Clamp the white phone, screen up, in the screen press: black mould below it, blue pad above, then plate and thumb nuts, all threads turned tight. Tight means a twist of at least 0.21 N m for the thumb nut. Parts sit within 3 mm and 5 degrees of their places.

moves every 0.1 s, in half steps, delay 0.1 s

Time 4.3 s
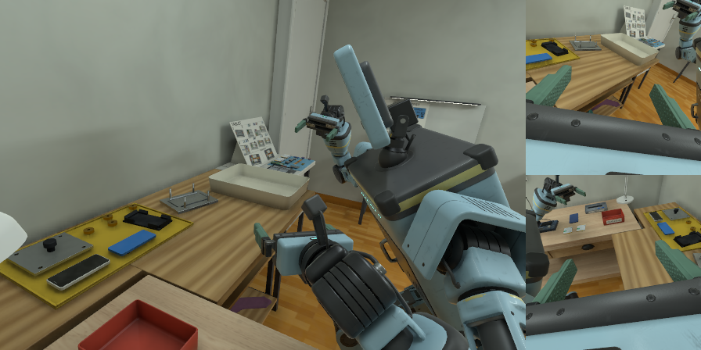C518 R546543505450529418414489549110e604593574 L517563372476513596597499525110e586602293

hold
R500494500 L500494500
R502480499e493486499 L502480499e498484501
R503462501e490470498 L502462499e497470504
R503452501501500502500e493458499 L500452500e497458504
R500452500e494454501 L500450500e496454502
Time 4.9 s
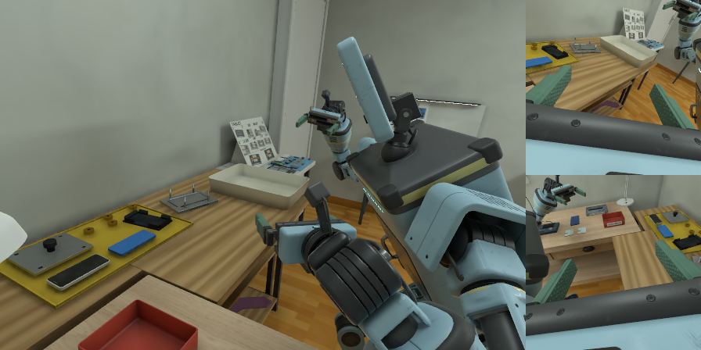C518 R547537505450529418414489549110e602589574 L517557372476513596597499524110e586598293

R497454499e494456501 L500454500e498456501
R497464499499500498500e495466498 L498466501e501466502
R498482501e495484494 L498482501e503480505
R498496501e496498495
hold
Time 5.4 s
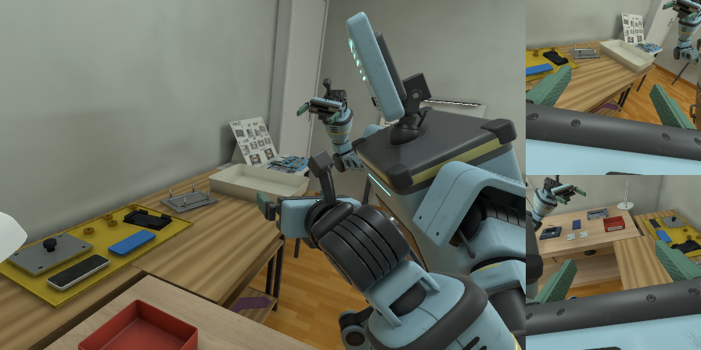C518 R546528505450529418413489549110e601580574 L517548372476513596597499524110e585588294

hold
L500498500
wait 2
L498500501
L496500506501500497500e502488495
L494502511502500495500e506474489
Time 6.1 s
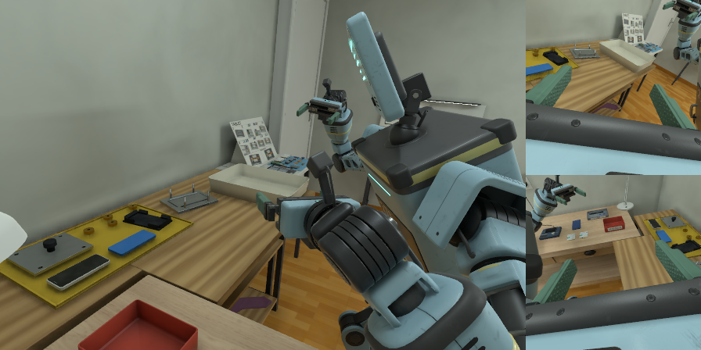C518 R546528505450529418414489549110e601580574 L517549372476513596597499524110e585588294

L493504512502500490500e506464484
L489508514503498488500e506460484
L484510514503496488500e508454483
L479516512504494485500e509444482
L472524506504488480500e514436482
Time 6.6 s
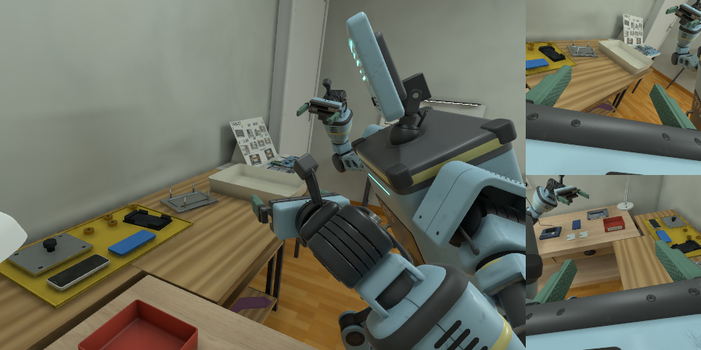C518 R546528505450529418414489549110e601580574 L514550376476513596596490525110e587579290

L466530498503482479500e517430483
L460540485501478478500e521422484
L455548470499470474500e524422489
L452556454497462475500e525416493
L452566434494458474500e531408496
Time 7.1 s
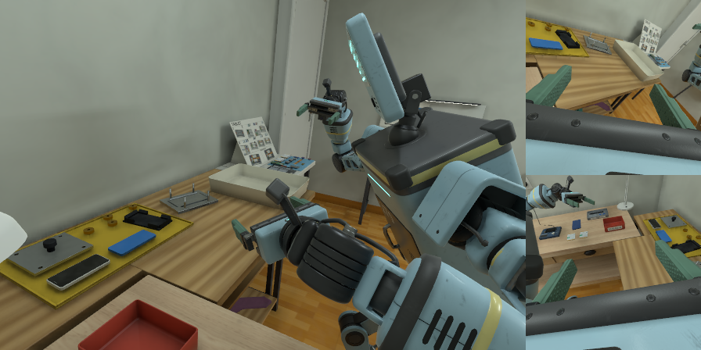C518 R546528505450529418413489549110e601580574 L504560373462518591586470542110e592560286

L455570408493450475500e535408504
L462572385487444477500
L473572362484440479500
L488566342482438480500
L507560327478436482500
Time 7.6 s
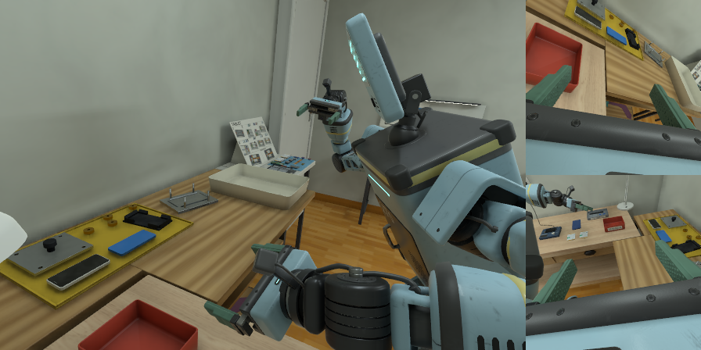C518 R546528505450529418414489549110e601580574 L493579347431537562548459578110e601537287

L528548319476436482500
L548536314475436483500
L564522320474438486500e532426536
L576512332474442488500e531438534
L583502347476448487500e529448533
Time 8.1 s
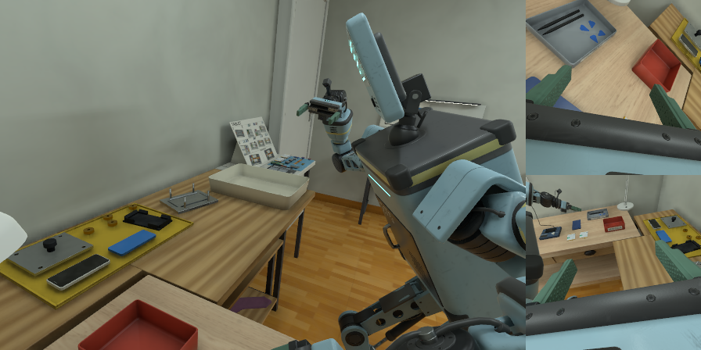C518 R546528505450529418414489549110e601580574 L502591298417556505489475596110e612517295

L586494367479454488500
L582488391481460491500
L572488413484466494500
L557488438489476494500
L539492460491484495500e508486512
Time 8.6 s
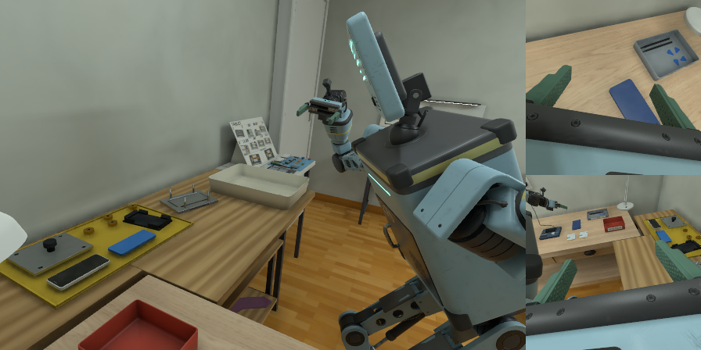C518 R546528505450529418414489549110e601580574 L525590264430560461449496586110e619506303

L519496480e506496504
Le501500502
L500500500500498500500
hold
L498498501500500500500
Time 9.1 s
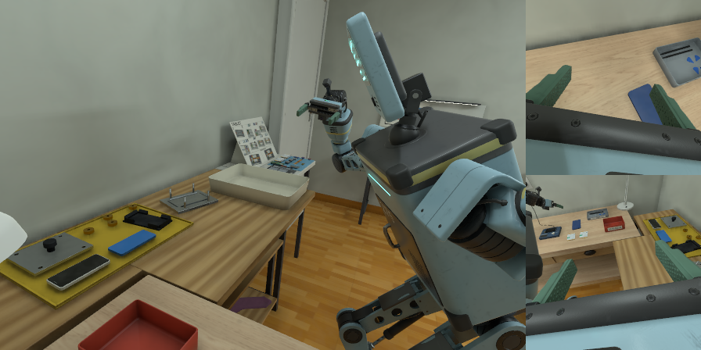C518 R546528505450529418413489549110e601580574 L530589258435560454442500582110e620504305

L498500501 B501499499
B503497492
B507492482
B512487472
B516483462
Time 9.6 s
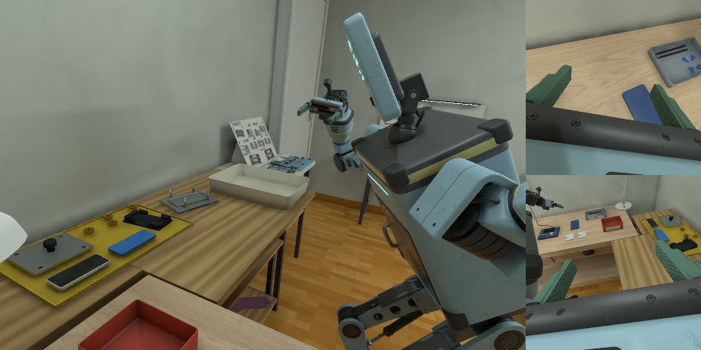C518 R547528508448529420415489551110e603580576 L525589262434560455444500583110e615504307

B520479452
B523474444
B525471438
B527468431
B529466426
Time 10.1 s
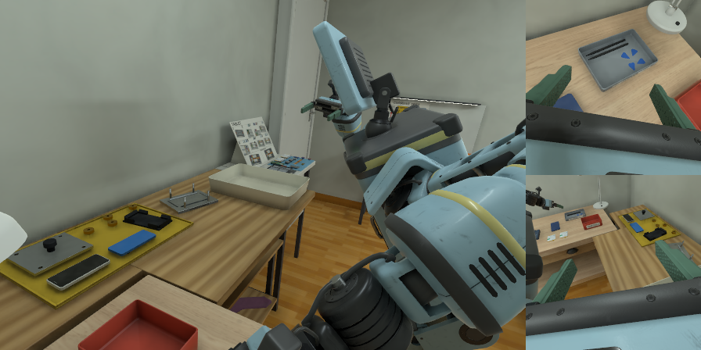C518 R552528535434529431426489566110e620580591 L485589297426560468461500592110e583504324

B531464423
B531463421
B531463420
B531463421
B530464423
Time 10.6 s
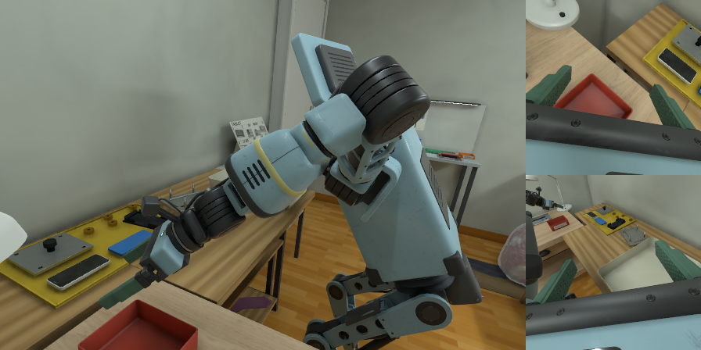C518 R572528573417529453448489585110e653580607 L438589365421560491489500599110e539504362

B529466427
B527469432
B525472438
B522475445
B519479454
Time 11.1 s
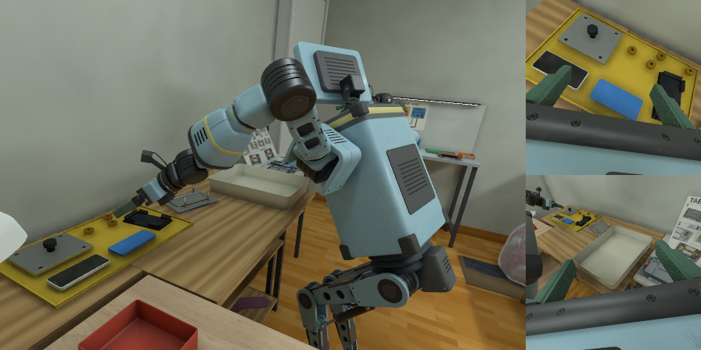C518 R598528602407529477473489596110e685580613 L414589437421560512516500599110e511504407

B515483463
B511488473
B507492483
hold
hold
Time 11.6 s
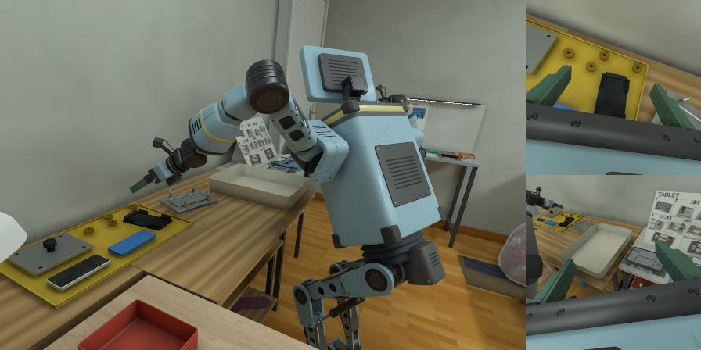C518 R614528613405529489485489598110e701580612 L410588473423560522528500596110e502504431

hold
hold
hold
hold
hold
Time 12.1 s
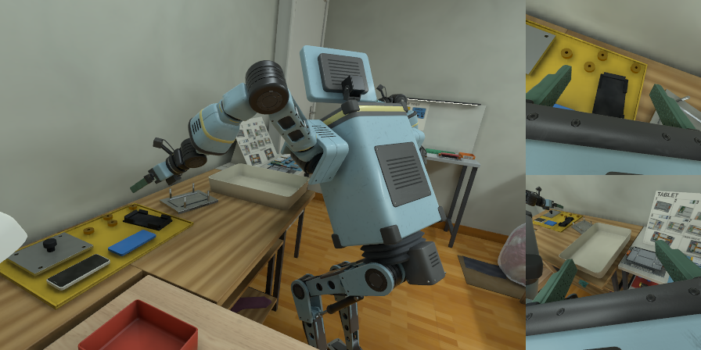C518 R614528613405529489485489598110e701580612 L410589473423560523528500596110e502504431

hold
L500516500500500500496
L500534500500500500490
L498550501
L499554498500500500497
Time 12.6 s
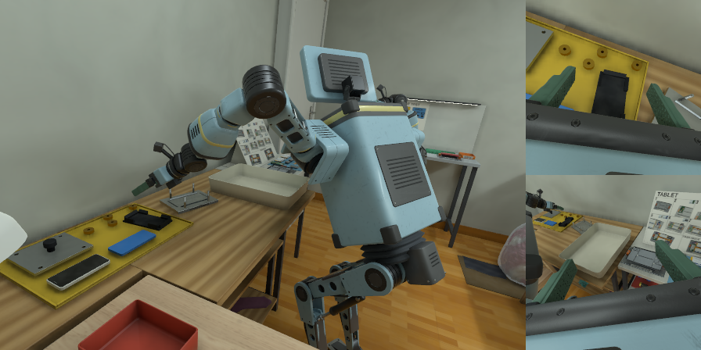C518 R614528613405529489485489598110e701580612 L410593473423560523528500596100e500507430

L500544500
L500530500
L500516500
hold
hold
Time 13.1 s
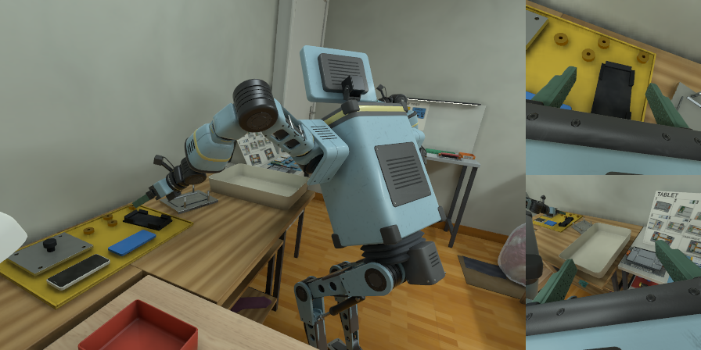C518 R614528613405529489485489598110e701580612 L410602473423560523529500596097e496515426

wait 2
L485516509
L468534521500502500500
L457548531
L455554532
L468550521
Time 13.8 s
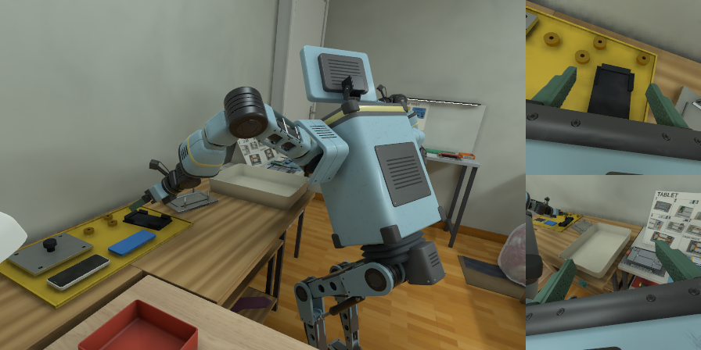C518 R614528613405529489485489598110e701580612 L404608477424560524529500596097e489521429

L483546510500500500500
L495538503
L500532500
L500518500
hold
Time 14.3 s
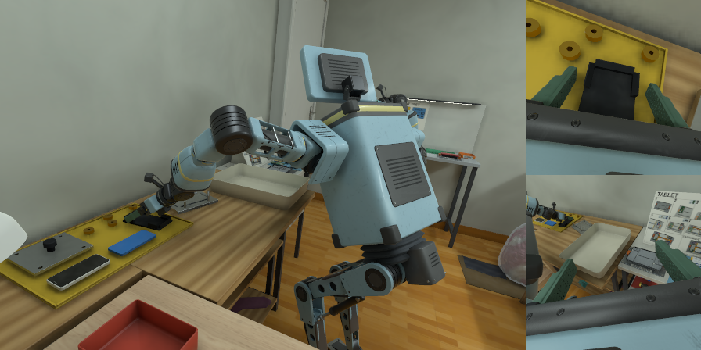C518 R614528613405529489485489598110e701580612 L400620480424560524530500596097e482532430

hold
L502500499500500500472
hold
hold
hold
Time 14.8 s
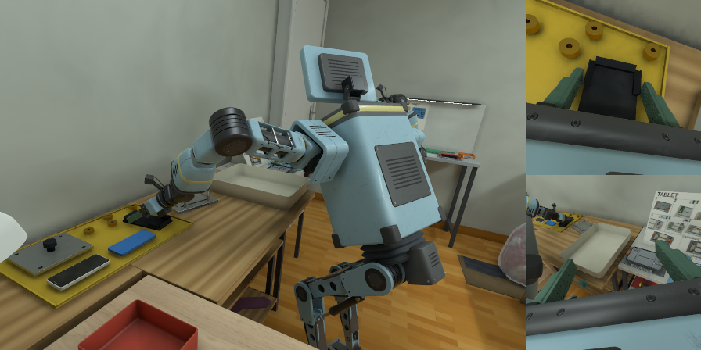C518 R614528613405529489485489598110e701580612 L400621480424560524530500596076e482532430

hold
hold
hold
L500500500500500500490
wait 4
L501476502
L501450502
L500422500
L501406502e532426512
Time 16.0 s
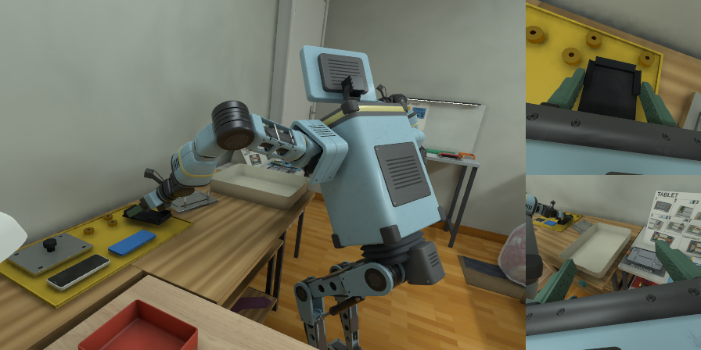C518 R614528613405529489485489598110e701580612 L400614480424560523529500596076e483528431

L503396505e536416521
L509400514502496499500e534412535
L520420533500484500500e523420553
L531448552500472500500
L539478561500466500500
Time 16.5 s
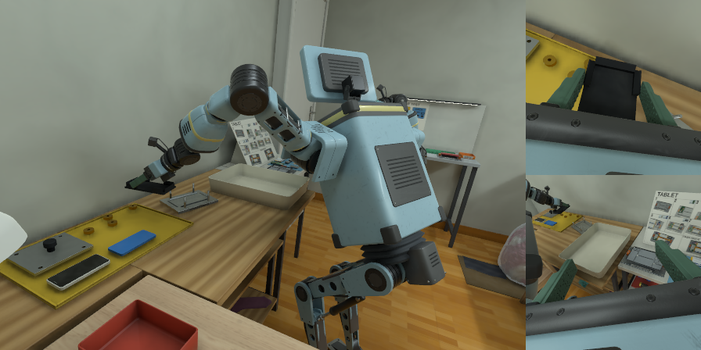C518 R614528613405529489485489598110e701580612 L403590484422560517521500598076e491506439

L543494564500464500500e475486556
L545502563500464500500e464508541
L544502561502464499500
L545502563502464499500e459514559
L545500563500464500500e455526559
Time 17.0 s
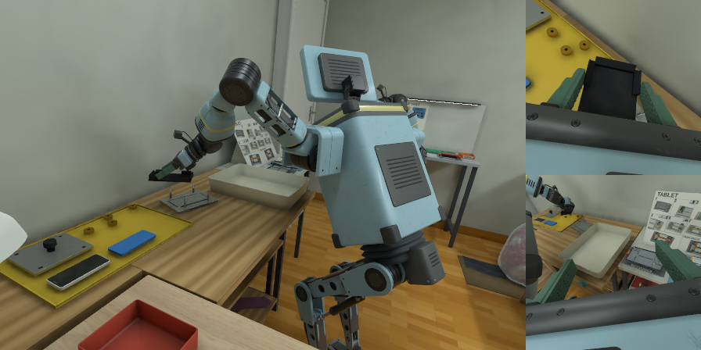C518 R614528613405529489485489598110e701580612 L414588501421560490487500599076e485502454

L545500563500464500500e459522572
L545500563501464502500e464520583
L547500564501466502500e466526584
L548500566500466500500e470532582
L548500566502464499500e475534584
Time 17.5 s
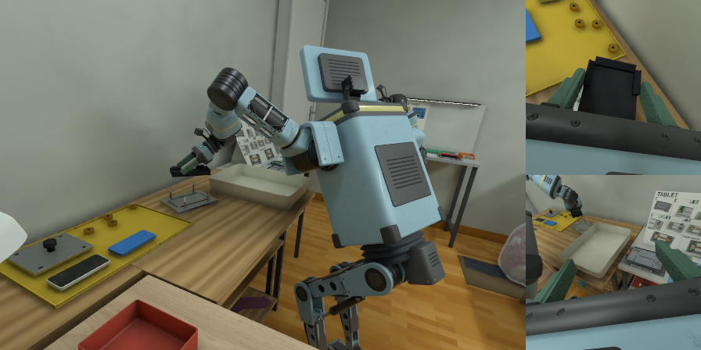C518 R614528613405529489485489598110e701580612 L427588518428559463455500589076e474508474

L549500563502464499500e487526590
L547500562500466500500e498518589
L544500557500470500500e499524578
L534502544500476500500e499522555
L522500527502484499500
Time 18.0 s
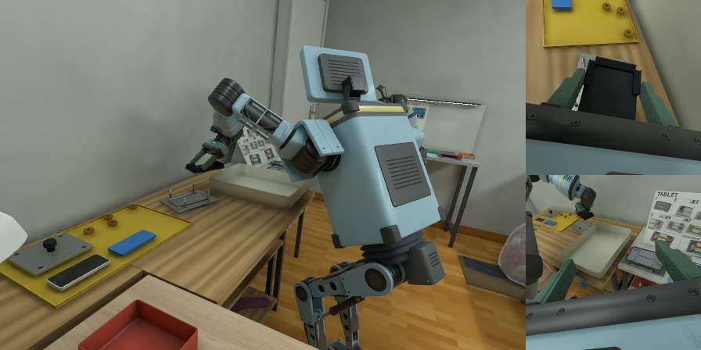C518 R614528613405529489485489598110e702580613 L439588534443559443429500571076e471515498

L510500513
hold
L500500500500500500500
hold
L496500497
L489510485
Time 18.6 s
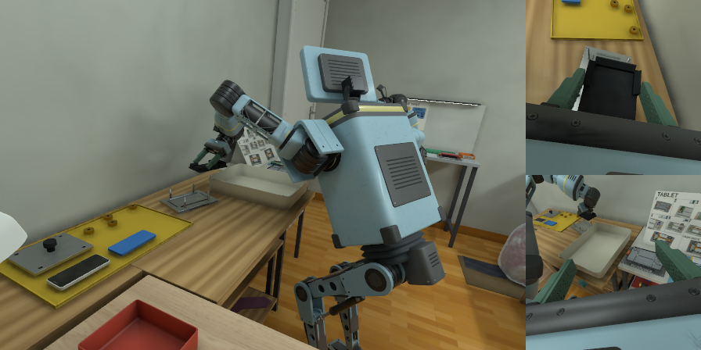C518 R614528613405529489485489598110e702580613 L441588536447560440426500567076e471517503

L478522471
L468532455
L461538445
L459540444500502500500
L460542448
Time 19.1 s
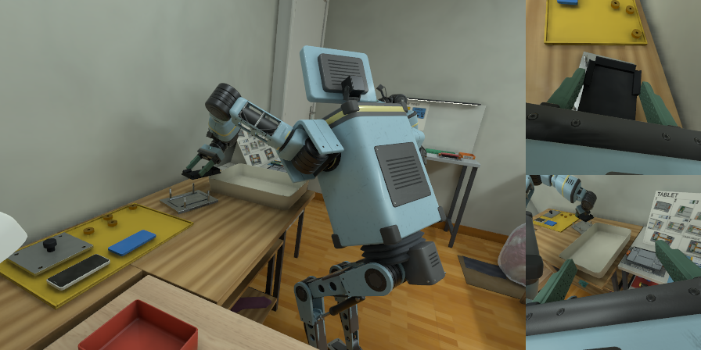C518 R614528613405529489485489598110e702580613 L435594527447560440426500567076e468520496

L466546456
L475550465
L484550479
L490548489
L496542495499500498500
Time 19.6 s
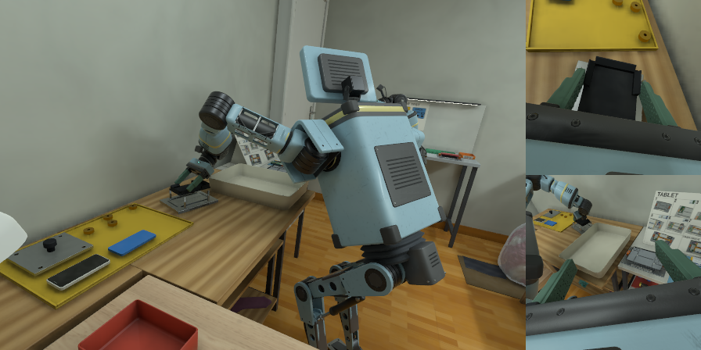C518 R614528613405529489485489598110e702580613 L427607517446560441426500567076e464527490

L499532498
L500518500
hold
hold
hold
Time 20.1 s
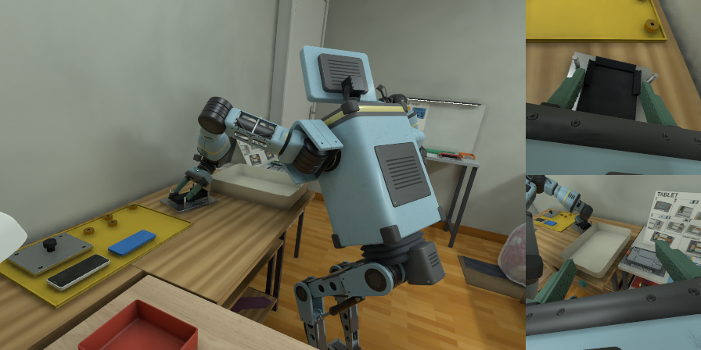C518 R614528613405529489485489598110e702580613 L426615516447560440426501567076e463530492

L500506500
L501514502498500501500
L501516502
L503514501
hold
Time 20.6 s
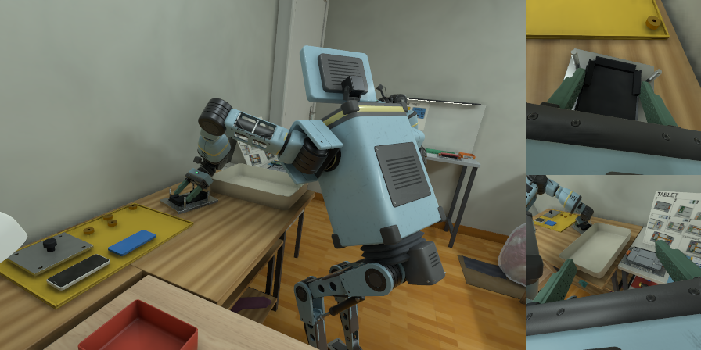C518 R614528613405529489485489598110e702580613 L426617516446559440426502567076e463532494

L500502500
L500502500
hold
L500502500500500500510
L500502500500500500508
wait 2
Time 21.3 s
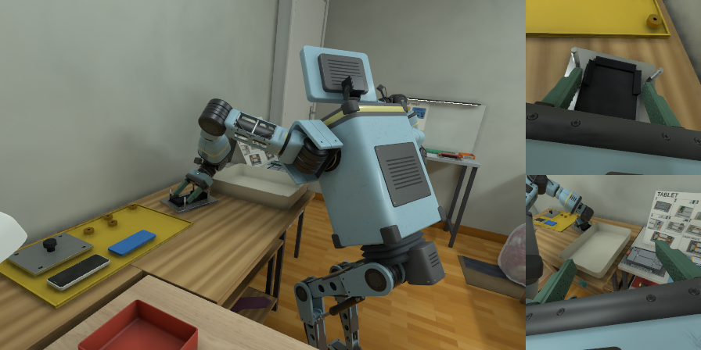C518 R614528613405529489485489598110e702580613 L426618516446559440426501567084e463532494

L500496500
L504476503
L504456500
L498444477
L489448448500496500500
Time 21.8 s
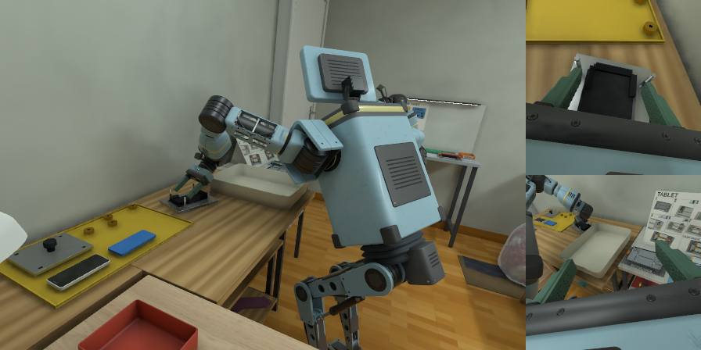C518 R614528613405529489485489598110e702580613 L427611516446559440426501567084e463529493

L480472419502494499500e500496410
L472494403502494499500e499514399
L470506397500494500500
L470506397500492500497
L472506398500492500500
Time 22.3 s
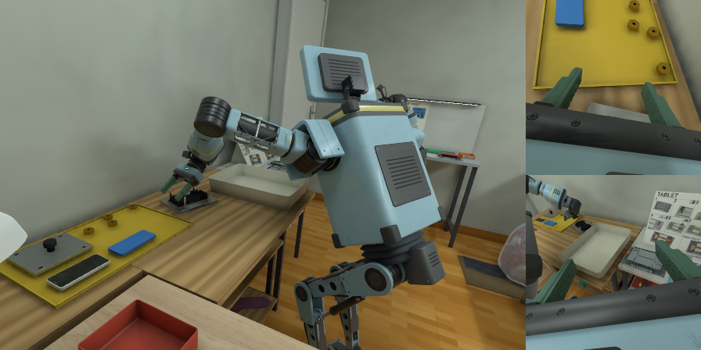C518 R614528613405529489485489598110e701580612 L421607493450560438423501564083e464529468

L472504398501494502500
L475506404500494500500e525522422
L476506410500494500500e526492451
L473504409500494500500e524468471
L472504403500494500500
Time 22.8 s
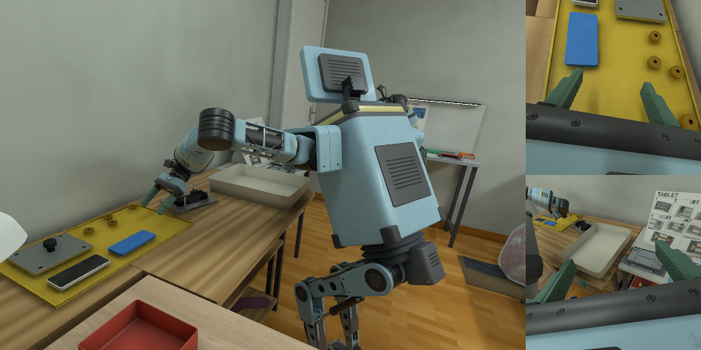C518 R614528613405529489485489598110e701580613 L414609467453562436420500559081e470534446

L473506395500492500500
L472506394502492499500
L472504396502494499500
L471506399500494500500
L471506399500494500500
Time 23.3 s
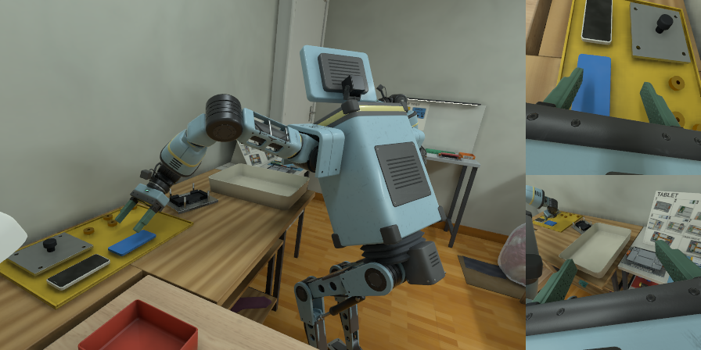C518 R614528613405529489485489598110e701580612 L406611439458563434416501554081e476525442

L473506400502494499500
L474504402502494499500
L474506406501494502500
L478506424501496502500
L486504447500496500500
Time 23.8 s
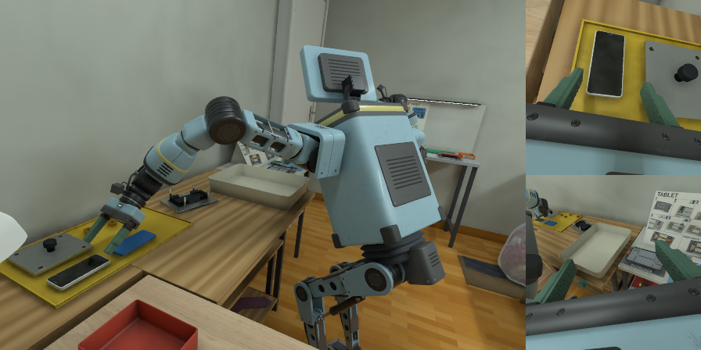C518 R614528613405529489485489598110e701580612 L399613413462563433413500549081e477527439

L493500470
L498500490
L499500498
hold
hold
L495502489500498500500
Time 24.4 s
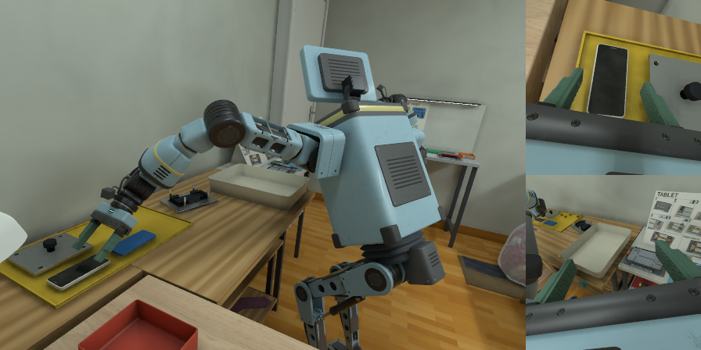C518 R614528613405529489485489598110e701580612 L397614407463563432412500548081e477529439

L488506470500494500500
L484516461500492500500
L486526465500494500500
L490532478500496500500
L497530493
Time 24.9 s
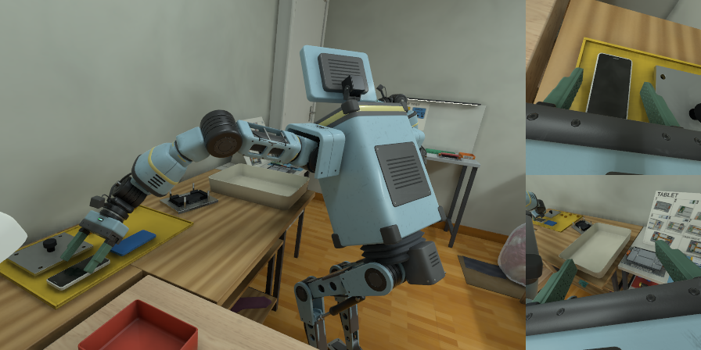C518 R614528613405529489485489598110e701580612 L394618400466564431410500544081e475535438

L500520500
L500508500
hold
hold
L500500500500500500470
hold
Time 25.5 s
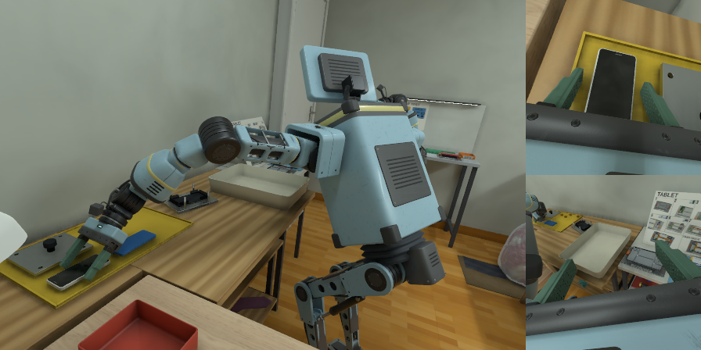C518 R614528613405529489485489598110e701580612 L394622399467564430410500543081e474539438

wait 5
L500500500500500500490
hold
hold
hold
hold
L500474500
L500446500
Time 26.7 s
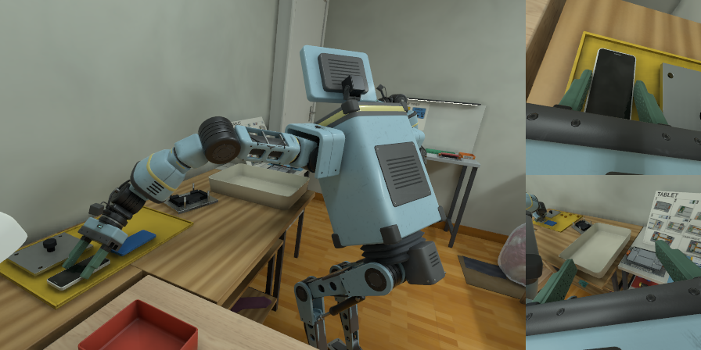C518 R614528613405529489485489598110e701580612 L394622399467564430410500543058e474539438

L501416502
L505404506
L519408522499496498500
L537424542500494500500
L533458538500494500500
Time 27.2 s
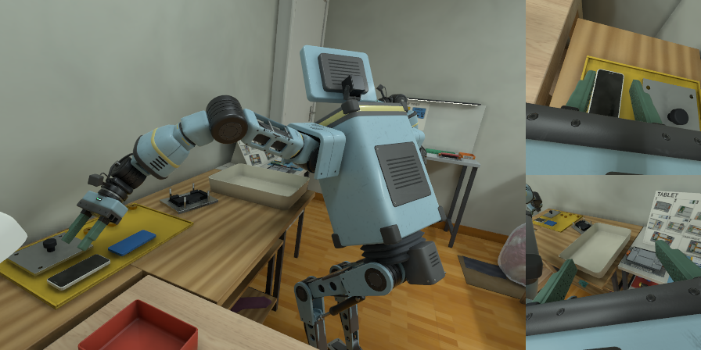C518 R614528613405529489485489598110e701580612 L396601401467563430410500543049e479524439

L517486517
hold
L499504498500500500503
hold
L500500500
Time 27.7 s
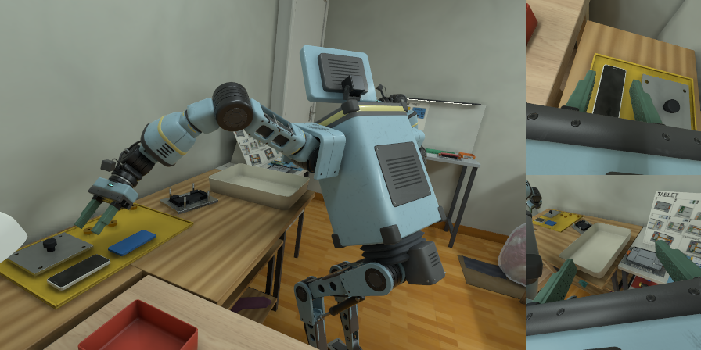C518 R614528613405529489485489598110e701580612 L400595406469563429408500540049e481517440

L500504500500500500508
L496524497
L491546495500502500514
L488568493502504499500
L486576493502504499506
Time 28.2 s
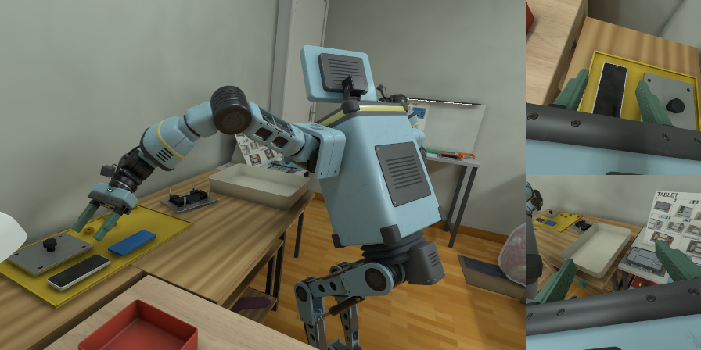C518 R614528613405529489485489598110e701580612 L399600406469563429409500541073e480521440

L489566494500504500500
L491544495
L496520497
L500506500
hold
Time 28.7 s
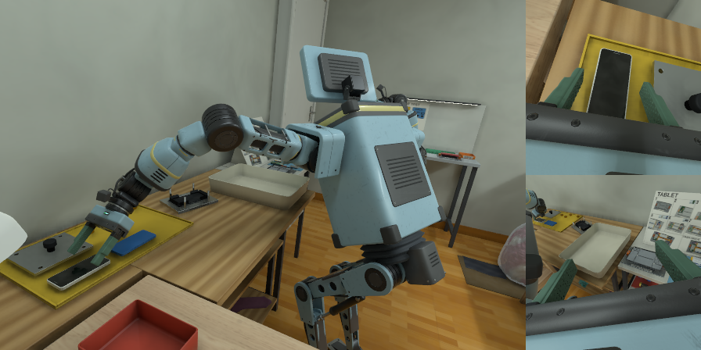C518 R614528613405529489485489598110e701580612 L397615404467564430410500543079e475531439

hold
L491512485502500499500
L483524468
L487532473
L494530487
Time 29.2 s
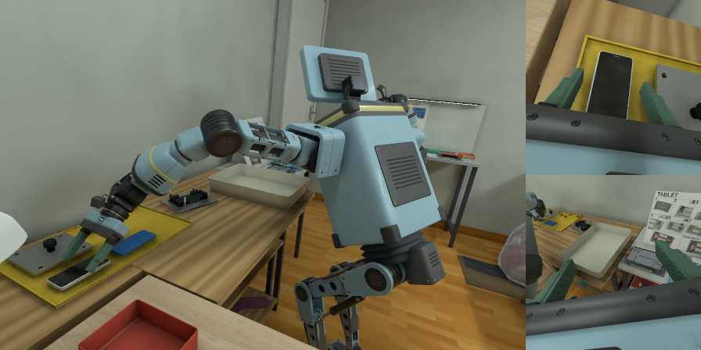C518 R614528613405529489485489598110e701580612 L395618400467565431410500543079e475535438

L498520496
hold
hold
hold
L500500500500500500472
hold
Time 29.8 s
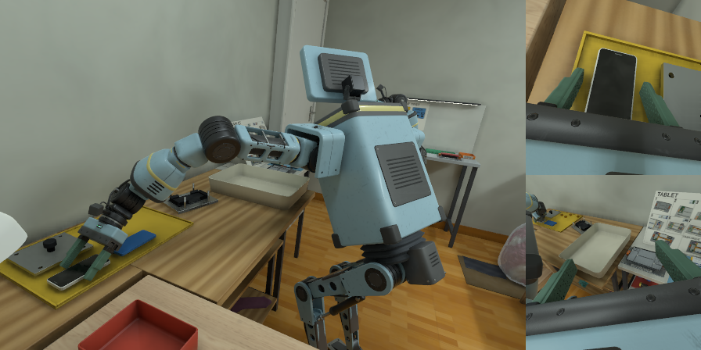C518 R614528613405529489485489598110e701580612 L394622399467564431410500543079e474539438

hold
hold
hold
hold
L500500500500500500490
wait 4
L500474500
L501444502
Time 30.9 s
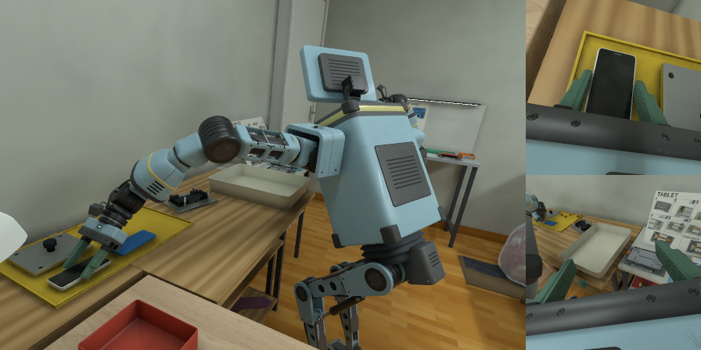C518 R614528613405529489485489598110e701580612 L394622399467564431410500543058e474539438

L501412502
L503398507
L516404530
L532426558500502500500
L543458582
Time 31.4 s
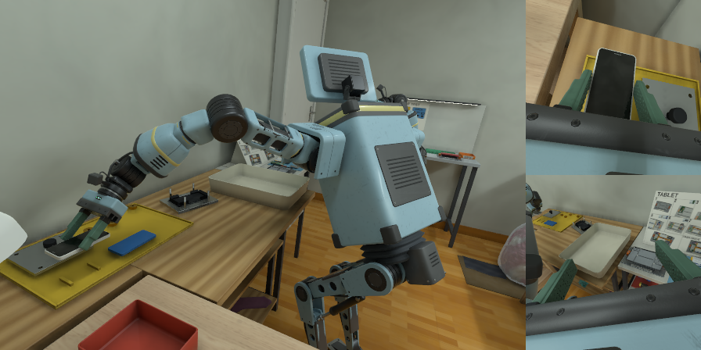C518 R614528613405529489485489598110e701580612 L396600402467565431410500543058e479523439

L550486594
L553500599
L553502603
L553502603500502500500
L554504601
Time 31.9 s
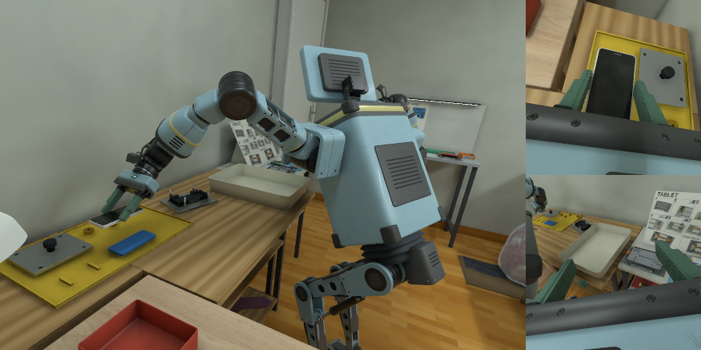C518 R614528613405529489485489598110e701580612 L409594427466564431410500544058e484510444

L554504601
L554504603
L553504603
L554504601500502500500
L553504599
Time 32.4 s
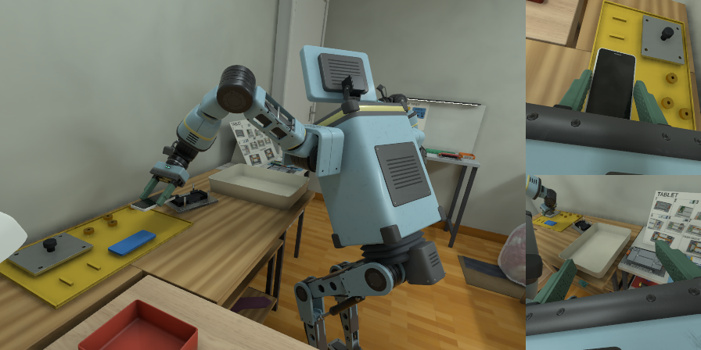C518 R614528613405529489485489598110e701580612 L423594454465564431411500545058e482507451

L548502593
L537502571
L526504547
L514502525
hold
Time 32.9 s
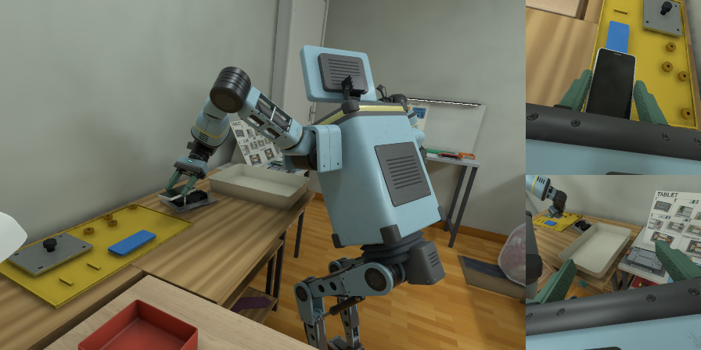C518 R614528613405529489485489598110e701580612 L434595475464563431411500546058e477508460

hold
hold
B501499495
B503494482
B506488464
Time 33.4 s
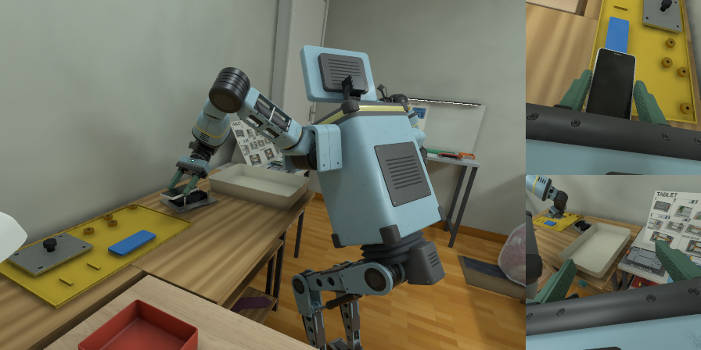C518 R615528613405529490486489598110e702580612 L434595478464564432412500547058e477508461

L502498504 B508482449
B509480441
B509480441
B508482448
B506487463
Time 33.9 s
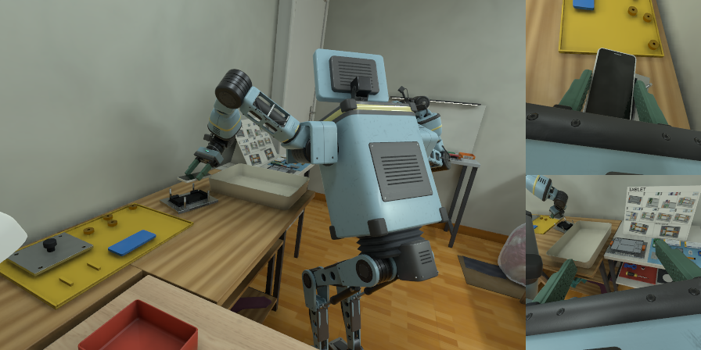C518 R642528618405529509506489599110e725580601 L438595521451564440423500563058e476508494

B503494481
hold
hold
hold
hold
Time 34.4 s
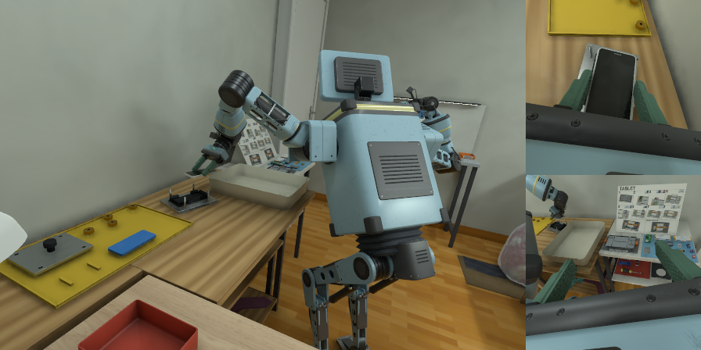C518 R649528618405529513511489599110e734580595 L440595531448564443426500567058e478508506

hold
hold
hold
L490514489
L481532478
L472548469
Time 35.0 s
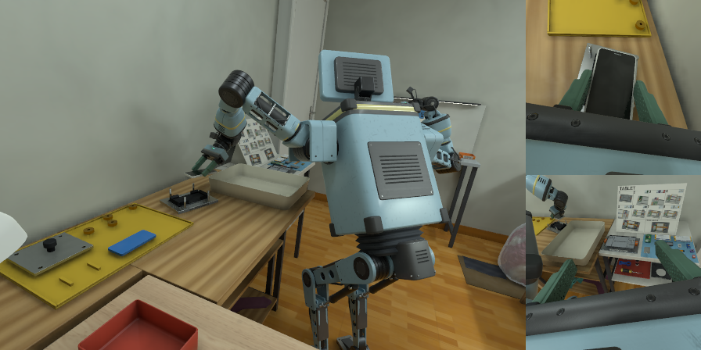C518 R649528618405529513511489599110e734580595 L440596530448564443426500567058e477509505

L466554465500502500500
L469556466
L477552473
L483544483
L491534491
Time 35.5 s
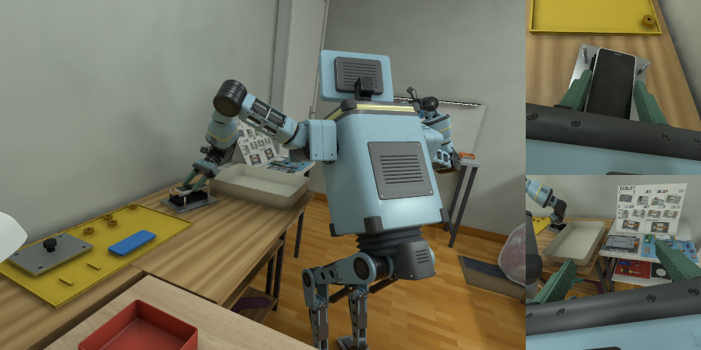C518 R649528618405529513511489599110e734580595 L432610522448564443426500568058e473517503

L496518495
hold
hold
hold
L501508502499500498500
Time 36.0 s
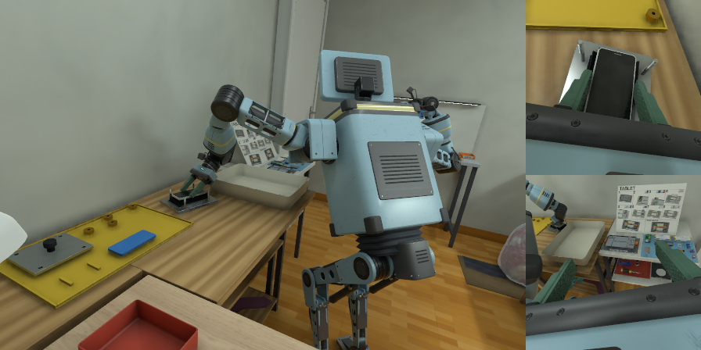C518 R649528618405529513511489599110e734580595 L431615521448564443426500568058e471521503

L501518502
L501520502
L500516500
L500510500
hold
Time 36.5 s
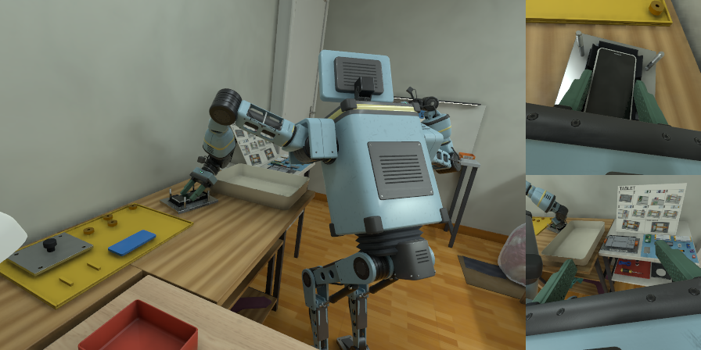C518 R649528618405529513511489599110e734580595 L431619521448564443426501568058e469524504

L501502502502500499500
hold
hold
L500500500500500500500
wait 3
L500500500500500500510
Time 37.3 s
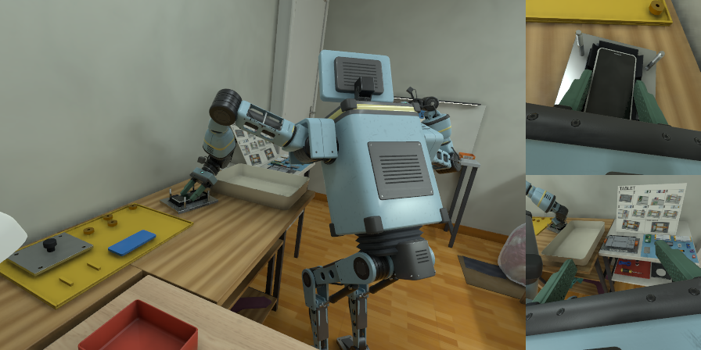C518 R649528618405529513511489599110e734580595 L431619521448564443426501568058e469524504

L500500500500500500507
hold
L503482501
L504460498
L499448474500496500500
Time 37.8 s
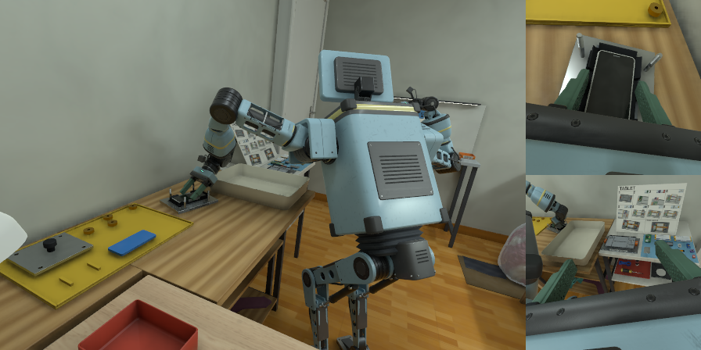C518 R649528618405529513511489599110e734580595 L431616521448564443426501568065e470523504

L491448442500492500503
L483468417498490501500
L479494402498488501500
L475508395497488504500
L475508395497488504504
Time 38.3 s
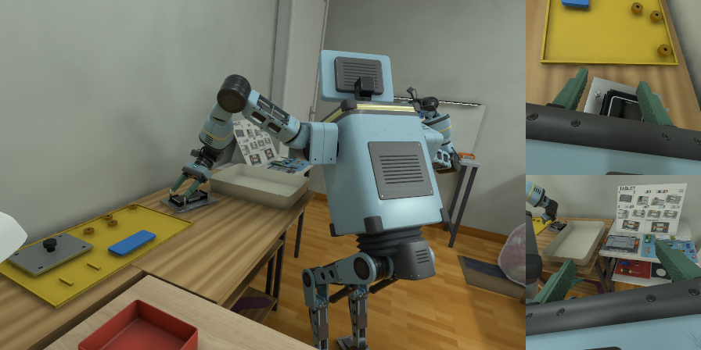C518 R649528618405529513511489599110e734580595 L428609502453563439421501561068e477512496

L476508396498488501500
L476508396498488501500
L476508396496490502500
L476508396496490502504
L476510396498488501500
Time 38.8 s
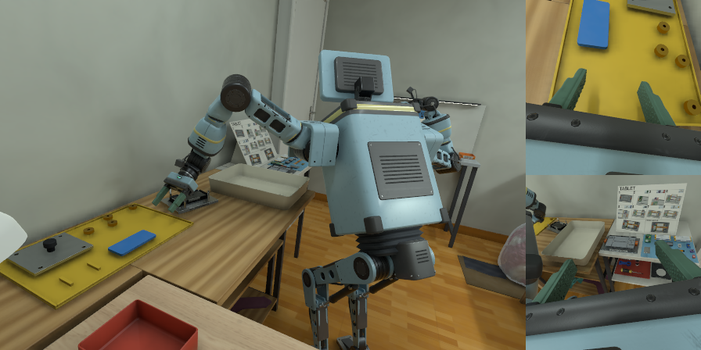C518 R649528618405529513511489599110e734580595 L421611473458561433415501553076e479511491

L476510396499488503500
L478508400499490503500
L479506408498490501503
L483506426498492501500
L488504450498494501500
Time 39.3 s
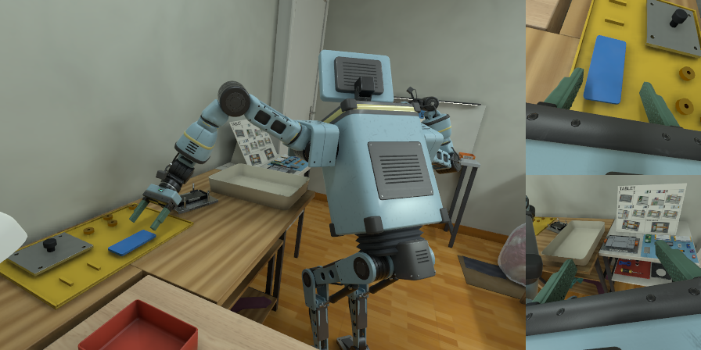C518 R649528618405529513511489599110e734580595 L415614447465560428410500544079e477515487

L494500474
L498500492
hold
hold
L497506488
L493514475500502500500
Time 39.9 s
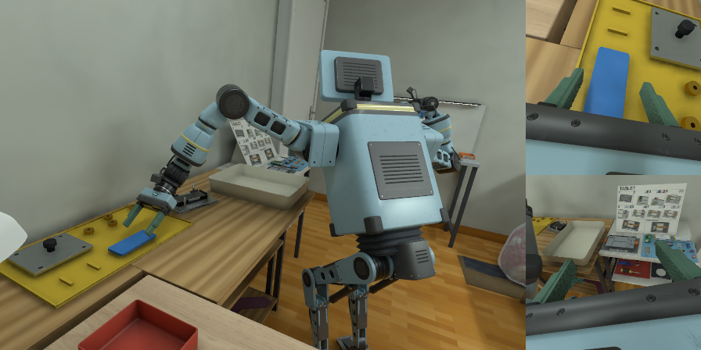C518 R649528618405529513511489599110e734580595 L414614442466559427409500542079e476517486

L489522472
L491528476
L496528486
L499520494
L500510500
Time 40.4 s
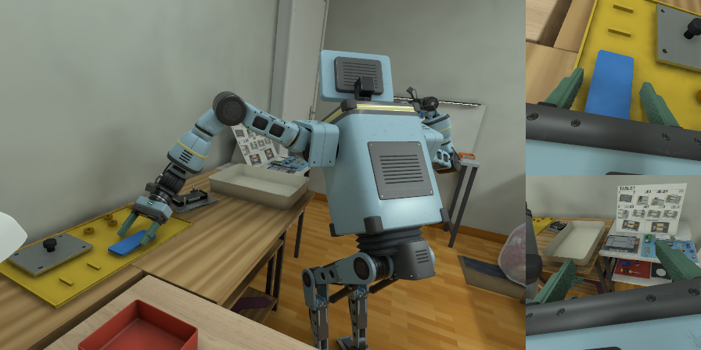C518 R649528618405529513511489599110e734580595 L412620436466559427410500543079e474523485

hold
hold
L500500500499502498475
hold
L502500499500500500500
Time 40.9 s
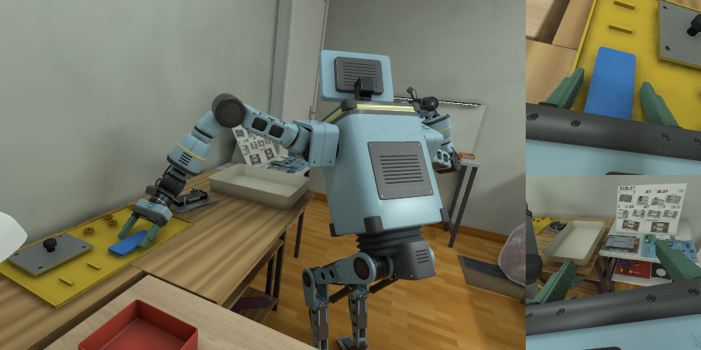C518 R649528618405529513511489599110e734580595 L412621436465559427410501543071e474524484

hold
L500500500
L500500500500500500495
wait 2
L500474500
L500448504
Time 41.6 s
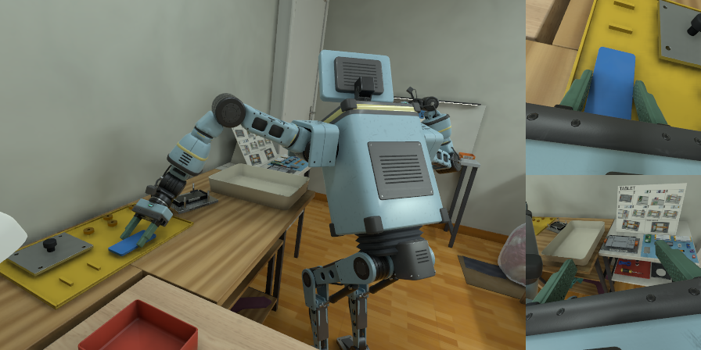C518 R649528618405529513511489599110e734580595 L412621436465559427410501543057e474524484

L507428523500502500500
L515426551500504500500
L521448578500506500500
L526478598500508500500
L528498606500510500500
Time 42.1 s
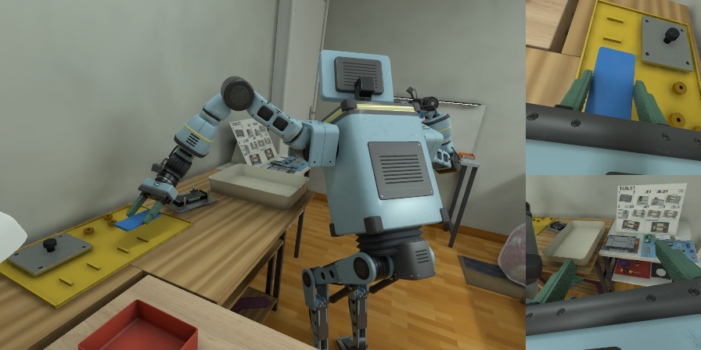C518 R649528618405529513511489599110e734580595 L415606446463559429411500546057e480510488

L528502608500510500500
L528502608499510498500
L528502608499510498500e499496516
L530502607500510500500
L528502608500510500500
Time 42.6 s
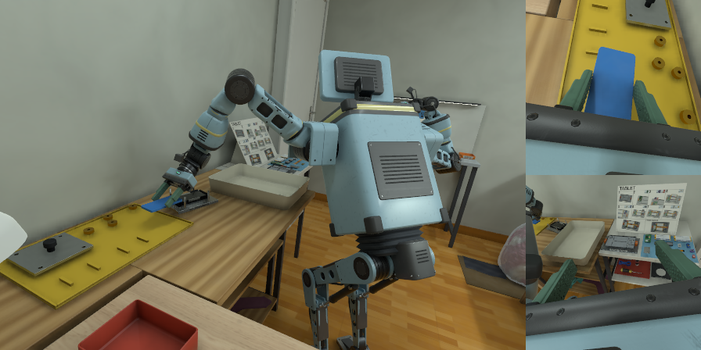C518 R649528618405529513511489599110e734580595 L423605475457559432416501554057e481506495

L528502608500508500500
L530502607502508499500
L530502607502510499500
L528502606499510498500
L528502602499510498500
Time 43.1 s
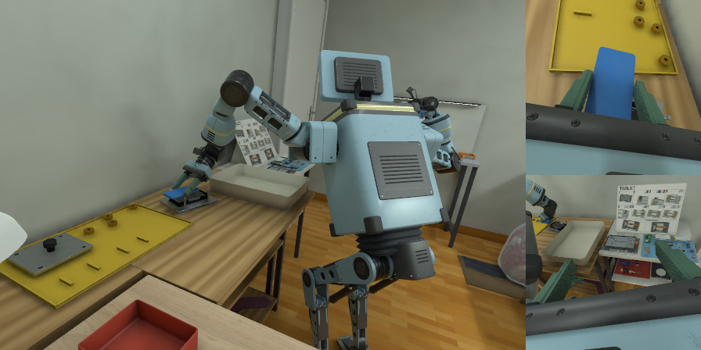C518 R649528618405529513511489599110e734580595 L431605505451559436421501561057e478508502

L525502596502508499500
L519500575502506499500
L514500549500506500500
L507500523
L502502508
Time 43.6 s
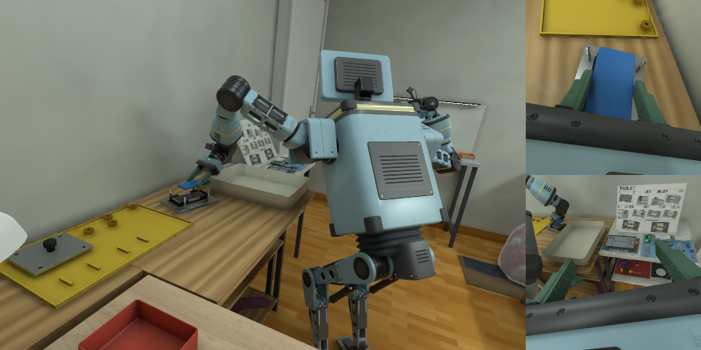C518 R649528618405529513511489599110e734580595 L436605527447559440426502567057e475513512

hold
hold
L487506482
L474514468
L476528472
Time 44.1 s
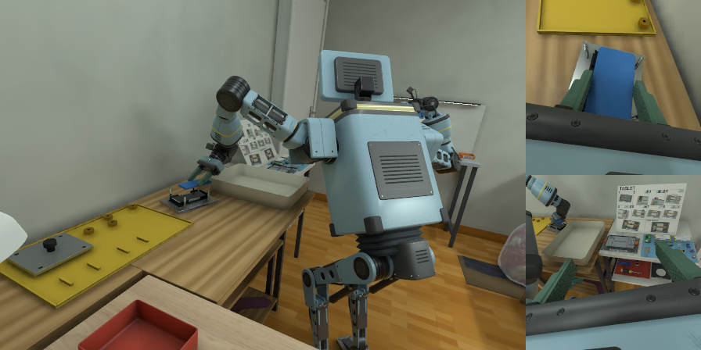C518 R649528618405529513511489599110e734580595 L436606526447559440426501567057e474513512

L485538483
L492536493
L497528499
L500522500
L502518499
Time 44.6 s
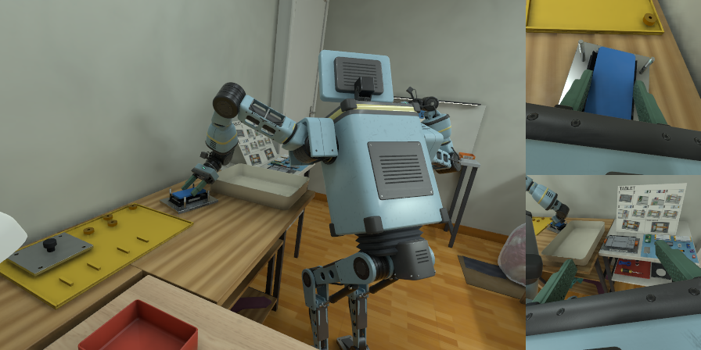C518 R649528618405529513511489599110e734580595 L432614522446559440426501567057e471519511

hold
hold
L500502500500500500510
L500502500500500500509
hold
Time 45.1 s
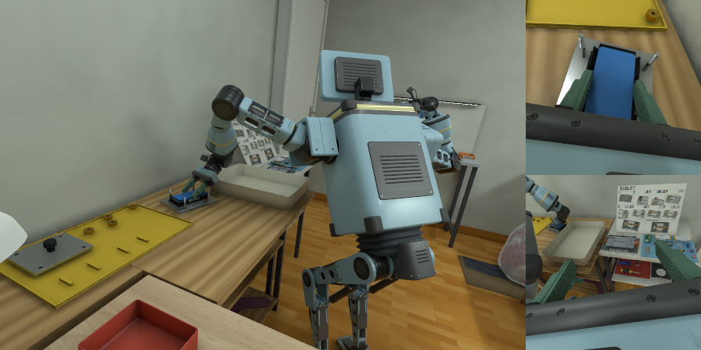C518 R649528618405529513511489599110e734580595 L432616522446559440426501567059e470521511

hold
L500496500
L503474501
L504452498
L498440472500494500500
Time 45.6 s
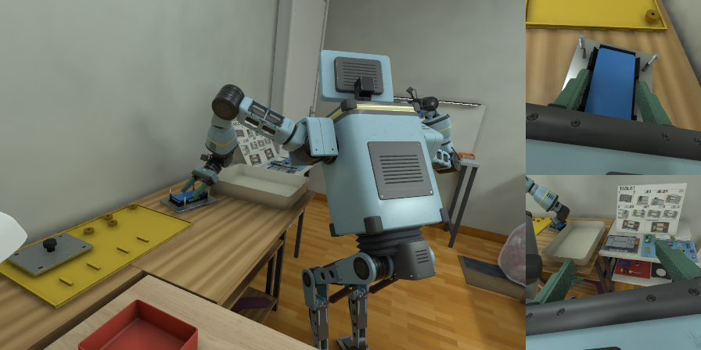C518 R649528618405529513511489599110e734580595 L432615522446559440426501567066e471519511

L491442438500488500497e532446461
L483462411500486500500e529458458
L476486396500484500500e522474461
L473498391500482500500
L473498391498482501497
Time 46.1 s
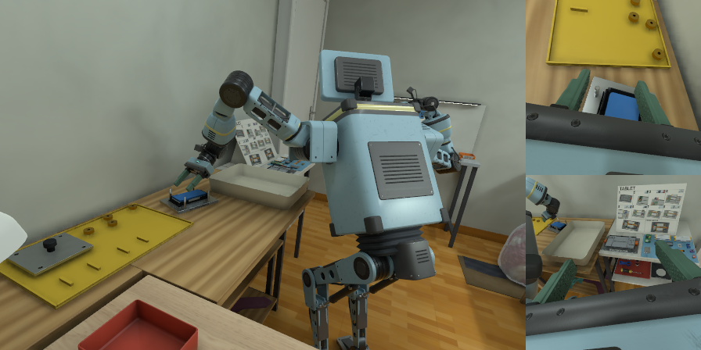C518 R649528618405529513511489599110e734580595 L429603505453560435420501560063e478508501

L476498392498484501500
L476498392501484502500
L474498393501484502500
L474498393498484501497
L476500392498482501500
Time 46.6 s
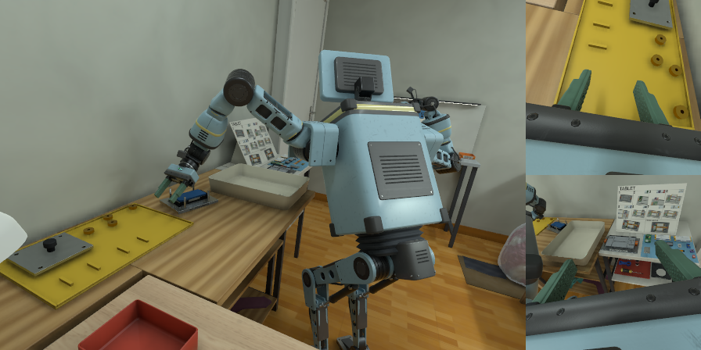C518 R649528618405529513511489599110e734580595 L422603475463559429411500546060e481507493

L476500392500482500500
L475500395500484500500
L475498395500484500497
L476498392500484500500
L476498392499484503500
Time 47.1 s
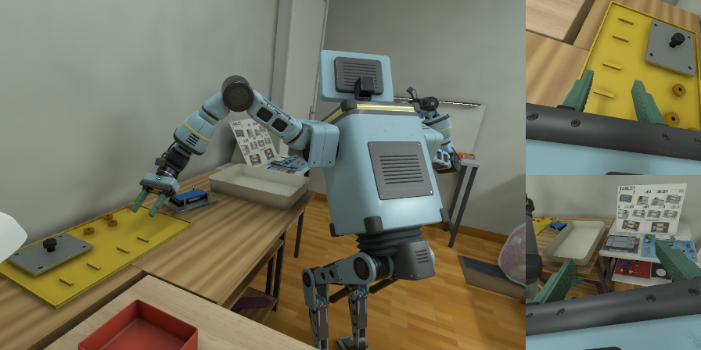C518 R649528618405529513511489599110e734580595 L416604446475559423405501531054e479512487

L477498398499484503500
L478498406500486500500
L484500428500490500500
L491500451498492501497
L496498478498496501497
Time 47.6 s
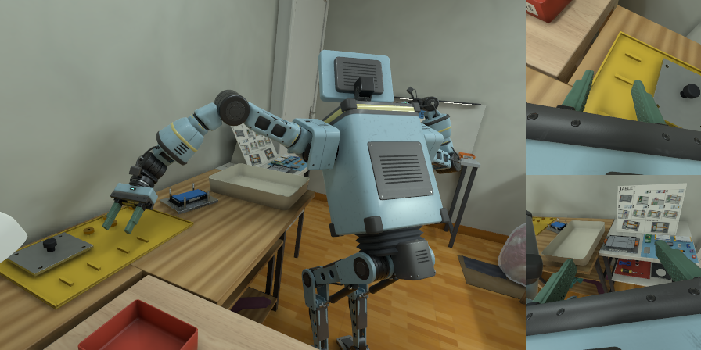C518 R649528618405529513511489599110e734580595 L410603420486559421402500518054e476522480

L499498494
hold
hold
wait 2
B498502498
B492506493
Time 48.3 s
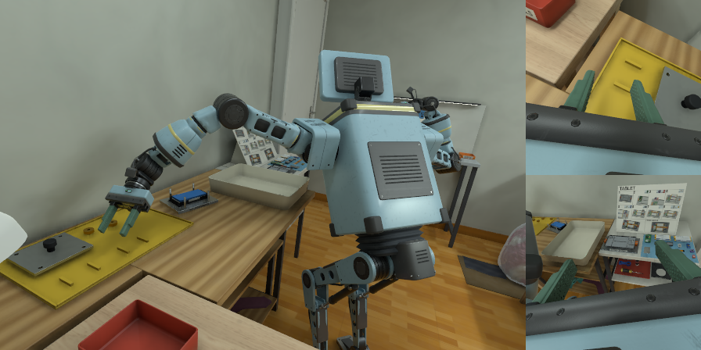C518 R649528618405529513511489599110e734580595 L409603417487559420401500516051e476524479

B482513486
L498504496 B473520479
B466526473
B460531469
B457534465
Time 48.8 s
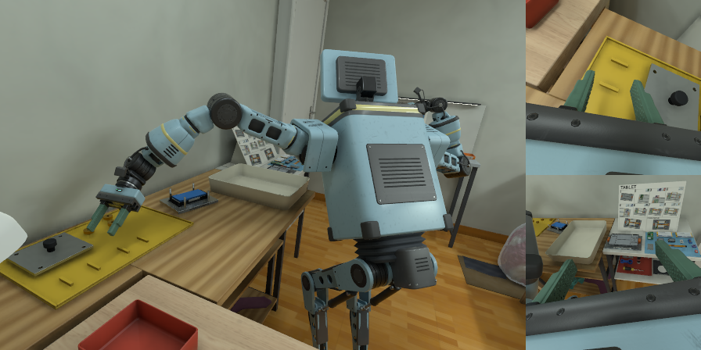C518 R651528603406529519516489598110e734580575 L400603417482558421403500522051e470524475

B455535463
B455535463
B457534465
B461531468
B466526473
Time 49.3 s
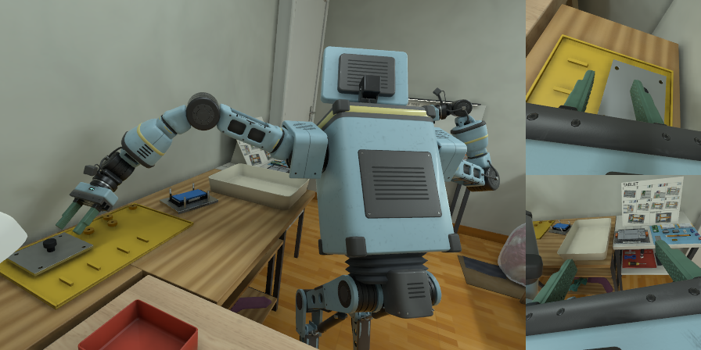C518 R653528568410529532530489595110e731580529 L379603417472559424406500535051e456524465

B473520479
B482514485
B491507492
hold
hold
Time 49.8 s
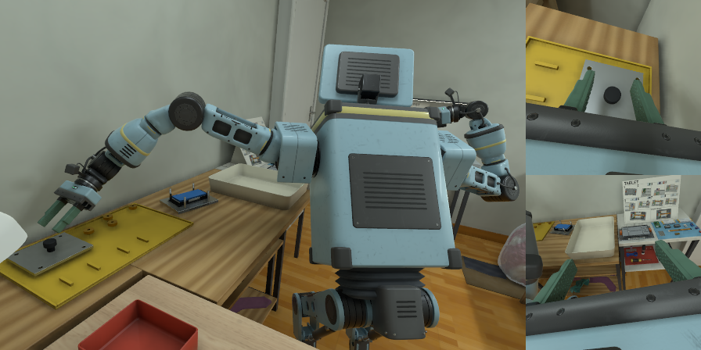C518 R651527549412529538537489592110e727580505 L367604419466559426409500542051e448524461

hold
hold
hold
hold
hold
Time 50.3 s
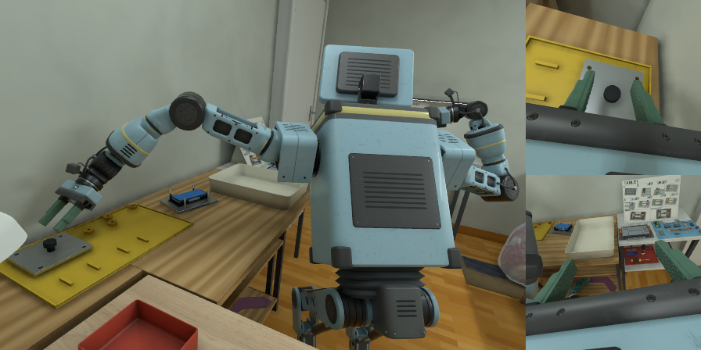C518 R652528550412529538536489593110e727580505 L367603419466559426409500542051e448524461

L490514493500502500500
L482530484
L484540485
L490540493500502500500
L496536497
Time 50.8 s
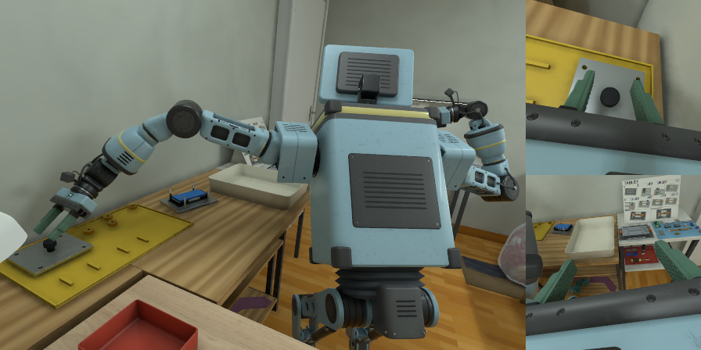C518 R651528549412529538536489593110e727580505 L365610417466559427410500543051e446530461

L499534498
L500532500
L500526500
L500514500
hold
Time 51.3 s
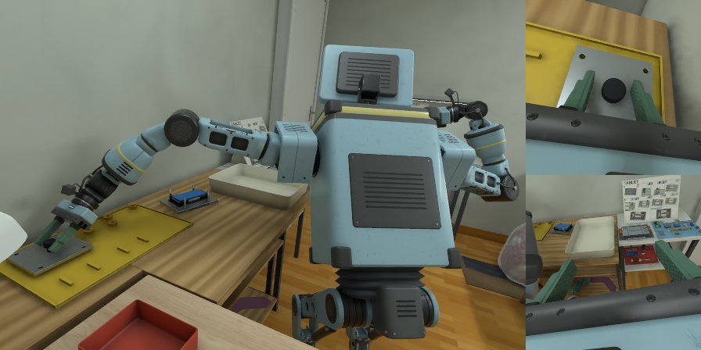C518 R652528550412529538536489593110e727580505 L364618416465559427410500543051e444537462

hold
L500500500499500498468
hold
hold
hold
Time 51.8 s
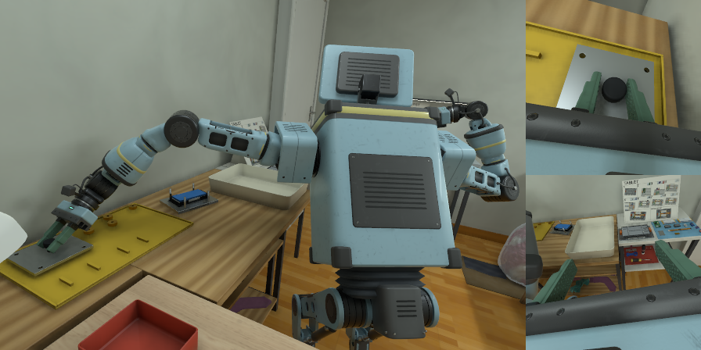C518 R652528550412529538536489593110e727580505 L364618416465559427410501543030e444537462

hold
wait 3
L500474500
L501444502
L506412508501500502500
L515402524501502502500
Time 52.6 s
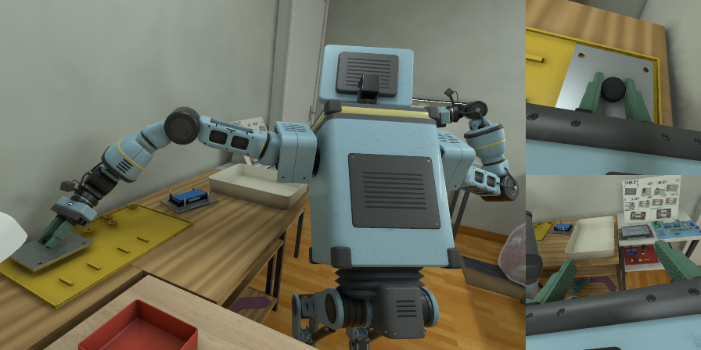C518 R651528550412529538536489593110e727580505 L364613416466559427410501543029e445533461

L534422550500504500500
L551456576500506500500
L560482591500506500500
L562494595500506500500
L563500597500506500500
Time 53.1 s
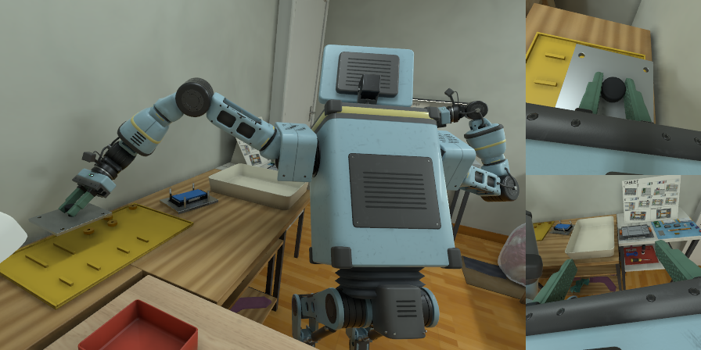C518 R651528550412529538536489592110e727580505 L374597432462559429412500547029e453513464

L564500596500506500500
L564500596500506500500
L564502596500506500500
L564502596500506500500
L564502594499506498500
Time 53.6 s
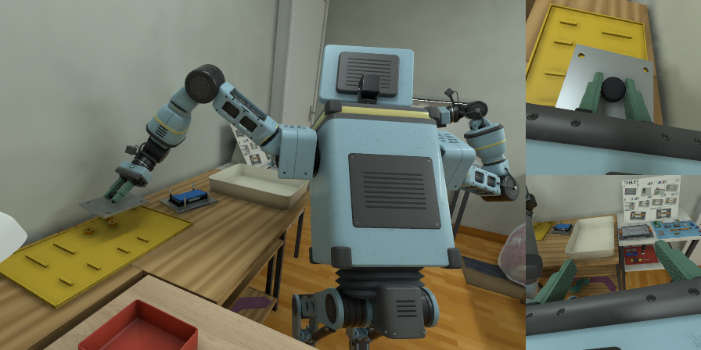C518 R652528550412529538536489592110e727580505 L391597457458559431415500552029e458505472

L564500594499506498500
L564502596500506500500
L565502598500506500500
L564502596500506500500
L564502596500506500500
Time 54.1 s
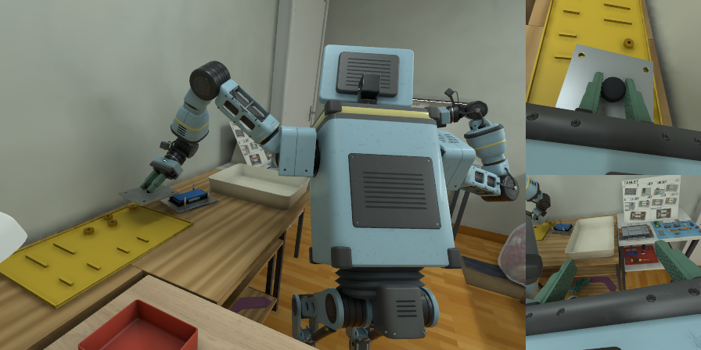C518 R651528550412529538536489592110e727580505 L408597483453559434418501558029e460503481

L564502596500506500500e487524528
L564500596502506499500e485530529
L564502596502506499500
L566502595500506500500
L566502595500506500500
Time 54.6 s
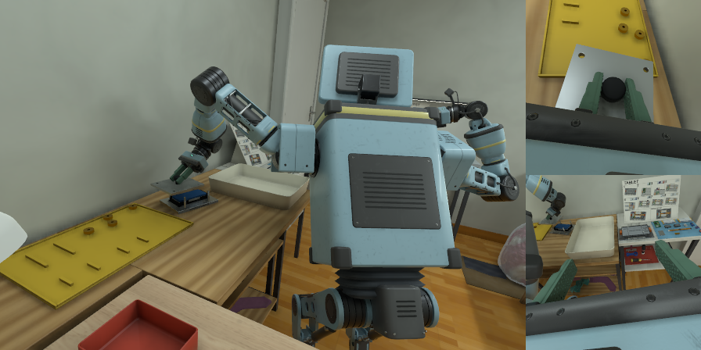C518 R651528549412529538536489592110e727580505 L425597509449559437422500563029e458508491

L564502594502506499500e514520568
L558500586502506499500e510524559
L546500565499504498500e511518548
L529500544
L515500522502502499500
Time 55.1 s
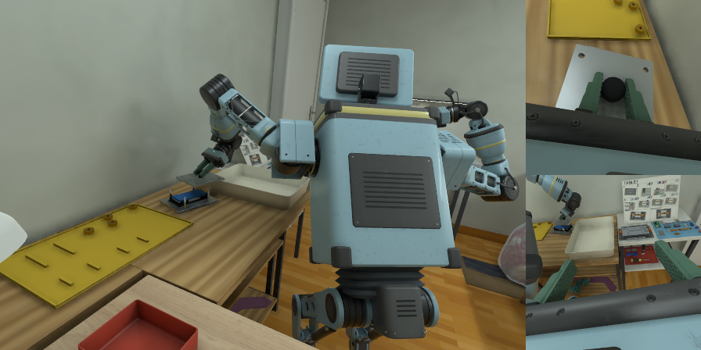C518 R652528550412529538536489592110e727580505 L440597531446558440426501567029e462513509

L506500508
L502498499500500500500
L500498500
hold
L499498498
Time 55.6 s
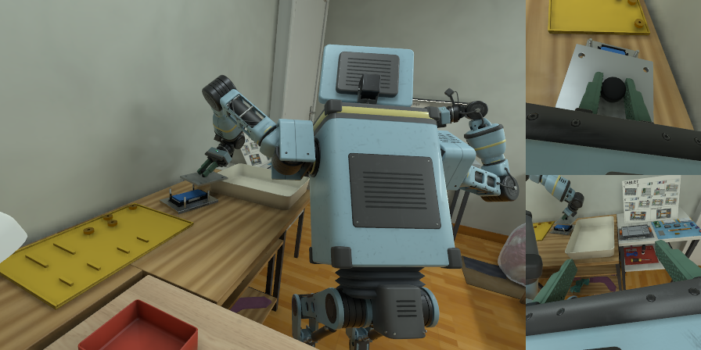C518 R652528550412529538536489593110e727580505 L442597534446559440426501568029e463513511

L487498486
L474500472
L466500461
L464500457
L466504461498498501500
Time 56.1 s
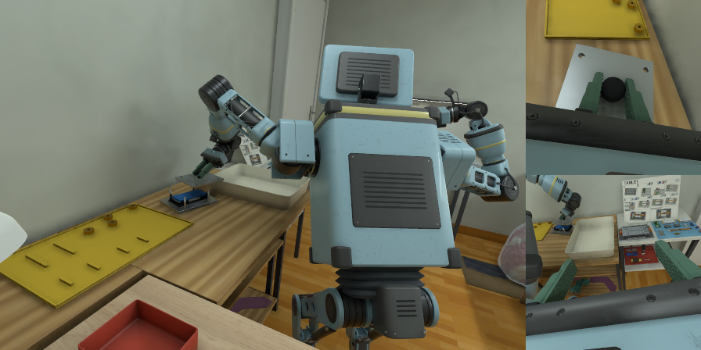C518 R652528550412529538536489593110e727580505 L437597529446559440427501568029e460513506

L470510468
L477516475
L486520484
L492520493
L496518495
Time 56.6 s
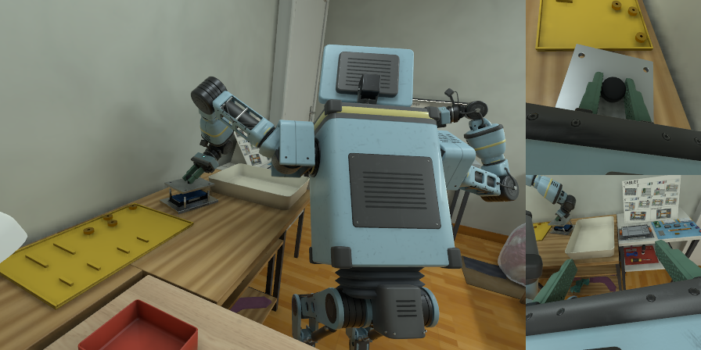C518 R651528550412529538536489593110e727580505 L430601521446558439426501567029e456515500

L499510498
L502502499
hold
hold
hold
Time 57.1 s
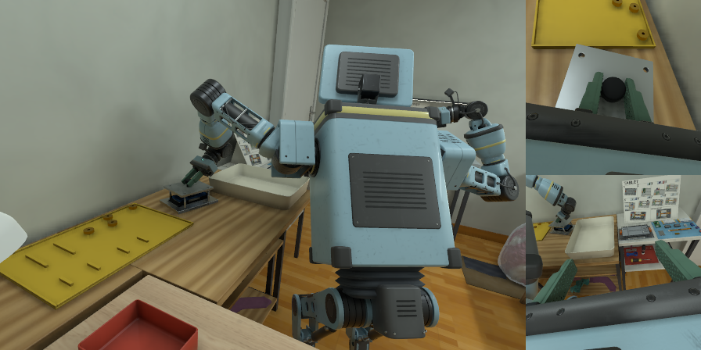C518 R652528550412529538536489593110e727580505 L430604520446558439426501567029e455517500

L500502500
L500506500
L501510502
L501510502
L500510500
L500498500
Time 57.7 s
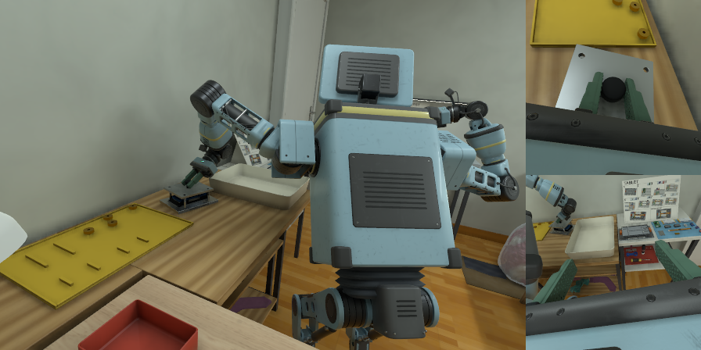C518 R652528549412529538536489592110e727580505 L430606520446558439426501567029e455518501

hold
hold
hold
hold
hold
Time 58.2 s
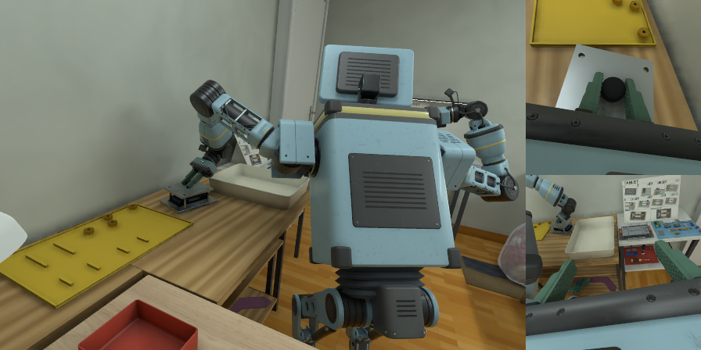C518 R652528550412529538536489593110e727580505 L430606520446558439426501567029e455518501

L503500501
hold
L501502502
L500504500
hold
hold
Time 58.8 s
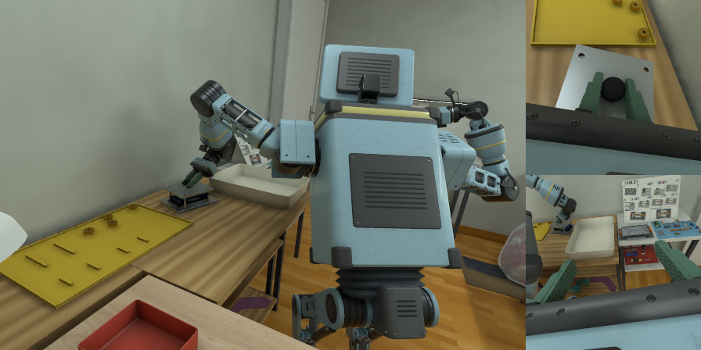C518 R652528549412529538536489592110e727580505 L430606520446558439426501567029e455518501

hold
hold
L498498501501500502500
L500500500
L500502500500502500500
L500504500
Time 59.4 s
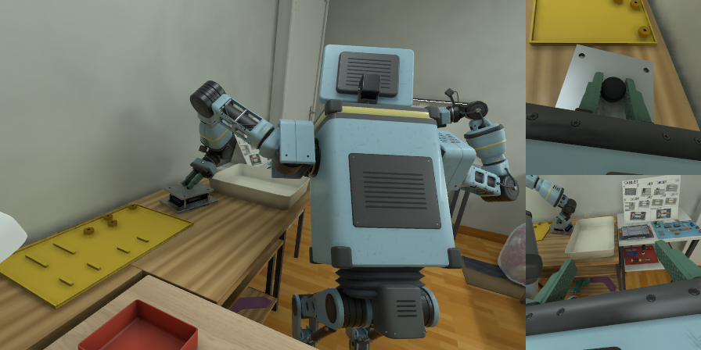C518 R652528550412529538536489593110e727580505 L430607520446558440426501567029e455518501

L500504500
L500504500
L500504500
L500502500500498500500
L501502502
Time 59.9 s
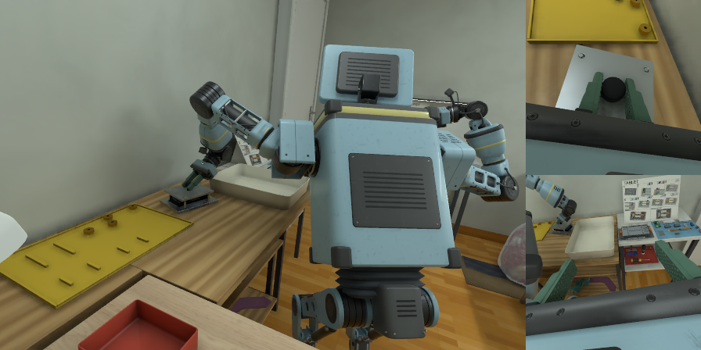C518 R652528550412529538536489593110e727580505 L430608521446559440427501568029e455519502

L501504502
L500504500
L500502500
L500502500498500501500
L501504502
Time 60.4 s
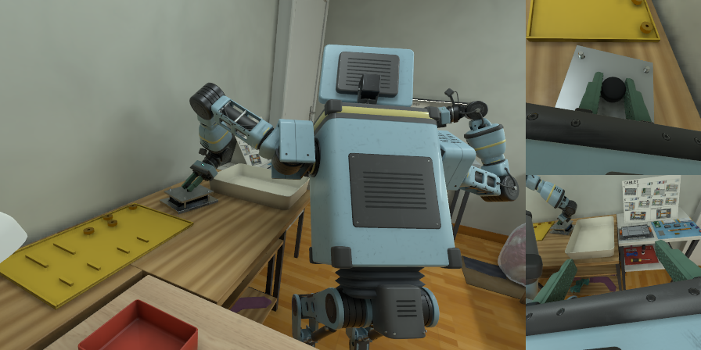C518 R652528550412529538536489593110e727580505 L430609520446559440426501567029e455520502

L501504502500502500500
L502502499
L500502500
L500504500499500498500
L500504500
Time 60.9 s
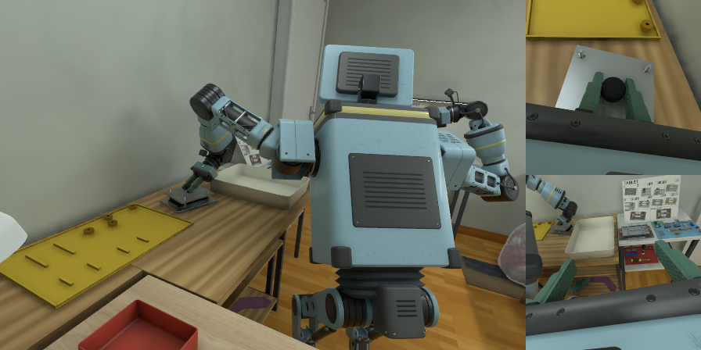C518 R652528550412529538536489592110e727580505 L430611521445558440427502568029e455521503

L500504500
L500506500500500500500
hold
hold
L500504500500498500500
hold
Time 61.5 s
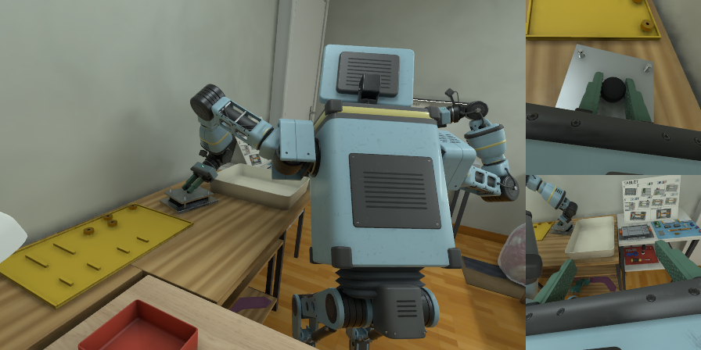C518 R652528549412529538536489592110e727580505 L430611521446558439427502568029e455521503

hold
L500498500500500500500
hold
hold
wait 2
L500502500500500500516
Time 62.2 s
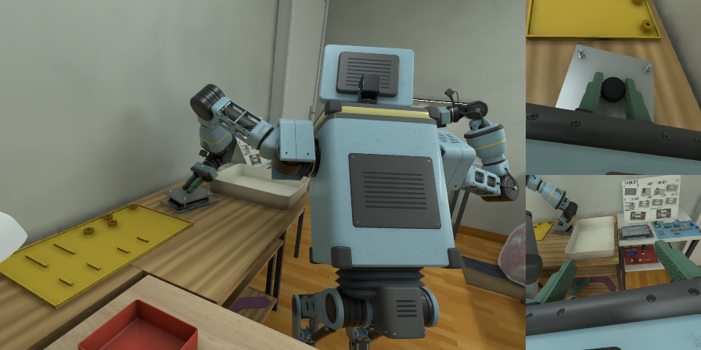C518 R652528550412529538536489593110e727580505 L430611521446558439426502568029e455521504

hold
hold
L500500500
L501496502
L504474503
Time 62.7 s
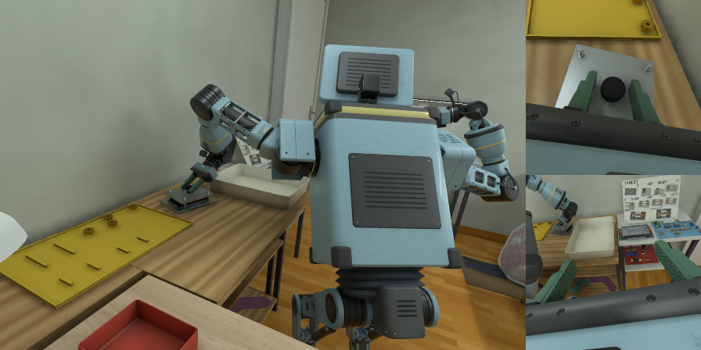C518 R652528550412529538536489592110e727580505 L430611521446558439426502568045e455521504

L504452505503498501500
L496444502510494502500
L485450496520488504500
L474470488527482505500
L469492481529478506500
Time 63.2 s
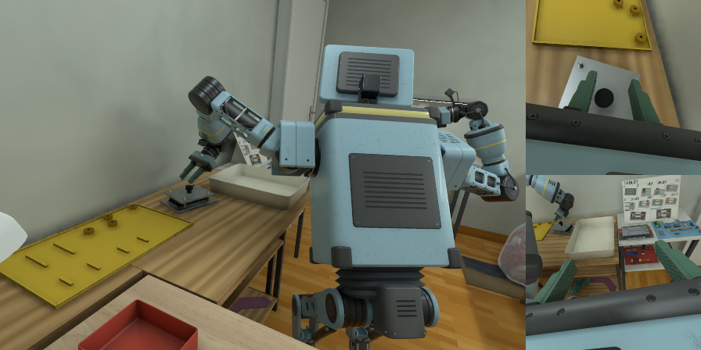C518 R652528550412529538536489593110e727580505 L429599521448563442422493562045e455515496

L467502480529476506500
L466502483531476505500
L467502482531476505500e495498452
L468504479529476504500
L467502480528474503500
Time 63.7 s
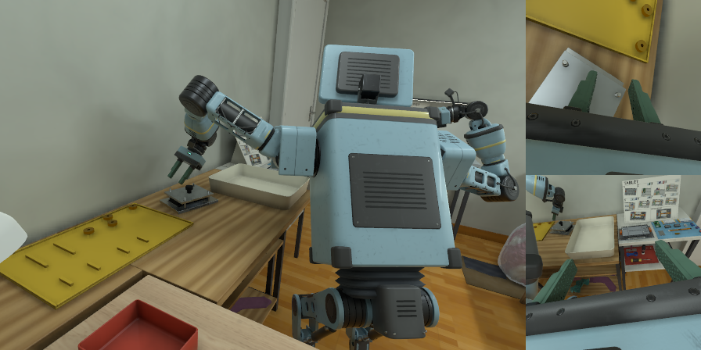C518 R652528550412529538536489593110e727580505 L420600516457576451411474539045e452515480

L467502482528474503500
L467502482528474503500
L467502482525472502500
L467500482524472500500
L467500482524472500500
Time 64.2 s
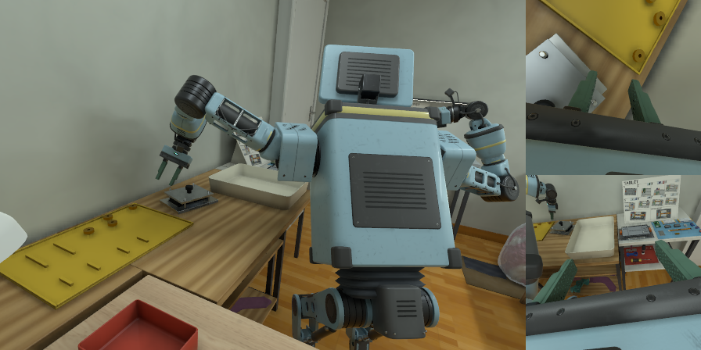C518 R652528550412529538536489593110e727580505 L411601511467586462406467508045e451515469

L467500482526470499500
L467502482525470497500
L467502482522470496500
L469504481521468497500
L469510481520468495500
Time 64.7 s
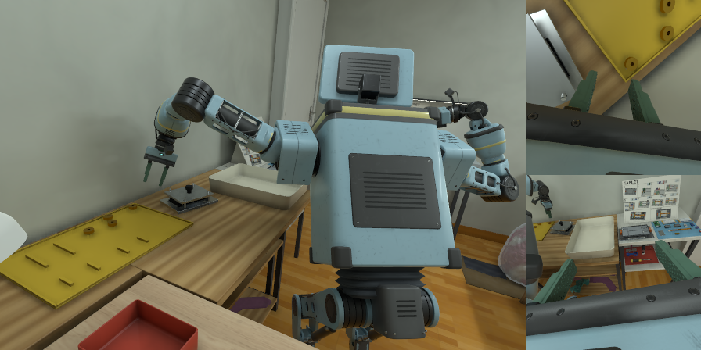C518 R652528550412529538536489593110e727580505 L402601506478594475408471473045e452517461

L467516482522468494500
L468524484522468494500
L470528483519468493500
L469534481518468492500
L467540482517468490500
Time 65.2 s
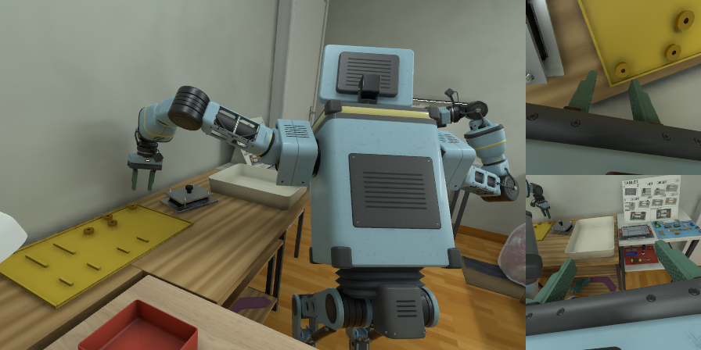C518 R652528550412529538536489593110e727580505 L394607502490599488420484442045e450522457

L468542484515470491500
L471542485514472491500
L478532486510476493500
L487520491506484495500
L494510496504492498500
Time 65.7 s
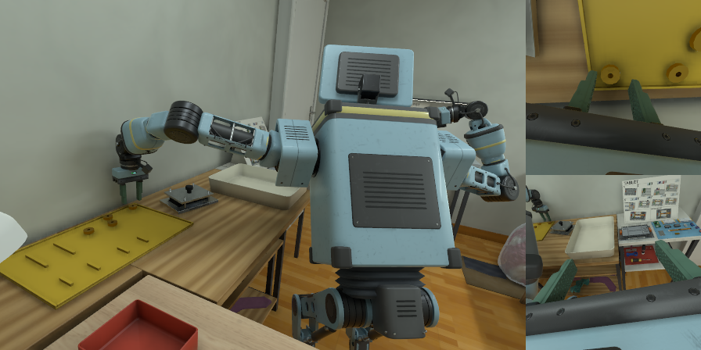C518 R652528550412529538536489593110e727580505 L387617498500600499437499423045e446532457

hold
hold
hold
L504508505
L507516510
L506524508
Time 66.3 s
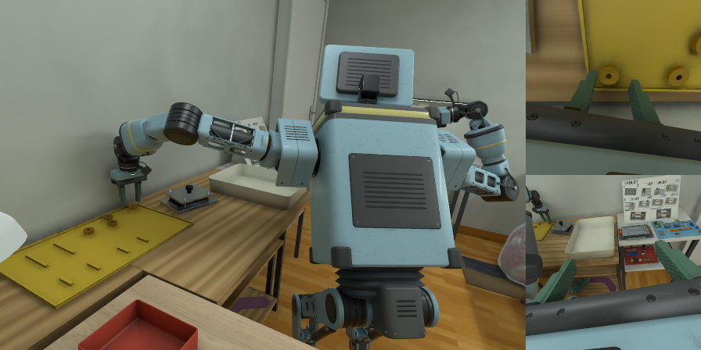C518 R652528550412529538536489593110e727580505 L387619498500600500438500421045e445534457

L502526504
L501518502
L500506500
L500500500
L500500500500500500476
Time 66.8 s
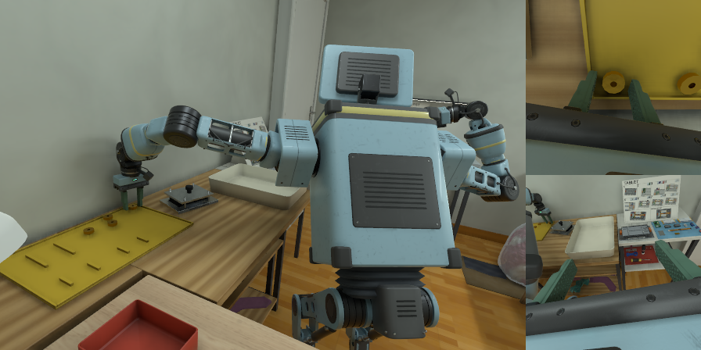C518 R652528550412529538536489593110e727580505 L387623499500600500438500421045e445536458

hold
hold
hold
hold
hold
L500480500500500500490
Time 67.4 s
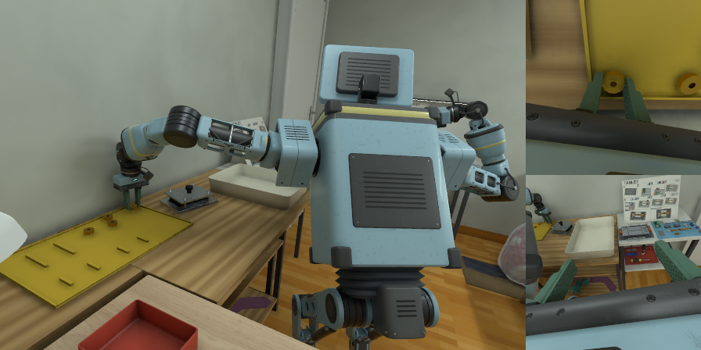C518 R652528550412529538536489593110e727580505 L387623499500600500438500421029e445536458

L503458501
L507434506500498500500
L513424514500494500500
L530434532500486500500e513458500
L549458552501478497500
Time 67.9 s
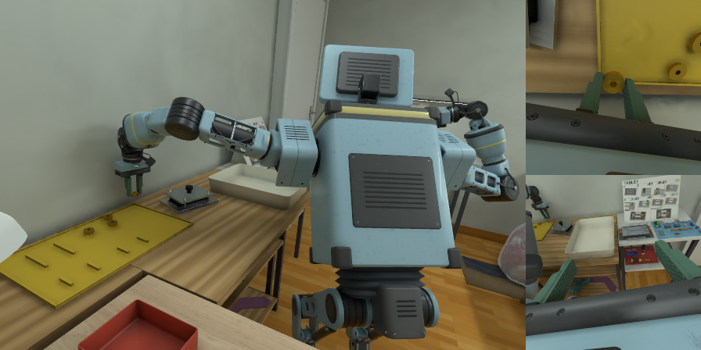C518 R652528550412529538536489593110e727580505 L389609501499600500441500419029e447530456

L562480566501472497500
L563494570500470500500
L561500564500472500500
L556502558502476499500
L540500543502482499500
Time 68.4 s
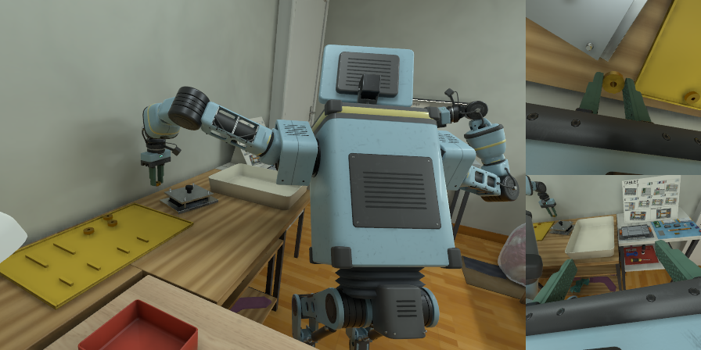C518 R652528550412529538536489592110e727580505 L405605518500600499463499407029e449523460

L527500529502488499500
L513500514502494499500
L504500505
hold
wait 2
L502502499
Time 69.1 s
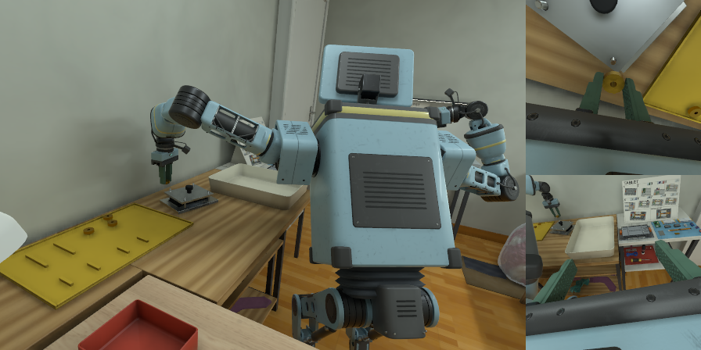C518 R652528550412529538536489593110e727580505 L410605523500600500470500404029e449522462

L506504499
L509504500
L509504500
L509504500
L509504500498500501500
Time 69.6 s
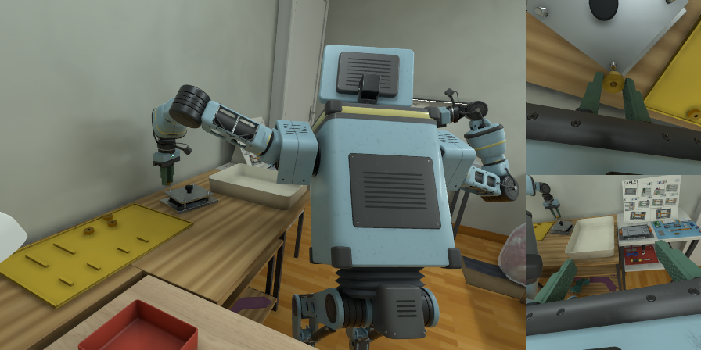C518 R652528550412529538536489593110e727580505 L412606523500600500470500404029e449522462

L509504500
L509506500
L508506498
L508506498
L504506500
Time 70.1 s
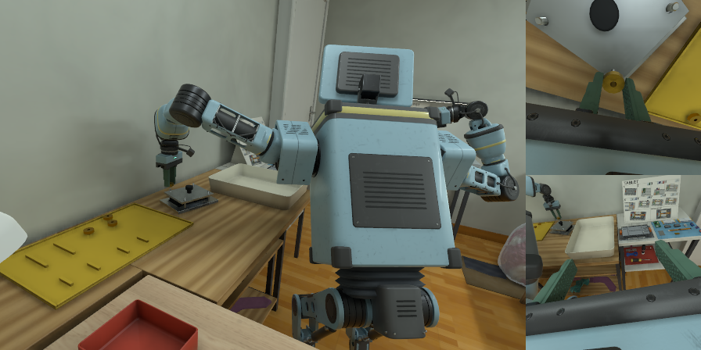C518 R652528550412529538536489593110e727580505 L415608523500600499470499404029e449521462

L500508500
L498510501
L500510500
L500510500
L500510500
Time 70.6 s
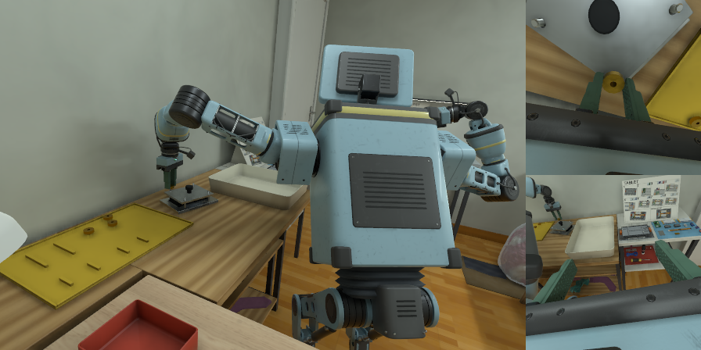C518 R652528550412529538536489593110e727580505 L415610523500600499470499404029e449522462

L500512500
L500510500
L500508500
L500500500
hold
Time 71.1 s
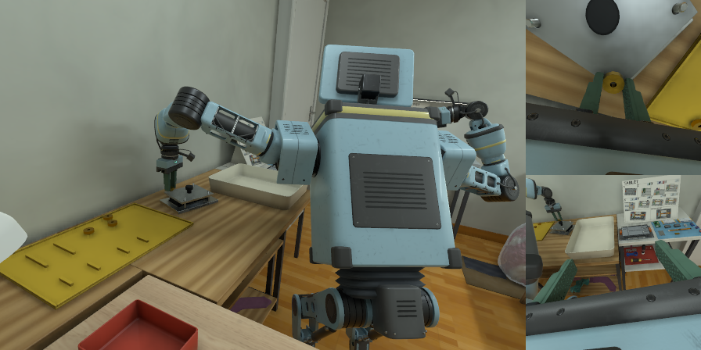C518 R652528549412529538536489592110e727580505 L415612523500600499470499404028e448523463

hold
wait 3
L500500500499544498500
L500500500499590498500
L500500500500606500500
L500500500498608501500
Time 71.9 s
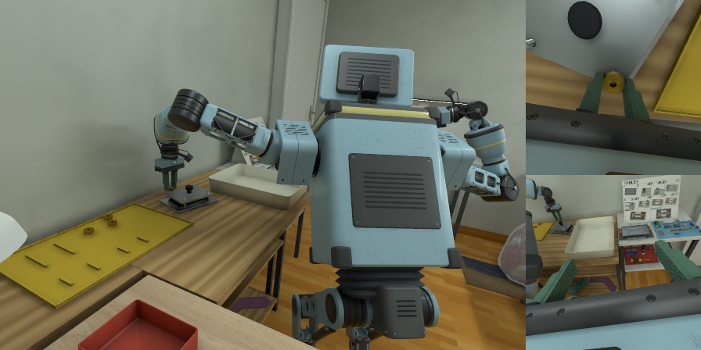C518 R652528550412529538536489593110e727580505 L415612523501600499442500419028e448525461

L500500500498608501500
L502500499498608501500
L502500499498608501500
L502500499497608499500
L502500499497606499500
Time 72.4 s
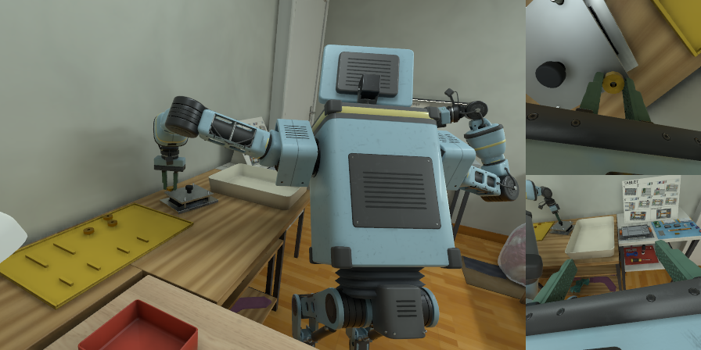C518 R651528550412529538536489593110e727580505 L415612523500600499400500506028e447529458

L502500499499606498500
L502500499499608498500
L502500499498608501500
L501500497498608501500
L501500497497608499500
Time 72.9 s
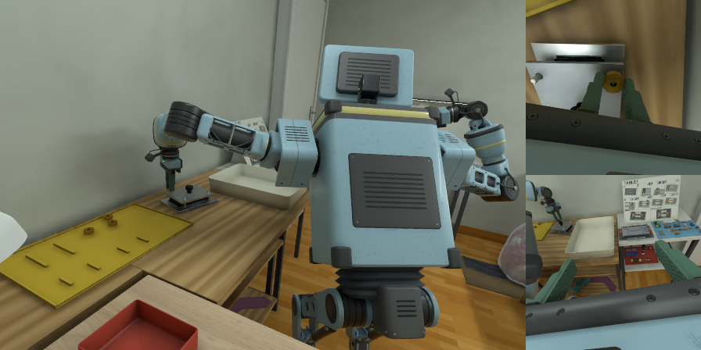C518 R652528550412529538536489593110e727580505 L415612523499600500451500587027e446532457

L501502497497608499500
L501502497497608499500
L501502497497608499500
L501502497497600499511
L501502497498564501500
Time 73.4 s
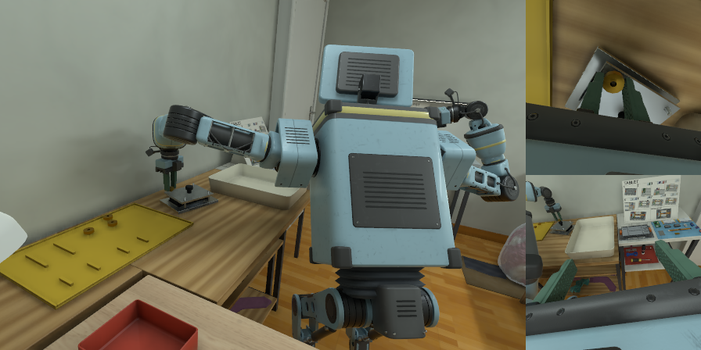C518 R652528550412529538536489593110e727580505 L415612523500600500548500588027e446534456

L501502497498526501500
hold
hold
hold
hold
L500498500500452500500
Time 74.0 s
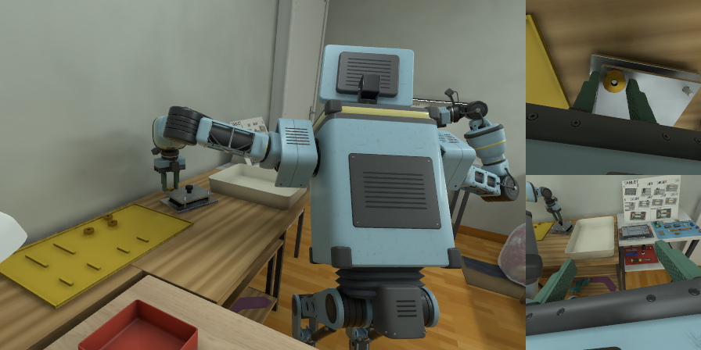C518 R652528550412529538536489593110e727580505 L415612523500600500572500570038e445535455

L501498502502406499500
L498500501503390501500
L498500501500390500500
L500500500500388500500
L500500500500388500500
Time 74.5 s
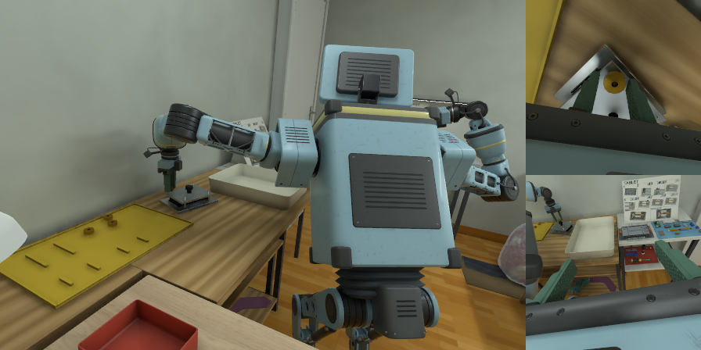C518 R652528550412529538536489592110e727580505 L415612523500600500505500600038e446533456

L500498500503388501500
L500498500503388501500
L500500500500390500500
L501500502500388500500
L500500500502388499500
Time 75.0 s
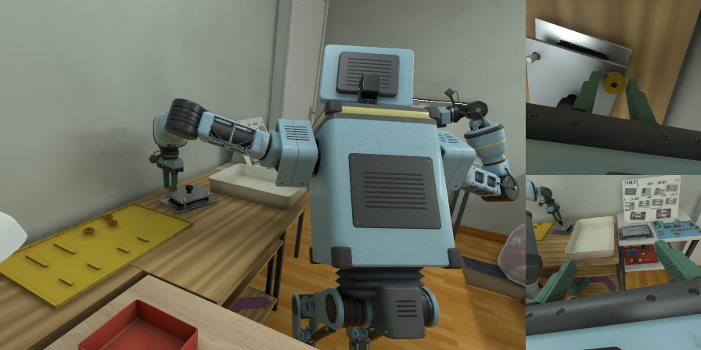C518 R652528549412529538536489592110e727580505 L415612523500600499416500554038e446530458

L500500500503388501500
L500500500500388500500
L500500500500388500500
L500500500502390499500
L500498500503390501500
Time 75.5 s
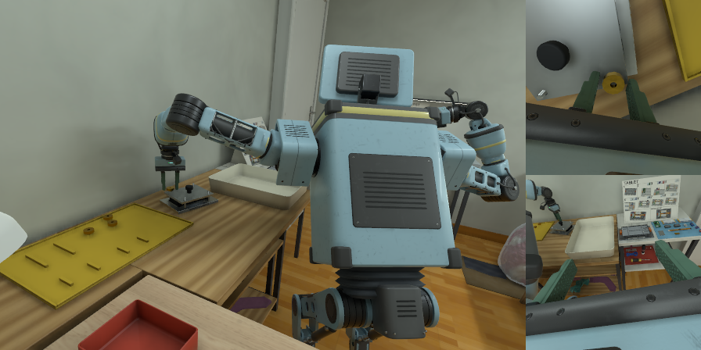C518 R652528550412529538536489592110e727580505 L415612523500600499411499454038e447527460

L498498501503388501500
L500500500502388499500
L501500502502388499500
L501500502500388500500
L501500502500388500500
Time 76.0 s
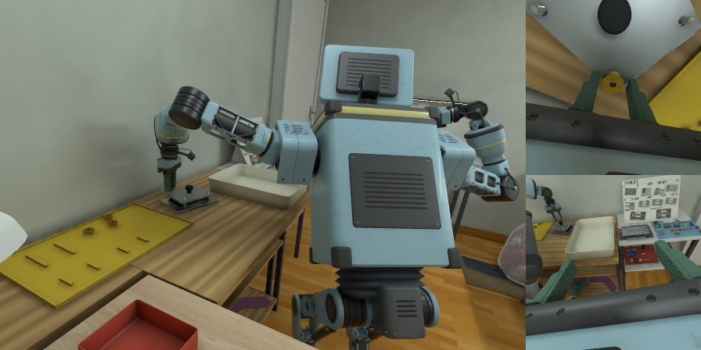C518 R652528550412529538536489592110e727580505 L415612523500600500495500400038e449522463

L500500500503390501500e511472524
L498498501503390501500
L500498500502388499500
L501500502502388499500
L500500500501398502500
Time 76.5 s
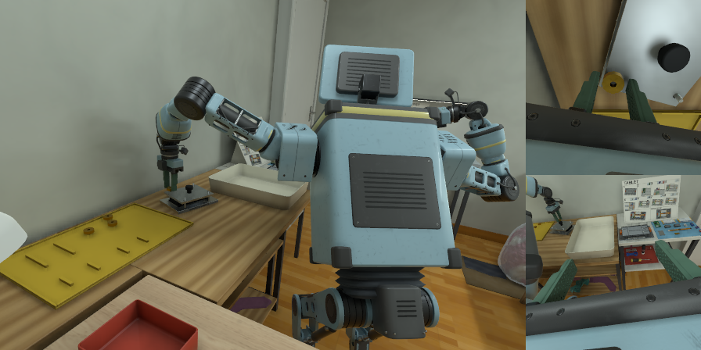C518 R652528550412529538536489592110e727580505 L415612523501600500584499446038e451516469

L500500500500436500500
L500500500500476500500
hold
L500500500500500500483
hold
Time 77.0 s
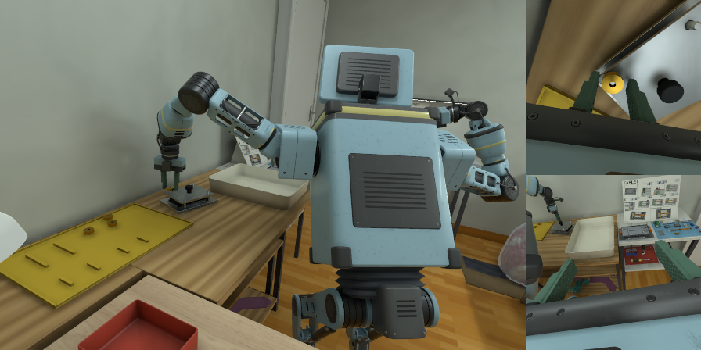C518 R652528550412529538536489592110e727580505 L415612523500600500600500493038e453512473

hold
hold
L500500500500508500500e502498504
L500500500500544500500e496506491
L500500500500584500490
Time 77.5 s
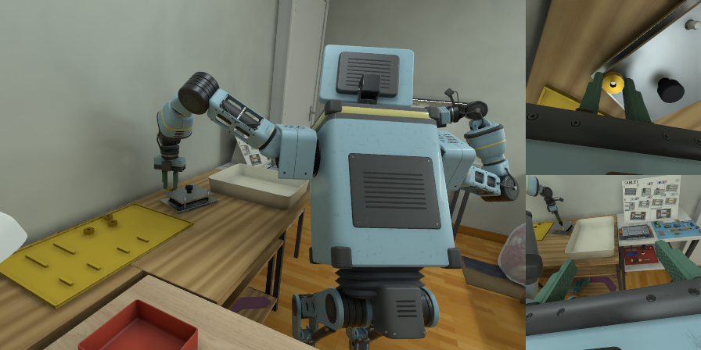C518 R652528550412529538536489593110e727580505 L415612523500600500600500491029e453512473

L500500500500602500500
L500500500498604501500
L500500500497604499500
L498500501497604499500
L498500501499604498500
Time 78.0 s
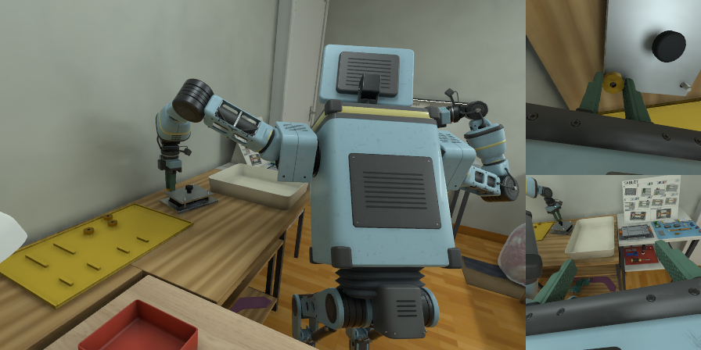C518 R652528550412529538536489593110e727580505 L415612523500600499556499417029e450519466

L498500501500604500500e494518487
L498500501500604500500
L498500501498604501500
L498500501498606501500
L500500500500606500500
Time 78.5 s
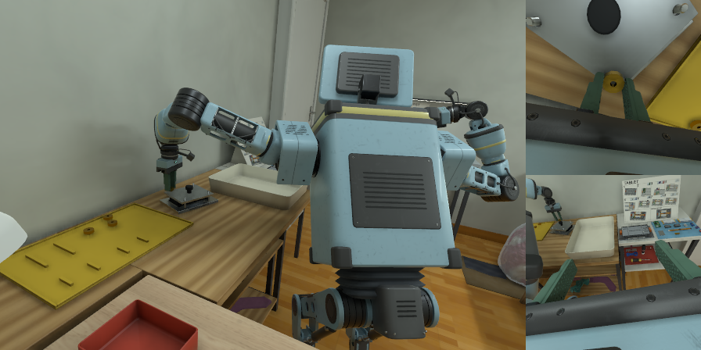C518 R652528550412529538536489593110e727580505 L415612523500600499462499407027e448524462

L500500500498604501500
L501500502498604501500
L499500503497604499500
L499500503497606499500
L498500501500606500500
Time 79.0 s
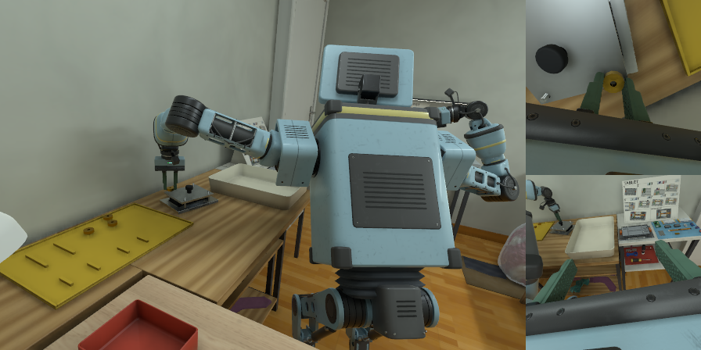C518 R652528549412529538536489593110e727580505 L415612523500600499402500480027e447529459

L498500501500604500500
L499500503500604500500
L499502503500604500500
L499502503500606500500
L499502503500606500500
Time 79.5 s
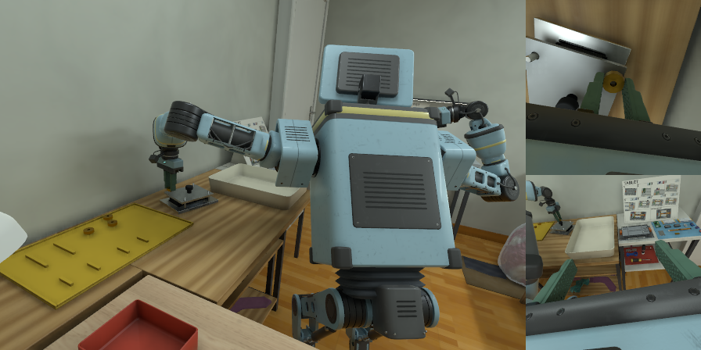C518 R652528549412529538536489593110e727580505 L415612523500600499429500570027e446532457

L499502503498604501500
L499502503498604501500
L499502503497606499500
L499502503499606498500
L499502503500604500500
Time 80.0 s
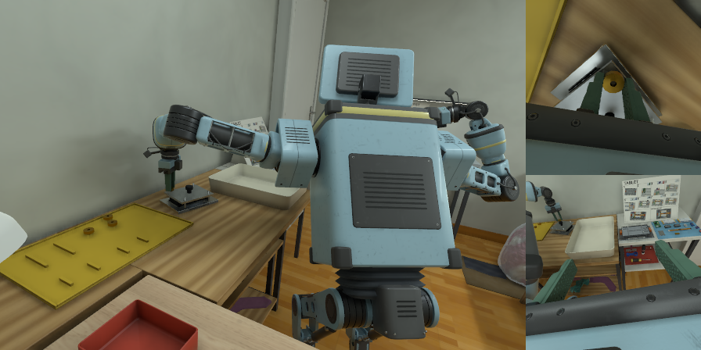C518 R652528549412529538536489593110e727580505 L415612524500600499519501598027e445535456

L499502503500598500511
L499502503500562500500
L501502502500524500500
L502500499
hold
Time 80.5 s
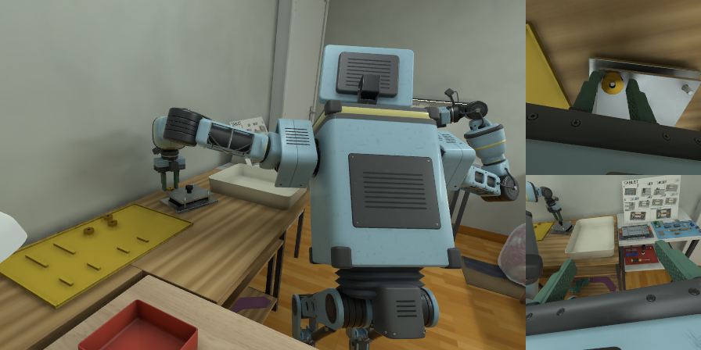C518 R652528550412529538536489592110e727580505 L415612524500600500576500565038e445536456

hold
hold
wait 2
L500500500500456500500
L500500500500412500500
L500500500501396502500
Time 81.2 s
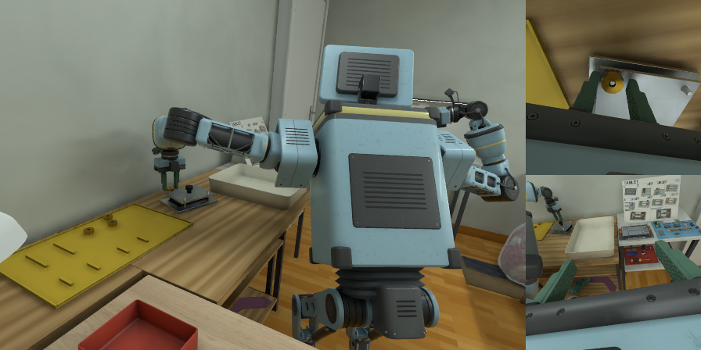C518 R652528550412529538536489593110e727580505 L415612524500600500568500574038e445536456

L499500498501396502500
L500500500503396501500
L498500501502396499500
L500500500502396499500
L500500500500394500500
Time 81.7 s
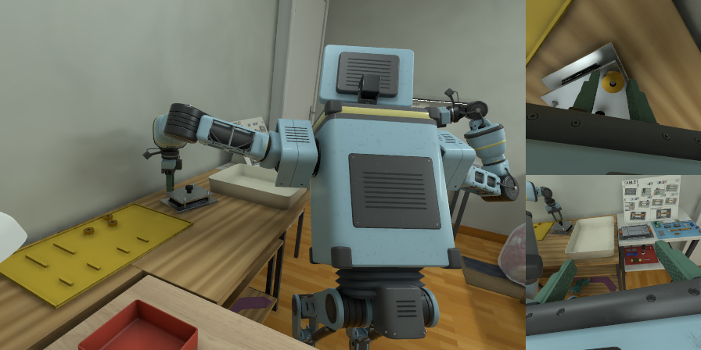C518 R652528550412529538536489592110e727580505 L415612524500600500477500597038e446533457

L500500500500394500500
L500500500501396502500
L500500500503396501500
L500500500502396499500
L500498500502394499500
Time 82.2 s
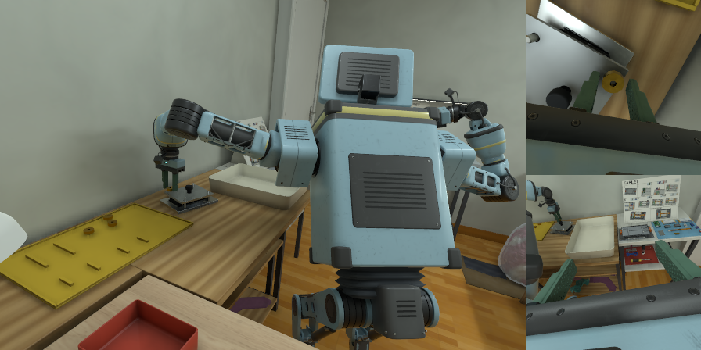C518 R652528550412529538536489592110e727580505 L415612524500600499406500535038e446530458

L500500500500394500500
L500500500500396500500
L500500500503396501500
L500500500503396501500
L502500499502394499500
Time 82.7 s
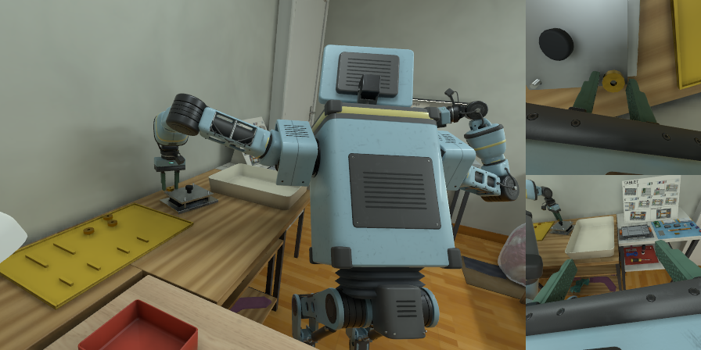C518 R652528550412529538536489592110e727580505 L415612524500600499419500441038e447527460

L500498500502394499500
L500500500500396500500
L500500500500396500500
L500500500502396499500
L500500500503396501500
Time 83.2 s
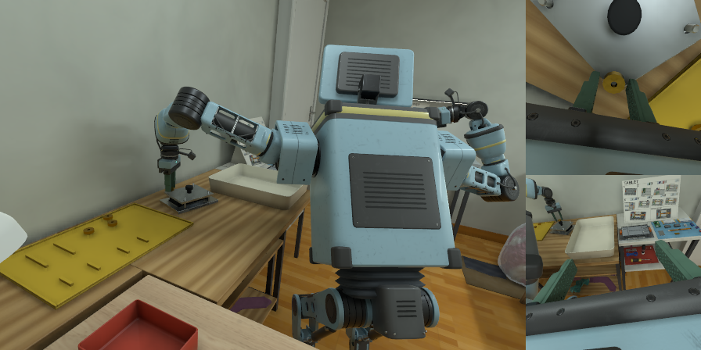C518 R652528550412529538536489592110e727580505 L415612523500600499504499400038e448523463

L500500500501396502500
L500500500500396500500e512472525
L501500502502394499500
L501498502503396501500
L500500500503402501500
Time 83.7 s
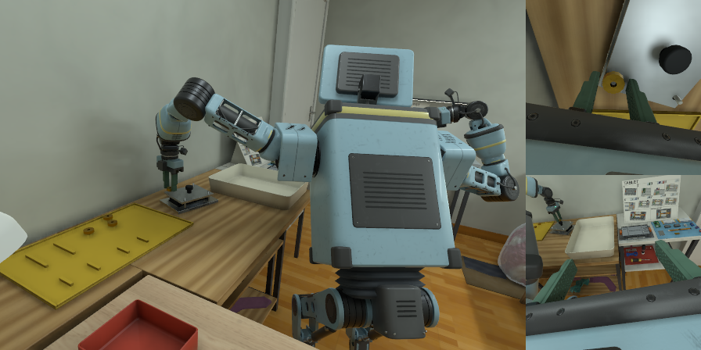C518 R652528550412529538536489592110e727580505 L415612523500600499585499448038e451516469

L500500500500440500500
L500500500500478500500
hold
L499500498500500500483
L500500500
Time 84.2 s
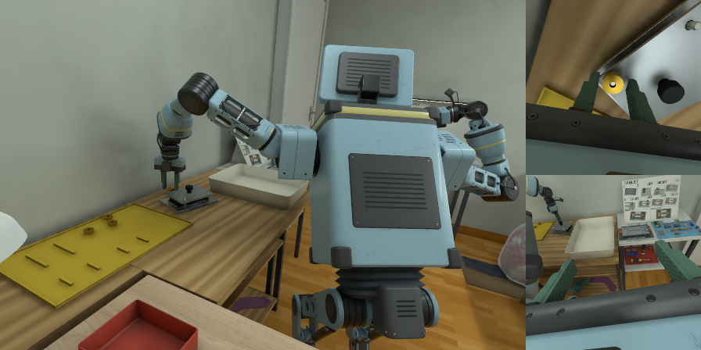C518 R652528550412529538536489593110e727580505 L415612523500600500600500493038e453513472

hold
hold
L500502500500508500500
L500502500500544500492
L500502500499582498500
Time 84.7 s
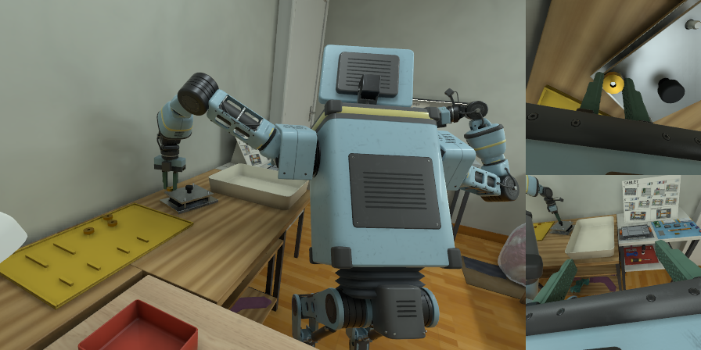C518 R652528550412529538536489593110e727580505 L415612523500600500600500490027e453513472

L499502498497602499500
L499502498498606501500e490522478
L497502499500606500500
L497502499498604501500
L497502499498604501500
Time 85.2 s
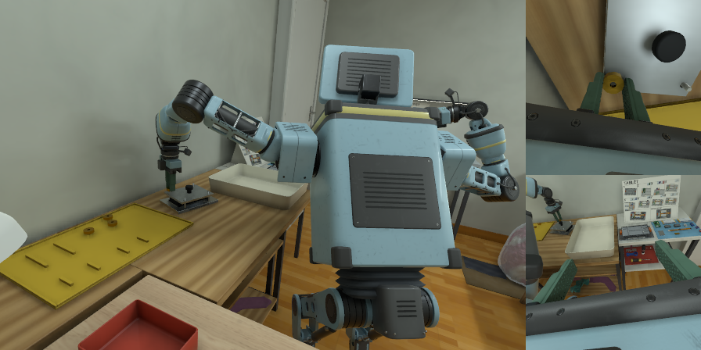C518 R652528550412529538536489593110e727580505 L415612523500600500555500417027e450519466

L496502500497604499500
L496502500497606499500
L496502502498606501500
L496502502500604500500
L496502502500604500500
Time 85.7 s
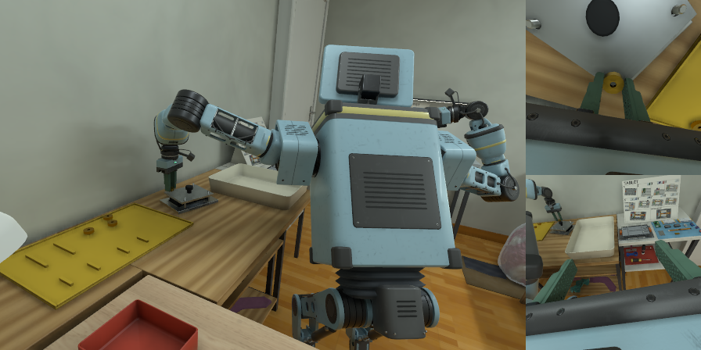C518 R652528549412529538536489593110e727580505 L415612523501600499462499408027e448525461

L496502502500606500500
L496502502500606500500
L497502504501604502500
L497502504501606502500
L497502504498606501500
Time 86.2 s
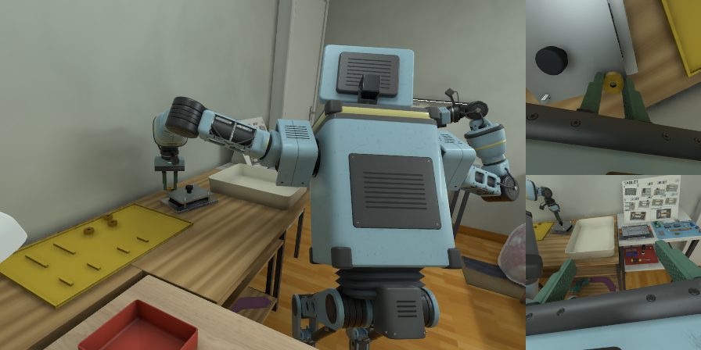C518 R652528549412529538536489593110e727580505 L415612523501600499402500480027e446530459

L497502504498604501500
L498502505500604500500
L498502505500606500500
L500502504500606500500
L499502503500606500500
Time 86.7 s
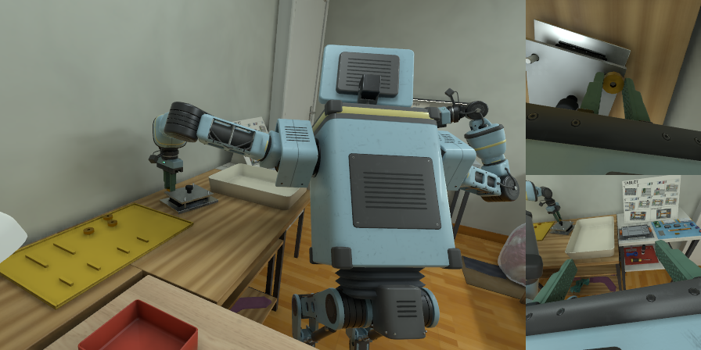C518 R652528549412529538536489593110e727580505 L415612523500600499429501571027e446533457

L499502503500604500500
L499502503499606498500
L499502503499606498500
L499502503498604501500
L499502503498604501500
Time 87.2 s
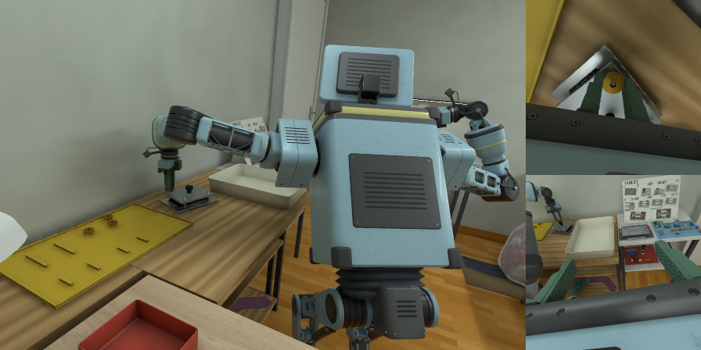C518 R652528549412529538536489592110e727580505 L414612524500600500520500598027e445535456

L499502503500598500511
L498502501500562500500
L500502500500524500500
hold
hold
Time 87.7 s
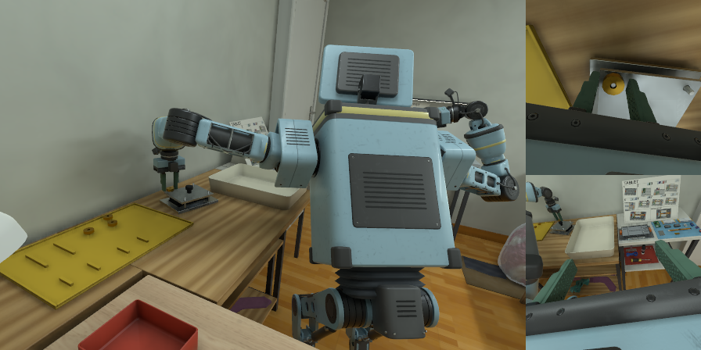C518 R652528550412529538536489592110e727580505 L414613524500600500577500564038e445536456

hold
hold
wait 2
L500500500500456500500
L500500500500414500500
L500500500500396500500
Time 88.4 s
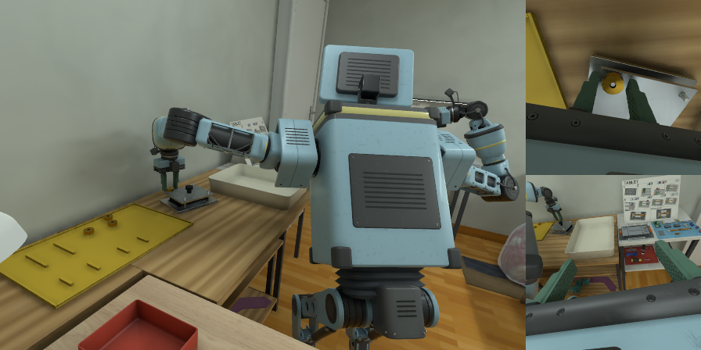C518 R652528550412529538536489593110e727580505 L415613524500600500561500580038e445536456

L500500500501396502500
L499500498501394502500
L500500500502394499500
L500500500502396499500
L500500500500396500500
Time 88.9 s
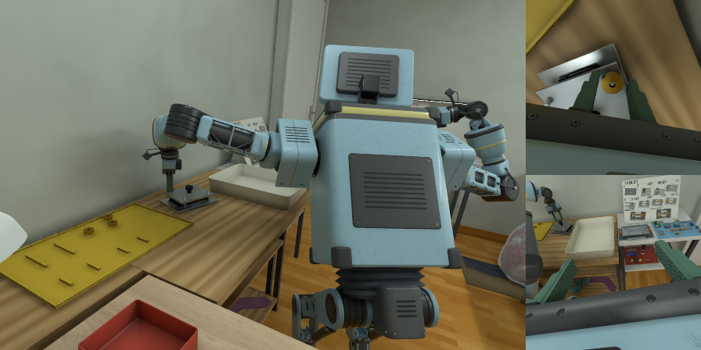C518 R652528550412529538536489592110e727580505 L414613524500600500468500595038e446534457

L500500500500396500500
L500500500503394501500
L502500499503394501500
L502500499500396500500
L500500500500396500500
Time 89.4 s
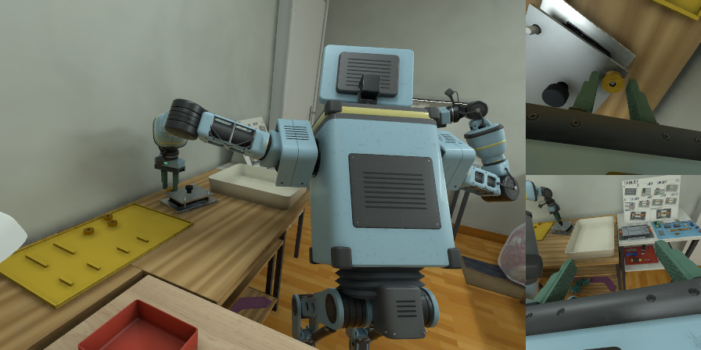C518 R652528550412529538536489592110e727580505 L415613523500600500403500526038e446531458

L500500500502394499500
L500500500502394499500
L500500500500396500500
L500500500501396502500
L500498500503394501500
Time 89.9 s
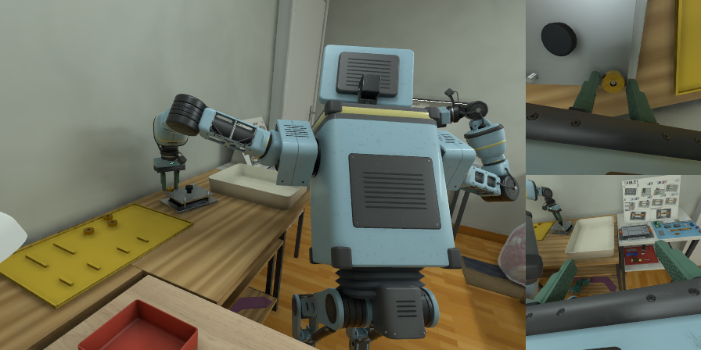C518 R652528550412529538536489592110e727580505 L415613523500600499425499434038e447528460

L500500500502394499500
L500500500502396499500
L500500500500396500500
L503498501500396500500
L500500500503396501500
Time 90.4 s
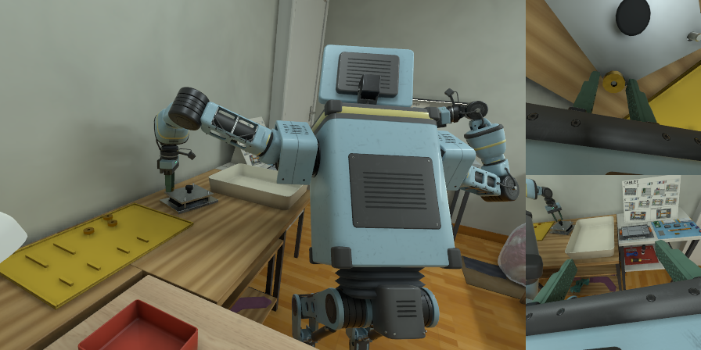C518 R652528550412529538536489592110e727580505 L415613523501600499514499401038e448523463

L500500500503396501500
L500500500502396499500e510474522
L500500500500394500500
L501500502501394502500
L501500502503402501500
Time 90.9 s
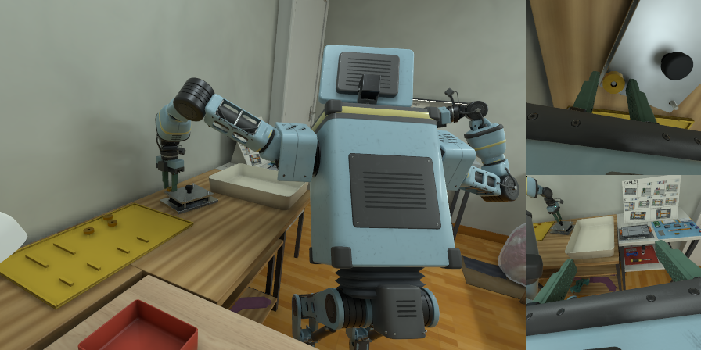C518 R652528550412529538536489592110e727580505 L415613523500600499590499457038e451517468

L500500500502440499500
L499500498500478500500
hold
L500500500500500500483
hold
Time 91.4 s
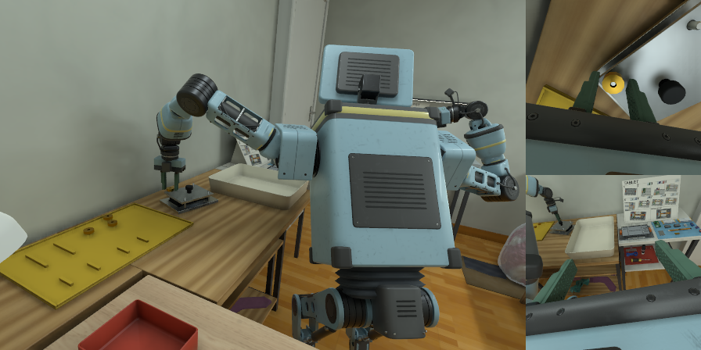C518 R652528550412529538536489593110e727580505 L415613523500600500600500493038e452514472

hold
hold
L500500500500508500500
L500500500500544500500
L500500500498584501490
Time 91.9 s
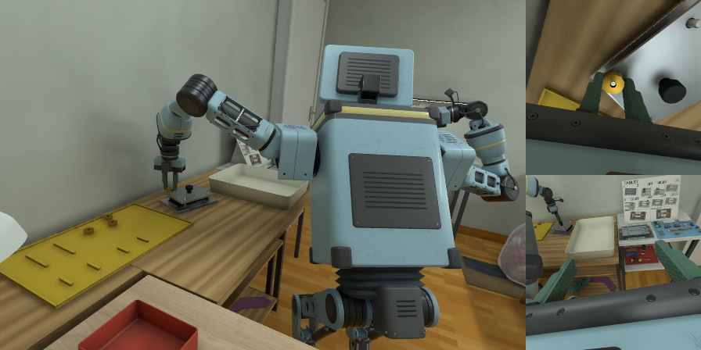C518 R652528550412529538536489593110e727580505 L415613523500600500599500487028e452514471

L500500500498602501500
L500500500499604498500e491522480
L498500501499604498500
L498500501497604499500
L498500501498604501500
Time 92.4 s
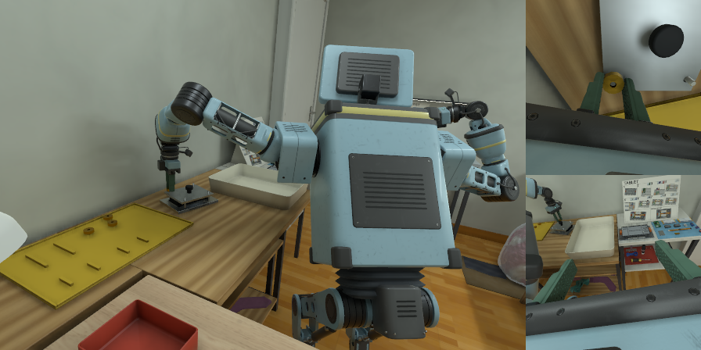C518 R652528550412529538536489593110e727580505 L415613523500600500547499412027e449520465

L498500501500604500500
L498500501500604500500
L496500502498604501500
L496500502498606501500
L496500502498606501500
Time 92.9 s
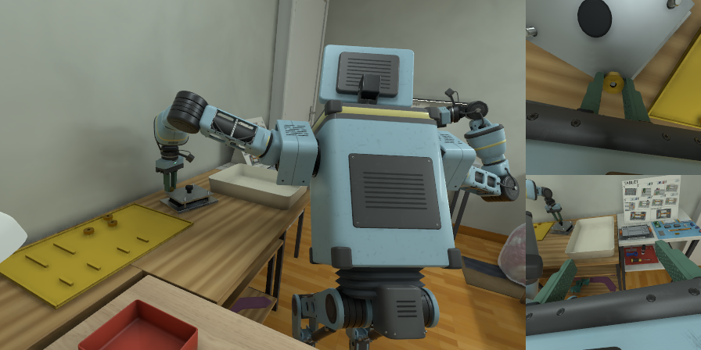C518 R652528549412529538536489593110e727580505 L415613523500600499453500412027e447526461

L496500502498604501500
L496500502498604501500
L497500504498604501500
L497502504500604500500
L497502504500604500500
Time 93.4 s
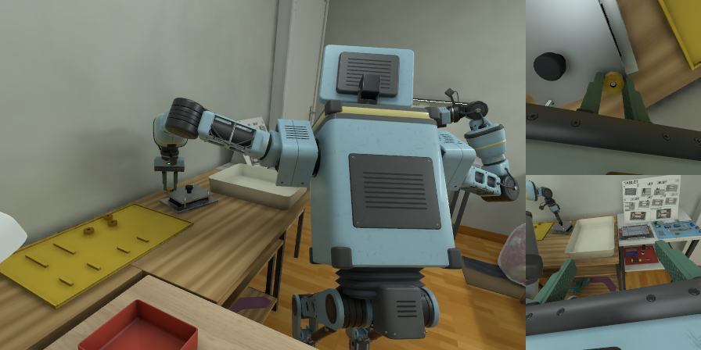C518 R652528549412529538536489593110e727580505 L415613523500600499401500490027e446530459

L497502504500606500500
L497502504500606500500
L499502503500604500500
L499502503500604500500
L499502503498606501500
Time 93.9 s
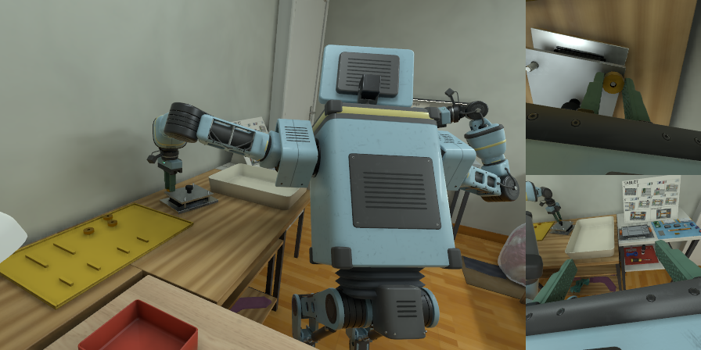C518 R652528549412529538536489593110e727580505 L415613523500600500436500577027e446533457

L499502503498606501500
L499502503499604498500
L499502503499604498500
L499502503498606501500
L499502503498606501500
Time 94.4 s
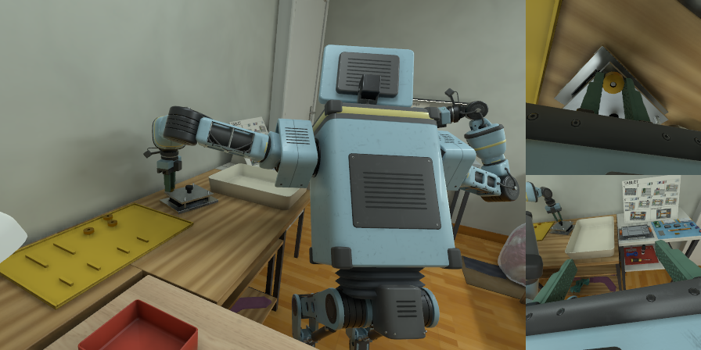C518 R652528549412529538536489593110e727580505 L415613524500600500529500596027e445535456

L498502501500598500511
L498502501500562500500
L498502501500524500500
hold
hold
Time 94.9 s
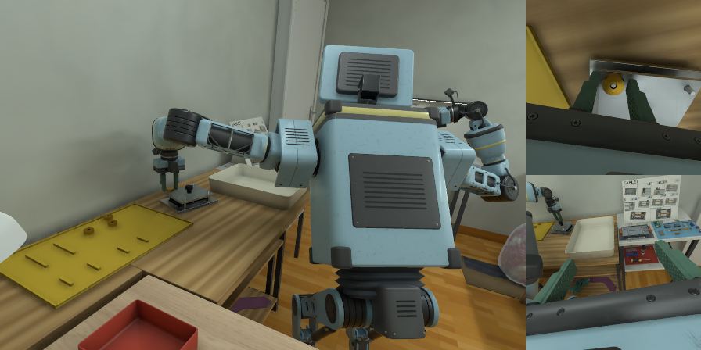C518 R652528550412529538536489592110e727580505 L414613524500600500577500564038e445536456

hold
hold
L502500499500456500500
L502500499500412500500
L500500500500396500500
L500498500500396500500
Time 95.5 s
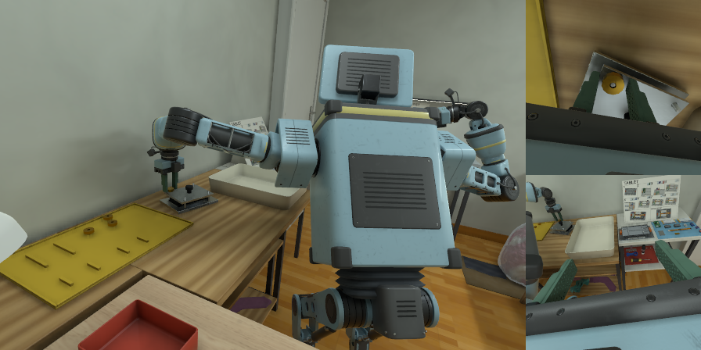C518 R652528550412529538536489593110e727580505 L415613524500600500544500590038e445536456

L499500498500394500500
L500500500501394502500
L500500500501394502500
L500500500502396499500
L500500500502396499500
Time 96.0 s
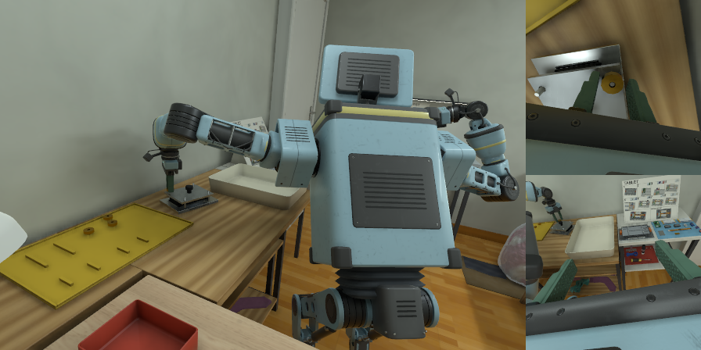C518 R652528550412529538536489592110e727580505 L414613524500600499449501586038e446533457

L500500500501396502500
L502500499500394500500
L502500499502394499500
L500500500503396501500
L500500500501396502500
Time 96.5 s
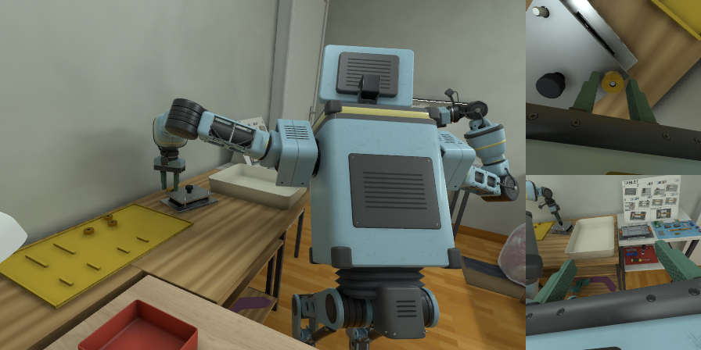C518 R652528550412529538536489592110e727580505 L415613523500600499400500505038e446530459

L500498500502396499500
L500500500502394499500
L500500500500394500500
L501500502500396500500
L500500500503396501500
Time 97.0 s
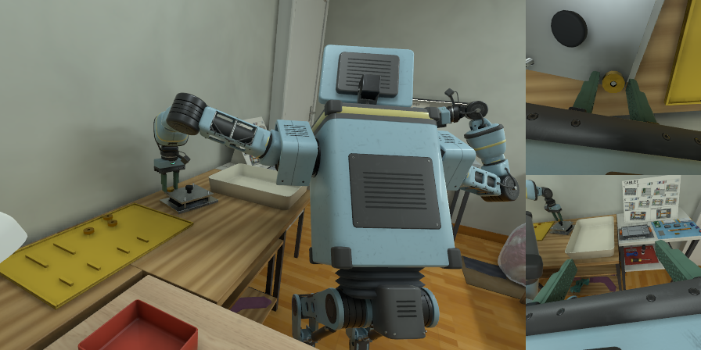C518 R652528550412529538536489592110e727580505 L415613523500600499440499420038e447527461

L500500500503394501500
L500498500502394499500
L500500500502396499500
L500500500500396500500
L502500499500396500500
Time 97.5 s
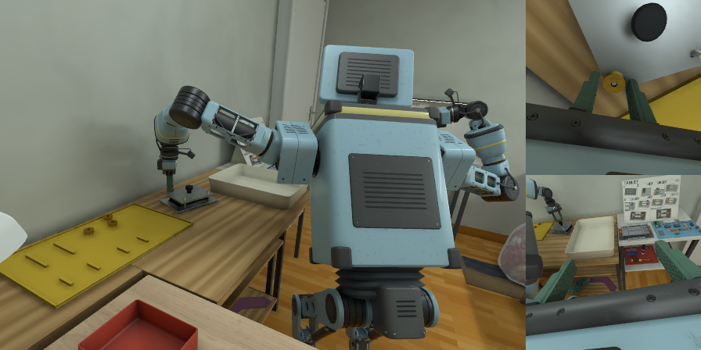C518 R652528550412529538536489592110e727580505 L415613523500600499533499406038e448523464

L500500500503396501500
L500500500503394501500
L500500500500394500500
L501500502500402500481
L501500502501440502500
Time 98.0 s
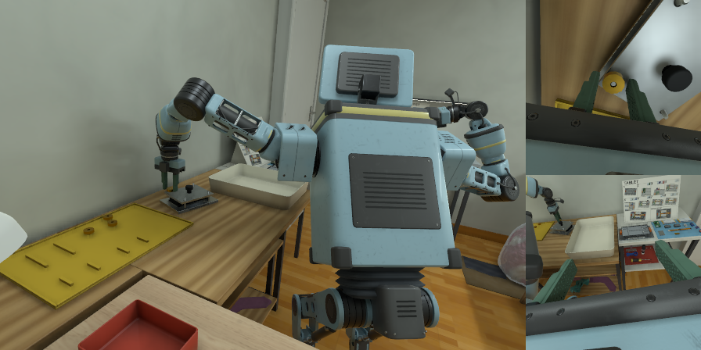C518 R652528550412529538536489592110e727580505 L415613523500600499597499475038e451517469

hold
hold
hold
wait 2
L499500498500540500500
L499500498499578498500
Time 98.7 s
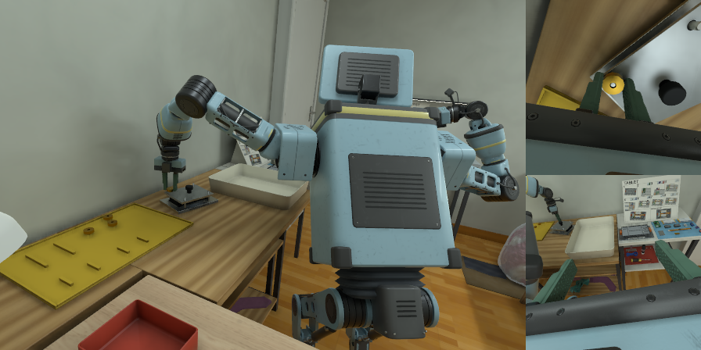C518 R652528550412529538536489593110e727580505 L415613523500600499600500492028e452515471

L499500498499592498500e491518480
L500500500500592500500
L500500500498592501500
L498500501498592501500
L498500501500594500500
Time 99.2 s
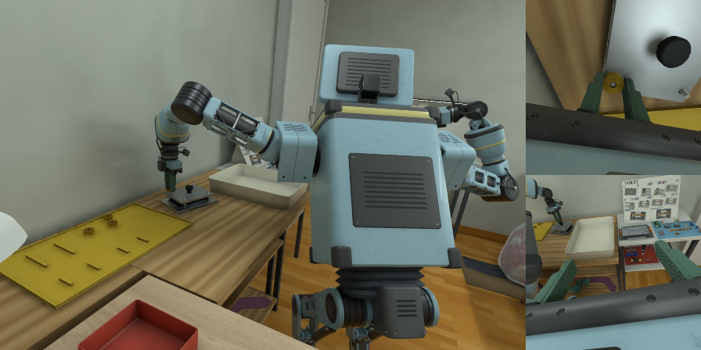C518 R652528550412529538536489593110e727580505 L415613523500600500564499423027e449520465

L498500501500594500500
L498500501498592501500
L498500501498592501500
L498500501497594499500
L498500501497594499500
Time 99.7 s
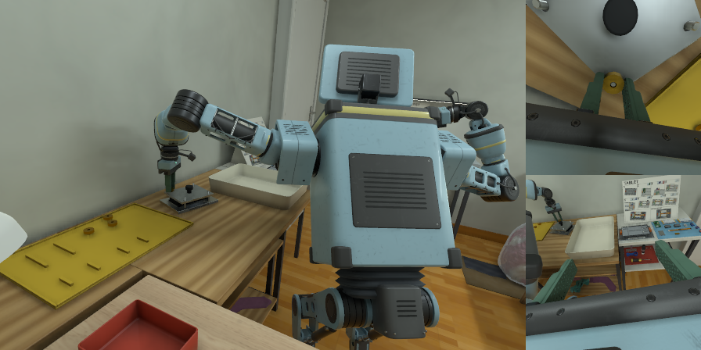C518 R652528549412529538536489593110e727580505 L415613523500600500482500402027e447525461

L496500502498592501500
L496500502500590500500
L496500502500580500500
L496500502499570503500
L497500504501564502500
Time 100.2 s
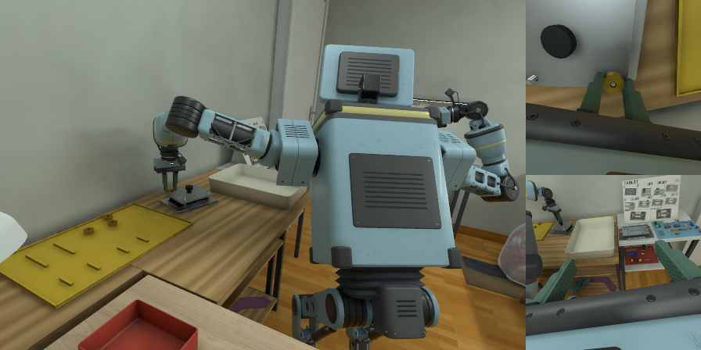C518 R652528549412529538536489592110e727580505 L415613523501600499415500448027e446529459

L497500504500562500500
L499500503500564500500
L499500503500564500500
L499500503500562500500
L499500503500562500500
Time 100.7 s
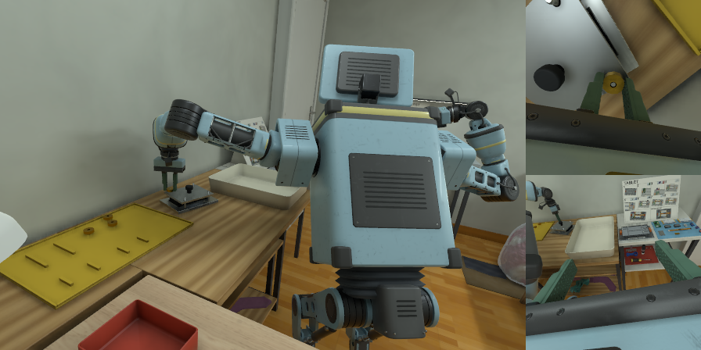C518 R652528549412529538536489593110e727580505 L415613523500600499400501505027e446531458

L499500503500562500500
L499500503500564500500
L499500503500564500500
L499500503500562500500
L499500503500562500500
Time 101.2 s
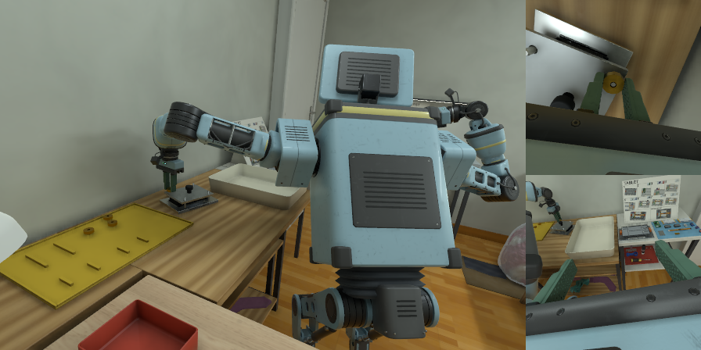C518 R652528549412529538536489593110e727580505 L415613523500600499420501560027e446533457

L499500503500564500500
L499500503498564501500
L499500503498564501500
L499500503500562500500
L499500503500562500500
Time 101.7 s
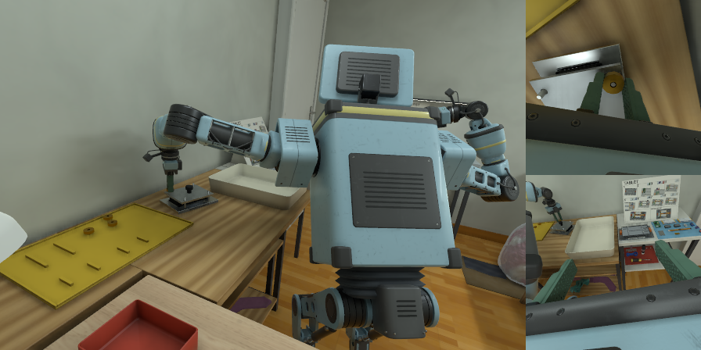C518 R652528549412529538536489592110e727580505 L415613523500600499467501595027e445534457

L499500503500564500500
L499500503500558500500
L499500503500536500500
hold
L498500501500502500500
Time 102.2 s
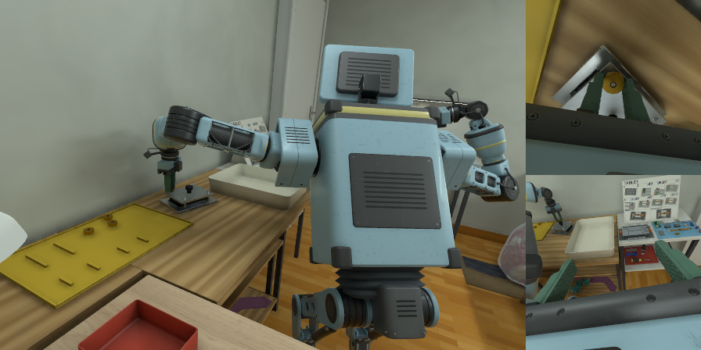C518 R652528549412529538536489593110e727580505 L415613524500600500517500598027e445535456

hold
hold
L499500503500498500515
hold
L500500500
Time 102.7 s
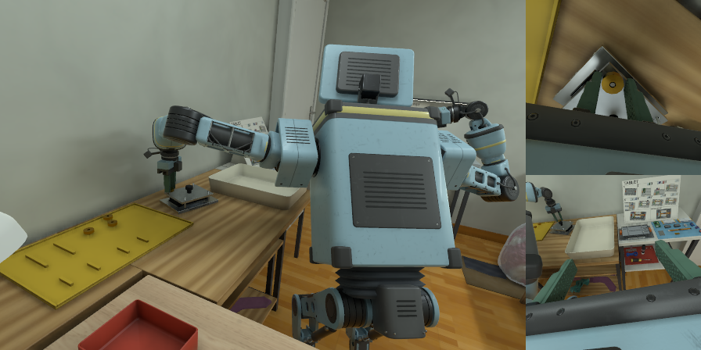C518 R652528550412529538536489592110e727580505 L415613524500600500519500598040e445535456

hold
L499500498500492500500
L500498500500456500500
L500498500500416500500
L500496500500398500500
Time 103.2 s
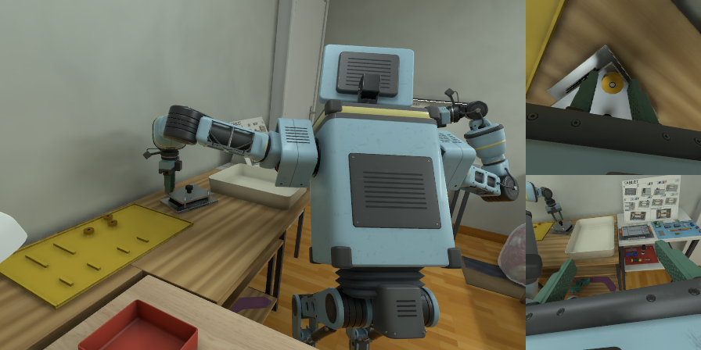C518 R652528550412529538536489592110e727580505 L415613524500600500496500600042e445535457

L500496500502396499500
L500496500502394499500
L501498502500394500500
L501496502501394502500
L500496500501394502500
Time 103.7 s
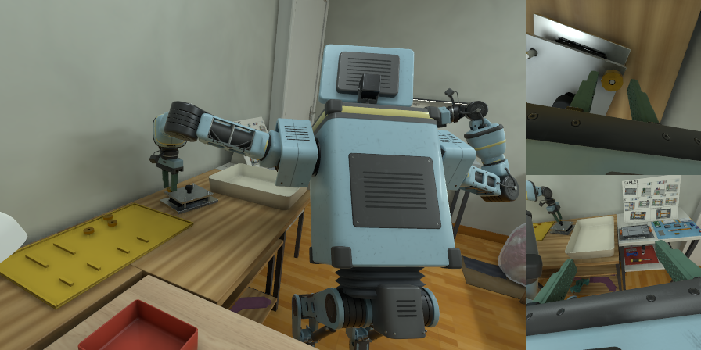C518 R652528550412529538536489592110e727580505 L415612524500600499414500552042e446532458

L500496500502394499500
L500494500502400499500
L498474496500436500500
L492456488500474500500
L470462463500480500500
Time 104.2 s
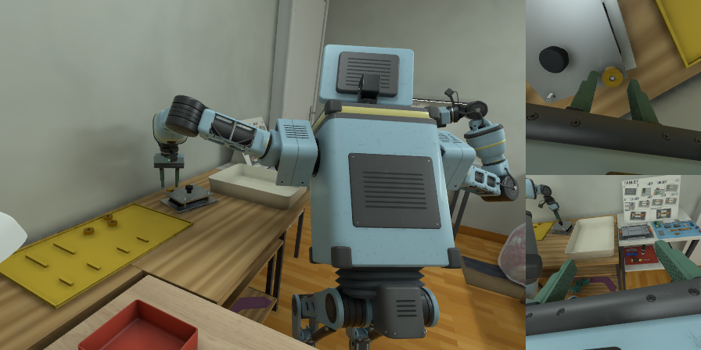C518 R652528550412529538536489593110e727580505 L414608523500600499403500476042e447528459

L448484436500472500503
L434506420500466500500
L432522417500464500500
L432530417500462500500
L432530417501462502503
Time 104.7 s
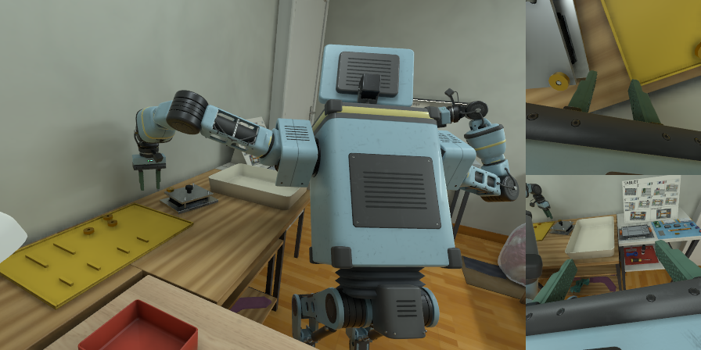C518 R652528550412529538536489593110e727580505 L399608505501600499414500449045e449525453

L434530416501464502500
L434530416500464500500
L435530418498464501500
L441528426498466501500
L453520442500474500500
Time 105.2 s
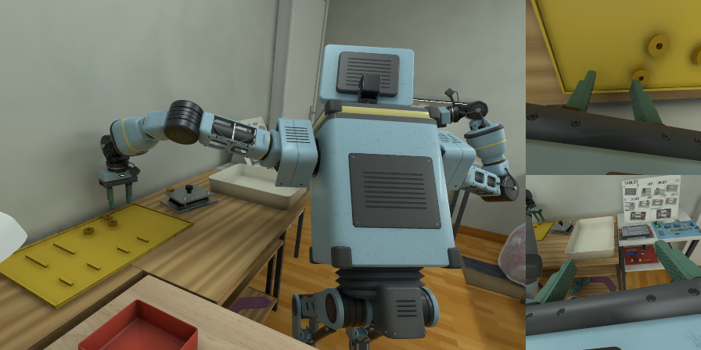C518 R652528550412529538536489593110e727580505 L381616483501600499436500423048e447532452

L470512463501484502503
L485506483499492503500
L495502494
hold
hold
hold
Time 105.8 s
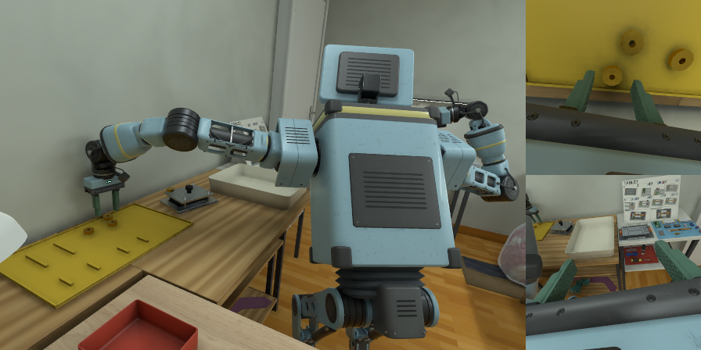C518 R652528550412529538536489593110e727580505 L376618476500600499445499417051e445537454

hold
L501512502
L502524504
L502528504
L500522500
hold
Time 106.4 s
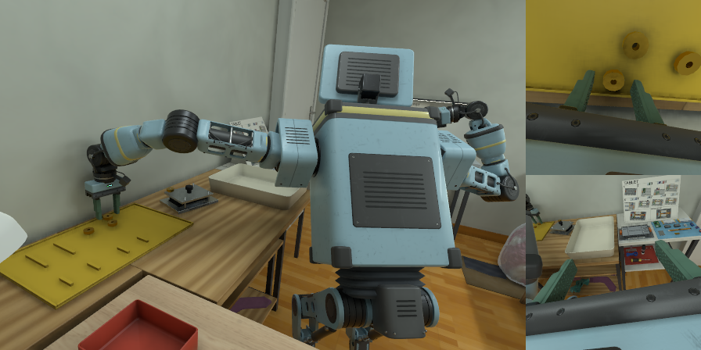C518 R652528550412529538536489593110e727580505 L376622476500600499445499417051e445539455

L500504500
hold
L500500500500500500470
hold
hold
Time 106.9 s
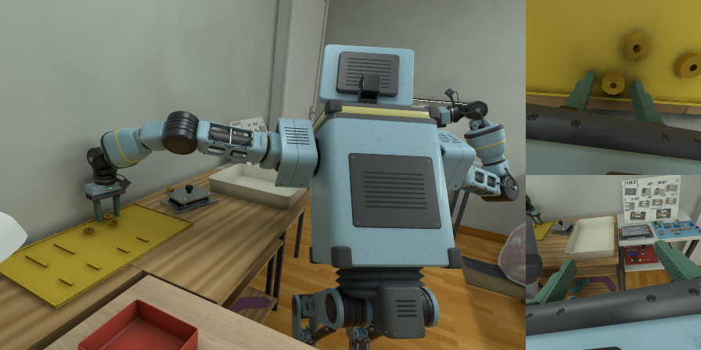C518 R652528550412529538536489593110e727580505 L376624476500600499445499417043e445540455

hold
hold
hold
L500500500500500500492
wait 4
L501476502
L501448502
L502418499
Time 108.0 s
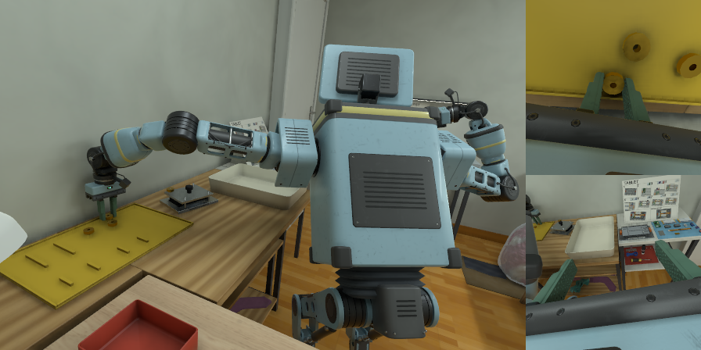C518 R651528550412529538536489593110e727580505 L376622476500600499445499417027e445539454

L505406502502498499500
L522416514502486499500
L543440526500474500500
L556470536500468500500
L560490538502464499500e523448498
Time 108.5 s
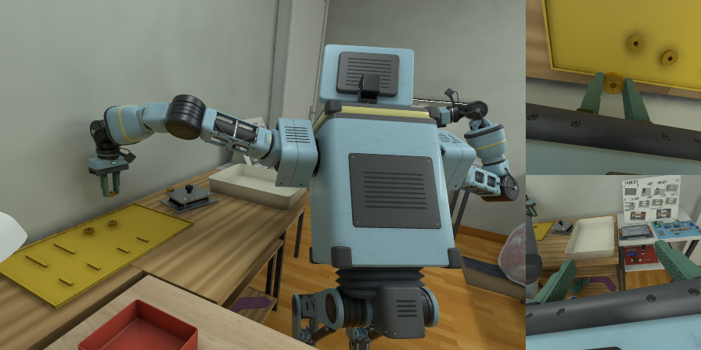C518 R652528550412529538536489592110e727580505 L381601479500600499454499411027e450526450

L561500540502462499500e523452502
L562500539502462499500
L562500539502462499500
L562500539502462499500
L562500539499464498500
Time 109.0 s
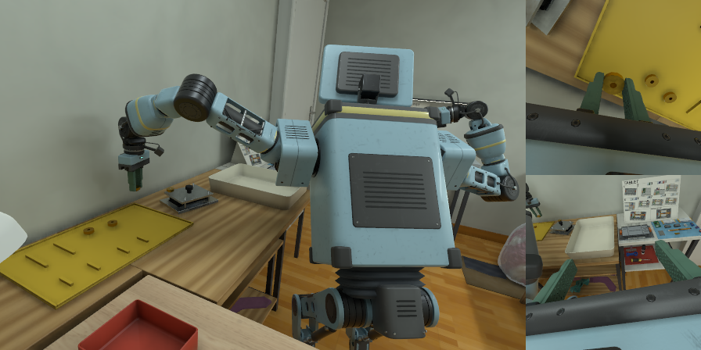C518 R652528550412529538536489592110e727580505 L397600489500600500487500401027e456513450

L562500539500464500500
L561500540502462499500
L562500537502462499500
L562500539502462499500e516476515
L562502539502462499500e513482509
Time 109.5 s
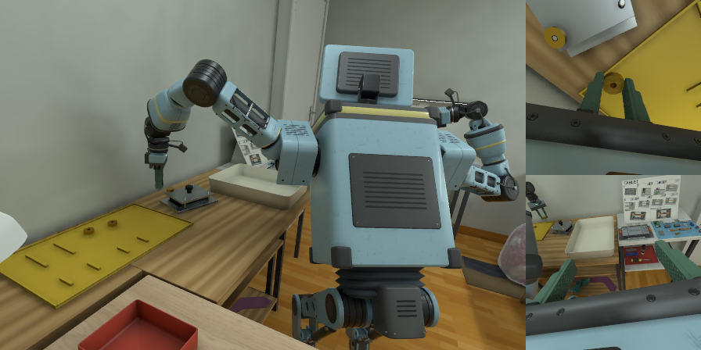C518 R652528550412529538536489592110e727580505 L414600500500600499522499402027e462504455

L562500537502462499500e509488505
L562502537500462500500e504496500
L562504539500462500500e502498504
L562506539502462499500e500498509
L562510537502462499500e498496514
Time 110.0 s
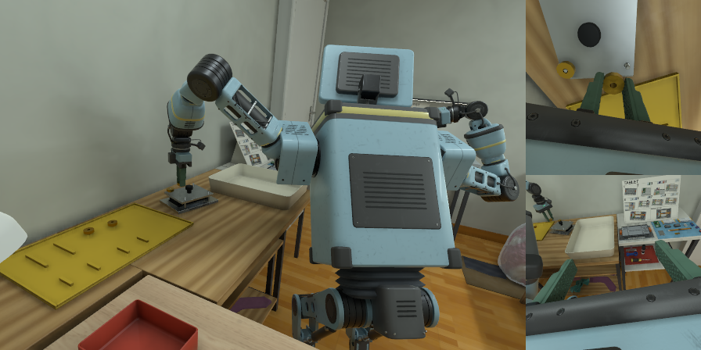C518 R652528550412529538536489593110e727580505 L431601510500600499554499416027e464501457

L562516537502462499500e493502519
L559520537502464499500e491504524
L555520534500468500500e496500533
L541518527500474500500e498496534
L528512518502482499500e501496526
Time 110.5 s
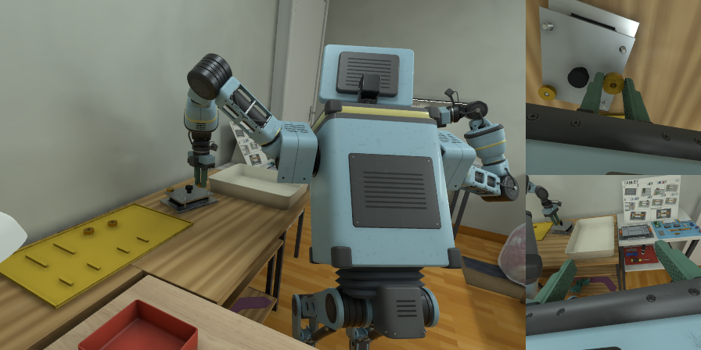C518 R652528550412529538536489592110e727580505 L447605520500600500579500439027e463500463

L513506509
L505502502500498500500
L500500500
hold
hold
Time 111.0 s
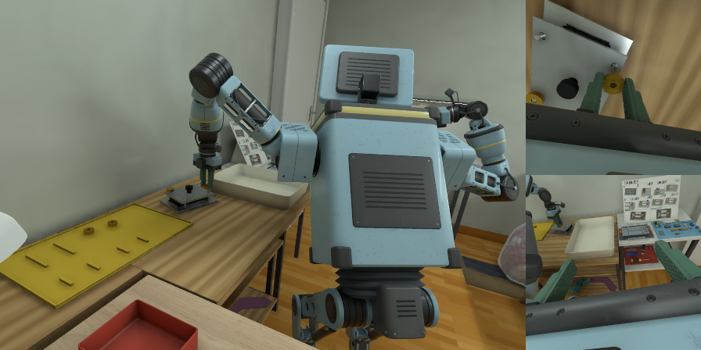C518 R652528550412529538536489592110e727580505 L451607522500600500584500445027e463499467

hold
L501500502
L503502505
L506504508
L507504510
L506504508
L506504508501500497500
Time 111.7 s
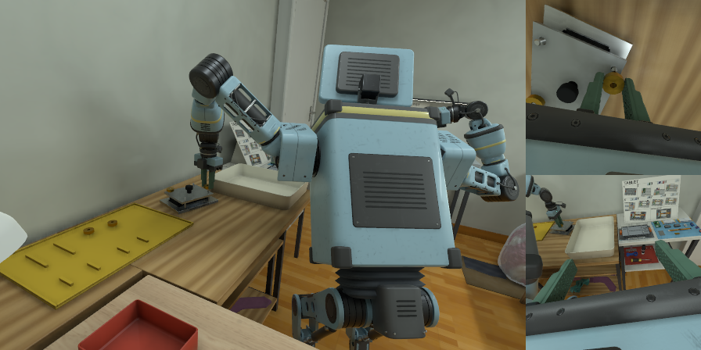C518 R652528550412529538536489593110e727580505 L452607524500600500584500445027e462500468

L505504506
L502508504
L500510500
L500510500
L500510500
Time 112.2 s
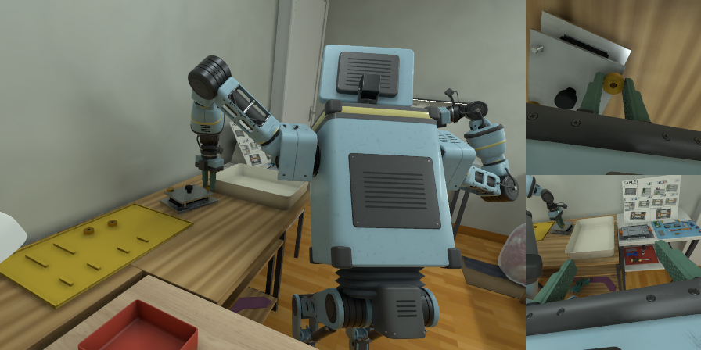C518 R652528550412529538536489593110e727580505 L453609525501600500584499445027e461501470

L500510500
L500510500
L500508500
L500508500
L500510500
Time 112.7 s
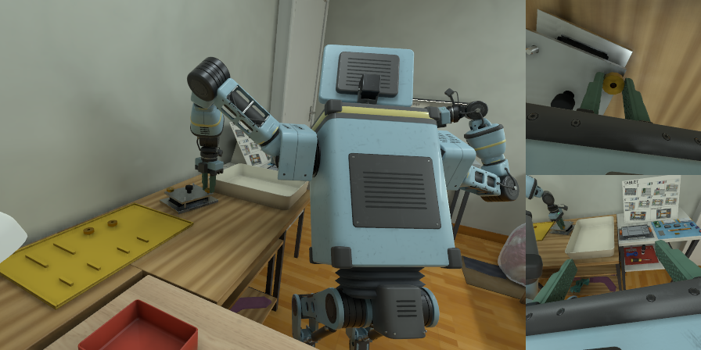C518 R652528550412529538536489593110e727580505 L453612525501600500584499445027e460502471

L500500500
hold
hold
hold
hold
hold
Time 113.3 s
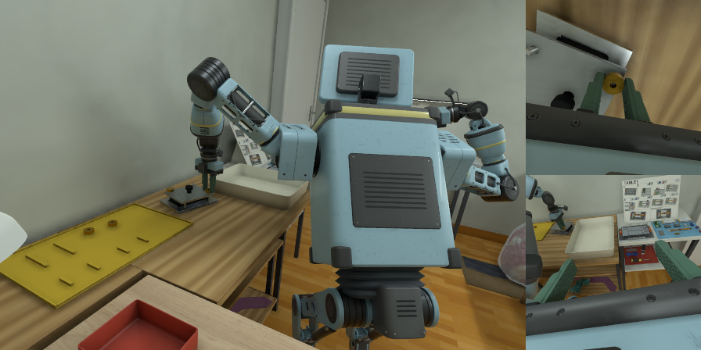C518 R652528550412529538536489593110e727580505 L453612525501600500584499445027e460502471

L500500500500544500500
L500500500500590500500
L500500500500606500500
L500500500500608500500
L498500501500608500500
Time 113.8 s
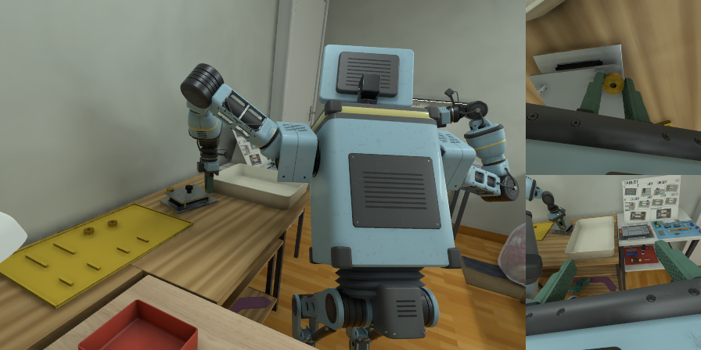C518 R652528550412529538536489593110e727580505 L453612525501600500535499406027e457507466

L498500501498608501500
L498500501498608501500
L498500501500608500500e490518489
L499500503500608500500
L499500503500610500500
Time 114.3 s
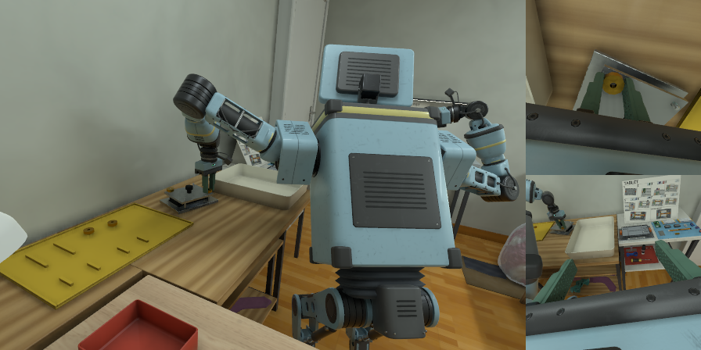C518 R652528549412529538536489592110e727580505 L453612525501600499439500420027e453514461

L499500503500608500500
L499500503501608502500
L499500503501610502500
L499500503500610500500
L500500504500608500500
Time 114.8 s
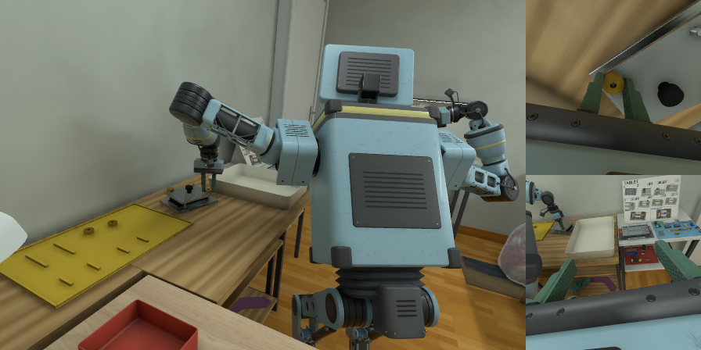C518 R652528549412529538536489593110e727580505 L453612525501600499401501510027e451520458

L500500504501608502500
L500500504501608502500
L500500504500608500500
L500500504500608500500
L502500504500608500500
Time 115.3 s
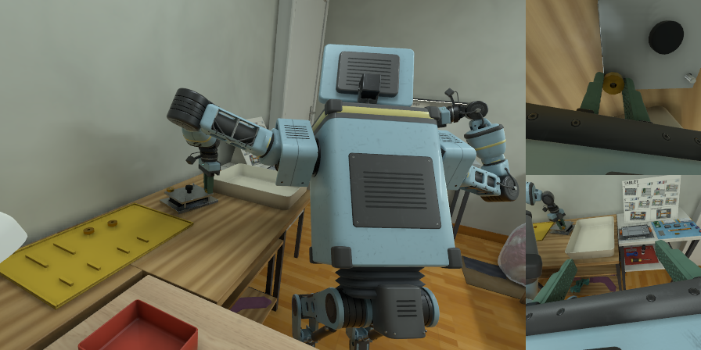C518 R652528549412529538536489593110e727580505 L453612525500600499456501590027e449523456

L502500504500610500500
L501500502500610500500
L501500502500608500500
L501500502500608500500
L501500502500608500500
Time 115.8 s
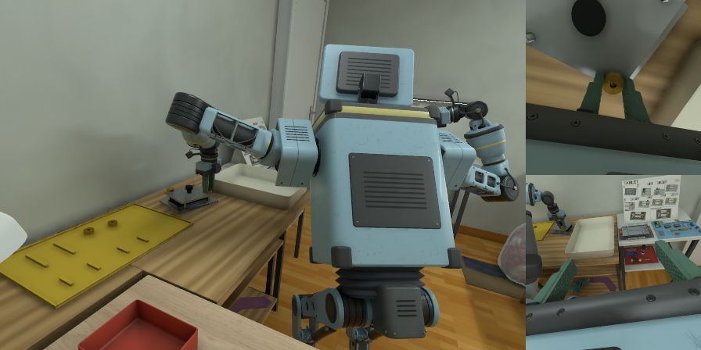C518 R652528550412529538536489592110e727580505 L453612525500600500553500585027e449526455

L501500502500602500511
L501500502500564500500
L500502500500524500500
hold
hold
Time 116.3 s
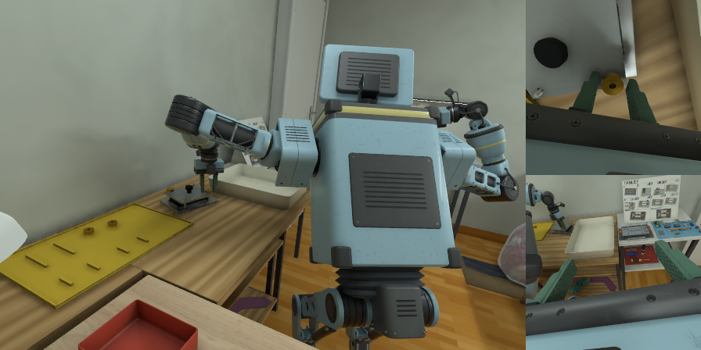C518 R652528550412529538536489592110e727580505 L453612526501600500592499540038e448528454

L500498500498500501500
hold
L500500500500500500500
hold
hold
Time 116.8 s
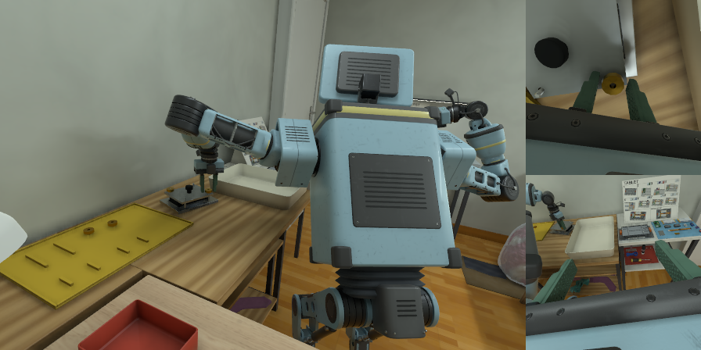C518 R652528550412529538536489593110e727580505 L453612526500600500592500540038e448528454

hold
L500500500500456500500
L500500500500410500500
L500500500500392500500
L498500501502390499500e503496501
L500500500502390499500
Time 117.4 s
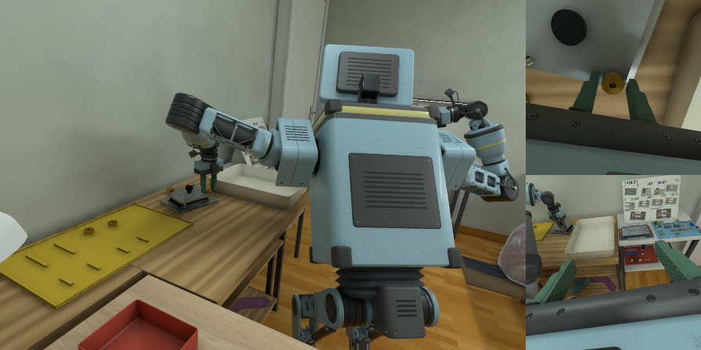C518 R652528550412529538536489592110e727580505 L453612525500600500559500581038e448526455

L500500500500392500500
L500500500500392500500
L500500500500390500500
L500500500500390500500
L500500500500392500500
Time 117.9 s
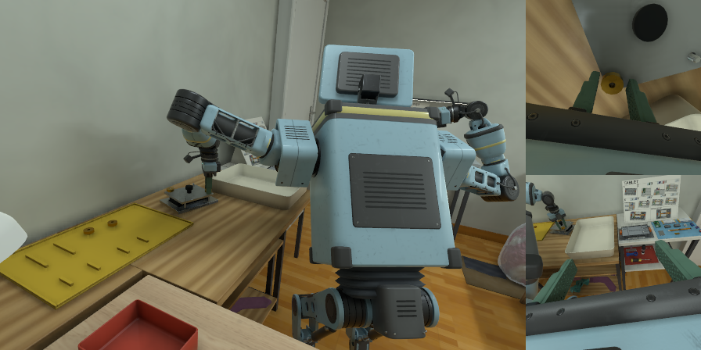C518 R652528550412529538536489592110e727580505 L453612525500600500462500592038e449524456

L500500500500392500500
L500500500500392500500
L500500500502392499500
L500500500502390499500
L502500499500390500500e503490507
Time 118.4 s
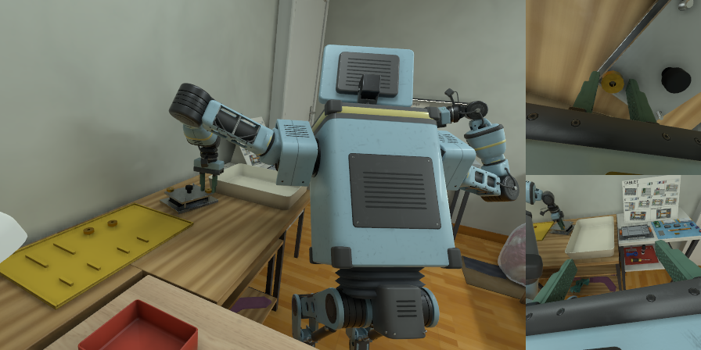C518 R652528550412529538536489592110e727580505 L453612525500600499401500516038e451520458

L502500499500392500500
L500500500500392500500
L500500500500390500500
L501500502502392499500
L500500500502392499500
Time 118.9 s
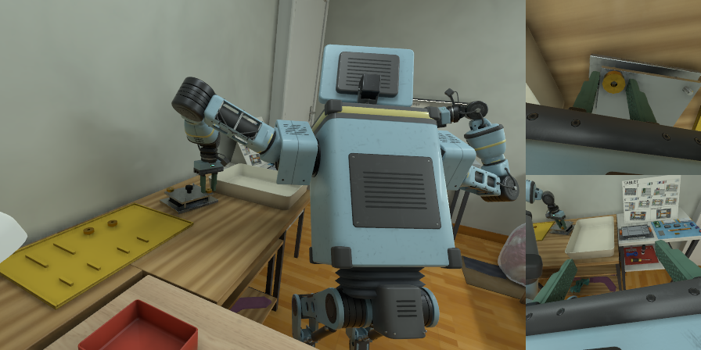C518 R652528550412529538536489592110e727580505 L453612525501600499435500424038e452516461

L500500500500392500500
L500500500500392500500
L500500500500390500500
L500500500500390500500
L501500502503392501500
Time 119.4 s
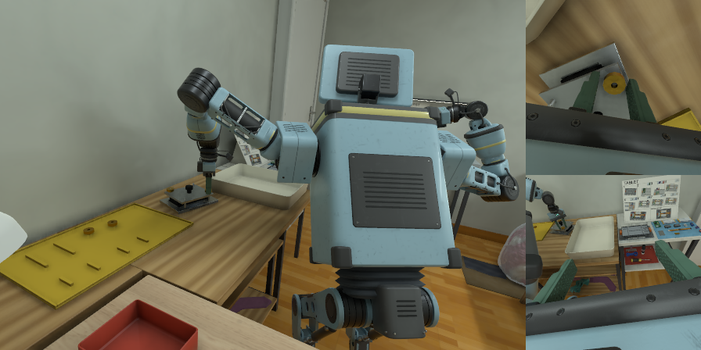C518 R652528550412529538536489592110e727580505 L453612525501600499530499405038e455509465

L501498502503400501500e522466529
L500498500500436500500
L500500500
hold
L500500500500500500483
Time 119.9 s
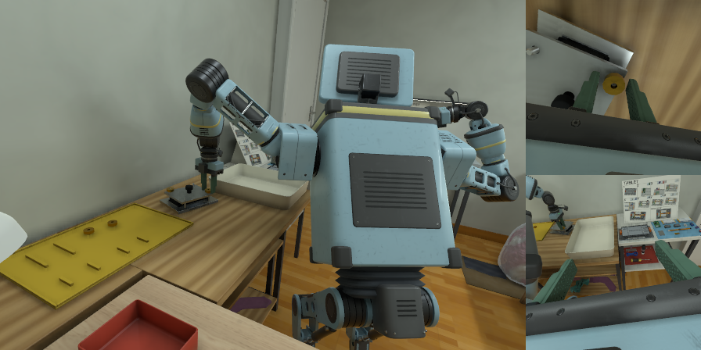C518 R652528550412529538536489592110e727580505 L453612525500600500584499446038e459503471

L500500500
hold
hold
L498500501500508500500
L498500501500544500490
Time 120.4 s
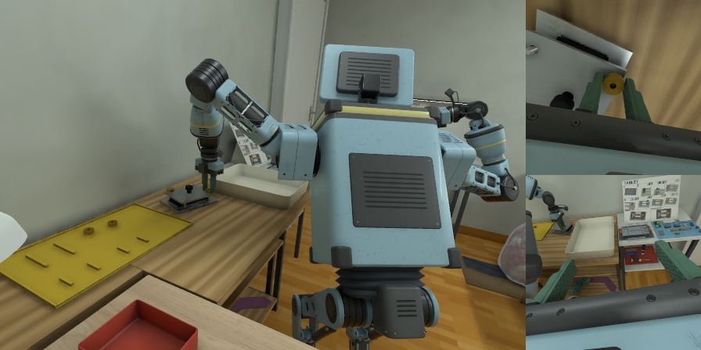C518 R652528550412529538536489593110e727580505 L453612525501600499584499446029e459503471

L498500501500584500500
L498500501500602500500
L498500501500606500500
L496500502500606500500
L496500502500606500500
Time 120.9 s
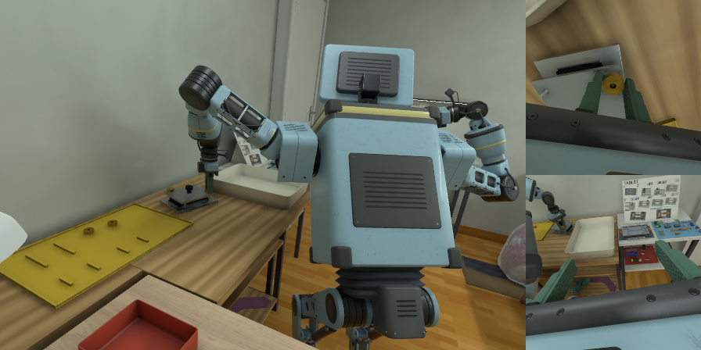C518 R652528549412529538536489593110e727580505 L453612525501600500530499404029e455509465

L496500502500606500500
L496500502498608501500
L495500504501608502500
L495500504501606502500
L495500504501606502500
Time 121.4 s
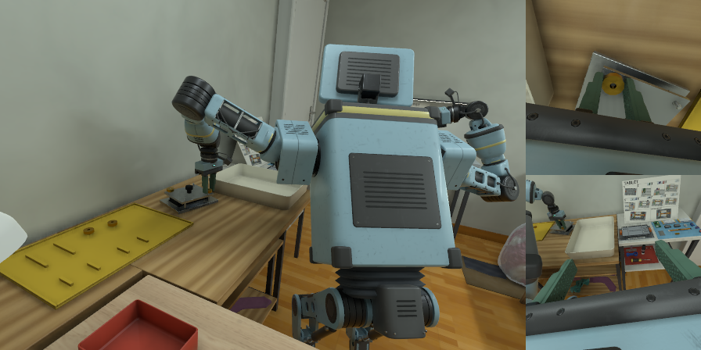C518 R652528549412529538536489593110e727580505 L453612525501600499437500423029e452516460

L497500504501606502500
L498500505501608502500
L498500505500606500500
L498500505500606500500
L498500505501608502500
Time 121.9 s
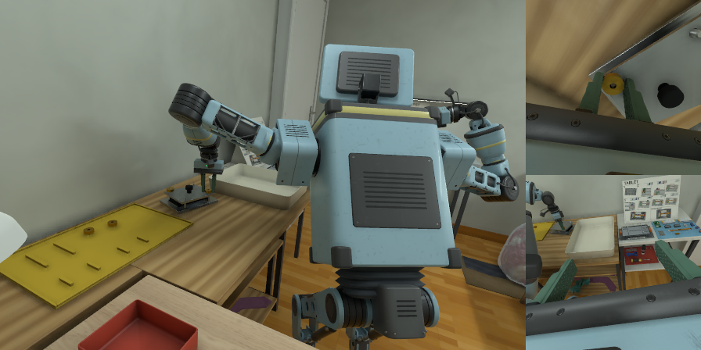C518 R652528549412529538536489593110e727580505 L453612525501600499400501509029e450521457

L500500504502608499500
L500500504502606499500
L500500504500606500500
L500500504500608500500
L502500504500608500500
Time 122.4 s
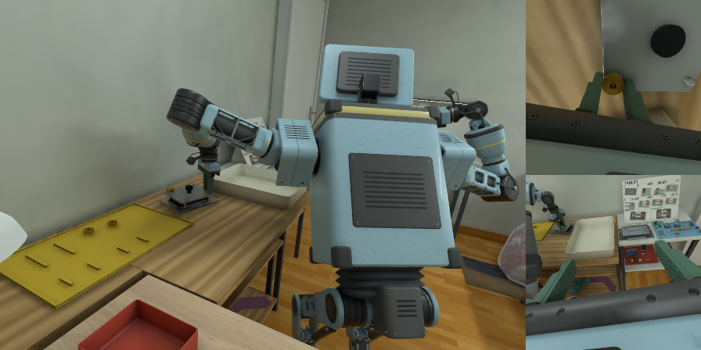C518 R652528549412529538536489592110e727580505 L452612525500600499452501588029e449524456

L502500504500606500500
L502500504500606500500
L502500504500606500500
L501502502500608500500
L501502502500608500500
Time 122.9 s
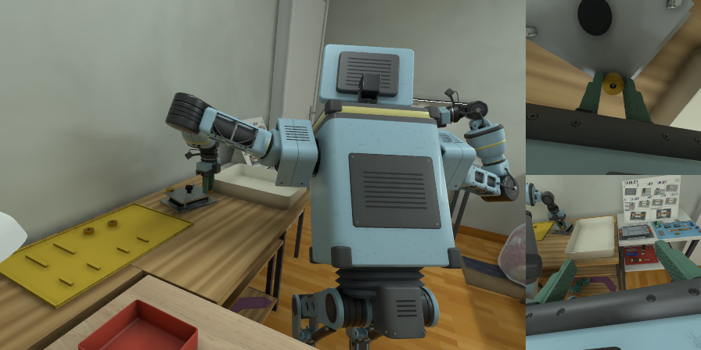C518 R652528549412529538536489592110e727580505 L453612525500600500546500589029e448526455

L501502502498606501500
L500502500498598501510
L500502500500564500509
L500500500500524500500
hold
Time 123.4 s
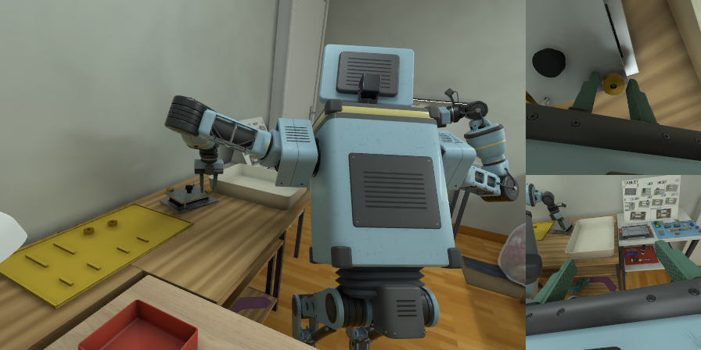C518 R652528550412529538536489592110e727580505 L453613526500600500597500522038e448528454

hold
L500500500500500500500
hold
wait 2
L500500500500456500500
L500500500500412500500
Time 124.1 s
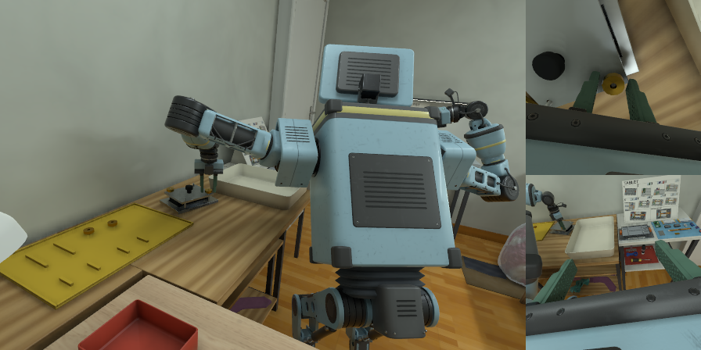C518 R652528550412529538536489593110e727580505 L453613526500600500597500524038e448528454

L500500500500396500500e501498502
L500500500500396500500
L500500500500396500500
L500500500500396500500
L500500500502394499500
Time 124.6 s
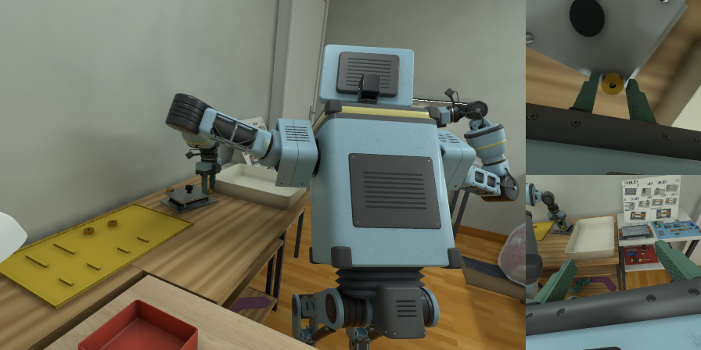C518 R652528550412529538536489593110e727580505 L453613526500600500536500593038e448527455

L500500500502394499500
L500500500500396500500
L500500500500396500500
L500500500500394500500
L502500499500394500500
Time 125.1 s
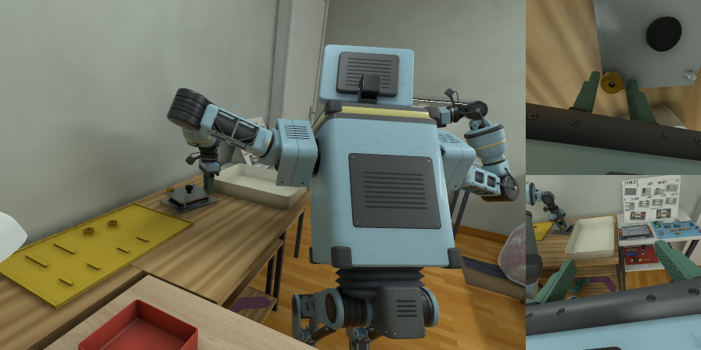C518 R652528550412529538536489592110e727580505 L453613526500600500442500581038e449523456

L500500500500396500500e502494504
L500500500500396500500
L500500500502394499500
L500500500502394499500
L500500500500396500500
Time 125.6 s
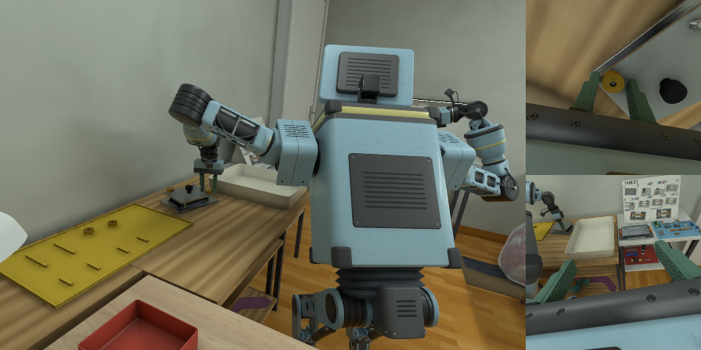C518 R652528550412529538536489593110e727580505 L453613525500600500400500496038e450521458

L500500500500396500500
L500500500500396500500
L500500500500396500500
L500500500502394499500
L500500500502396499500
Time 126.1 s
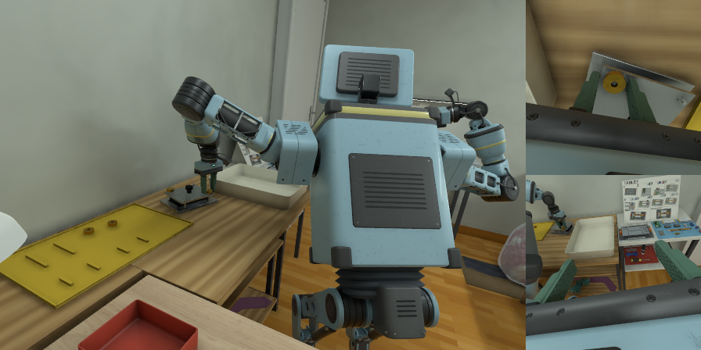C518 R652528550412529538536489592110e727580505 L453613525501600499447500415038e452516461

L500500500500396500500
L501500502500396500500
L500500500500394500500
L502500499502394499500
L500500500503396501500
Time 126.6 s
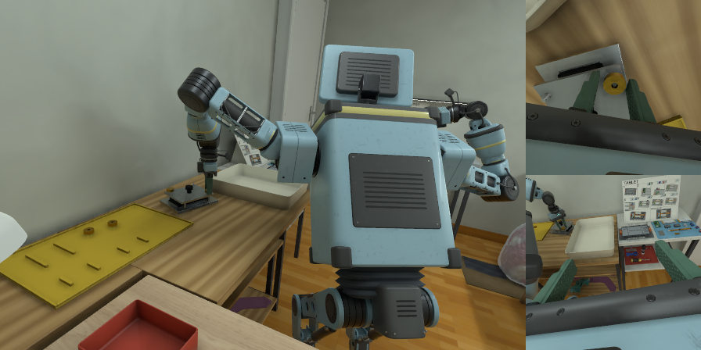C518 R652528550412529538536489592110e727580505 L453613525501600499542499409038e455510465

L500500500500402500500
L501500502500438500500
hold
hold
L499500498500500500483
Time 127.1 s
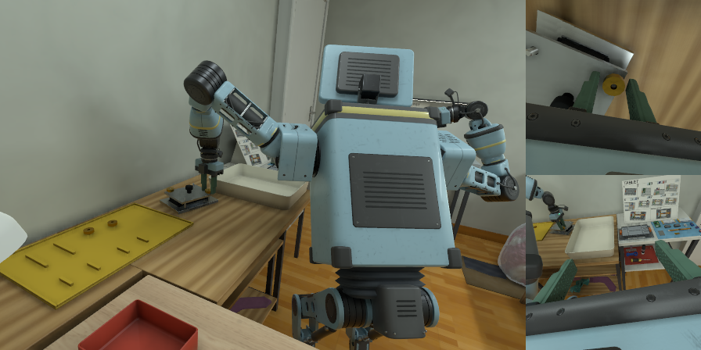C518 R652528550412529538536489592110e727580505 L453613525501600500584499446038e458505469

hold
hold
hold
L498498501500508500500
L498498501500544500500
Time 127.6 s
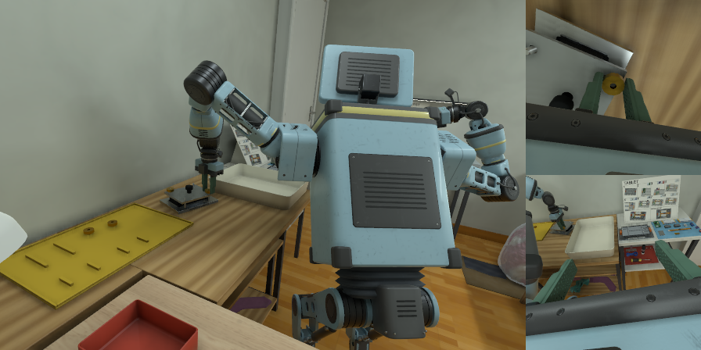C518 R652528550412529538536489593110e727580505 L453613525501600500584499446029e458505469

L498498501500582500500
L498498501500602500500
L498498501500606500500
L498500501500606500500
L496500502500606500500
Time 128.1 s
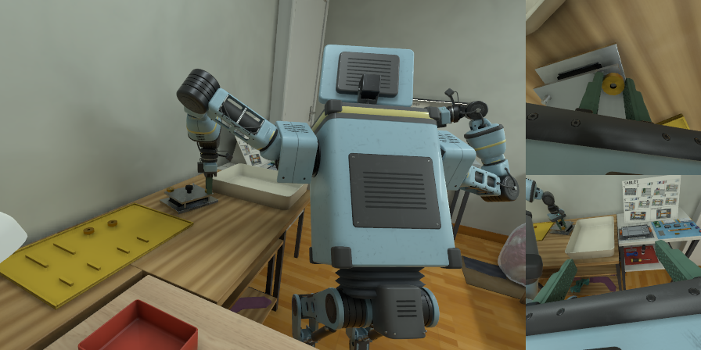C518 R652528550412529538536489593110e727580505 L453613525501600499520499402029e454511464

L496500502501608502500
L497500504501608502500
L497500504500606500500
L497500504500604500500
L497500504501606502500
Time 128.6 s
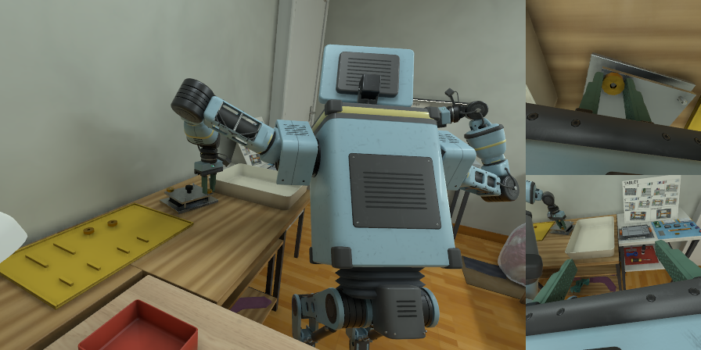C518 R652528549412529538536489593110e727580505 L453613525501600499430500429029e451517460

L499500503501608502500
L500500500498606501490
L500500500498604501500
L499500498498604501500
L499500498498606501500
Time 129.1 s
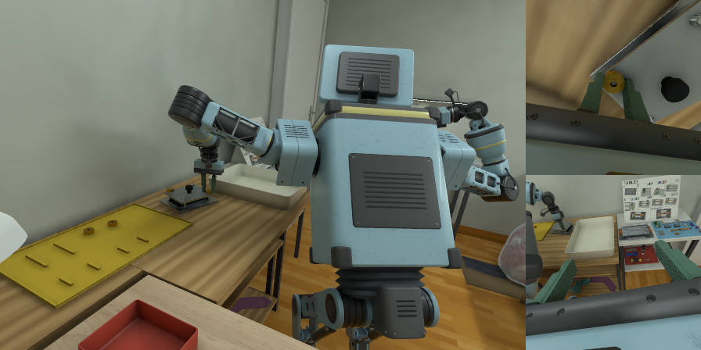C518 R652528550412529538536489593110e727580505 L453613526500600500402501519027e450522457

L497500499498606501500
L497500499498606501500
L496500500498604501500
L496500500498604501500
L496500500499604503500
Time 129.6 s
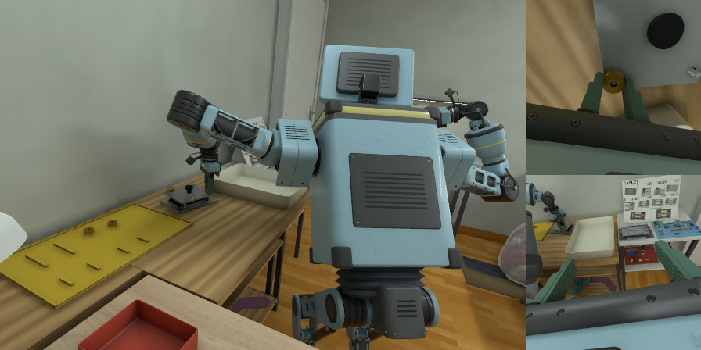C518 R652528549412529538536489593110e727580505 L453613525501600500462501592027e449525456

L496500502501606502500
L495500503501606502500
L495500503500606500500
L495500504500604500500
L495500504501604502500
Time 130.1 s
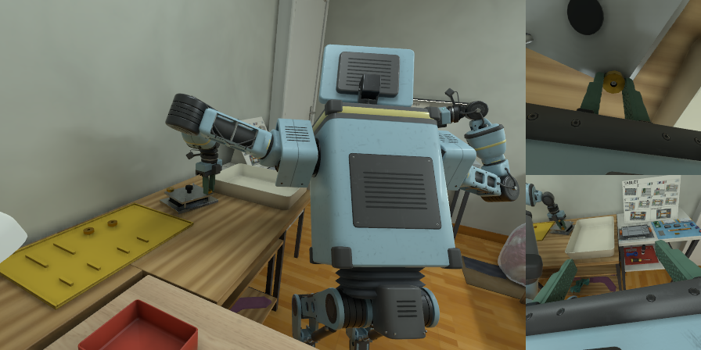C518 R652528549412529538536489593110e727580505 L453613525501600500556500583027e448527455

L495500504501604502500
L496500506501598502511
L496500506501562502500
L498500505501524502500
hold
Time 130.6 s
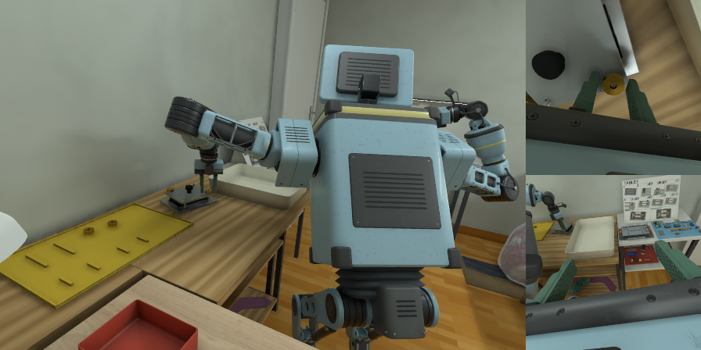C518 R652528550412529538536489592110e727580505 L453613526500600500598500521038e448529454

hold
hold
hold
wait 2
L500500500502456499500
L500500500502414499500
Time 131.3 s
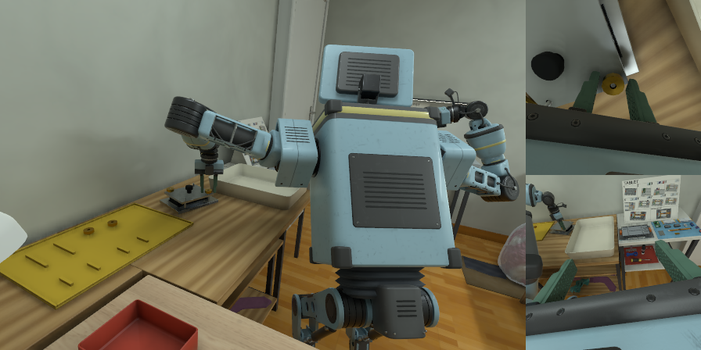C518 R652528550412529538536489593110e727580505 L453613526500600500597500524038e448529454

L500500500500398500500
L500500500500396500500
L500500500500394500500e501496502
L500500500500394500500
L500500500500396500500
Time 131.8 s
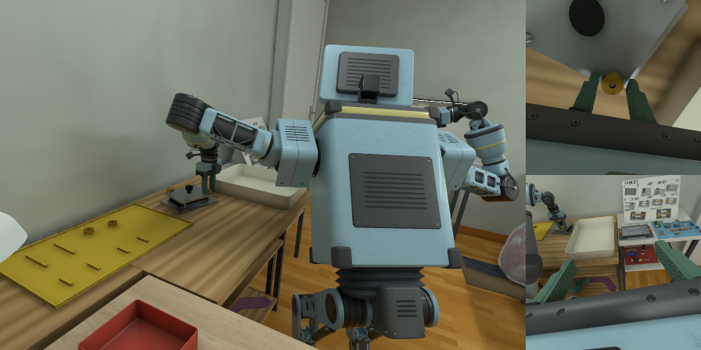C518 R652528550412529538536489593110e727580505 L453613526500600500535500594038e448527455

L500500500500396500500
L500500500502394499500
L499500498502394499500
L500498500500396500500
L500498500500396500500e502494504
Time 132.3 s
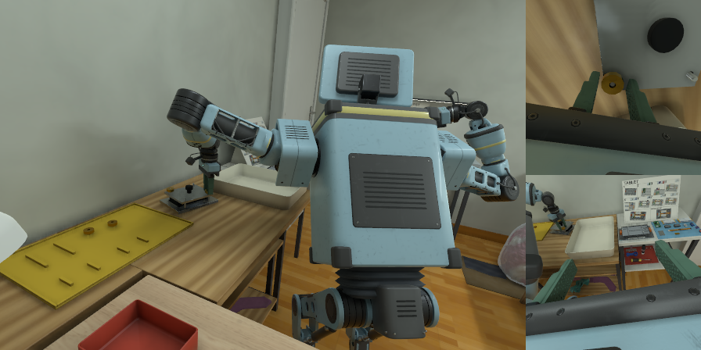C518 R652528550412529538536489592110e727580505 L453613525500600500442500581038e449524456

L500500500500396500500
L500500500500396500500
L500500500500396500500
L500500500500394500500
L500500500500394500500
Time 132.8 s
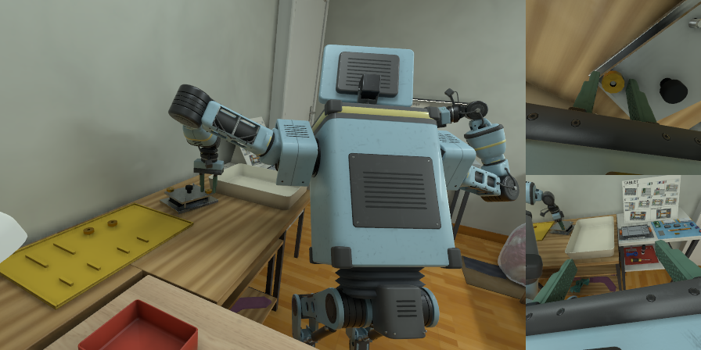C518 R652528550412529538536489592110e727580505 L453613525500600499400500497038e450521458

L500500500502396499500
L500500500503396501500
L500500500500396500500
L501500502500396500500
L500500500500396500500
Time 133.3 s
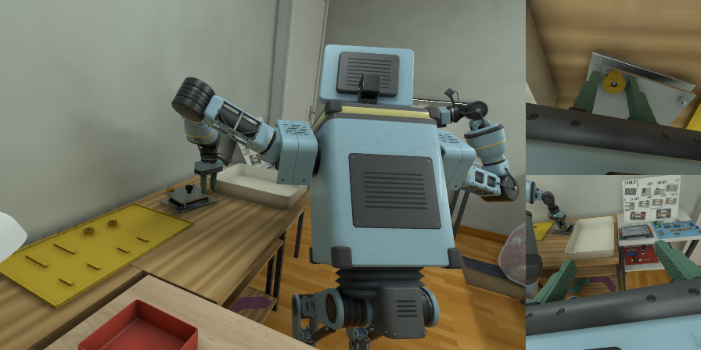C518 R652528550412529538536489592110e727580505 L453613525501600499447500415038e452517460

L502498499502394499500
L500498500502394499500
L500500500500396500500
L500500500500396500500
L500500500500396500500
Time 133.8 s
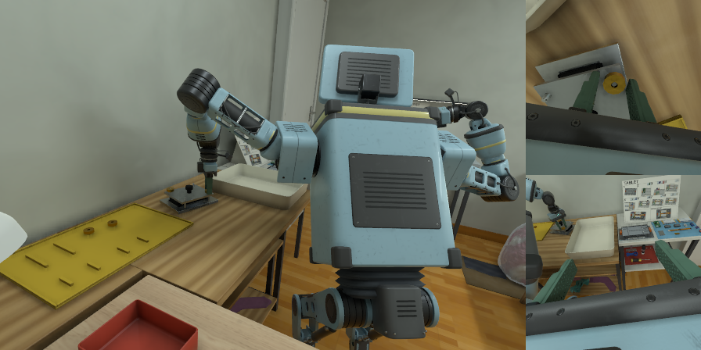C518 R652528550412529538536489592110e727580505 L453613525501600499541499409038e455511464

L501500502503404501500
L501500502503440501500
L500500500500478500500
hold
L500500500500500500483
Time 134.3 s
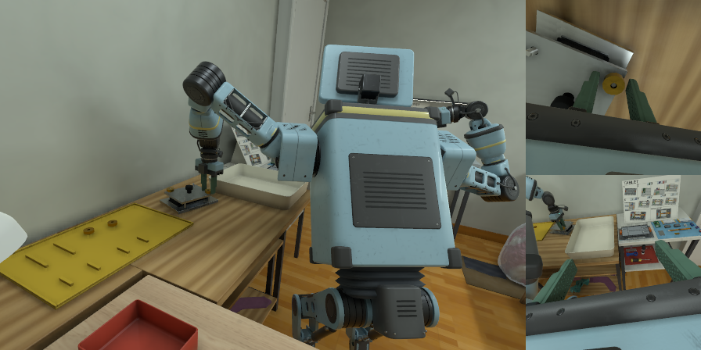C518 R652528550412529538536489592110e727580505 L453613525500600500584499445038e458505469

hold
hold
hold
L498500501500508500500
L498500501500544500492
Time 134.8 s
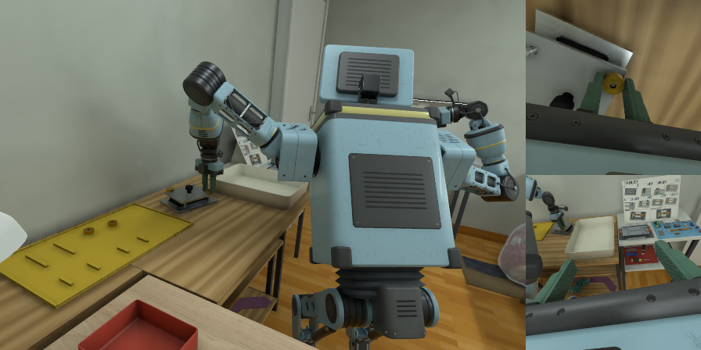C518 R652528550412529538536489593110e727580505 L453613525501600500583499445028e458505469

L498500501500582500500
L498500501500602500500
L498500501500606500500
L496500502498606501500
L496500502498606501500
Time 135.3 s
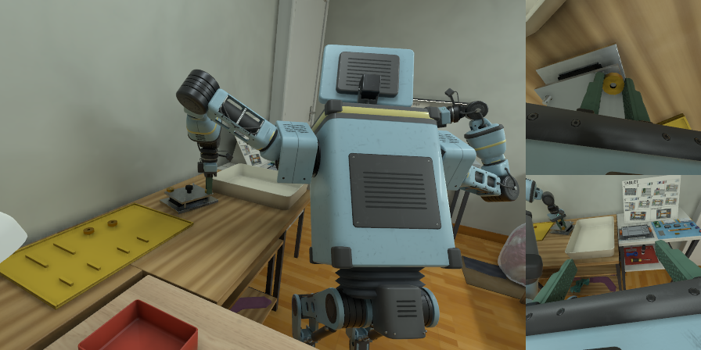C518 R652528549412529538536489593110e727580505 L453613525501600500519500402027e454511463

L496500502500606500500
L496500502500606500500
L497500504500608500500
L497500504500606500500
L497500504500606500500
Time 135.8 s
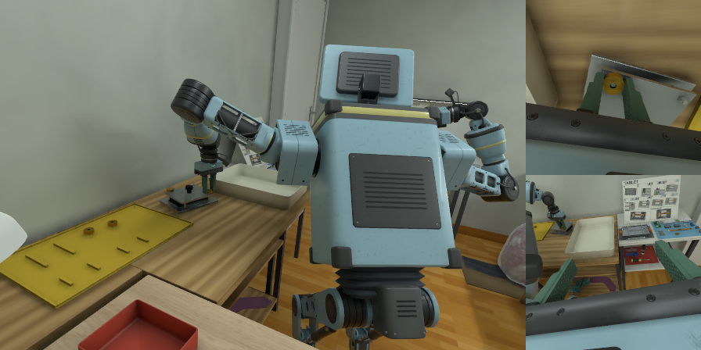C518 R652528549412529538536489593110e727580505 L453613525501600499429500430027e451518459

L497500504501606502500
L497500504501606502500
L498500505501606502500
L498500505501606502500
L498500505500606500500
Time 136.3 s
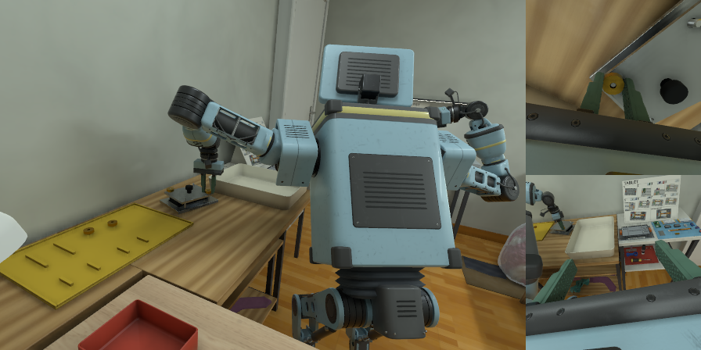C518 R652528549412529538536489593110e727580505 L453613525501600499402501520027e450522457

L500500504500608500500
L500500504501608502500
L500500504500606500500
L500500504500606500500
L502500504500606500500
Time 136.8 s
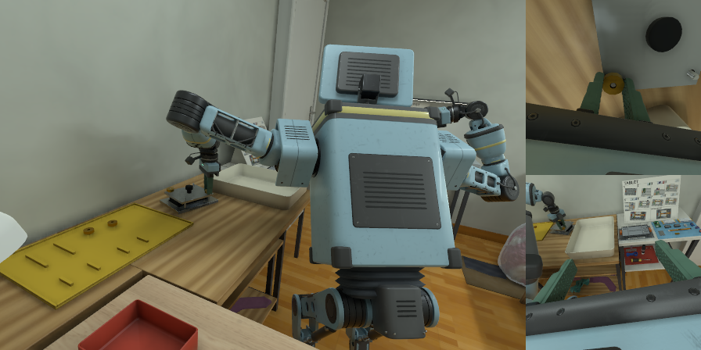C518 R652528549412529538536489592110e727580505 L453613525500600499462501592027e449525456

L502500504500606500500
L502500504500606500500
L501500502500608500500
L501500502500608500500
L501500502500606500500
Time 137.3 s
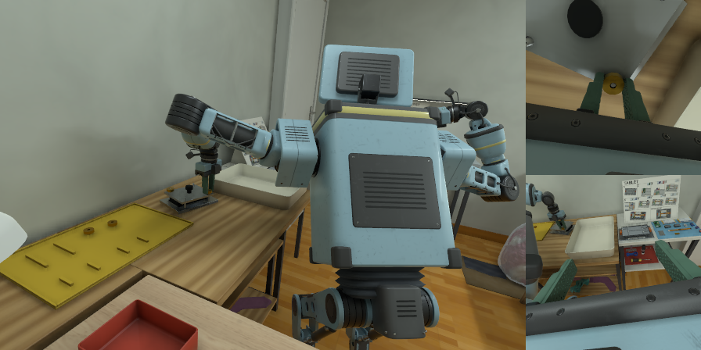C518 R652528550412529538536489592110e727580505 L453613525500600500557500582027e448527455

L501500502500604500500
L501500502498598501511
L500500500498562501500
L500500500500524500500
hold
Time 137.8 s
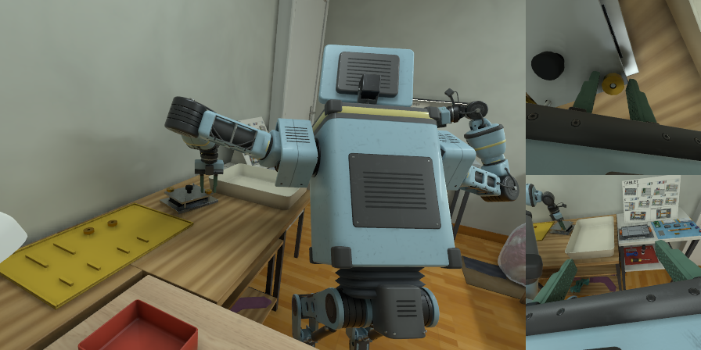C518 R652528550412529538536489592110e727580505 L453613526500600500598500520038e448529454

hold
L500500500500456500500
L500500500500412500500
L500500500500396500500
L500500500500396500500e500498500
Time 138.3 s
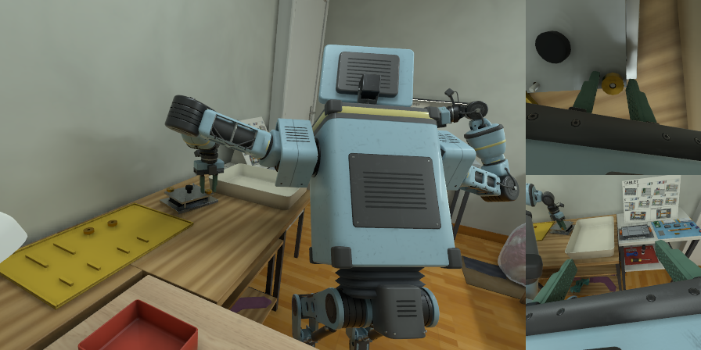C518 R652528550412529538536489592110e727580505 L453613526500600500582500557038e448528454

L499500498500394500500
L500500500502394499500
L500500500502394499500
L500500500500394500500
L500500500500396500500
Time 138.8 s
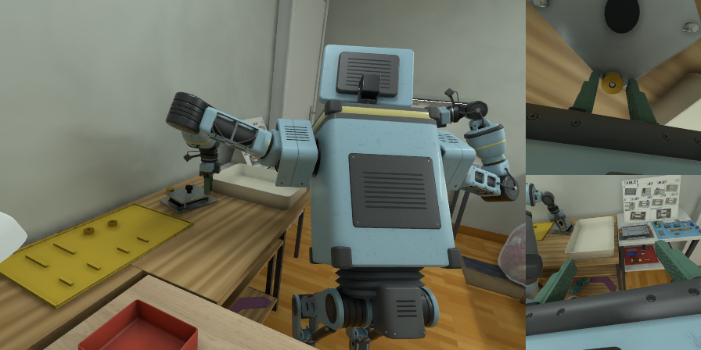C518 R652528550412529538536489593110e727580505 L453613525500600500497500600038e449526455

L500500500500396500500
L500500500500394500500
L500500500500394500500
L500500500502396499500e503492501
L500500500502396499500
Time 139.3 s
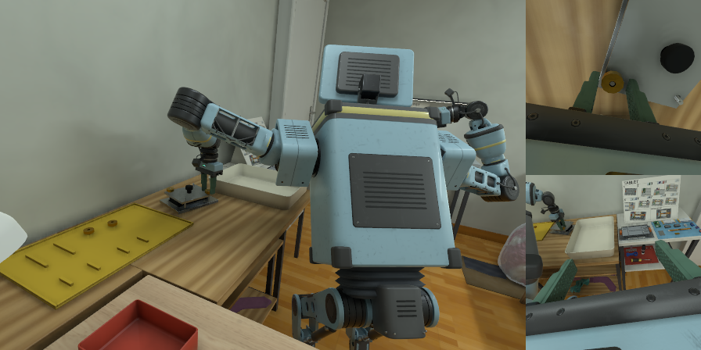C518 R652528550412529538536489592110e727580505 L453613525500600499415500553038e449523457

L500500500500394500500
L500500500500394500500
L500500500500396500500
L502500499500396500500
L500500500502396499500
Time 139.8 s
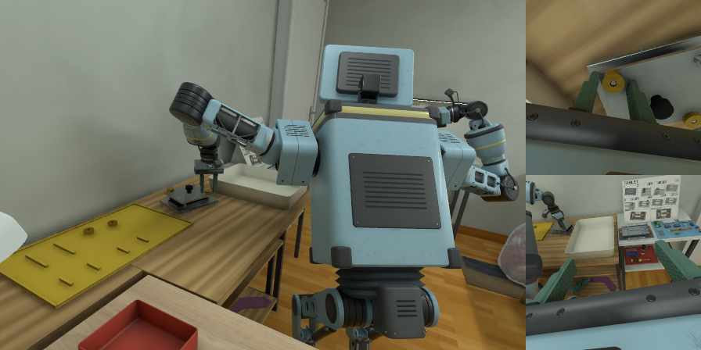C518 R652528550412529538536489592110e727580505 L453613525500600499409500459038e450520459

L500500500502394499500
L500500500500394500500
L500500500500396500500
L500500500500394500500
L500500500502394499500
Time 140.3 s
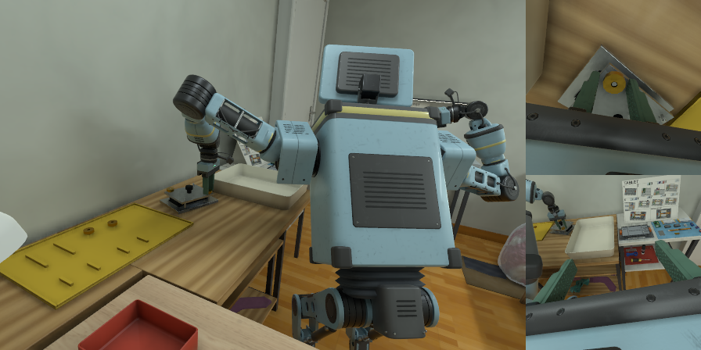C518 R652528550412529538536489592110e727580505 L453613525501600499484499401038e452515461

L501500502503396501500
L500500500500396500500
L502500499500396500500
L500500500500402500481
L500500500502440499500
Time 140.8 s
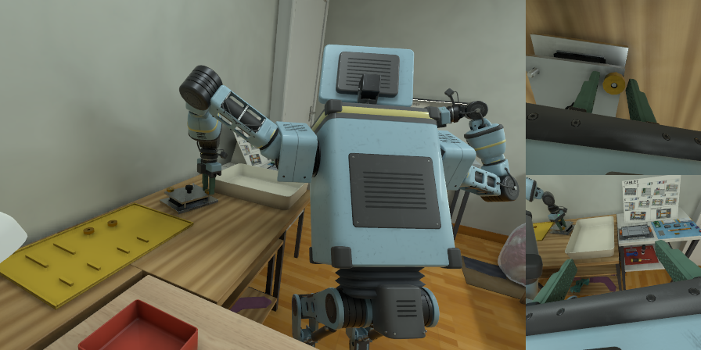C518 R652528550412529538536489592110e727580505 L453613525501600500573499431038e456508466

hold
hold
hold
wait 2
L498500501498538501500
L498500501498578501500
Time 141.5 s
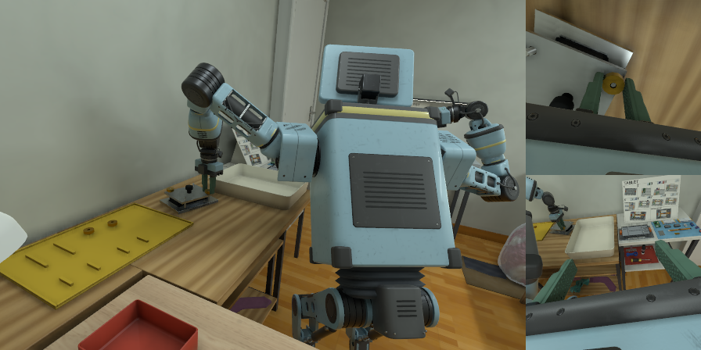C518 R652528550412529538536489593110e727580505 L453613525501600500584499445028e457507468

L498500501500594500500
L498500501500594500500
L498500501500594500500
L499500503500594500500
L499500503500594500500
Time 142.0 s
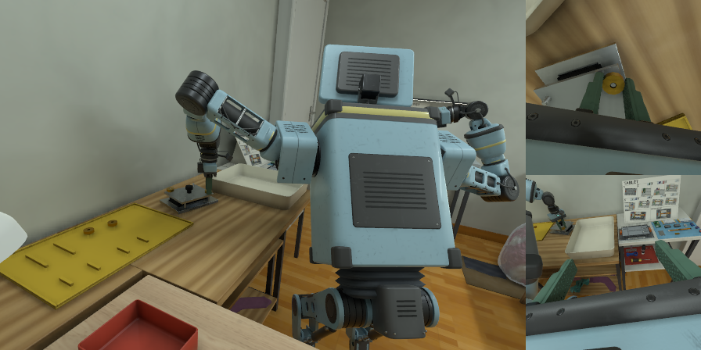C518 R652528550412529538536489593110e727580505 L453613525501600499519499402028e453513463

L499500503500594500500
L499500503500596500500
L499500503500596500500
L499500503500596500500
L499500503500594500500
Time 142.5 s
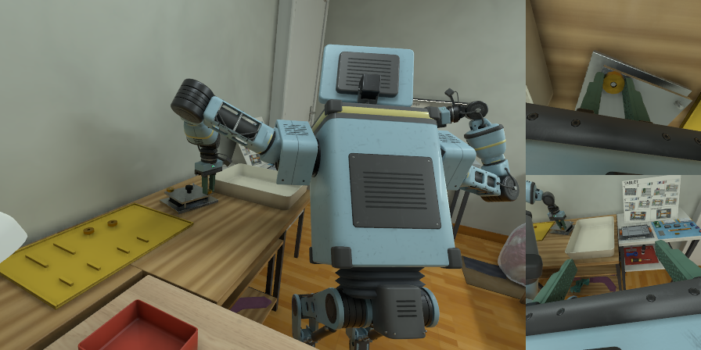C518 R652528549412529538536489593110e727580505 L453613525501600499437500422027e451518460

L499500503500594500490
L499500503500596500500
L499500503500596500500
L499500503500594500500
L498500501498594501500
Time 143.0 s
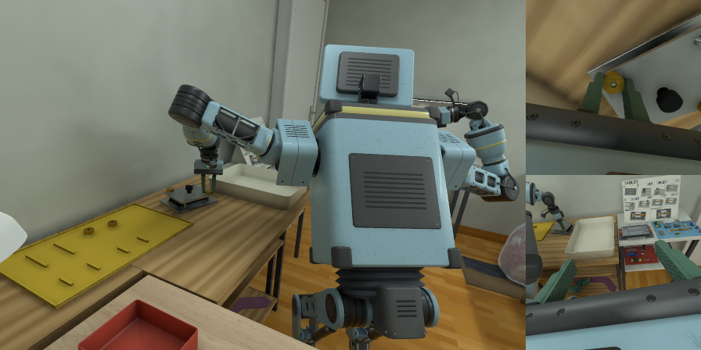C518 R652528549412529538536489593110e727580505 L453613525501600499400501498027e450522457

L498500501498596501500
L499500503500596500500
L499500503500592500500
L499500503500580500500
L499500503500568500500
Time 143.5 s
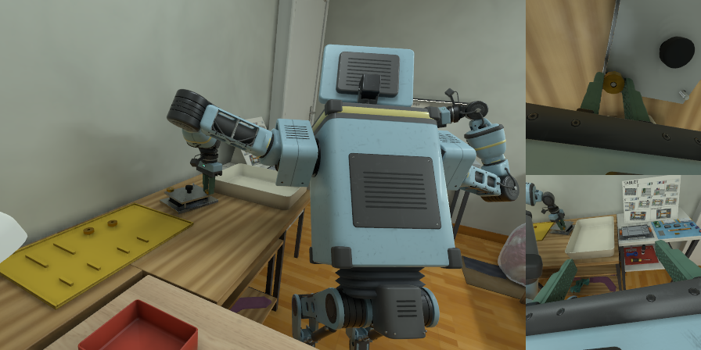C518 R652528549412529538536489593110e727580505 L453613525500600499433501575027e449524456

L499500503500560500500
L499500503500558500500
L499500503500560500500
L497500504500560500500
L497500504500560500500
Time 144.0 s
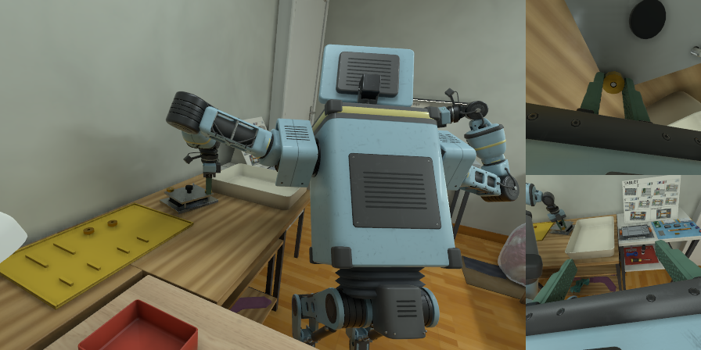C518 R652528549412529538536489593110e727580505 L453613525500600500484500599027e449526455

L497500504501560502500
L497500504501560502500
L499500503501560502500
L500500500500484500500
L502500499499460498490
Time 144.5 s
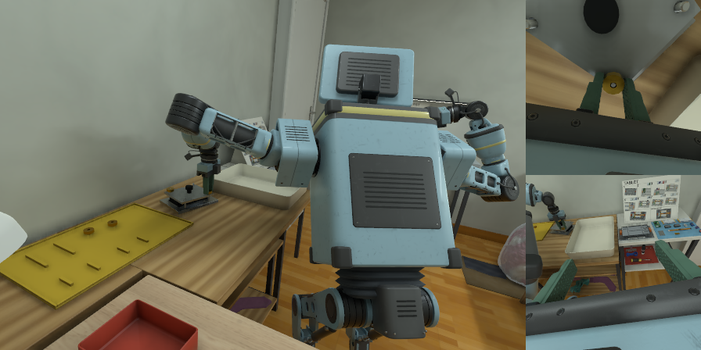C518 R652528549412529538536489593110e727580505 L453613525500600500535500594028e448527455

L500500500500484500500
hold
hold
L500500500500516500500
L500500500500532500500
L500500500500540500500
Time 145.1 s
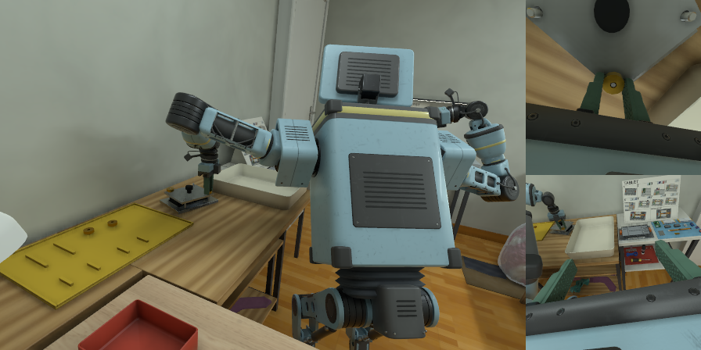C518 R652528550412529538536489593110e727580505 L453613525500600499522500598028e448526455

L502500499500540500500
L502500499500540500500
L500500500500538500500
L500500500500524500500
hold
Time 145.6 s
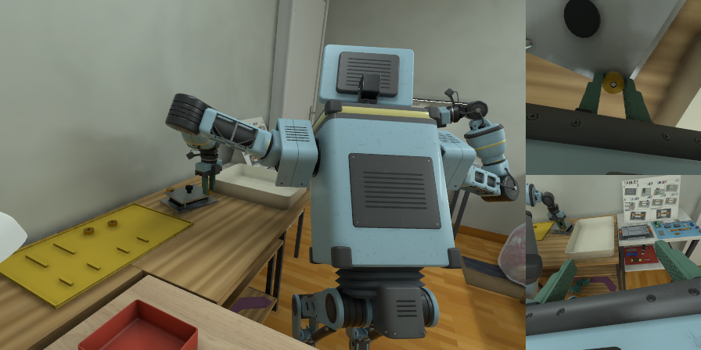C518 R652528550412529538536489593110e727580505 L453613525500600500554500584029e448527455

hold
L500500500500502500513
hold
hold
hold
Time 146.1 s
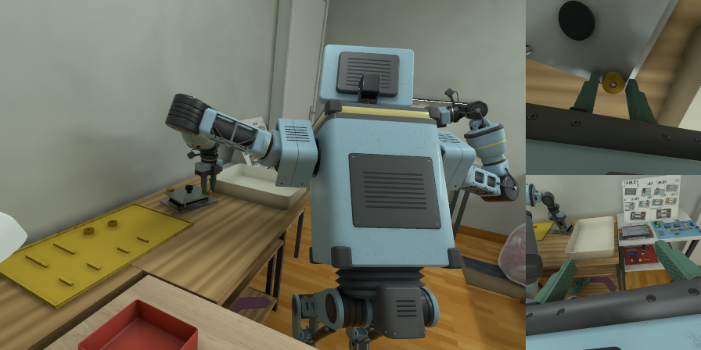C518 R652528550412529538536489593110e727580505 L453613525500600500557500582042e448527455

L500496500
L500478500
L496456497500498500500
L480442481500488500500
L458444462500478500500
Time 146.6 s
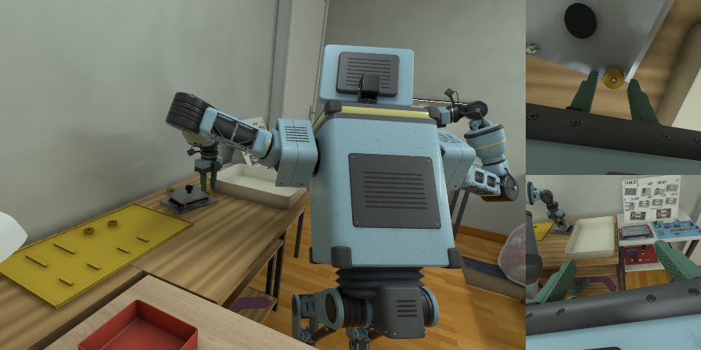C518 R652528550412529538536489593110e727580505 L453608525500600500557500582042e449525453

L441466448500470500500
L431488442500466500503
L427498437500464500500
L426500435500464500500
L428500434500464500500
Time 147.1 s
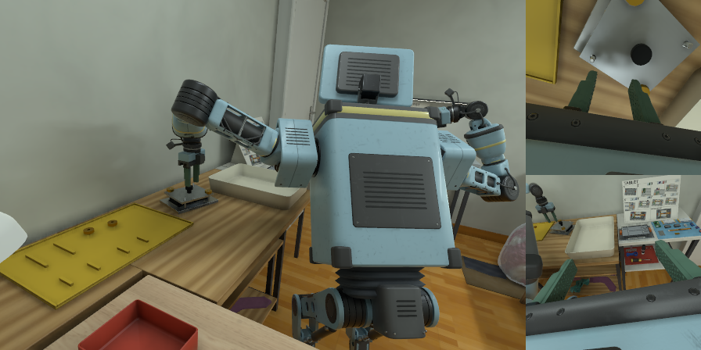C518 R652528550412529538536489593110e727580505 L437601511500600500532500595045e457517442

L428500436498464501500
L428498436498464501500
L428500436500464500500
L427500437500464500503
L426500435499462503500
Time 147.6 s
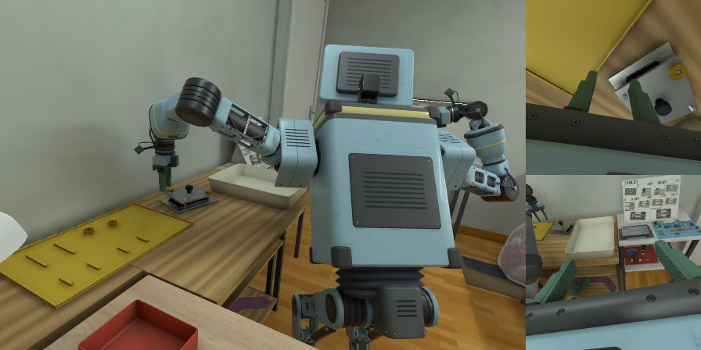C518 R652528550412529538536489593110e727580505 L417601494501600500498500600045e460517437

L428508436499462503500
L428516436500464500500
L429532438500464500500
L430544440498466501500
L437556445498470501500
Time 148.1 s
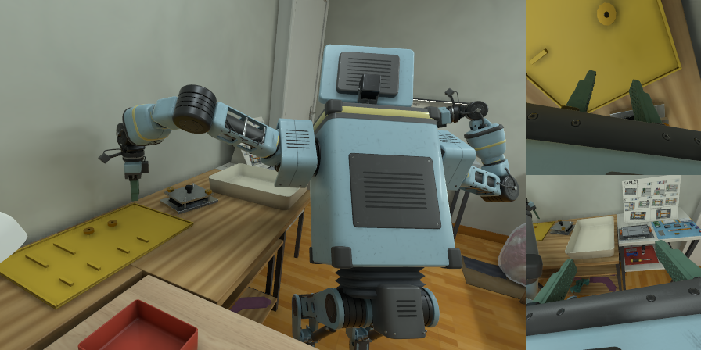C518 R652528550412529538536489593110e727580505 L398605477501600500464500593048e457522437

L447560452501474502500
L462550467501480502500
L475534481499488503500
L489516490498494501500
hold
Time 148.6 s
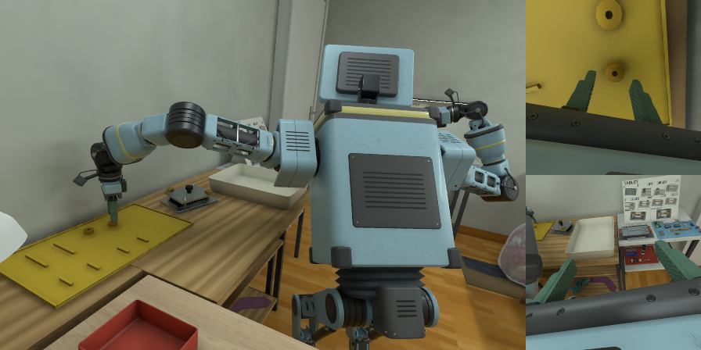C518 R652528549412529538536489593110e727580505 L385618466500600500445500583048e451532440

L500500500
hold
L501502502
L499512503
L499522503
L499526503
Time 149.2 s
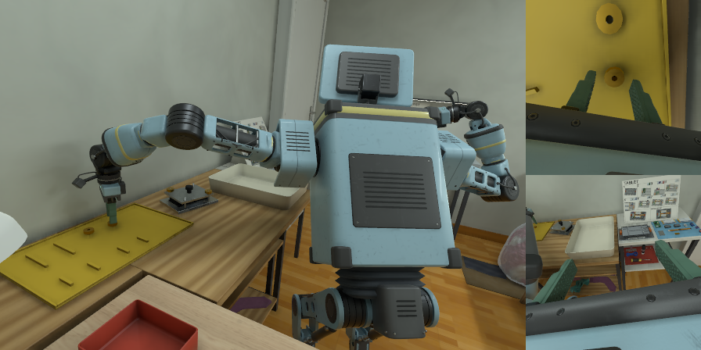C518 R652528550412529538536489593110e727580505 L385619466500600499444501583048e451533441

L498522501
L500512500
L500504500
hold
L500500500500500500473
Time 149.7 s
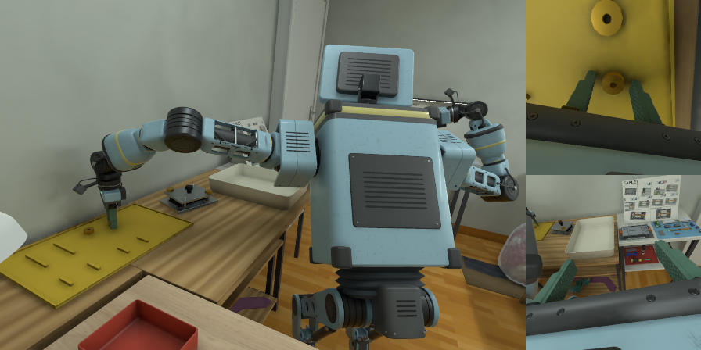C518 R652528550412529538536489593110e727580505 L384624466500600499444501583048e450535442

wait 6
L500500500500500500490
hold
hold
hold
hold
L500476500
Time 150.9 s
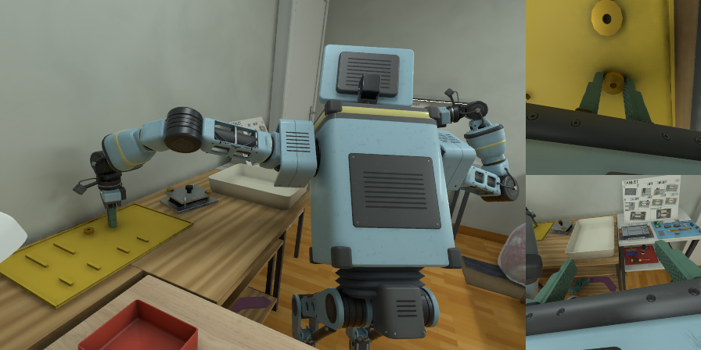C518 R652528550412529538536489593110e727580505 L384624466500600500444501583029e450535442

L501448502
L504422505500498500500e516460492
L509410514500494500500e518454496
L526430541502484499500e518454500
L542460571502472499500
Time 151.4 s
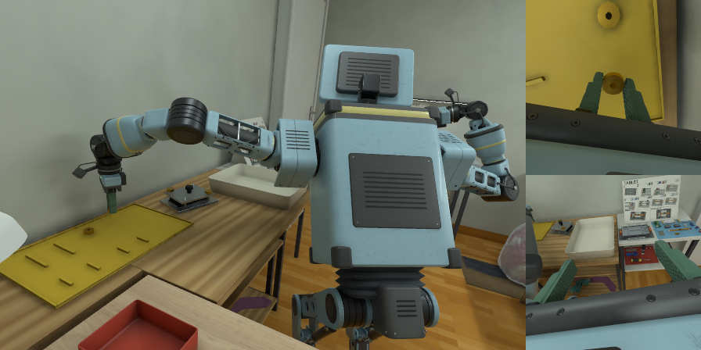C518 R652528550412529538536489592110e727580505 L385609467500600499442501582029e453528440

L550484587500466500500
L553496590500464500500
L553500590502462499500
L553500590502462499500
L554500592502462499500
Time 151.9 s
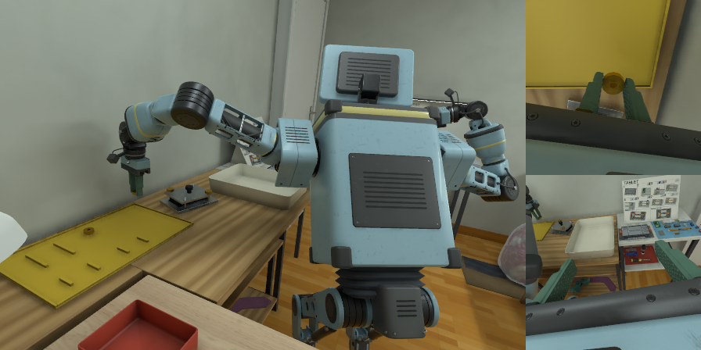C518 R652528550412529538536489592110e727580505 L398604489500600499420501560029e455519446

L555502589502464499500
L553502590502464499500
L553500590502462499500e493490547
L553500590502462499500e493490552
L555500589500462500500
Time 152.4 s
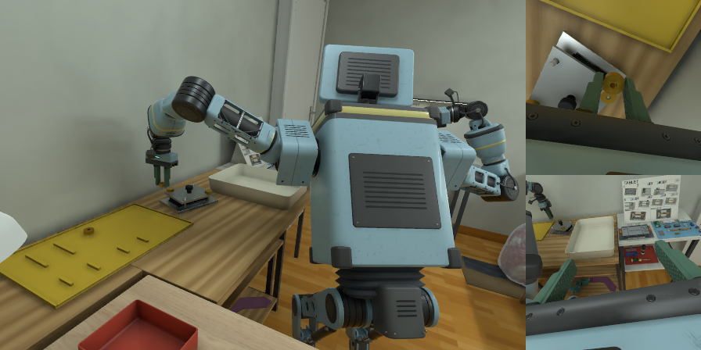C518 R652528550412529538536489592110e727580505 L413604513500600500404500529029e453515457

L555504589500462500500
L555508589502464499500
L551510586502466499500
L548510579502468499500e498504563
L537510560502474499500
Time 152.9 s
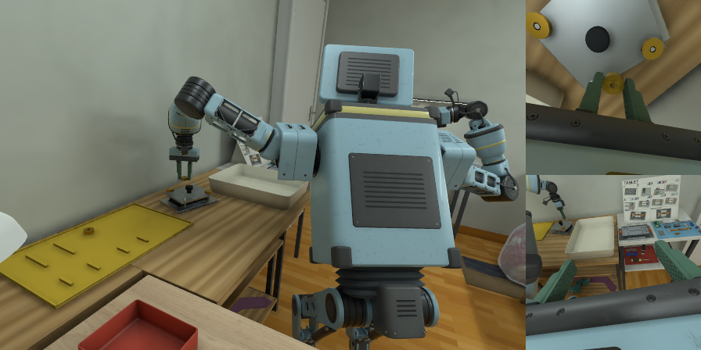C518 R652528550412529538536489592110e727580505 L427605537500600499400500496029e451516472

L524506542502482499500
L512504521
hold
hold
hold
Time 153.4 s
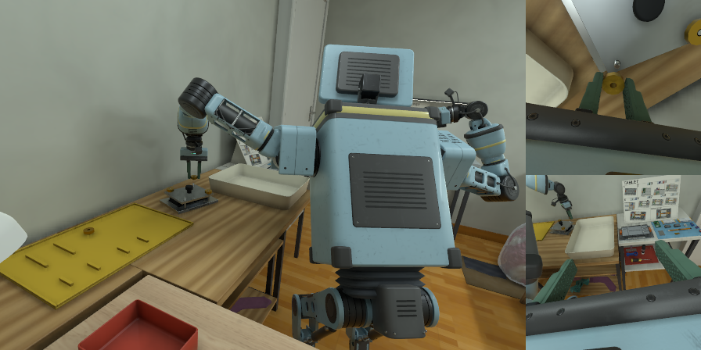C518 R652528550412529538536489593110e727580505 L433607547501600500402501482029e451517481

L499500498
L499502494
L499502489
L501502488
L502502490
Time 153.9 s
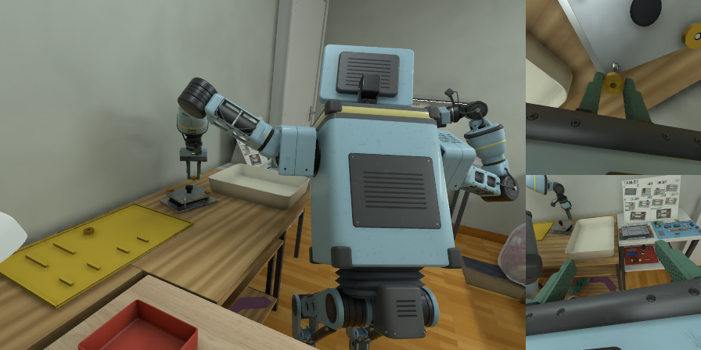C518 R652528550412529538536489593110e727580505 L433607545501600500402501482029e451517480

L500502491
L500502491
L500502491501500502500
L501504493
L501508497
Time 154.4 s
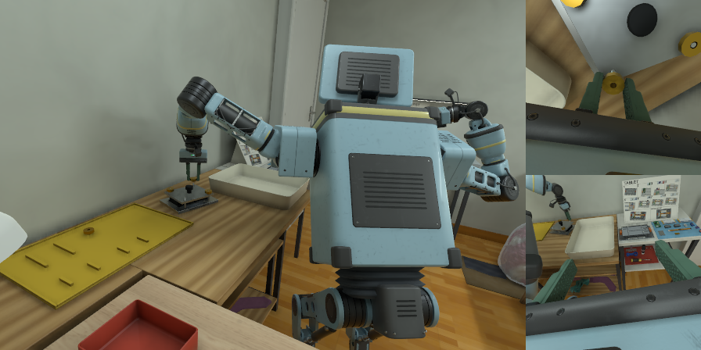C518 R652528550412529538536489593110e727580505 L433608543500600500402500482029e451516478

L500510500
L498510501
L500510500
L500510500
L500508500
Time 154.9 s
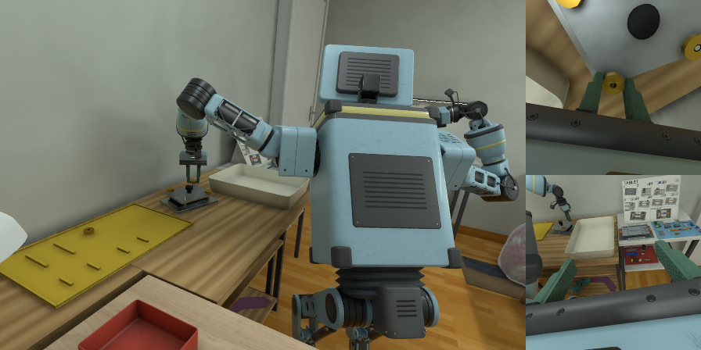C518 R652528550412529538536489593110e727580505 L433611543500600500402500482029e450517478

L500508500
L500508500
L500510500
hold
L500500500
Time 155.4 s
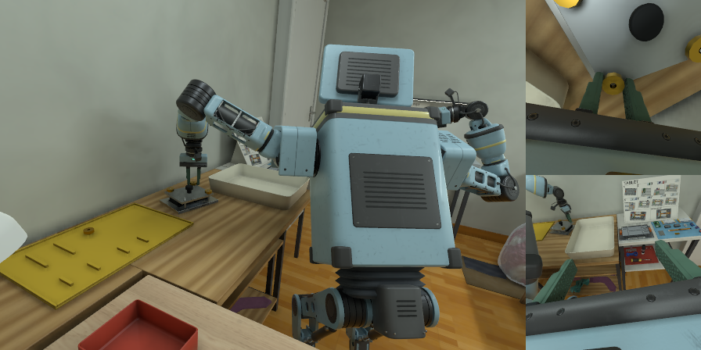C518 R652528549412529538536489592110e727580505 L433612543500600500402500482029e450518478

hold
hold
hold
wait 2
L500500500498544501500
L498500501498588501500
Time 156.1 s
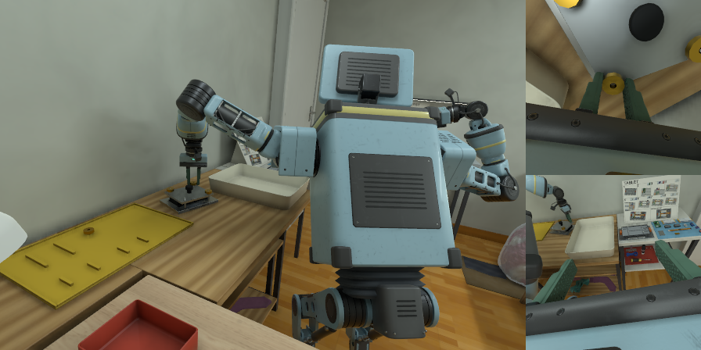C518 R652528550412529538536489592110e727580505 L433612543500600500401500485029e450518478

L500500500500604500500e487528482
L500500500500606500500
L500500500500606500500
L500500500500606500500e490524487
L500500500498606501500
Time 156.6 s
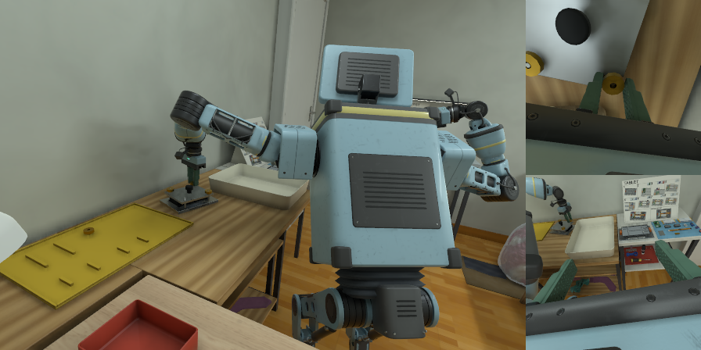C518 R652528550412529538536489593110e727580505 L433612543500600500432500574029e446526473

L499500498498606501500
L499500498498606501500e494520492
L501500497498606501500
L501500497497608499500
L501500497497608499500
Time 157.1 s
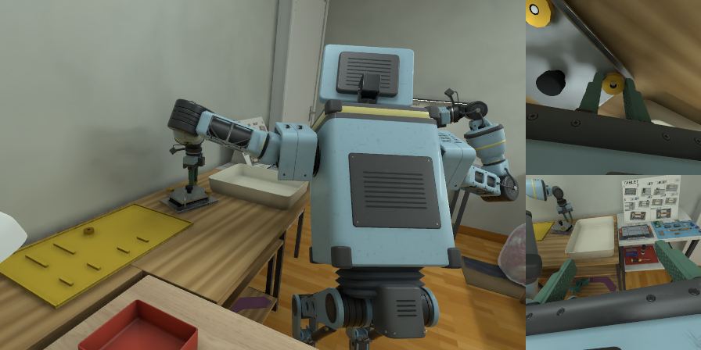C518 R652528550412529538536489593110e727580505 L433612543500600500525500597029e444532471

L500500496498606501500e498508496
L500500496498598501510
L500500496498564501509
L499500498
L500500500500504500500
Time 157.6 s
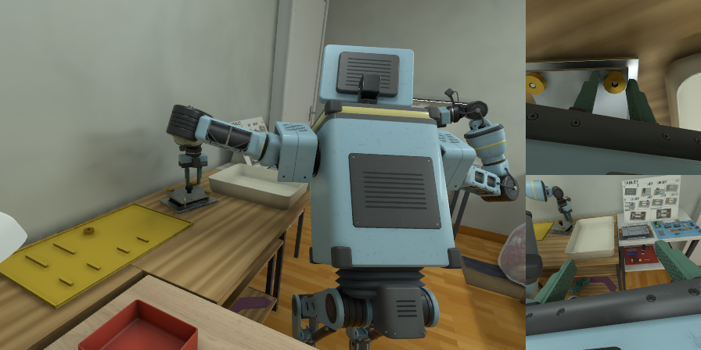C518 R652528549412529538536489593110e727580505 L433612543500600500586500551038e444535469

hold
hold
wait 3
L500500500500454500500
L500500500500408500500
L500500500500392500500e504482509
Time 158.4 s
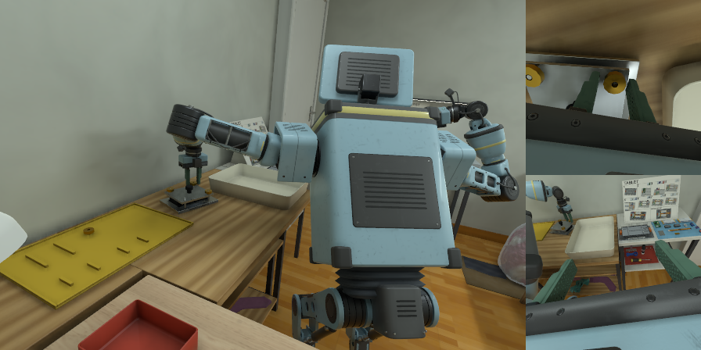C518 R652528550412529538536489593110e727580505 L433612543500600500572500569038e444535470

L500500500502390499500
L500500500502388499500
L500500500500390500500
L501500502500390500500e508476512
L500500500500388500500
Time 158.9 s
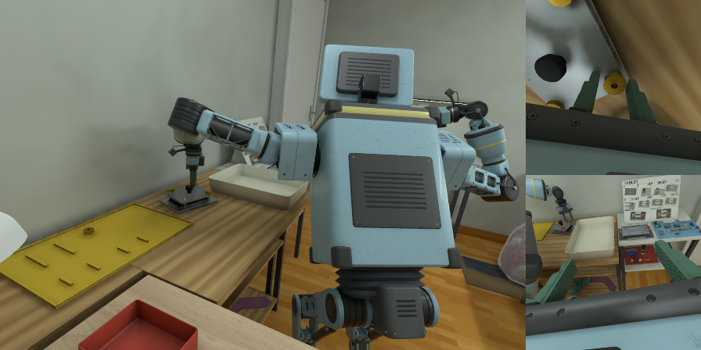C518 R652528550412529538536489592110e727580505 L433612543500600500478500598038e445531471

L500500500500390500500
L500500500502390499500
L501500502502390499500e511472515
L500500500500388500500
L500500500500390500500
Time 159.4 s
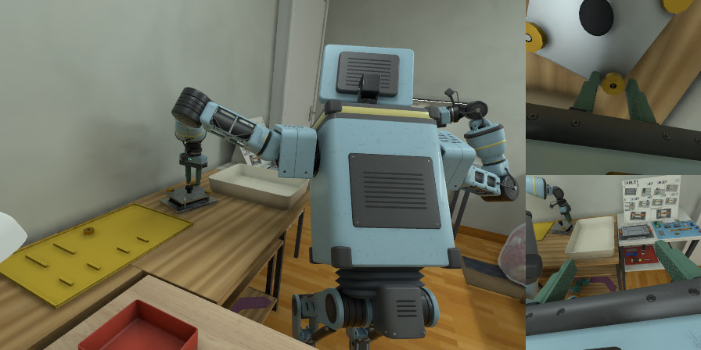C518 R652528549412529538536489592110e727580505 L433612543500600500405500530038e447524475

L500500500502390499500e516468521
L500500500502390499500
L501498502500390500500
L501500502500390500500e521468530
L500500500500390500500
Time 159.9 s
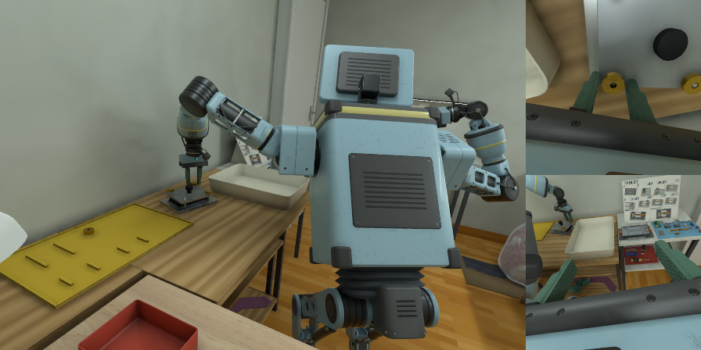C518 R652528550412529538536489592110e727580505 L433612543500600499426500433038e451516481

L500500500502390499500e524470533
L500500500502390499500
L500500500500390500500
L501500502500390500500e529474539
L501500502503392501500e522480529
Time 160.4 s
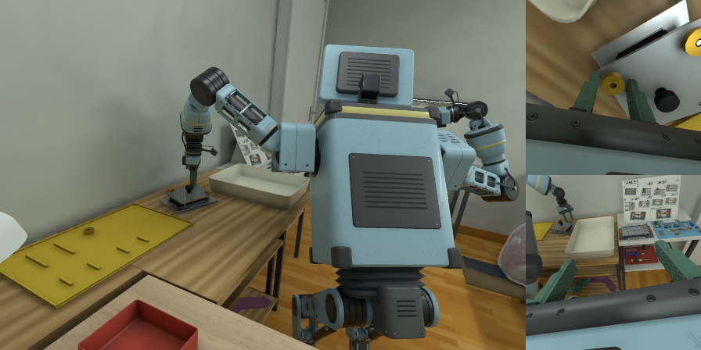C518 R652528550412529538536489592110e727580505 L433613543501600499519499402038e458508490

L500500500503394501500e509492509
L500500500502394499500e500500500
L499500498500398500500e497502499
L500500500500430500500
L500500500500472500500
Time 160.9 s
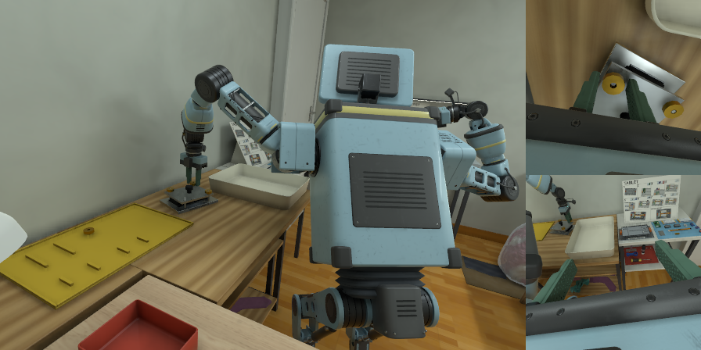C518 R652528550412529538536489592110e727580505 L433612543500600499591500459038e461505493

L500500500
L500500500500500500484
hold
hold
hold
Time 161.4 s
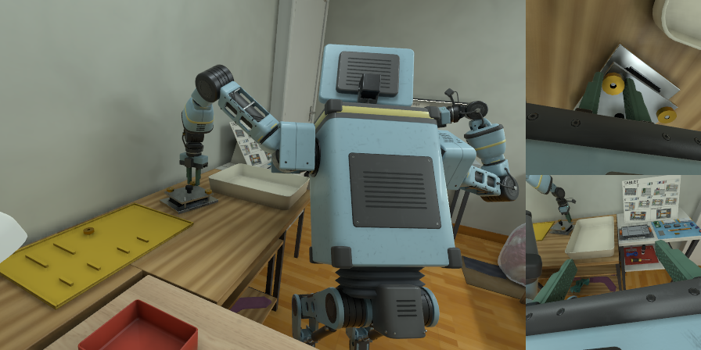C518 R652528550412529538536489593110e727580505 L433612543500600499594500465029e461505494

L500500500500504500500e493506490
L500500500500536500500e475522465
L500500500500576500490
L500500500500598500500
L500500500500604500500
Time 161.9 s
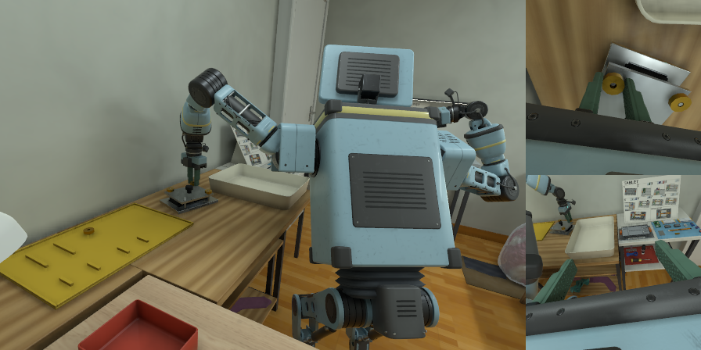C518 R652528550412529538536489593110e727580505 L433613543500600499574500433029e457509488

L500500500500604500500e477530469
L500500500500606500500
L498500501500604500500
L498500501498604501500e482530480
L498500501498604501500
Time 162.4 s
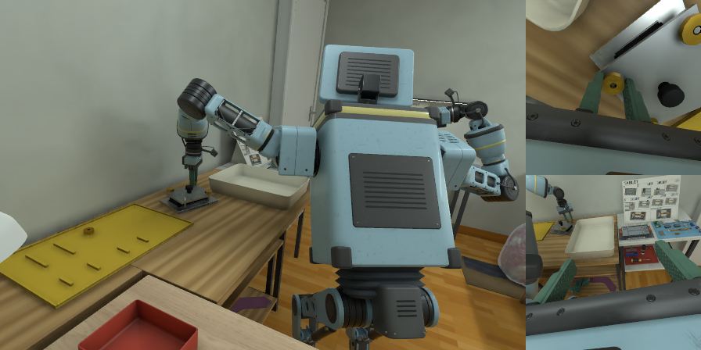C518 R652528550412529538536489593110e727580505 L433613543500600500486500401029e450517479

L500500500500604500500
L500500500499604498500e488526484
L500500500497606499500
L500500500498604501500
L500500500500604500500
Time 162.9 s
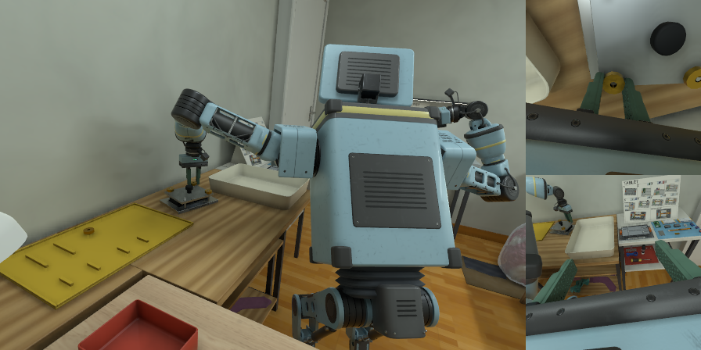C518 R652528550412529538536489592110e727580505 L433613543500600499410500457027e447525475

L500500500500606500500e493520490
L499500498498606501500
L497500499498604501500
L497500499498604501500
L498500501500606500500
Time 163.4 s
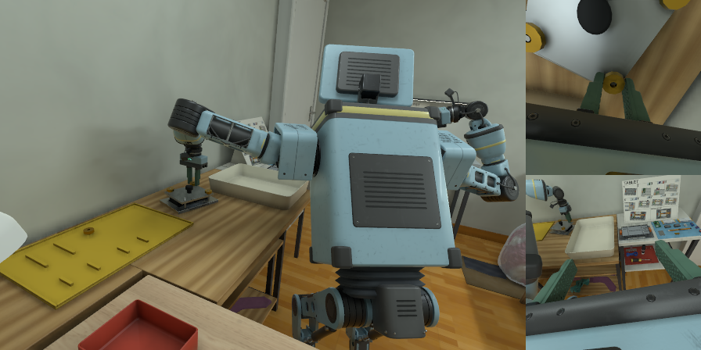C518 R652528550412529538536489593110e727580505 L433613543501600500414501551027e445531472

L498500501500606500500e497512495
L497500499498604501500
L497500499498604501500
L498500501500604500500
L496500502500604500500
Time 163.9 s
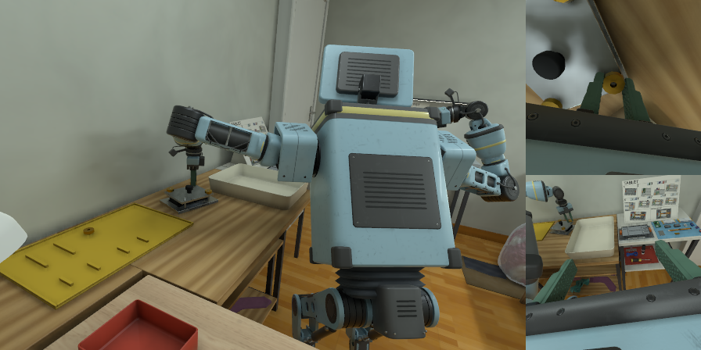C518 R652528550412529538536489593110e727580505 L434613543501600500495500600027e443536470

L496500502501604502500
L496500502501606502500
L496500502499606503500
L496500502501602502511e499502503
L496500502500570500500
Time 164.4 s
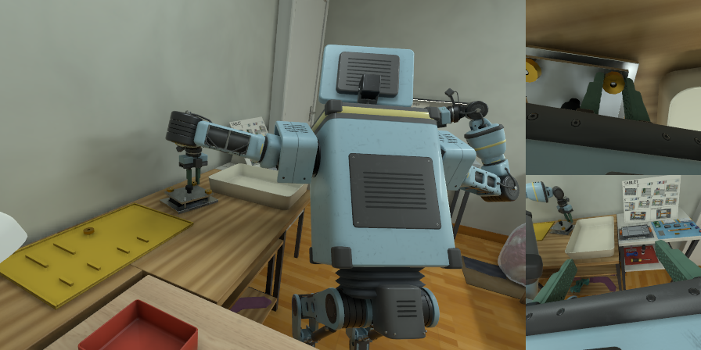C518 R652528549412529538536489593110e727580505 L433613543501600500580500560027e443539469

L498500501501530502500
hold
L500500500
hold
hold
hold
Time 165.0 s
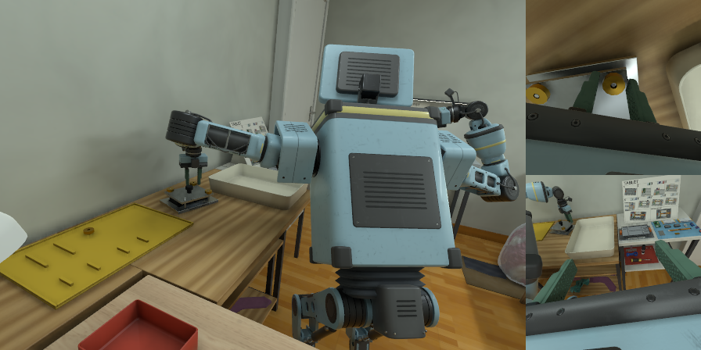C518 R652528550412529538536489593110e727580505 L433613543500600500591500541038e443539469

hold
L500500500500458500500
L500500500500414500500
L500500500500396500500
L500500500500394500500
L500498500502396499500
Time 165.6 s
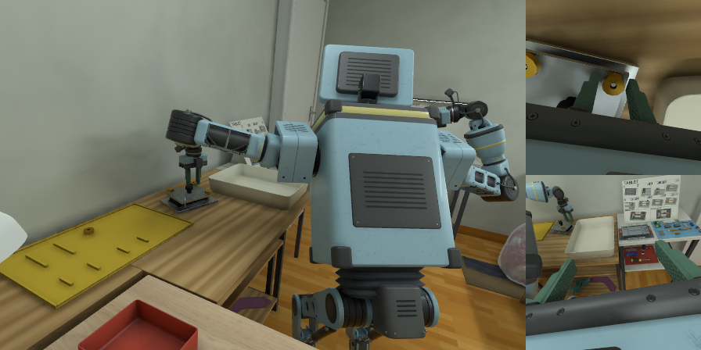C518 R652528550412529538536489592110e727580505 L433613543500600500560500580038e443538469

L500498500502396499500e504484503
L500500500500394500500
L500500500500396500500
L500500500502396499500
L500498500502396499500e505478506
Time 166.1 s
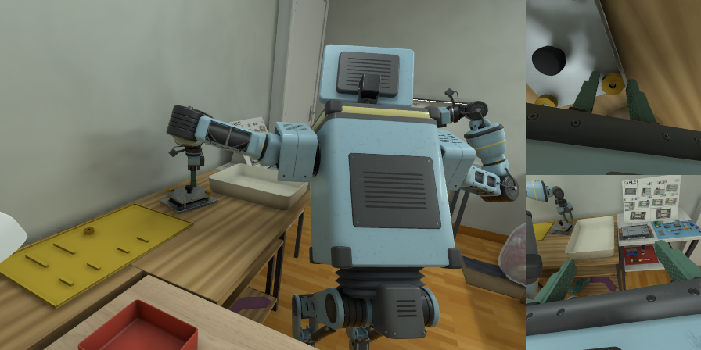C518 R652528550412529538536489593110e727580505 L433613543500600500467500594038e443535470

L502500499500394500500
L502500499500394500500
L500500500500396500500
L500500500502396499500e507478510
L500500500502394499500
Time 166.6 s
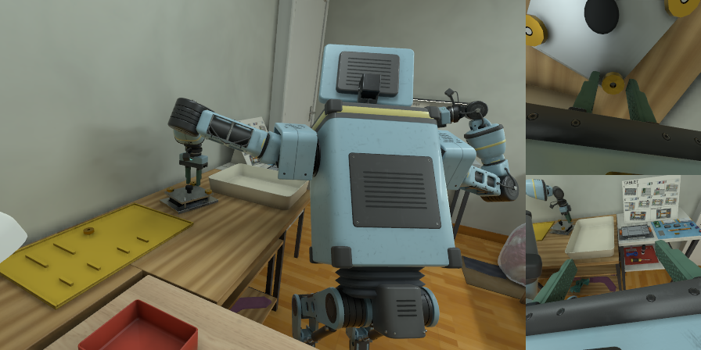C518 R652528550412529538536489592110e727580505 L433613543500600499403500525038e445531472

L500498500500394500500
L500498500500396500500
L500500500502396499500e511472515
L500500500502396499500
L500500500500396500500
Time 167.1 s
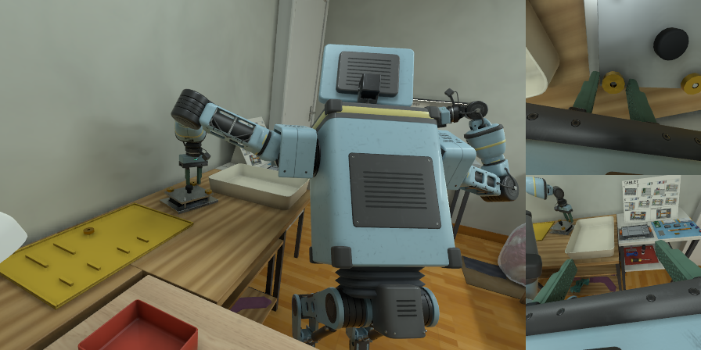C518 R652528550412529538536489593110e727580505 L433613543500600500425500433038e447524475

L500500500500396500500
L500500500502396499500e516470521
L500500500502396499500
L502500499500404500500
L500500500500440500500
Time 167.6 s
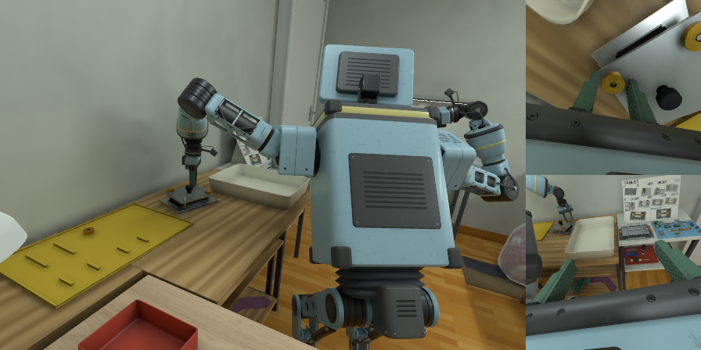C518 R652528550412529538536489592110e727580505 L433613543501600500514500401038e451516480

L500500500500478500500
hold
L500500500500500500483
hold
hold
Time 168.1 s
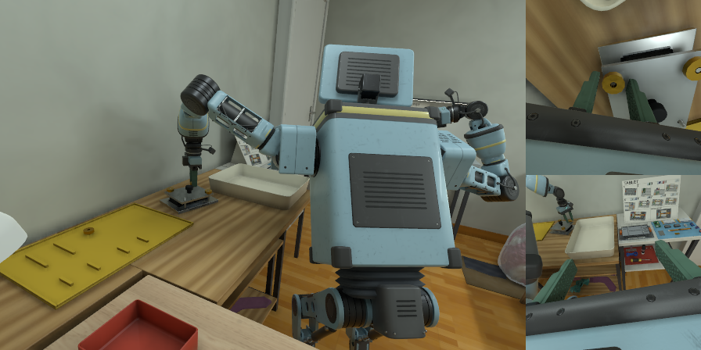C518 R652528550412529538536489592110e727580505 L433613543500600499540499409034e452514482

hold
L500500500500508500500
L500500500500544500500
L500500500500582500490e487520482
L500500500500602500500
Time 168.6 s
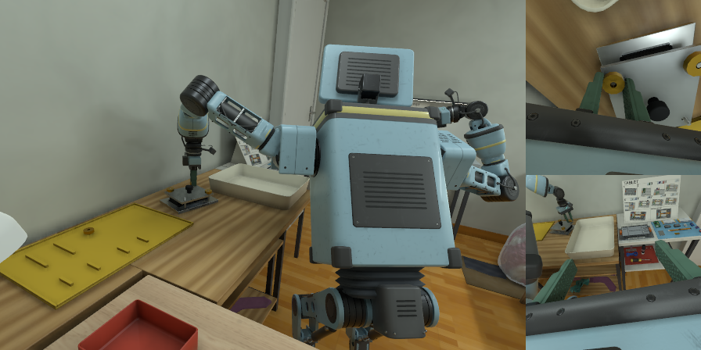C518 R652528550412529538536489593110e727580505 L433613543500600499528499404028e452516481

L500500500500604500500
L500500500500604500500e486528480
L500500500498604501500
L500500500498604501500
L498500501500604500500
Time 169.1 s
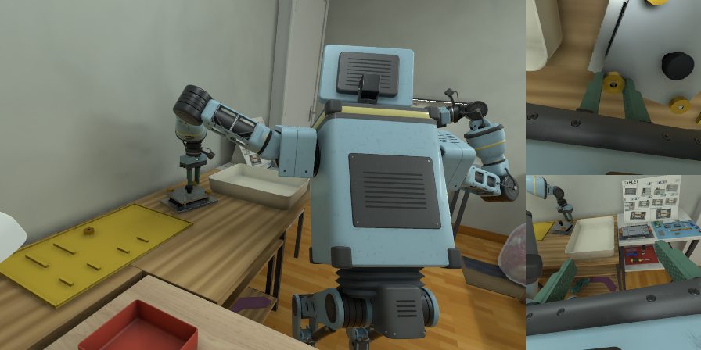C518 R652528550412529538536489593110e727580505 L433613543500600500437500423028e448523476

L498500501500606500500e491522486
L500500500498606501500
L500500500498606501500
L498500501498604501500
L497500499500604500500e495516494
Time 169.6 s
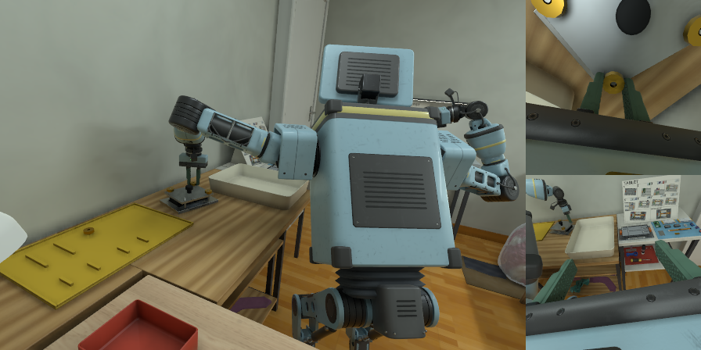C518 R652528550412529538536489593110e727580505 L433613543500600500400500510027e445530472

L497500499500606500500
L498500501498606501500
L498500501498604501500
L498500501500604500500
L498500501500606500500
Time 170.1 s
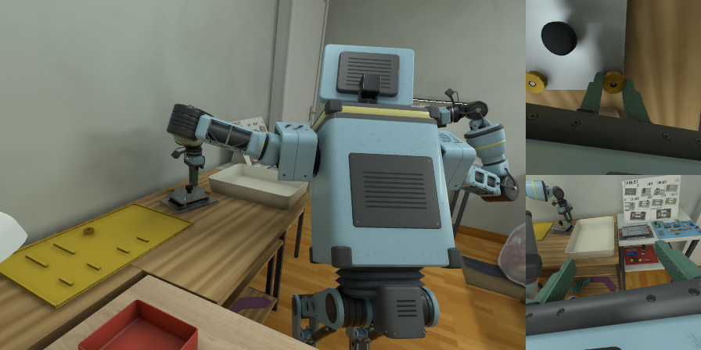C518 R652528549412529538536489593110e727580505 L433613543501600500453501588027e443535470

L498500501500606500500
L498500501500604500500e499504498
L498500501501604502500
L498500501501604502500
L496500502498606501500
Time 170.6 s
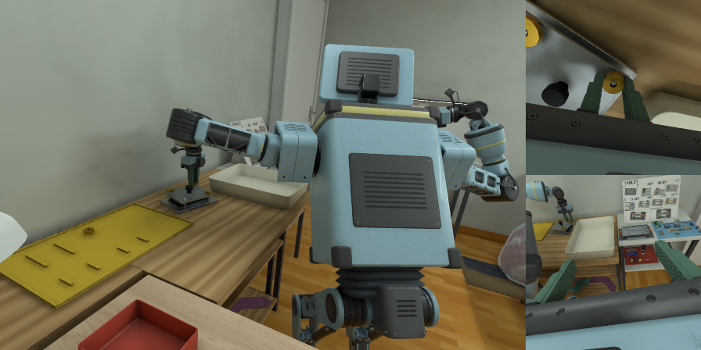C518 R652528550412529538536489592110e727580505 L433613543501600500547500588027e443538469

L496500502498598501511
L496500502501562502500
L500502500500524500500
hold
hold
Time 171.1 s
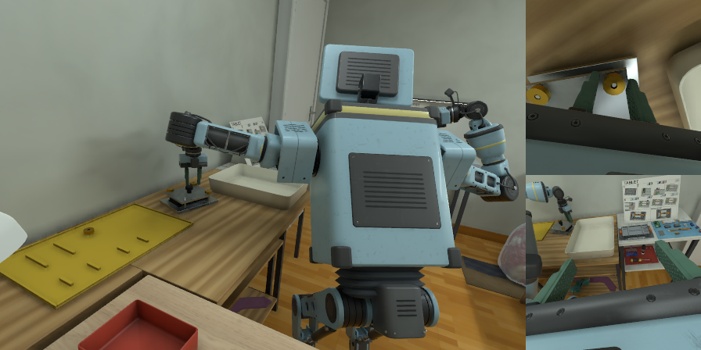C518 R652528550412529538536489593110e727580505 L433613544501600500592500539038e442540469

hold
L500500500500456500500
L500500500500412500500
L500500500501396502500
L500500500501396502500
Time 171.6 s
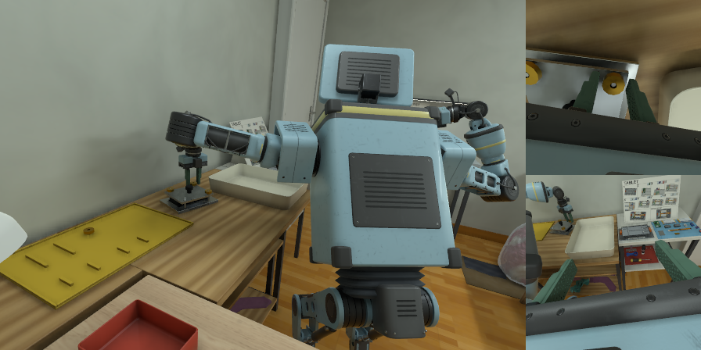C518 R652528550412529538536489593110e727580505 L433613543501600499568500573038e443540469

L500500500502394499500e504484503
L500500500502394499500
L500498500500396500500
L500500500500396500500
L500500500500394500500e504482505
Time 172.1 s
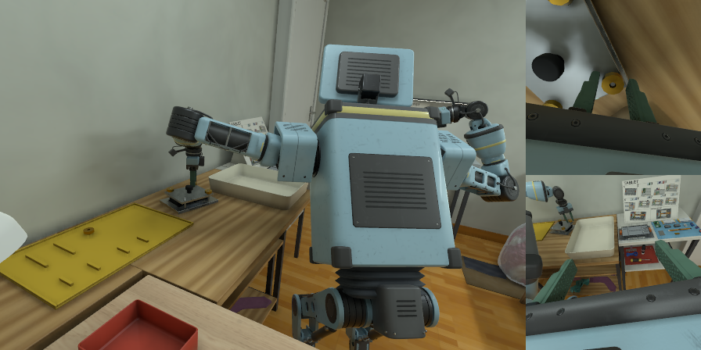C518 R652528550412529538536489593110e727580505 L433613543500600500477500597038e443536470

L500500500502394499500
L500498500502396499500
L502500499500396500500
L500500500500394500500
L500500500500394500500e507478510
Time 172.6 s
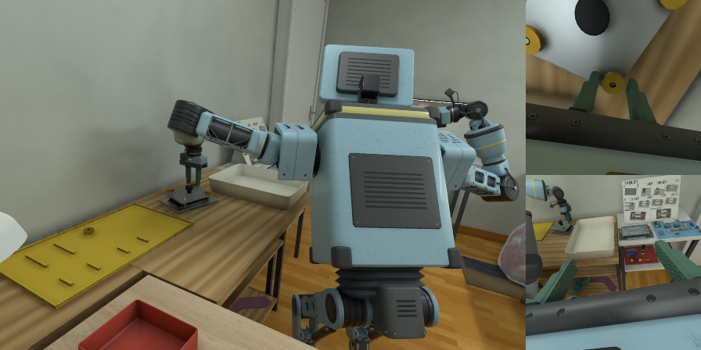C518 R652528550412529538536489592110e727580505 L433613543500600500406500535038e444532471

L500500500502396499500
L500500500502396499500
L500500500500394500500e509476514
L500500500500394500500
L500500500502396499500
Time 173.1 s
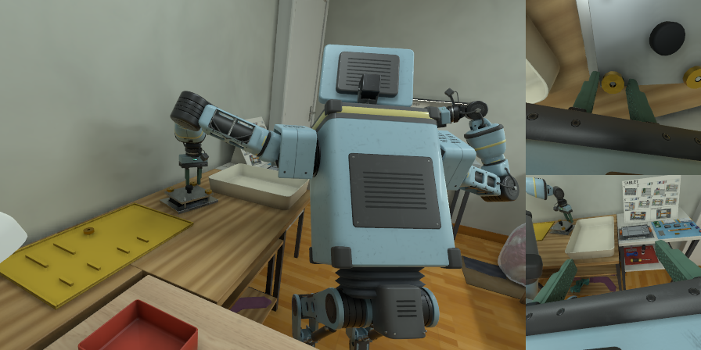C518 R652528549412529538536489592110e727580505 L433613543500600499419500441038e446526474

L500500500502396499500e512472516
L500500500500396500500
L502500499500396500500
L500500500502394499500e516470521
L500500500502402499500
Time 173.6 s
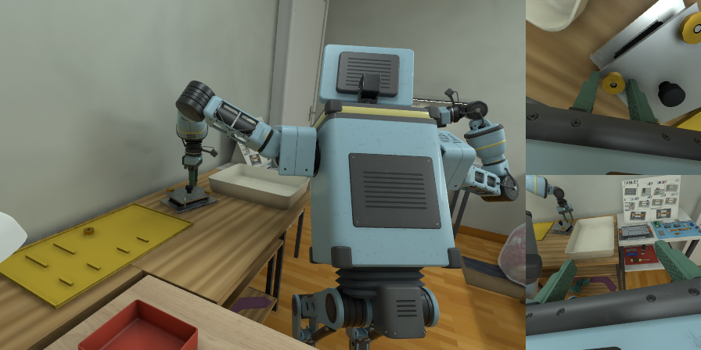C518 R652528550412529538536489592110e727580505 L433613543500600499504499400038e449519479

L500500500500440500500
L500500500500478500500
L500500500
L500500500500500500483
hold
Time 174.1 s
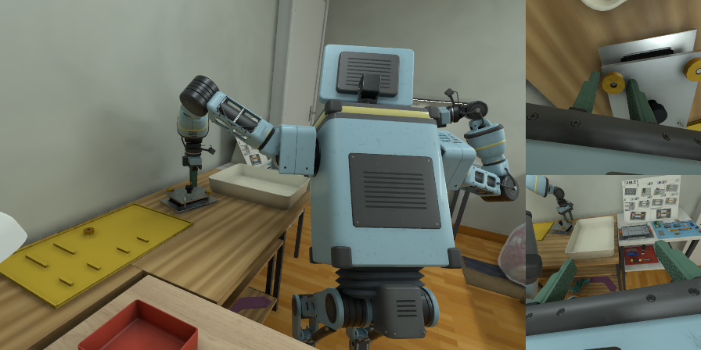C518 R652528550412529538536489593110e727580505 L433613543501600500541499409038e452515482

hold
hold
L500500500500508500500
L500500500500544500500
L500500500500582500490
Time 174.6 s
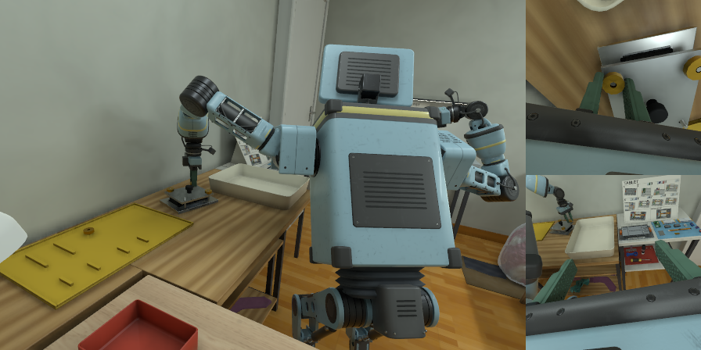C518 R652528550412529538536489593110e727580505 L433613543501600499535499406028e452515482

L500500500500600500500e486526480
L500500500500604500500
L500500500498606501500
L498500501498606501500
L498500501500604500500e490524487
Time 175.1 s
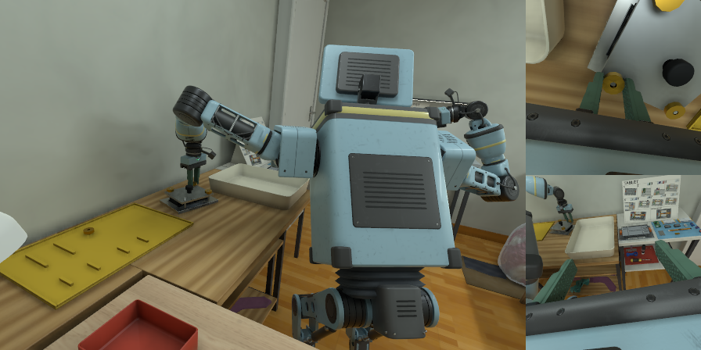C518 R652528550412529538536489593110e727580505 L433613543500600499445500417028e448523476

L498500501500604500500
L500500500498606501500
L500500500498606501500
L499500498498604501500
L499500498500604500500e495516494
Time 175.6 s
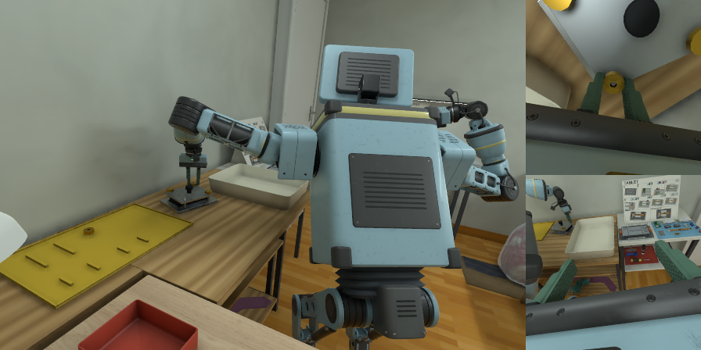C518 R652528550412529538536489593110e727580505 L433613543501600500400501500027e445530472

L497500499498606501500
L497500499498606501500
L497500499500604500500
L497500499500604500500
L497500499501604502500e499504498
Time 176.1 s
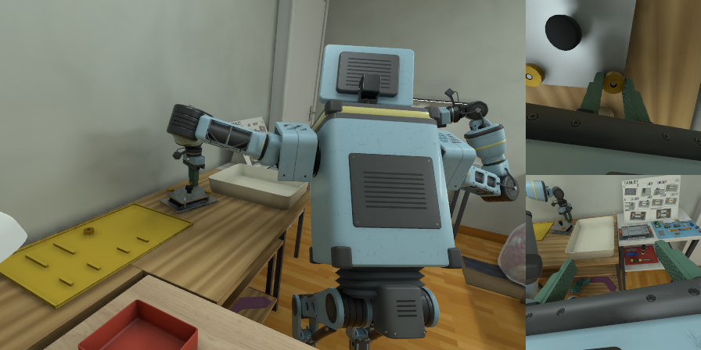C518 R652528550412529538536489593110e727580505 L433613543501600500444501583027e444535470

L498500501501606502500
L498500501499606503500
L496500502499604503500
L496500502500604500500
L496500502500604500500
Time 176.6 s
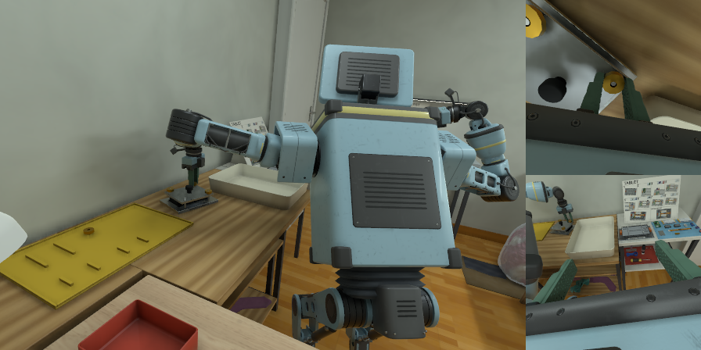C518 R652528549412529538536489593110e727580505 L434613543501600500538500593027e443538469

L496500502500604500500
L496500502501598502511
L496500502501562502500
L498500501500524500500
hold
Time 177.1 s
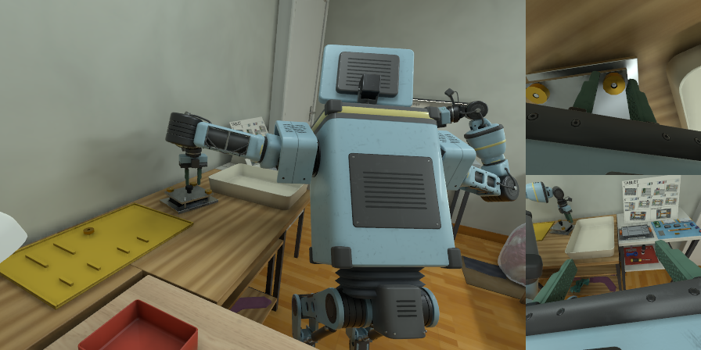C518 R652528550412529538536489592110e727580505 L433613543500600500591500541038e442540469

hold
hold
hold
L500502500500456500500
L500500500500412500500
L500500500500396500500e503486501
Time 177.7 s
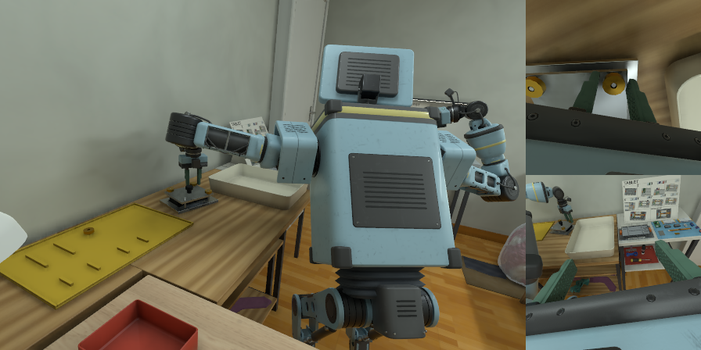C518 R652528550412529538536489593110e727580505 L433613543501600500581500559038e442540469

L500500500500396500500
L500500500500396500500
L500500500500396500500
L500500500500394500500
L500500500501394502500e504482505
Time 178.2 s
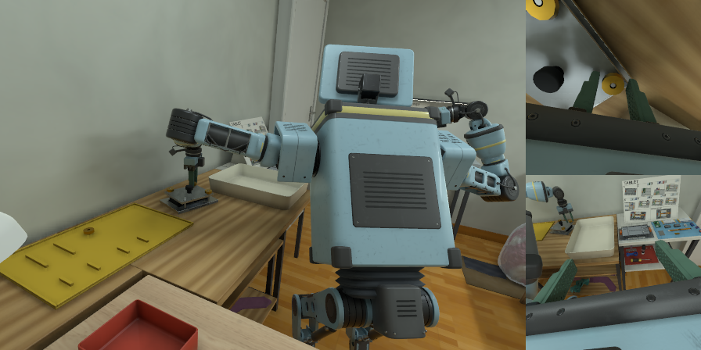C518 R652528550412529538536489592110e727580505 L433613543501600499496501600038e443538470

L500500500503396501500
L502500499502396499500
L500498500502394499500
L500500500500396500500
L500500500500396500500e504482509
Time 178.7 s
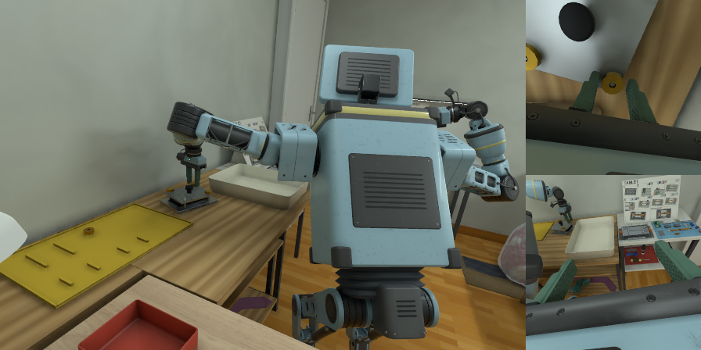C518 R652528550412529538536489593110e727580505 L433613543500600500415500552038e444533471

L500500500500394500500
L500500500502396499500
L500500500502396499500e508478512
L500500500502394499500
L502500499500394500500
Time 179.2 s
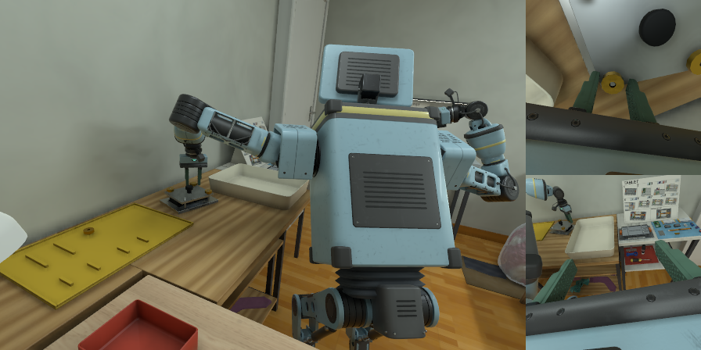C518 R652528550412529538536489593110e727580505 L433613543500600500409500458038e445528473

L500500500500396500500e511472515
L500500500502396499500
L500500500502396499500
L501500502502396499500
L500500500500396500500e517468523
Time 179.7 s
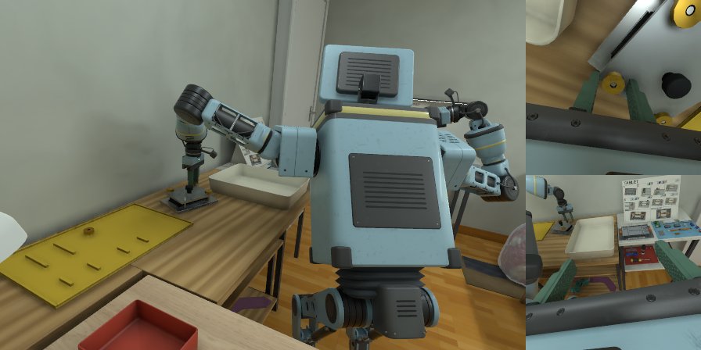C518 R652528550412529538536489592110e727580505 L433613543500600500485500401038e448522477

L500500500500394500500
L500498500500394500500
L500500500502396499500
L500500500502396499500e522468529
L502500499500402500500
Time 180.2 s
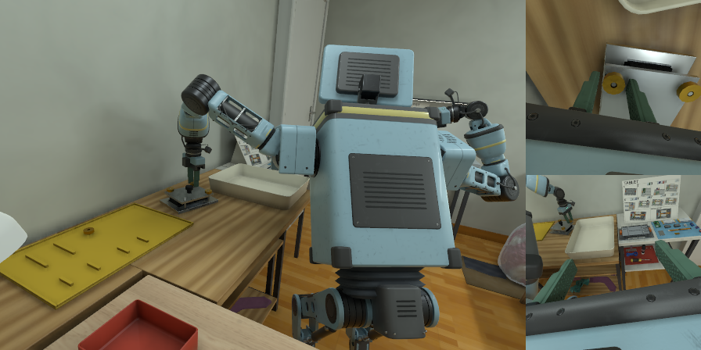C518 R652528550412529538536489592110e727580505 L433613543501600500574499433038e453514483

L501500502501440502500
L500500500500480500500
hold
L500500500500500500483
hold
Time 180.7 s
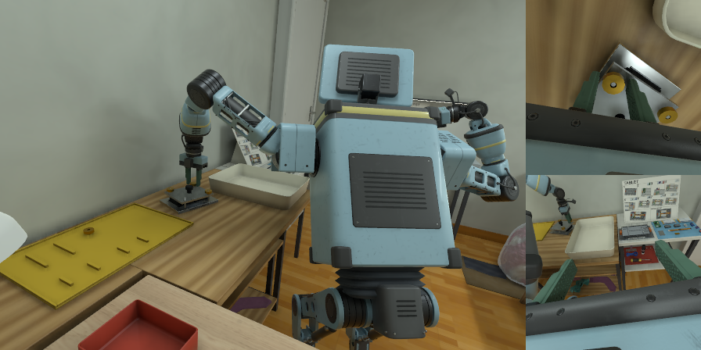C518 R652528550412529538536489593110e727580505 L433613543501600499593499464038e456510488

hold
hold
L500500500500508500500
L500500500500544500492
L499500498500582500500
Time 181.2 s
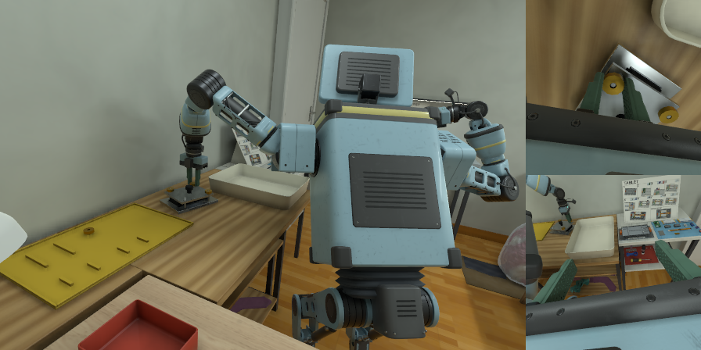C518 R652528550412529538536489593110e727580505 L433613543500600499591499458027e456510487

L499500498500600500500
L499500498500604500500e481528474
L498500501500604500500
L498500501498604501500
L497500499498606501500
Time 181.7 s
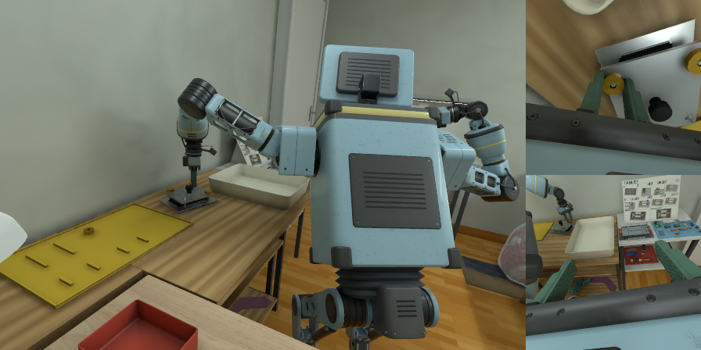C518 R652528550412529538536489593110e727580505 L433613543500600500520500402027e451517480

L497500499498604501500e485528483
L498500501498604501500
L498500501498604501500
L498500501500606500500e492520488
L498500501500606500500
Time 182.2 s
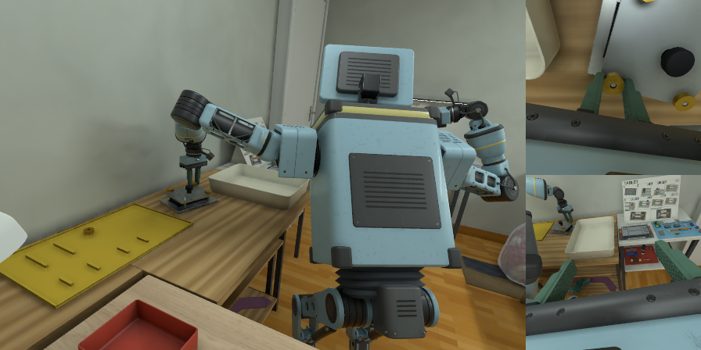C518 R652528550412529538536489593110e727580505 L433613543500600500430500429027e446526474

L498500501498604501500
L498500501498604501500
L498500501500604500500
L498500501500604500500
L499500503500606500500e496516495
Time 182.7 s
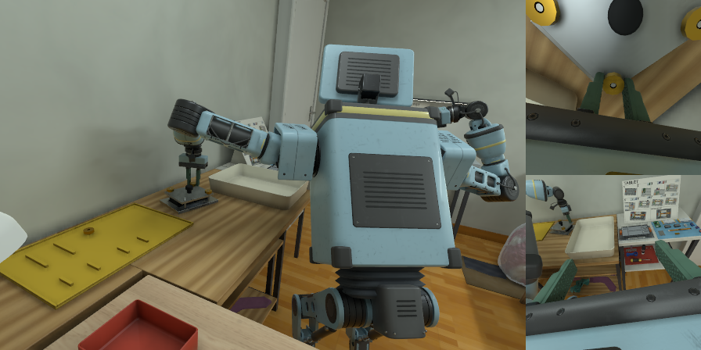C518 R652528550412529538536489593110e727580505 L433613543500600500402500519027e444532471

L499500503500606500500
L499500503500604500500
L499500503500604500500
L498500501500604500500
L500500500500606500500
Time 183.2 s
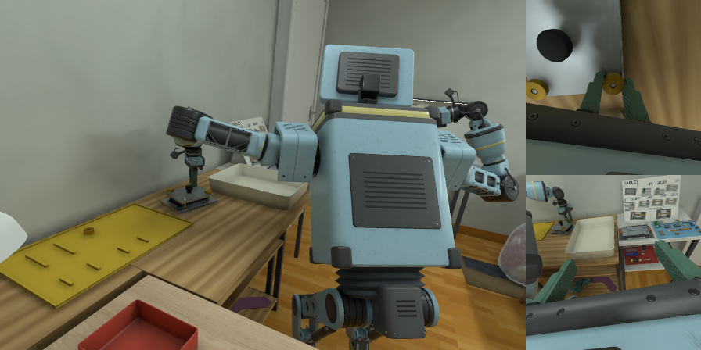C518 R652528549412529538536489593110e727580505 L433613543501600500461500592027e443536470

L501500502498606501500e498508501
L501500502498604501500
L500500500500604500500
L500500500500606500500
L500500500500606500500
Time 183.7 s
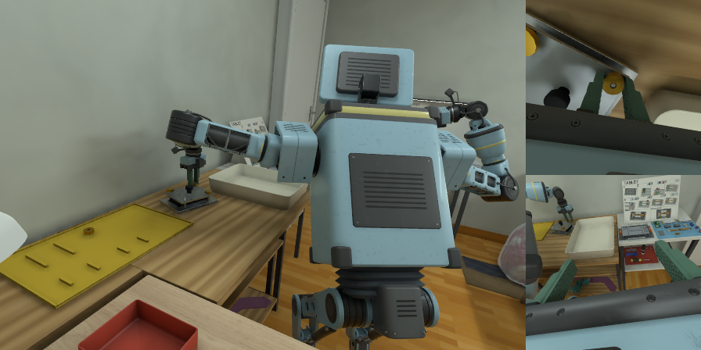C518 R652528550412529538536489592110e727580505 L433613543501600500555500584027e443539469

L500500500500598500511
L500500500500562500500
L500500500500524500500
hold
hold
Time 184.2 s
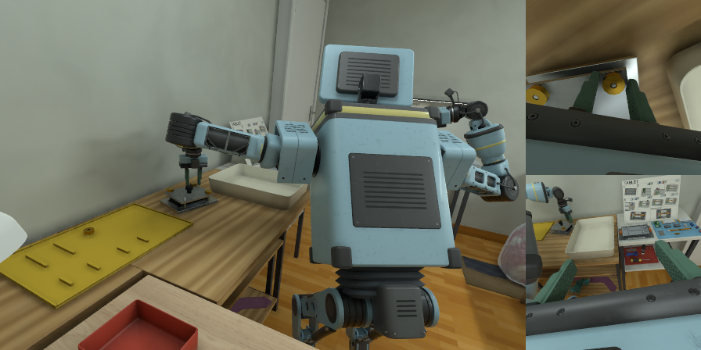C518 R652528550412529538536489593110e727580505 L433613543501600500592500540038e442540469

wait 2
L500500500500456500500
L500500500500412500500
L500500500500396500500
L500500500500396500500
L500500500500396500500e503486505
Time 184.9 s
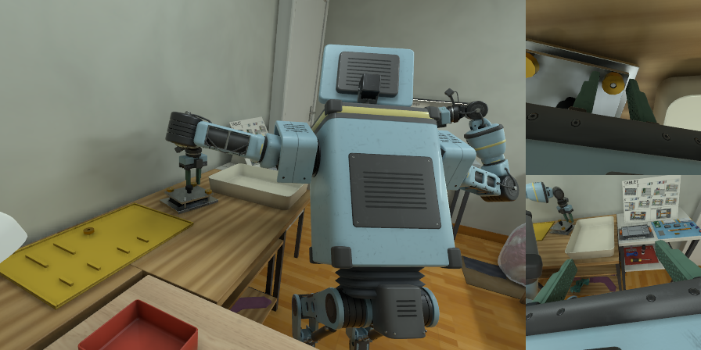C518 R652528550412529538536489593110e727580505 L433613543501600500560500580038e443540469

L500500500500394500500
L500500500500394500500
L500500500502396499500
L499500498503396501500
L499500498500396500500
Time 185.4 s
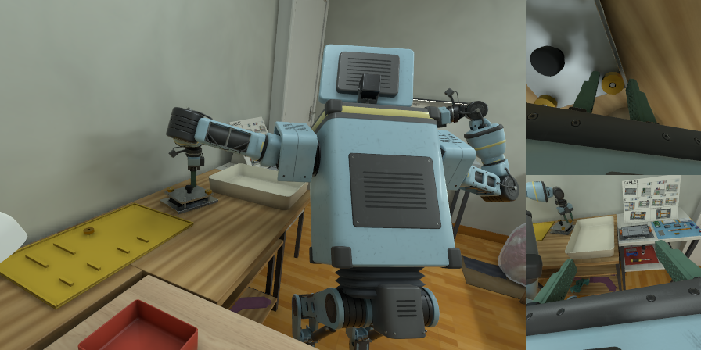C518 R652528550412529538536489592110e727580505 L433613543501600500467500594038e443537470

L500500500500396500500e503486507
L500500500500396500500
L500500500500394500500
L501500502502394499500e506480508
L500500500502394499500
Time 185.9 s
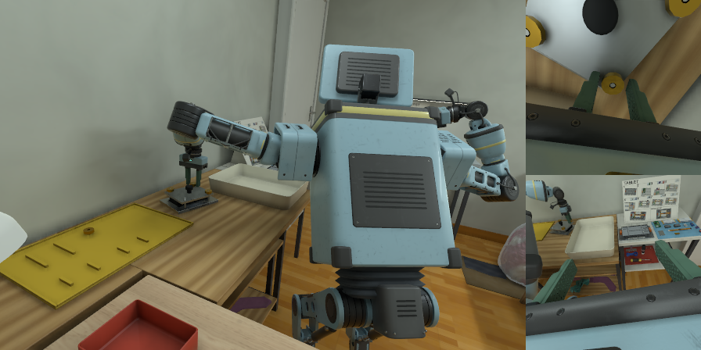C518 R652528550412529538536489593110e727580505 L433613543500600500403500525038e444533471

L500500500500396500500
L500500500500396500500
L500500500502396499500e509474509
L502500499502396499500
L502500499500396500500
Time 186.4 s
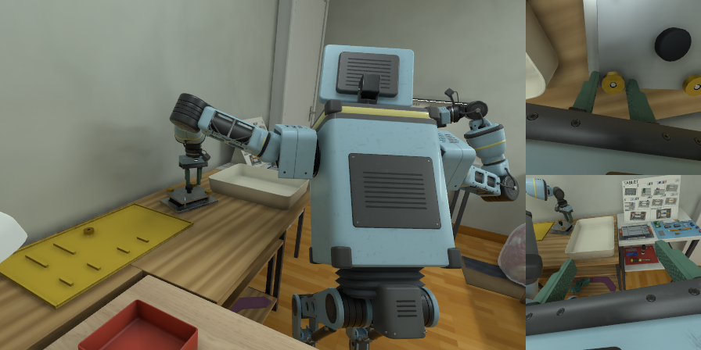C518 R652528550412529538536489592110e727580505 L433613543500600500425500434038e446527474

L500500500500394500500
L498500501502394499500e513472518
L500500500502396499500
L500498500500402500481
L500500500500440500500
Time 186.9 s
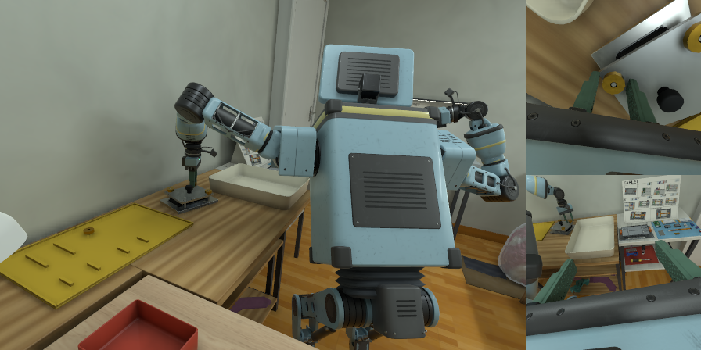C518 R652528550412529538536489592110e727580505 L433614543501600500514500401038e449520478

L500500500
hold
hold
hold
hold
L500500500500538500500
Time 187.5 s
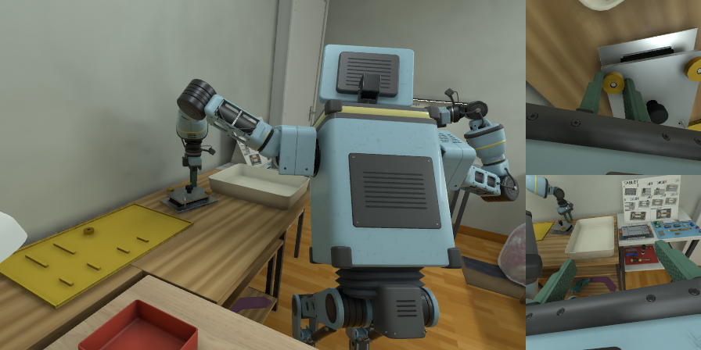C518 R652528550412529538536489593110e727580505 L433613543501600499540499408028e450518480

L500500500500578500500e491518485
L500500500500592500500
L500500500500592500500
L500500500500594500500
L500500500498594501500e490522489
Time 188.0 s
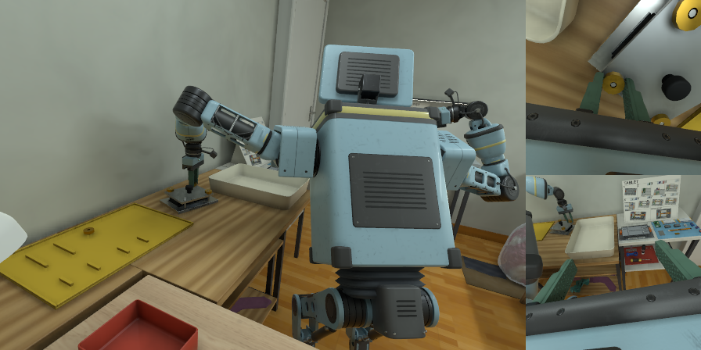C518 R652528550412529538536489593110e727580505 L433613543500600500470500405028e448523476

L500500500498592501500
L500500500500592500500
L498502501500592500500
L498502501500594500500e495516494
L499502498498594501500
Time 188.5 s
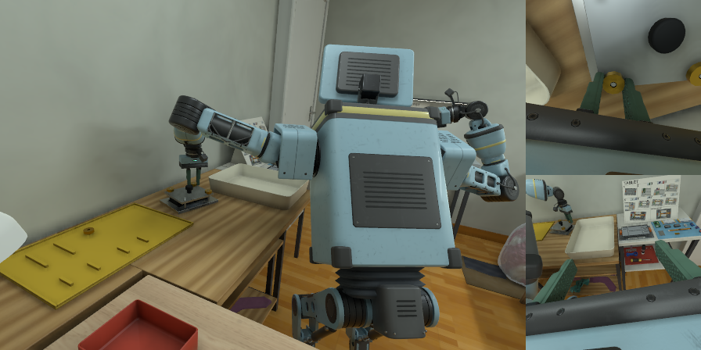C518 R652528550412529538536489593110e727580505 L433613543500600500407500462027e445529473

L499502498498590501500
L499502498498580501500
L497502499498570501500
L497500499498562501490
L497500499498562501500
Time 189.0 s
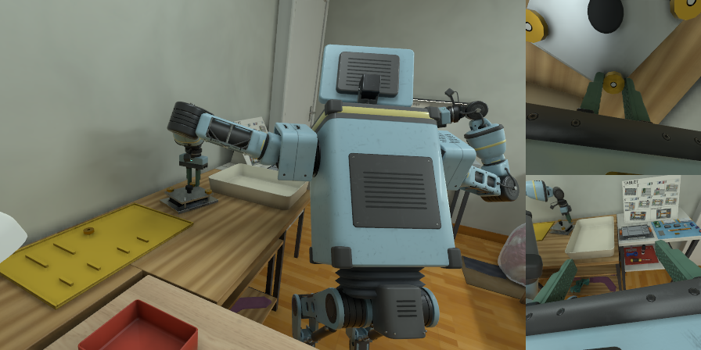C518 R652528550412529538536489593110e727580505 L433613543501600500407501536027e444533471

L497500499500562500500
L497500499500562500500
L497500499501564502500
L500500500500490500500
L501500502500464500490
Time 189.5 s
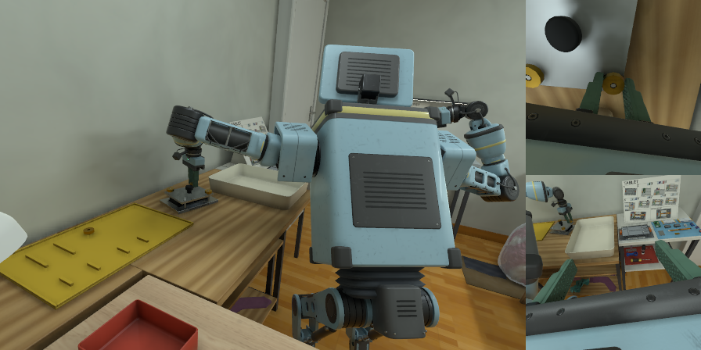C518 R652528550412529538536489593110e727580505 L433613543501600500435500576028e443536470

hold
hold
hold
L500500500500514500500
L500500500500530500500
L500500500500540500500
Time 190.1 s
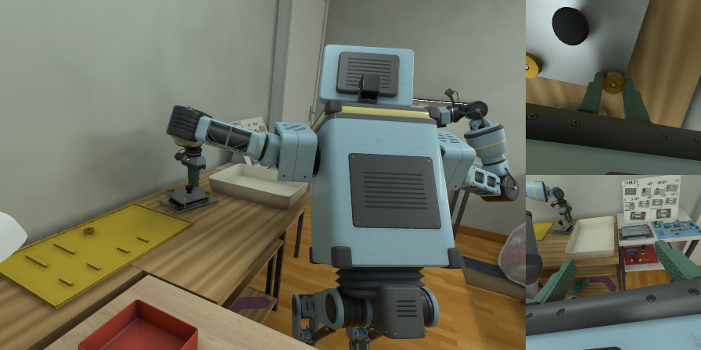C518 R652528550412529538536489593110e727580505 L433613543501600500428501570028e443536470

L500500500500542500500
L500500500500540500500
L500500500500538500500
L500500500500524500500
hold
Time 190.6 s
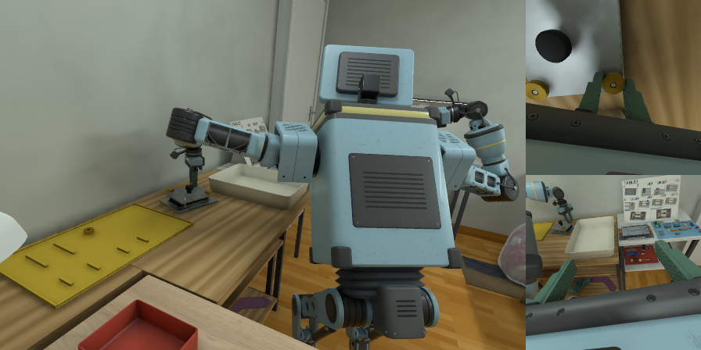C518 R652528550412529538536489593110e727580505 L433613543501600500456501590029e443537470

hold
L500500500500502500513
hold
hold
hold
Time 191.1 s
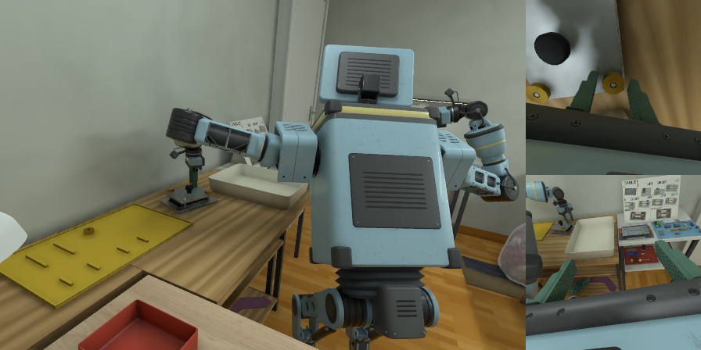C518 R652528550412529538536489593110e727580505 L433613543501600500457501591042e443537470

L500496500
L500476500
L498454496500498500500
L484442475500488500500
L467446447500478500500
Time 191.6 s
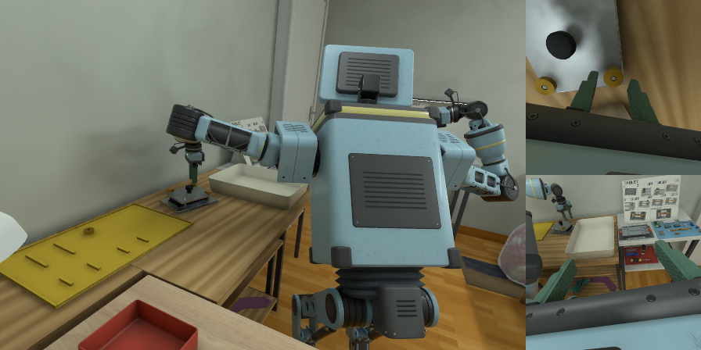C518 R652528550412529538536489593110e727580505 L433607542501600500456501590042e444535469

L452466425500470500500
L445488415500464500503e527448454
L442498413500462500500
L441500411500462500500
L443500410498462501500
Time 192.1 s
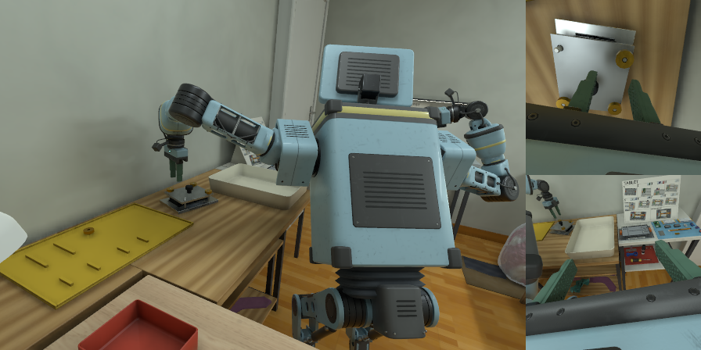C518 R652528550412529538536489593110e727580505 L419601521501600500431501572045e450521457

L443498410498462501500
L442498413500462500500
L442500413500462500500
L443500412498464501500
L443500412498464501503e507498486
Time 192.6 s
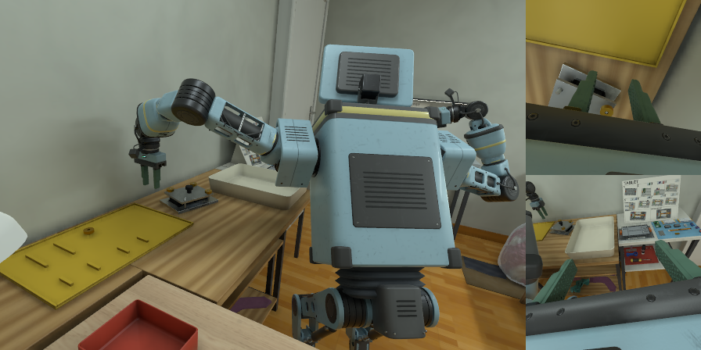C518 R652528550412529538536489593110e727580505 L404601497501600500410501543045e455517448

L443498412498462501500e504502489
L443500412500462500500e499510489
L443508410500462500500
L441516411499464503500
L443530416499464503500
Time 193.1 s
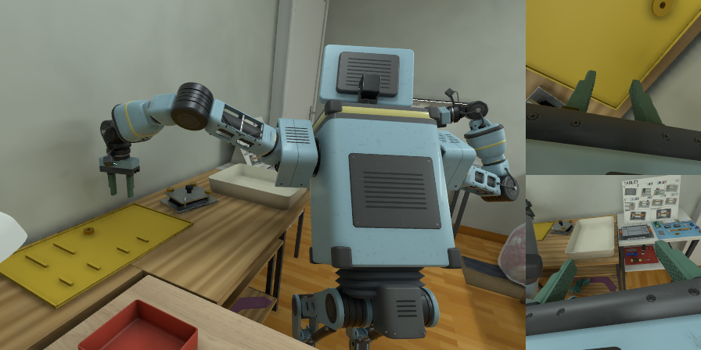C518 R652528550412529538536489593110e727580505 L388602473501600500400501509048e455520444

L447542419500466500503
L452554425500468500500
L459560435498474501500
L472552454498482501500
L483536473498488501500
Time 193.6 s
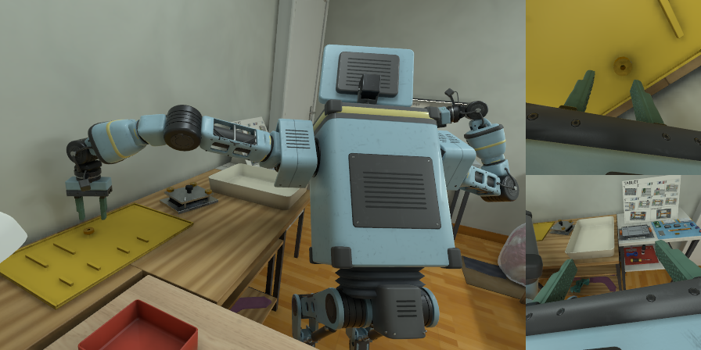C518 R652528549412529538536489593110e727580505 L375615454501600500402501481051e449534445

L491516486
hold
L500500500
hold
L499502503
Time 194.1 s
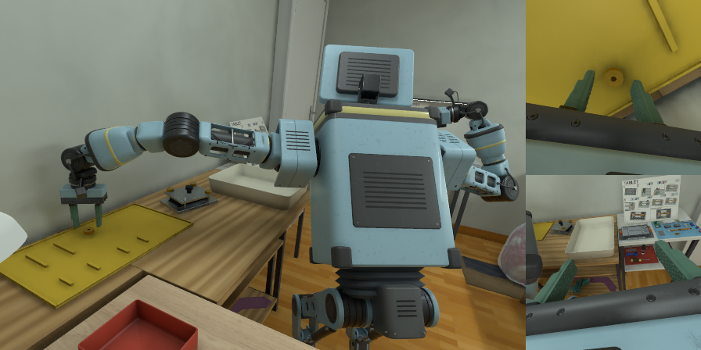C518 R652528550412529538536489593110e727580505 L374618451501600500403500477051e447539447

L499512503
L500524504
L499526503
L498522501500498500500
L500512500
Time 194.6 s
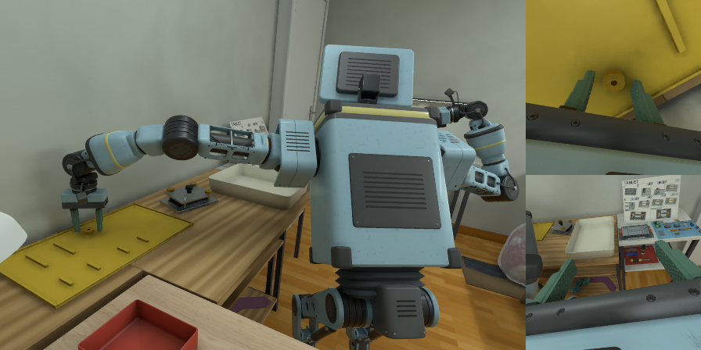C518 R652528550412529538536489593110e727580505 L373623452501600500403500477051e446542448

hold
hold
L500500500
L500500500500500500470
hold
hold
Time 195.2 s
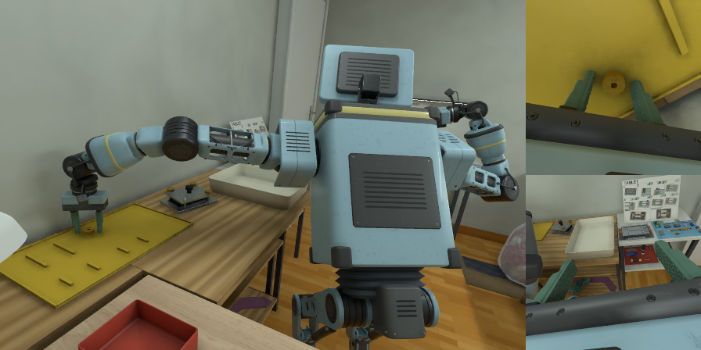C518 R652528550412529538536489593110e727580505 L373624452500600500403500476046e446543448

hold
hold
hold
L500500500500500500492
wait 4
L500476500
L502448504
L514426511500494500500e516444488
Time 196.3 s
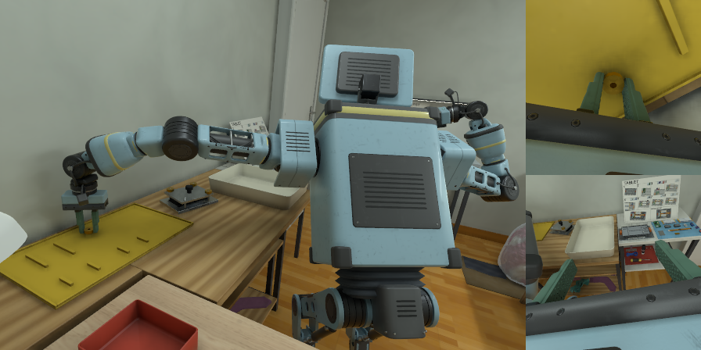C518 R651528550412529538536489593110e727580505 L373622452500600500403500476027e446542448

L528420527500488500500e526426486
L550440550501478502500e531416486
L569470567502470499500e536418492
L578490576502466499500
L578498578502464499500
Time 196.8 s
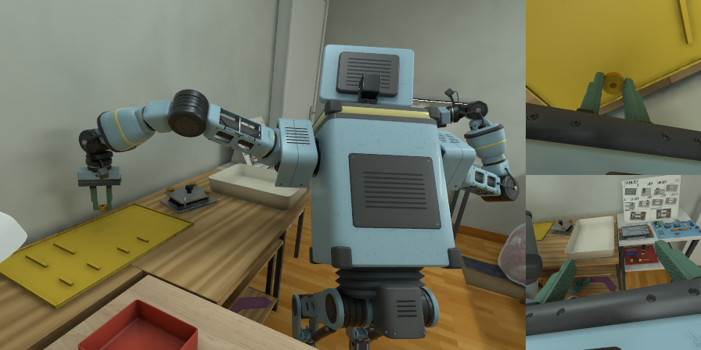C518 R652528550412529538536489592110e727580505 L384606461500600499408500461027e453522445

L580502577502464499500
L579502576502466499500
L580502577502466499500
L580502577502464499500
L579502576502464499500e517468527
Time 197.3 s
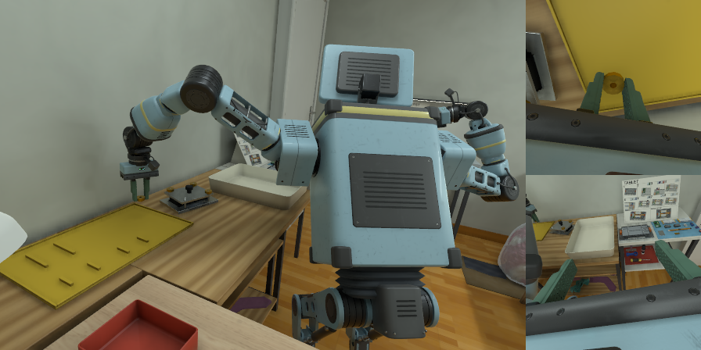C518 R652528550412529538536489592110e727580505 L405606482500600499425499434027e460507450

L579500574502464499500e511482515
L576500573502466499500e509482520
L571500566502468499500e506488522
L555500552502476499500e504492518
L536500534502484499500
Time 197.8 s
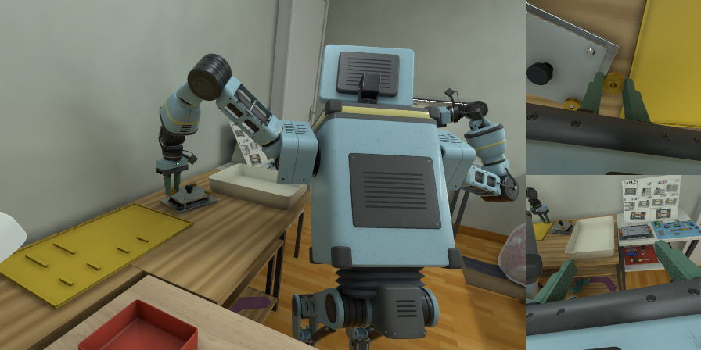C518 R652528550412529538536489592110e727580505 L426606502500600499450499413027e464500457

L517500517
hold
L500500500500498500500
hold
hold
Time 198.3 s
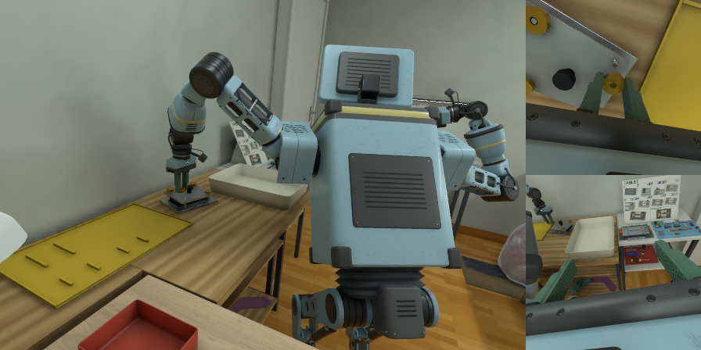C518 R652528550412529538536489593110e727580505 L431606506500600500457500410027e464499460

hold
L504502498
L507502497
L508504498
L508504498
L510504498499500498500
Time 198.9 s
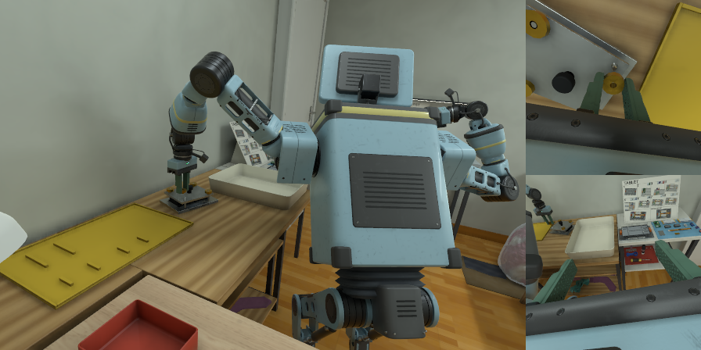C518 R652528550412529538536489593110e727580505 L432607506500600500457500410027e465499460

L509502496e497506488
L509504496e496508482
L508504498e495508485
L506506499e495506494
L502510499e496504500
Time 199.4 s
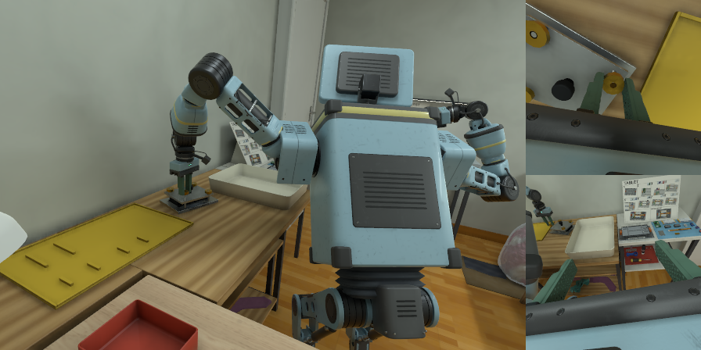C518 R652528549412529538536489593110e727580505 L434608505500600499457500410027e464500457

L500512500e495504504
L498510501e497504504
L498508501e497504504
L500508500e495504504
L500510500e495504503
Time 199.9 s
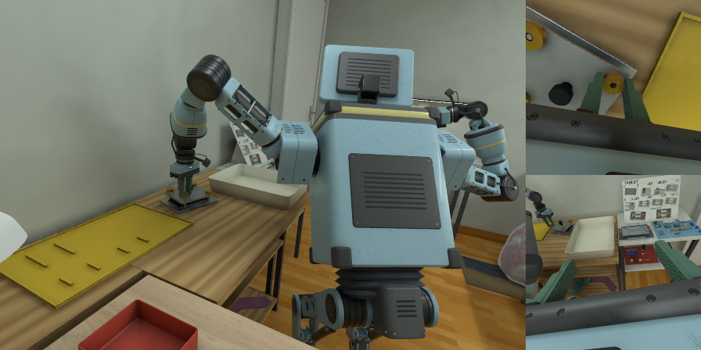C518 R652528550412529538536489593110e727580505 L434610505500600499457500410027e463501458

L500510500e495504504
L500510500e497504504
L500508500e497502504
L500500500
hold
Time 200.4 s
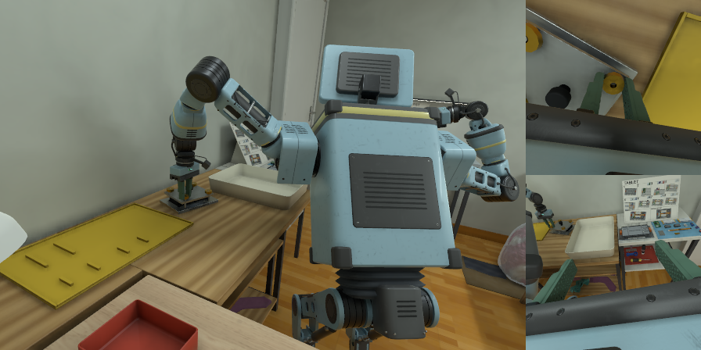C518 R652528549412529538536489593110e727580505 L434612505500600499457500410027e462502459

hold
hold
hold
hold
L501500502500542500500
L501500502500586500500
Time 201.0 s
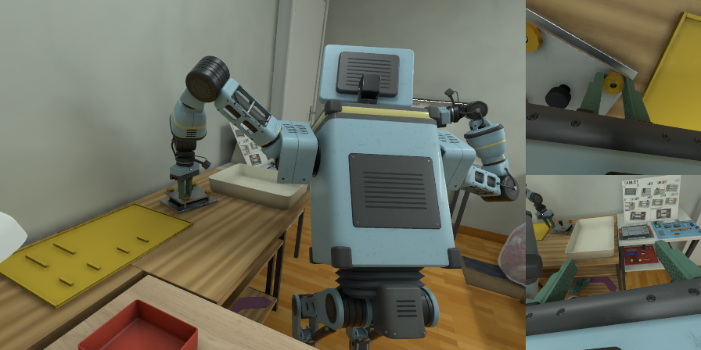C518 R652528550412529538536489593110e727580505 L434612505500600499454500411027e462502459

L501500502500602500500
L501500502500604500500
L501500502500604500500
L501500502498604501500e490524478
L501500502498602501500
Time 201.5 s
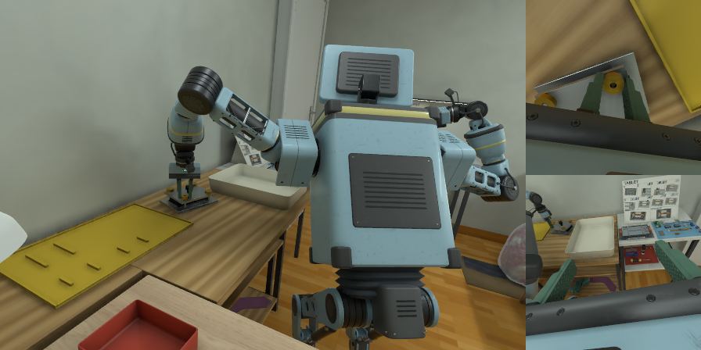C518 R652528549412529538536489593110e727580505 L434612505500600500401500486027e459510449

L503500501498604501500
L503500501500604500500
L503500501499604498500
L503500501497604499500
L503500501498604501500
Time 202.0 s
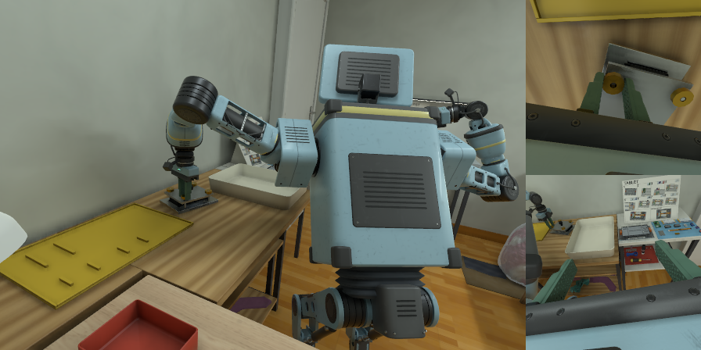C518 R651528550412529538536489593110e727580505 L434612505500600500431500573027e457516444

L503500501499604498500
L504500500499602498500
L504500500497604499500
L504500500497604499500
L504500500499604498500
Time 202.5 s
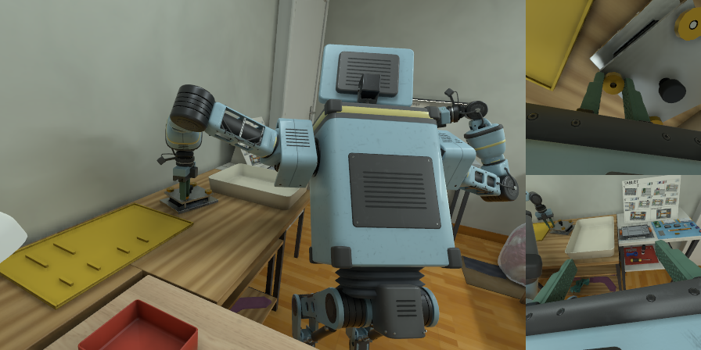C518 R651528550412529538536489593110e727580505 L434612505500600500521500598027e456521441

L504502498499598498511
L504502498498562501500
L504502498498524501500
hold
hold
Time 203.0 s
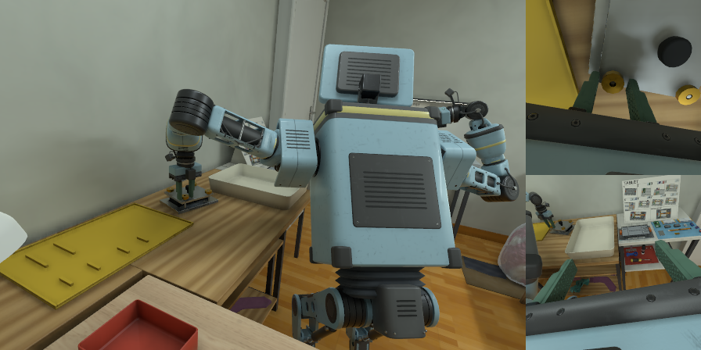C518 R652528550412529538536489592110e727580505 L435612505500600500570500571038e455523439

hold
hold
L500498500502456499500
L500498500502410499500
L500500500500392500500
L500500500500392500500
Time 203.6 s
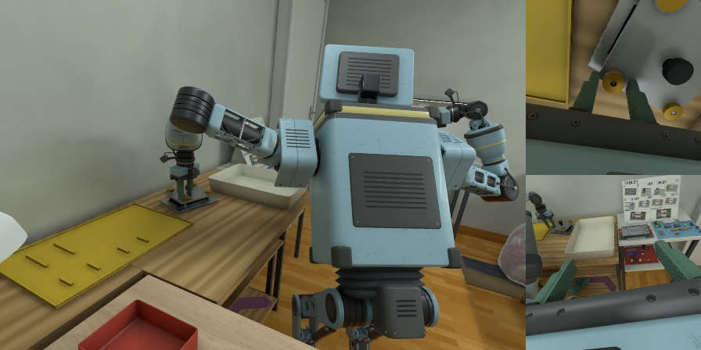C518 R652528550412529538536489592110e727580505 L435612505500600500534500594038e456522440

L500500500502392499500
L500500500502392499500
L500500500500392500500
L500498500500392500500
L500498500500392500500
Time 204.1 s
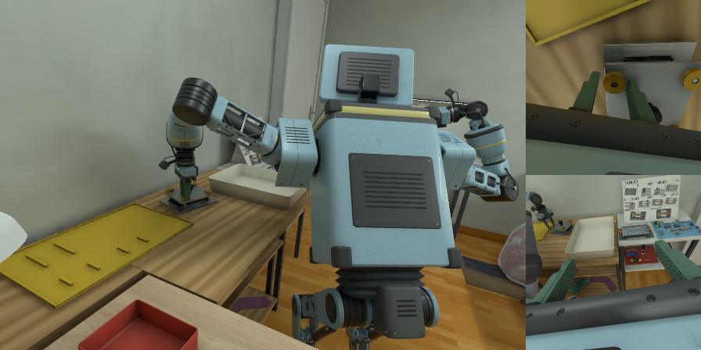C518 R652528550412529538536489592110e727580505 L435612505500600500439501579038e457517443

L500500500502392499500
L501500502502392499500
L499500503500392500500
L498500501500392500500
L500500500500392500500
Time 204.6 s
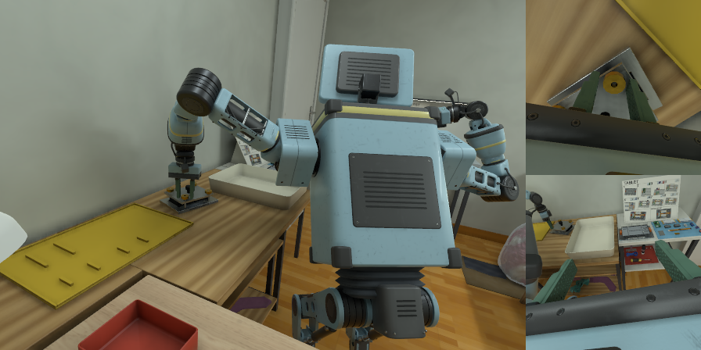C518 R652528550412529538536489592110e727580505 L435612505501600499401501489038e458511449

L500498500501392502500
L500498500503392501500
L501500502502392499500
L501500502502392499500
L500500500500392500500e517470545
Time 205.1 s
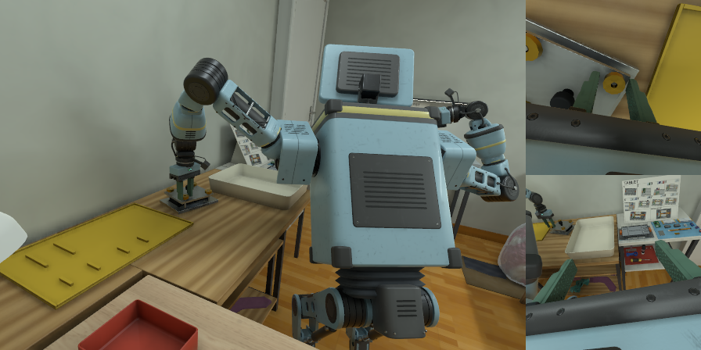C518 R652528550412529538536489592110e727580505 L435612505501600500457500410038e461504456

L500500500500394500500
L500500500502396499500
L500500500503396501500
L500500500501398502500e510488526
L500500500500398500500e504496509
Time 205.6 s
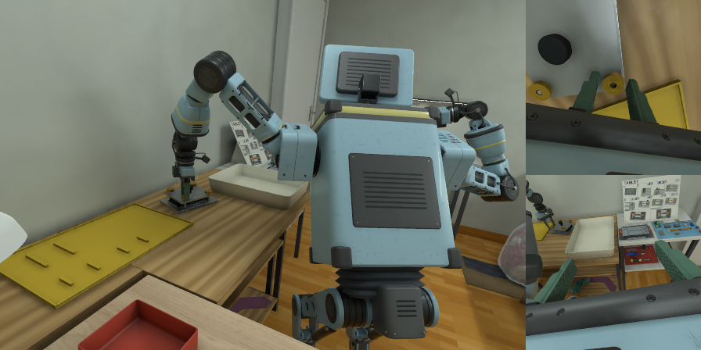C518 R652528550412529538536489592110e727580505 L434612505500600500552500415038e465497468

L500500500502398499500e501498502
L500500500502398499500e501498502
L500500500500428500500e501498502
L500500500500468500500
hold
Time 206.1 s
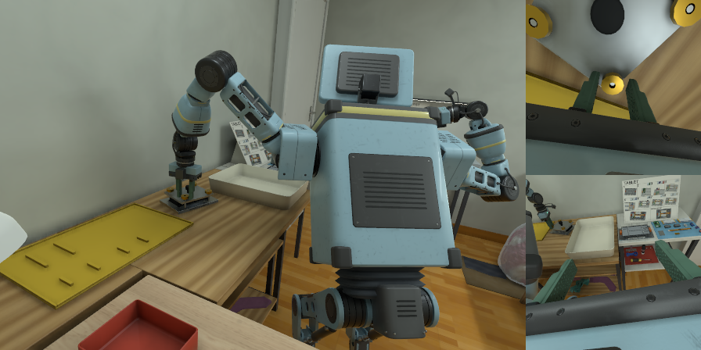C518 R652528550412529538536489592110e727580505 L435612505501600500598499478038e466496470

L500500500500500500483
hold
hold
hold
L502500499500502500500
L502500499500532500500e489514467
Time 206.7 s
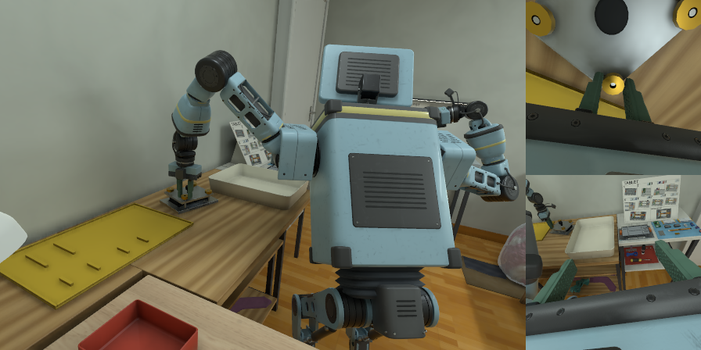C518 R652528550412529538536489593110e727580505 L434612505500600500598500479029e466496470

L502500499500574500490
L501500497500598500500
L501500497500604500500
L499500498498604501500
L499500498497604499500
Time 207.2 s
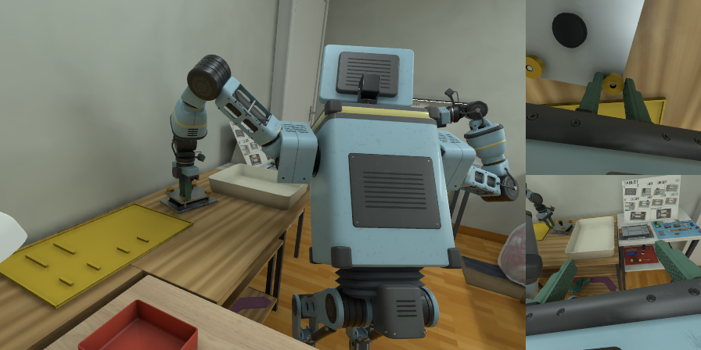C518 R652528550412529538536489593110e727580505 L435612505500600500565500424029e462502459

L497500499497606499500
L498500501498604501500
L498500501500604500500
L498500501500604500500
L498500501498604501500
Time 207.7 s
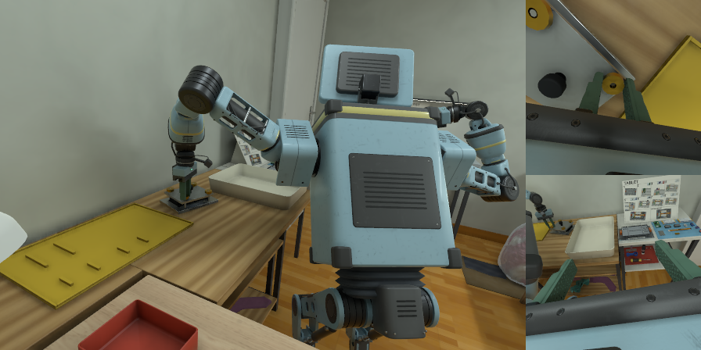C518 R652528550412529538536489593110e727580505 L435612505501600500473500404029e459510449

L496500502498606501500
L496500502500606500500
L497500504500604500500
L497500504500604500500
L499500503500604500500
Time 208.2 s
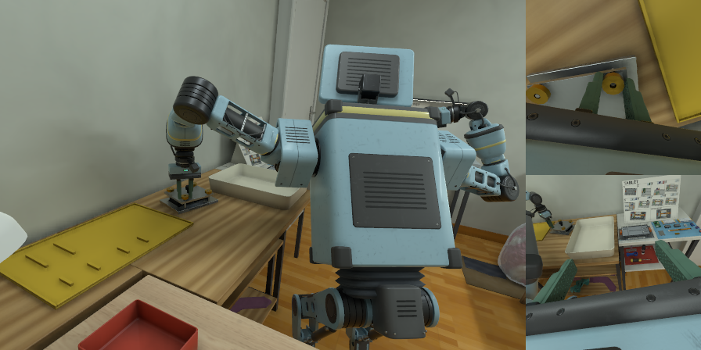C518 R652528549412529538536489593110e727580505 L434612505501600499405501469029e457516444

L499500503500604500500
L500500504500604500500
L500500504500604500500
L500500504500604500500
L500500504500606500500
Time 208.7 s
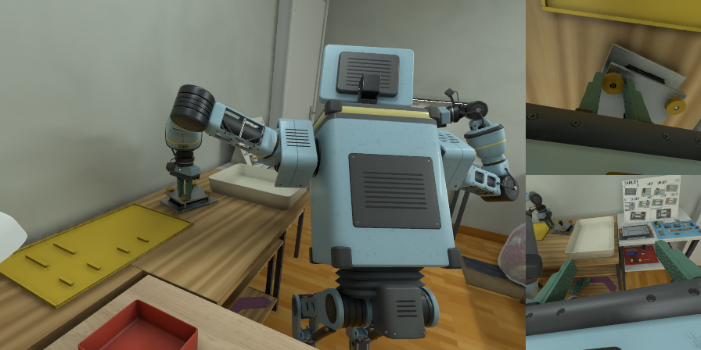C518 R652528549412529538536489593110e727580505 L434612505500600499421501562029e456521441

L501500502499606498500
L501500502499604498500
L501502502499604498500
L501502502500604500500
L501502502500604500500e497518493
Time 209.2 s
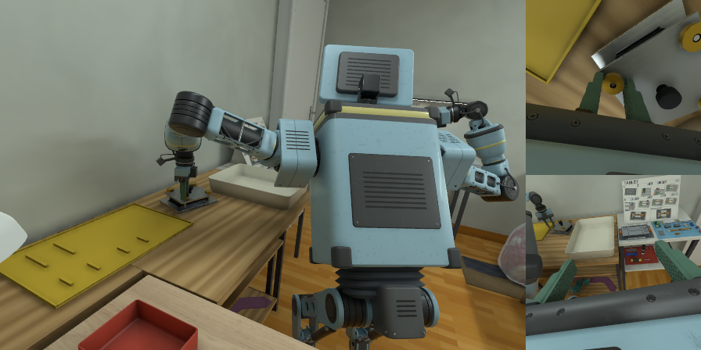C518 R652528550412529538536489592110e727580505 L434612505500600500508500600029e455525439

L501502502497606499500
L500502500498604501510
L500502500500574500509
L500500500500532500500
L500498500500508500500
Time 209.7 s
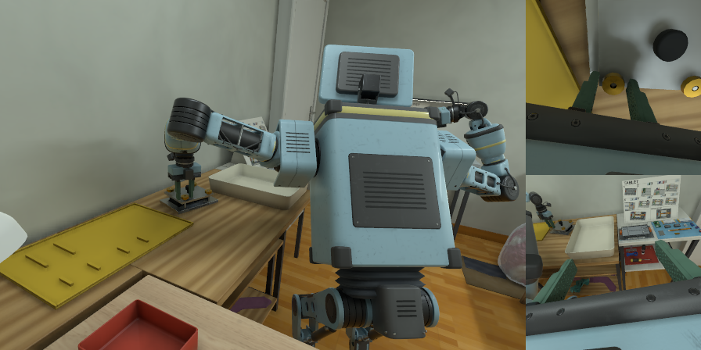C518 R652528550412529538536489593110e727580505 L434613506500600500583500556038e454528437

hold
hold
hold
hold
L500500500500456500500
L500500500500412500500e501494502
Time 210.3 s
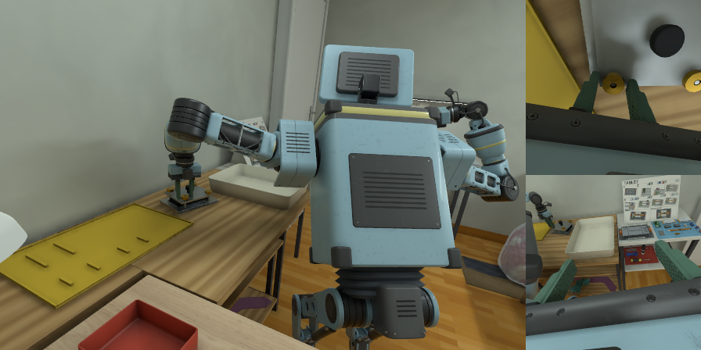C518 R652528550412529538536489592110e727580505 L434612506500600500582500557038e454528437

L500500500500396500500
L500502500500396500500
L500502500500396500500
L500500500502396499500
L500498500503396501500e504490503
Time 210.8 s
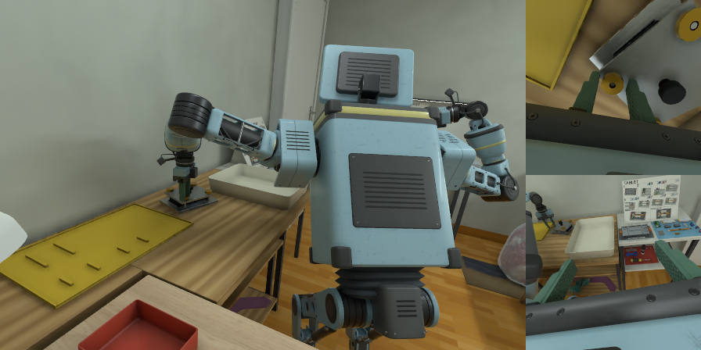C518 R652528550412529538536489592110e727580505 L434613506501600499501501600038e455525439

L500500500500394500500
L502500499500394500500
L502500499500396500500
L500500500500396500500
L500500500502394499500
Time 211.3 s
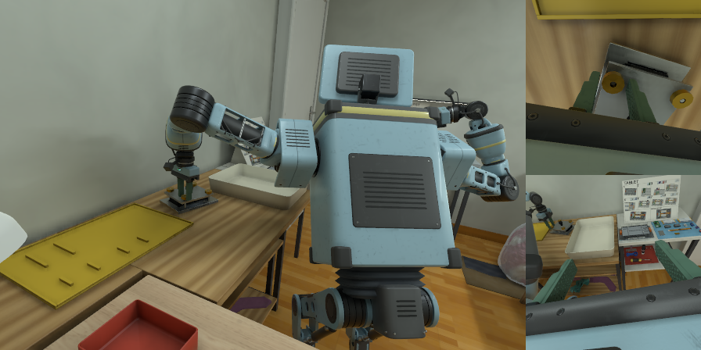C518 R652528550412529538536489593110e727580505 L434612506500600499417501556038e456521441

L500500500502394499500
L500500500500396500500
L501500502500396500500e503486512
L500500500500394500500
L500500500502396499500
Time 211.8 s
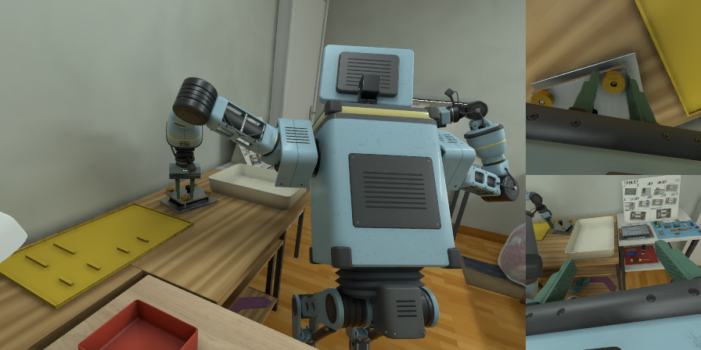C518 R652528550412529538536489593110e727580505 L434613506501600499408500462038e457516444

L500500500503396501500
L500500500501396502500
L502500499500396500500
L503500501502394499500
L501500502502396499500
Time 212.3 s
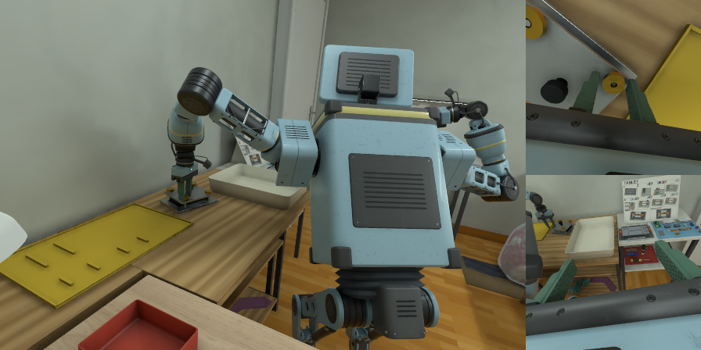C518 R652528550412529538536489592110e727580505 L434613505500600500480500402038e459510449

L500500500500396500500
L500500500500402500500
L501500502502438499500
L500500500
hold
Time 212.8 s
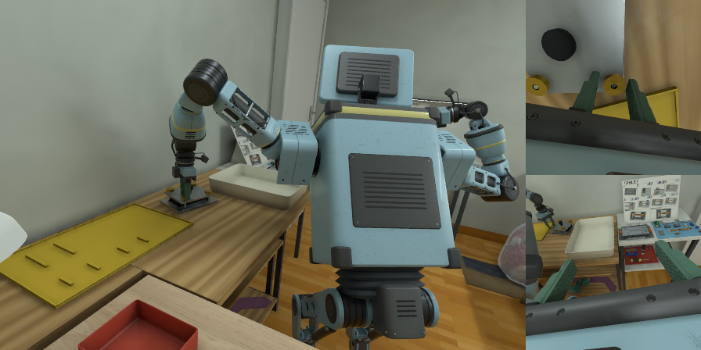C518 R652528550412529538536489592110e727580505 L435613506501600500554500416038e461504456

L500500500500500500483
hold
hold
hold
L499500503500508500500
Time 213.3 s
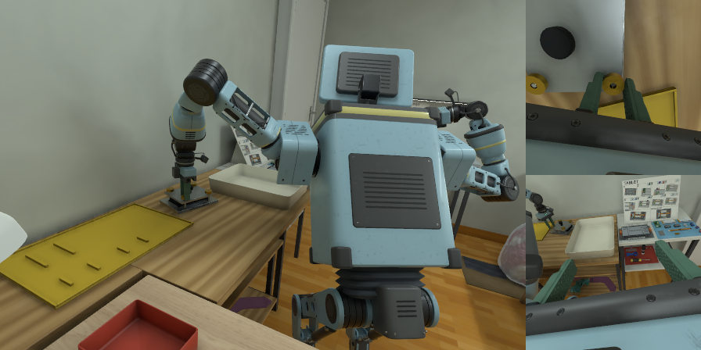C518 R652528550412529538536489593110e727580505 L435613505501600500554499416029e461504456

L499500503500544500500
L498500501500584500490
L498500501501602502500
L496500502501606502500
L496500502500606500500
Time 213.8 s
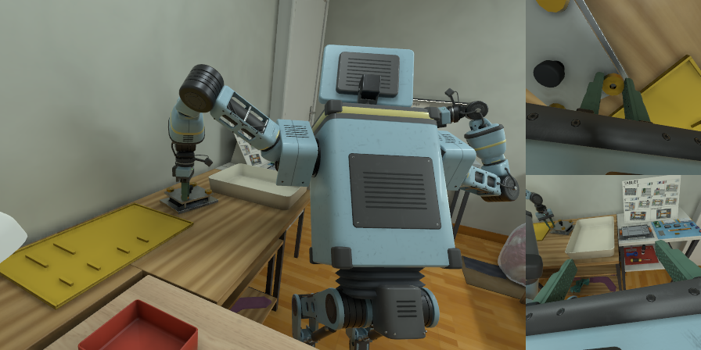C518 R652528549412529538536489593110e727580505 L435613505501600500497500400027e459508451

L497500504500606500500
L495500504500606500500
L495500504500606500500
L496502506501608502500
L496502506501608502500
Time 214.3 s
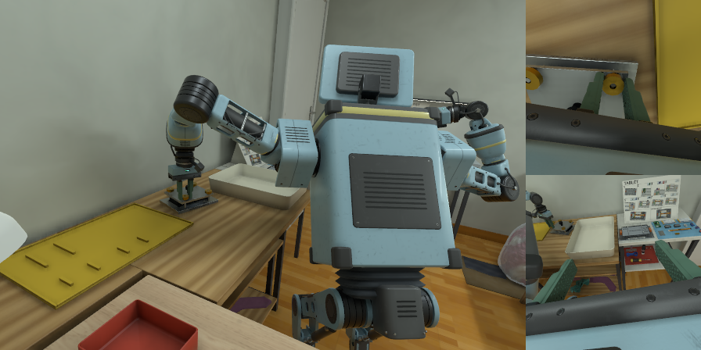C518 R652528549412529538536489593110e727580505 L435613505501600499415500447027e457515445

L498502505500606500500
L499502507500606500500
L499502507502606499500
L499502507502608499500
L501502506502606499500
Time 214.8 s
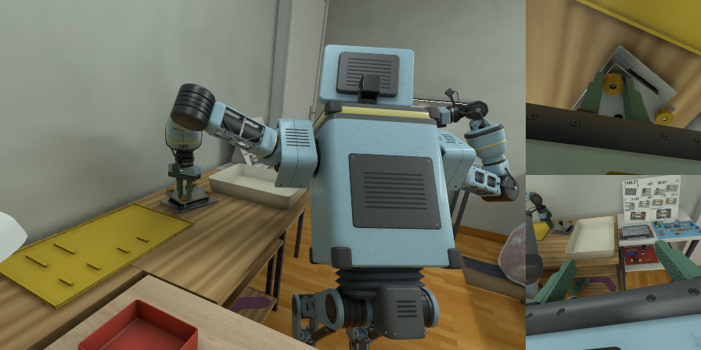C518 R652528549412529538536489593110e727580505 L434613505501600499409501541027e456520442

L501502506502606499500
L501502506500608500500
L501502506500608500500
L503502505499606498500
L503502505499606498500
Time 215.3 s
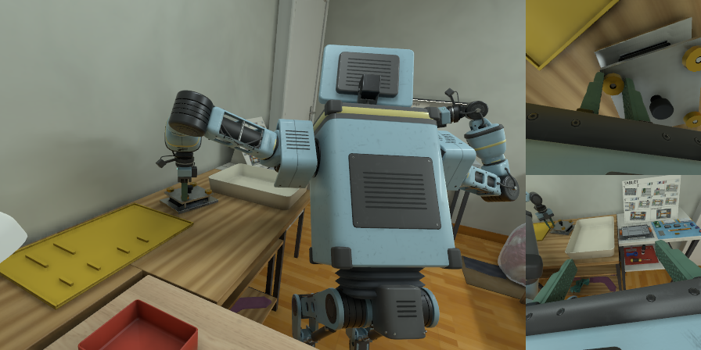C518 R652528549412529538536489592110e727580505 L434613505500600500484500599027e455524439

L502502504499608498500
L502502504500606500500e496520491
L502502504500606500500
L501502502500600500511
L501502502500564500500
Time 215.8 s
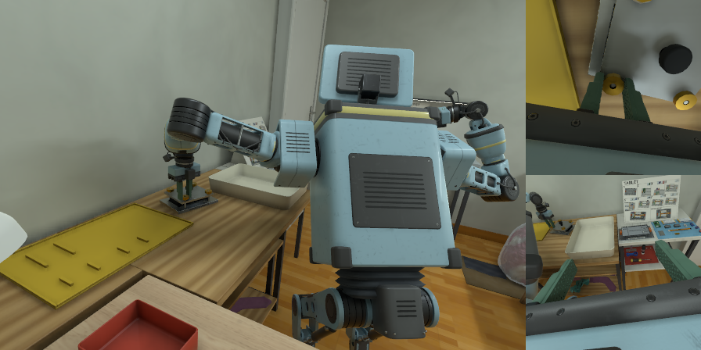C518 R652528549412529538536489592110e727580505 L434613506500600500573500569028e454528437

L500502500500524500500
hold
hold
hold
L500500500500458500500
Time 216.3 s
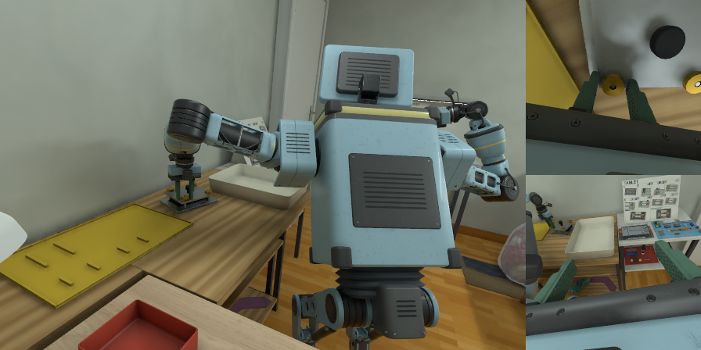C518 R652528550412529538536489592110e727580505 L434613506500600500585500553038e454529437

L500500500500414500500
L500498500500396500500
L500498500500394500500e502490504
L500500500500394500500
L500500500500396500500
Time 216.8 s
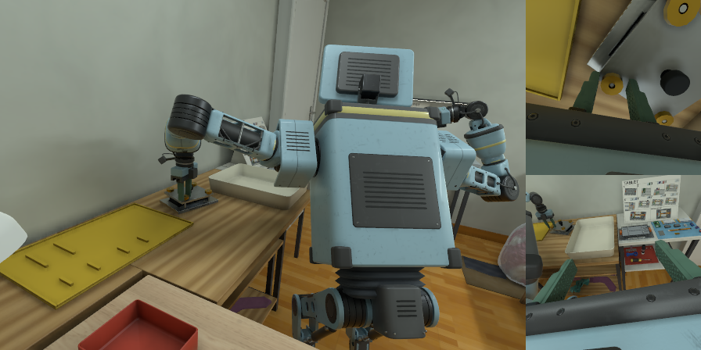C518 R652528550412529538536489592110e727580505 L434613506500600500520500598038e454526438

L500500500500396500500
L502500499500396500500e502490504
L502500499502394499500
L500500500502394499500
L500500500500396500500
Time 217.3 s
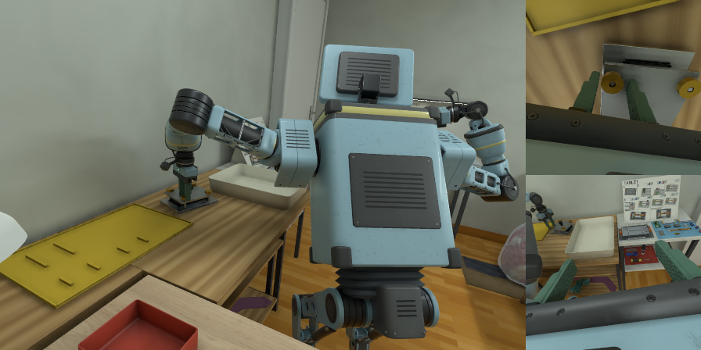C518 R652528550412529538536489592110e727580505 L434613506501600500430501571038e455523440

L500500500500396500500
L502498499500396500500
L500498500501396502500
L500500500501394502500
L501500502502394499500
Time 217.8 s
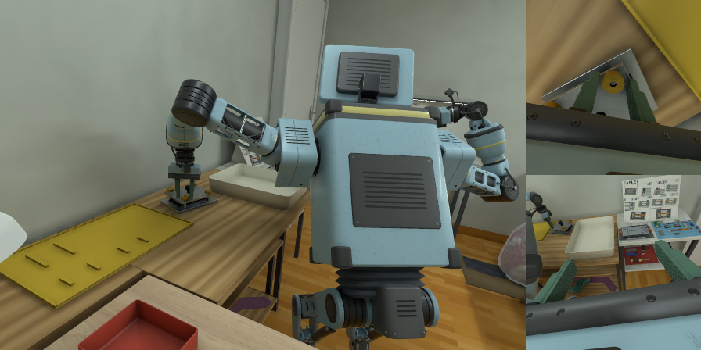C518 R652528550412529538536489592110e727580505 L434613506500600500402500481038e456518443

L502500499502396499500e505486511
L500500500502396499500
L500500500502396499500
L500498500500396500500
L500500500500394500500
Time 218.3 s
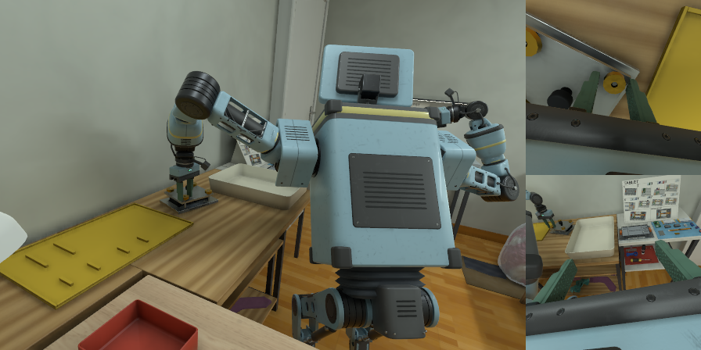C518 R652528550412529538536489593110e727580505 L434613506501600500461500408038e458513447

L502500499500396500500
L500500500502396499500
L500500500503402501500
L501500502501440502500
L501500502500478500500
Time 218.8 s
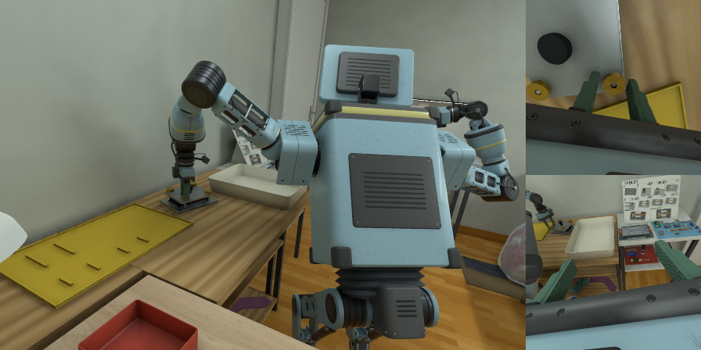C518 R652528550412529538536489592110e727580505 L434613505500600500550500414038e460506454

L500500500
L499500498500500500483
hold
hold
hold
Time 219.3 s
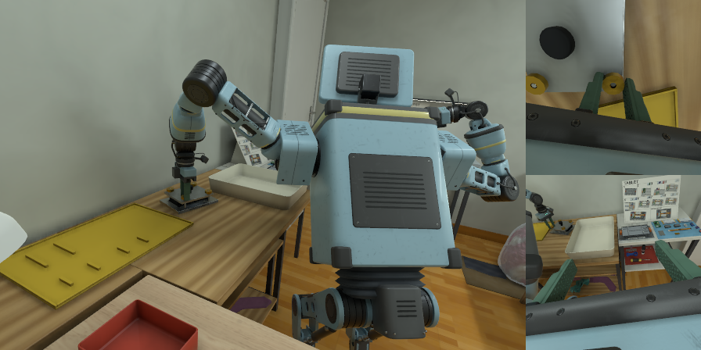C518 R652528549412529538536489593110e727580505 L435613505500600500554500416029e461505455

L501500502500508500500
L501500502500544500500
L501500502500584500490
L499500503500602500500
L499500503499606498500
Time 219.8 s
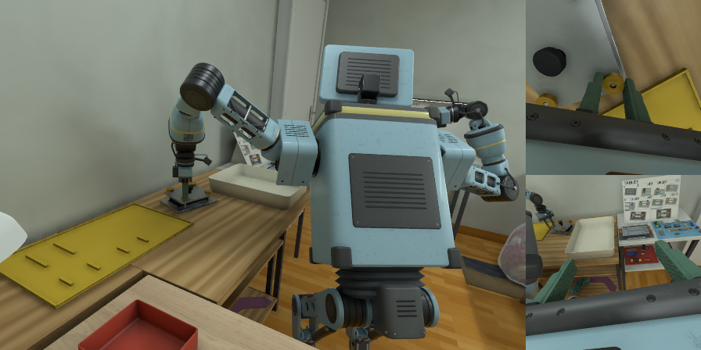C518 R652528549412529538536489593110e727580505 L435613505500600500516500401029e460507452

L499500503500606500500
L499500503500606500500
L499500503500606500500
L501500502500608500500
L501500502500606500500
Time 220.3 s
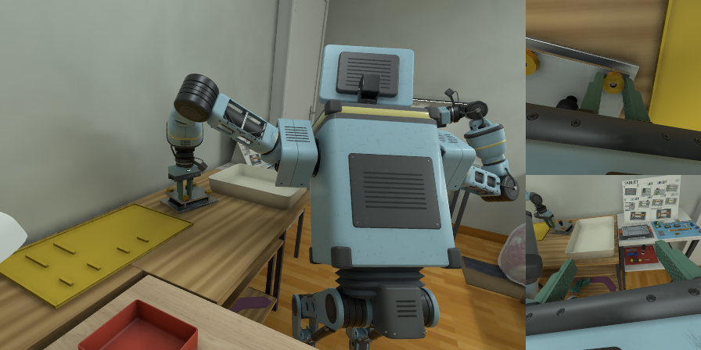C518 R652528549412529538536489593110e727580505 L434613505501600500427500432027e457514446

L501500502498606501500
L501500502498606501500
L501500502498608501500
L501500502500608500500
L501500502500606500500
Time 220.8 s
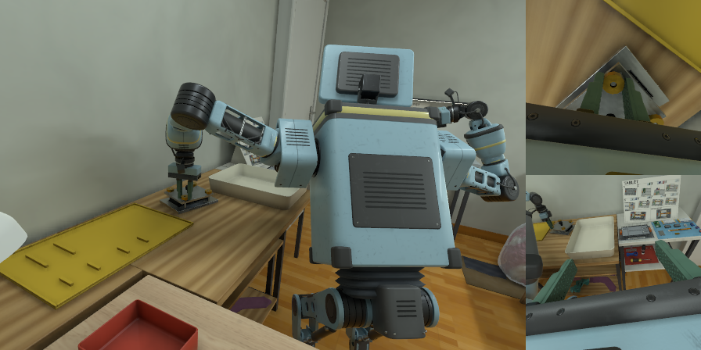C518 R652528550412529538536489593110e727580505 L434613505500600500403501523027e456519442

L501500502500606500500
L499500503498606501500
L499500503498606501500
L499500503500604500500
L499500503500606500500
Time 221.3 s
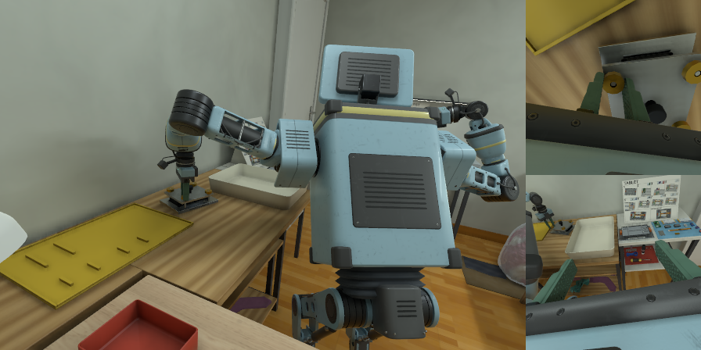C518 R652528549412529538536489593110e727580505 L434613505500600500465500594027e455523439

L500502504498606501500e495520494
L500502504498606501500
L500502504499606498500
L499502503500606500500
L499502503500598500511
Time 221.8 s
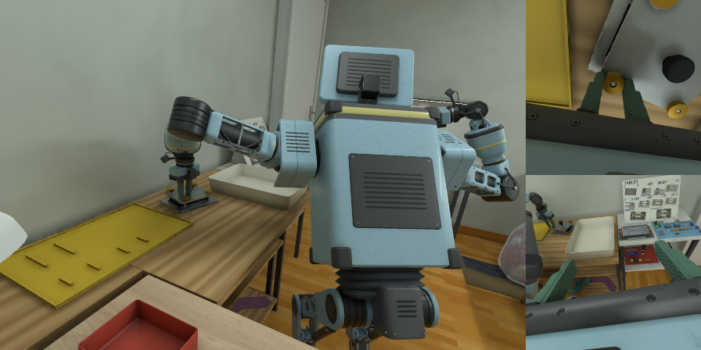C518 R652528549412529538536489593110e727580505 L434613505500600499559500581027e454527438

L500502504500564500500
L499502503500526500500
L500500500
hold
hold
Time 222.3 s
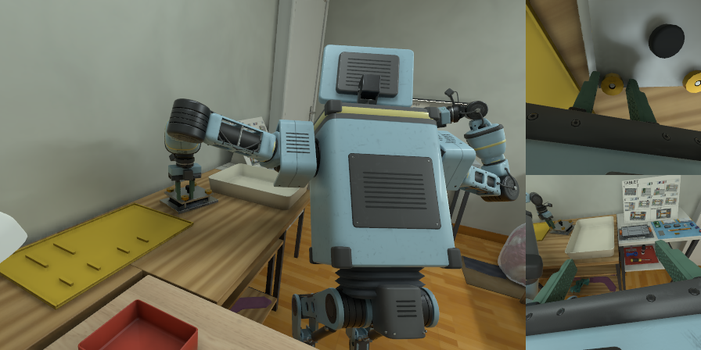C518 R652528550412529538536489592110e727580505 L434613506500600500585500552038e454529437

hold
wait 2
L500500500500456500500
L500500500500412500500e499498503
L500500500500396500500
L500500500500396500500
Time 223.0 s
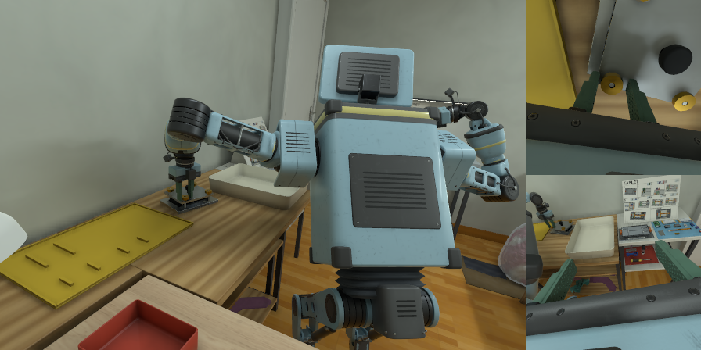C518 R652528550412529538536489592110e727580505 L434613506501600499557500582038e454528438

L499500498501394502500
L499500498501394502500
L500500500502394499500
L500498500502396499500e502492504
L500498500500396500500
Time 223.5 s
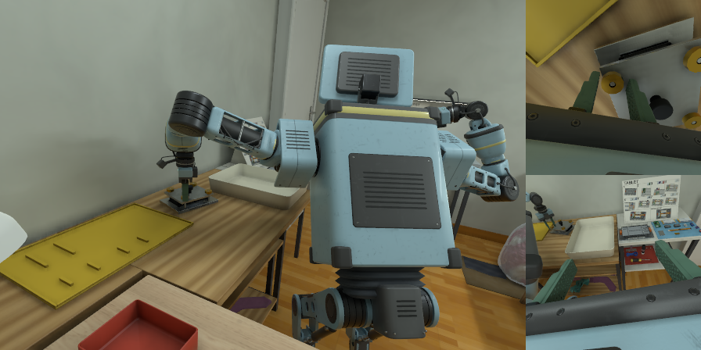C518 R652528550412529538536489592110e727580505 L434613506500600500463500593038e455524439

L502500499500396500500
L502502499500396500500
L500500500502394499500
L500500500502394499500
L500500500500394500500
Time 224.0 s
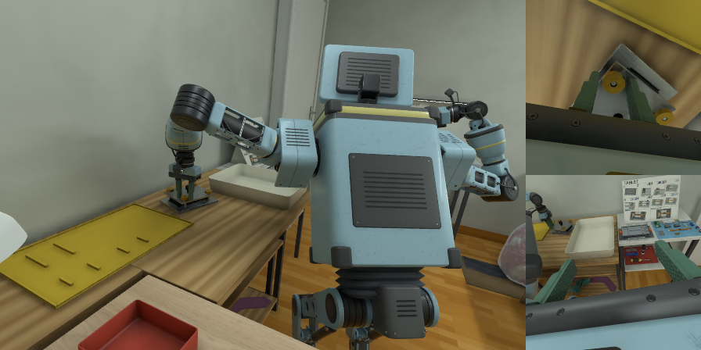C518 R652528550412529538536489592110e727580505 L434613506501600500402501520038e456520442

L500500500500396500500
L501500502500396500500e504486509
L500500500500396500500
L500500500503396501500
L500498500503394501500
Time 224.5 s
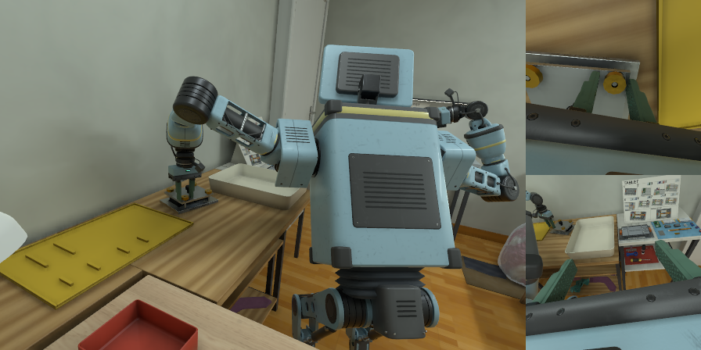C518 R652528550412529538536489593110e727580505 L434613506501600499429500430038e457516445

L500498500500394500500
L500500500500396500500
L500500500502396499500
L501500502502394499500
L500500500500396500500
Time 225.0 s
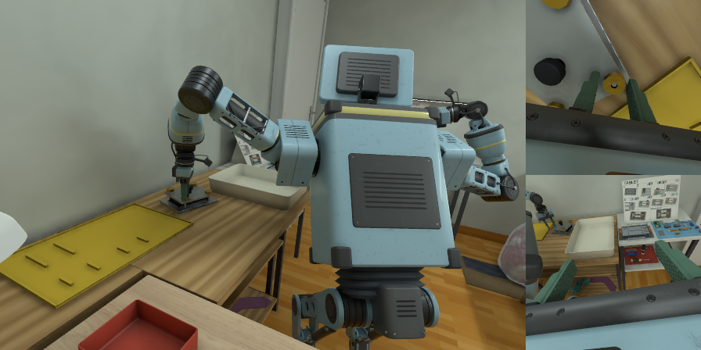C518 R652528550412529538536489592110e727580505 L434613505501600500519500402038e459509451

L500500500500396500500
L502500499503396501500
L500500500503394501500
L500500500502402499500
L500500500500440500500
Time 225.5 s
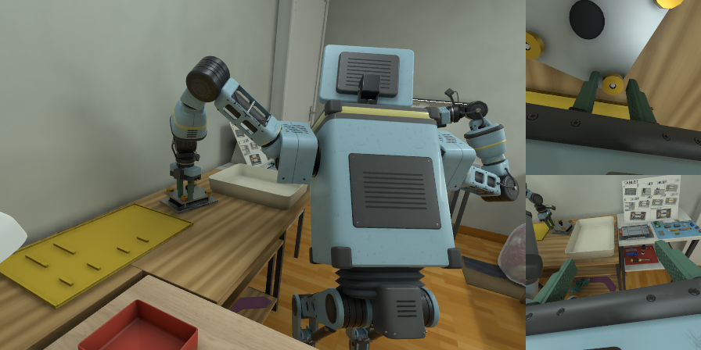C518 R652528550412529538536489592110e727580505 L434613505500600500592500461038e462502460

L500500500500480500500
hold
L500500500500500500483
hold
hold
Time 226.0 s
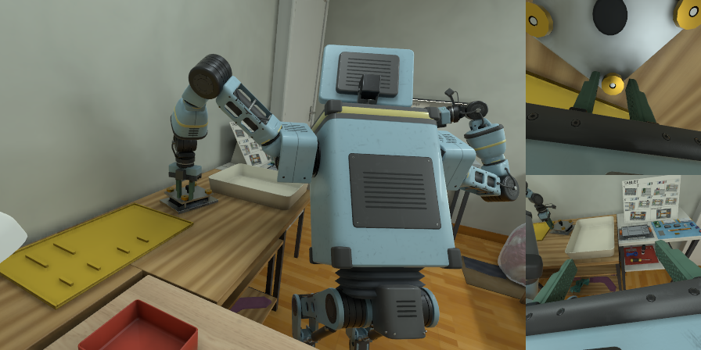C518 R652528550412529538536489592110e727580505 L434613505500600500598500478030e463500463

hold
L502500499500508500500
L502500499500544500500
L502500499500582500492
L500500500498600501500
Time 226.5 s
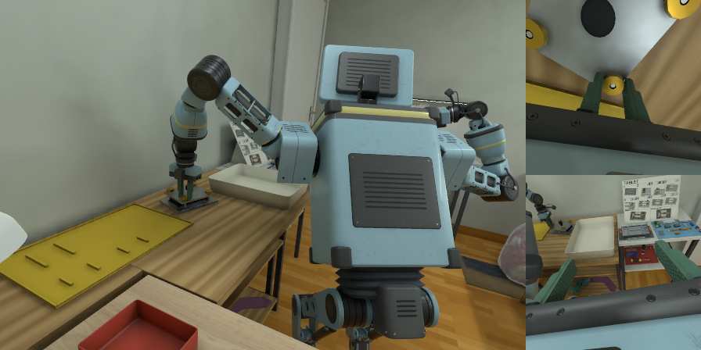C518 R652528550412529538536489593110e727580505 L435613505500600500590500457027e462501461

L499500498497604499500
L499500498499604498500
L498500501500604500500
L498500501498604501500
L496500502498606501500
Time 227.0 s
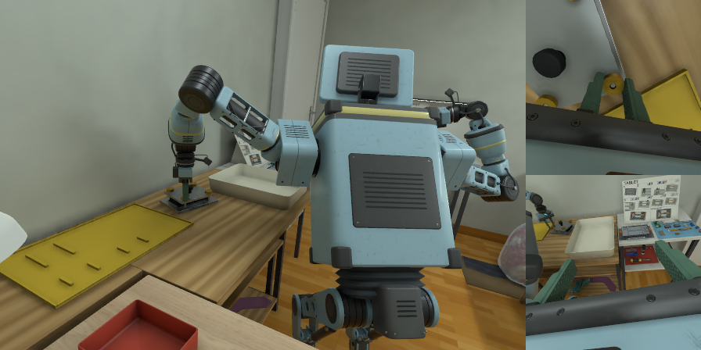C518 R652528549412529538536489593110e727580505 L435613505501600500515500401027e459509451

L496500502500606500500
L497500504500604500500
L497500504500604500500
L497500504500604500500
L498500505500604500500
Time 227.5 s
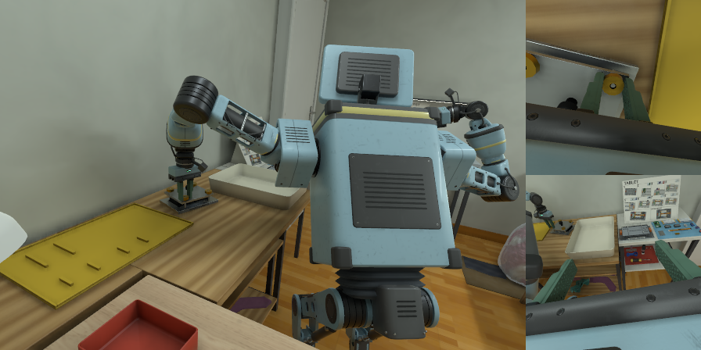C518 R652528549412529538536489593110e727580505 L435613505501600499426500433027e457515445

L498500505500606500500
L499502507500606500500
L499502507500604500500
L501502506502604499500
L501502506502604499500
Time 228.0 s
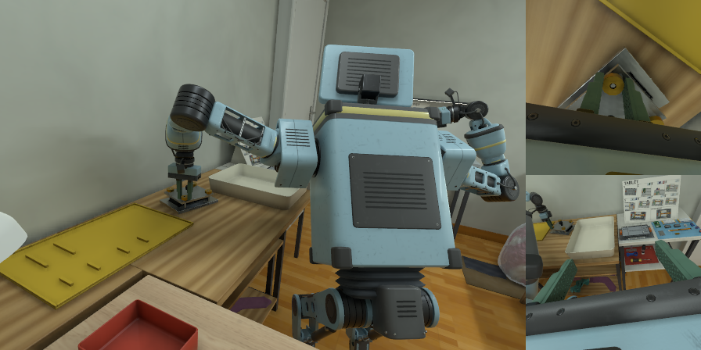C518 R652528549412529538536489593110e727580505 L434613505500600498403501524027e456520442

L501502506502604499500
L503502507502606499500
L503502507499606498500
L503502505499604498500
L504502505501604497500
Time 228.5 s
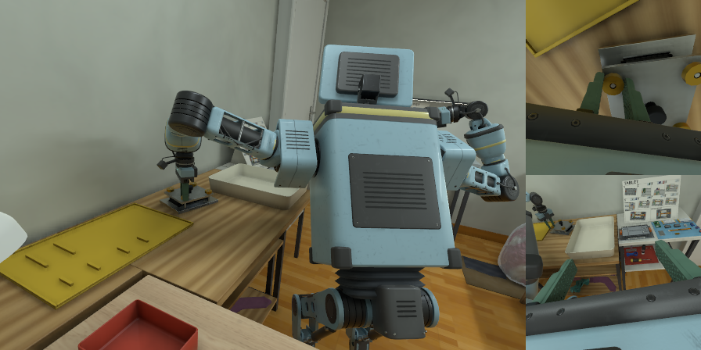C518 R651528549412529538536489592110e727580505 L434613505500600499466501594027e455524439

L504502505501606497500
L504502505499606498500e496518491
L504502503499604498500
L504502503499604498500
L504502503499598498511
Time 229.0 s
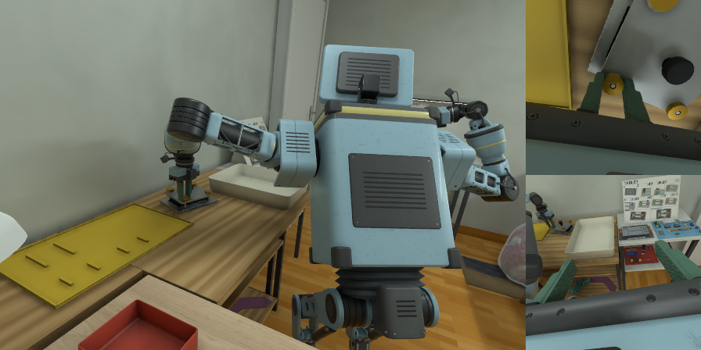C518 R652528549412529538536489592110e727580505 L434613506500600500559500581027e454528437

L503502501499562498500
L500502500500524500500
L500500500
hold
hold
hold
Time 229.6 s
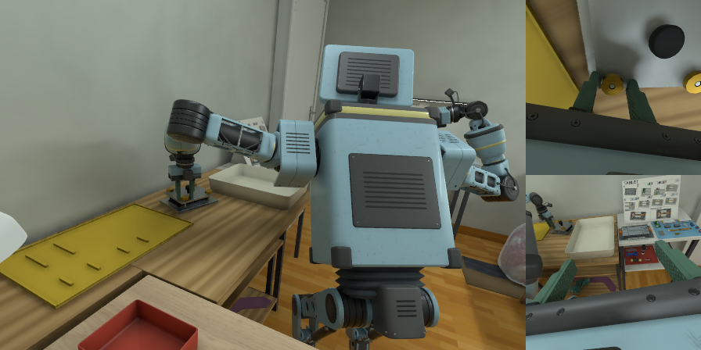C518 R652528550412529538536489593110e727580505 L434613506500600500585500553038e454529437

L500500500500456500500
L500500500500412500500e501494502
L500500500500396500500
L500500500500396500500
L499500498500396500500
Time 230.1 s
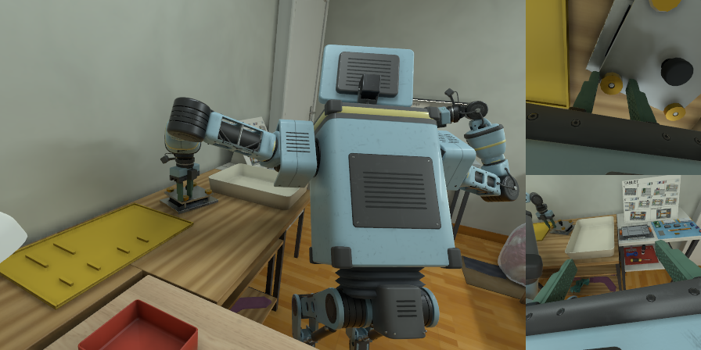C518 R652528550412529538536489593110e727580505 L434613506500600500540500592038e454528438

L499500498500394500500
L500500500502394499500e502492504
L500500500503396501500
L500500500501396502500
L502498499500394500500
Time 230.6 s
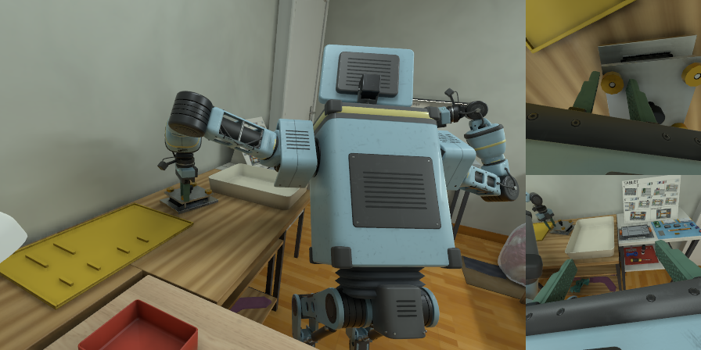C518 R652528550412529538536489592110e727580505 L434614506500600500446500584038e455524439

L502500499500394500500
L500500500502396499500e502490508
L500500500502396499500
L500500500500394500500
L500500500500394500500
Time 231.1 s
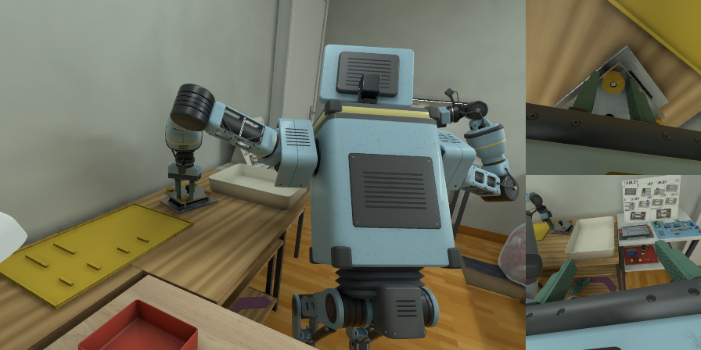C518 R652528550412529538536489592110e727580505 L434613506500600500400500501038e456520442

L500500500502396499500
L500498500502396499500
L500500500500396500500
L500500500500396500500
L501500502503394501500e507482515
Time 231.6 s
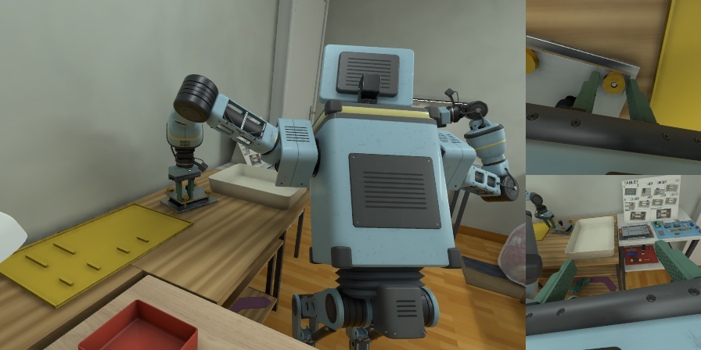C518 R652528550412529538536489592110e727580505 L434613505501600499444500417038e457515446

L500500500503396501500
L502500499502396499500
L500500500500394500500
L500500500500402500481
L500500500500440500500
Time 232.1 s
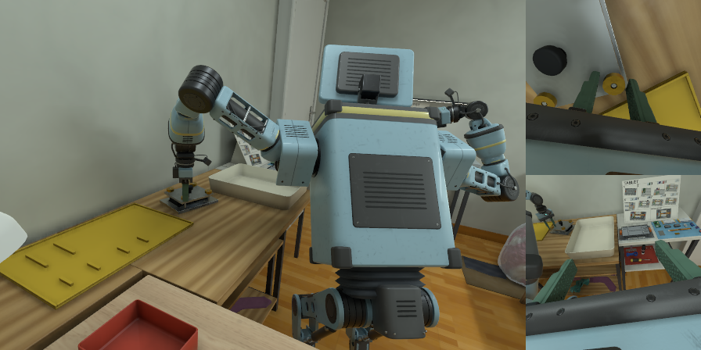C518 R652528550412529538536489592110e727580505 L434613505500600500538499407038e459509451

hold
hold
hold
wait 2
L501500502502540499500
L501500502500578500500
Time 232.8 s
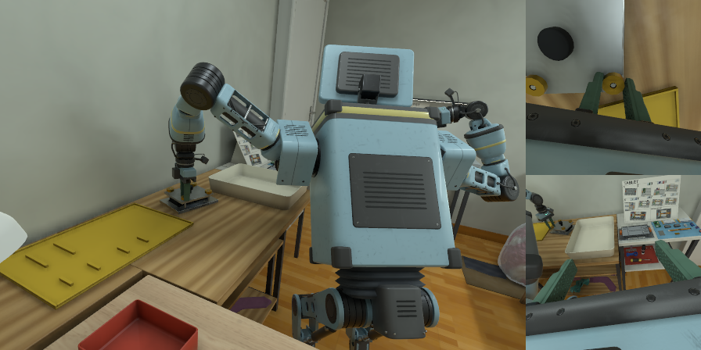C518 R652528549412529538536489592110e727580505 L434613505500600499553499415029e460507454

L501500502500592500500
L501500502500594500500
L499500503500596500500
L499500503499596498500
L499500503499596498500
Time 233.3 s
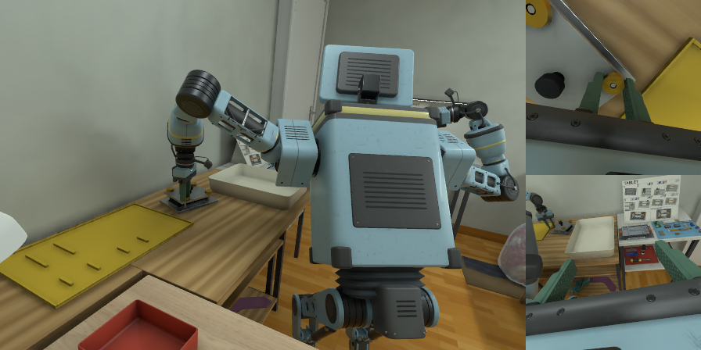C518 R652528549412529538536489593110e727580505 L434613505500600500476500403029e458512447

L499500503500592500500
L499500503501582502500
L500500504501570502500
L500500504500564500500
L500500504500564500500
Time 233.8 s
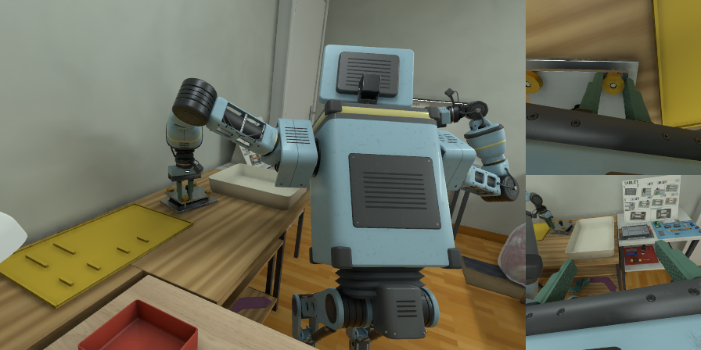C518 R652528549412529538536489593110e727580505 L434613505501600500415500448029e456517444

L500500504500564500500
L500500504500564500500
L500500504500562500500
L500500504502564499500
L500500504502564499500
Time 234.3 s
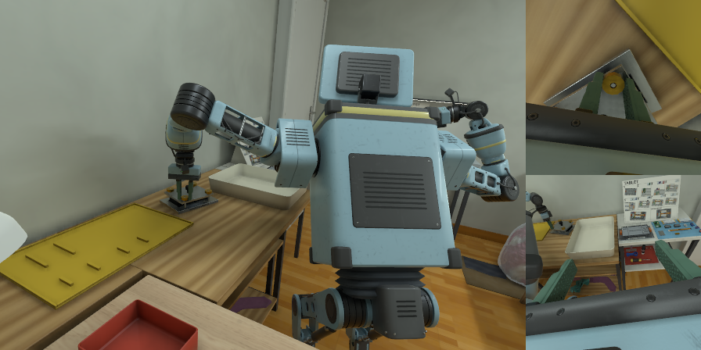C518 R652528549412529538536489593110e727580505 L434613505501600499400501503029e456520442

L501500502500562500500
L500500500500548500500
L499500498500530500500
L497500499501522502500
L498500501501520502500
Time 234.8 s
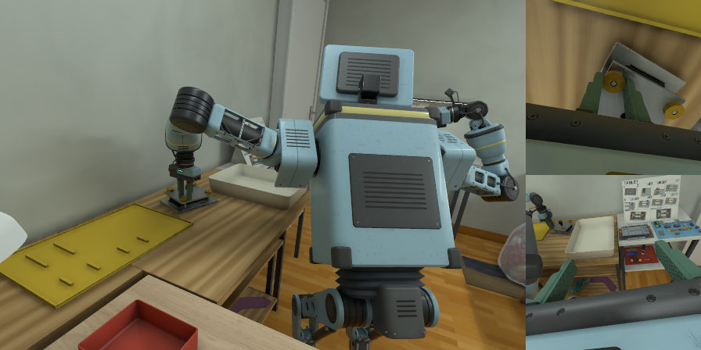C518 R652528550412529538536489592110e727580505 L435613506501600500412501548028e455522441

L498500501500520500500
L498500501500522500500
L498500501500538500500
L498500501498552501500
L498500501499546503500
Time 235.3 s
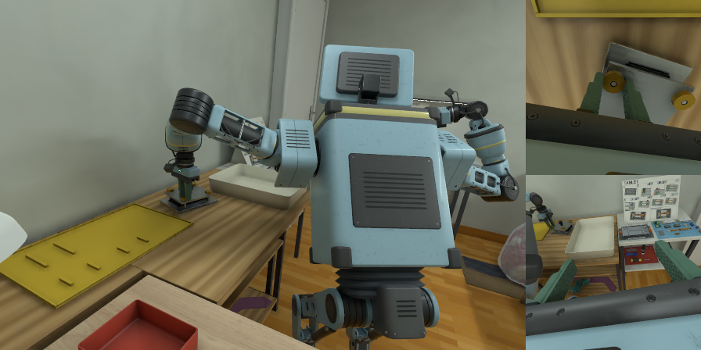C518 R652528550412529538536489593110e727580505 L435613506501600500426501567027e455523440

L500500500500500500500
hold
hold
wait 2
L500500500500502500490
L500500500500516500500
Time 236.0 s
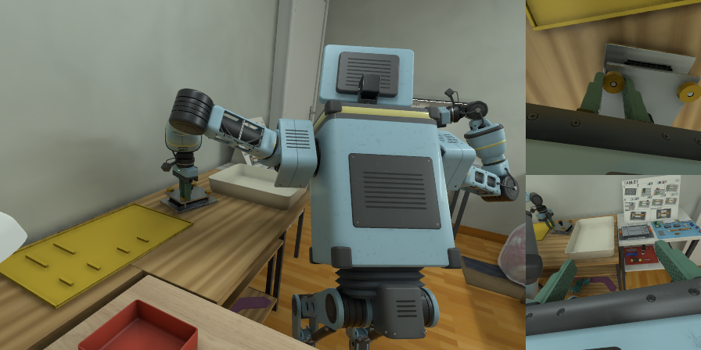C518 R652528550412529538536489592110e727580505 L435613506501600499433501574027e455523440

L500500500500530500500
L500500500500540500500
L501500502500542500500
L501500502500540500500
L500500500500536500500
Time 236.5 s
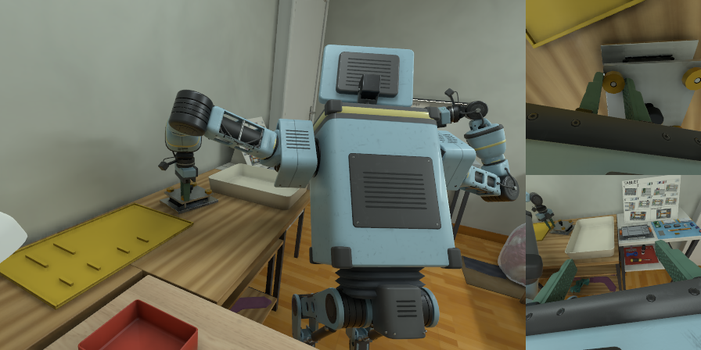C518 R652528550412529538536489593110e727580505 L435613506501600499452501588029e455524440

L498500501500524500500
hold
hold
L500500500500502500513
hold
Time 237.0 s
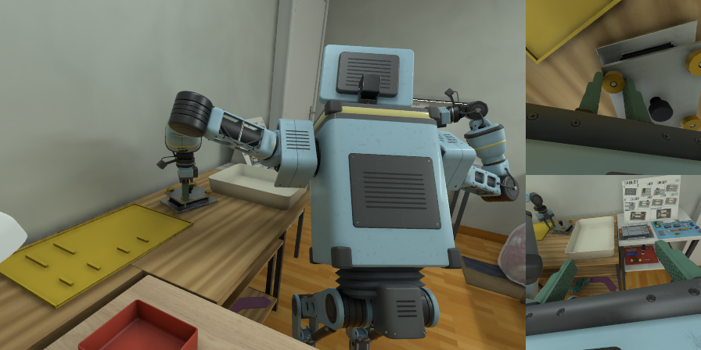C518 R652528549412529538536489593110e727580505 L435613505501600499468501595029e455524439

hold
hold
L498498501
L497480504500496500500
L494462507500492500500
L484468514500482500500
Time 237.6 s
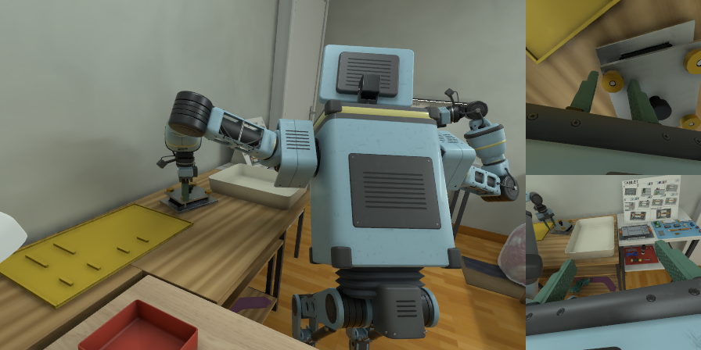C518 R652528550412529538536489593110e727580505 L434612506501600499468501595042e455524439

L473484523500472500500
L468496530500468500500
L465500529500466500500
L467500529500466500500
L467500529501466502500
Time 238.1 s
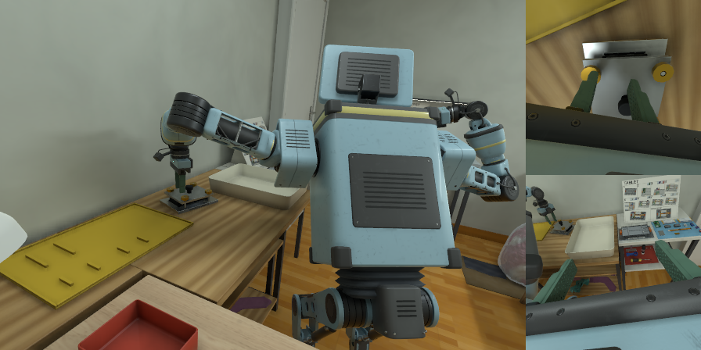C518 R652528550412529538536489592110e727580505 L427607512501600499446501584042e452526444

L467500529501466502500
L467502529500466500500
L467502529500468500500
L471500527501470502500
L478500519501478502500e490522516
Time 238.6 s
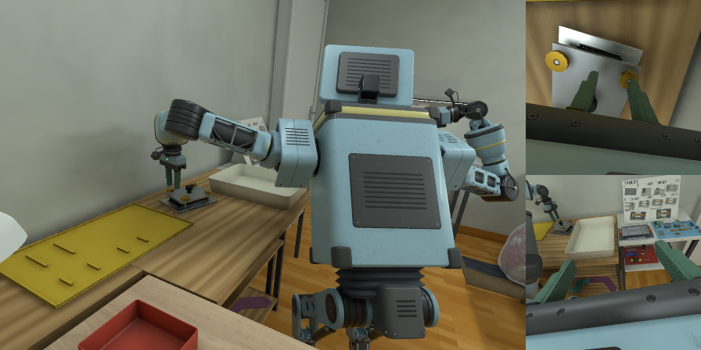C518 R652528550412529538536489592110e727580505 L418607520501600499422501562042e448531452

L487500510500486500500
L494500507
L499500503500498500500
L500500500
hold
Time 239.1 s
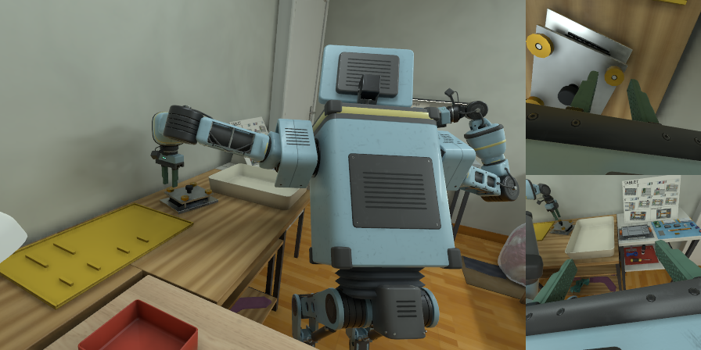C518 R652528550412529538536489593110e727580505 L415607523501600499415501552042e446534455

L500502500
L499514503
L499526503501500502500
L498530501
L498524501
L500514500
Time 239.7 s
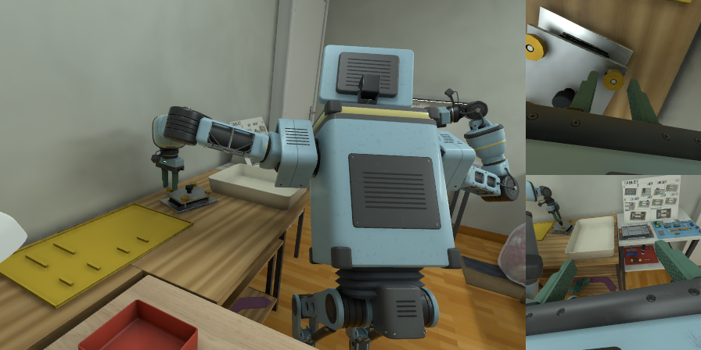C518 R652528550412529538536489593110e727580505 L415612523500600500415500552042e445535456

hold
hold
L500498500500500500477
hold
hold
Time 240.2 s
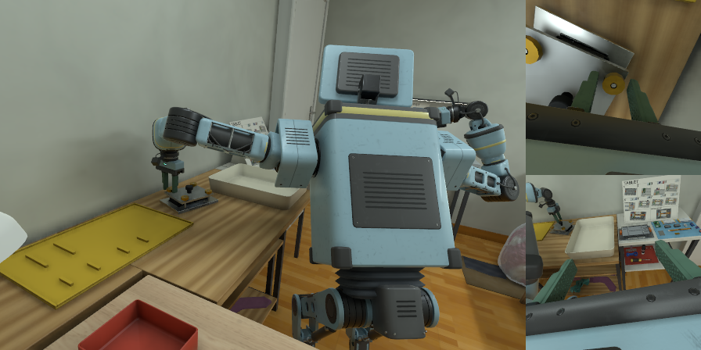C518 R652528550412529538536489593110e727580505 L415614523500600500415500552034e445536456

L500500500
hold
hold
L500500500500524500500
L500500500500548500500
L500500500500558500500
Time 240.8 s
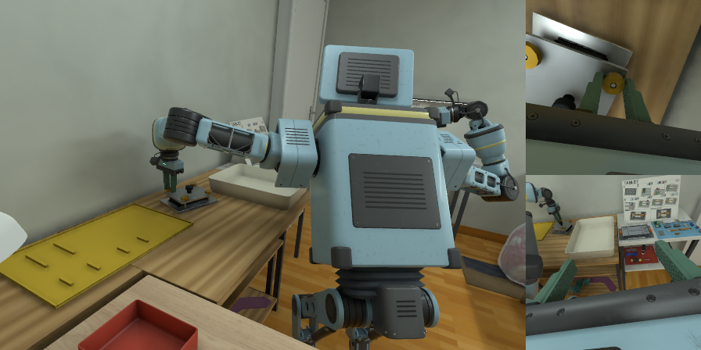C518 R652528550412529538536489593110e727580505 L415614523500600500421500562029e445536456

L500500500500556500500
L500500500500542500500
L500500500500528500500
L500500500500520500500
L500500500500518500500
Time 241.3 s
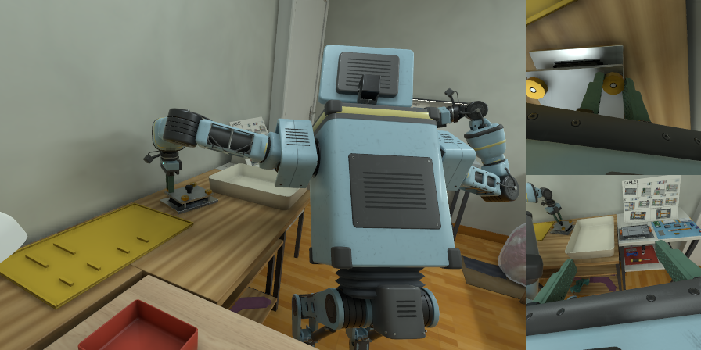C518 R652528550412529538536489593110e727580505 L415614523500600500451500587027e445536456

L500500500500520500500
L500500500500522500500
L500500500500522500500
L500500500500522500500
L500500500498522501500
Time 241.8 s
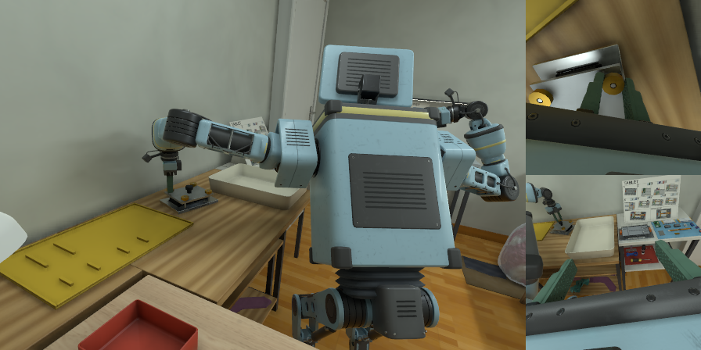C518 R652528550412529538536489593110e727580505 L415614523501600500467500594027e445537456

L500500500498522501500
L500500500500492500500
L500500500502484499500
hold
hold
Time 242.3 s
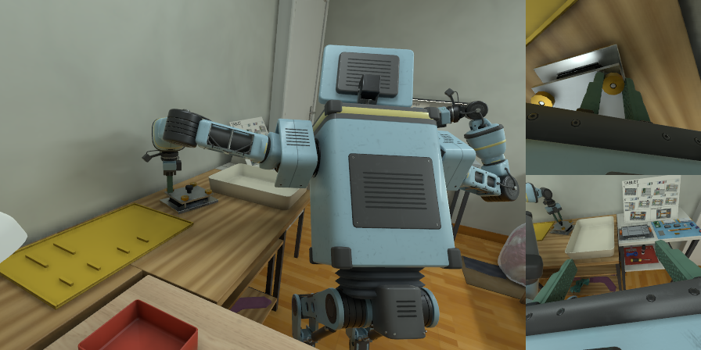C518 R652528550412529538536489592110e727580505 L415614523501600500469500595027e445537456

hold
L500500500500514500500
L500500500500530500500
L500500500500540500500
L502500499500542500500
L502500499500540500500
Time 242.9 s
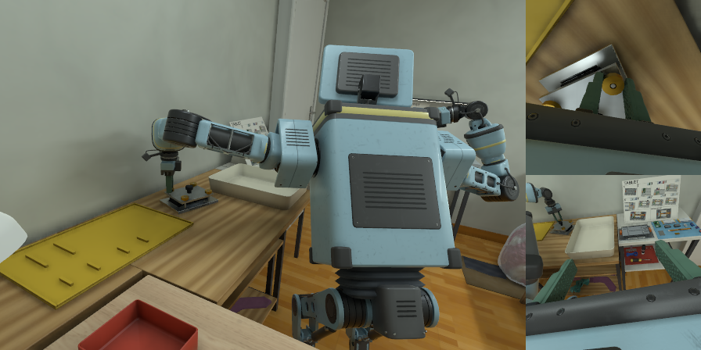C518 R652528550412529538536489593110e727580505 L414614524501600500489500599029e445537456

L500500500500536500500
L499500498500524500500
hold
hold
L502500499500500500513
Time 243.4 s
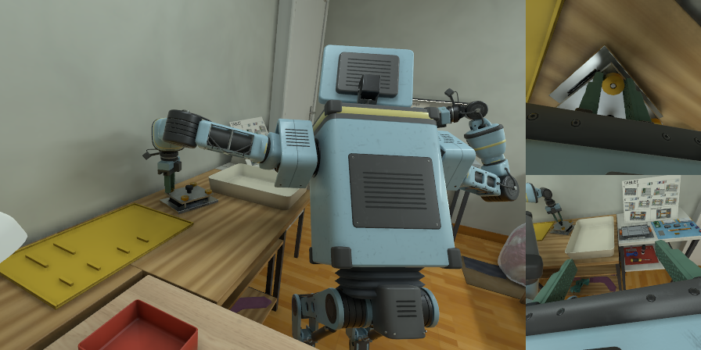C518 R652528550412529538536489593110e727580505 L415614524501600500510499599029e445537455

hold
hold
hold
L498496501
L498476501
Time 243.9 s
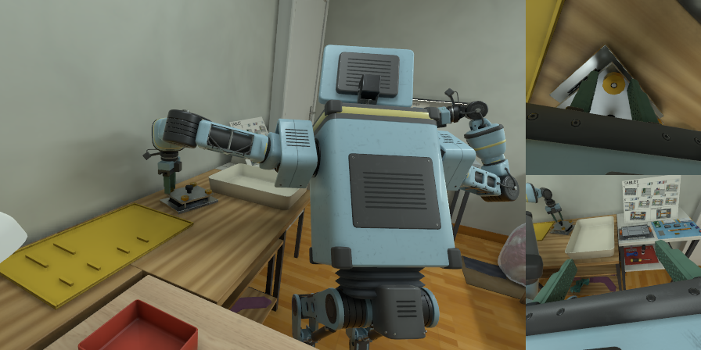C518 R652528550412529538536489593110e727580505 L415614523501600500510500599042e445537455

L502452499500500500503
L509432496502500504500
L518422492504500509511
L533428485507500521500
L548440480511500528510
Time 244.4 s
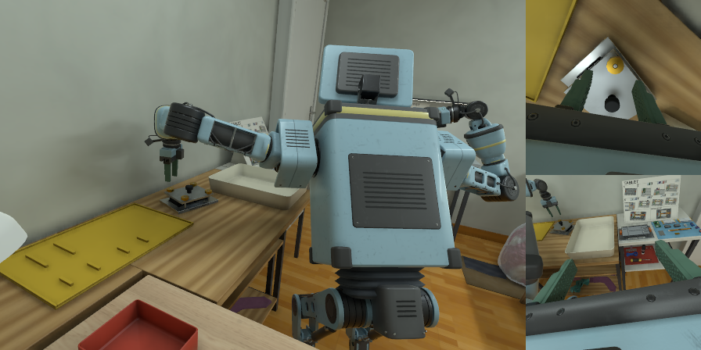C518 R652528550412529538536489593110e727580505 L417598522495600503510498599056e448532451

L553448477514500531500e548452432
L551456476514500529504
L540470481510500522500
L526482490506500513500
L512490497503502505500
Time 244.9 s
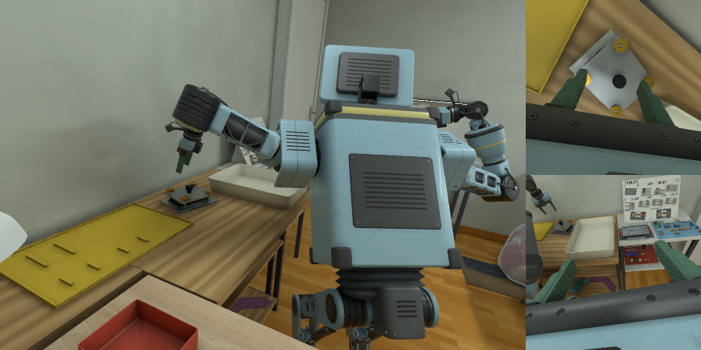C518 R652528549412529538536489592110e727580505 L430586517471595513512490599070e459520435

L504496498
L500500500500500500500
L500502500
hold
hold
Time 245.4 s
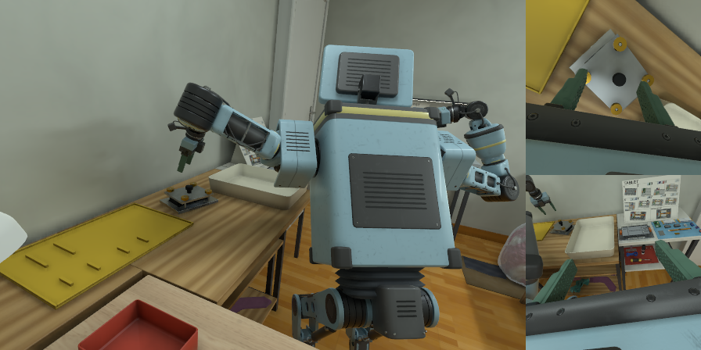C518 R652528550412529538536489593110e727580505 L430586516469594514512489599070e461519434

hold
hold
hold
hold
hold
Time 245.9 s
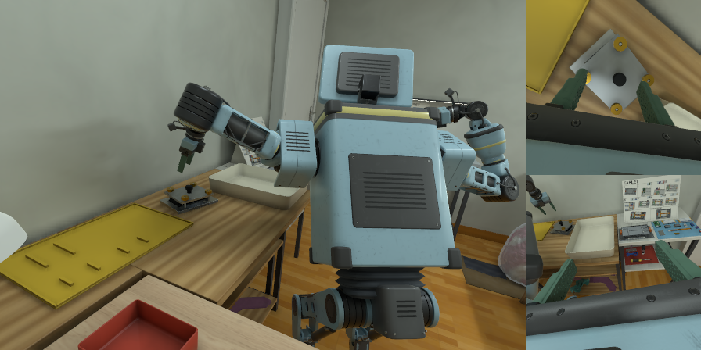C518 R652528550412529538536489593110e727580505 L430586516469594514512489599070e461519434

done
